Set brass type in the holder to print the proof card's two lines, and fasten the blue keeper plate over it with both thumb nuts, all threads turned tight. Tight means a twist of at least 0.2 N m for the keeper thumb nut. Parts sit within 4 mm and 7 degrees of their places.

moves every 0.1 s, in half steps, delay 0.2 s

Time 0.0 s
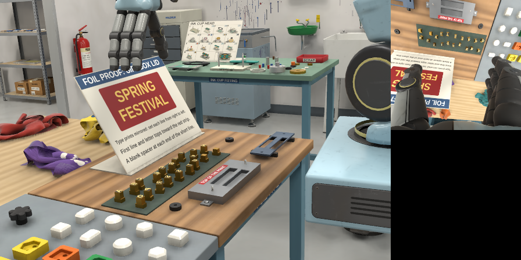C516 R468532540500600500459500409152t500408676i530590678m500590678r470590678e561420486

hold
R502500502 B500500501
R503500505 B500500504
R505500507500502500500 B500500508
R507500509 B500500512
R510500514500504500500 B500500515
R513500518500504500500 B500500518
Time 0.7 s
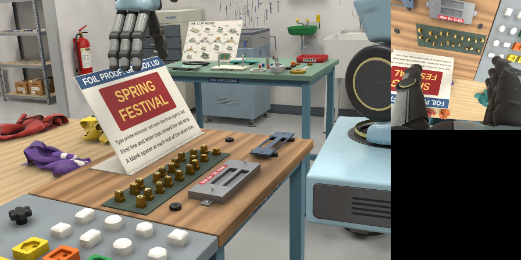C516 R467532539499600500460500408152t500408676i530590678m500590678r470590678e561420486

R514500523500506500500 B500500520
R518500527500506500500 B500500522
R521500534500506500500 B500500523
R522500536500508500500 B500500523
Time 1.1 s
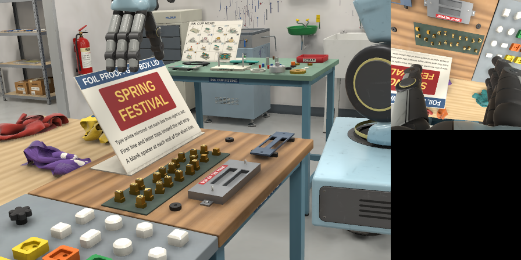C516 R465532536499600500462500408152t500408676i530590678m500590678r470590678e559420484

R522500538500508500500 B500500521
R524500539500508500500 B500500520
R524500539500508500500 B500500518
R523500534500508500500 B500500515
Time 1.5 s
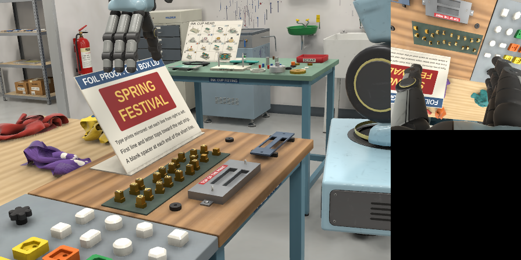C516 R464532535499600500463500407152t500408676i530590678m500590678r470590678e559420483

R519500530502506500500 B500500511
R516500525502506498500 B500500508
R512498522
R509500520500504500500
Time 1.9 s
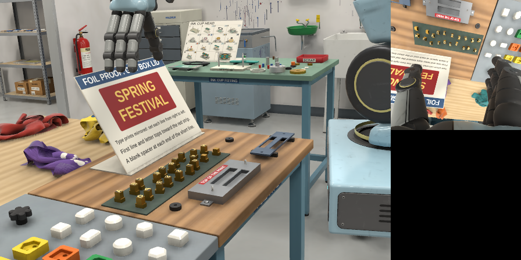C516 R465532537499600500462500408152t500408676i530590678m500590678r470590678e559420482

R507500517 B498500500
R502500513500502500500 B496500500
R495498507 B495500499
R487500504 B494500499
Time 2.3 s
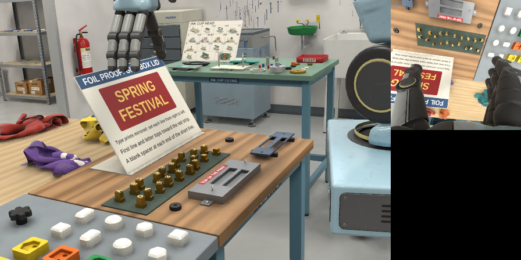C516 R467532540499600500460500408152t500408676i530590678m500590678r470590678e559420483

R483500503 B492500500
R483500503 B491500500
R481498505 B489500500
R477500506 B488500500
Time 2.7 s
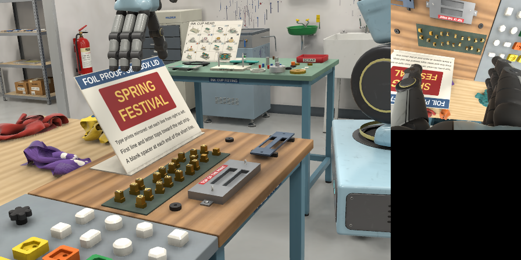C516 R467532540500600500460500408152t500408676i530590678m500590678r470590678e560421484

R475500506 B487500500
R473500505 B486500500
R470500507 B485500500
R470500507 B484500500
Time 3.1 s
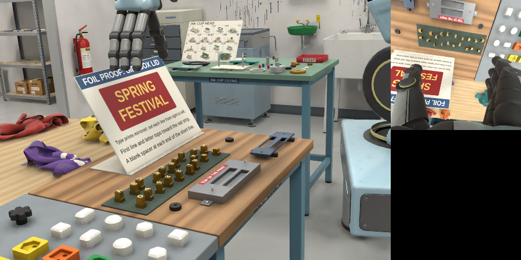C516 R468532540500600501460500408152t500408676i530590678m500590678r470590678e561423486

R468500507 B484500500
R466500506 B483500500
R466500508 B483500500
R468500509 B483500500
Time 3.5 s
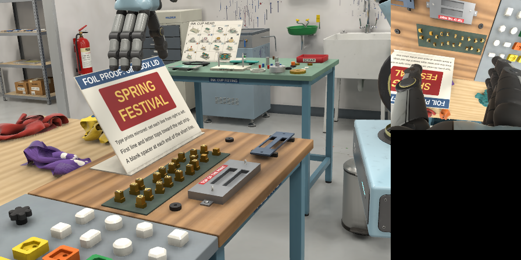C516 R467532540500600500460500408152t500408676i530590678m500590678r470590678e563425487

R466500508 B483500500
R466502506 B482500500
R468500507 B482500500
R468500509 B483500500
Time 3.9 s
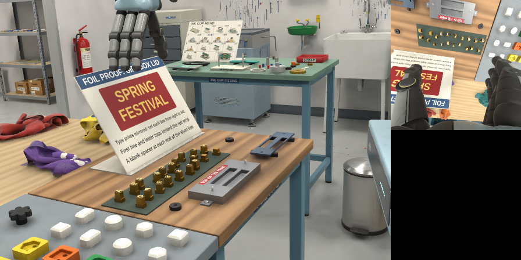C516 R467532540500600500460500408152t500408676i530590678m500590678r470590678e565428489

R468500509 B484500500
R468500507 B484500500
R471498505 B485500500
R473500505 B486500500
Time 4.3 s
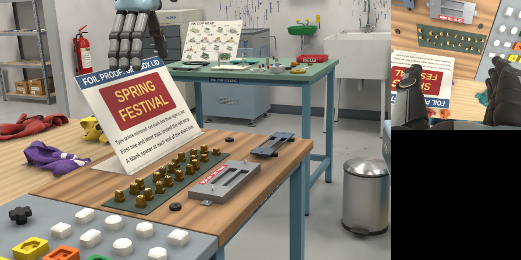C516 R467532540500600500460500408152t500408676i530590678m500590678r470590678e567431490

R475502506 B487500500
R479500506 B488500500
R481498505 B489500500
R481502503 B490500500
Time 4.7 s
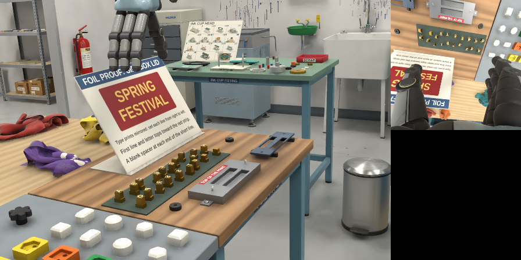C516 R468532540500600500460500408152t500408676i530590678m500590678r470590678e568434491

R483500503 B492500500
R487498502 B493500500
R489500502 B494500500
R493502503
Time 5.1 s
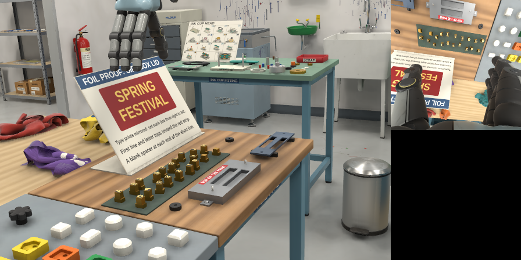C516 R468532540500600501460500408152t500408676i530590678m500590678r470590678e569436491

R496500501 B498500500
hold
hold
hold
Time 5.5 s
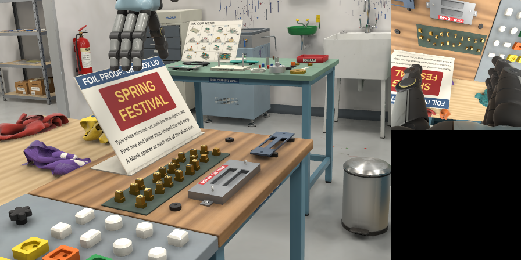C516 R468532540500600501460500408152t500408676i530590678m500590678r470590678e569436491

hold
Ri500501499r500502499
Ri500509496r500509496
Ri500517491r500517491
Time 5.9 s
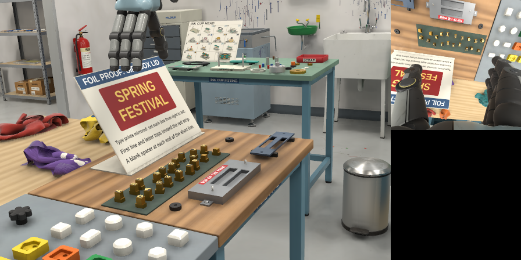C516 R468532540500600501460500408152t500408676i530590678m500590678r470590678e570436491

Ri500526485r500522488
Ri500521487r500519488
Ri500515490r500516489
Ri500510492r500512490
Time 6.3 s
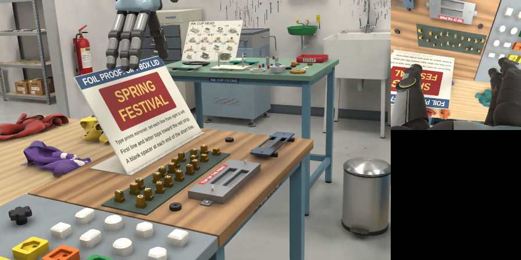C516 R468532540500600501460500408152t500407676i530612667m500590678r470610668e570436491

hold
hold
R520514489t500503500m500498500r500502499
R542530479500502500500t500506500m500494500
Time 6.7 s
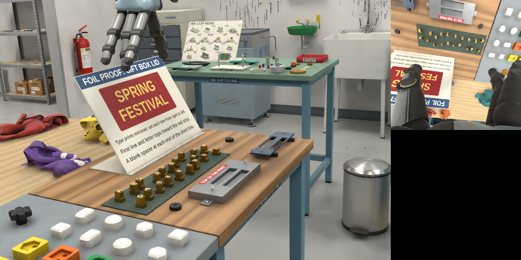C516 R468532540500600501460500408152t500407676i530623659m500590678r470624658e570436491

R564542468t500509500m500491500
R571548465500502500500t500510500m500490500
R564544468498502500500t500510499m500490499
R549532476t500508499m500490499
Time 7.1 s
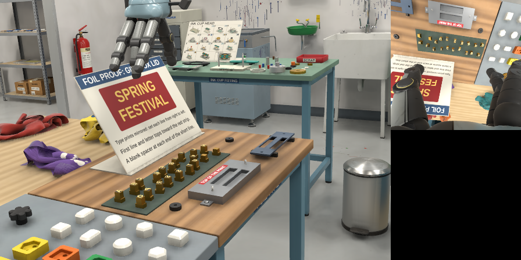C516 R477539535500600501459501409143t500415676i530623659m500582679r470625657e577431487

R526516488t500507500m500497500
R509508495t500503500m500499500
R500500500t500503502i500501499m500487502r500498502
R500500500t500497500i500502498m500499500r500499500
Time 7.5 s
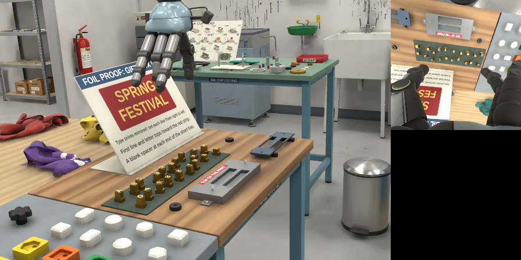C516 R486545531499600500458500409124t500425676i530623659m500573678r470625657e581429485

Rt500500499m500501499
Rt500503500m500498500
R500498500t500501499m500502499r500504497
R506492499t500502500i500504496m500502500r500503497
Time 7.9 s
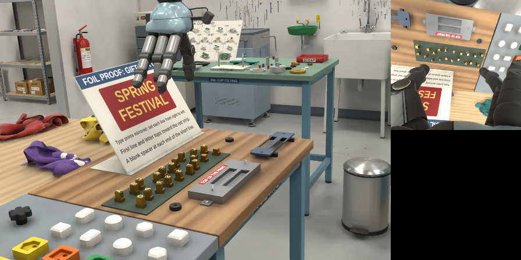C516 R486545531500600500458500409121t500425676i530622660m500569678r470620661e581429485

R510486500
R510488500r500505496
R504494501500500498500i500504496r500503497
R500500500
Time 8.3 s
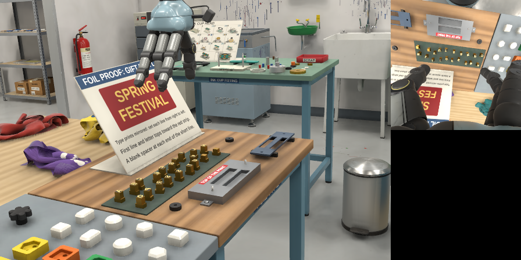C516 R487543531499600500458500409120t500427676i530622660m500570678r470619662e582428484

Rr500505496
hold
hold
R501506504500496500500t500502500i500503497m500499500
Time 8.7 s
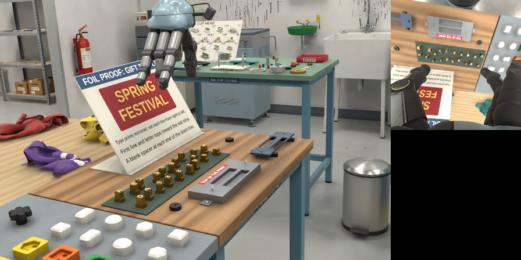C516 R487543531500600500458500409120t500427676i530622659m500571678r470620662e582428484

R502510511498490500500t500505500m500495500
R502516514498484500500t500508500m500492500
R503518519498480500500t500510500m500490500
R504522523500476500500t500509500m500489500
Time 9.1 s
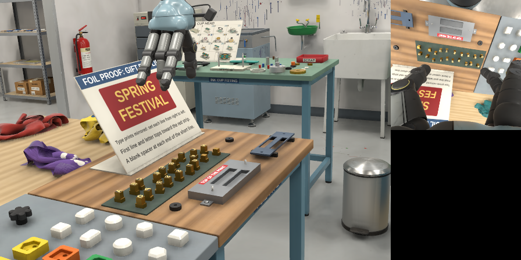C516 R487544532501600499462500407115t500430676i530621660m500568678r470623659e581429486

R504526525500474502500t500507500m500489500
R504530527498472502500t500505500m500489500
R504528527498470500500t500506500m500489500
R504528527498470500500t500507500m500488500
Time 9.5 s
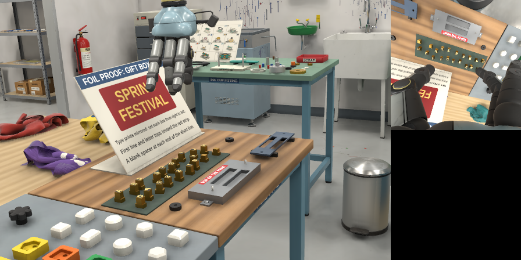C516 R488550538500600499482499402090t500439676i530621660m500553678r470623659e580431491

R504528527498470500500t500509500m500488500
R505528527498472500500t500509500m500488500
R505528527500472500500t500509500m500488500
R505526527500470500500t500510500m500488500
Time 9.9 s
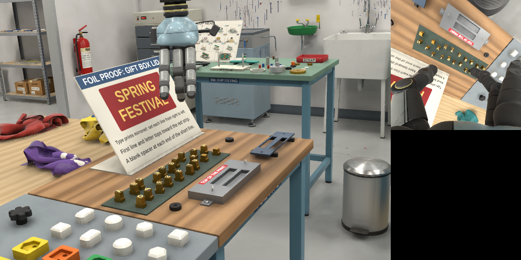C516 R489555543501600497502497400071t500447676i530621660m500541678r470623659e579434497

R504526525498470500500t500511500m500489500
R504526527498472500500t500512500m500495500
R504526527498472502500t500512500m500494500
R505526527498470502500t500512500m500495500
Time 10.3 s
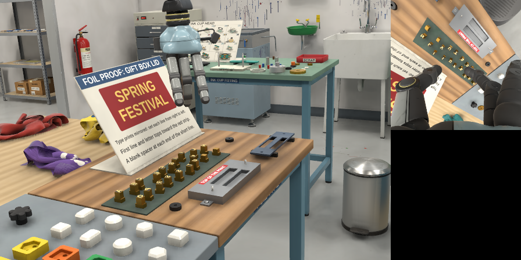C516 R490561548503600497523496403046t500458676i530621660m500527678r470623659e578438503

R505526529500470500500t500512500m500496500
R504532535500470500500t500504499i500503497m500494499
R505534539498472500500t500512496i500501499m500482493r500499501
R507536544498472500500t500503500i500504496m500501500r500502498
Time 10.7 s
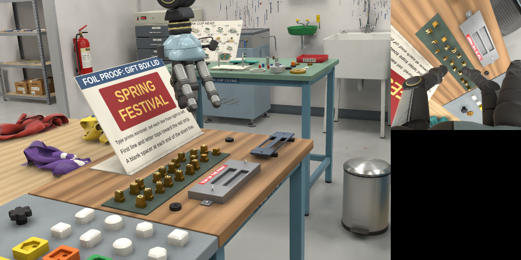C516 R491566554503600496543495410027t500471676i530621660m500522678r470623659e577442510

R507536544500470500500t500504499i500504496m500498499r500502498
R507534542500470502500t500500501i500503497m500510503
R507532544498472502500t500500501i500503497r500503497
R507532542498472500500i500503497m500505502
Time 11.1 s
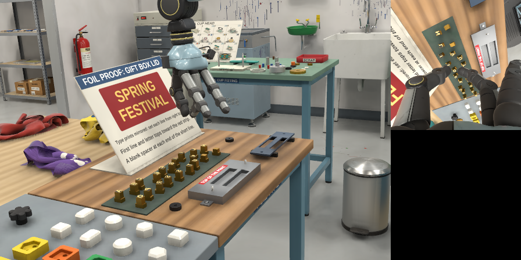C516 R492574563505600496562494422016t500476675i530620661m500516676r470622659e577449518

R504530535500470500500i500503497e505532541
R505528529500472500500i500506494r500504496e517534545
R505528527500476500500e520536550
R502536523500486500500e518538548
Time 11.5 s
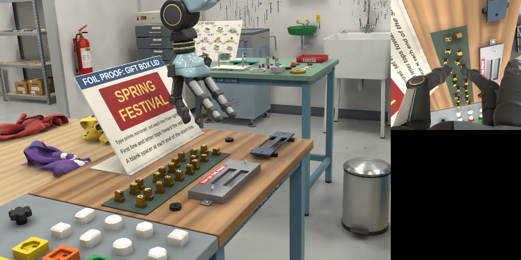C516 R494580571506600496577493436022t500476676i530617663m500522678r470622660e578456527

R501542518e515538543
R502538511e511534532
R501528504500500502500e508522522
R500514500e504510511
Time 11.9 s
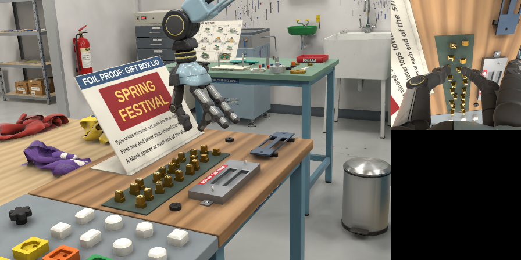C516 R494588576506600496582492443022t500476676i530619662m500522678r470622659e581464536

Re501504504
hold
hold
hold
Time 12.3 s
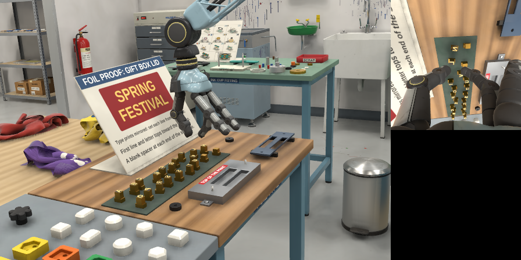C516 R494591576506600496582493443022t500476676i530619662m500522678r470622659e582465537

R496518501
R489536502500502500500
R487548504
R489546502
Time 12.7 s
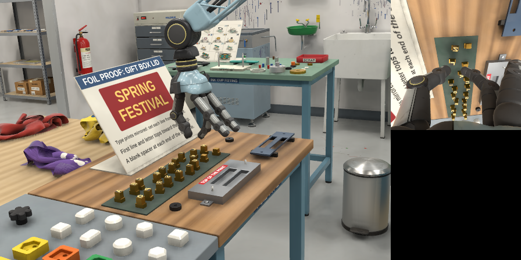C516 R493595577506600496582493443022t500476676i530619662m500522678r470622659e580467538

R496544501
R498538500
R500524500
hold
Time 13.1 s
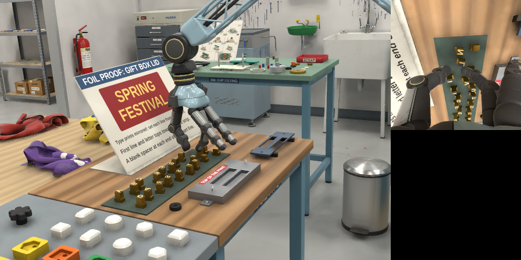C516 R492604577506600496582493443022t500476676i530619662m500522678r470622659e577473541

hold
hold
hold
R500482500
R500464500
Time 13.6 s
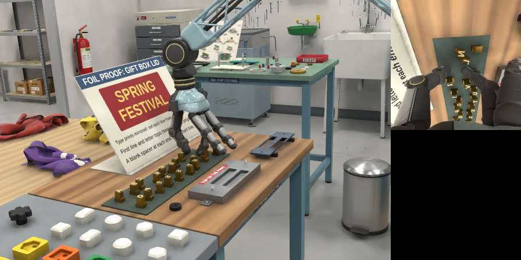C516 R492605577506600496582493443022t500476676i530619662m500522678r470622659e577473541

R500448500
R500446498
R500452500
R500462500
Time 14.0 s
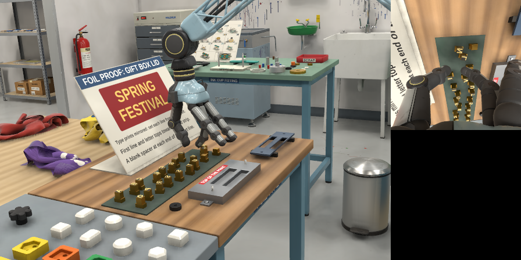C516 R492596577505600496582493443022t500476676i530619662m500522678r470622659e579468539

R500480500
hold
R500498500
hold
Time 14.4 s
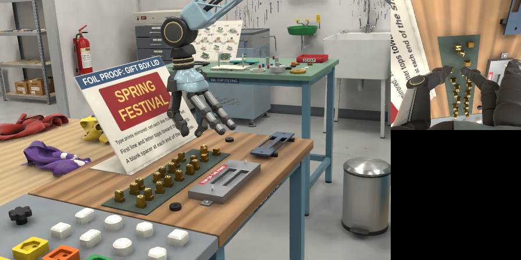C516 R492590577505600496582493443022t500476676i530619662m500522678r470622659e580466537

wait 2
R521508508
R540516513500496500500
R542524513e531508522
R525528508500498500500e529520529
R513524504e516518523
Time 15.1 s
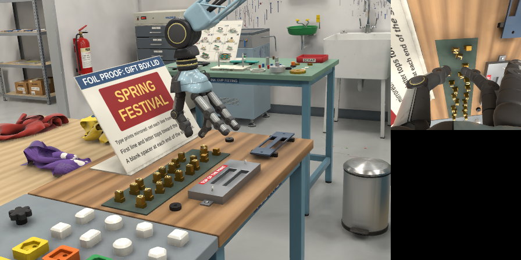C516 R497593579506600496583493444022t500476676i530619662m500522678r470622659e584466539

Re507508509
R500500498
hold
hold
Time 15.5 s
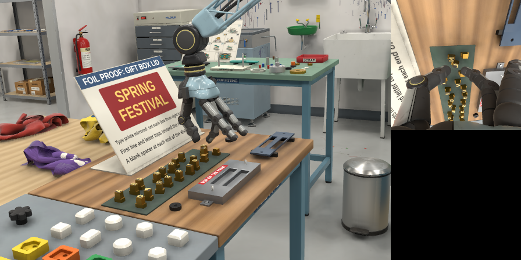C516 R500596580506600496583493444022t500476676i530619662m500522678r470622659e587469542

R500516498500498500500
R498532498500496500500
R498542498
R500536500
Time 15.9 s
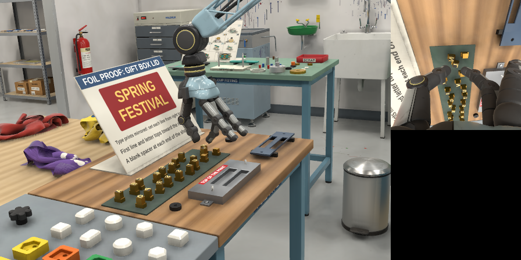C516 R500598579506600496583493445022t500476676i530619662m500522678r470622659e586470543

R502520500
R502506500
hold
hold
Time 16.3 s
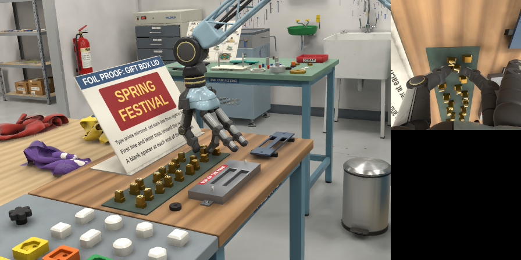C516 R499604579506600496584493446022t500476676i530619662m500522678r470622659e585473544

Rt500502500m500498500r500503497
Rt500505500m500494500
Rt500505500
Rt500505500m500494500r500503497
Rt500505500m500494500
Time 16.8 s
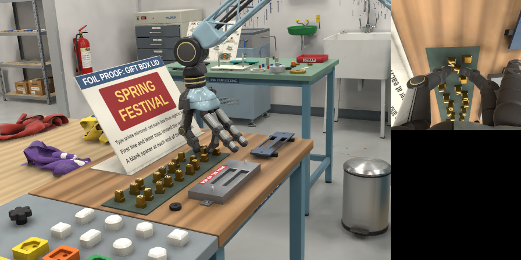C516 R500604579506600496584493446016t500479676i530619662m500518678r470621660e585473544

Rt500503499m500495498r500503497
Rt500506497i500503498m500490495r500501499
Rt500509496i500498501m500485493r500497503
R500496500i500494504r500493505
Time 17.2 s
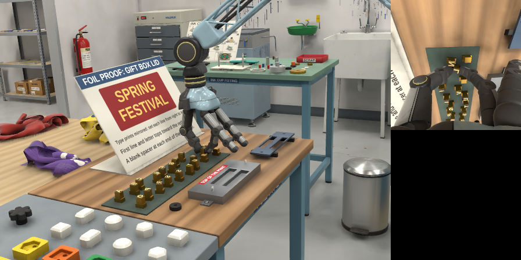C516 R500604579506600496584493446012t500481676i530619662m500516679r470620661e585473544

R500474500t500510496i500492506m500485494r500492506
R501452496i500492505r500492506
R506440475i500492505r500492505
R511446447500498500500i500492505r500495503
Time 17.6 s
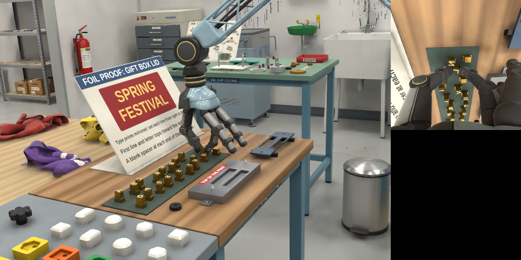C516 R499601579506600496584493446010t500482676i530613666m500515678r470613667e586470543

R518464420500496500500i500492505
R523486402i500492505r500495503
R526498397498496498500
R524498397
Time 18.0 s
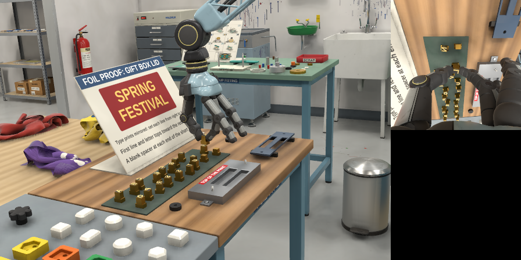C516 R502592567506600497585494447010t500482676i530603673m500515678r470606671e590459535

R524498395498496500500
R524500395
R526500395498496500500
R526498397
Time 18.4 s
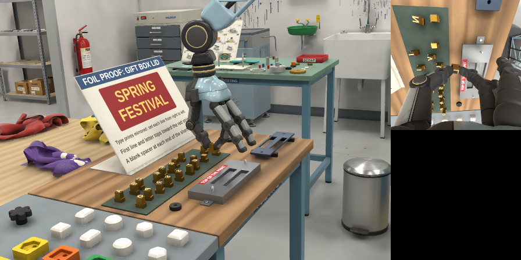C516 R507592545506600497586493449010t500482676i530599675m500515678r470602674e591449526

R525500401500496498500
R522502408
R515510434498496500500
R510514463
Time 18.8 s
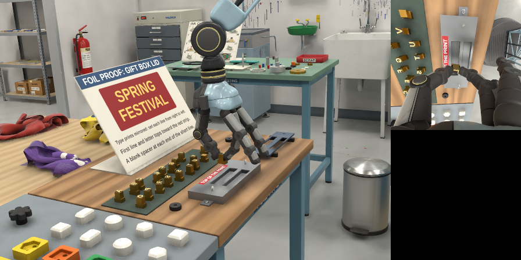C516 R512592524506600498587493451010t500482676i530599675m500515678r470602674e590442517

R505514485
R502508490
R501504494
hold
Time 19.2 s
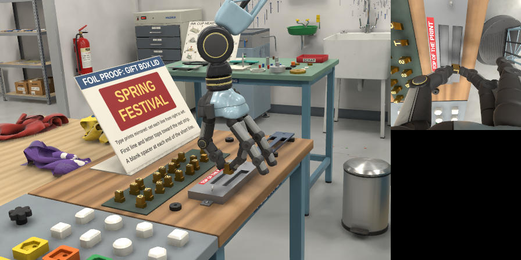C516 R514595517506600497588493452010t500482676i530599675m500515678r470602674e589442516

hold
hold
hold
R498510498500490500500
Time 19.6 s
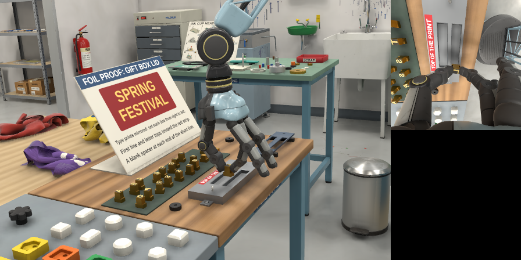C516 R514595516506600496588493452010t500482676i530599675m500515678r470602674e589442516

R497520495500482500500
R497524495500482500500
R499524496500488500500
R498522498
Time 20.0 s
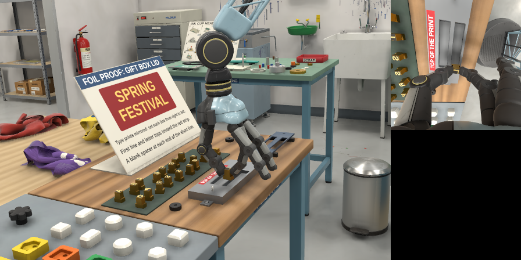C516 R513599516507600497592493461010t500482676i530599675m500515678r470602674e587444518

R498518498500498500500
R498510498
R499504496
hold
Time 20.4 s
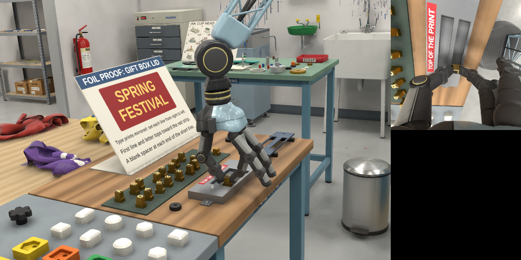C516 R513602515507600497593493463010t500482676i530599675m500515678r470602674e584446520

hold
hold
R500500500t500505498m500492497
Rt500499500m500499500
Rm500501500
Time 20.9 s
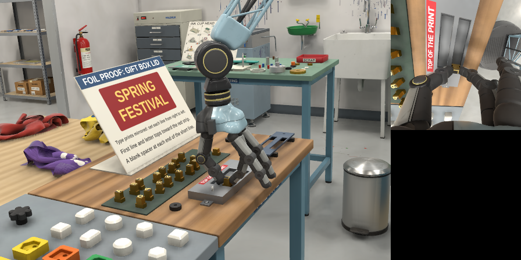C516 R513603515507600497593493463010t500482676i530599675m500515678r470602674e584446520

Rt500499500
Rt500499500m500500499
Rt500498500m500501499
Rt500495500m500504500
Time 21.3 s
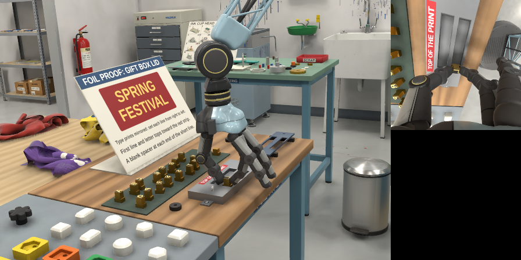C516 R513603515507600497593493463013t500481676i530599675m500518679r470602674e584446520

Rt500495500m500504500
Rt500495500m500502500
Ri500502499m500501500r500501499
hold
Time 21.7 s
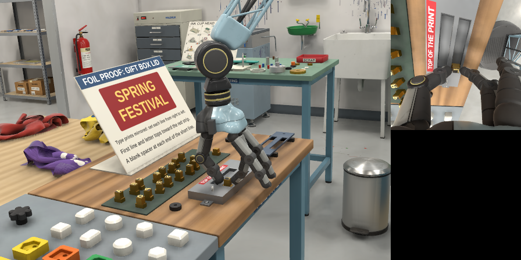C516 R513603515507600497593493463021t500477675i530599675m500521678r470602674e584446520

hold
R500486500
R500464500r500501500
R484452499t500501500i500509494r500509495
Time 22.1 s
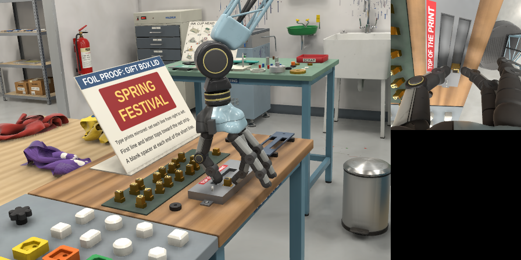C516 R513601515507600497593493463023t500475675i530600674m500521678r470603673e585446519

R452456496500502500500i500514491r500515490
R422474493500504500500i500516490r500511492
R404490490500506500500i500515489r500508493
R398498489500506500500i500510492r500509493
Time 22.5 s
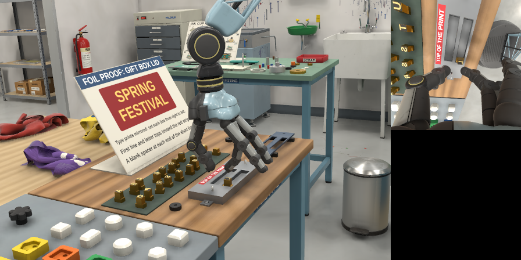C516 R504593514506600497592493462022t500476675i530613666m500521678r470615665e584445517

R396500490500504500500i500507494
R396502490500504500500r500506495
R398500491502506500500e435546503
R396500488502506502500
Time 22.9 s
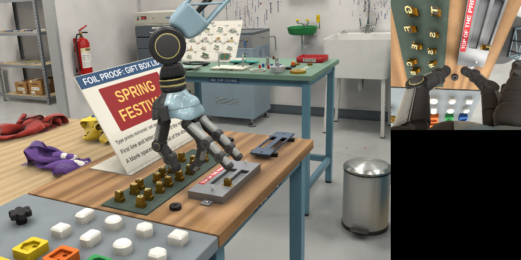C516 R483593512507600496591492459022t500476675i530624658m500521678r470623658e569454519

R396500488502506502500
R400502489500506502500
R404504490500506502500
R422510493502504502500
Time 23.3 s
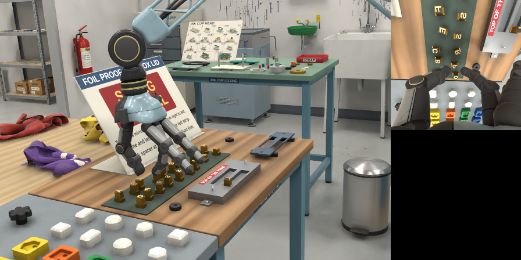C516 R461593510507600496589492454022t500476675i530624657m500521678r470625657e555464518

R448518495
R472518497
hold
hold
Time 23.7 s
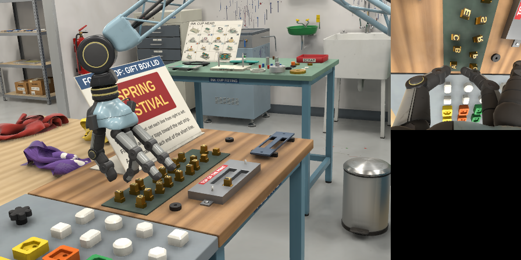C516 R449596509507600496588492453022t500476675i530624657m500521678r470625657e546472516

R500498500
hold
hold
hold
R499516496
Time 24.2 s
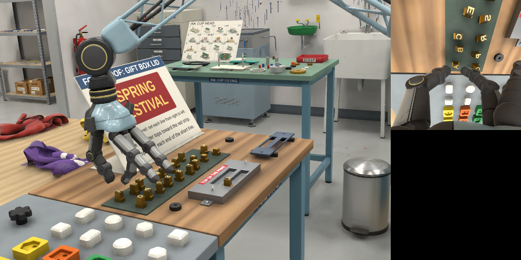C516 R449596509506600497588493453022t500476675i530624657m500521678r470625657e546472516

R497534493500498500500
R497542493
R498536498
R502522500
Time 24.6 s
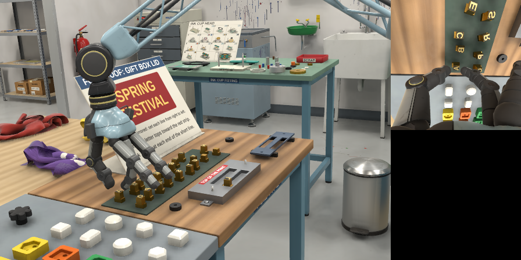C516 R448602508506600497588493454022t500476675i530624657m500521678r470625657e544475516

hold
hold
hold
Rt500502501m500497500
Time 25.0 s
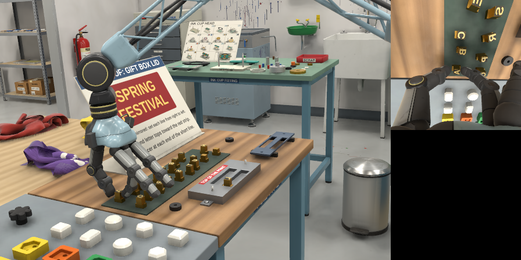C516 R449605508506600497588493454022t500476675i530624657m500521678r470625657e543476517

Rt500504501m500495500
Rm500495500
Rt500505500m500495500
Rt500506500m500495500
Rt500503500m500499500
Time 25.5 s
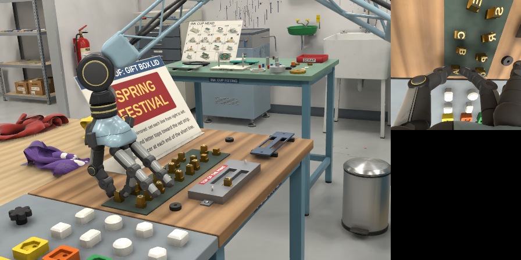C516 R449605508506600497588493454013t500480676i530624657m500517678r470625657e543476517

Rt500503498i500499501m500494497r500498501
Rt500506497i500495504m500488495r500493506
Rt500509496i500493506m500484493r500493506
Ri500492506r500492506
R500486498t500510496i500492506r500492506
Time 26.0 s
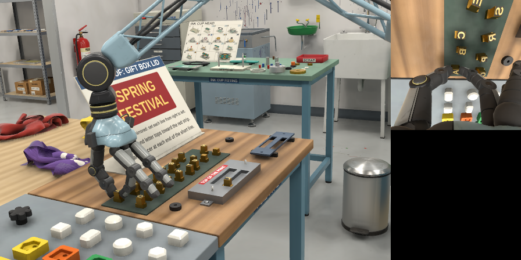C516 R449605508506600497588493454010t500481676i530621660m500515678r470621660e543476517

R500460500i500492506r500492506
R514442502i500492505r500492505
R541438507i500492505r500492505
R571454512i500492505r500492505
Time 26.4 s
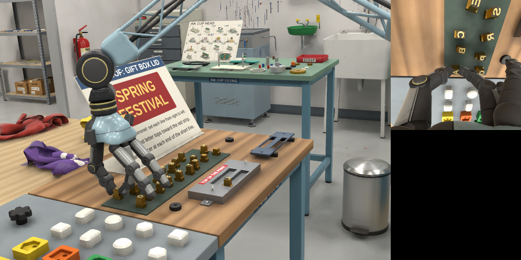C516 R449599508506600497588493454010t500482676i530612667m500515678r470611667e546472516

R594476518i500492505r500492505
R606494518498502498500i500492504r500492504
R610500519
R610498519
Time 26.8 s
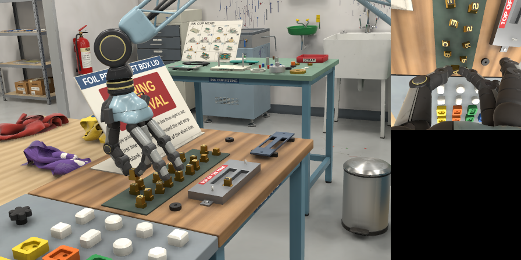C516 R464592511506600497588494453010t500482676i530602673m500515678r470601674e560460517

R610498521498502500500i500496501r500497501
R608498521
R608500521
R606500518500502498500
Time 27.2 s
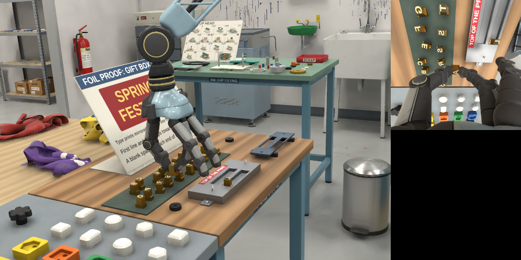C516 R487592515505600496588494452010t500482676i530595676m500515678r470596676e576450518

R603500518
R587506515
R559516510
R532520505e512504512
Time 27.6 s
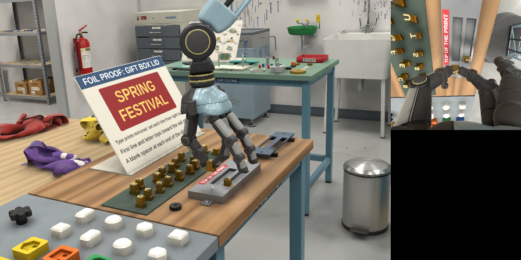C516 R509592518505600497587494451010t500482676i530594676m500515678r470595676e589442516

R512512502
hold
hold
hold
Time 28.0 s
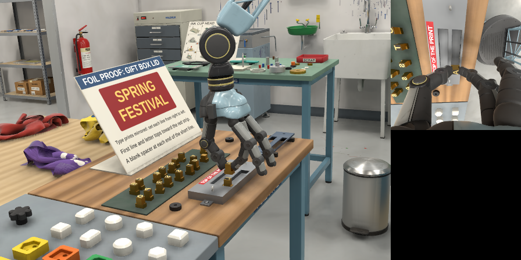C516 R515595519506600496587493451010t500482676i530594676m500515678r470595676e590442518

hold
R502510498
R503520496
R501526496
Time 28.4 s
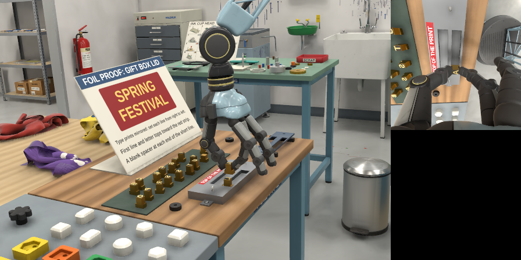C516 R515596519506600496587493451010t500482676i530594676m500515678r470595676e590443518

R499526496
R500524498
R500518498
R498510498
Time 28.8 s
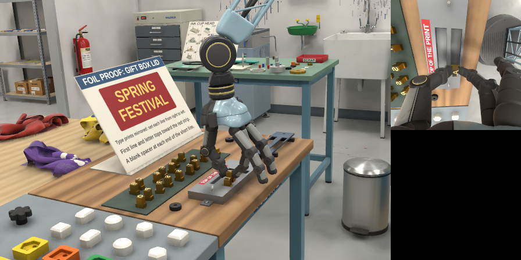C516 R515601518506600496587493451010t500482676i530594676m500515678r470595676e587445520

R497504495
hold
hold
R500500498
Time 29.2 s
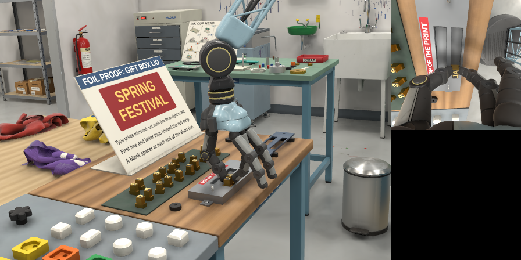C516 R515603518506600497587493451009t500482675i530594676m500515678r470595676e586446520

hold
hold
Rt500507498m500489496
Rt500502499m500496499
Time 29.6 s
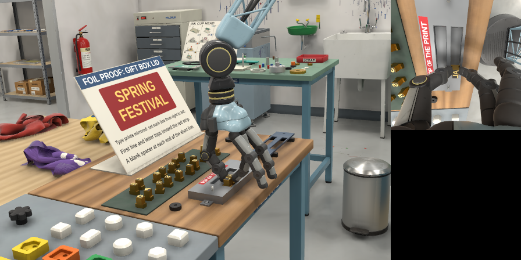C516 R515603518506600497587493451009t500482675i530594676m500515678r470595676e586446520

Rt500499500m500501500
hold
Rt500499500
Rt500498500m500500499
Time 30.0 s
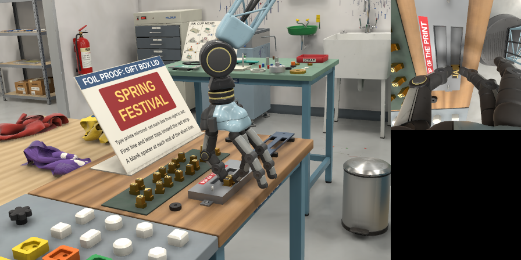C516 R515603518506600496587493451013t500481676i530594676m500517678r470595676e586446520

Rt500496500i500504498m500503499r500504498
Rt500495500m500505499
Rt500495500m500504500
Rt500497500i500510495r500510495
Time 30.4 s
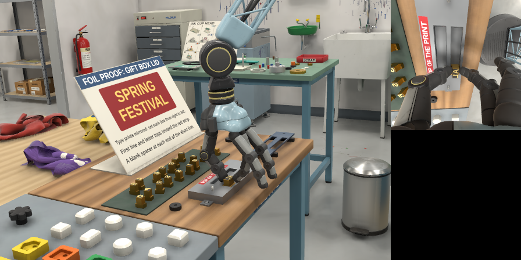C516 R515603518506600496587493451020t500477676i530597675m500520677r470598675e586446520

Rt500499500i500518490r500515491
Rt500501500r500516490
R500494500i500513491r500514490
R500470502i500511492r500510493
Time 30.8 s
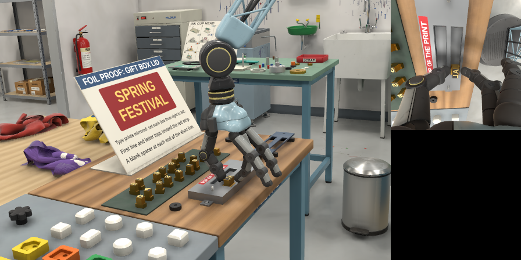C516 R515603518506600496587493451022t500476676i530612666m500521677r470611667e586446520

R497448508i500509493r500508494
R481450539r500506496
R461470572
R449490599i500503497r500501499
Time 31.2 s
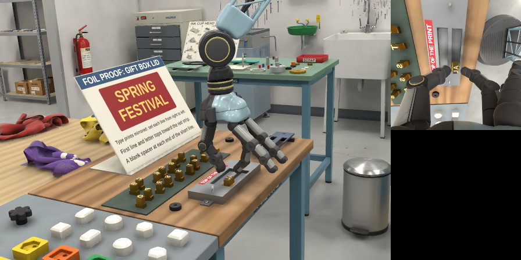C516 R514594521506600497587493451021t500477675i530622659m500521677r470624658e590443519

R448498605
R448500605r500502498
R446502604
R446504600
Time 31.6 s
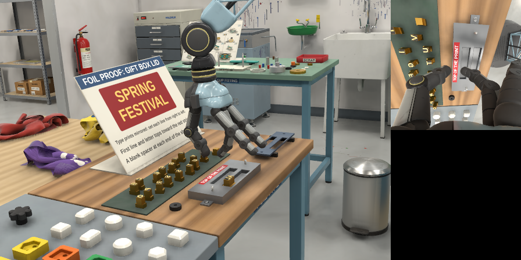C516 R503593542507600496587492451021t500477675i530622660m500521677r470622659e588452528

R451506595i500504496
R463514573
R476522547
R488516520i500503497
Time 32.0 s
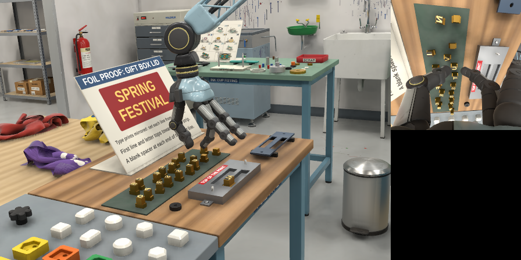C516 R493595562507600495587492451021t500477675i530622660m500521677r470623659e583463536

R495506505
R500500500
hold
R500500500i500503497
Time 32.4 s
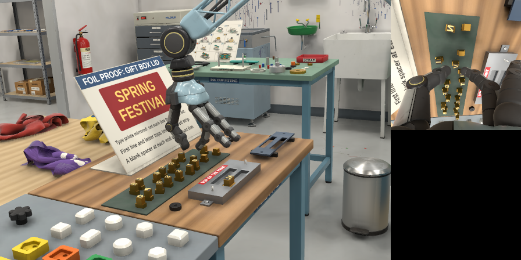C516 R492596564506600496587493451021t500477675i530621660m500521677r470623659e581466538

hold
R500502500i500504496m500500501r500502498
R501518496t500502500i500504496m500497500
R503534494500498500500t500507498i500502498m500488496r500499501
R503540494t500501500i500505496m500498499r500502498
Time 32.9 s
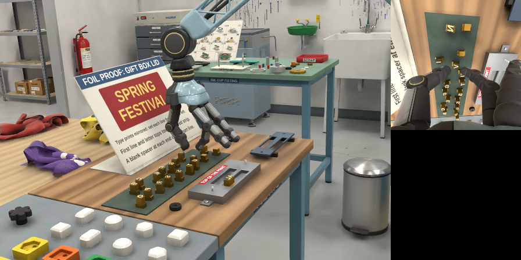C516 R492598563506600497587493451021t500477675i530620661m500521678r470622659e581466538

R500534498t500499501i500503497m500503501r500503497
R500520500i500505496
Ri500505496r500504496
R500500500i500505496
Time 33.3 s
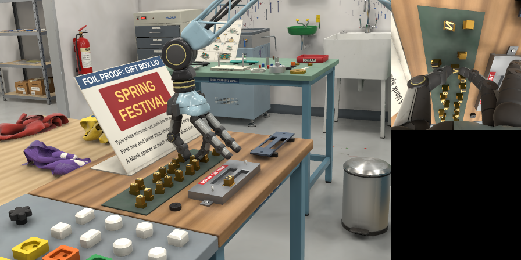C516 R492605563506600496587493452018t500478676i530620661m500520678r470621660e579469539

Ri500503497
Rt500502500m500499500r500503497
Rt500505500m500496500
Rt500505500
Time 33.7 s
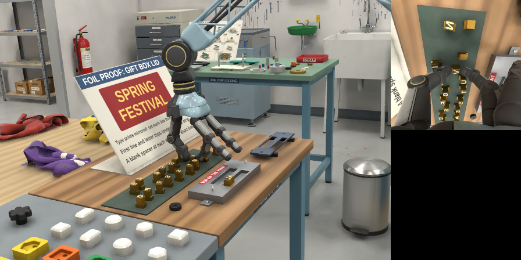C516 R492605563506600497587493452019t500478676i530622659m500520678r470621660e579469539

Rt500505500m500496500
Rt500501500m500499500
Rt500504498i500502498m500494498r500503497
Rt500507496i500499501m500488495r500499501
Rt500509496i500495504m500485494r500495504
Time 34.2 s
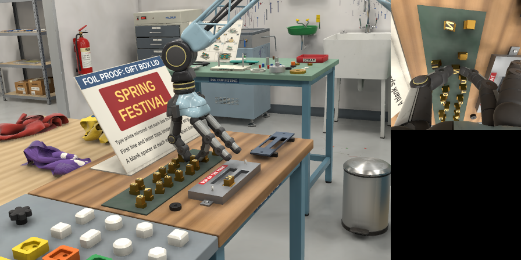C516 R492605563506600497587493452012t500482676i530621660m500518678r470621661e579469539

R500494500i500493506r500493506
R500472500t500509497i500492506r500492506
R503448494i500493505r500493505
R517436472i500496503
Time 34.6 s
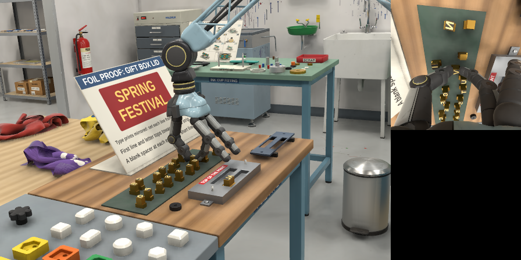C516 R492604563506600496587493452010t500483675i530615665m500516677r470615665e579468539

R533444447
R548464423
R556486408i500500499r500502499
R562498401
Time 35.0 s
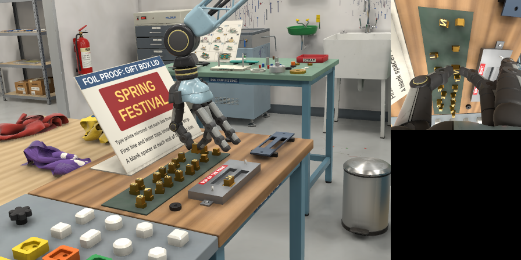C516 R497592556506600497587493452010t500483675i530608670m500516677r470606671e586457532

R562500401498502500500i500499500
R559500403i500493504
R556502410
R542512432i500493504
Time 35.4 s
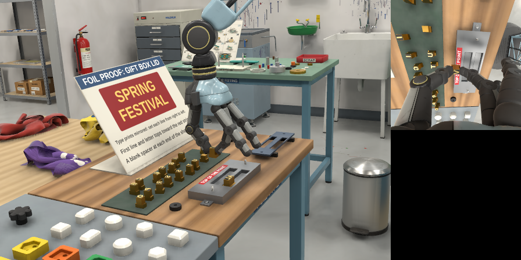C516 R509592535505600497587494451010t500483675i530607670m500516677r470608670e591445522

R526520456
R512516480
R503506492i500498501
hold
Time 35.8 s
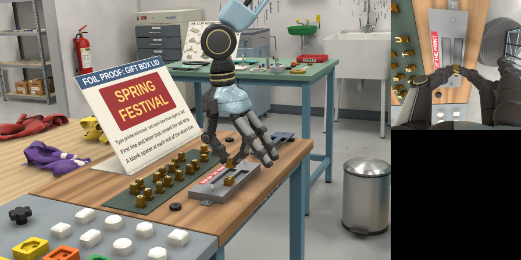C516 R517595523506600497587494451010t500483675i530600675m500516677r470608670e592442518

R500500500
hold
hold
R500510498
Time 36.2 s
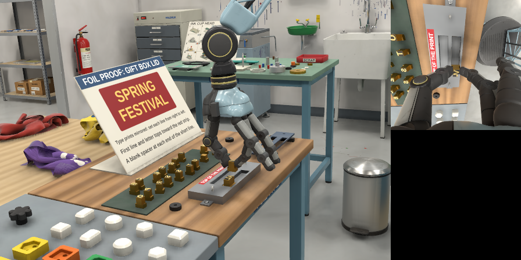C516 R517595522506600496587493451010t500483675i530598675m500516677r470608670e592442518

R500522498500498500500
R501526496
R500524498500498500500
R500522498
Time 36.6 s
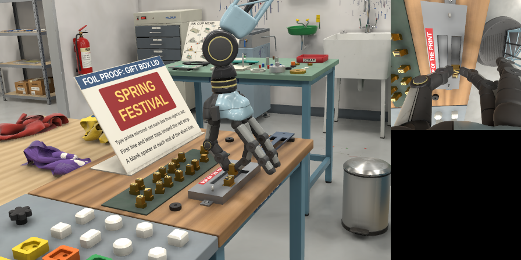C516 R517598522506600496588493452010t500483675i530598675m500516677r470608670e590444520

R498520500
R498512498
R497504495
R499500496
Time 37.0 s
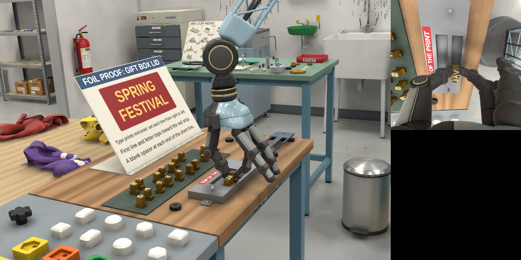C516 R517602521506600496588493452010t500483675i530598675m500516677r470608670e588446521

hold
hold
hold
Rt500504499m500493498
Rt500499500m500499500
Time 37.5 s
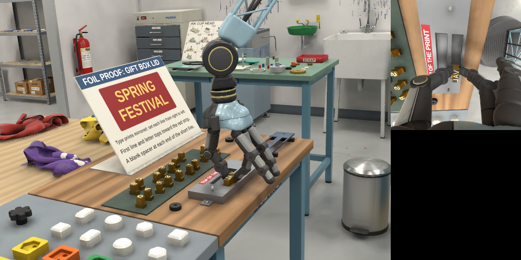C516 R516603521506600496588493452010t500483675i530598675m500516677r470608670e587446521

Rm500501500
hold
Rt500499500m500501500
hold
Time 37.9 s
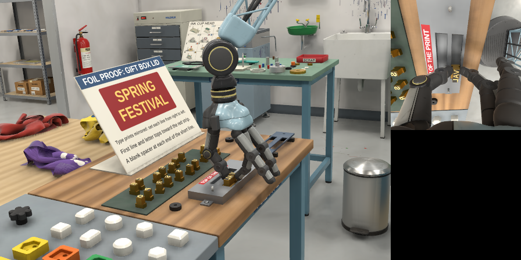C516 R516603521506600496588493452013t500482676i530598675m500518678r470608670e587446521

Rt500496499m500503499
Rt500495499
Rt500496500i500505497m500502500r500503498
Ri500515491r500509493
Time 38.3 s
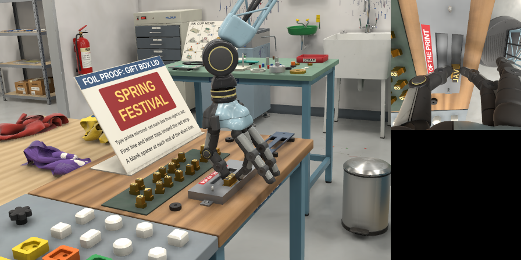C516 R516603521506600496588493452018t500479675i530598675m500520677r470608670e587446521

Ri500520487r500512491
Ri500516489
R500486500i500512491r500509493
R500464500i500507494m500501500
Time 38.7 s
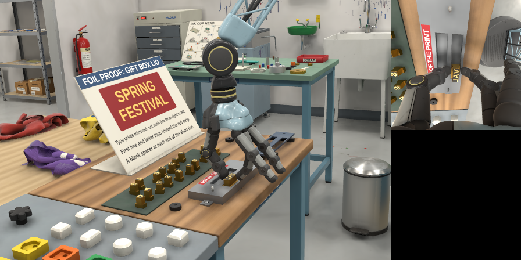C516 R516603521506600496588493452021t500477675i530616664m500521678r470618663e587446521

R488452512i500505496r500505496
R466456535
R443474559i500504496r500503497
R431490571i500502498
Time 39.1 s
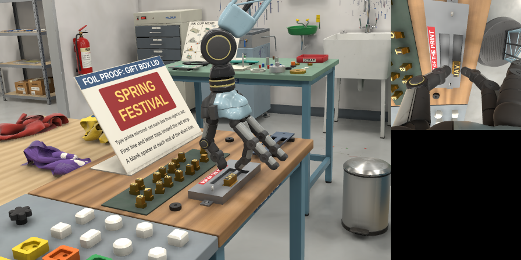C516 R513594524506600497588493453022t500477675i530622659m500522678r470623659e590443519

R429500573i500502498
R428502575i500503497e467554541
R428502575502502500500e465554539
R426500575
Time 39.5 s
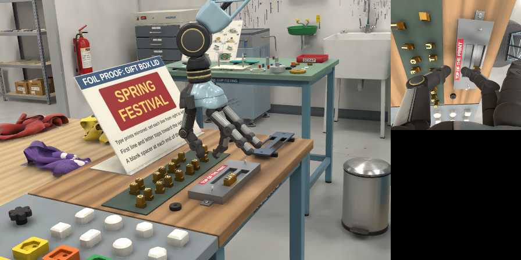C516 R497593541507600496588492452022t500477675i530622659m500522678r470624657e585453528

R429502573i500504496
R433504570
R445510558
R463520538
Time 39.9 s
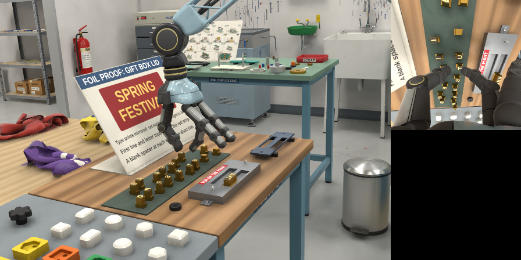C516 R483593556507600496587492452022t500477675i530622659m500522678r470624657e576465535

R481520519
R492512509
hold
hold
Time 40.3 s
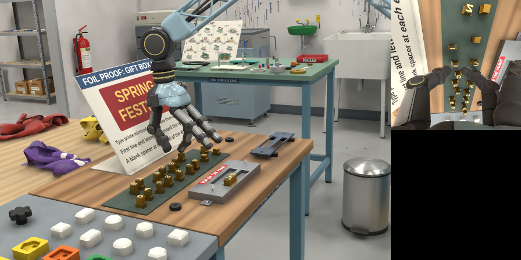C516 R479597560507600496587492452022t500477675i530622659m500522678r470624657e572471537

hold
R500516498
R499534496500498500500
R499542496
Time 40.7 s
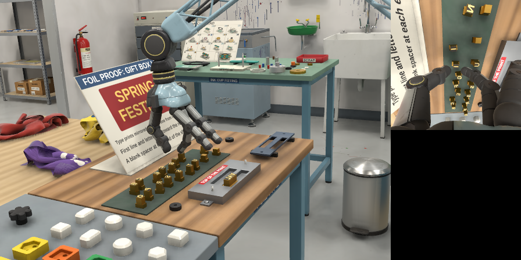C516 R479597560506600497587493452022t500477675i530622659m500522678r470624657e572471537

R498534498
R500520500
hold
R500500500
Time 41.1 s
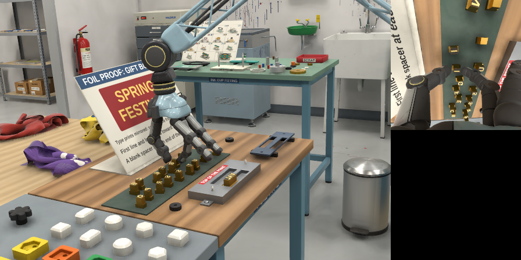C516 R479605560507600496588492453022t500477675i530622659m500522678r470624657e570475538

hold
hold
hold
Rt500503500i500503498m500497500
Rt500504500m500495500
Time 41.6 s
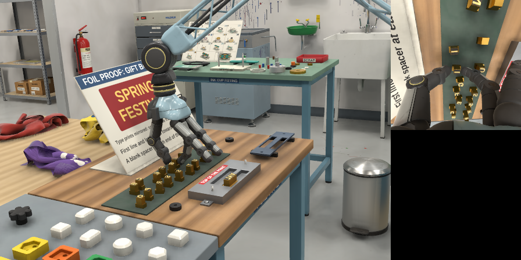C516 R479605560506600497588493453022t500477675i530622659m500522678r470624657e570475538

hold
Rt500504500m500495500
Rt500504500m500495500
Rt500504500m500499500
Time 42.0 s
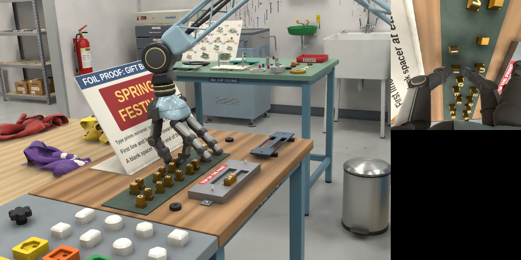C516 R479605560506600497588493453012t500481676i530624657m500517679r470624657e570475538

Rt500501499i500499501m500496498
Rt500504498i500495505m500490496r500495505
Rt500508497i500493506m500485494r500493506
Ri500493506r500493506
R500486500t500509497i500492506m500486495r500492506
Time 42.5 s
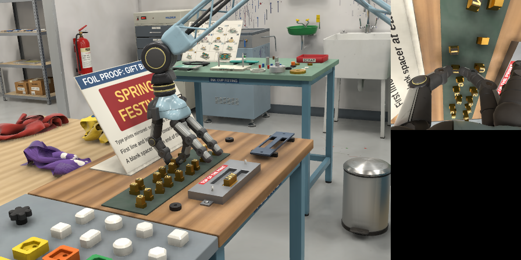C516 R479605560506600496588493453010t500482675i530621661m500515678r470621661e570475538

R500462500i500492506r500492506
R510442491i500492506r500492506
R526436478i500492505r500492505
R548448459i500493505m500486494r500493505
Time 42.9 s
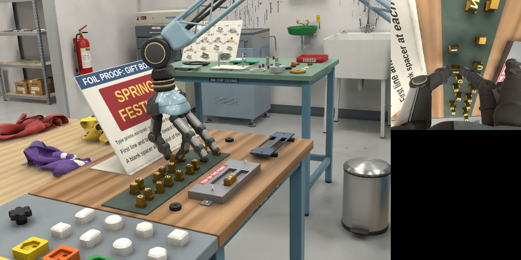C516 R480598559506600497588493453010t500482675i530611668m500515678r470611668e572471537

R566472444
R579492432i500496502r500496502
R581500429498502500500i500502499r500502499
R581500429i500502498r500502498
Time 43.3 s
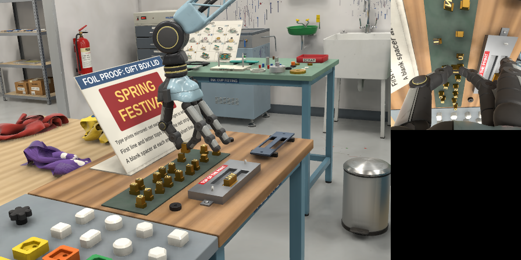C516 R492592549506600497588493452010t500482675i530604673m500515678r470604673e581458531

R583500431i500499500r500499500
R579500430
R576500434498502498500i500495502r500495503
R562506446i500495502r500495503
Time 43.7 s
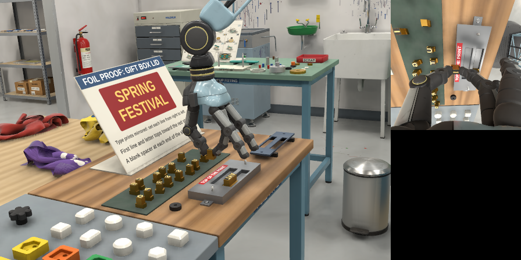C516 R510592532505600497587494452010t500482675i530603673m500515678r470603673e590446523

R543516463i500495502r500496502
R524518480i500494502
R510512491
Rr500498500
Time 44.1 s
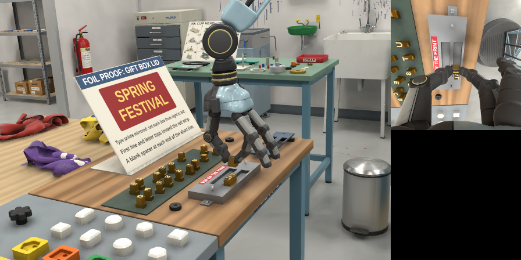C516 R518595525506600497587493451010t500482675i530597675m500515678r470599675e593442519

hold
Rr500497501
hold
hold
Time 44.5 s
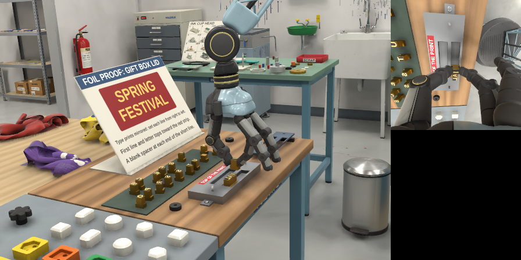C516 R519595525506600496587493451010t500482675i530594676m500515678r470595676e593442519

R500510498
R500520498500498500500
R498526498
R500524498
R500522498
R500518498
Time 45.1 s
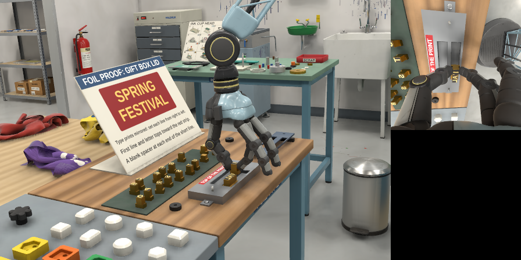C516 R518599525506600496587492452010t500482675i530594676m500515678r470595676e591445521

R498512498
R497504495
R499500496
hold
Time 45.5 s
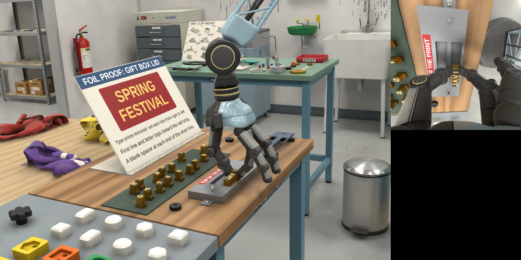C516 R518603524506600496587492452010t500482675i530594676m500515678r470595676e589446522

R500500500
hold
Rt500507497m500490496
Rt500502499m500497499
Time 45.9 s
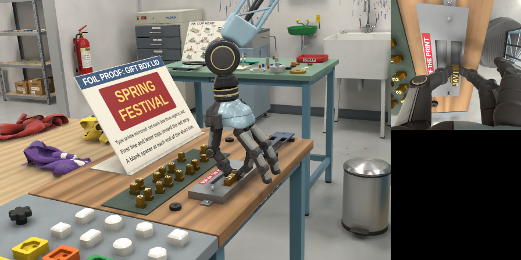C516 R518603524506600496587493452010t500482675i530594676m500515678r470595676e589446522

Rt500499500m500501500
hold
Rt500499500
Rt500499500m500500499
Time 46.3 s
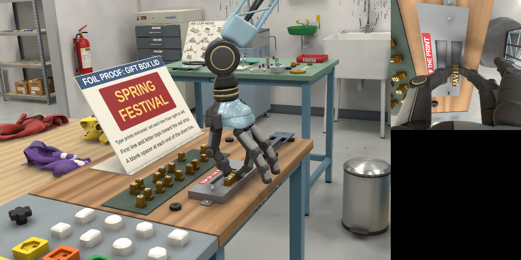C516 R518603524506600496587493452013t500481676i530594676m500517678r470595676e589446522

Rt500496500i500504498m500503500r500504498
Rt500495500m500505500
Rt500497500i500505498r500505498
Ri500515492m500502500r500514492
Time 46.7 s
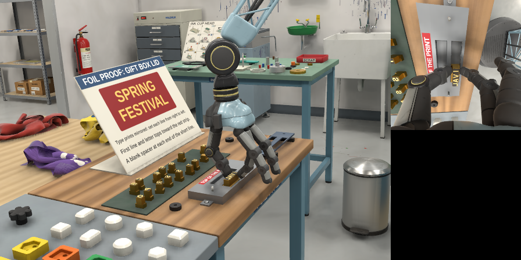C516 R518602524506600496587493452020t500477676i530597674m500520678r470598675e589446522

Ri500516491r500516490
Ri500519488r500516489
R500494500i500514490r500513491
R500472500i500510493r500509493
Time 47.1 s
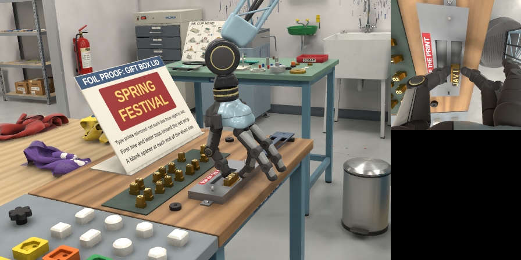C516 R518602524506600496587493452022t500476676i530614665m500521678r470613665e589446522

R495452505i500505496r500507495
R470452523i500503497
R437468546500498500500
R416486563500496500500e473542538
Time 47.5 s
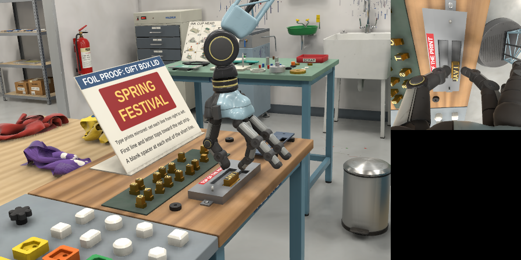C516 R516595526506600497587493452022t500476676i530624658m500521678r470624657e592443520

R412496566
R414502564500498500500
R419506561502498500500
R440516544502498502500
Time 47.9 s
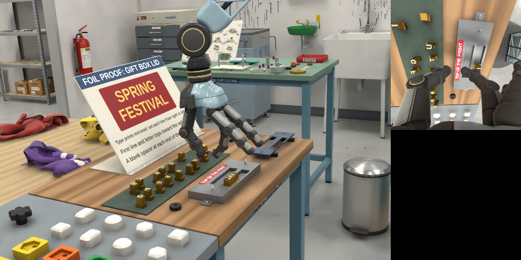C516 R499593539507600496588492453022t500476676i530624657m500521678r470625657e584454528

R465522526
R486518512
R495508505
hold
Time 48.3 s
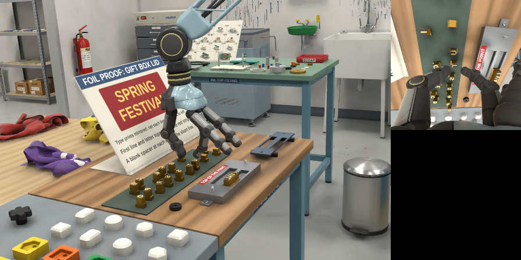C516 R490596546506600496589492454022t500476676i530624657m500521678r470625657e578461532

hold
R498516500500496500500t500501500m500498500
R498534498500492500500t500505499i500497503m500492498r500498502
R498542498t500501499i500500501m500497499r500500499
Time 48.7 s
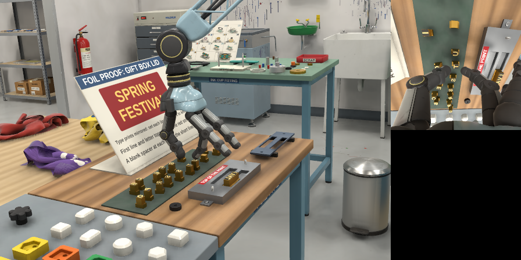C516 R490599546506600497589493456020t500477676i530624657m500520678r470624657e578461532

R500534500t500500501i500501500m500501500
R500520500t500499501
Rr500503497
Rr500503497
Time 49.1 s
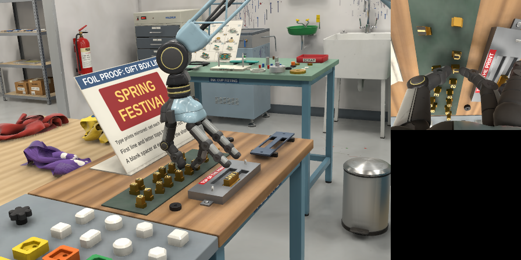C516 R489605546506600497590493457018t500478676i530625657m500519677r470620661e576465534

Rr500503497
Rt500502500m500499501r500505495
Rt500506500m500496501r500506495
Rm500495500
Rt500506500m500494500
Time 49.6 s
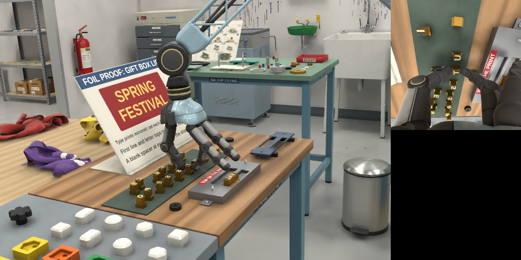C516 R489605546506600497590493457017t500479676i530623658m500519678r470619662e576465534

Rt500502499m500496499
Rt500505497i500499500m500491496r500499501
Rt500508496i500495504m500486494r500494505
Rt500510496i500492506m500485493r500490508
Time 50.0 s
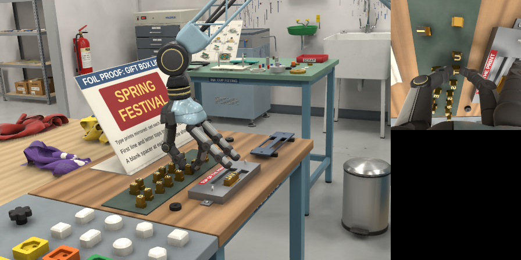C516 R489605546506600497590493457012t500482676i530623659m500517679r470624657e576465534

R500496498i500493505m500485494
R500472500i500496503r500492506
R505446497i500499501r500492505
R527434484r500492505
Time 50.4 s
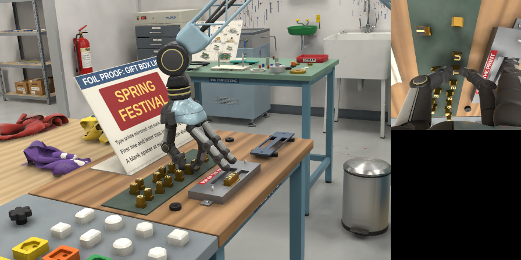C516 R489604546506600497590493457010t500482676i530609670m500515678r470615665e576464534

R554442469500502500500i500501499r500492505
R580466457500506500500r500492505
R594488447500508500500r500492505
R599500444498506498500i500497502r500494503
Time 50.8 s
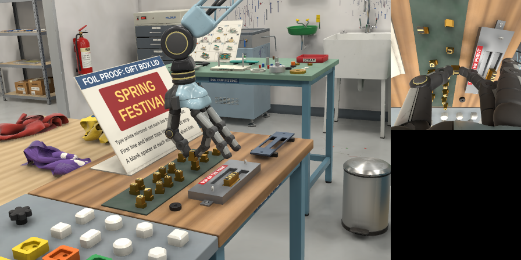C516 R497592542506600497590494456010t500482676i530608670m500515678r470605671e586452527

R594502447498506498500i500495503
R572512462
R545520475i500498501r500497501
R520516489498502498500i500498501
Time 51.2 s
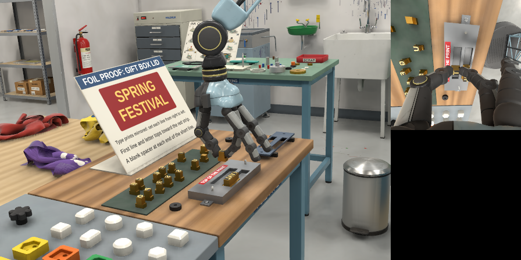C516 R516592531505600497587494452010t500482676i530605672m500515678r470598675e595442520

R507506495
Ri500498501r500498501
hold
Ri500498501r500499500
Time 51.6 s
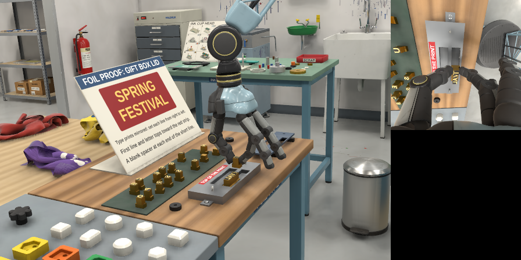C516 R520595528506600497587493451010t500482676i530603673m500515678r470595676e595442520

hold
R500502500
R500510500500498500500i500498501
R502520500
R502526500
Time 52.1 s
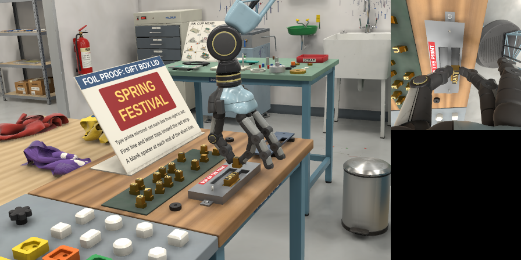C516 R520595528506600497587493451010t500482676i530601674m500515678r470594676e595443520

R500526498
R498522498
R498518498
R498512498
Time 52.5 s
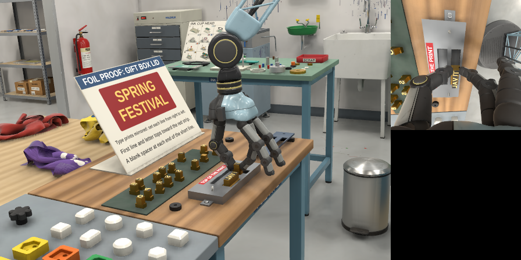C516 R520601528506600496587493452010t500482676i530599675m500515678r470594676e592446523

R499506496
hold
hold
hold
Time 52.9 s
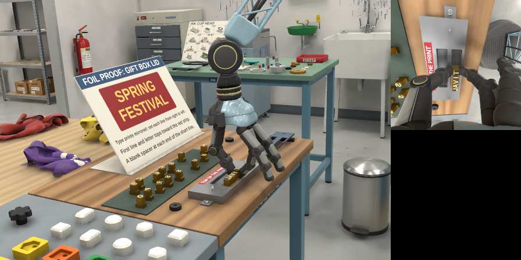C516 R520603528506600497587493452009t500483676i530599675m500516678r470594676e591446523

Rt500505498m500492497
Rt500499500m500499500
Rm500501500
Rt500499500
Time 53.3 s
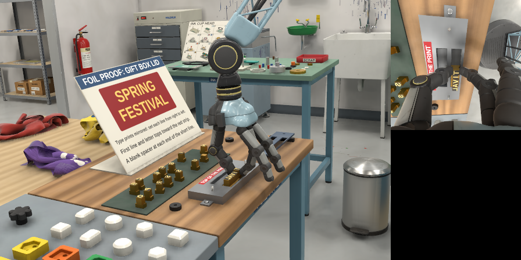C516 R520603527506600497587493452011t500482676i530599675m500517678r470594676e591446523

Rt500499500m500500499
Rt500498500m500500499
Rt500494500m500504499
Rt500493500
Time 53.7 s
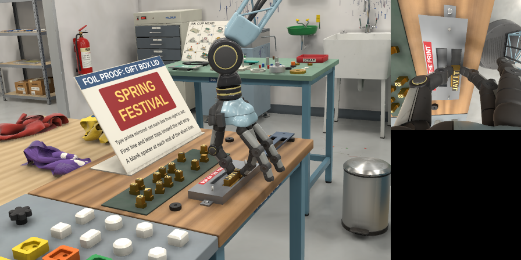C516 R520603527506600497587493452013t500482675i530599675m500518678r470594676e591446523

Rm500503500
Rt500498500i500511493r500513493
R500498500i500515490r500517491
Ri500519487r500521488
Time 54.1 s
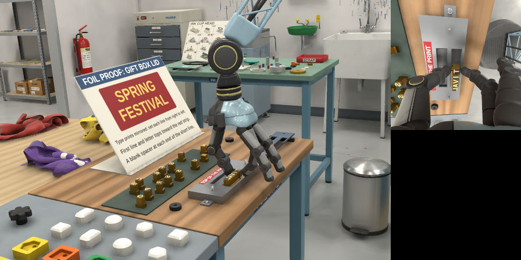C516 R520603527506600497587493452023t500476675i530602673m500522678r470597675e591446523

R500484500i500514490r500517488
R498458500i500510492r500512491
R477446506r500508494
R437458514i500503497
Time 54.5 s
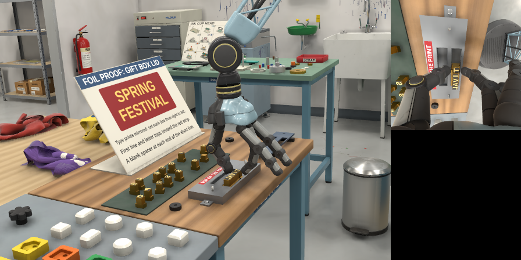C516 R520599527506600497587493452023t500476675i530621660m500522678r470620661e593444521

R403480522i500502498
R386494525r500500499
R388500525r500502498
R390504524r500503497
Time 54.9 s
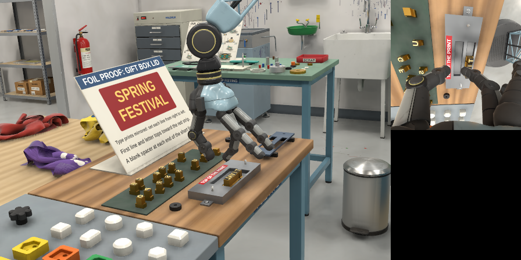C516 R503593532507600496587492452023t500476675i530624657m500522678r470622659e586449524

R407510521r500503497
R437520514r500504496
R466522506
R487514504r500503497
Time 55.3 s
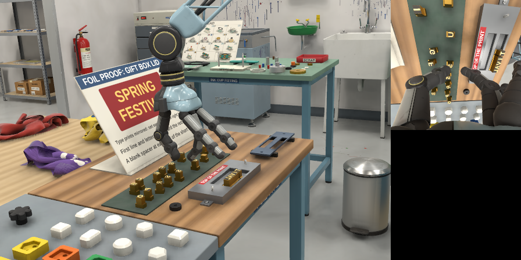C516 R484595536507600496587492452023t500476675i530624657m500522678r470621660e573459528

hold
R500500500
R500500500500498502500r500503497
hold
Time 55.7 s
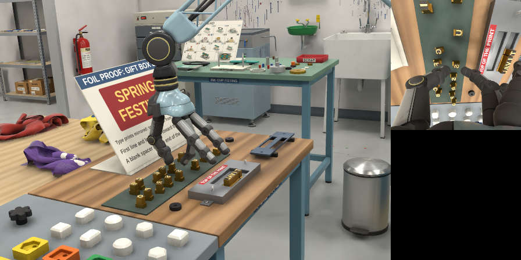C516 R482597536506600496587493452023t500476675i530624657m500522678r470620661e572461528

R502500500500500500500r500503497
Rr500503497
Rr500503497
Rr500506494
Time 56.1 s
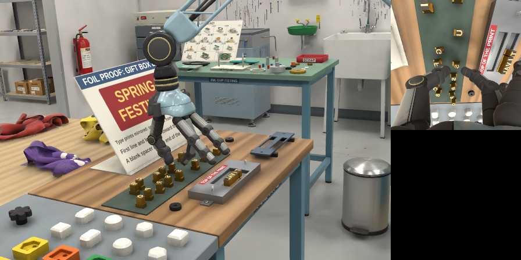C516 R482597536506600496588493452023t500476675i530624657m500522678r470618663e572461528

hold
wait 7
R501516496500502500500
R503532492500504500500e492516509
R503540494
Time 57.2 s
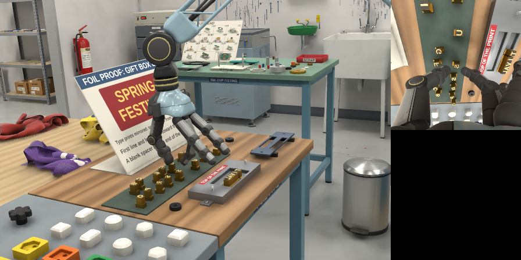C516 R482598536506600496587493452023t500476675i530624657m500522678r470619662e571461528

R502534498
R500520500
hold
R500500500
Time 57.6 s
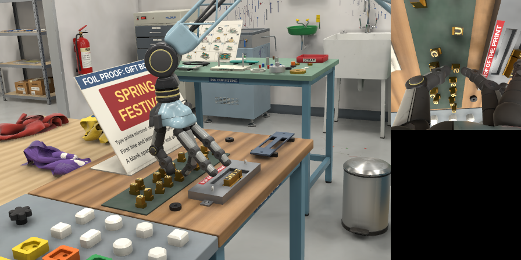C516 R483605535506600496587493451023t500476675i530624657m500522678r470619662e569465530

hold
Rm500499500
Rt500504500m500496500
hold
Rt500504500m500496500
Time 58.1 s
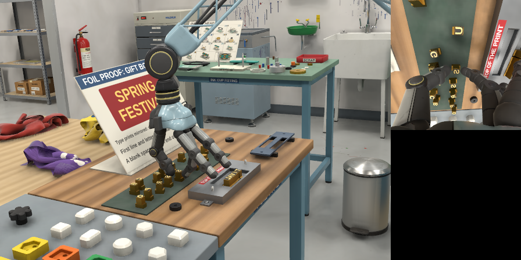C516 R483605535506600496587493451022t500476675i530624657m500521678r470619662e569465530

Rt500504500m500496500
Rt500504500m500496500
Rt500504500m500495500
Rt500501500i500500501m500497499
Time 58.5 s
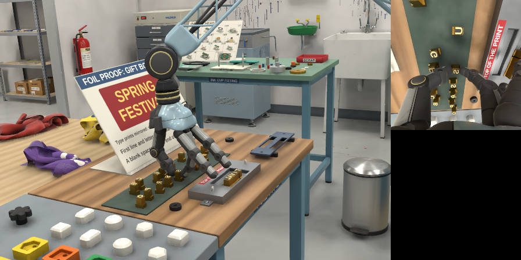C516 R483605535506600496587493451013t500481676i530624657m500517678r470619662e569465530

Rt500504498i500496503m500492496r500503497
Rt500508497i500493506m500486494r500499501
R500496500t500508496i500493506r500495504
R500476500t500509497i500492506m500486495r500494504
R504454501i500492506r500494504
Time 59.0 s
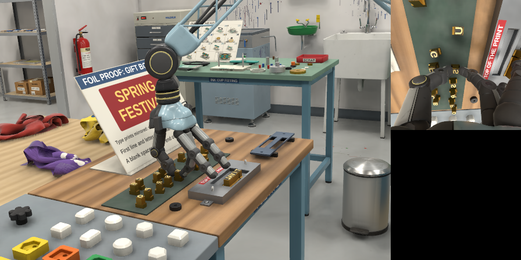C516 R483605535506600496587493451010t500481676i530620661m500515677r470617664e570465530

R521438497i500492505r500494504
R541438495i500492505r500492505
R570460492i500492505
R592484493i500492505r500495503
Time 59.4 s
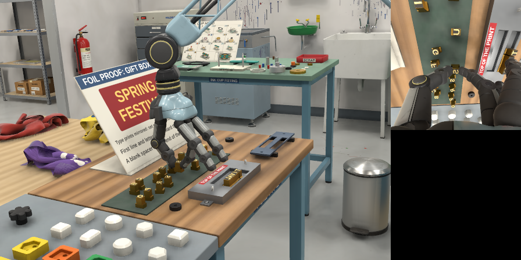C516 R485595535506600496587493451010t500482676i530610668m500515678r470609669e576457527

R603498491i500492505r500496502
R601498489i500491504
R597500488
R588504493i500495502r500497501
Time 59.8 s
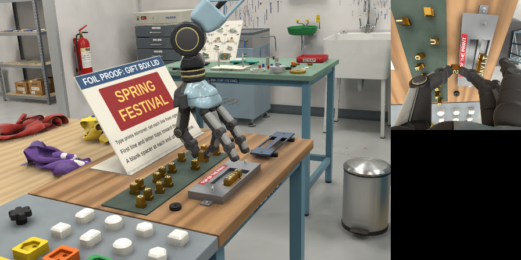C516 R504592533506600497587494451010t500482676i530601674m500515678r470602673e589447523

R566514495
R541520497r500496501
R519516497r500496502
hold
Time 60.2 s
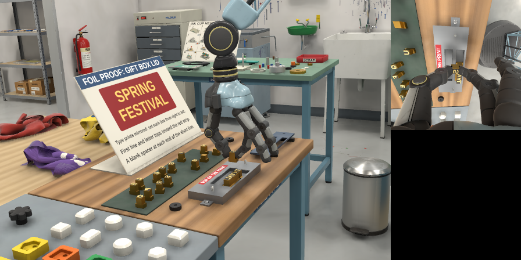C516 R520594531505600497587494451010t500482676i530595676m500515678r470598675e597443521

R500498500500498500500
hold
hold
R500500500
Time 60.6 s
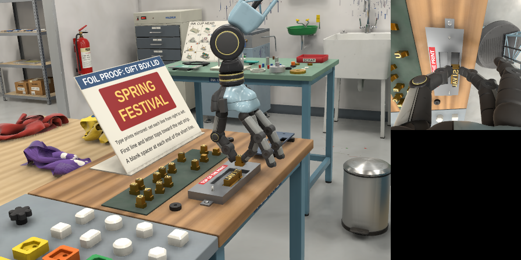C516 R522595531506600496587493452010t500482676i530594676m500515678r470595676e597443521

R500502500
R500510498
R501520496
R501526494
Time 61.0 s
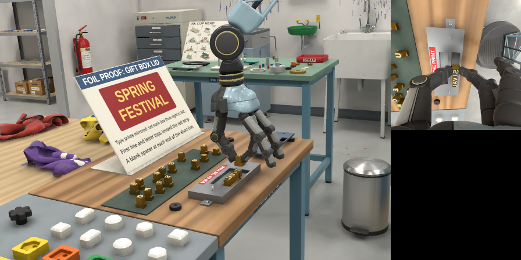C516 R522596531506600496587493452010t500482676i530594676m500515678r470595677e597443522

R499526496
R498522498
R500518498
R501510496
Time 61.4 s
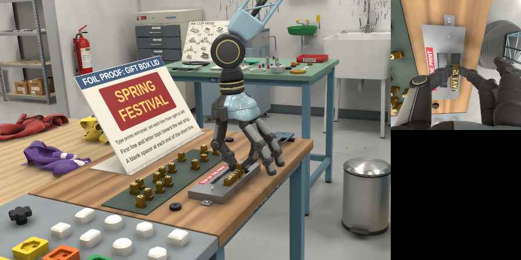C516 R522601530506600496587493452010t500482676i530594676m500515678r470595677e594446524

R497504495
hold
R498500498
hold
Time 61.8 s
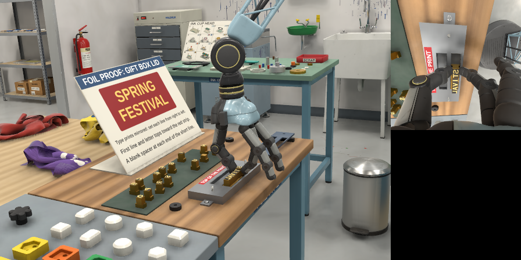C516 R521603530506600496587493452010t500482676i530594676m500515678r470595677e593446524

hold
R500500500t500507497m500490496
Rt500502499m500496499
Rt500499500m500501500
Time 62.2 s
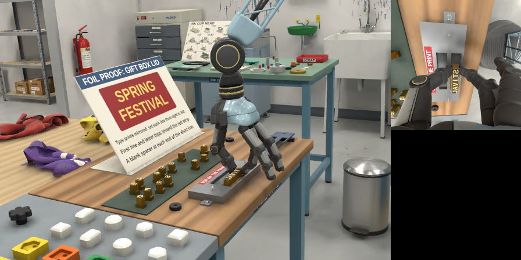C516 R521603530506600496587493452010t500482676i530594676m500515678r470595677e593446524

hold
Rt500499500
Rt500498500m500500499
Rt500496500m500502499
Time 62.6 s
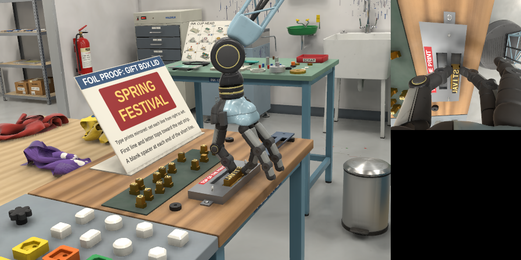C516 R521603530506600496587493452013t500481676i530594676m500517678r470595677e593446524

Rt500495500m500504500
Rt500497500m500503500
Rt500499500i500513494m500503500r500512493
Ri500517491r500517491
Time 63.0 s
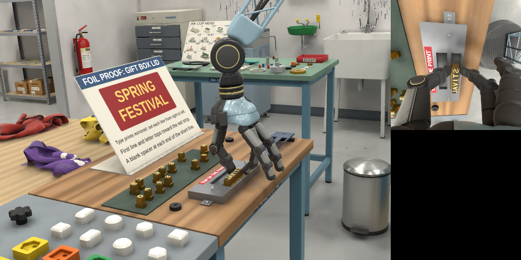C516 R521603530506600496587493452020t500477676i530594676m500520678r470595677e593446524

Ri500517490r500520488
R500494500i500516489r500516489
R500476500i500514490r500512490
R496456499i500510492r500509493
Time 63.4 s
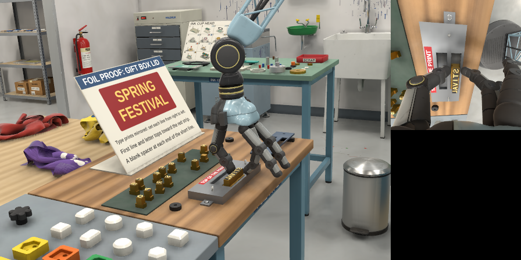C516 R521602530506600496587493452022t500476676i530614665m500522678r470615665e593446524

R469454503500502498500
R438464506500506498500i500502498
R412482507500508500500i500503497
R401494507500510500500
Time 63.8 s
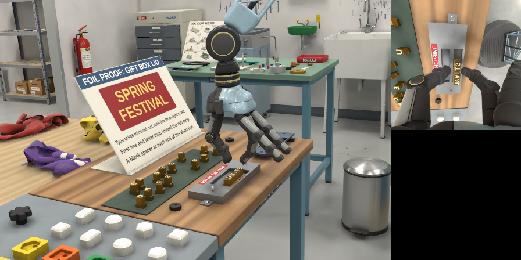C516 R513593531506600496586493449022t500476676i530622659m500522678r470624657e593444521

R397500507500512500500
R397502509500512500500i500504496
R399500509500510500500
R399500507502510502500
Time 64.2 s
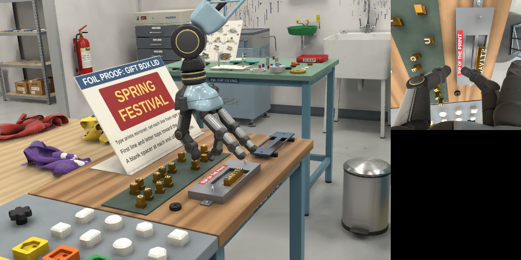C516 R494593532507600495582492443022t500476676i530622659m500522678r470624657e580452524

R402504505502512502500
R412506505502512502500
R436514505
R461522503
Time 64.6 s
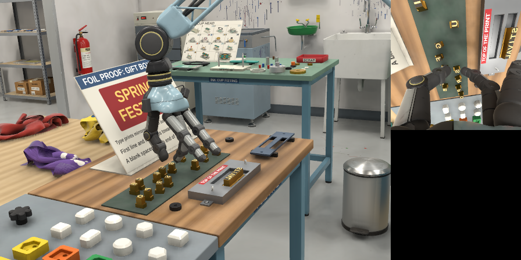C516 R474594534506600495577492437022t500476676i530622659m500522678r470624657e566462525

R484516501r500500499
R496506501
Rr500501499
R502500500
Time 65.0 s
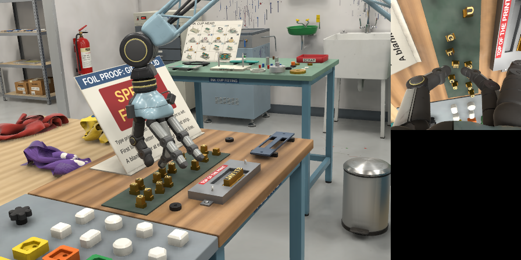C516 R469597534505600495577493436022t500476676i530622659m500522678r470624657e562466525

hold
hold
R498516498t500501500i500503498m500499500
R499534496t500502500m500498500r500499501
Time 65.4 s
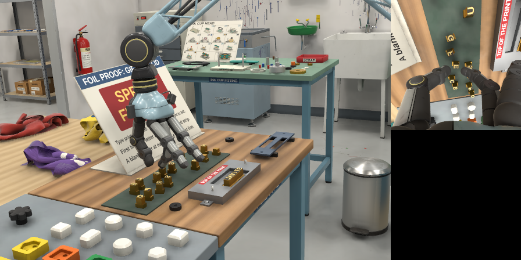C516 R469597534505600495577493436022t500476676i530622659m500522678r470625657e562466525

R499542496t500507498i500499500m500490497r500495504
R500534498t500500501i500501499m500500501r500500501
R500520500500500500500t500499501m500501501r500501499
Rm500504502
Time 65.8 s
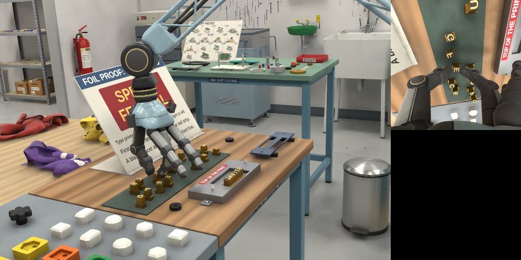C516 R469604534505600495577493436013t500480675i530623658m500517677r470622659e560469527

Rt500499500
hold
hold
Rt500502500m500498500
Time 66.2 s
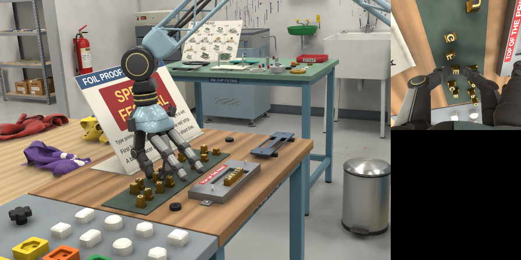C516 R469605534505600495577493436019t500478676i530625657m500520678r470624657e559470527

Rt500505500m500494500
Rt500505500
Rt500505500m500494500
Rt500502499m500496498
Rt500505498i500496504m500491496r500496503
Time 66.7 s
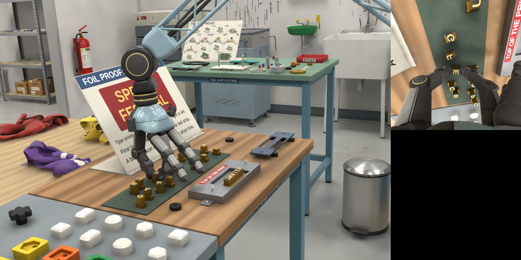C516 R469605534505600495577493436012t500481676i530625657m500516679r470624657e559470527

Rt500509496i500493506m500485493r500493506
Ri500493506r500492506
R500496500t500510496i500492506m500485494r500492506
R500474500i500492506r500492506e510490502
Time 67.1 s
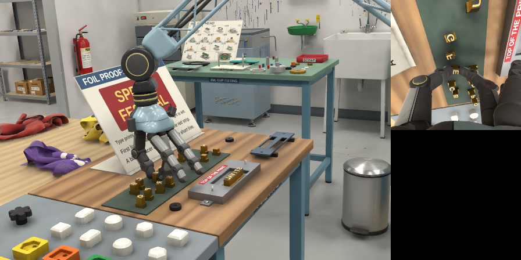C516 R469605534505600495577493436010t500482676i530619662m500515678r470618662e559470527

R504450501i500492506r500492505
R526436500500498500500i500492505r500492505
R553440501500494500500i500492505r500492505
R581462502500492500500i500493504r500492505
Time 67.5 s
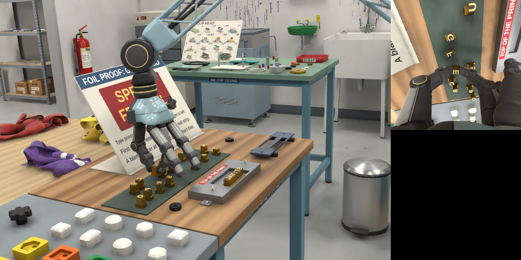C516 R471597534505600495577493437010t500482676i530609669m500515678r470608669e564465526

R601484503500490500500i500493504r500492504
R609498502498490498500r500491504
R609498502498490498500
R609500500498490498500i500497501r500496502
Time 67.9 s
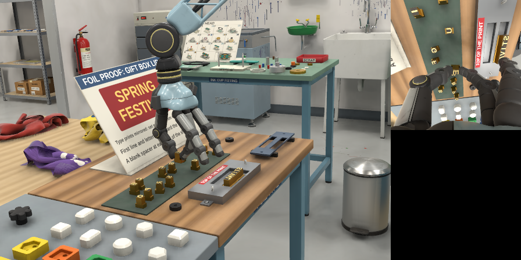C516 R490592534505600496581494442010t500482676i530601674m500515678r470598674e578454525

R609500500498490500500
R607500502498488500500i500497501
R599502503500488498500i500496501
R573512500
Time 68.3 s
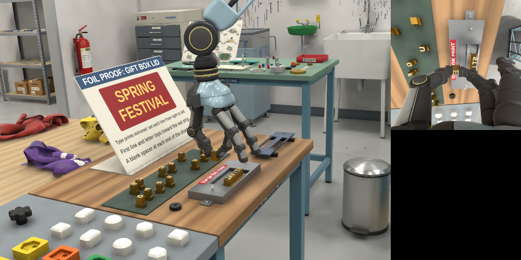C516 R512592534505600496585494448010t500482676i530597675m500515678r470594676e593445523

R545520500
R520516501
R506506501498500500500
R500500500
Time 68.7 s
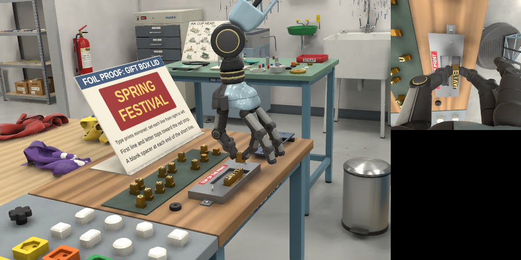C516 R524595534506600497587493451010t500482676i530594676m500515678r470594676e598443522

hold
hold
hold
R500510498
R501520496
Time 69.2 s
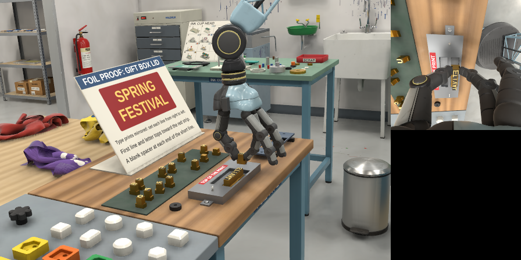C516 R524595534506600496587493451010t500482676i530594676m500515678r470594676e598443522

R501526496500498500500
R500526498
R500522498
R498518498
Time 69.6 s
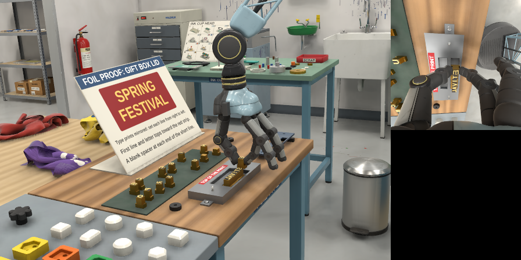C516 R524599534506600496587493452010t500482676i530594676m500515678r470594676e596445524

R499510496
R499504496
R498500498
hold
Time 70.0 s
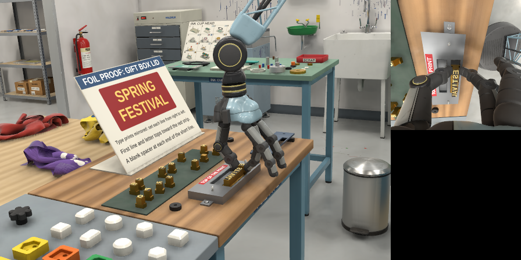C516 R523603533506600496587493452010t500482676i530594676m500515678r470594676e594447525

hold
R500500500
Rt500507497m500489496
Rt500502499m500496499
Rt500499500m500501500
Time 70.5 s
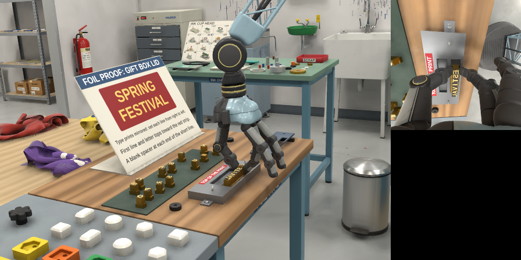C516 R523603533506600496587493452010t500482676i530594676m500515678r470594676e594447525

hold
Rt500499500
Rt500498500m500500499
Rt500496500i500502499m500503499r500502499
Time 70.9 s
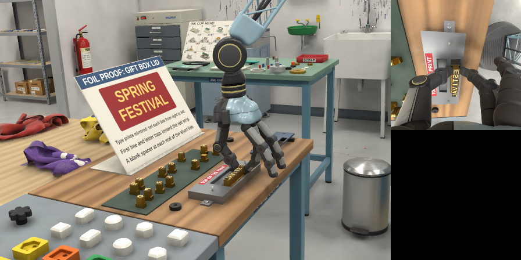C516 R523603533506600496587493452013t500481676i530594676m500517679r470594676e594447525

Rt500494500m500504499
Rm500504500
Rt500498500i500515492r500514493
Ri500520489r500520488
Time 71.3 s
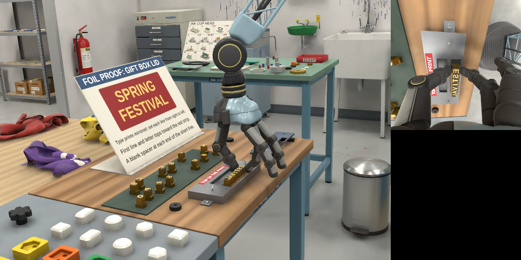C516 R523603533506600496587493452020t500477676i530595675m500520677r470596675e594447525

Ri500517490r500519488
R500494500i500515489r500514490
R500476500i500510492r500509493
R496456501i500508494r500507495
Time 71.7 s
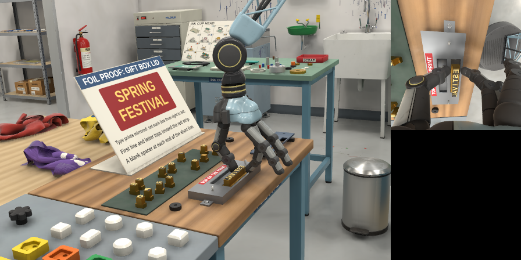C516 R523603533506600496587493452023t500476676i530614665m500522678r470615664e594446525

R469452505500498500500
R437462512500494500500i500502499r500502498
R414484516500492498500
R404496518500490500500r500501499
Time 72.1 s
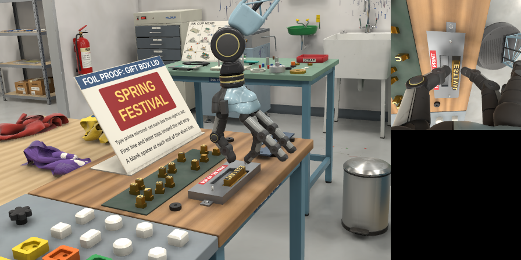C516 R519594534506600496588493452023t500476676i530625657m500522678r470624657e595445523

R400500517500490500500
R397500519500492500500i500501499
R397500519502492500500
R399502519502490502500i500502498
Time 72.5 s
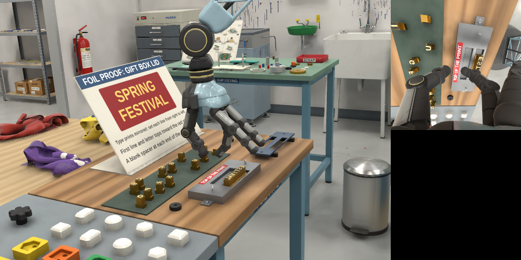C516 R499593538507600496591492459023t500476676i530623658m500522678r470625656e583454528

R404504518502490502500
R414506516502492502500
R437514510502494502500e460544511
R464522506e474534510
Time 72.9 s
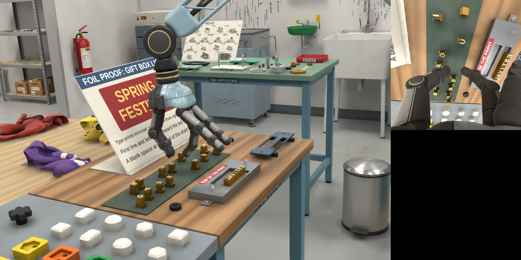C516 R479593542508600497593492465023t500476676i530623659m500522678r470625657e570465531

R485518506
R494506501
hold
hold
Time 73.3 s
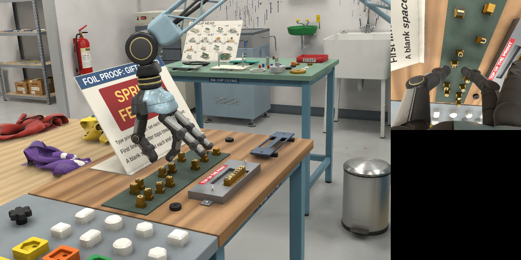C516 R472597543507600497594492467023t500476676i530623659m500522678r470625657e566470532

hold
R500518498
R499534496500498500500
R499542496
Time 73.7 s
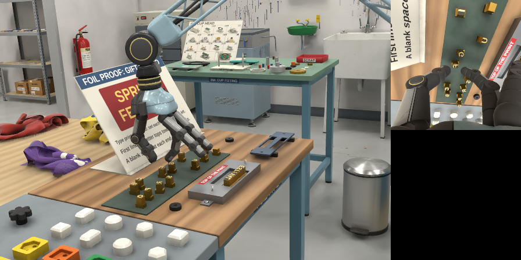C516 R472597543506600498594493466023t500476676i530623659m500522678r470625657e566470532

R500534498
R502520500
hold
hold
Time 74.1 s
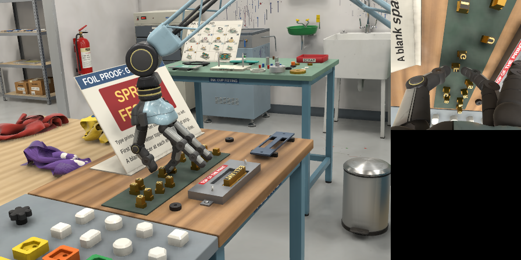C516 R472605542507600498594493467023t500476676i530623659m500522678r470625657e564474533

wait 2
Rt500501500i500502498m500499500
Rt500504500m500496500
hold
Rt500504500m500496500
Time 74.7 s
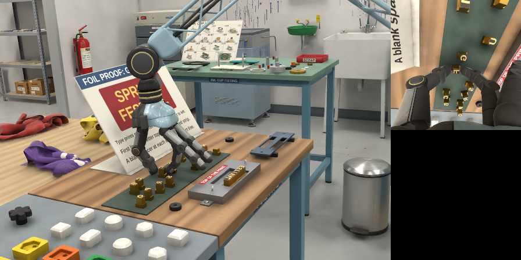C516 R472605543507600498594493467020t500477676i530622659m500521678r470625657e564474533

Rt500504500m500496500
Rt500504500m500496500
Rt500504500m500501500
Rt500502499i500502498m500495498r500498501
Rt500505498i500499501m500489496r500493506
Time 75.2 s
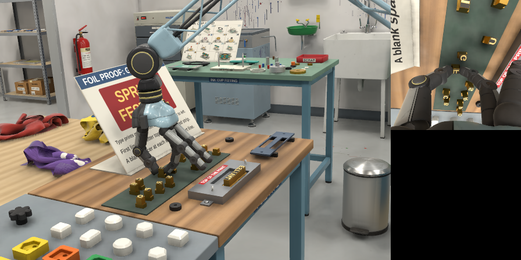C516 R472605543507600498594493467013t500482676i530622660m500518678r470625657e564474533

Rt500508497i500495504m500484494r500493506
R500496500i500492506m500486494r500492506
R500474500t500509496i500491507m500486494r500492506
R504450499i500492506m500486495r500492506
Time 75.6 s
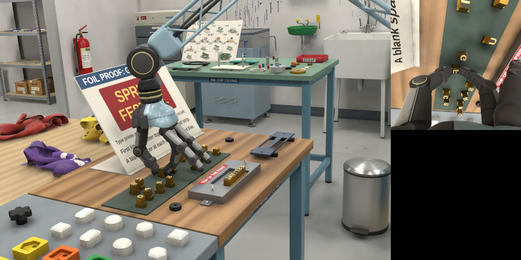C516 R472605543507600498594493467010t500482676i530617664m500515677r470617663e564474533

R525436498500502500500i500492505r500492505
R549440496500506500500i500497502r500492505
R578462493500508500500t500509497i500497502r500492505
R597484490498508500500i500496502r500492505
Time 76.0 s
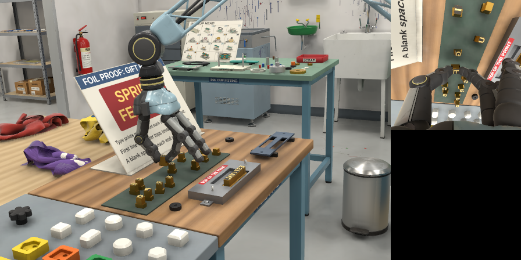C516 R477594542506600498594493465010t500482675i530607670m500515678r470607670e570465531

R607498490498510498500i500497502r500492504
R609500490498510498500i500498501
R610500488498510498500i500497501r500496502
R607498490498510500500i500498501r500497501
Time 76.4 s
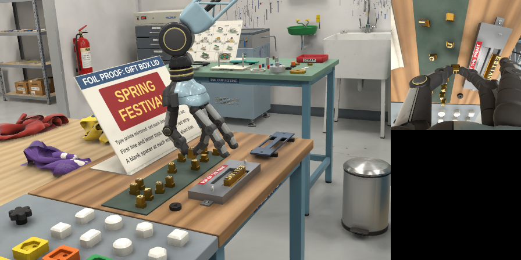C516 R498592540506600497591493459010t500482675i530605672m500515678r470598675e584453528

R603500491500512500500i500497501r500497501
R595504492500512498500i500496502
R570512492
R543518495i500496502
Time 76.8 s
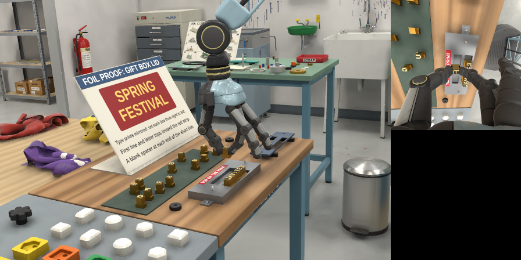C516 R519592538506600497588494452010t500482676i530600674m500515678r470594676e597444523

R521516497
hold
hold
hold
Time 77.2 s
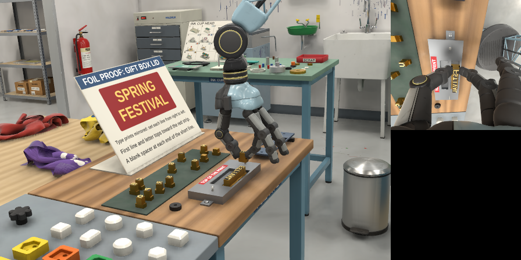C516 R525595537506600497587493451010t500482676i530597676m500515678r470594676e599443523

R500510498
R503518496
R501520496498498500500
R499516496
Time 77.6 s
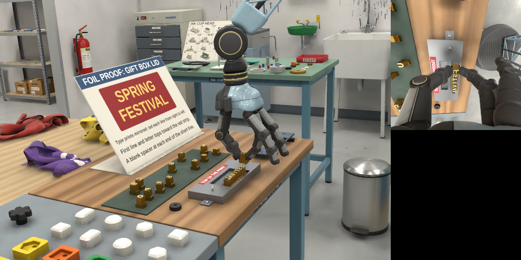C516 R525597537506600497587493451010t500482676i530597676m500515678r470594676e599444523

R498514498500500500500
R500512498
R500510498
R500510500
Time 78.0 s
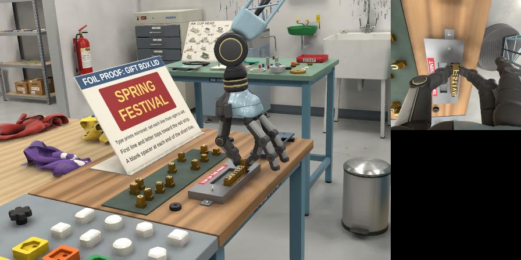C516 R525600536507600496587492452010t500482676i530597676m500515678r470594676e597446525

R500510500
R500510500
R500506500
hold
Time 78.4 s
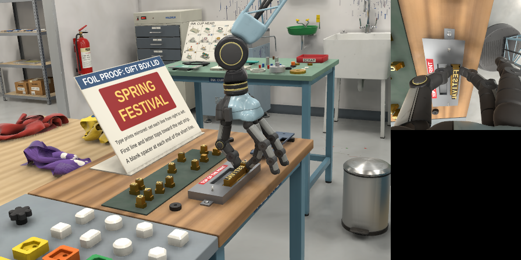C516 R525602536507600496587492452010t500482676i530597676m500515678r470594676e596447526

hold
Rt500504498i500499500m500493497
Rt500500501i500501500m500499500
Rt500499500i500501500m500501500
hold
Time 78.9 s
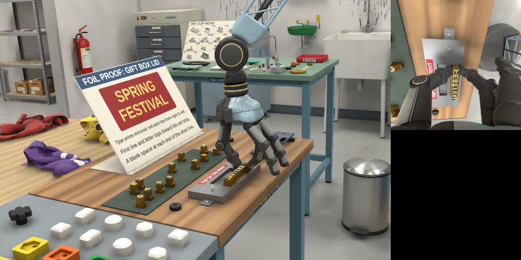C516 R525603536506600496587493452011t500482675i530596676m500516678r470594676e596447526

Rt500498500i500499500m500500499
Rt500498500m500500499
Rt500494500m500503499
Rt500494500
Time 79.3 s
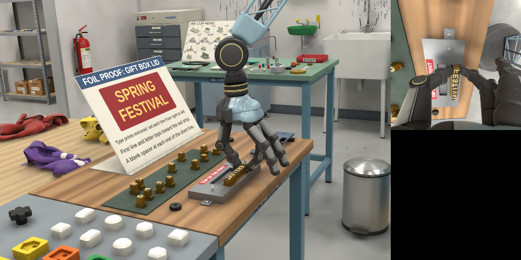C516 R525603536506600496587493452013t500481675i530596676m500518678r470594676e596447526

Rt500494500
Rt500498500i500513493r500514493
Ri500518489m500501501r500520489
Ri500521486r500520488
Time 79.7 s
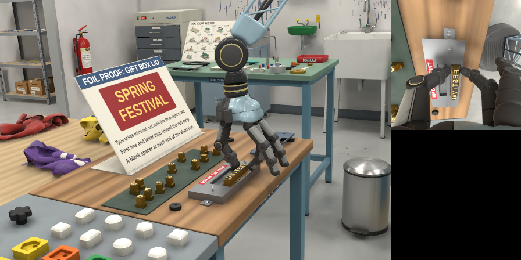C516 R525603536507600496587492452022t500476675i530599674m500521677r470597675e596447526

R500484500i500516489r500515489
R500458500i500511492r500511491
R479448506500498500500r500508494
R440458516500494500500i500502498r500505496
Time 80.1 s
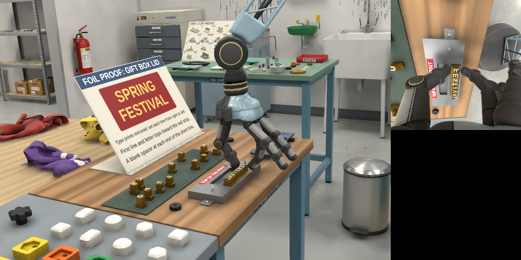C516 R525599536507600496587492452023t500476675i530622659m500522678r470619661e598445524

R406480527498490498500
R391494530499488496500i500502498e440556541
R389500530499488496500i500504496r500503497e432564539
R387502529498488498500
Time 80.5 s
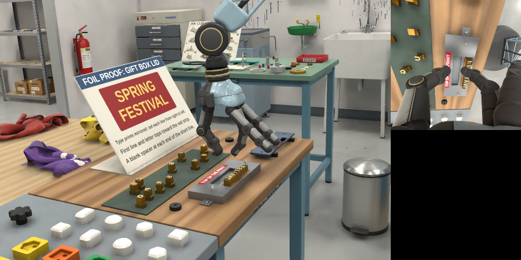C516 R509593541508600496590491457023t500476675i530621660m500522678r470621660e591451528

R389502530498488498500
R394504528500486498500
R413510524500488498500
R438520516r500504496
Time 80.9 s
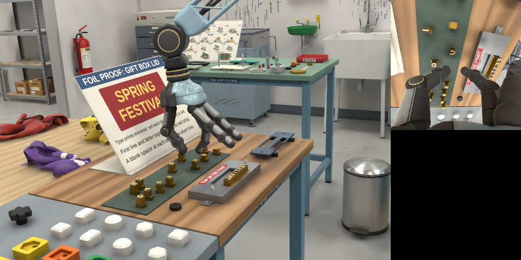C516 R486593547512599495593487466023t500476675i530622659m500522678r470622659e575465534

R468520509
R487512504
hold
hold
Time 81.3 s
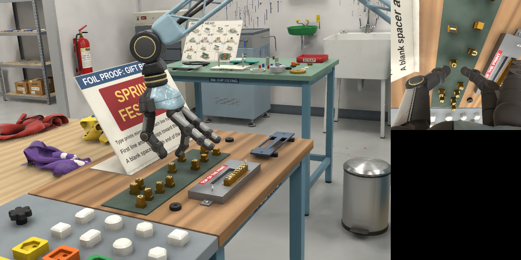C516 R478597550513599495594487468023t500476675i530622659m500522678r470622659e568472535

hold
R500516502
R498532502502498502500
R498540500
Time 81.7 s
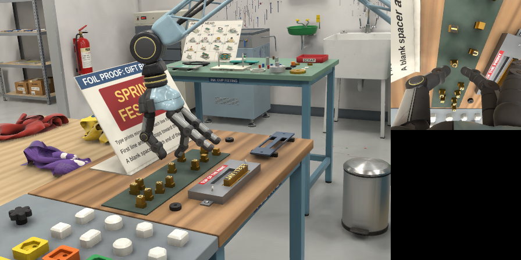C516 R478598550512599496594487468023t500476675i530622659m500522678r470622659e568472535

R500534498
R500520500
hold
hold
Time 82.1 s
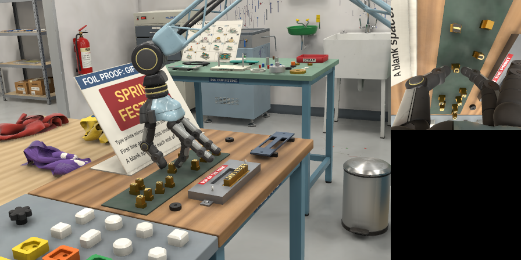C516 R477605550511599496594488469023t500476675i530622659m500522678r470622659e566475536

hold
R500500500i500503497m500498500r500503497
Rt500504501m500494500
hold
Rt500504500i500503497m500494499r500503497
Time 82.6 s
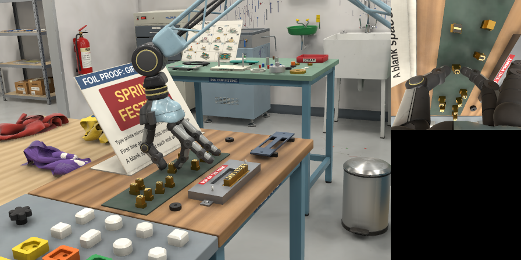C516 R477605550511599496594488469021t500476675i530622660m500521678r470622660e566475536

Rt500505500m500494500
Rt500505500m500494500
Rt500502499m500496498
Rt500505497i500501499m500491495r500501499
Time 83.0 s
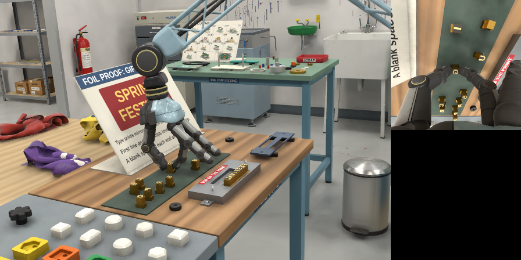C516 R477605550511599496594488469012t500480676i530621661m500515679r470621661e566475536

Rt500509496i500497503m500486493r500497503
Ri500493505m500486494r500493505
R500496500t500510496i500493506r500492506
R500476500i500492505r500492506
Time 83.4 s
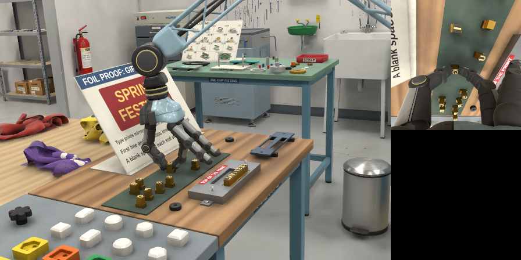C516 R477605550511599496594488469010t500481676i530615665m500514678r470615665e566475536

R503452496i500492505r500492505
R517438485500502500500t500509497i500492505r500495504
R534440469500506500500i500492505
R557460453500510500500i500492504r500496502
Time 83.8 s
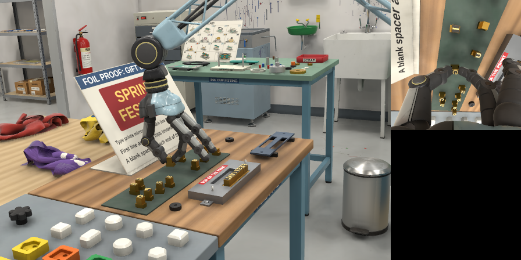C516 R478597549511599496594488469010t500481675i530607670m500514678r470607671e569470534

R571484439498512498500r500498501
R579498432498514498500i500496502r500498501
R579500432498516500500i500495502r500497501
R578500434498516500500
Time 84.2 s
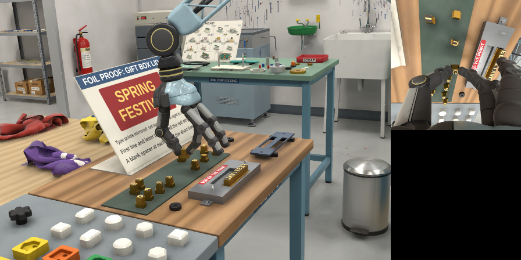C516 R492592537511599496591488461010t500481676i530599675m500514678r470604672e578457528

R571504439498516498500r500497502
R550512456498510498500r500495502
R531518473
R514516488r500498501
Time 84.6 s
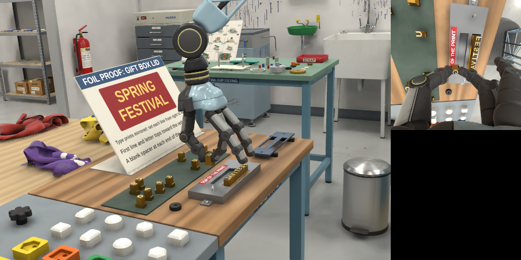C516 R505593525510599495587489452010t500481676i530594676m500514678r470600674e585448522

Rr500498501
R500500498
hold
hold
hold
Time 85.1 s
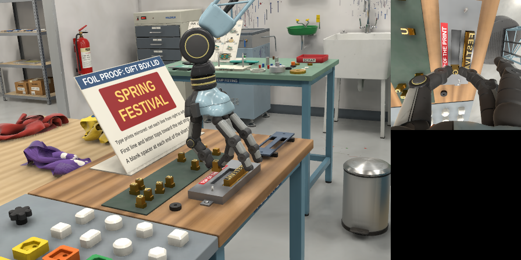C516 R507595523511599494587488452010t500481676i530594676m500514678r470595676e585448522

R502510500
R504520499
R504522499
R502518498
R500516500e496512511
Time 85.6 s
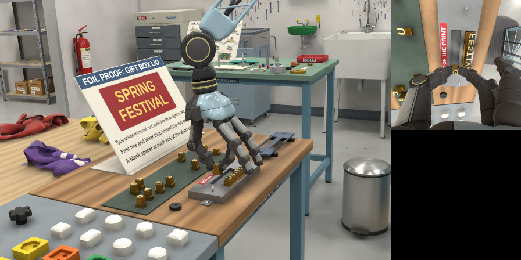C516 R508598523511599494587488452010t500481676i530594676m500514678r470595676e584449523

R500514500
R500512502
R500510500
hold
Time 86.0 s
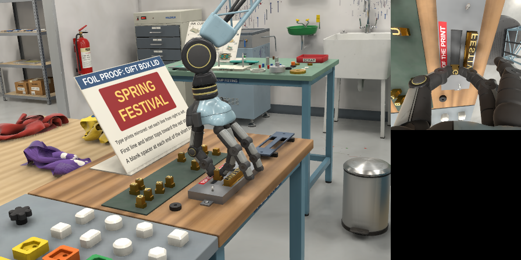C516 R508601523511599494587488452010t500481676i530594676m500514678r470595676e583451525

R500502500
hold
hold
R500500500t500505498m500493497
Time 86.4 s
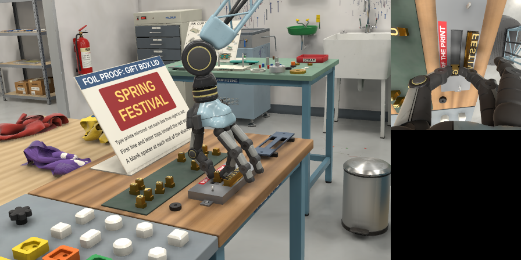C516 R508602523511599494587488452010t500481676i530594676m500514678r470595676e582452525

Rt500499500m500499500
Rm500501500
Rt500499500
Rm500501500
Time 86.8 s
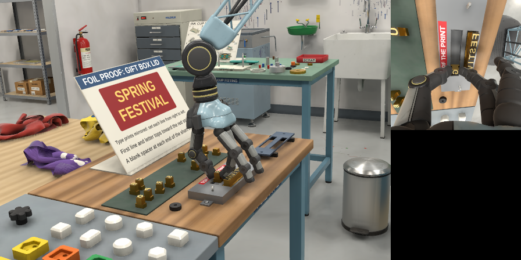C516 R508602523511599494587488452012t500479676i530594676m500515678r470595676e582452525

Rt500499500m500501500
Rt500498500m500503500
hold
Rm500503500
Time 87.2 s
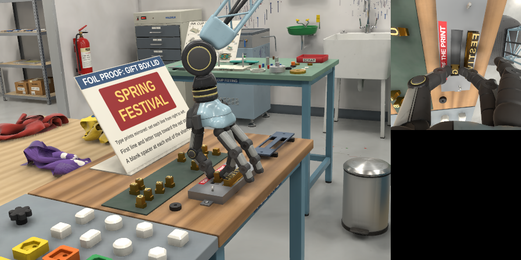C516 R508602523511599494587488452014t500478676i530594676m500515678r470595676e582452525

Rt500501499
R500500500t500502500m500503501
Rm500503501
R498498500t500501500m500503501
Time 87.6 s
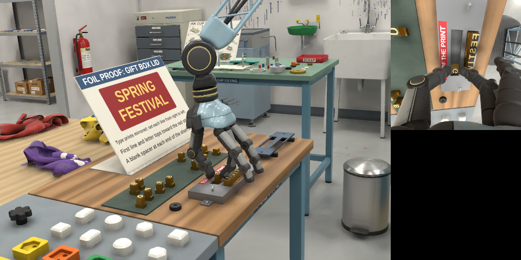C516 R508602523511599494587488452015t500478676i530594676m500516677r470595676e582452525

Rm500503501
R500486502
R500464502
R496454524i500507497r500507497
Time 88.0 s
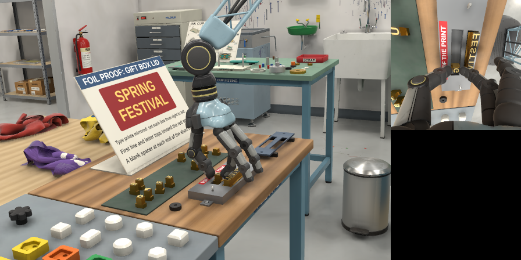C516 R508601523511599494587488452016t500479676i530594676m500519678r470595676e583452525

R490462557500498500500t500499500i500518490r500517491
R483480588498498498500i500520489r500517490
R480494602498498498500i500518488r500514491
R478500606500498498500i500513490r500510492
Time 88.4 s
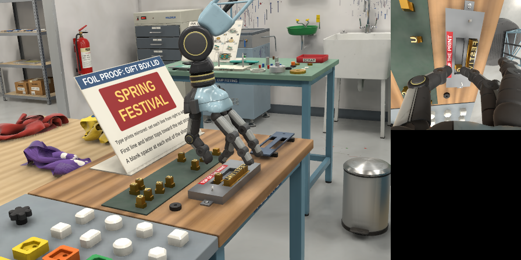C516 R506593534511599494587487453017t500478676i530610668m500519678r470609669e587451527

R478502606500496498500i500505495r500510492
R478502604i500503497r500508493
R481504600500498500500i500503497
R484510582500498500500r500503497
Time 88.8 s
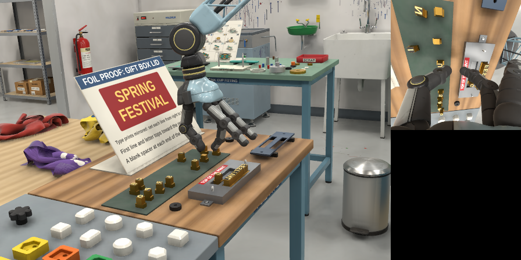C516 R502593556513599493588485455018t500478676i530617664m500519678r470622660e585461535

R489518555i500506495
R493520527
R498510510
Ri500505496
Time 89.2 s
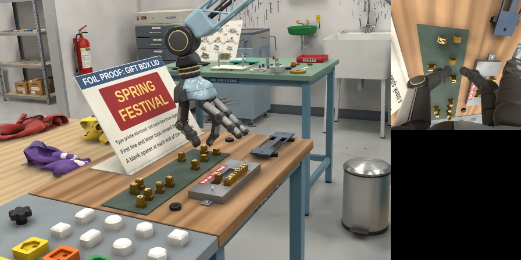C516 R499597569513599492588485455018t500478676i530618663m500519678r470625657e583468541

R500500500502500500500i500505496
Ri500505496
Ri500504496
Ri500503497
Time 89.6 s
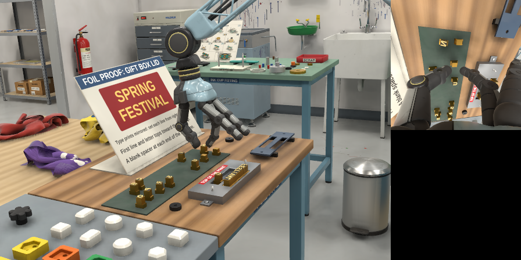C516 R499597569513599493588485455018t500478676i530622660m500519678r470625657e583468541

R500510500t500498500m500502500
R498528498500498500500
R498540498
R500540498
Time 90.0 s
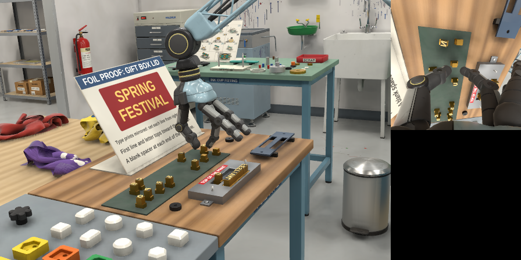C516 R499599569513599493588485456020t500477676i530624657m500521678r470625657e582470541

R500530500
R500514500
hold
hold
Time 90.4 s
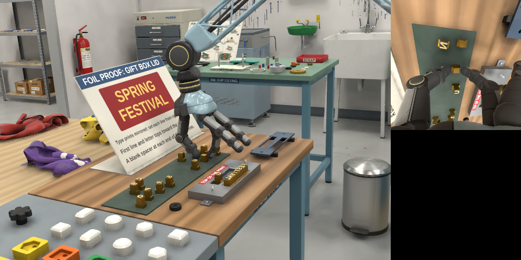C516 R499606569513599493589485456022t500476676i530625657m500521678r470625657e581473543

hold
Rt500503500m500496500
Rt500505500m500495500
Rm500495500
Rt500505500m500495500
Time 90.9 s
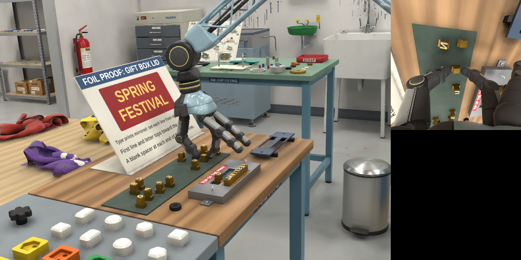C516 R499606569513599493589485456019t500477676i530625657m500520678r470625657e581473543

Rt500501500m500499500
Rt500503499i500498502m500494498r500498502
Rt500506497i500493506m500488495r500493506
Rt500509496m500485493r500493506
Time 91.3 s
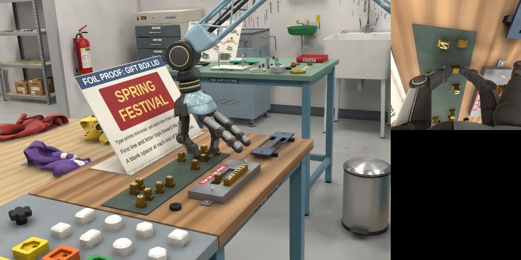C516 R499605569513599493589485456013t500481676i530624657m500517679r470624657e581473543

R500490500i500492506r500492506
R500466500t500509497i500492506m500487495r500492506
R502444488i500492506r500492506
R505434470i500492505r500492505
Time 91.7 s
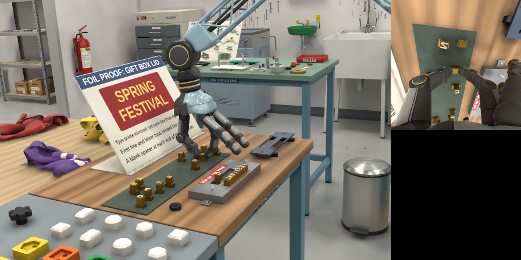C516 R499603569513599493589485456010t500481675i530615665m500514677r470615665e582471542

R507450444500502500500i500492505r500492505
R512474419i500492505r500492505
R515494403500502498500i500492505r500492505e507462471
R515498399498504498500i500493504r500492504e503466470
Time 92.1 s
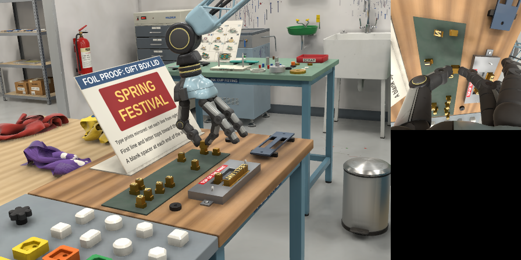C516 R501593558513599494588486455010t500481675i530605671m500515677r470605671e585461535

R515500399498504500500e499466467
R513498399e498466465
R513498401498502500500i500498501r500497501
R514502407498504500500
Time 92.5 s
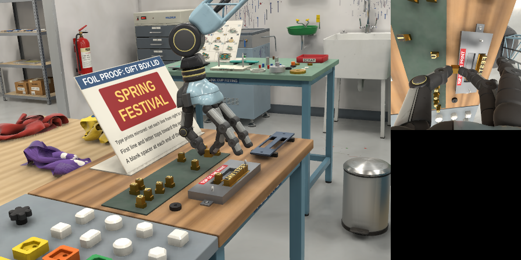C516 R503593537513599493587486453010t500481675i530599675m500515677r470597675e585453528

R511508425
R509516449
R503518472
R502512490
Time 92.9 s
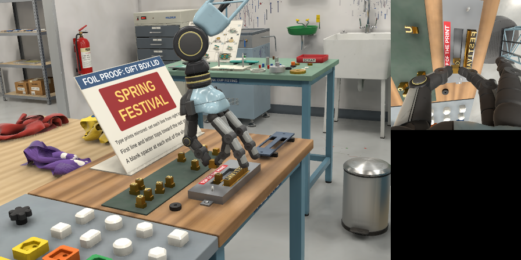C516 R505594521512599493586486452010t500481675i530598676m500515677r470595676e583449523

hold
hold
hold
R500510498
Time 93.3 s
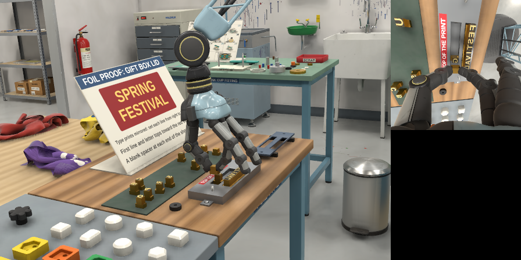C516 R506596520513599492586485452010t500481675i530598676m500515677r470595676e582450523

R501520496500498498500
R502522498
R500518500
R502514500
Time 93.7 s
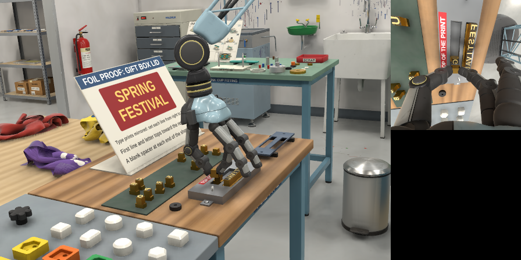C516 R506599520514599493587485453010t500481675i530598676m500515677r470595676e581452524

R500512500
R500510500
R500508500
R500506500
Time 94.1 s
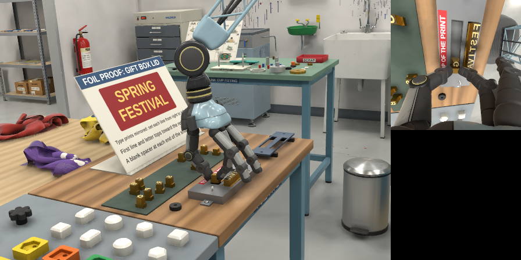C516 R506602520514599493587485453010t500481675i530598676m500515677r470595676e579453525

hold
hold
Rt500504499m500493498
R500502500t500499500m500499500
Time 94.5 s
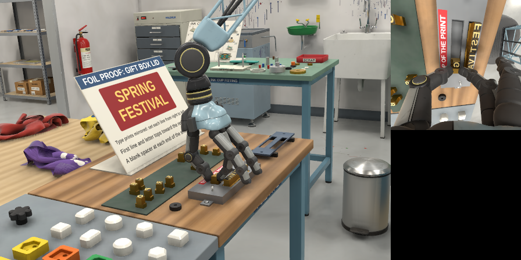C516 R506602520513599493587485453010t500482675i530598676m500515678r470595676e579453525

Rm500501500
Rt500499500
Rt500499500m500501500
Rt500498500m500501500
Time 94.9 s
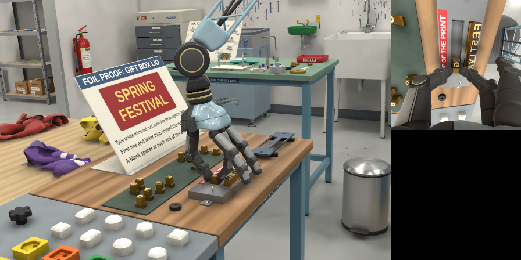C516 R506602520513599493587485453012t500481675i530598676m500516678r470595676e579453525

Rt500497500m500502500
hold
Rt500497501m500503500
R500502500
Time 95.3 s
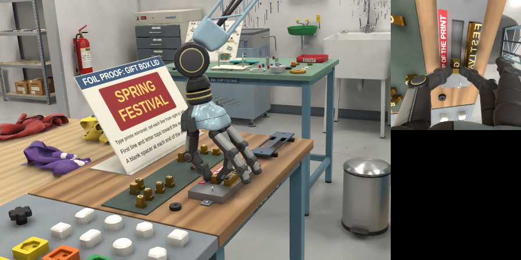C516 R506602520513599493587485453013t500480675i530598676m500516677r470595676e579453525

Rt500497501
hold
R500488502m500503501
R500466502t500496501
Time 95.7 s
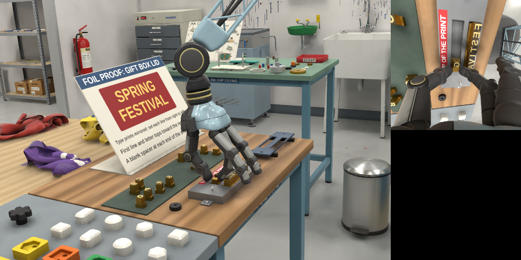C516 R506602520513599493587485453014t500480675i530598676m500517677r470595676e579453525

R497452520t500499501i500503498r500504498
R496458550500502500500t500501500i500515491r500515492
R490476580500506502500t500501500i500520487r500517491
R489490598500508502500r500516490
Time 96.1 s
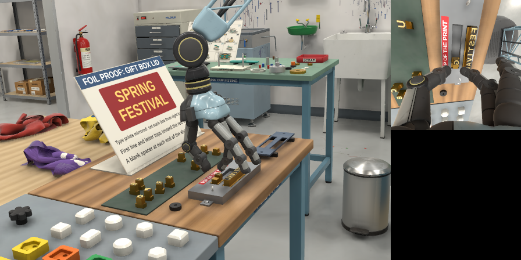C516 R505595524513599493587485452019t500477676i530602673m500520678r470600673e583451524

R491498602502508500500i500513490r500514490
R490502604502506500500i500509493r500512491
R488502604502506502500r500508493
R490502604502508502500r500504496
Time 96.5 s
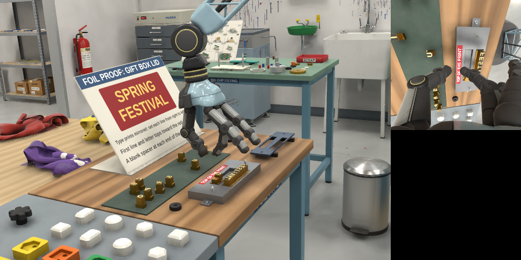C516 R503593545512599492584486448019t500478676i530621660m500520678r470620661e585456531

R490500604502508500500i500501499r500502498
R488500604502506500500
R489502602502506502500
R490504596504508503500
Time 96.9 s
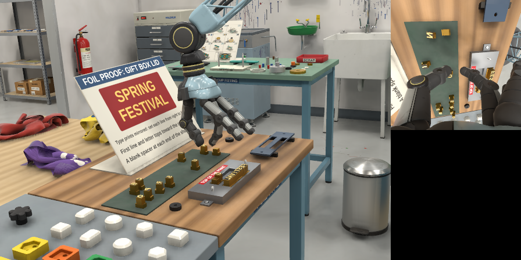C516 R501593567511599492581486444019t500478676i530624657m500520678r470625657e585464538

R493508578
R493518552502504500500
R497520528
R498512512
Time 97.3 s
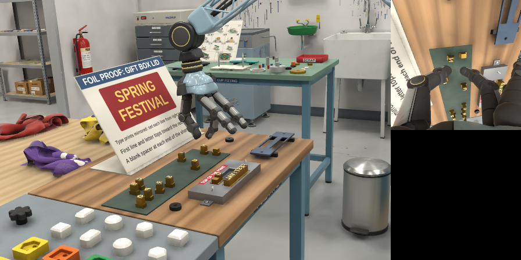C516 R500595583510599492579487440019t500478676i530624657m500520678r470625657e584472544

R500502502
hold
hold
hold
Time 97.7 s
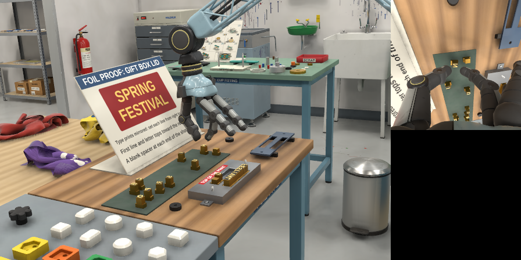C516 R500597585510599492579487440019t500478676i530624657m500520678r470625657e583473544

R500516498500498500500t500498500m500502500
R500532500500496502500
R500540500t500499500
R500532500
R500518498
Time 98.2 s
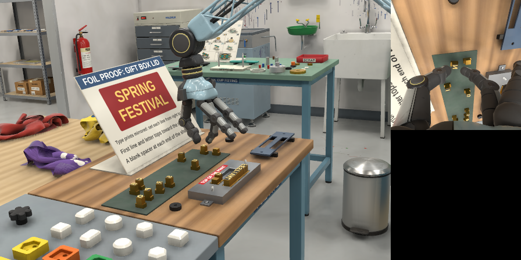C516 R500601585510599492580488441022t500476676i530624657m500521678r470625657e583476546

Re501506504
hold
hold
R500500500t500502500m500499500
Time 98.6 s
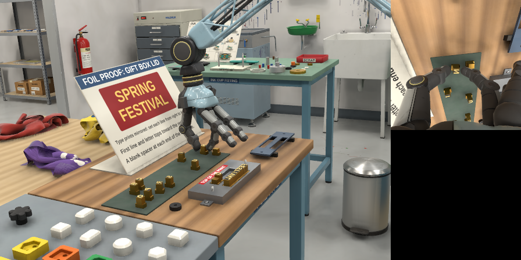C516 R500605585510599492580488441022t500476676i530624657m500522678r470625657e583477547

Rt500505500m500495500
hold
Rt500505500m500495500
Rt500505500m500495500
Rt500501500m500499500
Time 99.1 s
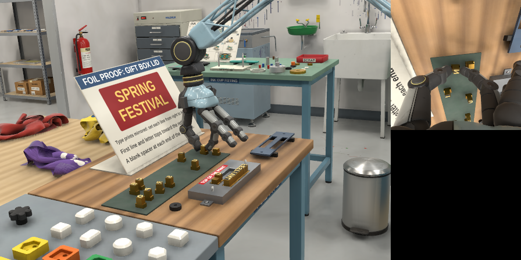C516 R500605585509599492580488441014t500480676i530624657m500518678r470625657e583477547

Rt500503498i500498502m500494497r500498502
Rt500507497i500493506m500488495r500493506
R500496500t500509496i500493506m500486494r500493506
R500472500i500492506r500492506
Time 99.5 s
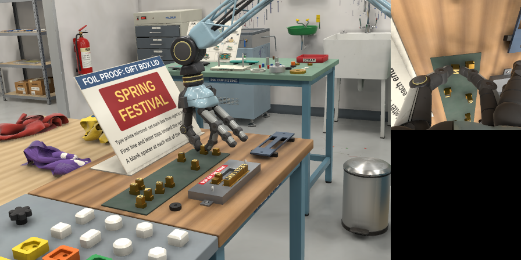C516 R500605585509599492580488441011t500482676i530622659m500516678r470622659e583477547

R501446494t500509497i500492506m500487495r500492506
R505436470500498500500i500492506r500492506
R512444441500496498500i500492505r500492505
R517466412500494498500i500492505r500492505
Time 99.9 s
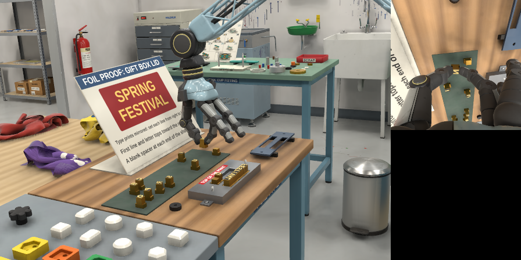C516 R500596583509599493580488442010t500482675i530612667m500515677r470613667e585472544

R520486394500494500500i500492505r500492505
R521498388500494500500i500492505r500492505
R521500388498494500500r500492504
R522498386498492500500e510460467
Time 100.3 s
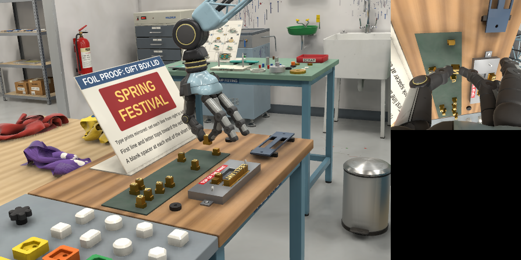C516 R504592563510599494583489445010t500482676i530602673m500515677r470603673e588459535

R524498386498492498500
R521500390498492498500r500497501
R518504397498492500500
R513512423
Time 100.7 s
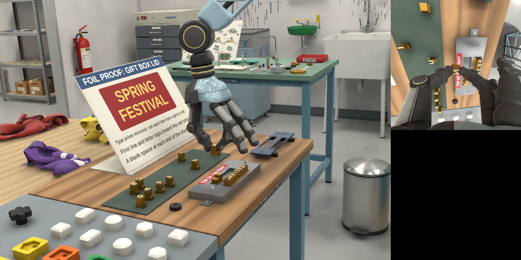C516 R508592539510599495586488450010t500482676i530599675m500515677r470597675e589450527

R510518451
R504516478
hold
R500500498
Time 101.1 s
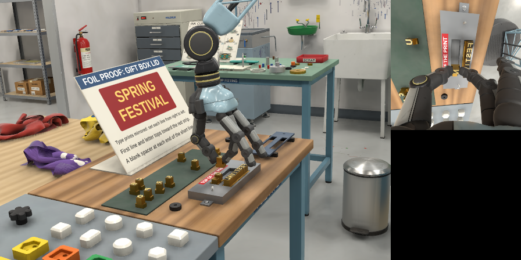C516 R510595527510599494587488451010t500482676i530599675m500515677r470595676e587448524

hold
R500500500
hold
R500500500
R500510498
R498518498
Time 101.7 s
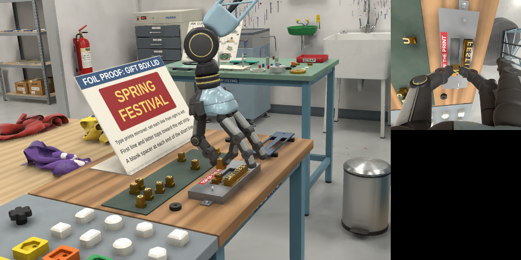C516 R510595527510599494587488452010t500482676i530599675m500515677r470595676e587448524

R499524496500498500500
R498524498
R500522498
R500518498
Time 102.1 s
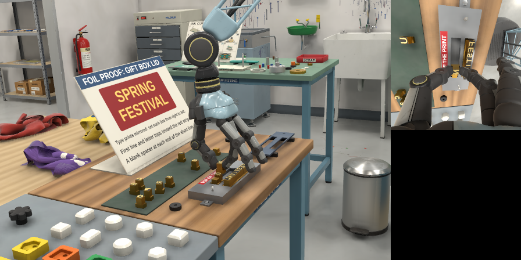C516 R510599527511599494587488452010t500482676i530599675m500515677r470595676e585451525

R497510493
R496504489
R495500491
hold
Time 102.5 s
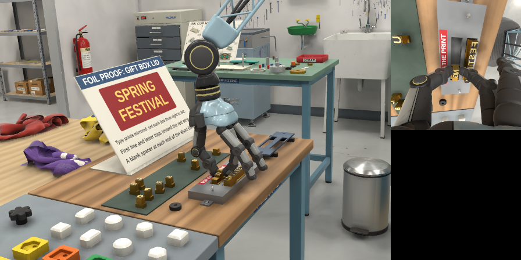C516 R509602526511599494587488452010t500482676i530599675m500515677r470595676e583452526

hold
hold
Rt500505498m500493498
Rt500501500m500499500
Rt500499500m500501500
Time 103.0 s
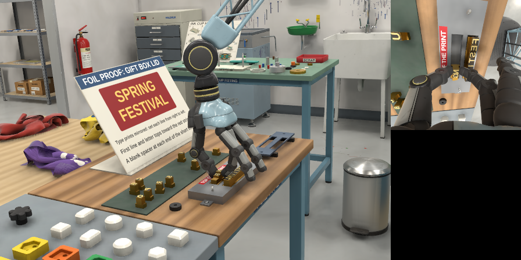C516 R509602525510599494587488452010t500482676i530599675m500515677r470595676e583452526

R500500500t500499500
Rt500499500m500501500
Rm500502500
Rt500499499m500503500
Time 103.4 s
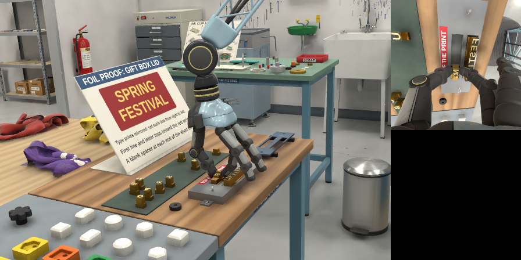C516 R509602525511599494587488452013t500480676i530599675m500516678r470595676e583452526

Rt500499499
Rm500503500
hold
R500500500
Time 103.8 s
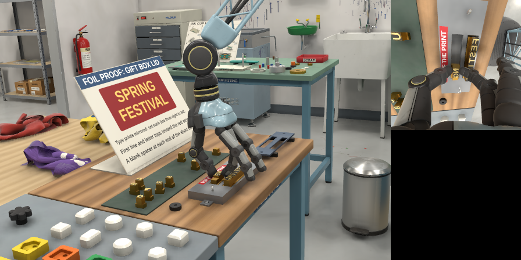C516 R509602525511599494587488452015t500479675i530599675m500517677r470595676e583452526

Rm500503501
R498500500
hold
R500486500
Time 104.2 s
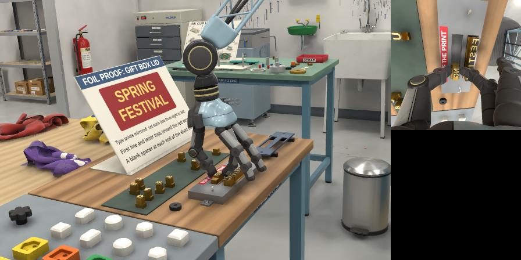C516 R509602525511599494587488452016t500479675i530599675m500518677r470595676e583452526

R500464500
R491454517i500505497m500500501r500505497
R476462547500498500500i500514491m500499500r500516492
R459478572498496500500t500499501i500515491m500499500r500517491
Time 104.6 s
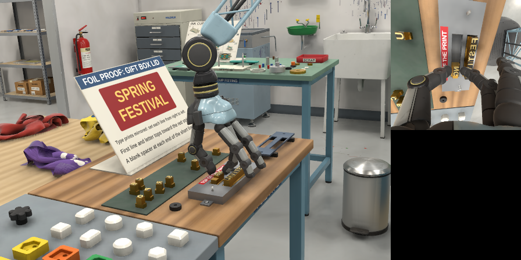C516 R508597525510599494587488452018t500479675i530599675m500520678r470595676e585449524

R453492583498494500500i500515490r500519488
R451498587500494500500i500512490r500514490
R448502589502494500500r500511491
R448502589502494500500i500505496
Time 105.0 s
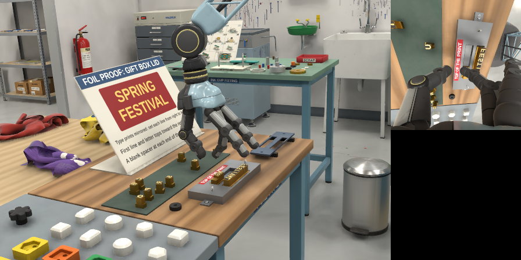C516 R499593543511599493589487456018t500478676i530619662m500520678r470619662e584457531

R450502589502494500500i500508493r500503497
R453502587502494500500r500504496
R454504581502494500500i500504496
R462510567502494502500r500505496
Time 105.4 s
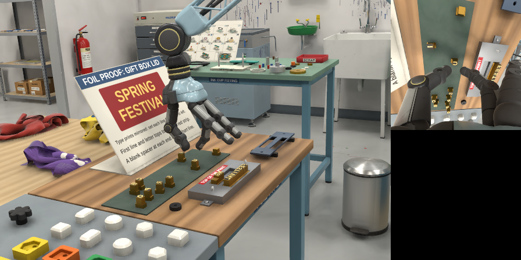C516 R490593559512599494590487459018t500478676i530623659m500520678r470621660e578468538

R474518544r500503497e486542522
R488518524e495530517
R494512509e499514508
R498504502502500500500
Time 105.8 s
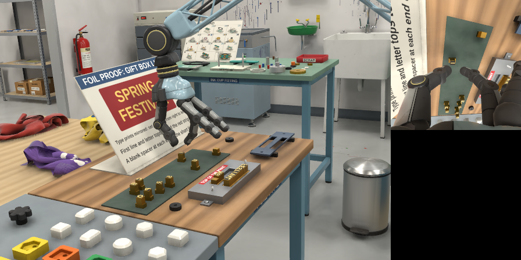C516 R483596571511599494592487462018t500478676i530625657m500520678r470624658e574477542

hold
hold
hold
hold
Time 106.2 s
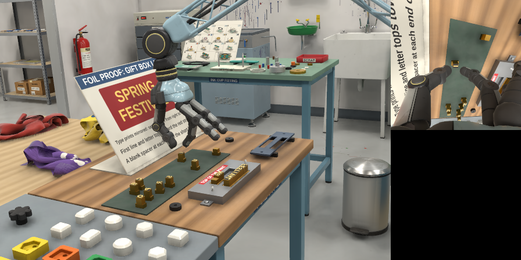C516 R483597572511599495592487462018t500478676i530625656m500520678r470624657e573478542

R503516496t500498500m500502500
R503532494
R503540496
R500532500
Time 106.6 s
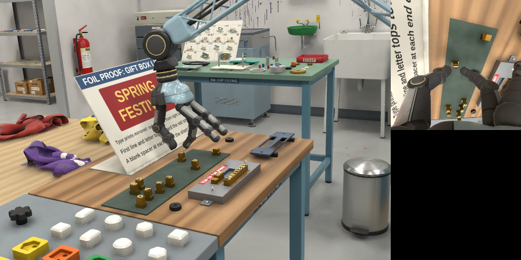C516 R483600571511599495592488462021t500477676i530625656m500521678r470624657e573479543

R500518500
hold
R500500498
hold
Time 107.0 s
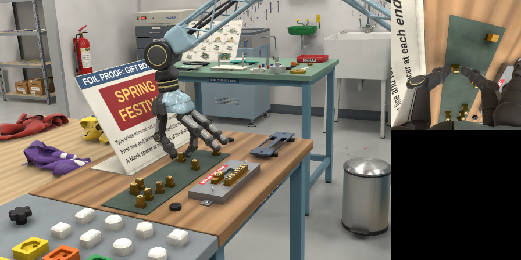C516 R483605571511599495592488462022t500476676i530625656m500522678r470624657e572481543

Rt500503500m500498500
Rt500506500m500495500
hold
Rt500506500m500495500
Rt500506500m500495500
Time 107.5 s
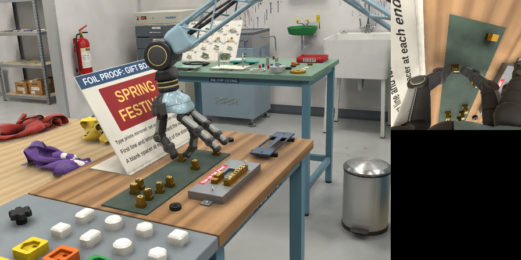C516 R483604571511599495592488462016t500479676i530625656m500519678r470624657e572481543

Rt500502499i500499501m500497499
Rt500505497i500496504m500492496r500496503
Rt500508496i500493506m500486494r500493506
R500496500t500510496i500493506m500485494r500492506
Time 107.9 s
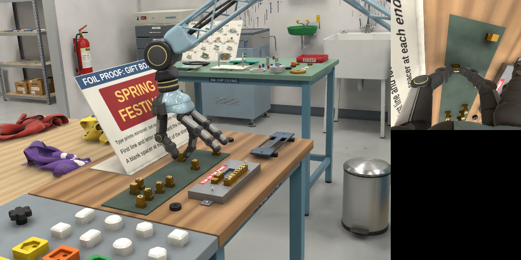C516 R483604571511599495592488462011t500482676i530624657m500517678r470623658e572481543

R500476500i500492506r500492506
R500454498i500492506r500492506
R511438484i500492506r500492505
R524438464500502500500i500492505r500492505
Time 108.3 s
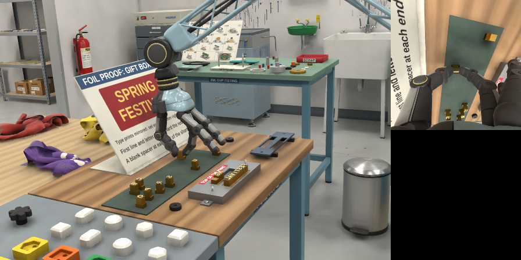C516 R483600571511599495592488462010t500483676i530614665m500516678r470614665e573478542

R543460440500506500500i500492505r500492505
R552484424500508500500i500492505r500492505
R557498414500508498500i500492504r500492504
R559498415498506498500r500491504
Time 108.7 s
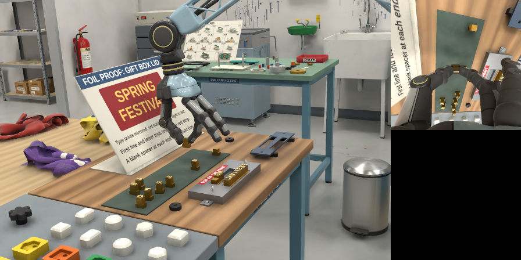C516 R491592560510599495590489459010t500483676i530605672m500516678r470604672e580466537

R559498415498506500500e535452474
R559500415498506500500i500495502r500496502e533454473
R557500418498508500500
R549502425498508498500
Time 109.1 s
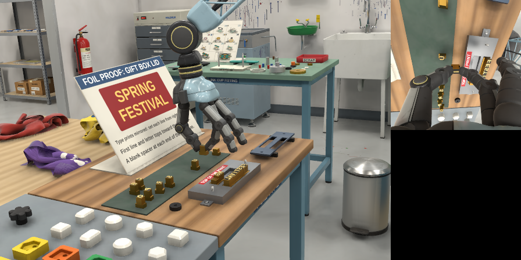C516 R503592542510599495588489455010t500483676i530598675m500516678r470595675e587454530

R538512446
R522520467
R511516486498500500500
R503506494
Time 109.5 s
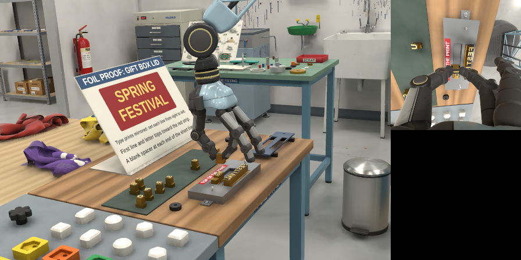C516 R511594530511599495587488451010t500483676i530595676m500516678r470595676e589449525

hold
hold
hold
R500510498
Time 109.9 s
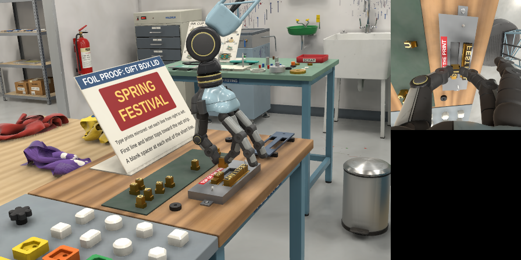C516 R511595529511599494587488451010t500483676i530595676m500516678r470595676e589449526

R498518498
R498524498
R498524498
R500522498
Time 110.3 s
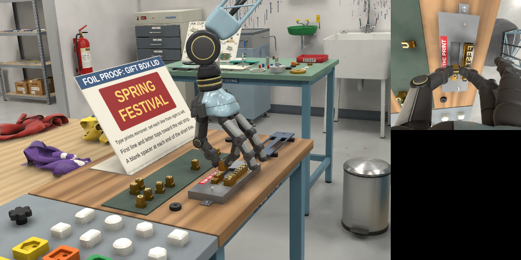C516 R511598529511599494587488452010t500483676i530595676m500516678r470595676e588451527

R500518498
R499510496
hold
R499500496
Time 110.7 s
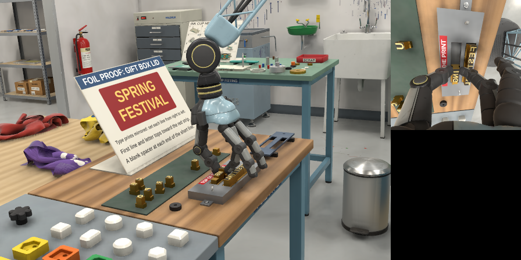C516 R511602529511599494587488452010t500483676i530595676m500516678r470595676e586453528

hold
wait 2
Rt500505498m500493497
R498498500t500501500m500499500
Rt500499500m500501500
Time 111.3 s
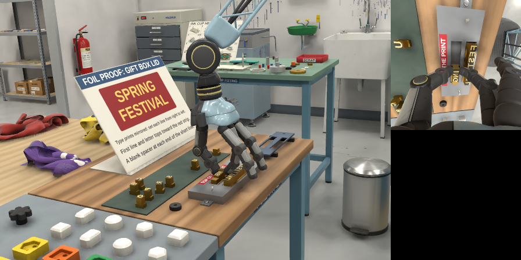C516 R511602528511599494587488452010t500483676i530595676m500516678r470595676e586452528

hold
Rt500499500m500501500
Rt500499500
Rt500498500m500502500
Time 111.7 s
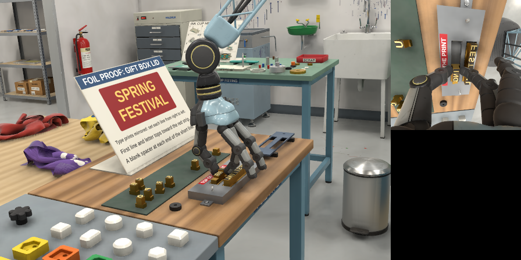C516 R510602528511599494587488451013t500481676i530595676m500517678r470595676e585452528

Rm500503499
hold
hold
Rm500502501
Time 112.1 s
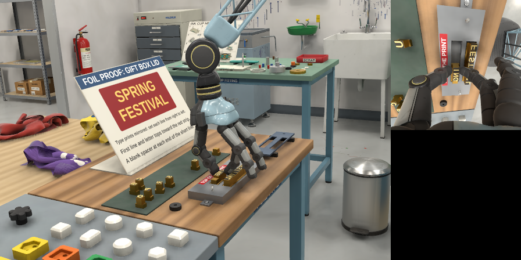C516 R510602528511599494587488452016t500479676i530595676m500518677r470595676e585452528

Rm500502501
R500500502
Rm500502501
R500486500
R498464500
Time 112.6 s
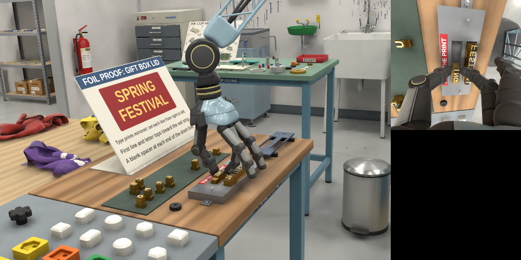C516 R510602528511599494587488451017t500479676i530595676m500520677r470595676e585453528

R483454495500494500500i500507497m500500501r500507497
R455464488498486500500t500499499i500518490m500499500r500516492
R428480482498478500500i500520488r500517491
R411492477500472500500t500499500i500518488r500516490
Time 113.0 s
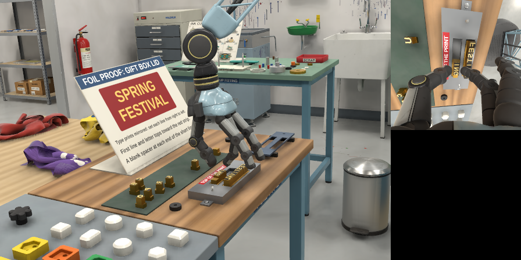C516 R506594527511599494589488455018t500479676i530602673m500521678r470602673e586450526

R403498473500470500500i500513491r500514489
R399500473500470500500i500509493r500511491
R407502476502470502500
R421504478502470502500r500504497
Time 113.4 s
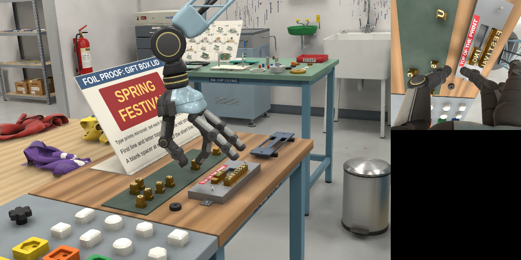C516 R487593522513599496596487475019t500478676i530622659m500520678r470620660e573459527

R440510484500476502500
R457518489i500501499r500501499
R477520494
R490510496
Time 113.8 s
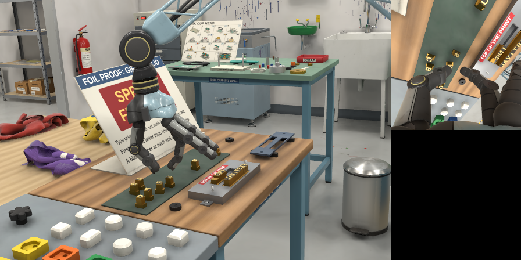C516 R473595519513599498599487491019t500478676i530624658m500520678r470625657e563466527

Rr500503497
R500498500502500500500
R500500500
hold
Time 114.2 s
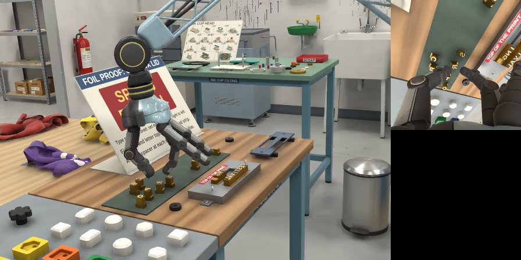C516 R472597519512599499599487491019t500478676i530624657m500520678r470622659e561467526

hold
R501516496500502500500t500499500m500502500
R499532492500504500500
R499540492
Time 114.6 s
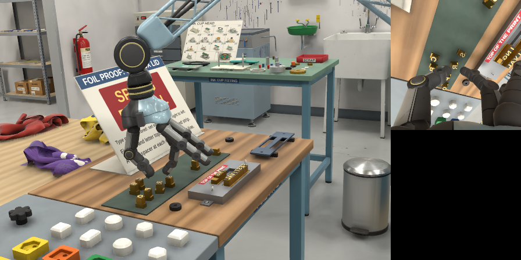C516 R472598518512599499599488490019t500478676i530624657m500520678r470622659e561468526

R500534498t500499500
R500520500
R500508500
hold
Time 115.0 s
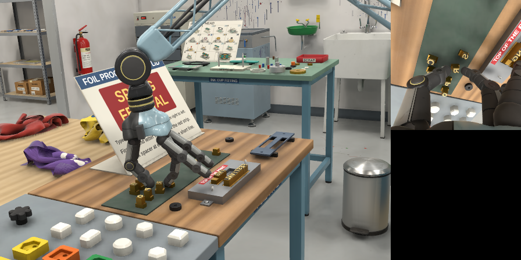C516 R472605518513599498599487489022t500477676i530624657m500522678r470622659e558471527

hold
Rt500503500m500499500r500502498
Rt500506500m500495500
hold
Rt500506500m500495500r500503497
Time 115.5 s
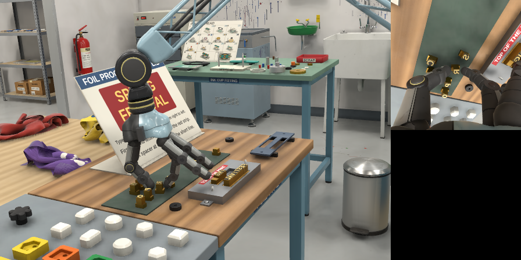C516 R472605517512599498599487489020t500478676i530624657m500521678r470622660e558471527

Rt500506500m500495500
Rt500502499m500497499
Rt500505497i500496504m500491496r500501499
Rt500508496i500493506m500486494r500497502
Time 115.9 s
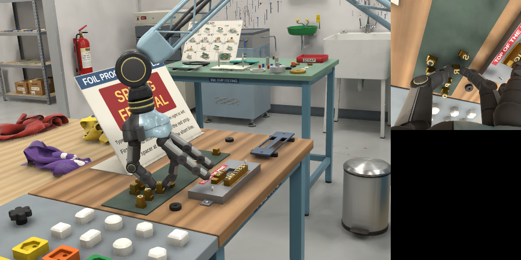C516 R472605517512599498599487489012t500482677i530624657m500518679r470621661e558471527

R500496500t500509496i500493506m500486494r500494505
R500472500t500510496i500492506r500493505
R504448501i500492506m500486495r500495503e525476498
R525438508500506500500i500492506r500496503
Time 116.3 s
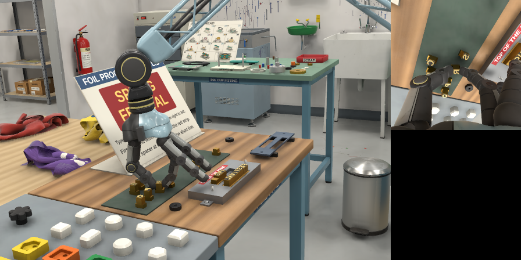C516 R472603518512599498599487489010t500483676i530617664m500516677r470613667e559470526

R553446521500514500500i500492505r500493504
R580466530498522500500i500492505
R597486537498528500500r500497502
R605498540498530500500i500494503r500495502
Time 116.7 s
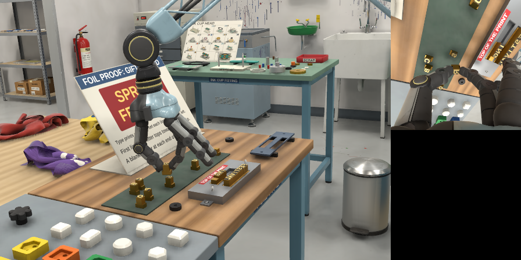C516 R481592521512599498597488480010t500483676i530606671m500516678r470605672e570460526

R605500540500530500500
R599500537500532498500i500496502r500497502
R586504533498530498500i500495502r500495502
R563512525498520498500
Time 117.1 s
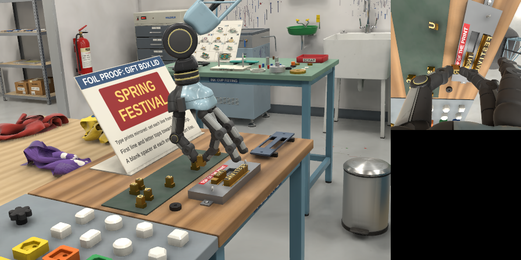C516 R503592529510599495591489459010t500483676i530600674m500516678r470601674e586451526

R542520517i500496502r500498501
R521516508i500497501r500498501
hold
hold
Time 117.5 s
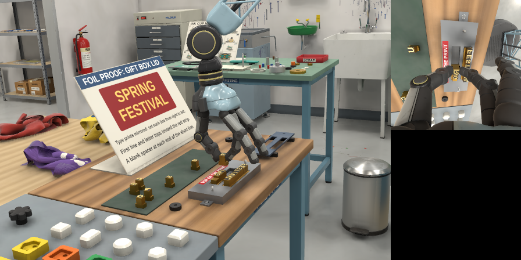C516 R512595533510599493586488451010t500483676i530595676m500516678r470597676e591450527

hold
R500500500
hold
R500502498
R498510498500498500500
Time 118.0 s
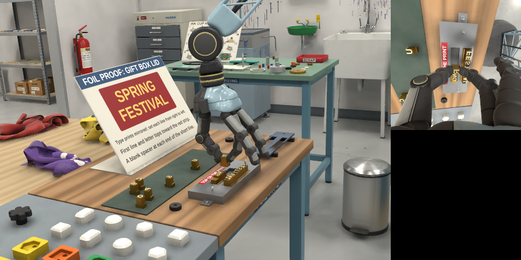C516 R513595533511599493587487451010t500483676i530594676m500516678r470595676e591450527

R499518496
R501522496500498500500
R500524498
R500522498
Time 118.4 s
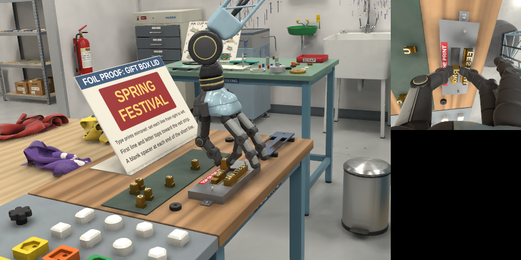C516 R513598532511599494587487453010t500483676i530594676m500516678r470595676e589451528

R498518498
R499510496
R499502496
R499500496
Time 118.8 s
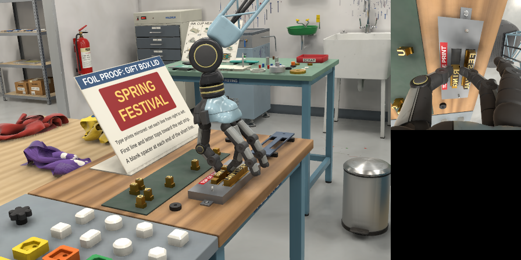C516 R512602532511599494587487453010t500483676i530594676m500516678r470595676e588453529

hold
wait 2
R500500500t500505498m500493497
Rt500501500m500499500
Rt500499500m500501500
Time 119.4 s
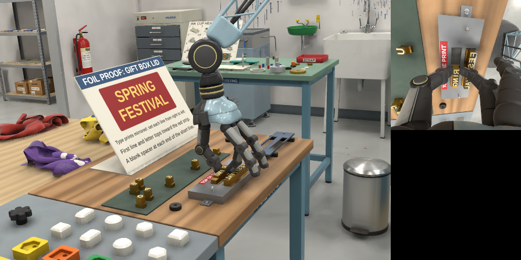C516 R512602531511599494587487453010t500483676i530594676m500516678r470595676e587453529

hold
Rt500499500m500501500
Rm500502500
Rt500498499m500503500
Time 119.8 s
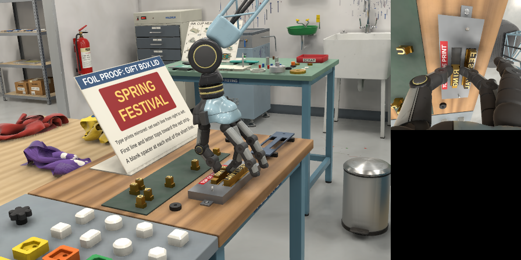C516 R512602531511599494587487453012t500481676i530594676m500517678r470595676e587453529

Rm500504500
Rt500498499
Rt500499500m500504501
R500500500
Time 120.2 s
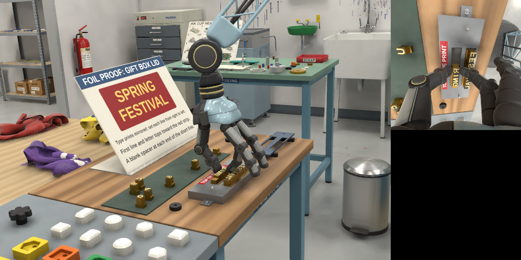C516 R512602531511599494587487453015t500479675i530594676m500518677r470595676e587453529

hold
R500500500m500504501
Rt500501500
R498486500
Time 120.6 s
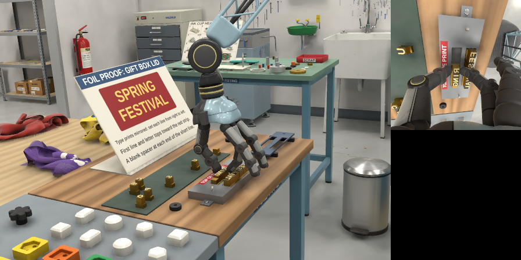C516 R512602531511599494587487453017t500479675i530594676m500519677r470595676e587453529

R496460499m500503501
R475448490502498500500t500499500i500507497m500501501r500507497
R440462469500494500500i500516491m500498500r500517491
R408484456500490500500i500517491r500517490
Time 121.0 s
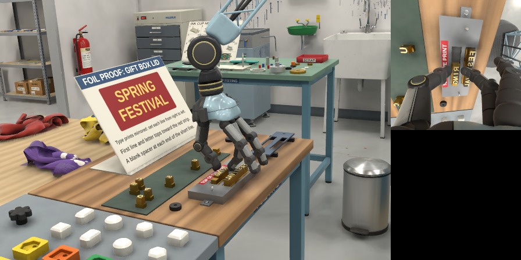C516 R511597531511599494587488453019t500479675i530594676m500522678r470595676e589450527

R397496450500490500500i500516490r500514490
R397498448500490500500i500513491r500512491
R397500448500490500500i500512491r500511491
R397502450500490500500r500508493
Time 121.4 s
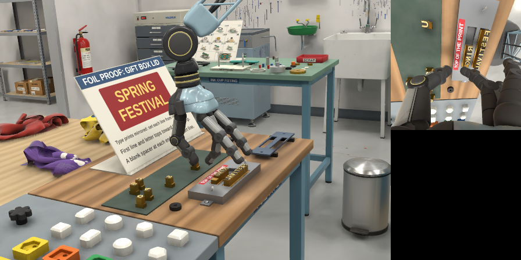C516 R493593522511599494590487458018t500478675i530614665m500520678r470614665e575456525

R399502450502488502500i500504496
R416508457502490502500r500503498
R442518470i500502498
R470520485
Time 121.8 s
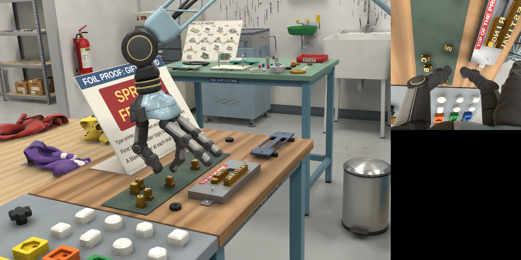C516 R472593512512599496593487466018t500478675i530622659m500520678r470624657e559464521

R489512496500500502500
hold
hold
hold
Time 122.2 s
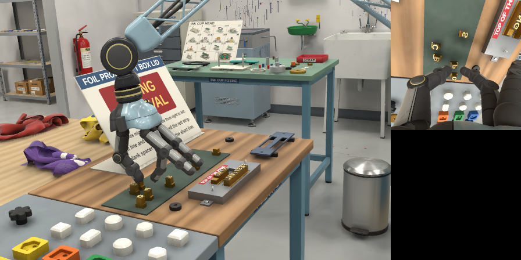C516 R466597509512599496593487467018t500478675i530623659m500520678r470625657e555467521

hold
R499516496500498500500t500498500m500502500
R497532491500494500500
R497540493e488524510
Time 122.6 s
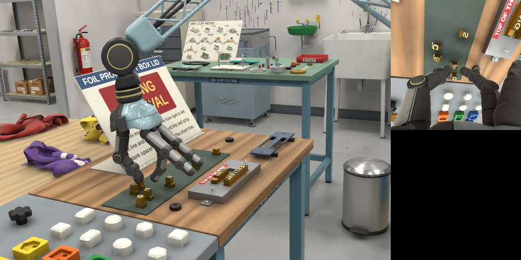C516 R466597509512599496594488467019t500478675i530623658m500520678r470625657e555468521

R498532498
R502520500
hold
hold
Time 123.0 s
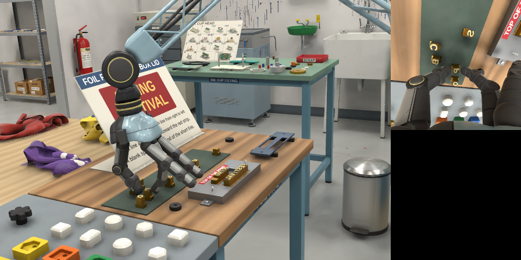C516 R465604508512599496594487469022t500476676i530623658m500522678r470625657e553472522

hold
Rt500501500i500502498m500499500
Rt500504500m500495500
hold
Rt500504500i500502498m500495500
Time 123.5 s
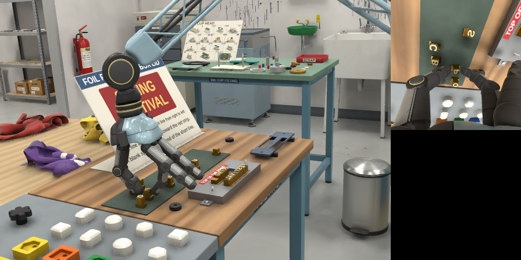C516 R465604508512599496594488469020t500477676i530623659m500521678r470625657e553472522

Rt500504500m500495500
Rt500504500m500495500
Rt500501500m500497499
Rt500504498i500501499m500492496r500498502
Rt500507497i500496503m500487494r500493506
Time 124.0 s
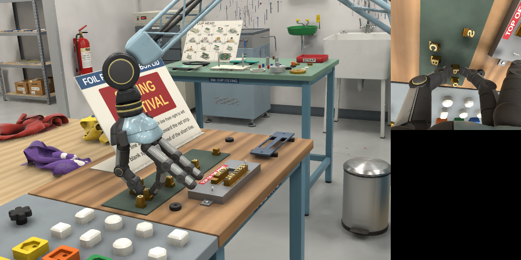C516 R465604508512599496594488469012t500481676i530622660m500516679r470625657e553472522

Rt500509496i500493506m500486494r500490508
R500496500i500492506r500491507
R500474500t500509497i500494504r500492506
R504450503r500492505
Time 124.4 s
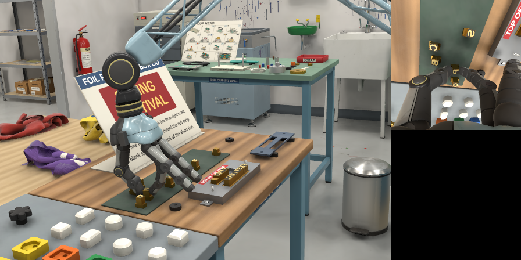C516 R465604508512599496594488469010t500482675i530614666m500515677r470616664e553472522

R524438512500502500500i500494504r500492505
R548442527500506500500i500493504r500492505
R574464543500510500500r500492505
R589486552500510500500i500496502r500492504
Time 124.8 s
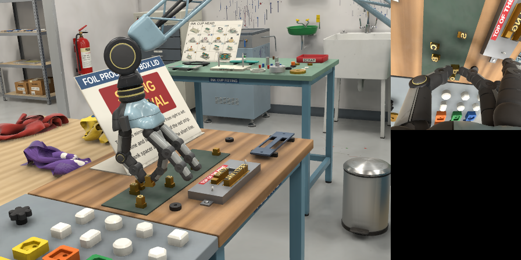C516 R472592512511599496594488467010t500482675i530605672m500515677r470605671e560464522

R596500555498510500500i500496502r500495502
R596500555498512500500i500496502r500497501
R598498555500512498500i500496502r500496502
R596498555500510498500
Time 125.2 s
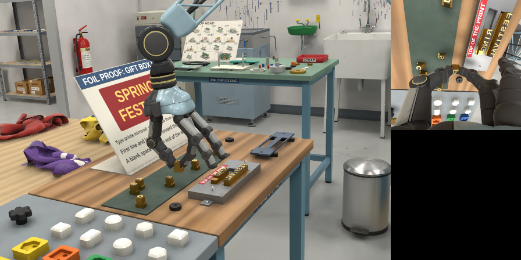C516 R489592522510599495591489460010t500482675i530600674m500515677r470598675e576455525

R592502552500512498500i500497501
R587504549498512498500
R563512535498508500500i500497501
R541518521
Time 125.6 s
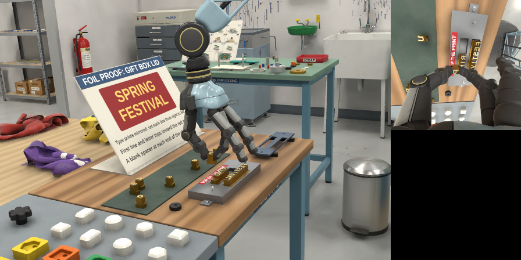C516 R509592532510599494587488453010t500482675i530597676m500515677r470595676e590449526

R519516509
hold
hold
R500500500
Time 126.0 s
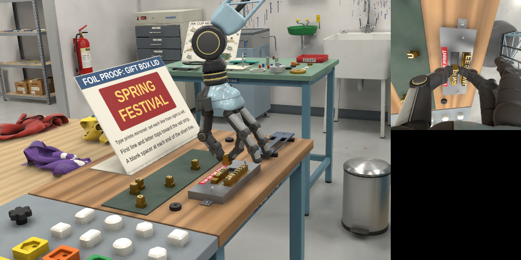C516 R514595535510599493587488452010t500482675i530595676m500515677r470595676e593449528

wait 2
R500510498
R500520498502500498500
R500524498
R499522496
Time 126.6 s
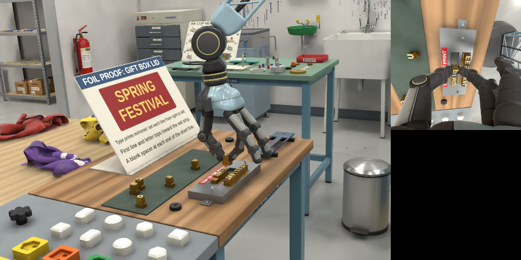C516 R514596535510599493587488452010t500482675i530595676m500515677r470595676e591450528

R499520496
R498518498
R498512498
R499504496
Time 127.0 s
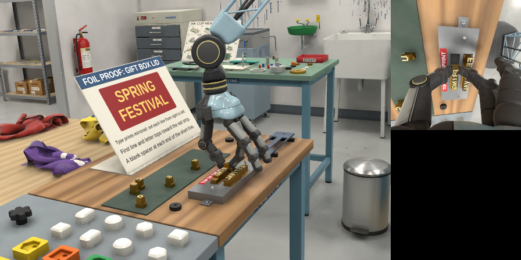C516 R514601535511599494587488452010t500482675i530595676m500515677r470595676e589453529

hold
hold
hold
Rt500505498m500493498
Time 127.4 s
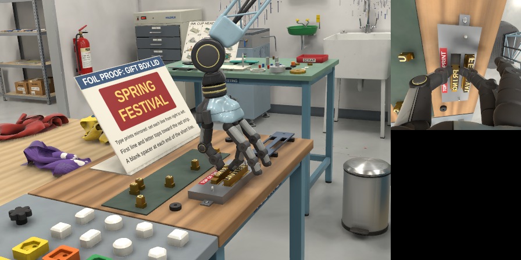C516 R514602534511599494587488452010t500482675i530595676m500515677r470595676e589453529

Rt500501500m500499500
Rt500499500m500501500
Rt500499500
Rt500499500m500501500
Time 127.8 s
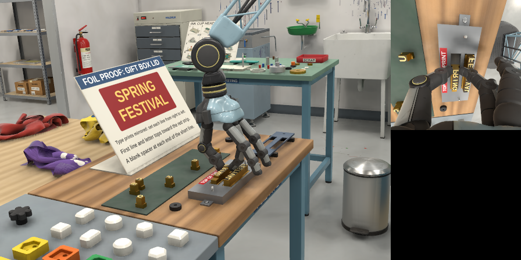C516 R514602534511599494587488452011t500481676i530595676m500516678r470595676e589453529

R500500500m500502500
Rt500499499m500503500
Rt500499499
hold
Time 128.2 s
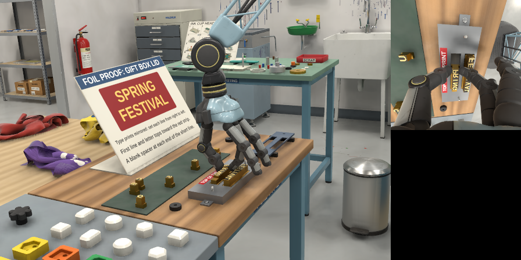C516 R514602534511599494587488452014t500479676i530595676m500516678r470595676e588453529

Rm500503500
hold
R500500500
R498500500m500502501
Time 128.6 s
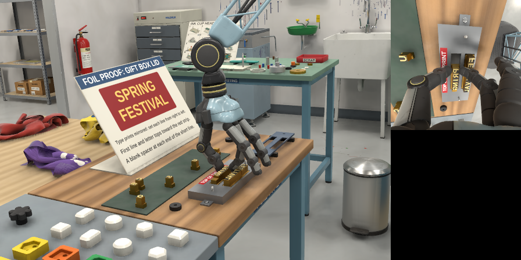C516 R514602534511599494587488452016t500479675i530595676m500518677r470595676e588453529

hold
R498486500t500501500
R498460500
R477450494i500505497r500505497
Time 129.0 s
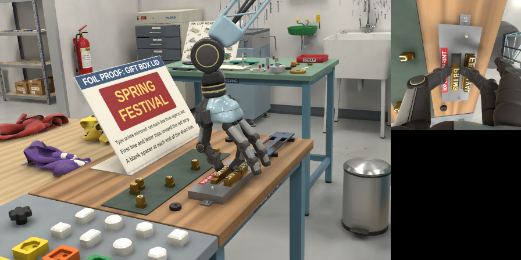C516 R514602534511599494587488452017t500478675i530595676m500519677r470595676e589452529

R438462485t500499500i500516491r500517491
R404482478498498500500t500499501i500520488r500522486e448528505
R393496476i500519488r500518489e432540509
R395500474500498500500i500514490r500513490e427542502
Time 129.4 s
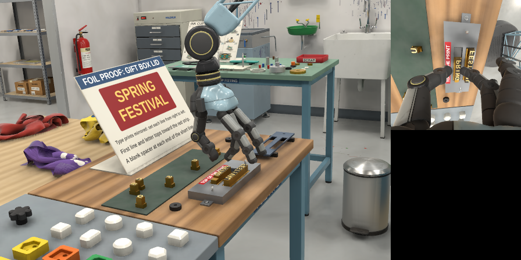C516 R505594532511599494587488452017t500479675i530605671m500519678r470606671e585452527

R395502474i500509493r500509493e426542495
R410510479i500505496
R440520486
R469520493i500502499r500501499
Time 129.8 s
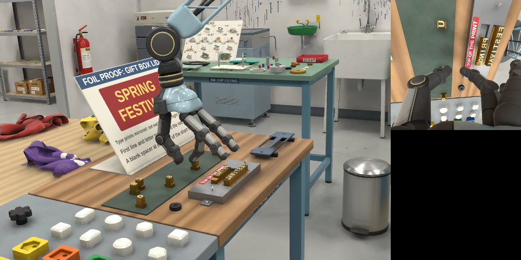C516 R483593527512599494587487453018t500478676i530622659m500519678r470623658e570462527

R489510496
R498502500
hold
Rr500502498
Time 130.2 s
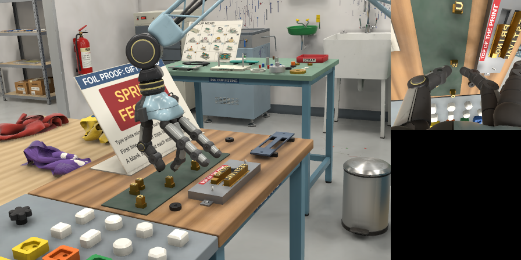C516 R477597526511599494587487453018t500478676i530624658m500519678r470623658e566465527

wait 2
R500516500t500498500m500502501
R500532502500502500500
R500540502m500502500
R500534500
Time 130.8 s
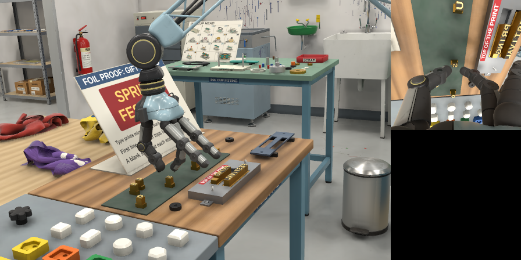C516 R477599526511599494587488453019t500477676i530624658m500520678r470623659e565466528

R502520498
hold
hold
hold
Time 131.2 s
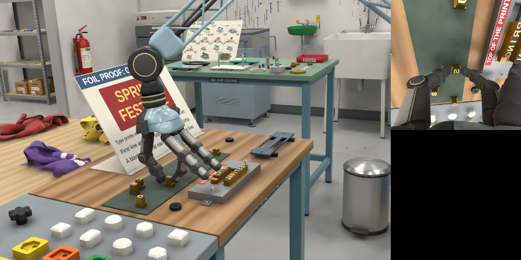C516 R477605526511599494587487452022t500476676i530624658m500522678r470623659e563468529

hold
Rt500504500m500497500r500502498
R500500500t500506500m500495500
hold
Rt500506500m500495500
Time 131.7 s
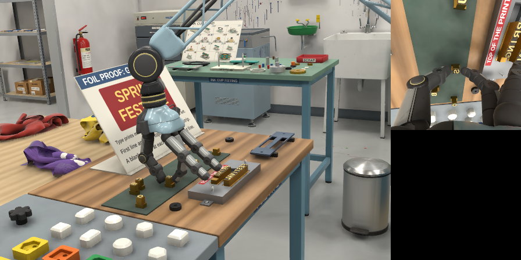C516 R477604526511599494587488452017t500479676i530624658m500519678r470622659e563468529

Rt500506500m500495500
Rt500503499m500496499r500502498
Rt500505497i500498502m500491496r500499500
Rt500508495i500494505m500485493r500495504
R500488500t500509496i500490508r500493505
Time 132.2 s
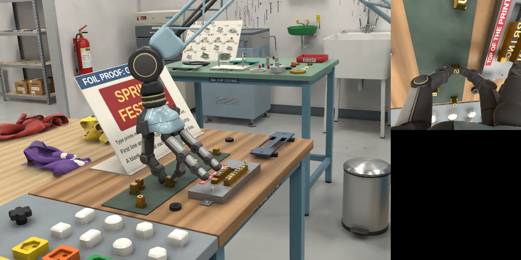C516 R477604526511599494587488452011t500482677i530624658m500517679r470621660e563468529

R500464500t500510496i500491507m500486494r500494504
R511444504i500492506m500486495r500496503
R535436510i500492505
R559450520i500493505r500501499
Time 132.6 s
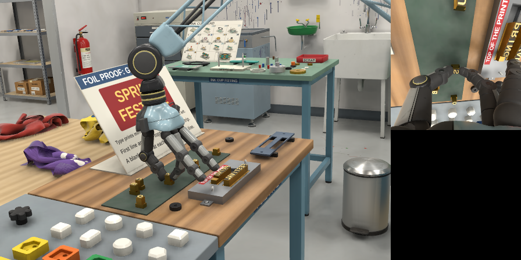C516 R477600526511599494587488452010t500483676i530614666m500516677r470608670e566465527

R582474528i500494504
R596494533
R600500531i500499500
R598500531
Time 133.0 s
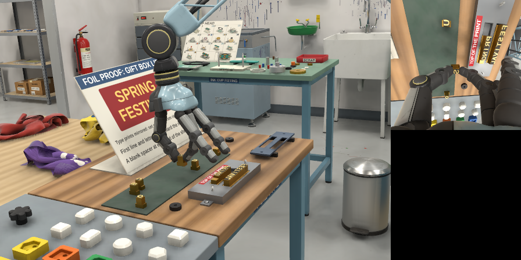C516 R491592531510599494587488452010t500483676i530606672m500516678r470604673e579455527

R594502530i500499501
R577508525i500495502
R552516517i500497502
R527518507i500500499
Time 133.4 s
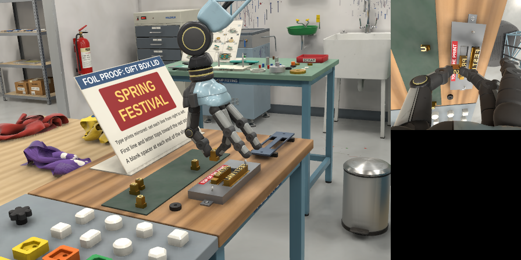C516 R511592537510599494587488452010t500483676i530605672m500516678r470603673e592449527

R510512504i500498501
hold
R500500500i500496502r500505497
hold
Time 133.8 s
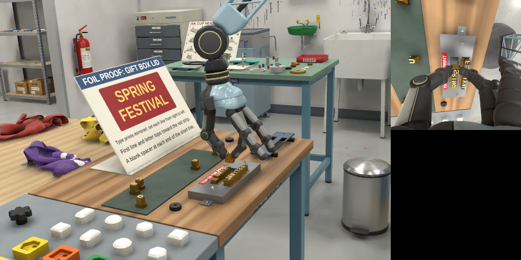C516 R516595538511599494587488452010t500483676i530600674m500516678r470603673e594450528

hold
Ri500498501
R500504500
R498512498
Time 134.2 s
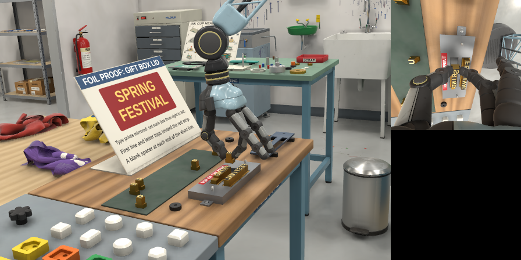C516 R516595538511599494587488452010t500483676i530598675m500516678r470607671e594450528

R499520496500502500500
R499524496
R501522496
R500520498
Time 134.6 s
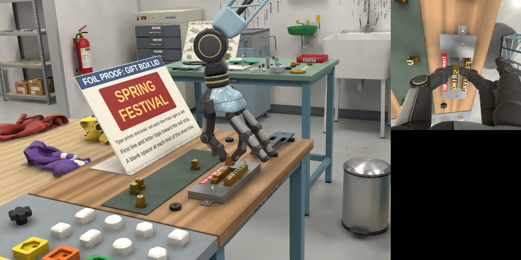C516 R516598538511599494586487451010t500483676i530597676m500516678r470608670e592451529

R498514498
R498506498
R499500496e503504505
Re505504505
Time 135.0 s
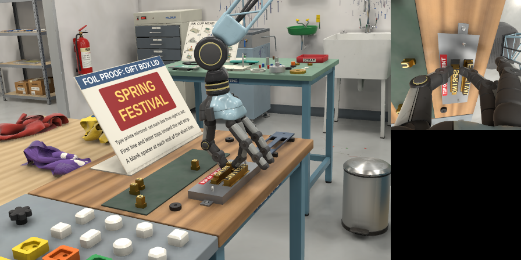C516 R516602537511599494586487451010t500483676i530597676m500516678r470608670e590453530

R500500500
hold
hold
Rt500505498m500493497
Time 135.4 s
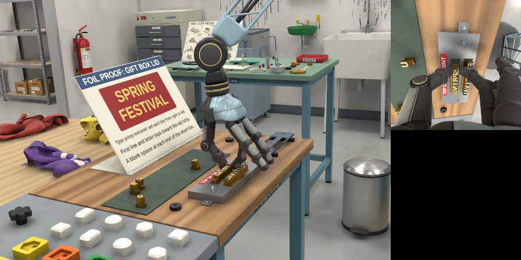C516 R516602537511599494586488451010t500483676i530597676m500516678r470608670e591454531

Rt500499500m500499500
Rm500501500
hold
Rt500500499m500501500
Rt500499500m500502500
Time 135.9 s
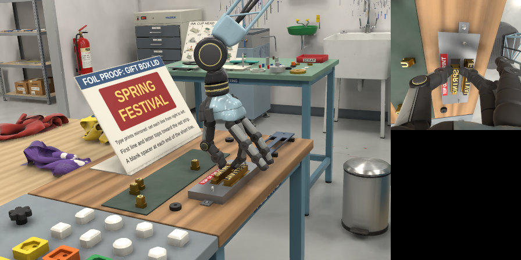C516 R516602537511599494586488451012t500481676i530597676m500516678r470608670e591454531

Rt500498500m500503500
hold
R498500500m500504501
hold
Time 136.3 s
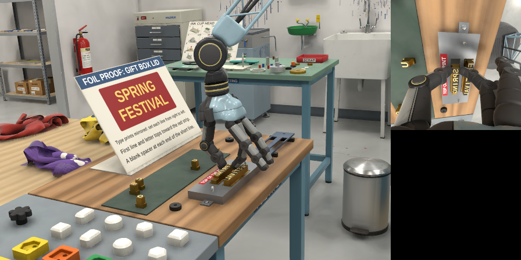C516 R516602537511599494586488451015t500479676i530597676m500517677r470608670e591454531

hold
R500500500
R500486500
R500464500m500503500
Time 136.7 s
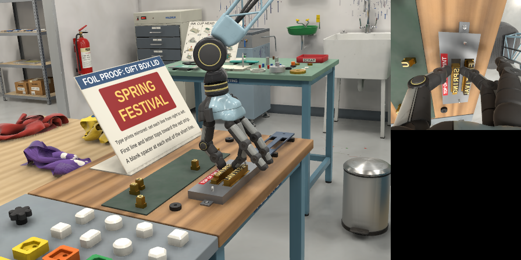C516 R515602537511599494586487451017t500479676i530597676m500519678r470608670e591454531

R497452520i500505497m500501500r500503498
R493462556i500516491m500499500r500508494
R487480587i500520487r500511492
R483494601498500498500i500518487r500510492
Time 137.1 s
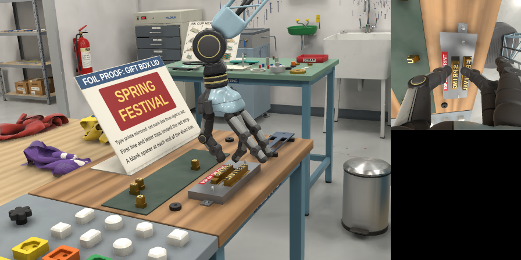C516 R515595540511599494586488451019t500479676i530599674m500521678r470609669e594451530

R482500603498498498500i500512491r500506495
R482502604i500508493r500505496
R484502603500500500500r500505496
R485502597500500498500i500501499e498556546
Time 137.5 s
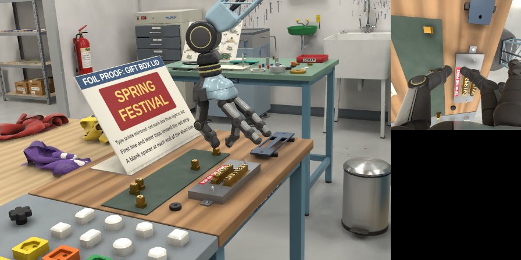C516 R512593561512599493587486452018t500479676i530622660m500520678r470616665e594460538

R487510579r500505495e504560547
R491520555i500503497r500505496e502548535
R495520530i500505496r500505496
R498510510
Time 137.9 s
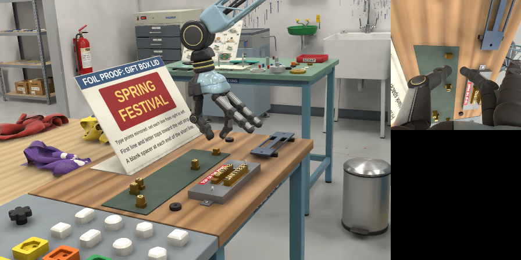C516 R509595579513599492587484452018t500479676i530621660m500520678r470620661e594472547

R500502502r500503497
hold
Ri500502498
hold
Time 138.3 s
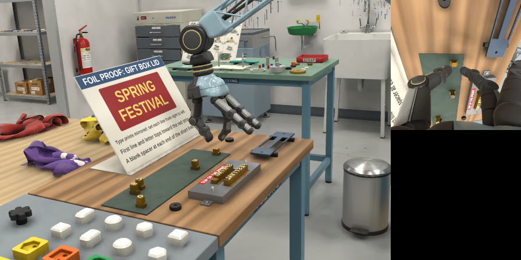C516 R509596582513599492587485452018t500479676i530623658m500520678r470625657e593473548

hold
R500518500t500498500m500502500
R498536498500502500500
R498546498t500498500
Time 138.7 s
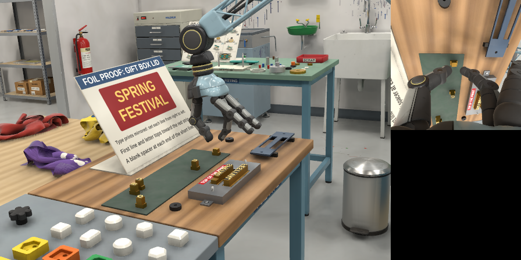C516 R509597582513599493587485452018t500478676i530623659m500520678r470625657e593473548

R498538500
R500522500
hold
hold
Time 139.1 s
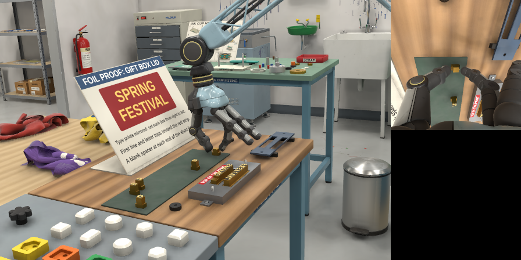C516 R508605582513599492586485451022t500476676i530623659m500522678r470625657e591477550

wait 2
Rt500502500i500502498m500498500
Rt500505500m500495500
Rt500505500m500495500
Rt500505500m500495500
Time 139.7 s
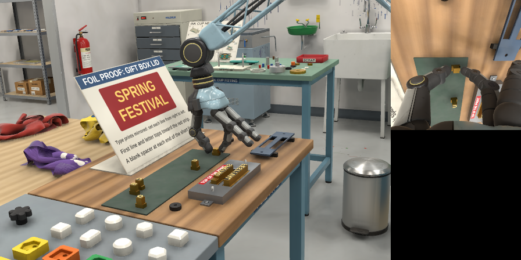C516 R508605581513599493586485451018t500478676i530622659m500520678r470625657e591477550

Rt500505500m500495500
Rt500502499m500496498r500499501
Rt500505498i500500499m500491496r500495504
Rt500508496i500496503m500486494r500493506
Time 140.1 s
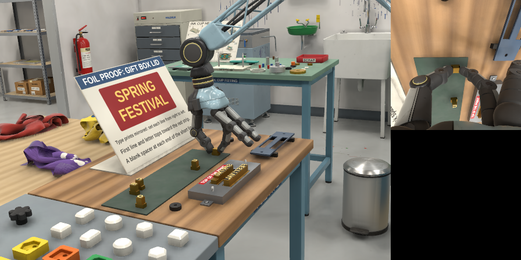C516 R508605581513599493586485451012t500481676i530622660m500517679r470625657e591477550

R500496500t500509496i500493506m500486494r500492506
R500476500t500510496i500494505r500492506
R501454496i500495503r500492506
R506440477i500496503r500492505
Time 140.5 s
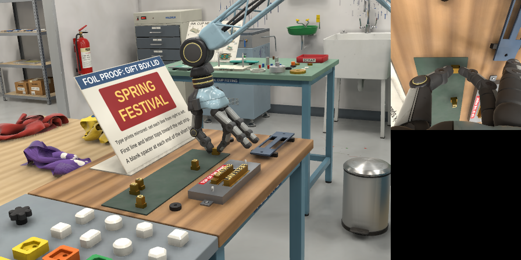C516 R508604581513599492586485451010t500482676i530613666m500515677r470616664e591476549

R512442453i500498501r500492505
R519462424i500501499r500492505
R522484406r500492505
R525498399i500496502r500492505
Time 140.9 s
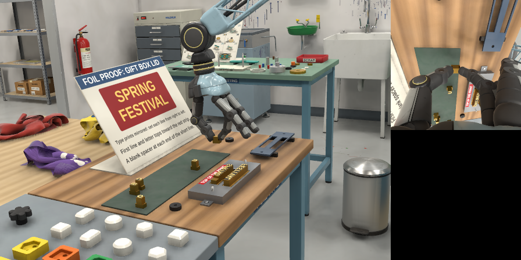C516 R510593572513599493586486451010t500482676i530608670m500515677r470606670e595466543

R526500397i500495503r500492504
R523500400i500494503e511464471
R520502408
R515512434i500496502r500498501
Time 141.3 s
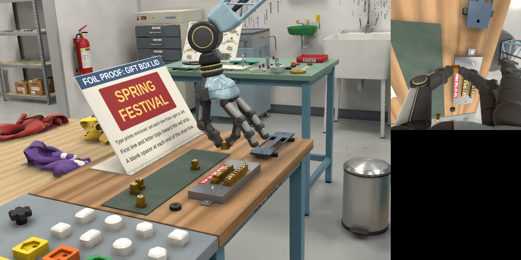C516 R515593551513599493586486451010t500482676i530603673m500515677r470597675e597456536

R509518459i500496502
R505516481
hold
Ri500497501m500487495
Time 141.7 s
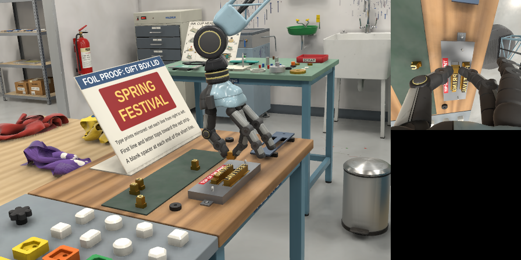C516 R517596541513599493586485451010t500482676i530599675m500515677r470595676e597454534

hold
hold
R500510498500498500500
R500518498
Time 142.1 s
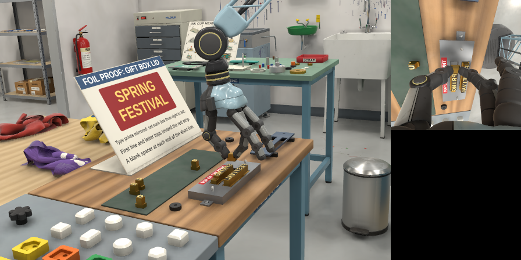C516 R518596541513599493586485451010t500482676i530596676m500515677r470595676e597454534

R499520496500498500500
R499516496
R499514496
R498512500
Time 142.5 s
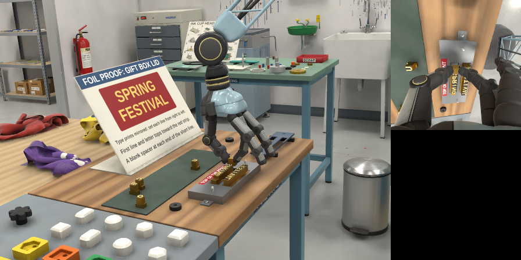C516 R517600541513599493587485453010t500482676i530595676m500515677r470595676e595456535

R500512500
R500510500
hold
R500502500
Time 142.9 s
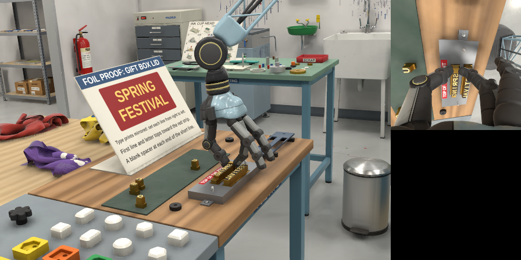C516 R517602540513599493587485453010t500482675i530595676m500515677r470595676e594457536

hold
hold
Rt500504499m500493498
R500502500t500499500m500499500
Rm500501500
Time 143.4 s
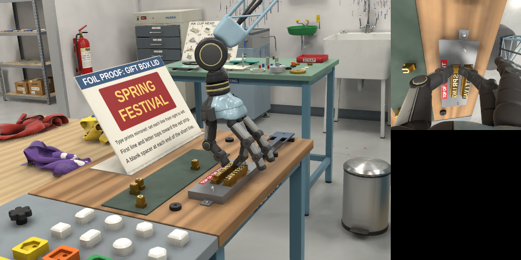C516 R517602540513599493587485453010t500483675i530595676m500516678r470595676e594457536

Rt500499500
Rt500499500m500501500
Rt500498500m500501500
Rt500497500m500502500
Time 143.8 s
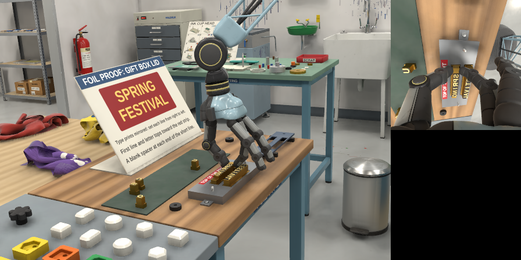C516 R517602541513599493587485453012t500482675i530595676m500517678r470595676e594457536

hold
R500502500
Rt500497500m500503500
Rt500497501
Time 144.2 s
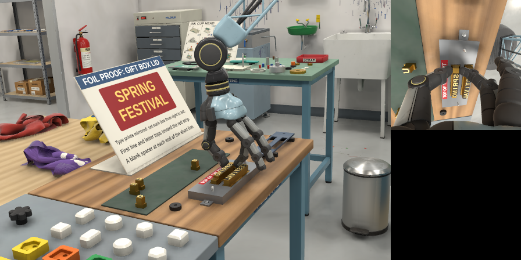C516 R517602541513599493587485453014t500480675i530595676m500517677r470595676e594457536

R500500500
R500490500
R500470500m500502501
R500448500t500500501i500504498r500504498
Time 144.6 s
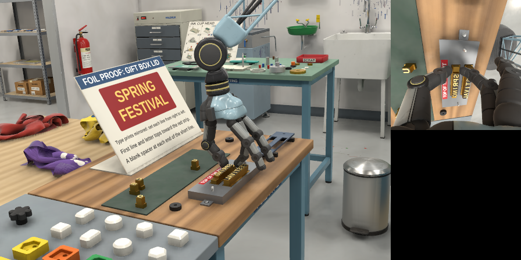C516 R517602541513599493587485453017t500479675i530595676m500519677r470595676e594457536

R500432500i500515491m500500501r500516491
R500434500i500520489r500517491
R500446502i500520488r500516490
R500466500i500514490r500515489
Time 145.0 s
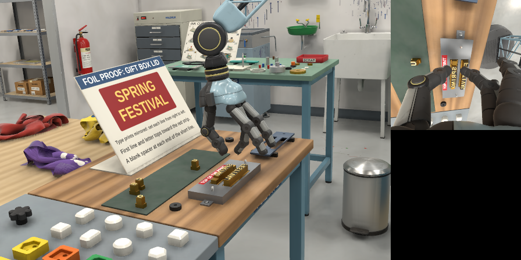C516 R517589541513599493587486452019t500478676i530609669m500520678r470608670e599451531

R500484500i500508493r500512491
Ri500505495
Ri500503497r500503497
Ri500505496r500502498
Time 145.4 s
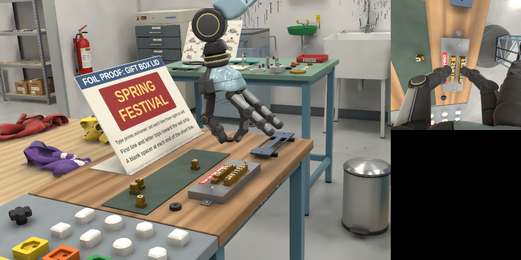C516 R517585541513599493587485453018t500478676i530621660m500520678r470623659e600449529

Rt500496501i500504496m500503501r500501499
Rt500479506i500495504m500520505r500495504
Rt500459507i500480514m500545506r500484511
Rt500442501i500472518m500549503r500475515
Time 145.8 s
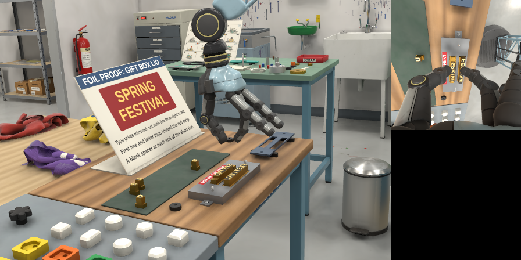C516 R517585541513599493587485453029t500473678i530622659m500526680r470620662e600449529

Rt500449495i500475514m500547495r500482510
Ri500485507m500531493r500492503
Rt500481494i500493503
Rt500490496r500505497
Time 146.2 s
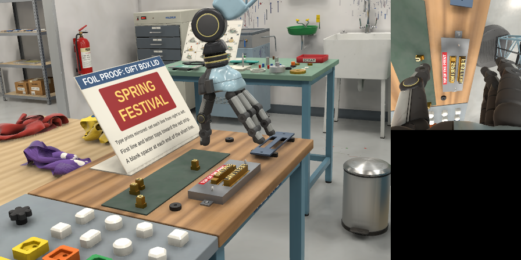C516 R517585541513599493587485453144t500416679i530593677m500583681r470590680e600449529

Rr500506496
R505500509t500502499i500496500m500498499r500498497
R514500523t500506500i500493500m500494500r500495498
R524502537502500502500t500509500i500491500m500491500r500491498
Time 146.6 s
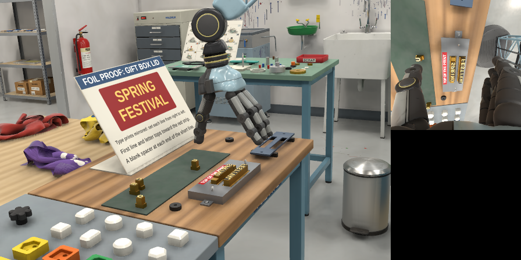C516 R517585541513599493587485453152t500408676i530590678m500589678r470589681e600449529

R529502545501500504500t500510500i500490500m500490500r500494498
R532502550t500509500i500490500m500490500r500493499
R534502550502500502500t500508499i500490499m500490499r500491499
R534504552502500502500t500507499i500490499m500490499r500490499
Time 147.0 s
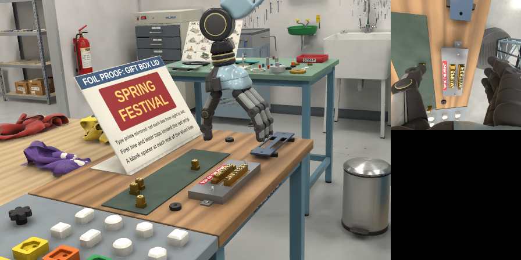C516 R523585550511599493587487453133t500420677i530576679m500576679r470578679e606449531

R534502550502502502500t500506500i500490500m500490500r500490500e537510519
R534502552502502502500t500507500i500489500m500490500r500490500e550522531
R534502552504500503500t500508500i500489500m500489500r500489500e550522529
R534504552502500502500t500509500i500489500m500488500r500489500e548524528
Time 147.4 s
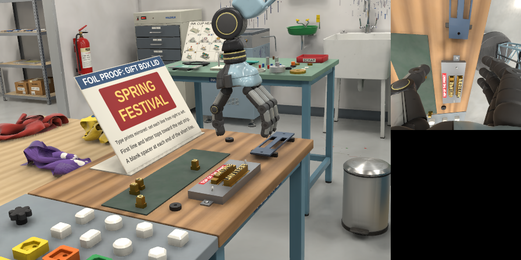C516 R530586561509599494587489452113t500428676i530564678m500564678r470565678e614451535

R532502550501500504500t500509500i500489500m500488500r500489500e552526529
R532504552t500509500i500495500m500495500r500489500e547524524
R534502552504500503500t500509500i500495500m500495500r500495500e536514514
R532502550t500510500i500495500m500496500r500495500e540518517
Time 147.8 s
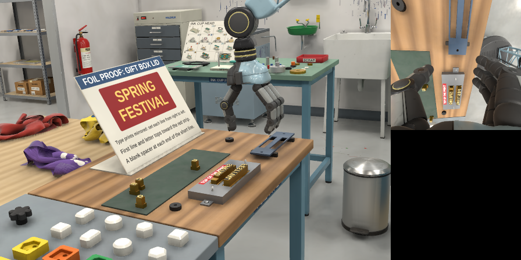C516 R537587572507600495587492452090t500437676i530551678m500551678r470552678e624456541

R532502550502500502500t500510500e549530523
R534504552501502504500t500501500i500499500m500499500r500498500e547528520
R532504552503502505500t500510499i500493499m500492499r500492499e538518513
R532506548t500502500i500499500m500499500r500499500e531516509
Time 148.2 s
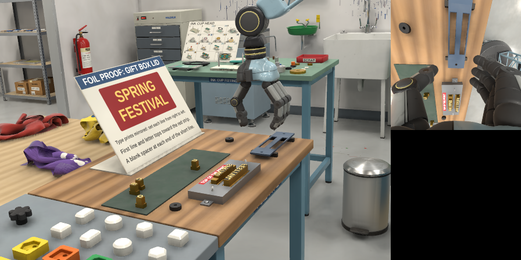C516 R544587582505600496587494451077t500447676i530547678m500548678r470547678e633462545

R532512548502500502500t500504499e534528516
R525518541t500501500e533534520
R516524523e519526518
R507522509i500501500e504514511
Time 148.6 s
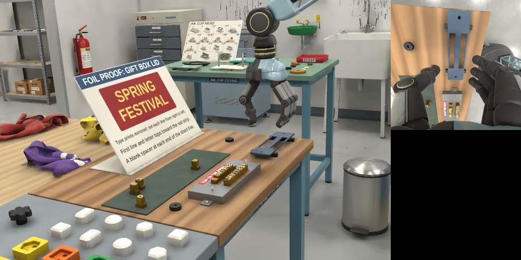C516 R550589592503600497587496451072t500451676i530546678m500546678r470546678e640467548

R502512502e499504504
hold
hold
hold
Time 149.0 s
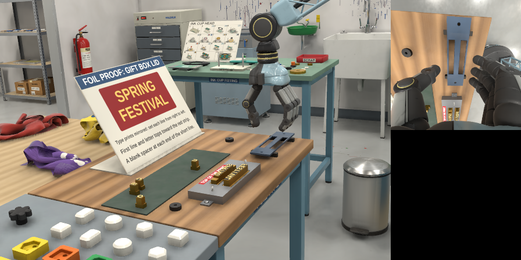C516 R551593593503600498587496451072t500451676i530546678m500546678r470546678e640469550

R502514502
R505530505
R507542507
R507544505
R504544503502500500500
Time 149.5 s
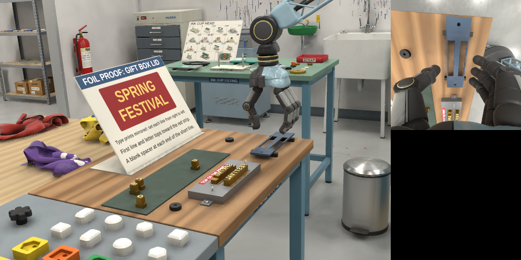C516 R552597594503600498587496451072t500451676i530546678m500546678r470546678e640472551

R502540502
R500532500
R500524500
R500514500e503512507
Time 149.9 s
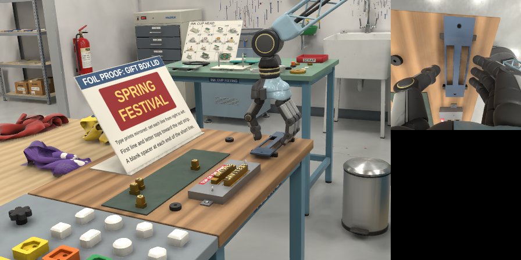C516 R553605595503600498587496451072t500451676i530546678m500546678r470546678e639475554

hold
hold
hold
Rt500502500i500498500m500498500r500498500
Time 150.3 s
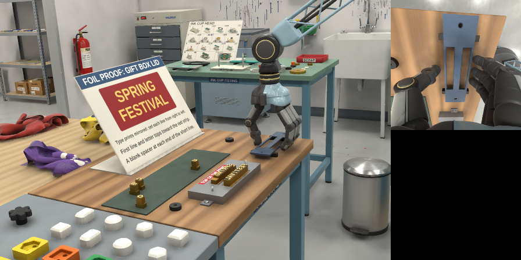C516 R553608595503600498587497451071t500451676i530546678m500546678r470546678e639477555

Rt500505500i500495500m500495500r500495500
Rt500509500i500492500m500491500r500491500
Rt500511500i500490500m500495500r500495500
Rt500505500i500501500m500501500r500501500
Rt500505500i500503500m500502500r500502500
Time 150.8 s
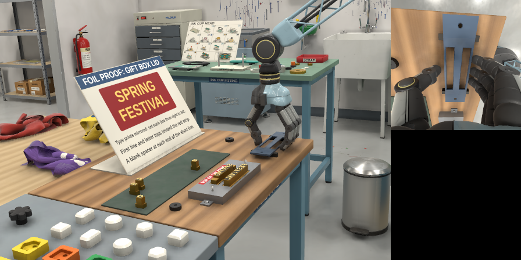C516 R553608595503600498587497451061t500456676i530541678m500541678r470541678e639477555

Rt500507498i500496499m500495499r500495499
Rt500515496i500490498m500490498r500490498
Rt500521494i500486498m500487498r500487498
Ri500488498
R500498498t500521494i500488498m500488498r500488498
R500486498t500521495
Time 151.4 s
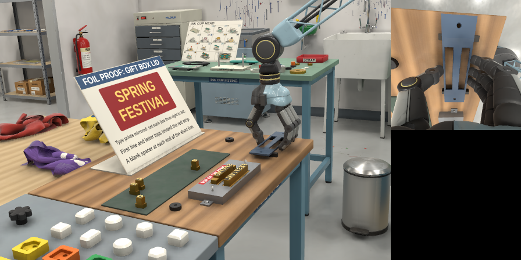C516 R553608595503600498587497451054t500461675i530539678m500539678r470539678e639477555

R500472500
R500454500
R495444491
R483452467
R467470442
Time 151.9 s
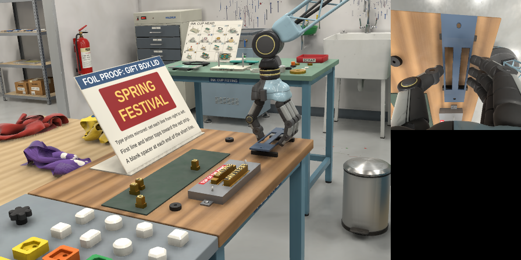C516 R553600595503600498587497451054t500461675i530539678m500539678r470539678e640472552

R454486423e474478487
R452494415
R454498413
R452496413
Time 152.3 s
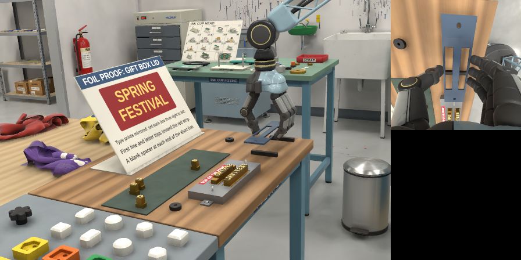C516 R545596582503600499587497451054t500461675i530538678m500539678r470539678e635467548

R452496413
R452498413e459486491
R452498413
R452498413
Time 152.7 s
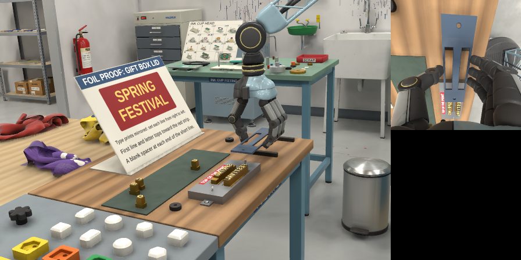C516 R536596564503600499587497451054t500461675i530538678m500539678r470539678e626462545

R452496413
R452496413
R455496419e453494488
R460498424
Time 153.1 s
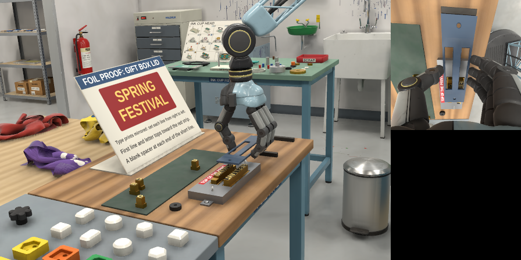C516 R525596546503600499587497451054t500461675i530538678m500539678r470539678e615459542

R466500437
R472502451
R483508467
R491512482
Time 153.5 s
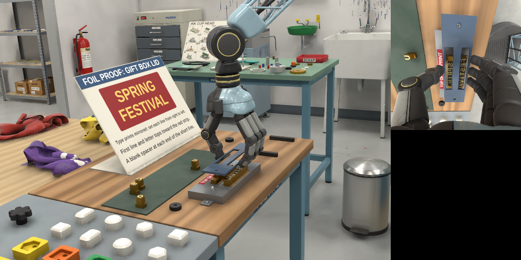C516 R517597532503600499587497451054t500461675i530538678m500539678r470539678e606458540

R497508493
R498502498
R500498498
hold
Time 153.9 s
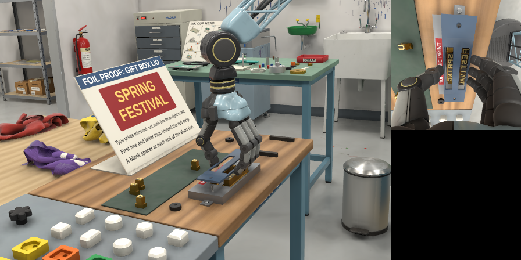C516 R515599528503600498587497451054t500461675i530538678m500539678r470539678e603459540

hold
R502502498
R505508497
R504510499
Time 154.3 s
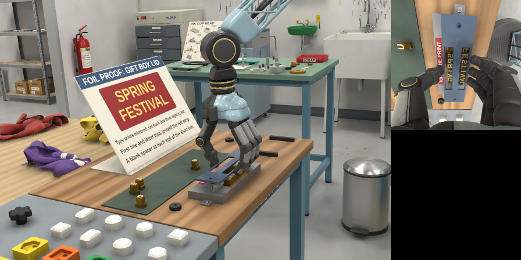C516 R515599528503600498587497451054t500461675i530538678m500539678r470539678e603459540

R502506500
R502504500
R500504500
R500504500
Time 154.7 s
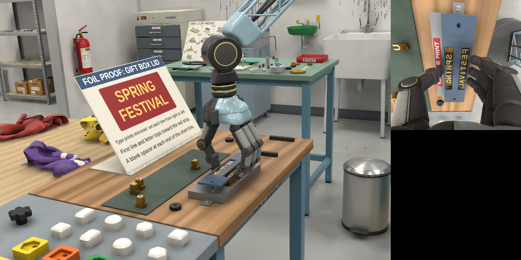C516 R516601528503600498587497451054t500461675i530538678m500539678r470539678e603460541

R500504500
R500504500
R500504500
R500502502
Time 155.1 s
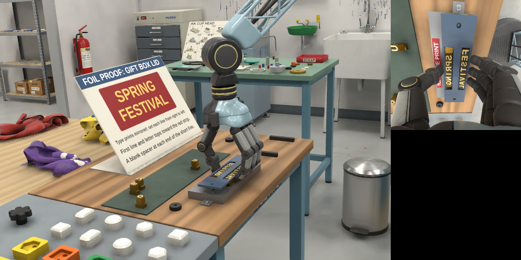C516 R516603528503600498587497451054t500461675i530538678m500539678r470539678e602460541

hold
R502500502
hold
hold
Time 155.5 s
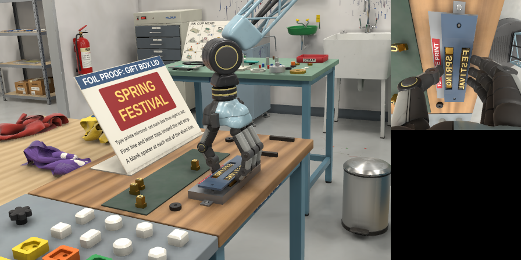C516 R516603528503600499587497451054t500461675i530539678m500539678r470539678e602460541

hold
R500502500t500511498i500494499m500494499r500494499
Rt500499500i500499500m500499500r500499500
Ri500501500m500501500r500501500
Rt500499500
R500502500t500499500i500501500m500501500r500501500
Rt500498500
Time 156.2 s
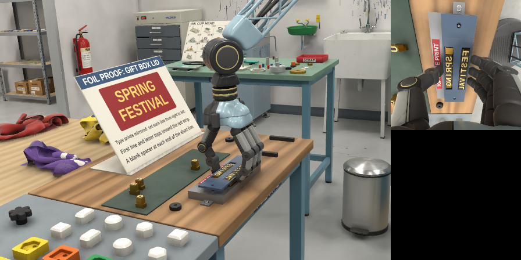C516 R516603528502600499587497451057t500460675i530540678m500540678r470540678e602460541

Rt500494500i500505500m500505500r500505500
Rt500492501i500504500m500504500r500504500
Rt500491501
Rt500492501
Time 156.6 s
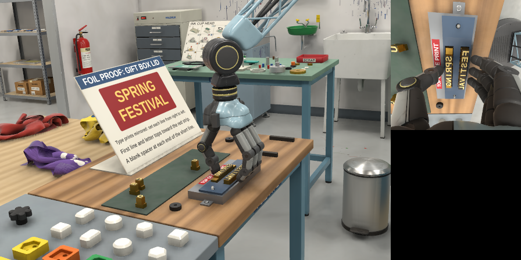C516 R516603528503600499587497451063t500457675i530543678m500543678r470543678e602460541

hold
Rt500495500
R500496500
R500480500
R500462500t500500501e519488495
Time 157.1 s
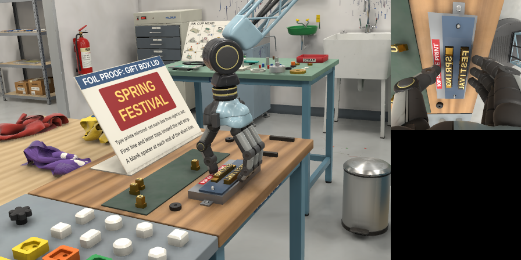C516 R516603528502600499587497451069t500451676i530544678m500544678r470544678e602460541

R500450500t500503500e524482490
R500450500
R500456500t500503500
R500468500
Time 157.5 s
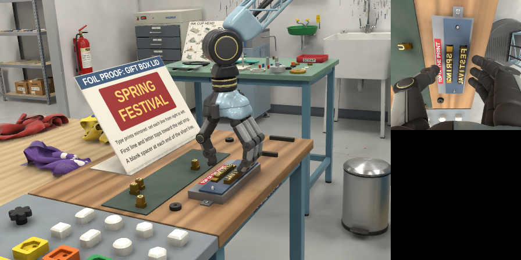C516 R516595528503600498587497451070t500451676i530544678m500544678r470544678e607456539

hold
hold
R500500498
hold
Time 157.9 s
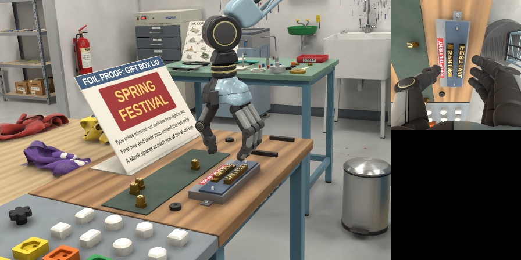C516 R516590528503600498587497451068t500453676i530544678m500544678r470544678e608454537

hold
Ri500501500m500501500r500501500
Rt500493502i500513502m500507502r500511502
R500500500t500478505i500538501m500522504r500534501
Rt500464502i500555494m500535502r500565488
Rt500463498i500555484m500533499r500557485
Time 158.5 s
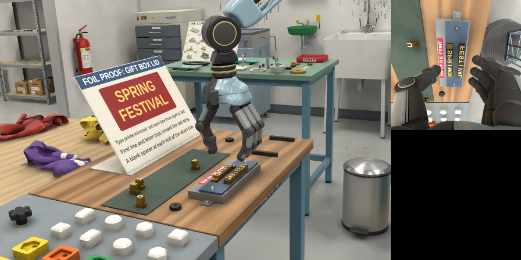C516 R516589528503600498587497451075t500450677i530552679m500548679r470551680e608454537

Rt500474496i500538482m500525496r500538484
Rt500487497i500521487r500519487
Rt500494498i500511492r500512490
Ri500507495
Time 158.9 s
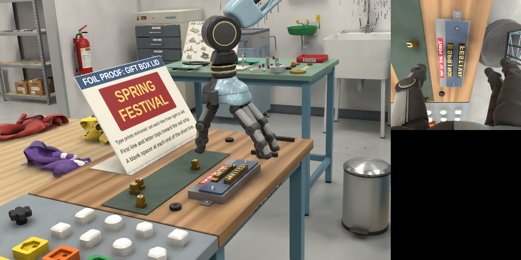C516 R516589528503600498587497451152t500410677i530616664m500589679r470617663e608454537

R498500498t500500499i500506495m500499500
R491502492500504500500t500504499m500495500
R484502485500506500500t500507500m500491500
R479504480500508500500t500509500m500490500
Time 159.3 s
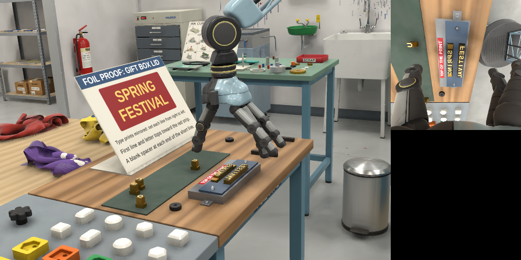C516 R516590528503600498587497451152t500409676i530623658m500589678r470624657e607454537

R479504478500508500500t500510500m500490500
R479504478500508500500t500509500m500490500
R479502480500508502500t500507499m500490499
R479502480502508502500t500506499m500489499
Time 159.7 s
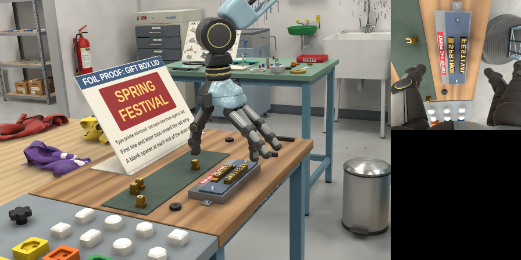C516 R511590524503600498584496446132t500420677i530624657m500576679r470625657e602454536

R479502480502508500500t500506500m500489500
R477504478500506500500t500507500m500490500
R479504480500506500500t500508500m500489500
R481504481500508500500t500509500m500489500
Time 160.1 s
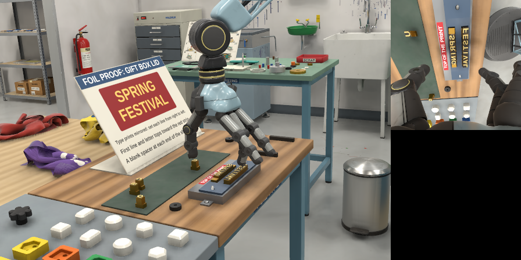C516 R507591520502600499581497441112t500428676i530624657m500562678r470625657e597454534

R479502478500508500500t500509500m500489500
R479504478500508502500t500509500m500489495
R479504480502508502500t500509499m500488489
R479502480502508500500t500509499m500489485
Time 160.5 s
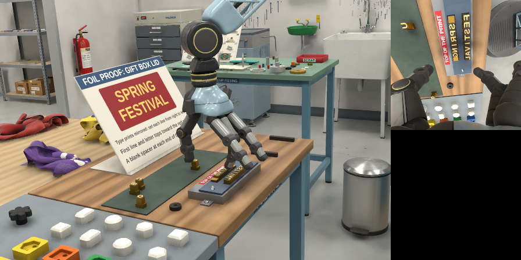C516 R502592515502600498577497436085t500438676i530624657m500547677r470625657e592454533

R479502478500508500500t500509500m500490488
R479504480500508500500t500510498m500491493e480508499
R479504480500508502500t500511493m500497497
R477504480500508502500t500511488m500498499
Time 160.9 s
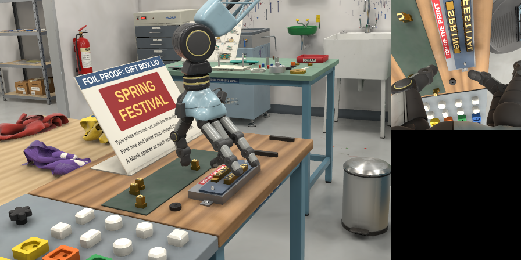C516 R498593511502600499573498432061t500448675i530624657m500532661r470625657e587455531

R479504480500508500500t500511484m500498499
R479504478500506500500t500510489m500498500
R479504478502506500500t500508496i500500501m500497499
R481502479502508500500t500503503i500497503m500488495r500495504
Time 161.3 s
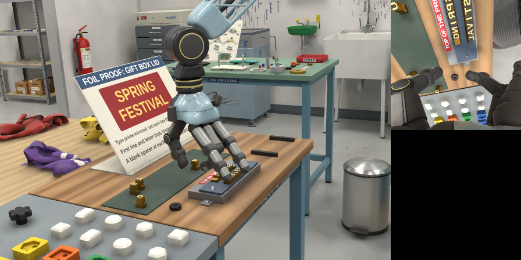C516 R494593507501600499569498428044t500462662i530624657m500530660r470625657e583456530

R481502481500508500500t500496501i500500501m500500501r500500501
R479504480500508502500t500499499m500503502r500501499
R479504480500508502500t500501497i500501499
R483504481500510500500
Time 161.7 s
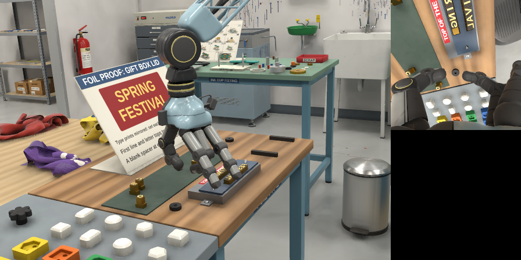C516 R489594503501600499565499424036t500465660i530624657m500525659r470623658e578456527

R486504485500510500500t500502499m500501500
R486506487502508500500t500502500i500503497
R486508487502506502500
R484512485
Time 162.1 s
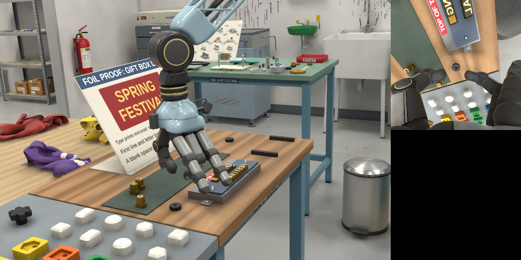C516 R485595499501600499560499420038t500468658i530622659m500529660r470625657e574457525

R486518485
R490522490
R495522495
R498514498500500500500
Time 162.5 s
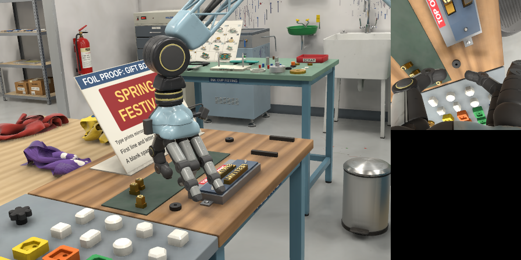C516 R483598496500600500558500419037t500469658i530622659m500529660r470625657e569459524

R500506498
hold
hold
hold
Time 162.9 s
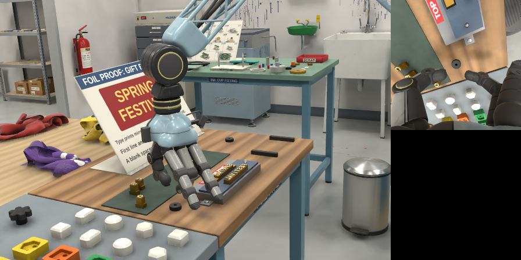C516 R482601496500600500558500419037t500469658i530622659m500529660r470625657e568460524

hold
R500514500
R500528500
R500538500
R502538500e484524511
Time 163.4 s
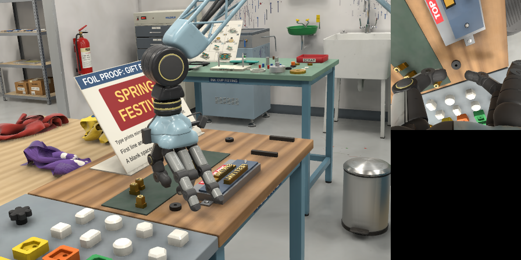C516 R482604496500600500558500419037t500469658i530622659m500529660r470625657e567461524

R502534500
R500532500
R500524500
R500516500
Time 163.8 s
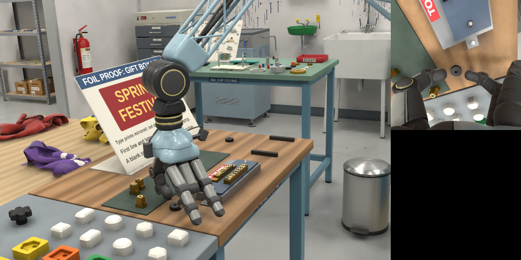C516 R482611496500600500558500419037t500469658i530622659m500529660r470625657e564465526

R502508500
hold
R500504500
hold
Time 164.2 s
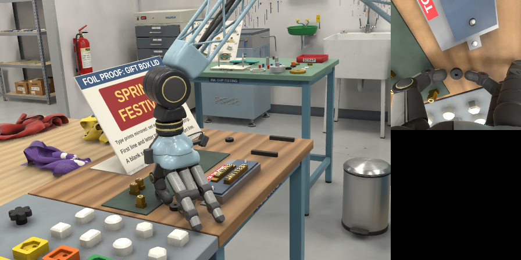C516 R482613496499600500558500419036t500469657i530622659m500529660r470625657e563466526

Rt500501501i500502498m500498500
Rt500504500m500495500
hold
Rt500504500i500503497m500495500
Rt500503500m500495500
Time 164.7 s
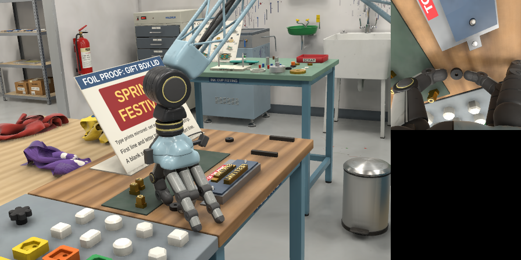C516 R482613496499600500558501419030t500471657i530621660m500525660r470625657e563466526

Rt500503500m500495500
Rt500503500m500495500
Rt500499500m500499500
Rt500500499i500502498m500497498r500497503
Rt500501499i500498501r500494505
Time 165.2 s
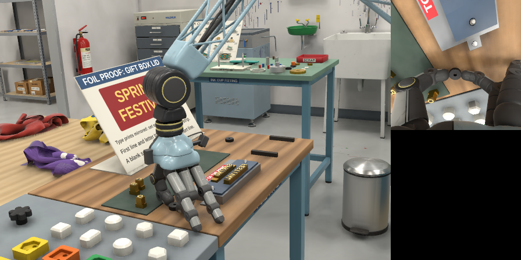C516 R482613496500600500558500419023t500474658i530621660m500521660r470625657e562466526

Rt500502500i500496503m500496499r500493506
R500494500i500496503r500492506
R500486500i500496503r500492506
R500480500t500503499m500496499r500492506
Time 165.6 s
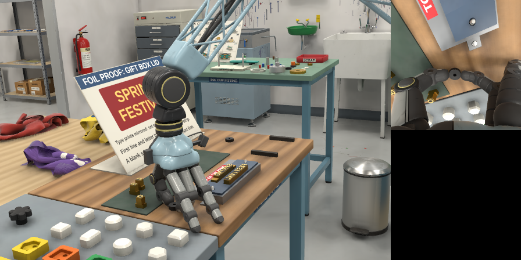C516 R482613496500600499558499419023t500474658i530617664m500520660r470618662e563466526

R500476500r500493505
R500462502i500503498r500493504
R502446502
R513436506500496500500
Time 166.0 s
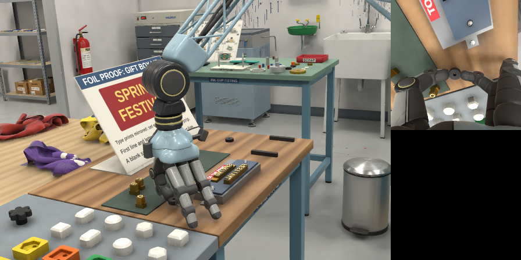C516 R482607496500600500558500419022t500474658i530610669m500520660r470608669e565463525

R526436513500488500500
R541456521500476500500
R554480528500466498500e558490528
R562496531498462498500e559500534
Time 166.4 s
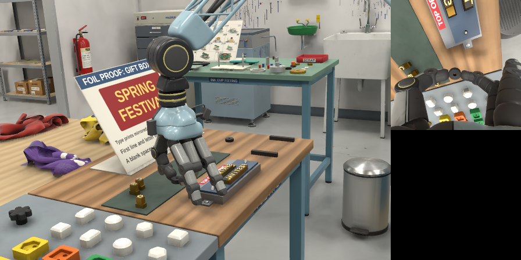C516 R487595499499600500565501424022t500474658i530614666m500520660r470606670e575455525

R562500531498462500500e560498531
R551500525500466500500e549500525
R537504519500472500500e535504520
R526512513500482500500
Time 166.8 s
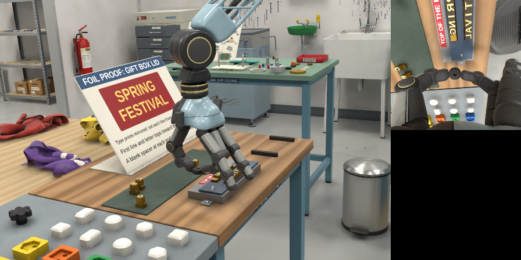C516 R499595505500600500583500444022t500474658i530614666m500520660r470606670e587455531

R521516510
R515512507500500498500
hold
hold
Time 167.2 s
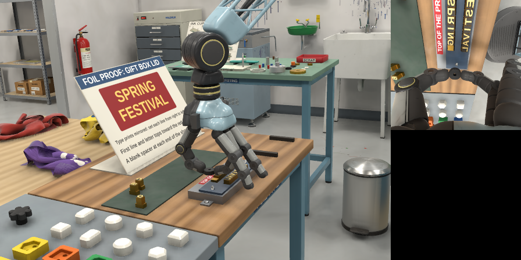C516 R504597507500600500587500451022t500474658i530614666m500520660r470606670e590456533

hold
R500508498
R502518498
R502524498
R500524500
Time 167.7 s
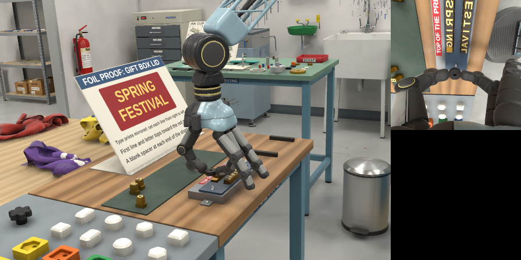C516 R504599507500600500587500451022t500474658i530614666m500520660r470606670e589456533

R500518500
R500514500
R500510498
R500508500
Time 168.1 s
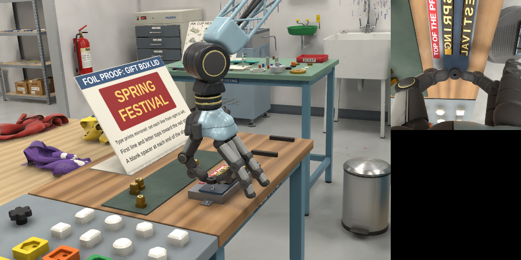C516 R504603507500600500587500451022t500474658i530614666m500520660r470606670e587458534

R500506500
R500504500
R500504498
R500504500
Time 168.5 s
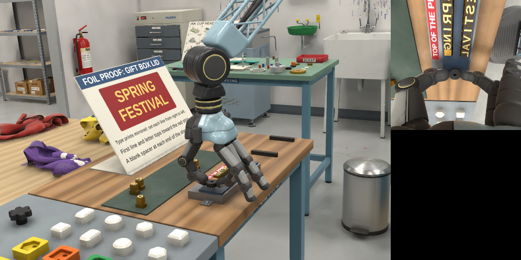C516 R504605507500600500587500451022t500474658i530614666m500520660r470606670e586459534

hold
R500502500t500503499r500500501
hold
R500502500
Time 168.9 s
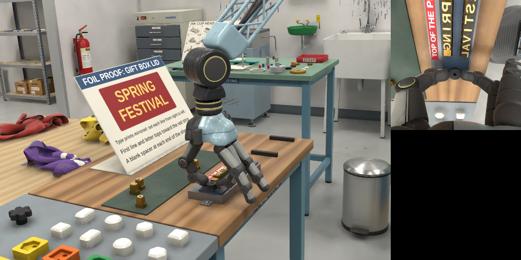C516 R504605507500600500587500451022t500475657i530614666m500520660r470606670e586459534

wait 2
Rt500501500m500498499
Rt500500501m500499500
Rt500499500m500501500
hold
Rt500498500m500501500
Rt500498500m500501500
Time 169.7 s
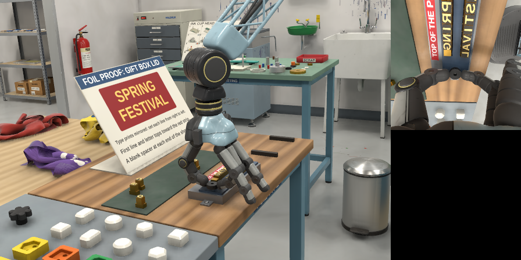C516 R504606507500600500587500451025t500473657i530614666m500522661r470606671e586459534

Rt500498500m500502500
Rt500498500
R501500504t500499500r500502499
R504502515t500501501i500505496m500501500r500510493
R506502521i500507495r500513491
R510502524r500512491
R507500515i500506494r500509492
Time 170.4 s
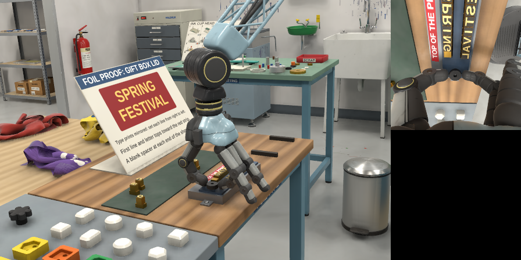C516 R505606509500600500587500451028t500472657i530616664m500523661r470611668e587460535

R505500507i500505495r500505495
Ri500504496
Rr500508493
hold
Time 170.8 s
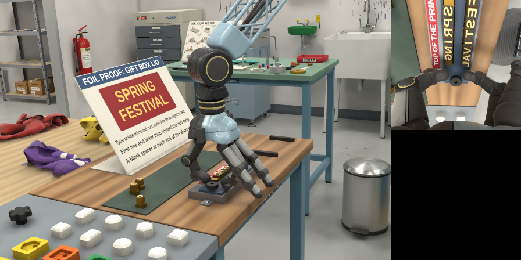C516 R506606511500600500587500451027t500473658i530623658m500524661r470618662e588460536

R493500505i500501500r500505496
R480500511
R478500500
R486500475
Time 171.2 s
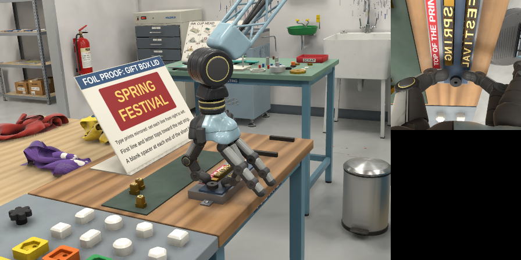C516 R505606512500600500587500451027t500473658i530626656m500524661r470625657e588461536

R485498459m500500499e477502492
R469498454e469508493
R478500462e475502490
R516500466m500494498e496484485
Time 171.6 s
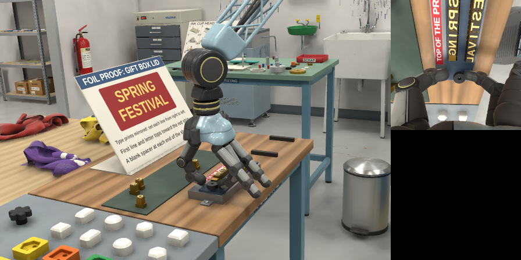C516 R502606507500600500587500451032t500473658i530625657m500529662r470624657e583462535

R539498484m500495498e518480491
R530498517m500499500e528492505
R520502540498500500500e532502516
R531502544t500502499
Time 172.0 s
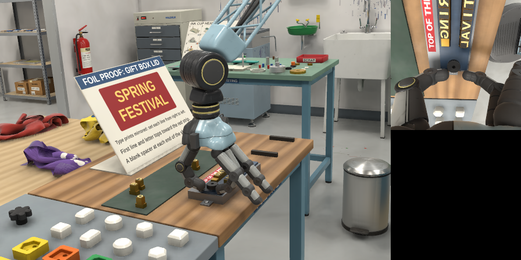C516 R504606502500600500587500451028t500472659i530625657m500523660r470624657e584459533

R520502536t500503499
R482500531
R461502516
R470500483
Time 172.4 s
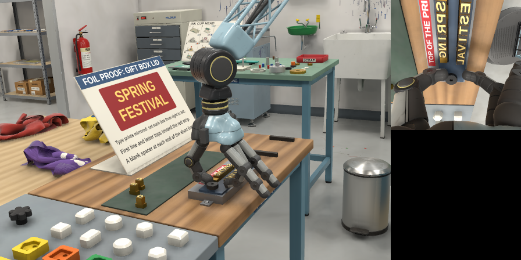C516 R508606510500600500587500451027t500473658i530625657m500524660r470624657e589460536

R482498460t500499500
R469498454
R478500462
R516500466m500494498e498488489
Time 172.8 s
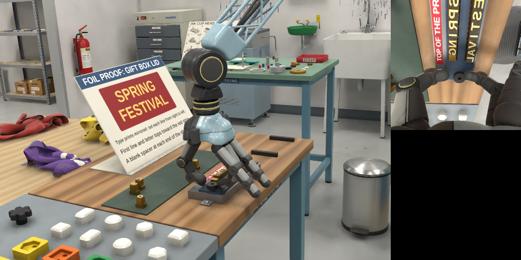C516 R502606507500600499587499451031t500474658i530625657m500528661r470624657e583461535

R541498485
R530498517m500499500
R518502540t500501500
R531502544m500501500
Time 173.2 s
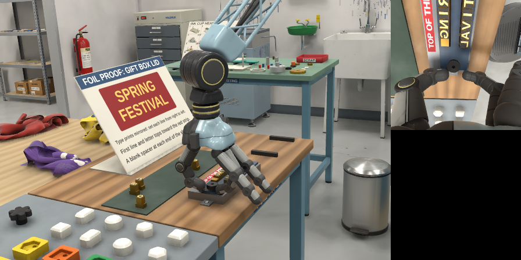C516 R504606503500600500587500451029t500471659i530625657m500523660r470624657e584459533

R520500536t500503499
R482500533t500504499
R460502518
R472502483t500501500
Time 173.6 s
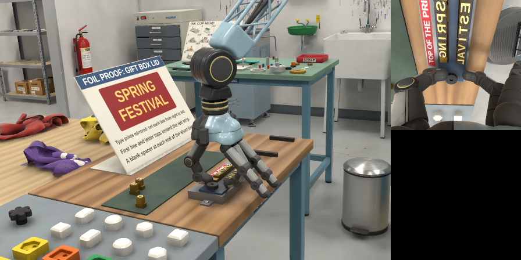C516 R506606511500600500587500451027t500474658i530625657m500524660r470624657e589460536

R483498458t500499500e473502489
R469498454t500499500m500498500
R478500462m500495499
R516500466
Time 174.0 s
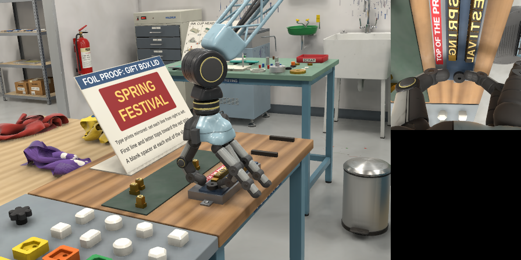C516 R502606507500600499587499451031t500474658i530625657m500528661r470624657e583462535

R541498485m500495498
R530498517m500499499
R520500540m500501500
R533502544
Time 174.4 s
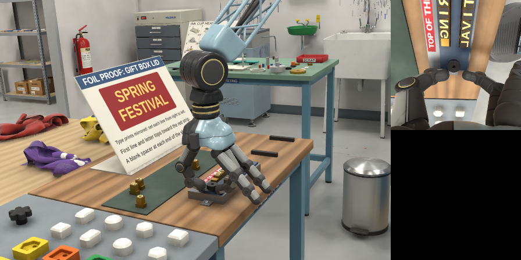C516 R504606503500600500587500451028t500472659i530625657m500523659r470624657e584459533

R520502536t500503499
R482502533
R460502518e484522513
R472500483t500501500e478512500
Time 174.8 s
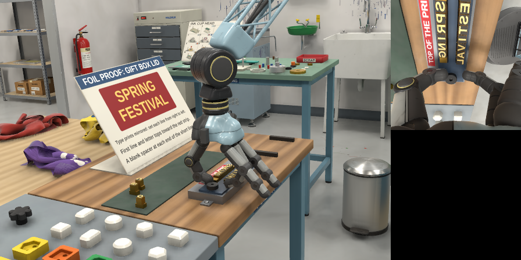C516 R508606510500600499587500451028t500473658i530625657m500524660r470624657e588460536

R481498458
R469498454m500498500
R478500462t500499500
R518500467m500494498
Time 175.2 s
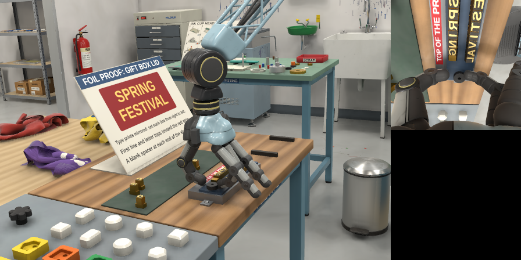C516 R502606507500600499587499451031t500474658i530625657m500528661r470624657e583462535

R541498485m500495498
R530498517m500499499
R520500540
R531502544t500503499
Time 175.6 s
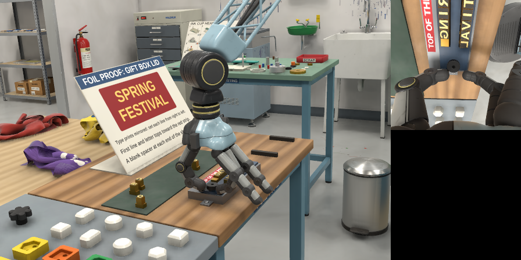C516 R504606502500600500587500451028t500472658i530625657m500523660r470624657e584459533

R520500536
R482502533t500504499m500501501e503520519
R460502518e484524513
R472502483t500501500e476510498
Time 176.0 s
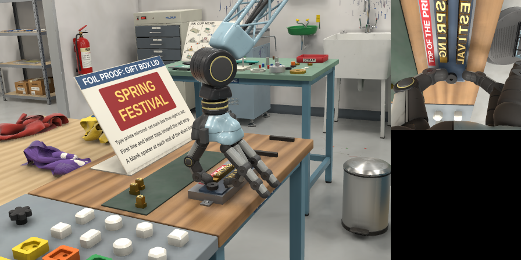C516 R508606510500600500587500451027t500473658i530625657m500524659r470624657e589460536

R481498458e472498487
R469498454t500499500m500498499
R478500462m500495498
R518500467
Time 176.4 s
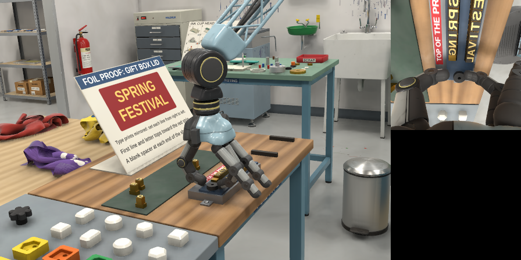C516 R502606507500600499587499451031t500474658i530625657m500528662r470624657e583462535

R541498485m500495498
R530498517m500499500
R520502540m500501500
R533502546m500501501
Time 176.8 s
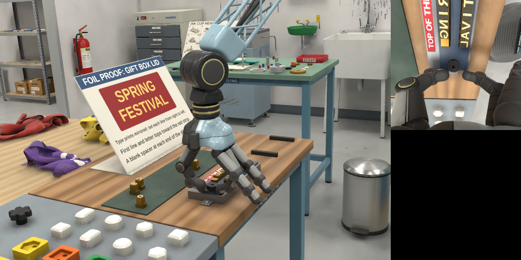C516 R504606502500600500587500451027t500472658i530625657m500523659r470624657e584459533

R533500530t500503499
R520500512
Rt500504499
hold
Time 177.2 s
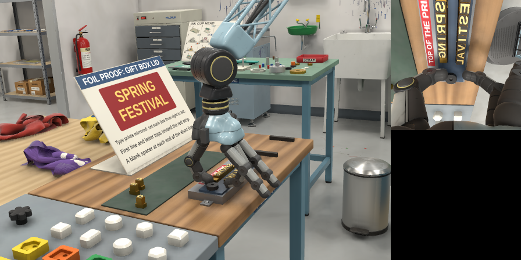C516 R510606510500600499587500451028t500473658i530625657m500524660r470624657e590458535

hold
R473500514
R452502522e479528517
R459502501e476520508
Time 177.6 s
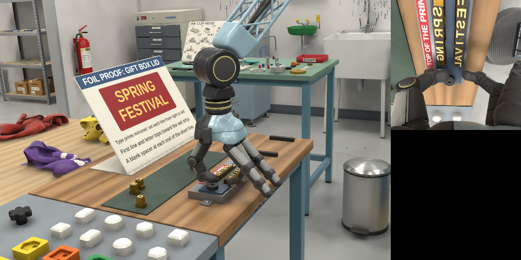C516 R508606510500600500587500451026t500475658i530625657m500524660r470624657e589459536

R481500468t500499500e477504492
R479496454
R467500456
R496502465m500495498
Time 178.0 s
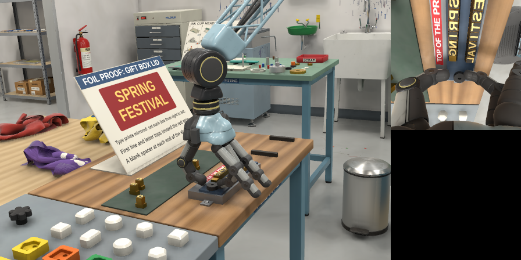C516 R502606507500600499587499451030t500474658i530625657m500528662r470624657e584461536

R533500473m500494498
R540496501m500498499
R521498530
R525502545m500501500
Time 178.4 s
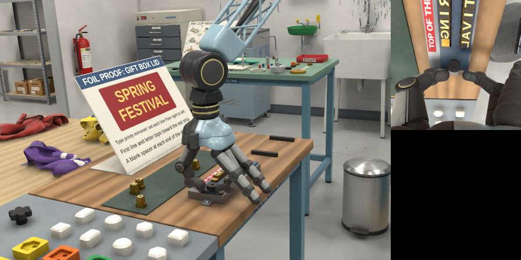C516 R504606502500600500587500451027t500472658i530625657m500523660r470624657e584459533

R532502540
R504500535t500503499
R467502529e491524519
R464502500t500501500
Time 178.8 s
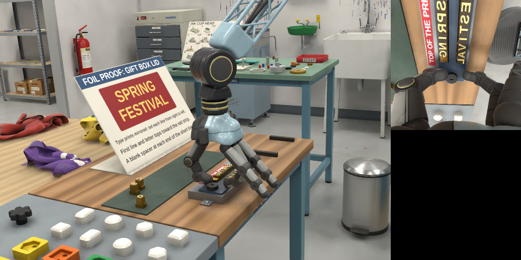C516 R508606510500600500587500451028t500473658i530625657m500524660r470624657e589459536

R479500468
R478498454
R467500458
R496502467m500495499
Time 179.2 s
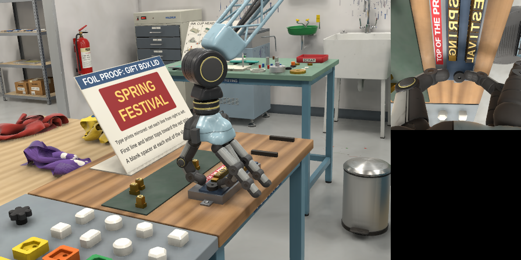C516 R502606507500600499587499451030t500474658i530625657m500528661r470624657e584461535

R533500473m500494499
R539498499m500497500
R521498530m500500501e530500513
R525502545m500501500e537504521
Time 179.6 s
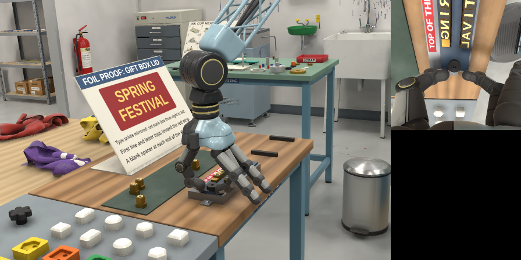C516 R504606502500600500587500451027t500473659i530625657m500523660r470624657e583458533

R532502540t500502499
R502500533t500502499
R467502529t500503499
R463502502
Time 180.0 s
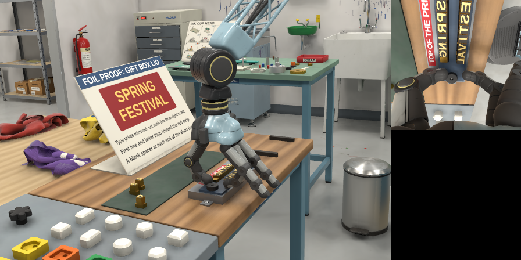C516 R507606510500600500587500451028t500473658i530625657m500524660r470624657e589459536

R479500470t500501500
R478496454
R467500456
R496500465m500495499
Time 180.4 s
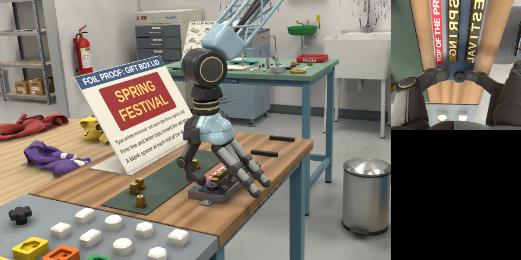C516 R501606506500600499587499451031t500474658i530625657m500528661r470624657e584461535

R533500473m500494499e512484492
R538498500m500498500
R521500530
R525502545t500501499m500501500
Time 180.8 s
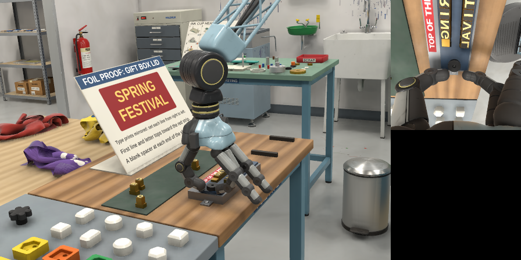C516 R504606502500600500587500451027t500473659i530625657m500523660r470624657e584459533

R534502538
R518500527t500502499
R489502518500498500500
R476500500500484500500
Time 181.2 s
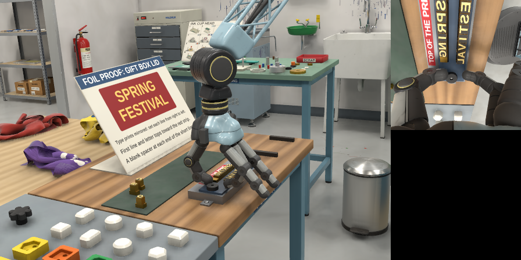C516 R508606510500600499587500451027t500473658i530625657m500524660r470624657e590459536

R479500482500470500500
R489500484500464500500
R495502493500464500500e501518516
R498502498500464500500
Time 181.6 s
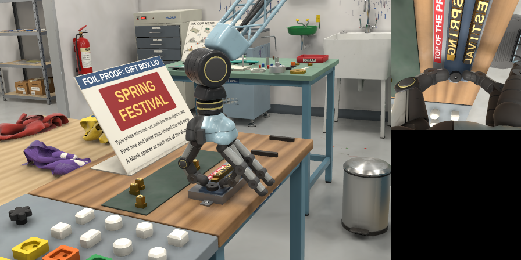C516 R504606508500600499594500467026t500474658i530625657m500524660r470624657e587462537

R499500496500464502500
R499500496500464502500
R500500498500466500500
R498500498500466500500
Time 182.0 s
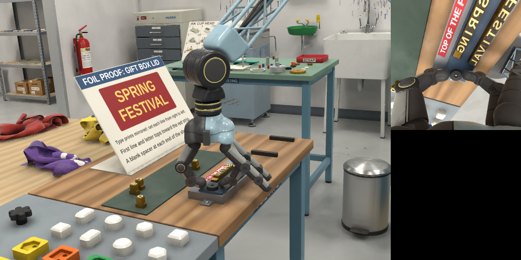C516 R504606508500600499600500493026t500474658i530625657m500524660r470624657e588465540

R498500498500468500500e504516513
R500500498500478500500
hold
hold
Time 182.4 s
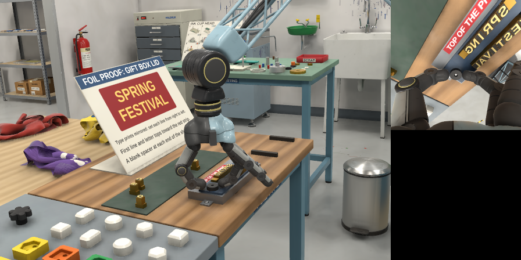C516 R504606508500600499599500515026t500474658i530625657m500524660r470624657e589468543

hold
Rt500501500m500498500
R500500500500502500500t500505500m500495500
Rm500495500
R500500500500504500500t500504500m500500499
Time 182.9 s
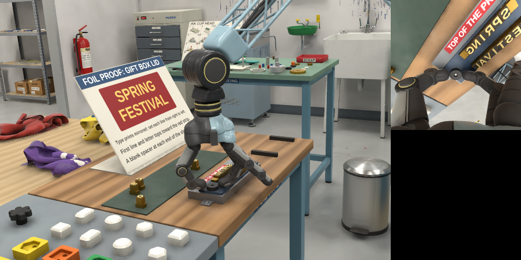C516 R504606507500600499599500515024t500475658i530625657m500522660r470624657e589468543

R500500500500522500500t500501499i500499500m500494497r500499501
R500502498500542500500t500508495i500496503m500483491r500496503
R500502498500564500500t500514491i500493506m500474485r500493506e488476478
R498502498500582500500t500516491i500492506m500473484r500493506
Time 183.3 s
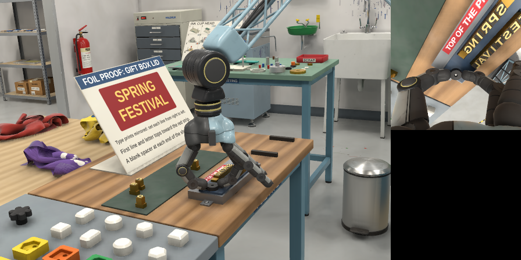C516 R504607507500600499600500499019t500478657i530623659m500520659r470623659e588466541

R498502498500592498500t500516491i500492506m500473484r500492506e480468464
R498502498500594498500t500516491i500492506r500492506
R496502497500584498500i500492505r500492506
R496502497500570498500i500492505m500472484r500492505e481478470
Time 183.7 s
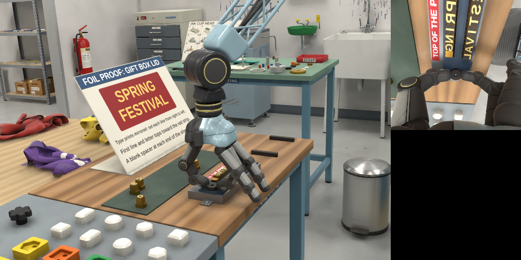C516 R504607507500600499580500440018t500478657i530613666m500520659r470613666e585459534

R496502499500550500500i500492505
R496502499500536500500i500492505r500497502
R494502499500524500500i500492505r500495503
R494502499500518498500
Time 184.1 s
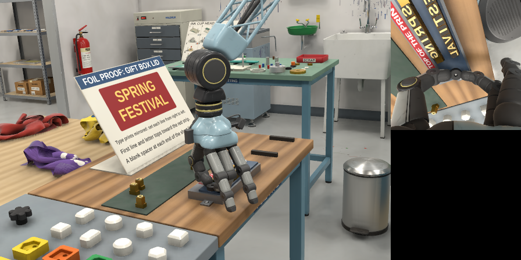C516 R504607507500600499551499414018t500478657i530603672m500520659r470606671e582455529

R496502499500514500500i500496502r500498501
R496502499500512500500r500499500
R496502499500510500500
R494502499500508500500i500499500r500498501
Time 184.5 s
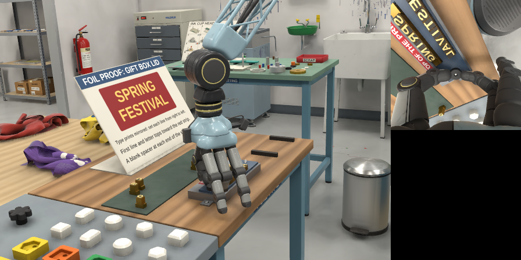C516 R504607507500600499541499409018t500478657i530597676m500519659r470602673e582454527

R494502499500506500500i500499500r500496502
R496502499500506500500
Ri500499500
hold
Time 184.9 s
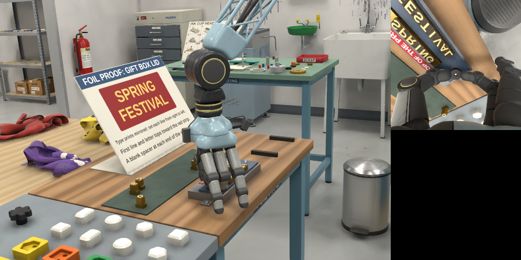C516 R504607507500600499536499407018t500478657i530596676m500519659r470598675e581453526

hold
Rt500511494m500481491r500499500
Rt500503499m500495499r500499500
Rt500499500m500500501r500501500
Rm500501500
Rt500499500
Rt500499500m500500499
Rt500497500m500502500
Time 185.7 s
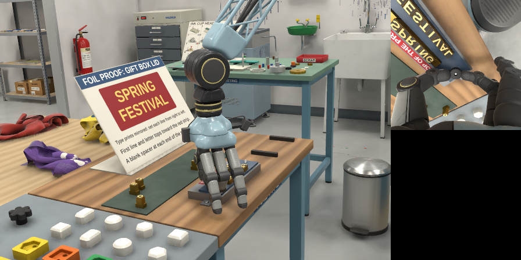C516 R504607507500600499535499406021t500477657i530595676m500521660r470599675e581453526

Rt500496500m500502500
Rm500502500
Rt500499500
Ri500511494r500510494
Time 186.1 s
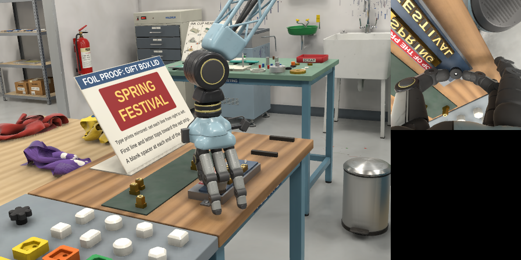C516 R504607507500600499535499406026t500474657i530595676m500523660r470598675e581453526

Ri500520489r500514492
Rt500500501i500520488r500515491
Ri500517488r500512491
Ri500511491
R500500500500488500500r500506495
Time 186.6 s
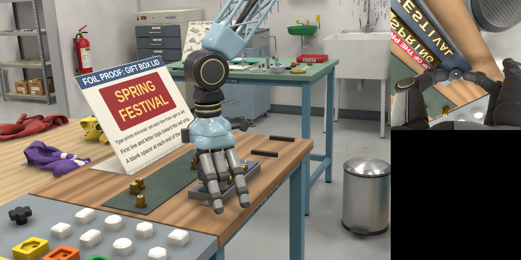C516 R504607507500600499535499406027t500474657i530614665m500524660r470614666e581453526

R500500502500454500500
R500500502500424500500e518530540
R500500500500408500500i500501500r500505496
R500500500500406502500r500505496
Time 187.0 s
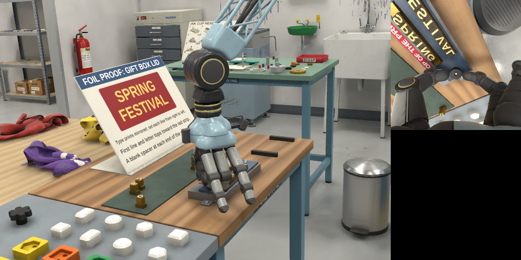C516 R504607507500600499554499416027t500474658i530623658m500524660r470616665e583456530

R500500500500406502500m500500501r500505496
R502500502500408502500r500505496e521538542
R500500502500408502500r500504496
R500500500500418500500i500500499
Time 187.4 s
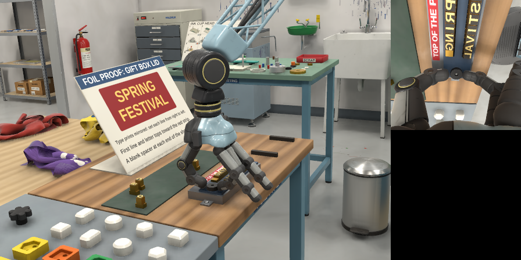C516 R504607507500600500595500469027t500474658i530624658m500524660r470621661e587464539

R500500500500452500500r500504496
Ri500502498
hold
hold
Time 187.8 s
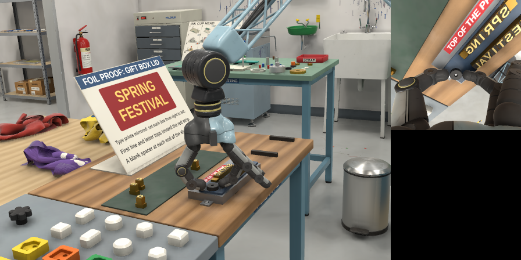C516 R504607507500600500599500515028t500474658i530620661m500524661r470621661e589468543

Rt500503500i500503497m500497500r500503497
Rt500505500m500494500
hold
R500500498500504500500t500499500m500498500r500504496
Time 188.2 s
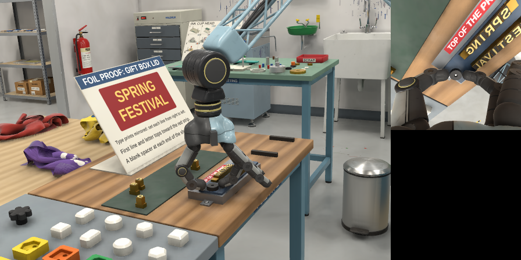C516 R504607507500600499599500515023t500475658i530621660m500522661r470621661e589468543

R500500498500522500500t500505497i500502498m500489494r500503498e499496496
R500500498500542500500t500512493i500499501m500479488r500499500
R498500498500566500500t500517490i500495504m500472482r500495504
R499500496500582500500i500493505m500473483r500492506
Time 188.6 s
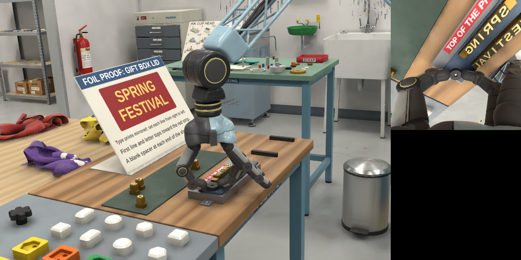C516 R504607507500600499600500504020t500477658i530620661m500520660r470621660e589467542

R499500496500592498500t500517491i500493506m500472482r500492506e478466462
R497500495500596498500i500492505r500492506
R495502495500586498500i500493505r500492505
R495502495502572498500i500497502r500492505e479478468
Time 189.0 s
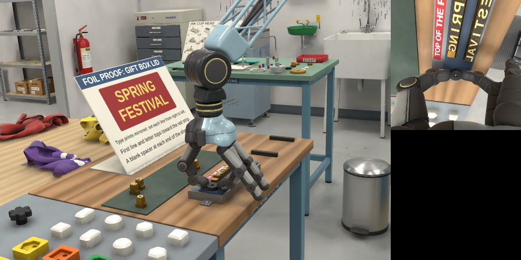C516 R505607508500600499586499448019t500478657i530613667m500520660r470613667e585459534

R496502499500552500500
R496502499500538500500i500503498m500473484r500493504
R494502499500528500500
R494502499500522500500
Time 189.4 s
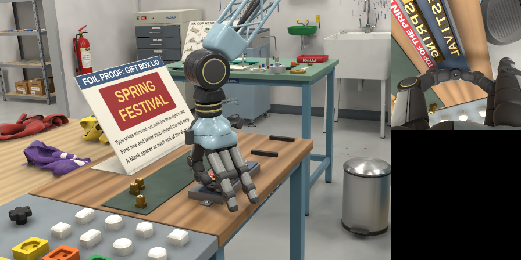C516 R504607507500600499554499416018t500478657i530605672m500519659r470604672e583456529

R494502499500518500500
R494502499500516500500r500498501
R494502499500514500500
R494502499500512500500
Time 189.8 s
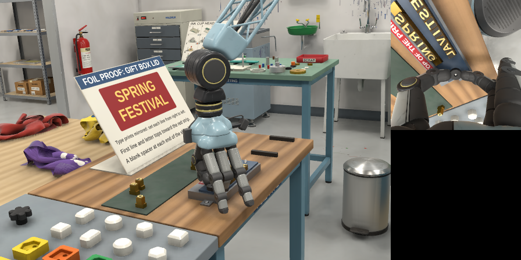C516 R504607507500600499543499409018t500478657i530606672m500520659r470600675e582455528

R494502499500510500500
hold
R494502499500506500500
hold
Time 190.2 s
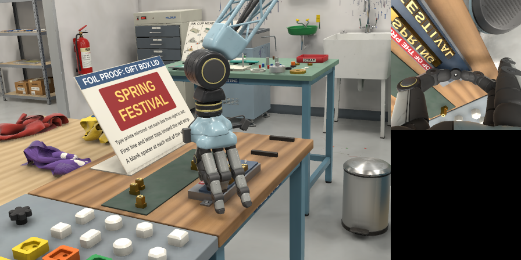C516 R504607507500600499538499407018t500478657i530606672m500520659r470598675e582454527

hold
Rt500511494i500501499m500481490r500499500
Rt500503499i500501500m500495498r500499500
Rt500499500i500501500m500500501r500501500
Rm500501500r500501500
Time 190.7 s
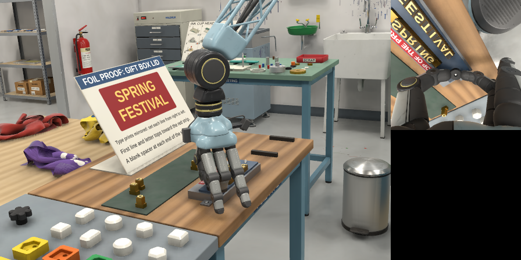C516 R504606507500600499537499407018t500478657i530605673m500520660r470597675e582454527

Rt500498500
Rm500501500
Rt500496500m500502500
Rm500502500
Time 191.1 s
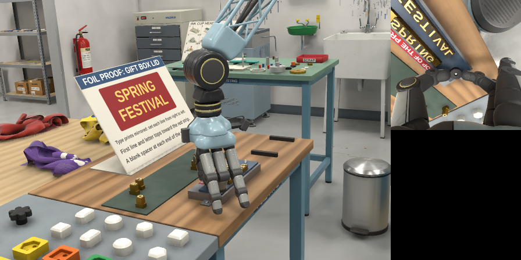C516 R504607507500600499536499407023t500476657i530605672m500522660r470599675e581454527

hold
Rt500499500
hold
Ri500509494r500512493
Rt500500501i500507495r500515491
Ri500513490r500515491
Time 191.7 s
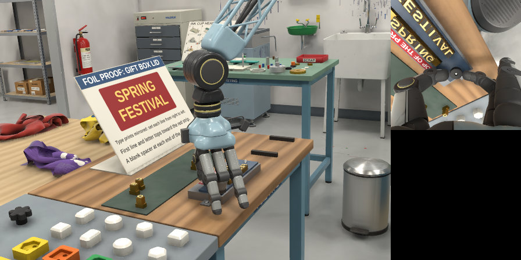C516 R504607507500600499536499407027t500473657i530605672m500524660r470599675e581454527

Ri500508494r500512491
Ri500510491r500508494
R500496500t500498500i500507494m500503500r500509493
R500484500t500495500m500505500r500508493
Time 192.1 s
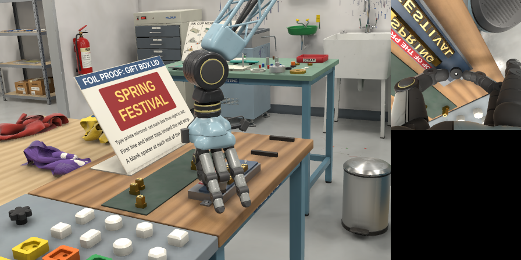C516 R504607507500600499536499407027t500473658i530618663m500524660r470616665e581454527

R500472500
R500460500t500497500i500505496
R502458511i500505496r500503497
R504462533500496500500i500503497
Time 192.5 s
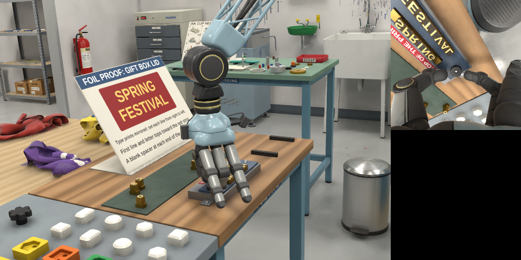C516 R504603507500600499536499407035t500469658i530621660m500528660r470622659e584451525

R510472563500492500500
R513486589500488500500i500501499
R517496604500486500500i500503497e546526549
R517502613500484500500
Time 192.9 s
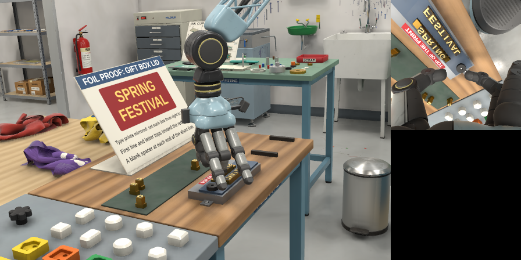C516 R505595516500600500539500408037t500469658i530622659m500529660r470622659e592450528

R517502614500484500500
R515502612500486500500
R515500612502486500500
R517500614502486500500e538536539
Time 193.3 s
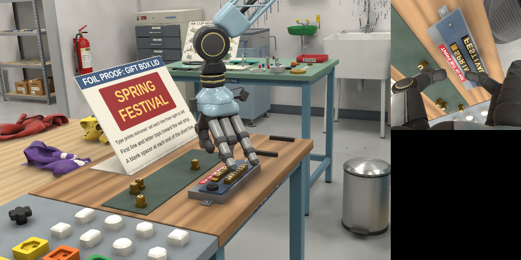C516 R509596539500600499550499413037t500469658i530622659m500529660r470622659e601457538

R517500614502484500500
R517502614502484500500
R517502613502484500500
R517500613502486500500
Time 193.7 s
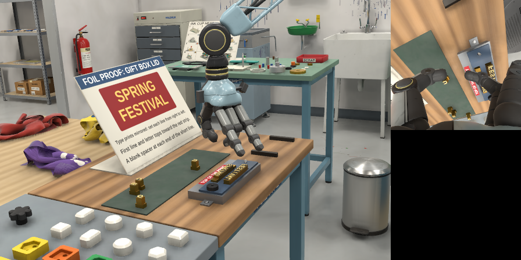C516 R513596563500600499559499419037t500469658i530622659m500529660r470622659e609465546

R517500614502486500500e523546534
R515502614502486500500
R517502613502486500500
R516500608502484500500
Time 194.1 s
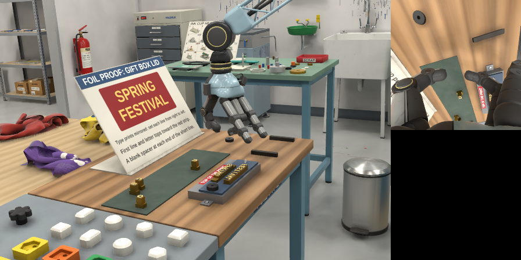C516 R516596586500600499568499426037t500469658i530622659m500529660r470622659e613475554

R515502602502486502500
R511510587502488500500e502550525
R509518566502492500500e499544520
R504526537502496500500
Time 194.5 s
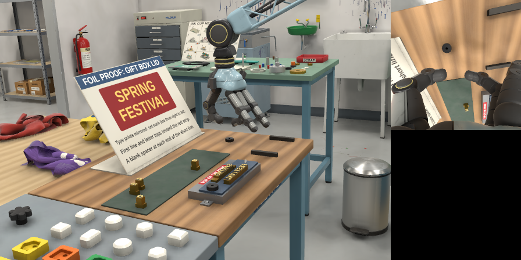C516 R520596609500600499575499434037t500469658i530622659m500529660r470622659e614485559

R501526516
R499518504
R500506500502500500500
hold
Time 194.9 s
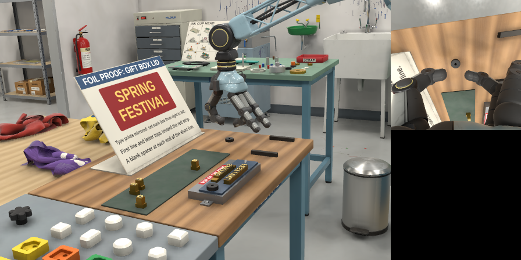C516 R521601616500600499577499436037t500469658i530622659m500529660r470622659e613490561

hold
hold
R498514500
R498528498
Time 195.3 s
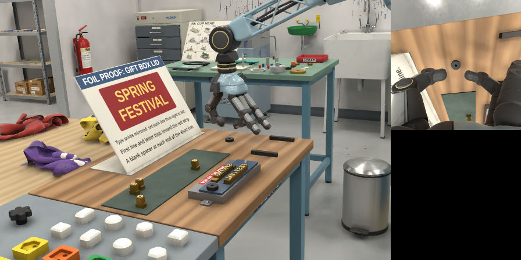C516 R521601616500600500577500436037t500469658i530622659m500529660r470622659e614490561

R498538498
R498536498
R498534498
R498532498
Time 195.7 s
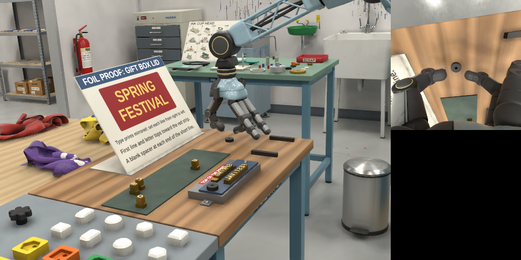C516 R521607616500600499577500436037t500469658i530622659m500529660r470622659e612493562

R500524500
R502514500
R500506500
hold
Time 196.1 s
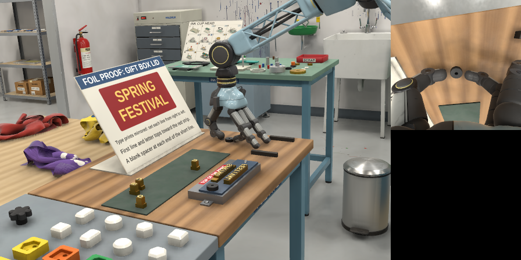C516 R521613616500600499577500436037t500469658i530622659m500529660r470622659e611496563

hold
Rt500503501i500503498m500497501
Rt500505501m500496501
Rm500496501
Rt500504500m500495500
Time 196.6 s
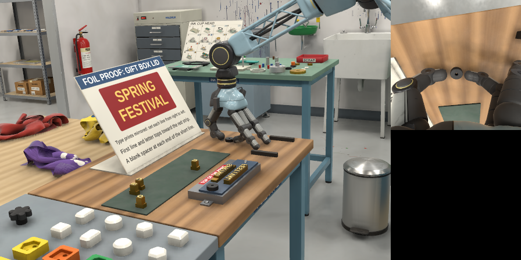C516 R521613616500600500577500436033t500471658i530623658m500527660r470622659e611495563

Rt500503500m500495500
Rm500495500
Rt500503500m500496500
Rt500503500m500496500
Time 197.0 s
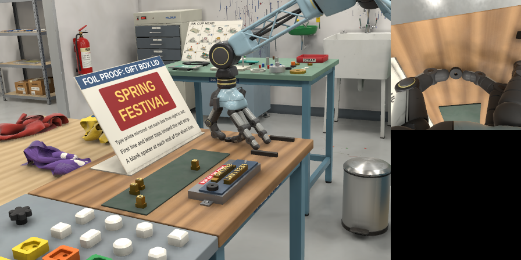C516 R521613616500600500577500436024t500474657i530625657m500521660r470622659e611495563

Rt500499500m500499500r500503498
Rt500500499i500497503m500497499r500501499
R502500500i500493506r500496503
R502492500t500502500i500493506m500497499r500493506
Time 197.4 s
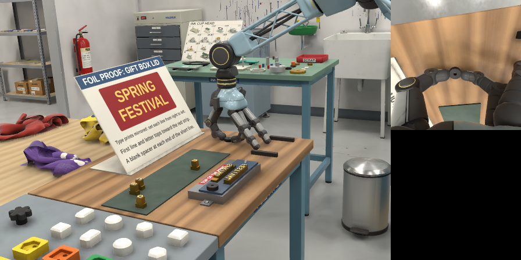C516 R521613616500600500577500436022t500474657i530624657m500520659r470623658e611496563

R500484500i500492506r500492506
R500478500t500503500i500492506m500497499r500492506
R500470500i500492506r500494504e509490497
R500458500i500492505r500493504
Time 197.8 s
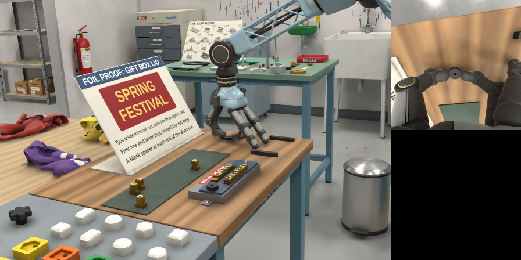C516 R521611616500600500577500436021t500475658i530615665m500519659r470614665e612494563

R501444492i500495503m500496499r500494504
R502430478500498500500i500497502r500495503
R504438452500496500500i500498501
R509464422500494500500
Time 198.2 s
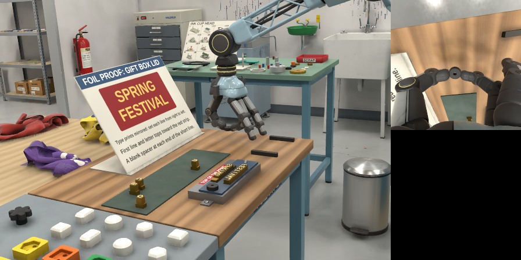C516 R521600614500600500577500437021t500475658i530607670m500519660r470607670e614488560

R511490402498492500500e528452478
R512498395498492500500e526458480
R512498395498492500500e520458477
R512498395498492500500e515458474
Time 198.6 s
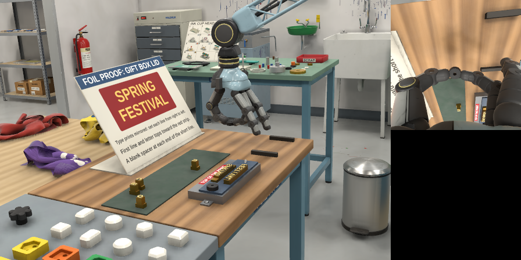C516 R523595596500600500580500441021t500475658i530605671m500519660r470606671e619477555

R510498394498492500500e510460475
R512500395498492500500e508462475
R512500396498492500500e504464474
R512500396498492500500e502466474
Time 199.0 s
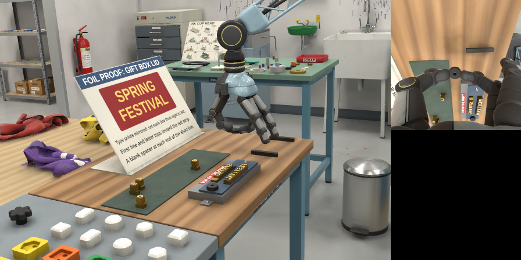C516 R525595574500600500584501445021t500475658i530605671m500519660r470606671e622467549

R510498404498492500500e500470478
R510500417498492500500
R507506438498494500500
R504512462
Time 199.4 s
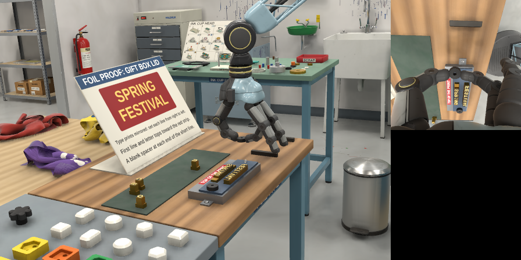C516 R527595554500600500587501450021t500475658i530605671m500519660r470606671e622460544

R501514480
hold
R500502498
hold
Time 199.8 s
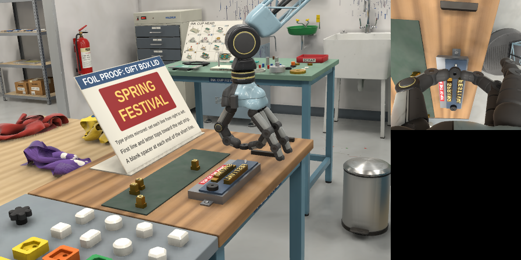C516 R527597548500600500587500451021t500475658i530606671m500519660r470606671e620459543

hold
R500510498
R501518496
R499524496
R498522498
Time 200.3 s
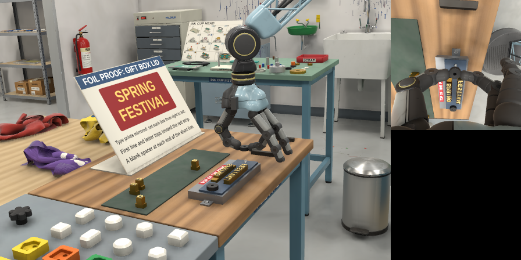C516 R528599548500600500587500451021t500475658i530606671m500519660r470606671e619460544

R500518500
R500514500
R500510500
R500508500
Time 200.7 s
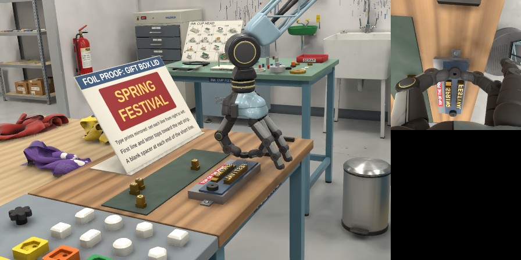C516 R527603548500600500587500451021t500475658i530606671m500519660r470606671e618462545

R500506500
R500506500
hold
R500504500
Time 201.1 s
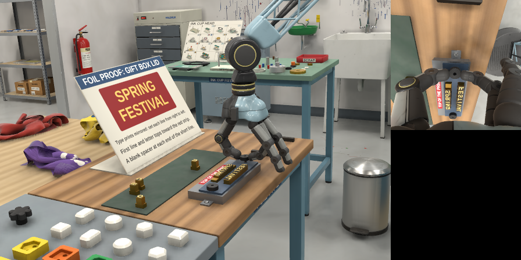C516 R527605548500600500587500451021t500475658i530606671m500519660r470606671e617463546

hold
R500504498
R500502500
hold
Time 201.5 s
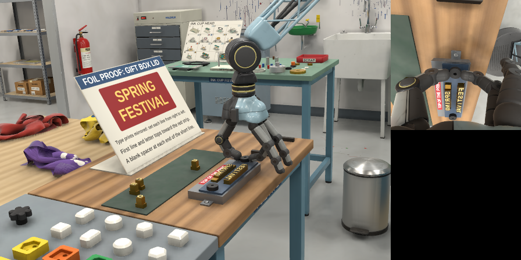C516 R527606548500600500587500451020t500476658i530606671m500519660r470606671e617463546

hold
Rm500498499
Rt500499500m500499500
Rm500501500
hold
Rt500499500m500501500
Rt500498500m500501500
Rt500497500m500502500
Rt500498500
Rt500499500i500503498m500502499r500503498
Rt500501501i500511493r500511493
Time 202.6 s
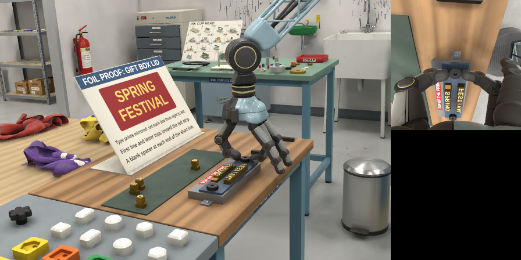C516 R527606548500600500587500451027t500473657i530606671m500523660r470606671e617463546

R501500506i500513491m500501500r500513491
R505500517i500513491r500513491
R508502524i500509493r500509493e515512509
R510502524i500505495
R509502518i500502498r500502498
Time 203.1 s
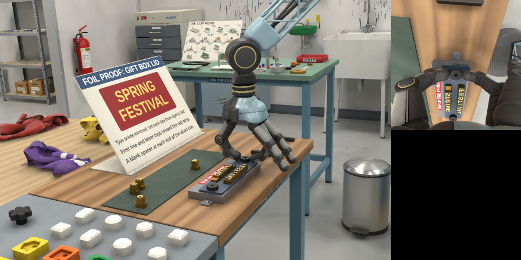C516 R528606550500600500587500451027t500474658i530621660m500524660r470620661e618464547

Ri500504496r500501499
Ri500505496
hold
hold
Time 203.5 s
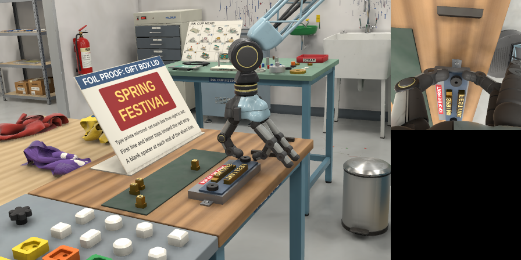C516 R529606553500600500587500451027t500474658i530621660m500524660r470624658e620465547

R489500506i500501499
R476500508
R477500490
R486500465
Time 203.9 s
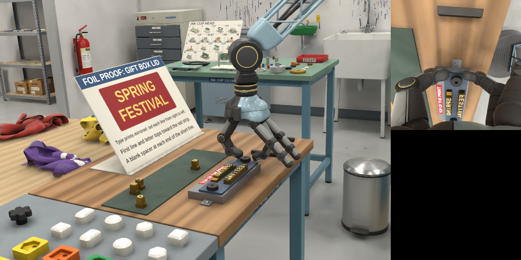C516 R528606554500600500587500451027t500474658i530625657m500524660r470624657e618466548

R479498454
R469500458m500496499
R496500465m500494498
R533500471m500493498e516484491
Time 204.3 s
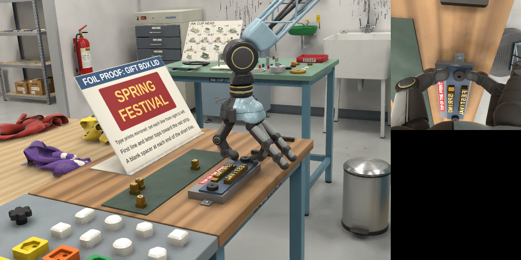C516 R524606548500600500587500451032t500474658i530625657m500529662r470624657e613465546

R539498499m500497499e529492499
R521498530m500501500e525506508
R523502544m500501500e529510509
R530502540t500502499
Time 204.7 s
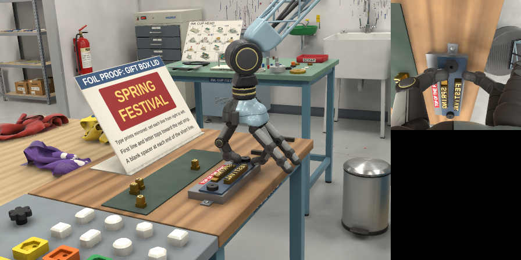C516 R528606545499600500587501451027t500472659i530625657m500523660r470624657e617463546

R504500535
R467500529t500504498
R461500501t500502499
R479500468
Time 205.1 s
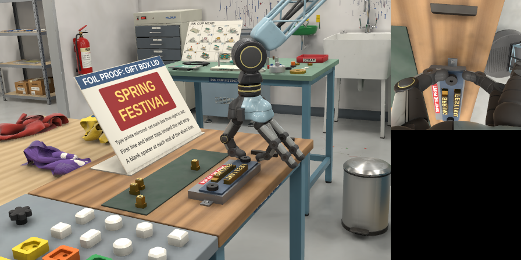C516 R528606554500600499587500451027t500474658i530625657m500524660r470624657e619465548

R478498454t500499500m500499500
R467500456
R496500465m500494498e489492492
R533498471e516484489
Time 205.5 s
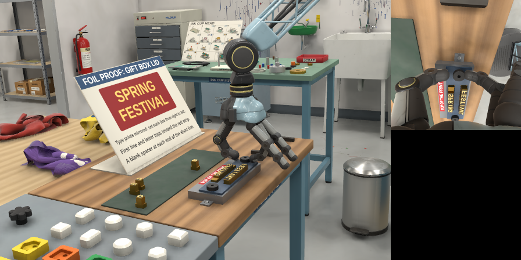C516 R524606548500600500587500451032t500474658i530625657m500529661r470624657e613464546

R540498501e529492497
R521500530m500500501e525506506
R523502544t500501500m500501501e529510511
R530502540t500503500
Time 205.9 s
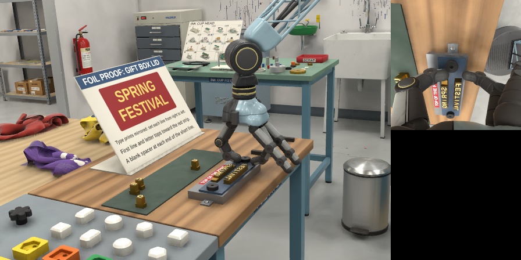C516 R528606545499600500587501452028t500472658i530625657m500523659r470624657e617463546

R502500535
R467502529t500504499
R463502502t500501500
R479500468
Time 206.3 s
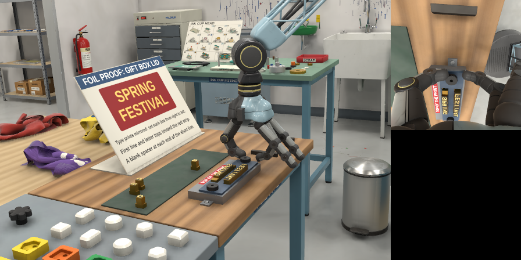C516 R530606553500600500587500451027t500474658i530625657m500524660r470624657e619465548

R478496454
R467500458m500496499
R496500463m500494498e488492490
R533500471m500493497e518484489
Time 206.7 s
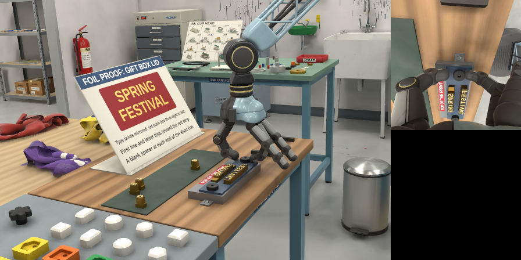C516 R524606548500600500587500451032t500474658i530625657m500529662r470624657e613464547

R538498500m500497499e529492497
R521500530m500501500e525506506
R523502544t500501499
R532500540
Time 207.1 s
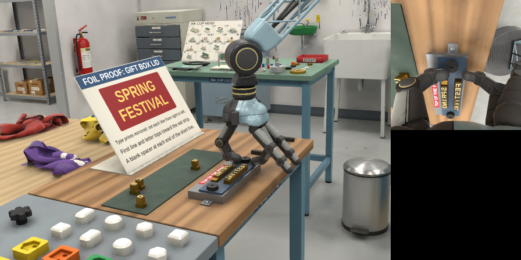C516 R528606546500600500587500452027t500472659i530625657m500523660r470624657e617463546

R504500535t500502498
R467502527t500503498
R462502500
R479500468t500501500
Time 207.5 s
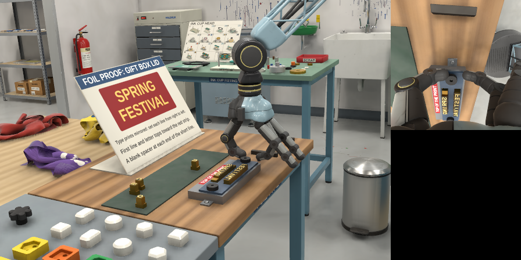C516 R530606553500600499587500451028t500473658i530625657m500524660r470624657e619465548

R477498456m500498500
R469500458e468500497
R496500465t500499500m500494498e491492494
R533498471m500493498e516482489
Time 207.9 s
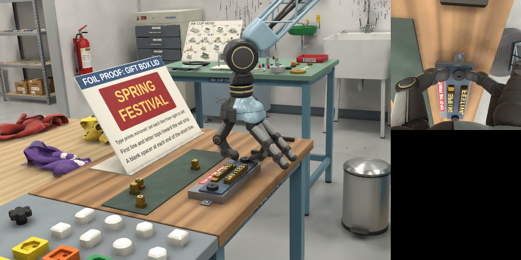C516 R524606548500600500587500451031t500474657i530625657m500529661r470624657e613465547

R538498500m500497499e527490495
R521500530m500501500
R523502544t500501500
R530502540
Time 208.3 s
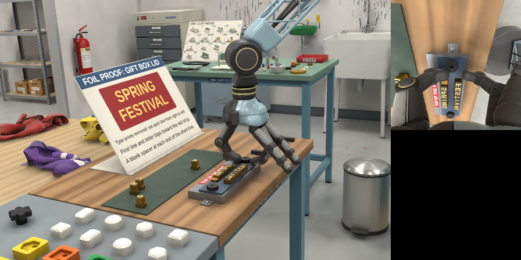C516 R528606545499600500587501452027t500472658i530625657m500523660r470624657e617463546

R502500535t500503500
R467502529
R461502501
R479500468
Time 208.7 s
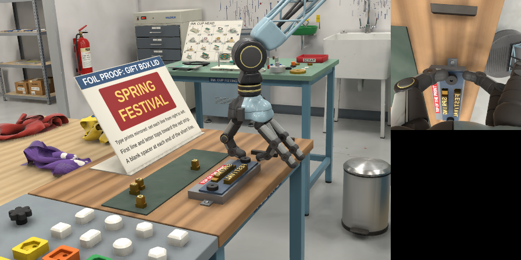C516 R530606553500600500587500451028t500473658i530625657m500524660r470624657e619465548

R478496454t500499500m500498500e477496494
R469498456t500499500
R496500463m500494499
R533500471m500493498
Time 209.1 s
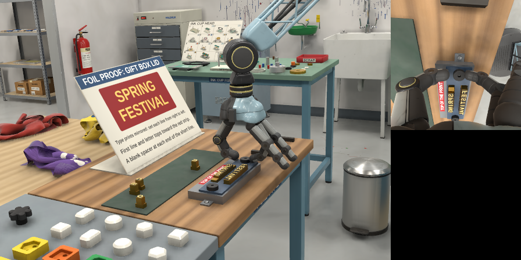C516 R524606548500600500587500451032t500474658i530625657m500529661r470624657e614465547

R538498500m500497499
R521500532m500500499
R523502544t500501499m500501500
R534502538t500502499
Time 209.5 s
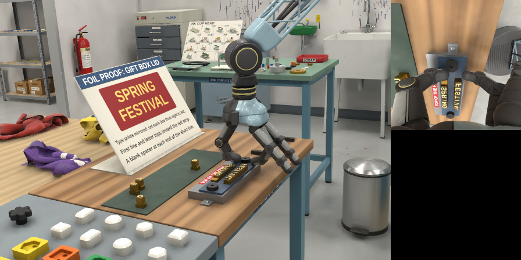C516 R528606545499600500587501451027t500472659i530625657m500523660r470624657e617463545

R529500521t500503499
hold
Rt500503499
hold
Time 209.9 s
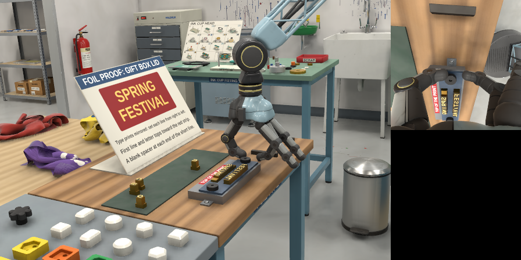C516 R533606551500600500587500451027t500473658i530625657m500524660r470624657e621463546

R498500502t500502499
R475500514
R454500521e473524516
R460500499t500499500e472516509
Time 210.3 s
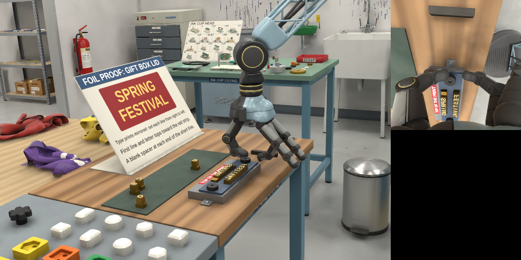C516 R531606552500600500587500451026t500475657i530625657m500524660r470624657e620464547

R481500468e478498496
R478498452e473492491
R467500456
R496502465m500495499
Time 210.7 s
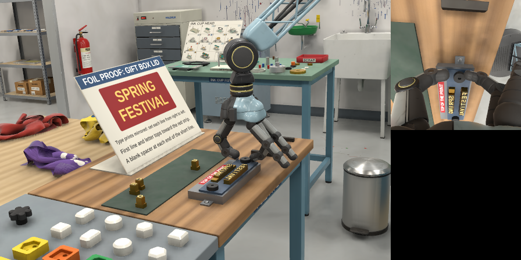C516 R525606549500600500587500451031t500474657i530625657m500528661r470624657e615465547

R535500472m500494499
R539498499
R521498530m500499500
R522502546t500501500m500501500
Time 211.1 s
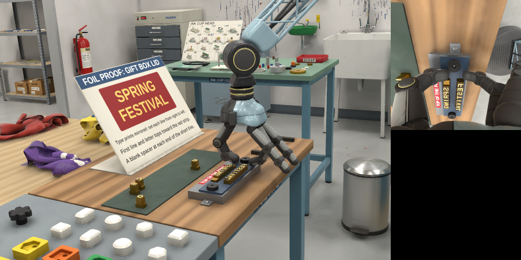C516 R528606544499600500587501451027t500473658i530625657m500523660r470624657e616462545

R531502542t500502500
R502500533e510518514
R467502527t500503499
R461502501t500501500
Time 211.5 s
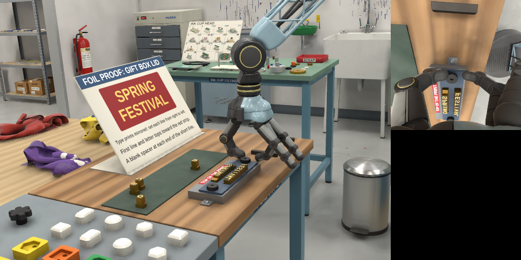C516 R531606552500600500587500451028t500473658i530625657m500524660r470624657e620464547

R479500468
R478498454
R469500458m500496499
R496500465
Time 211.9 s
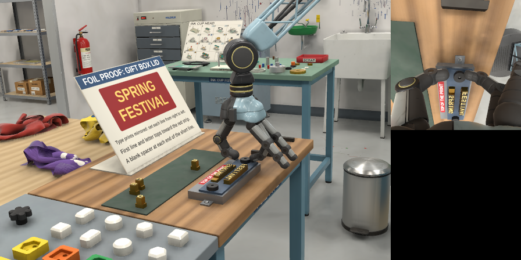C516 R525606549500600500587500451031t500474658i530625657m500528661r470624657e615465547

R533500471m500493498
R539498499m500497499e529492497
R521500530m500500499e527510509
R522502546t500501499m500501500e531512511
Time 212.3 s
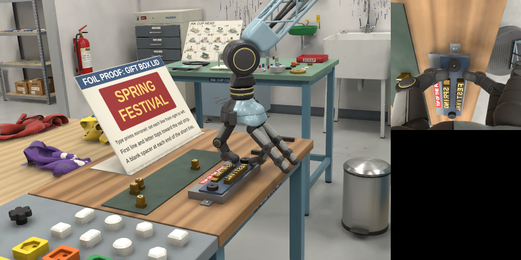C516 R528606544499600500587501451027t500473659i530625657m500523660r470624657e616462545

R532500540e531506507
R502500533e509512510
R467502529t500503498e479522515
R461502501t500502499e471512505
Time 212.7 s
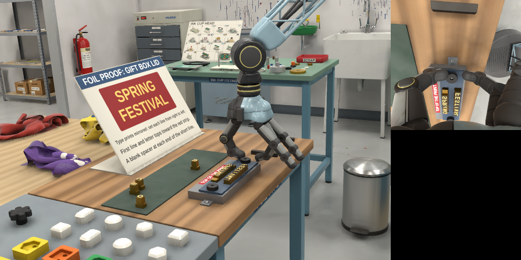C516 R531606552500600500587500451028t500473658i530625657m500523660r470624657e620464547

R479500468t500501500e475496494
R478498452e471492491
R467500456e466496494
R496500465m500495499
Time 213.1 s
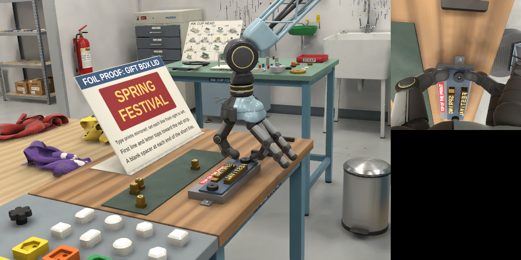C516 R525606549500600500587500451030t500474658i530625657m500528661r470624657e615465547

R533500471m500494499
R538498500m500498500
R521500530
R525502545m500501500
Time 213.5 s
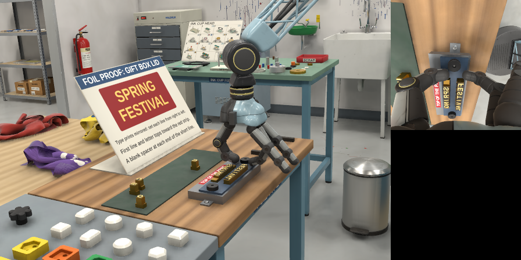C516 R527606544499600500587501451026t500473658i530625657m500523660r470624657e616462545

R534502538
R516500527t500502499
R489502518500498498500
R475502502500484498500e488518512
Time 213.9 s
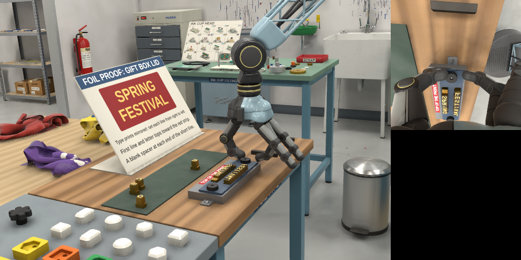C516 R532606551500600500587500451028t500473659i530625657m500524660r470624657e620463546

R478500484500470500500e494518511
R489500482500464502500e500514510
R494500489500464500500e505512509
R497500495500466500500e507514509
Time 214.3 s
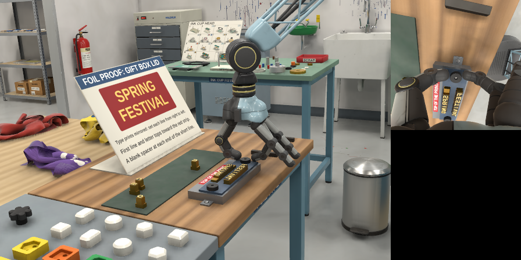C516 R528606550500600499594500467027t500474658i530625657m500524660r470624657e619467549

R499502496500466500500
R499500496500466502500e512516512
R499502496500468500500e520532524
R500500498500480500500
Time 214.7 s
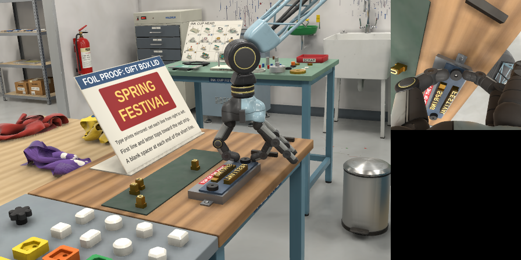C516 R527607549500600500600500492027t500474658i530625657m500524660r470624657e621470551

hold
hold
R500500500500500500500
hold
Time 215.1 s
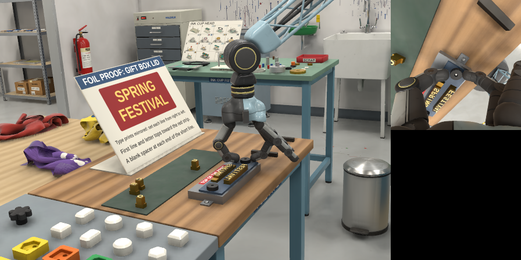C516 R527607549500600500600500501027t500474658i530625657m500524660r470624657e623473553

Rt500501500m500498500
Rt500505500m500495500
hold
R500500500500502500500m500500499
R498500500500504500500t500501499i500499501m500494498
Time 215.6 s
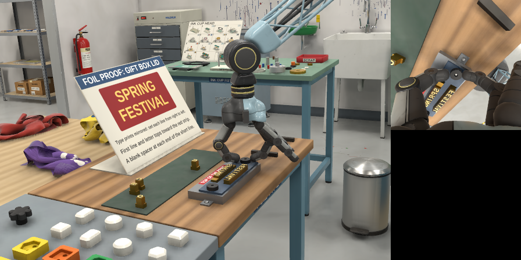C516 R527607549500600499600500501023t500476658i530625657m500522661r470624657e623473553

R498500500500518500500t500507495i500495504m500483491r500496503
R500500498500536500500t500514492i500493506m500474485r500493506e493490493
R498500498500560500500t500515491i500493506m500472483r500493506
R498500498500578500500t500516491i500492506m500472484r500492506
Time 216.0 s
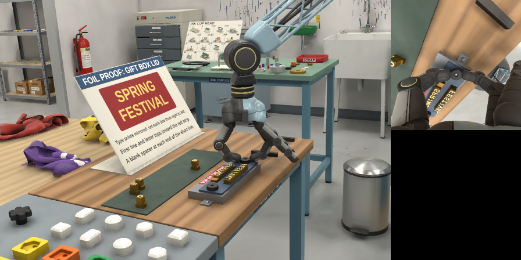C516 R527607549500600499600500492019t500478657i530622659m500521660r470622659e622472552

R498502498500586498500i500492506r500492506e471468477
R496502497500584498500i500492506r500492506
R496502497500572498500i500492505r500492505
R496502497500560500500i500492505r500492505
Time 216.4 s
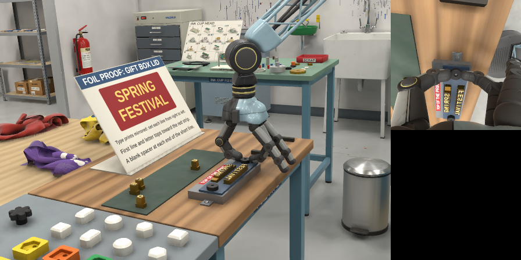C516 R528607549500600499581500441018t500479657i530613667m500520660r470613667e617465547

R494502497500546500500e484488487
R494502497500534500500i500494503m500472483r500494503
R494502497500522498500
R494502499500516500500i500495502r500495502
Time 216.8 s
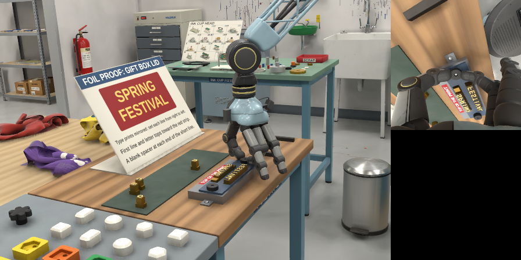C516 R528607549500600500552500414018t500479657i530604672m500520660r470604672e614461544

R494502499500514500500i500495502r500495502
R494502499500512500500
R494502499500510500500i500496502r500496502
R494502499500508500500
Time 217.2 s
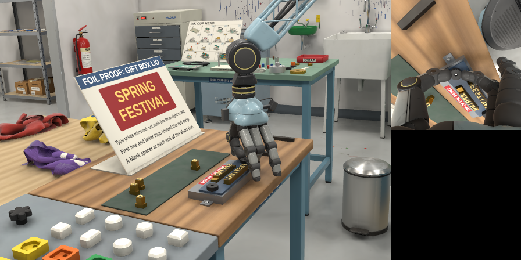C516 R528607549500600500541500409018t500479657i530597675m500520660r470597675e613460543

R494502499500506500500
R494502499500504500500
hold
hold
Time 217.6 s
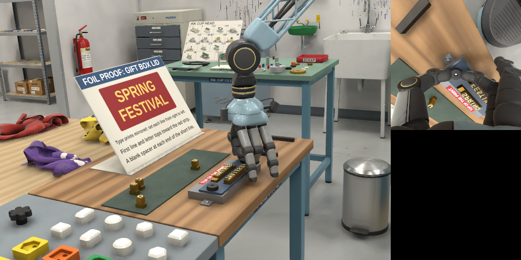C516 R528607549500600500536500407018t500479657i530594677m500520660r470594677e612459542

Rt500508496m500485493
Rt500501500m500499500
Rt500499500m500500501
Rm500501500
Rt500498500
Rm500500499
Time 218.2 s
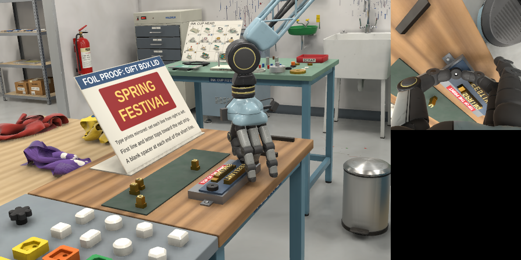C516 R527607548500600500536500407021t500478657i530594677m500522661r470594677e612459542

Rt500496500m500502499
hold
hold
Rt500499500
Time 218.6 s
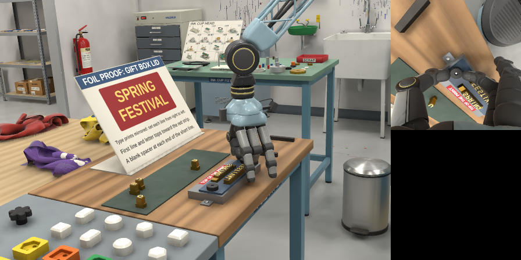C516 R527607548500600500536500407025t500475657i530594677m500524660r470594677e612460542

Ri500515492r500515492
Rt500500501i500517491m500500501r500519489
Ri500517490r500519488
Ri500516489r500516489
Ri500512491
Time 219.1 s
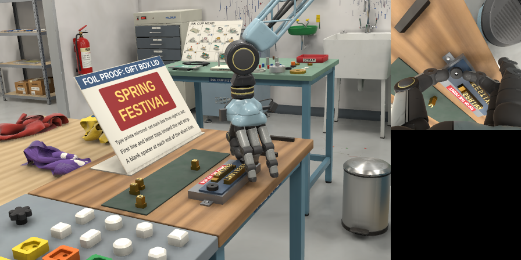C516 R527607548500600500536500407027t500474657i530608669m500524660r470609669e612460542

R500502500500482500500r500506495
R500500500500450500500
R502500500500426500500i500503497e527532529
R502500500500418500500
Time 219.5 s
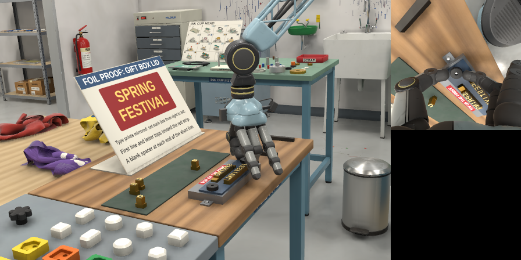C516 R527607548500600500544500410027t500474658i530621661m500524660r470621660e613461544

R502500500500416500500
R500500502500416500500i500504496
R500500502500416502500i500505496r500501500e528538527
R500500502498416502500r500501499
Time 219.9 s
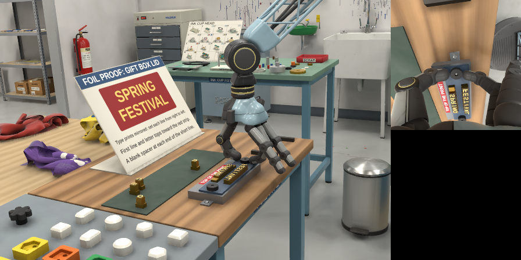C516 R527607548500600500587500451027t500474658i530620661m500524660r470622659e619468549

R500500500500434500500
R500500500500468500500i500500499
hold
hold
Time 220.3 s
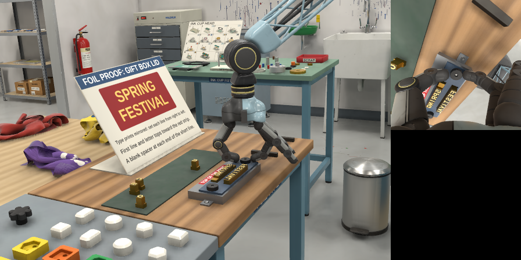C516 R527607549500600500600500502027t500474658i530624658m500524660r470623658e623473553

Ri500501499r500501500
Rt500503500i500502499m500496500r500502499
Rt500505500m500495500
Rm500495500
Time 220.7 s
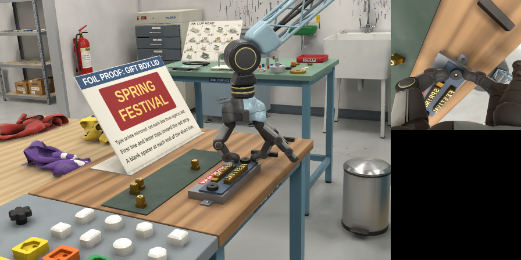C516 R527607549500600499600500501027t500474658i530623657m500524660r470624657e623473553

R498500500500502500500t500499500m500498499
R498500498500510500500t500505497i500496503m500488494r500498502
R500500498500526500500t500512493i500493506m500478487r500494505
R498500498500548500500t500517490i500493506m500472482r500491508e488484490
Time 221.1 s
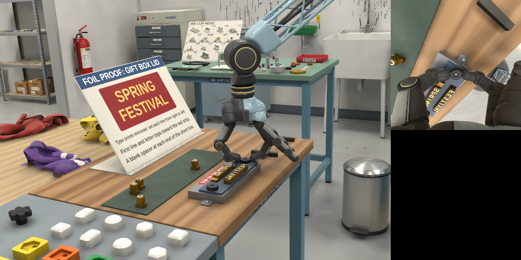C516 R527607549500600499600500500023t500476658i530625657m500522661r470625657e623473553

R498500498500572500500i500492506m500473483r500492507
R496500497500584498500t500517491i500492506m500472483r500492506e475470478
R496502497500586498500i500492506r500492506
R496502497500578498500i500492505
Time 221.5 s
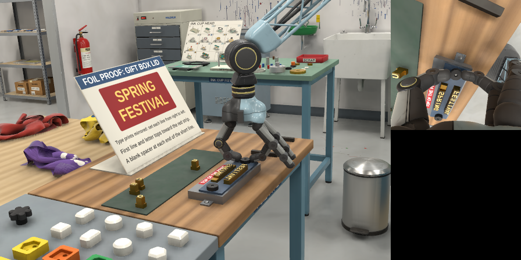C516 R528607549500600499592500461019t500478657i530615664m500521660r470616664e620468550

R496502497500568500500i500492505m500471483r500498501
R496502497500554500500i500492505e478482484
R496502499500540498500i500492505
R498502500500528498500i500494503r500497502
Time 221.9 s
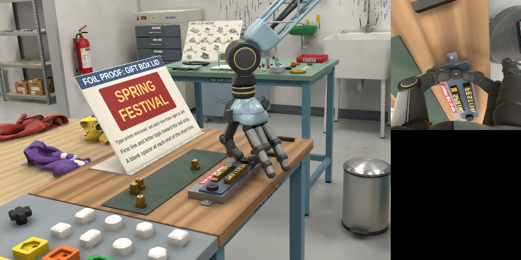C516 R527607548500600499561500420018t500479657i530606671m500520659r470608670e615462545

R498502500500522500500i500497501r500495503
R498504500500518500500
R498504500500514500500i500497501r500498501
R498504500500512500500i500496502r500498501
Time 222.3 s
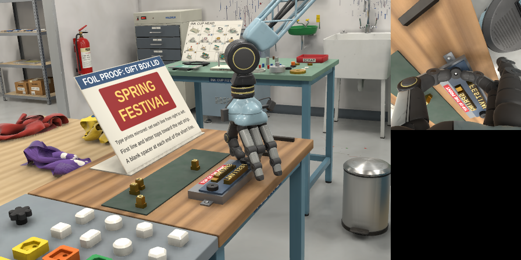C516 R527607548500600500545500411018t500479657i530599675m500520659r470604672e613460543

R498504500500512500500
R498504500500510500500e498504502
R498504500500508500500
Ri500499500m500473484r500498501
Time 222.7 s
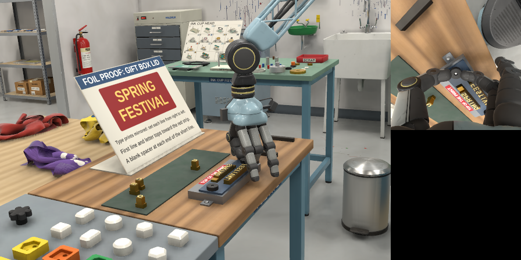C516 R527607548500600500538500408018t500479657i530595676m500520659r470602673e613460543

hold
hold
Rt500508496m500485493
Rt500499500m500499500r500501500
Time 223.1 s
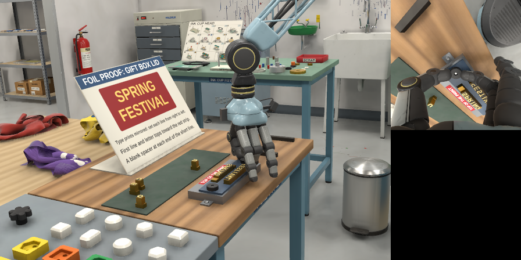C516 R527607548500600500537500407018t500479657i530594676m500520659r470600674e613460543

Rm500500501
Rt500499500m500501500
Rt500499500
Rt500499500m500501499
Rt500496500m500502500
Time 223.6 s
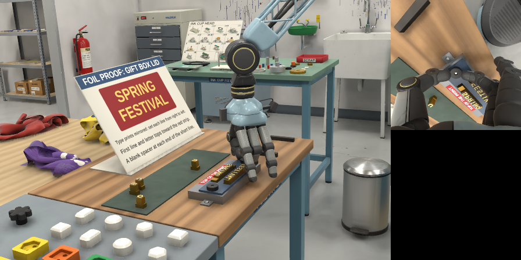C516 R527607548500600500536500407021t500477657i530594676m500522660r470602674e612460543

Rm500503500
R500500500
Rt500498500
hold
Rt500500501m500499500
hold
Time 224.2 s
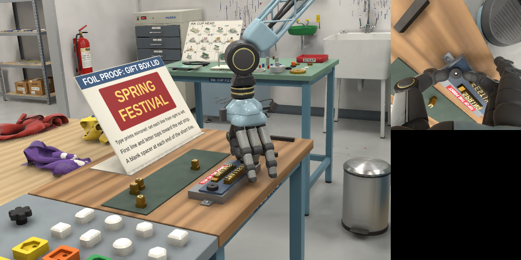C516 R527607548500600500536500407027t500473657i530594676m500524660r470602674e612460543

Rt500501500
Rt500501500
R500494500t500496500i500512494m500504500r500508495
R500480500t500491501i500520489m500508500r500509494
R500460500t500489501i500520488m500511501r500516489
R500442498t500489506i500517488m500511506r500511492
R497432493500496500500t500489511i500512491m500511511r500509493
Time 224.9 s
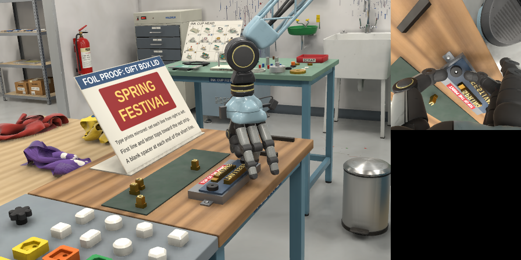C516 R527603548500600500536500407040t500467658i530611667m500531660r470611668e614458541

R494432485500486500500t500488515i500508494m500511515r500505496
R492440478500476500500t500489513i500504497m500508511r500505496e523482486
R492452476500468498500t500489508m500510507r500505496
R492460474498464500500t500489503i500501499m500510503r500505496
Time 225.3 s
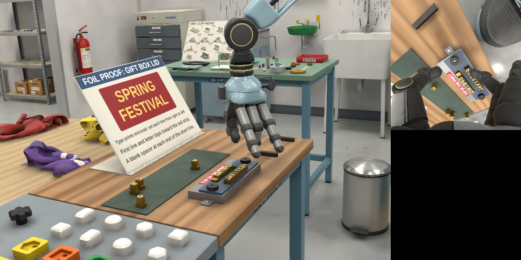C516 R526589546500600500544500410070t500452673i530624658m500545675r470620661e619451536

R489460470498462500500t500489500m500512501
R491458468500460500500t500489499m500512500
R489458468500460500500t500490499m500512500r500502498
R489460468498462500500t500490500m500511500
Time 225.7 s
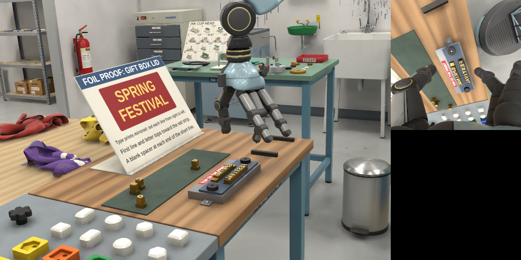C516 R524580540500600500567500426097t500438676i530625657m500559678r470623659e622450534

R491460470498464500500t500488500m500511500
R490466474500470500500t500487500m500511500
R494474479500476500500t500488500m500511500
R496484487500486500500t500490500m500511500
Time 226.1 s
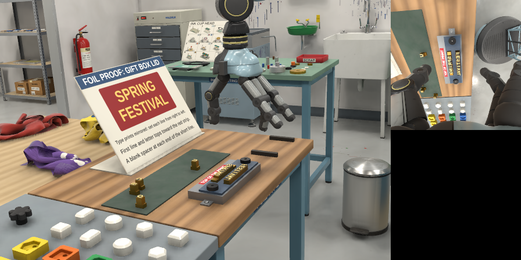C516 R522572534500600500584500445124t500426676i530625657m500573678r470623659e624448533

R499492496498494500500t500490500m500511500
Rt500492501m500510500
Rt500495501
Rt500494499
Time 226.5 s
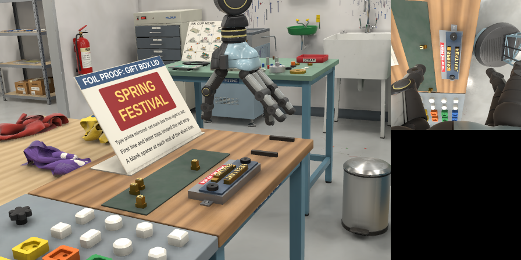C516 R521570532500600499587500451152t500412677i530625657m500589678r470623659e624449533

R500500498t500496499
hold
hold
hold
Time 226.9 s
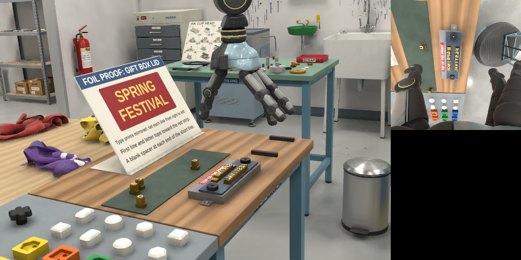C516 R521570532500600499587500451152t500407676i530625657m500590678r470623659e624449533

hold
hold
hold
hold
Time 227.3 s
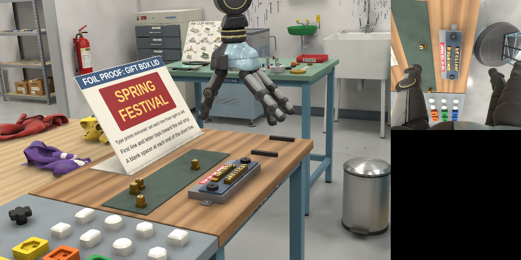C516 R521570532500600499587500451152t500407676i530625657m500590678r470623659e624449533

hold
hold
hold
hold
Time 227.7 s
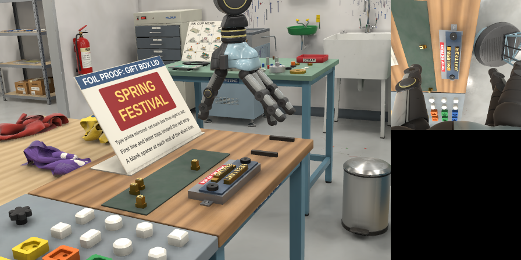C516 R521570532500600499587500451152t500407676i530625657m500590678r470623659e624449533

done
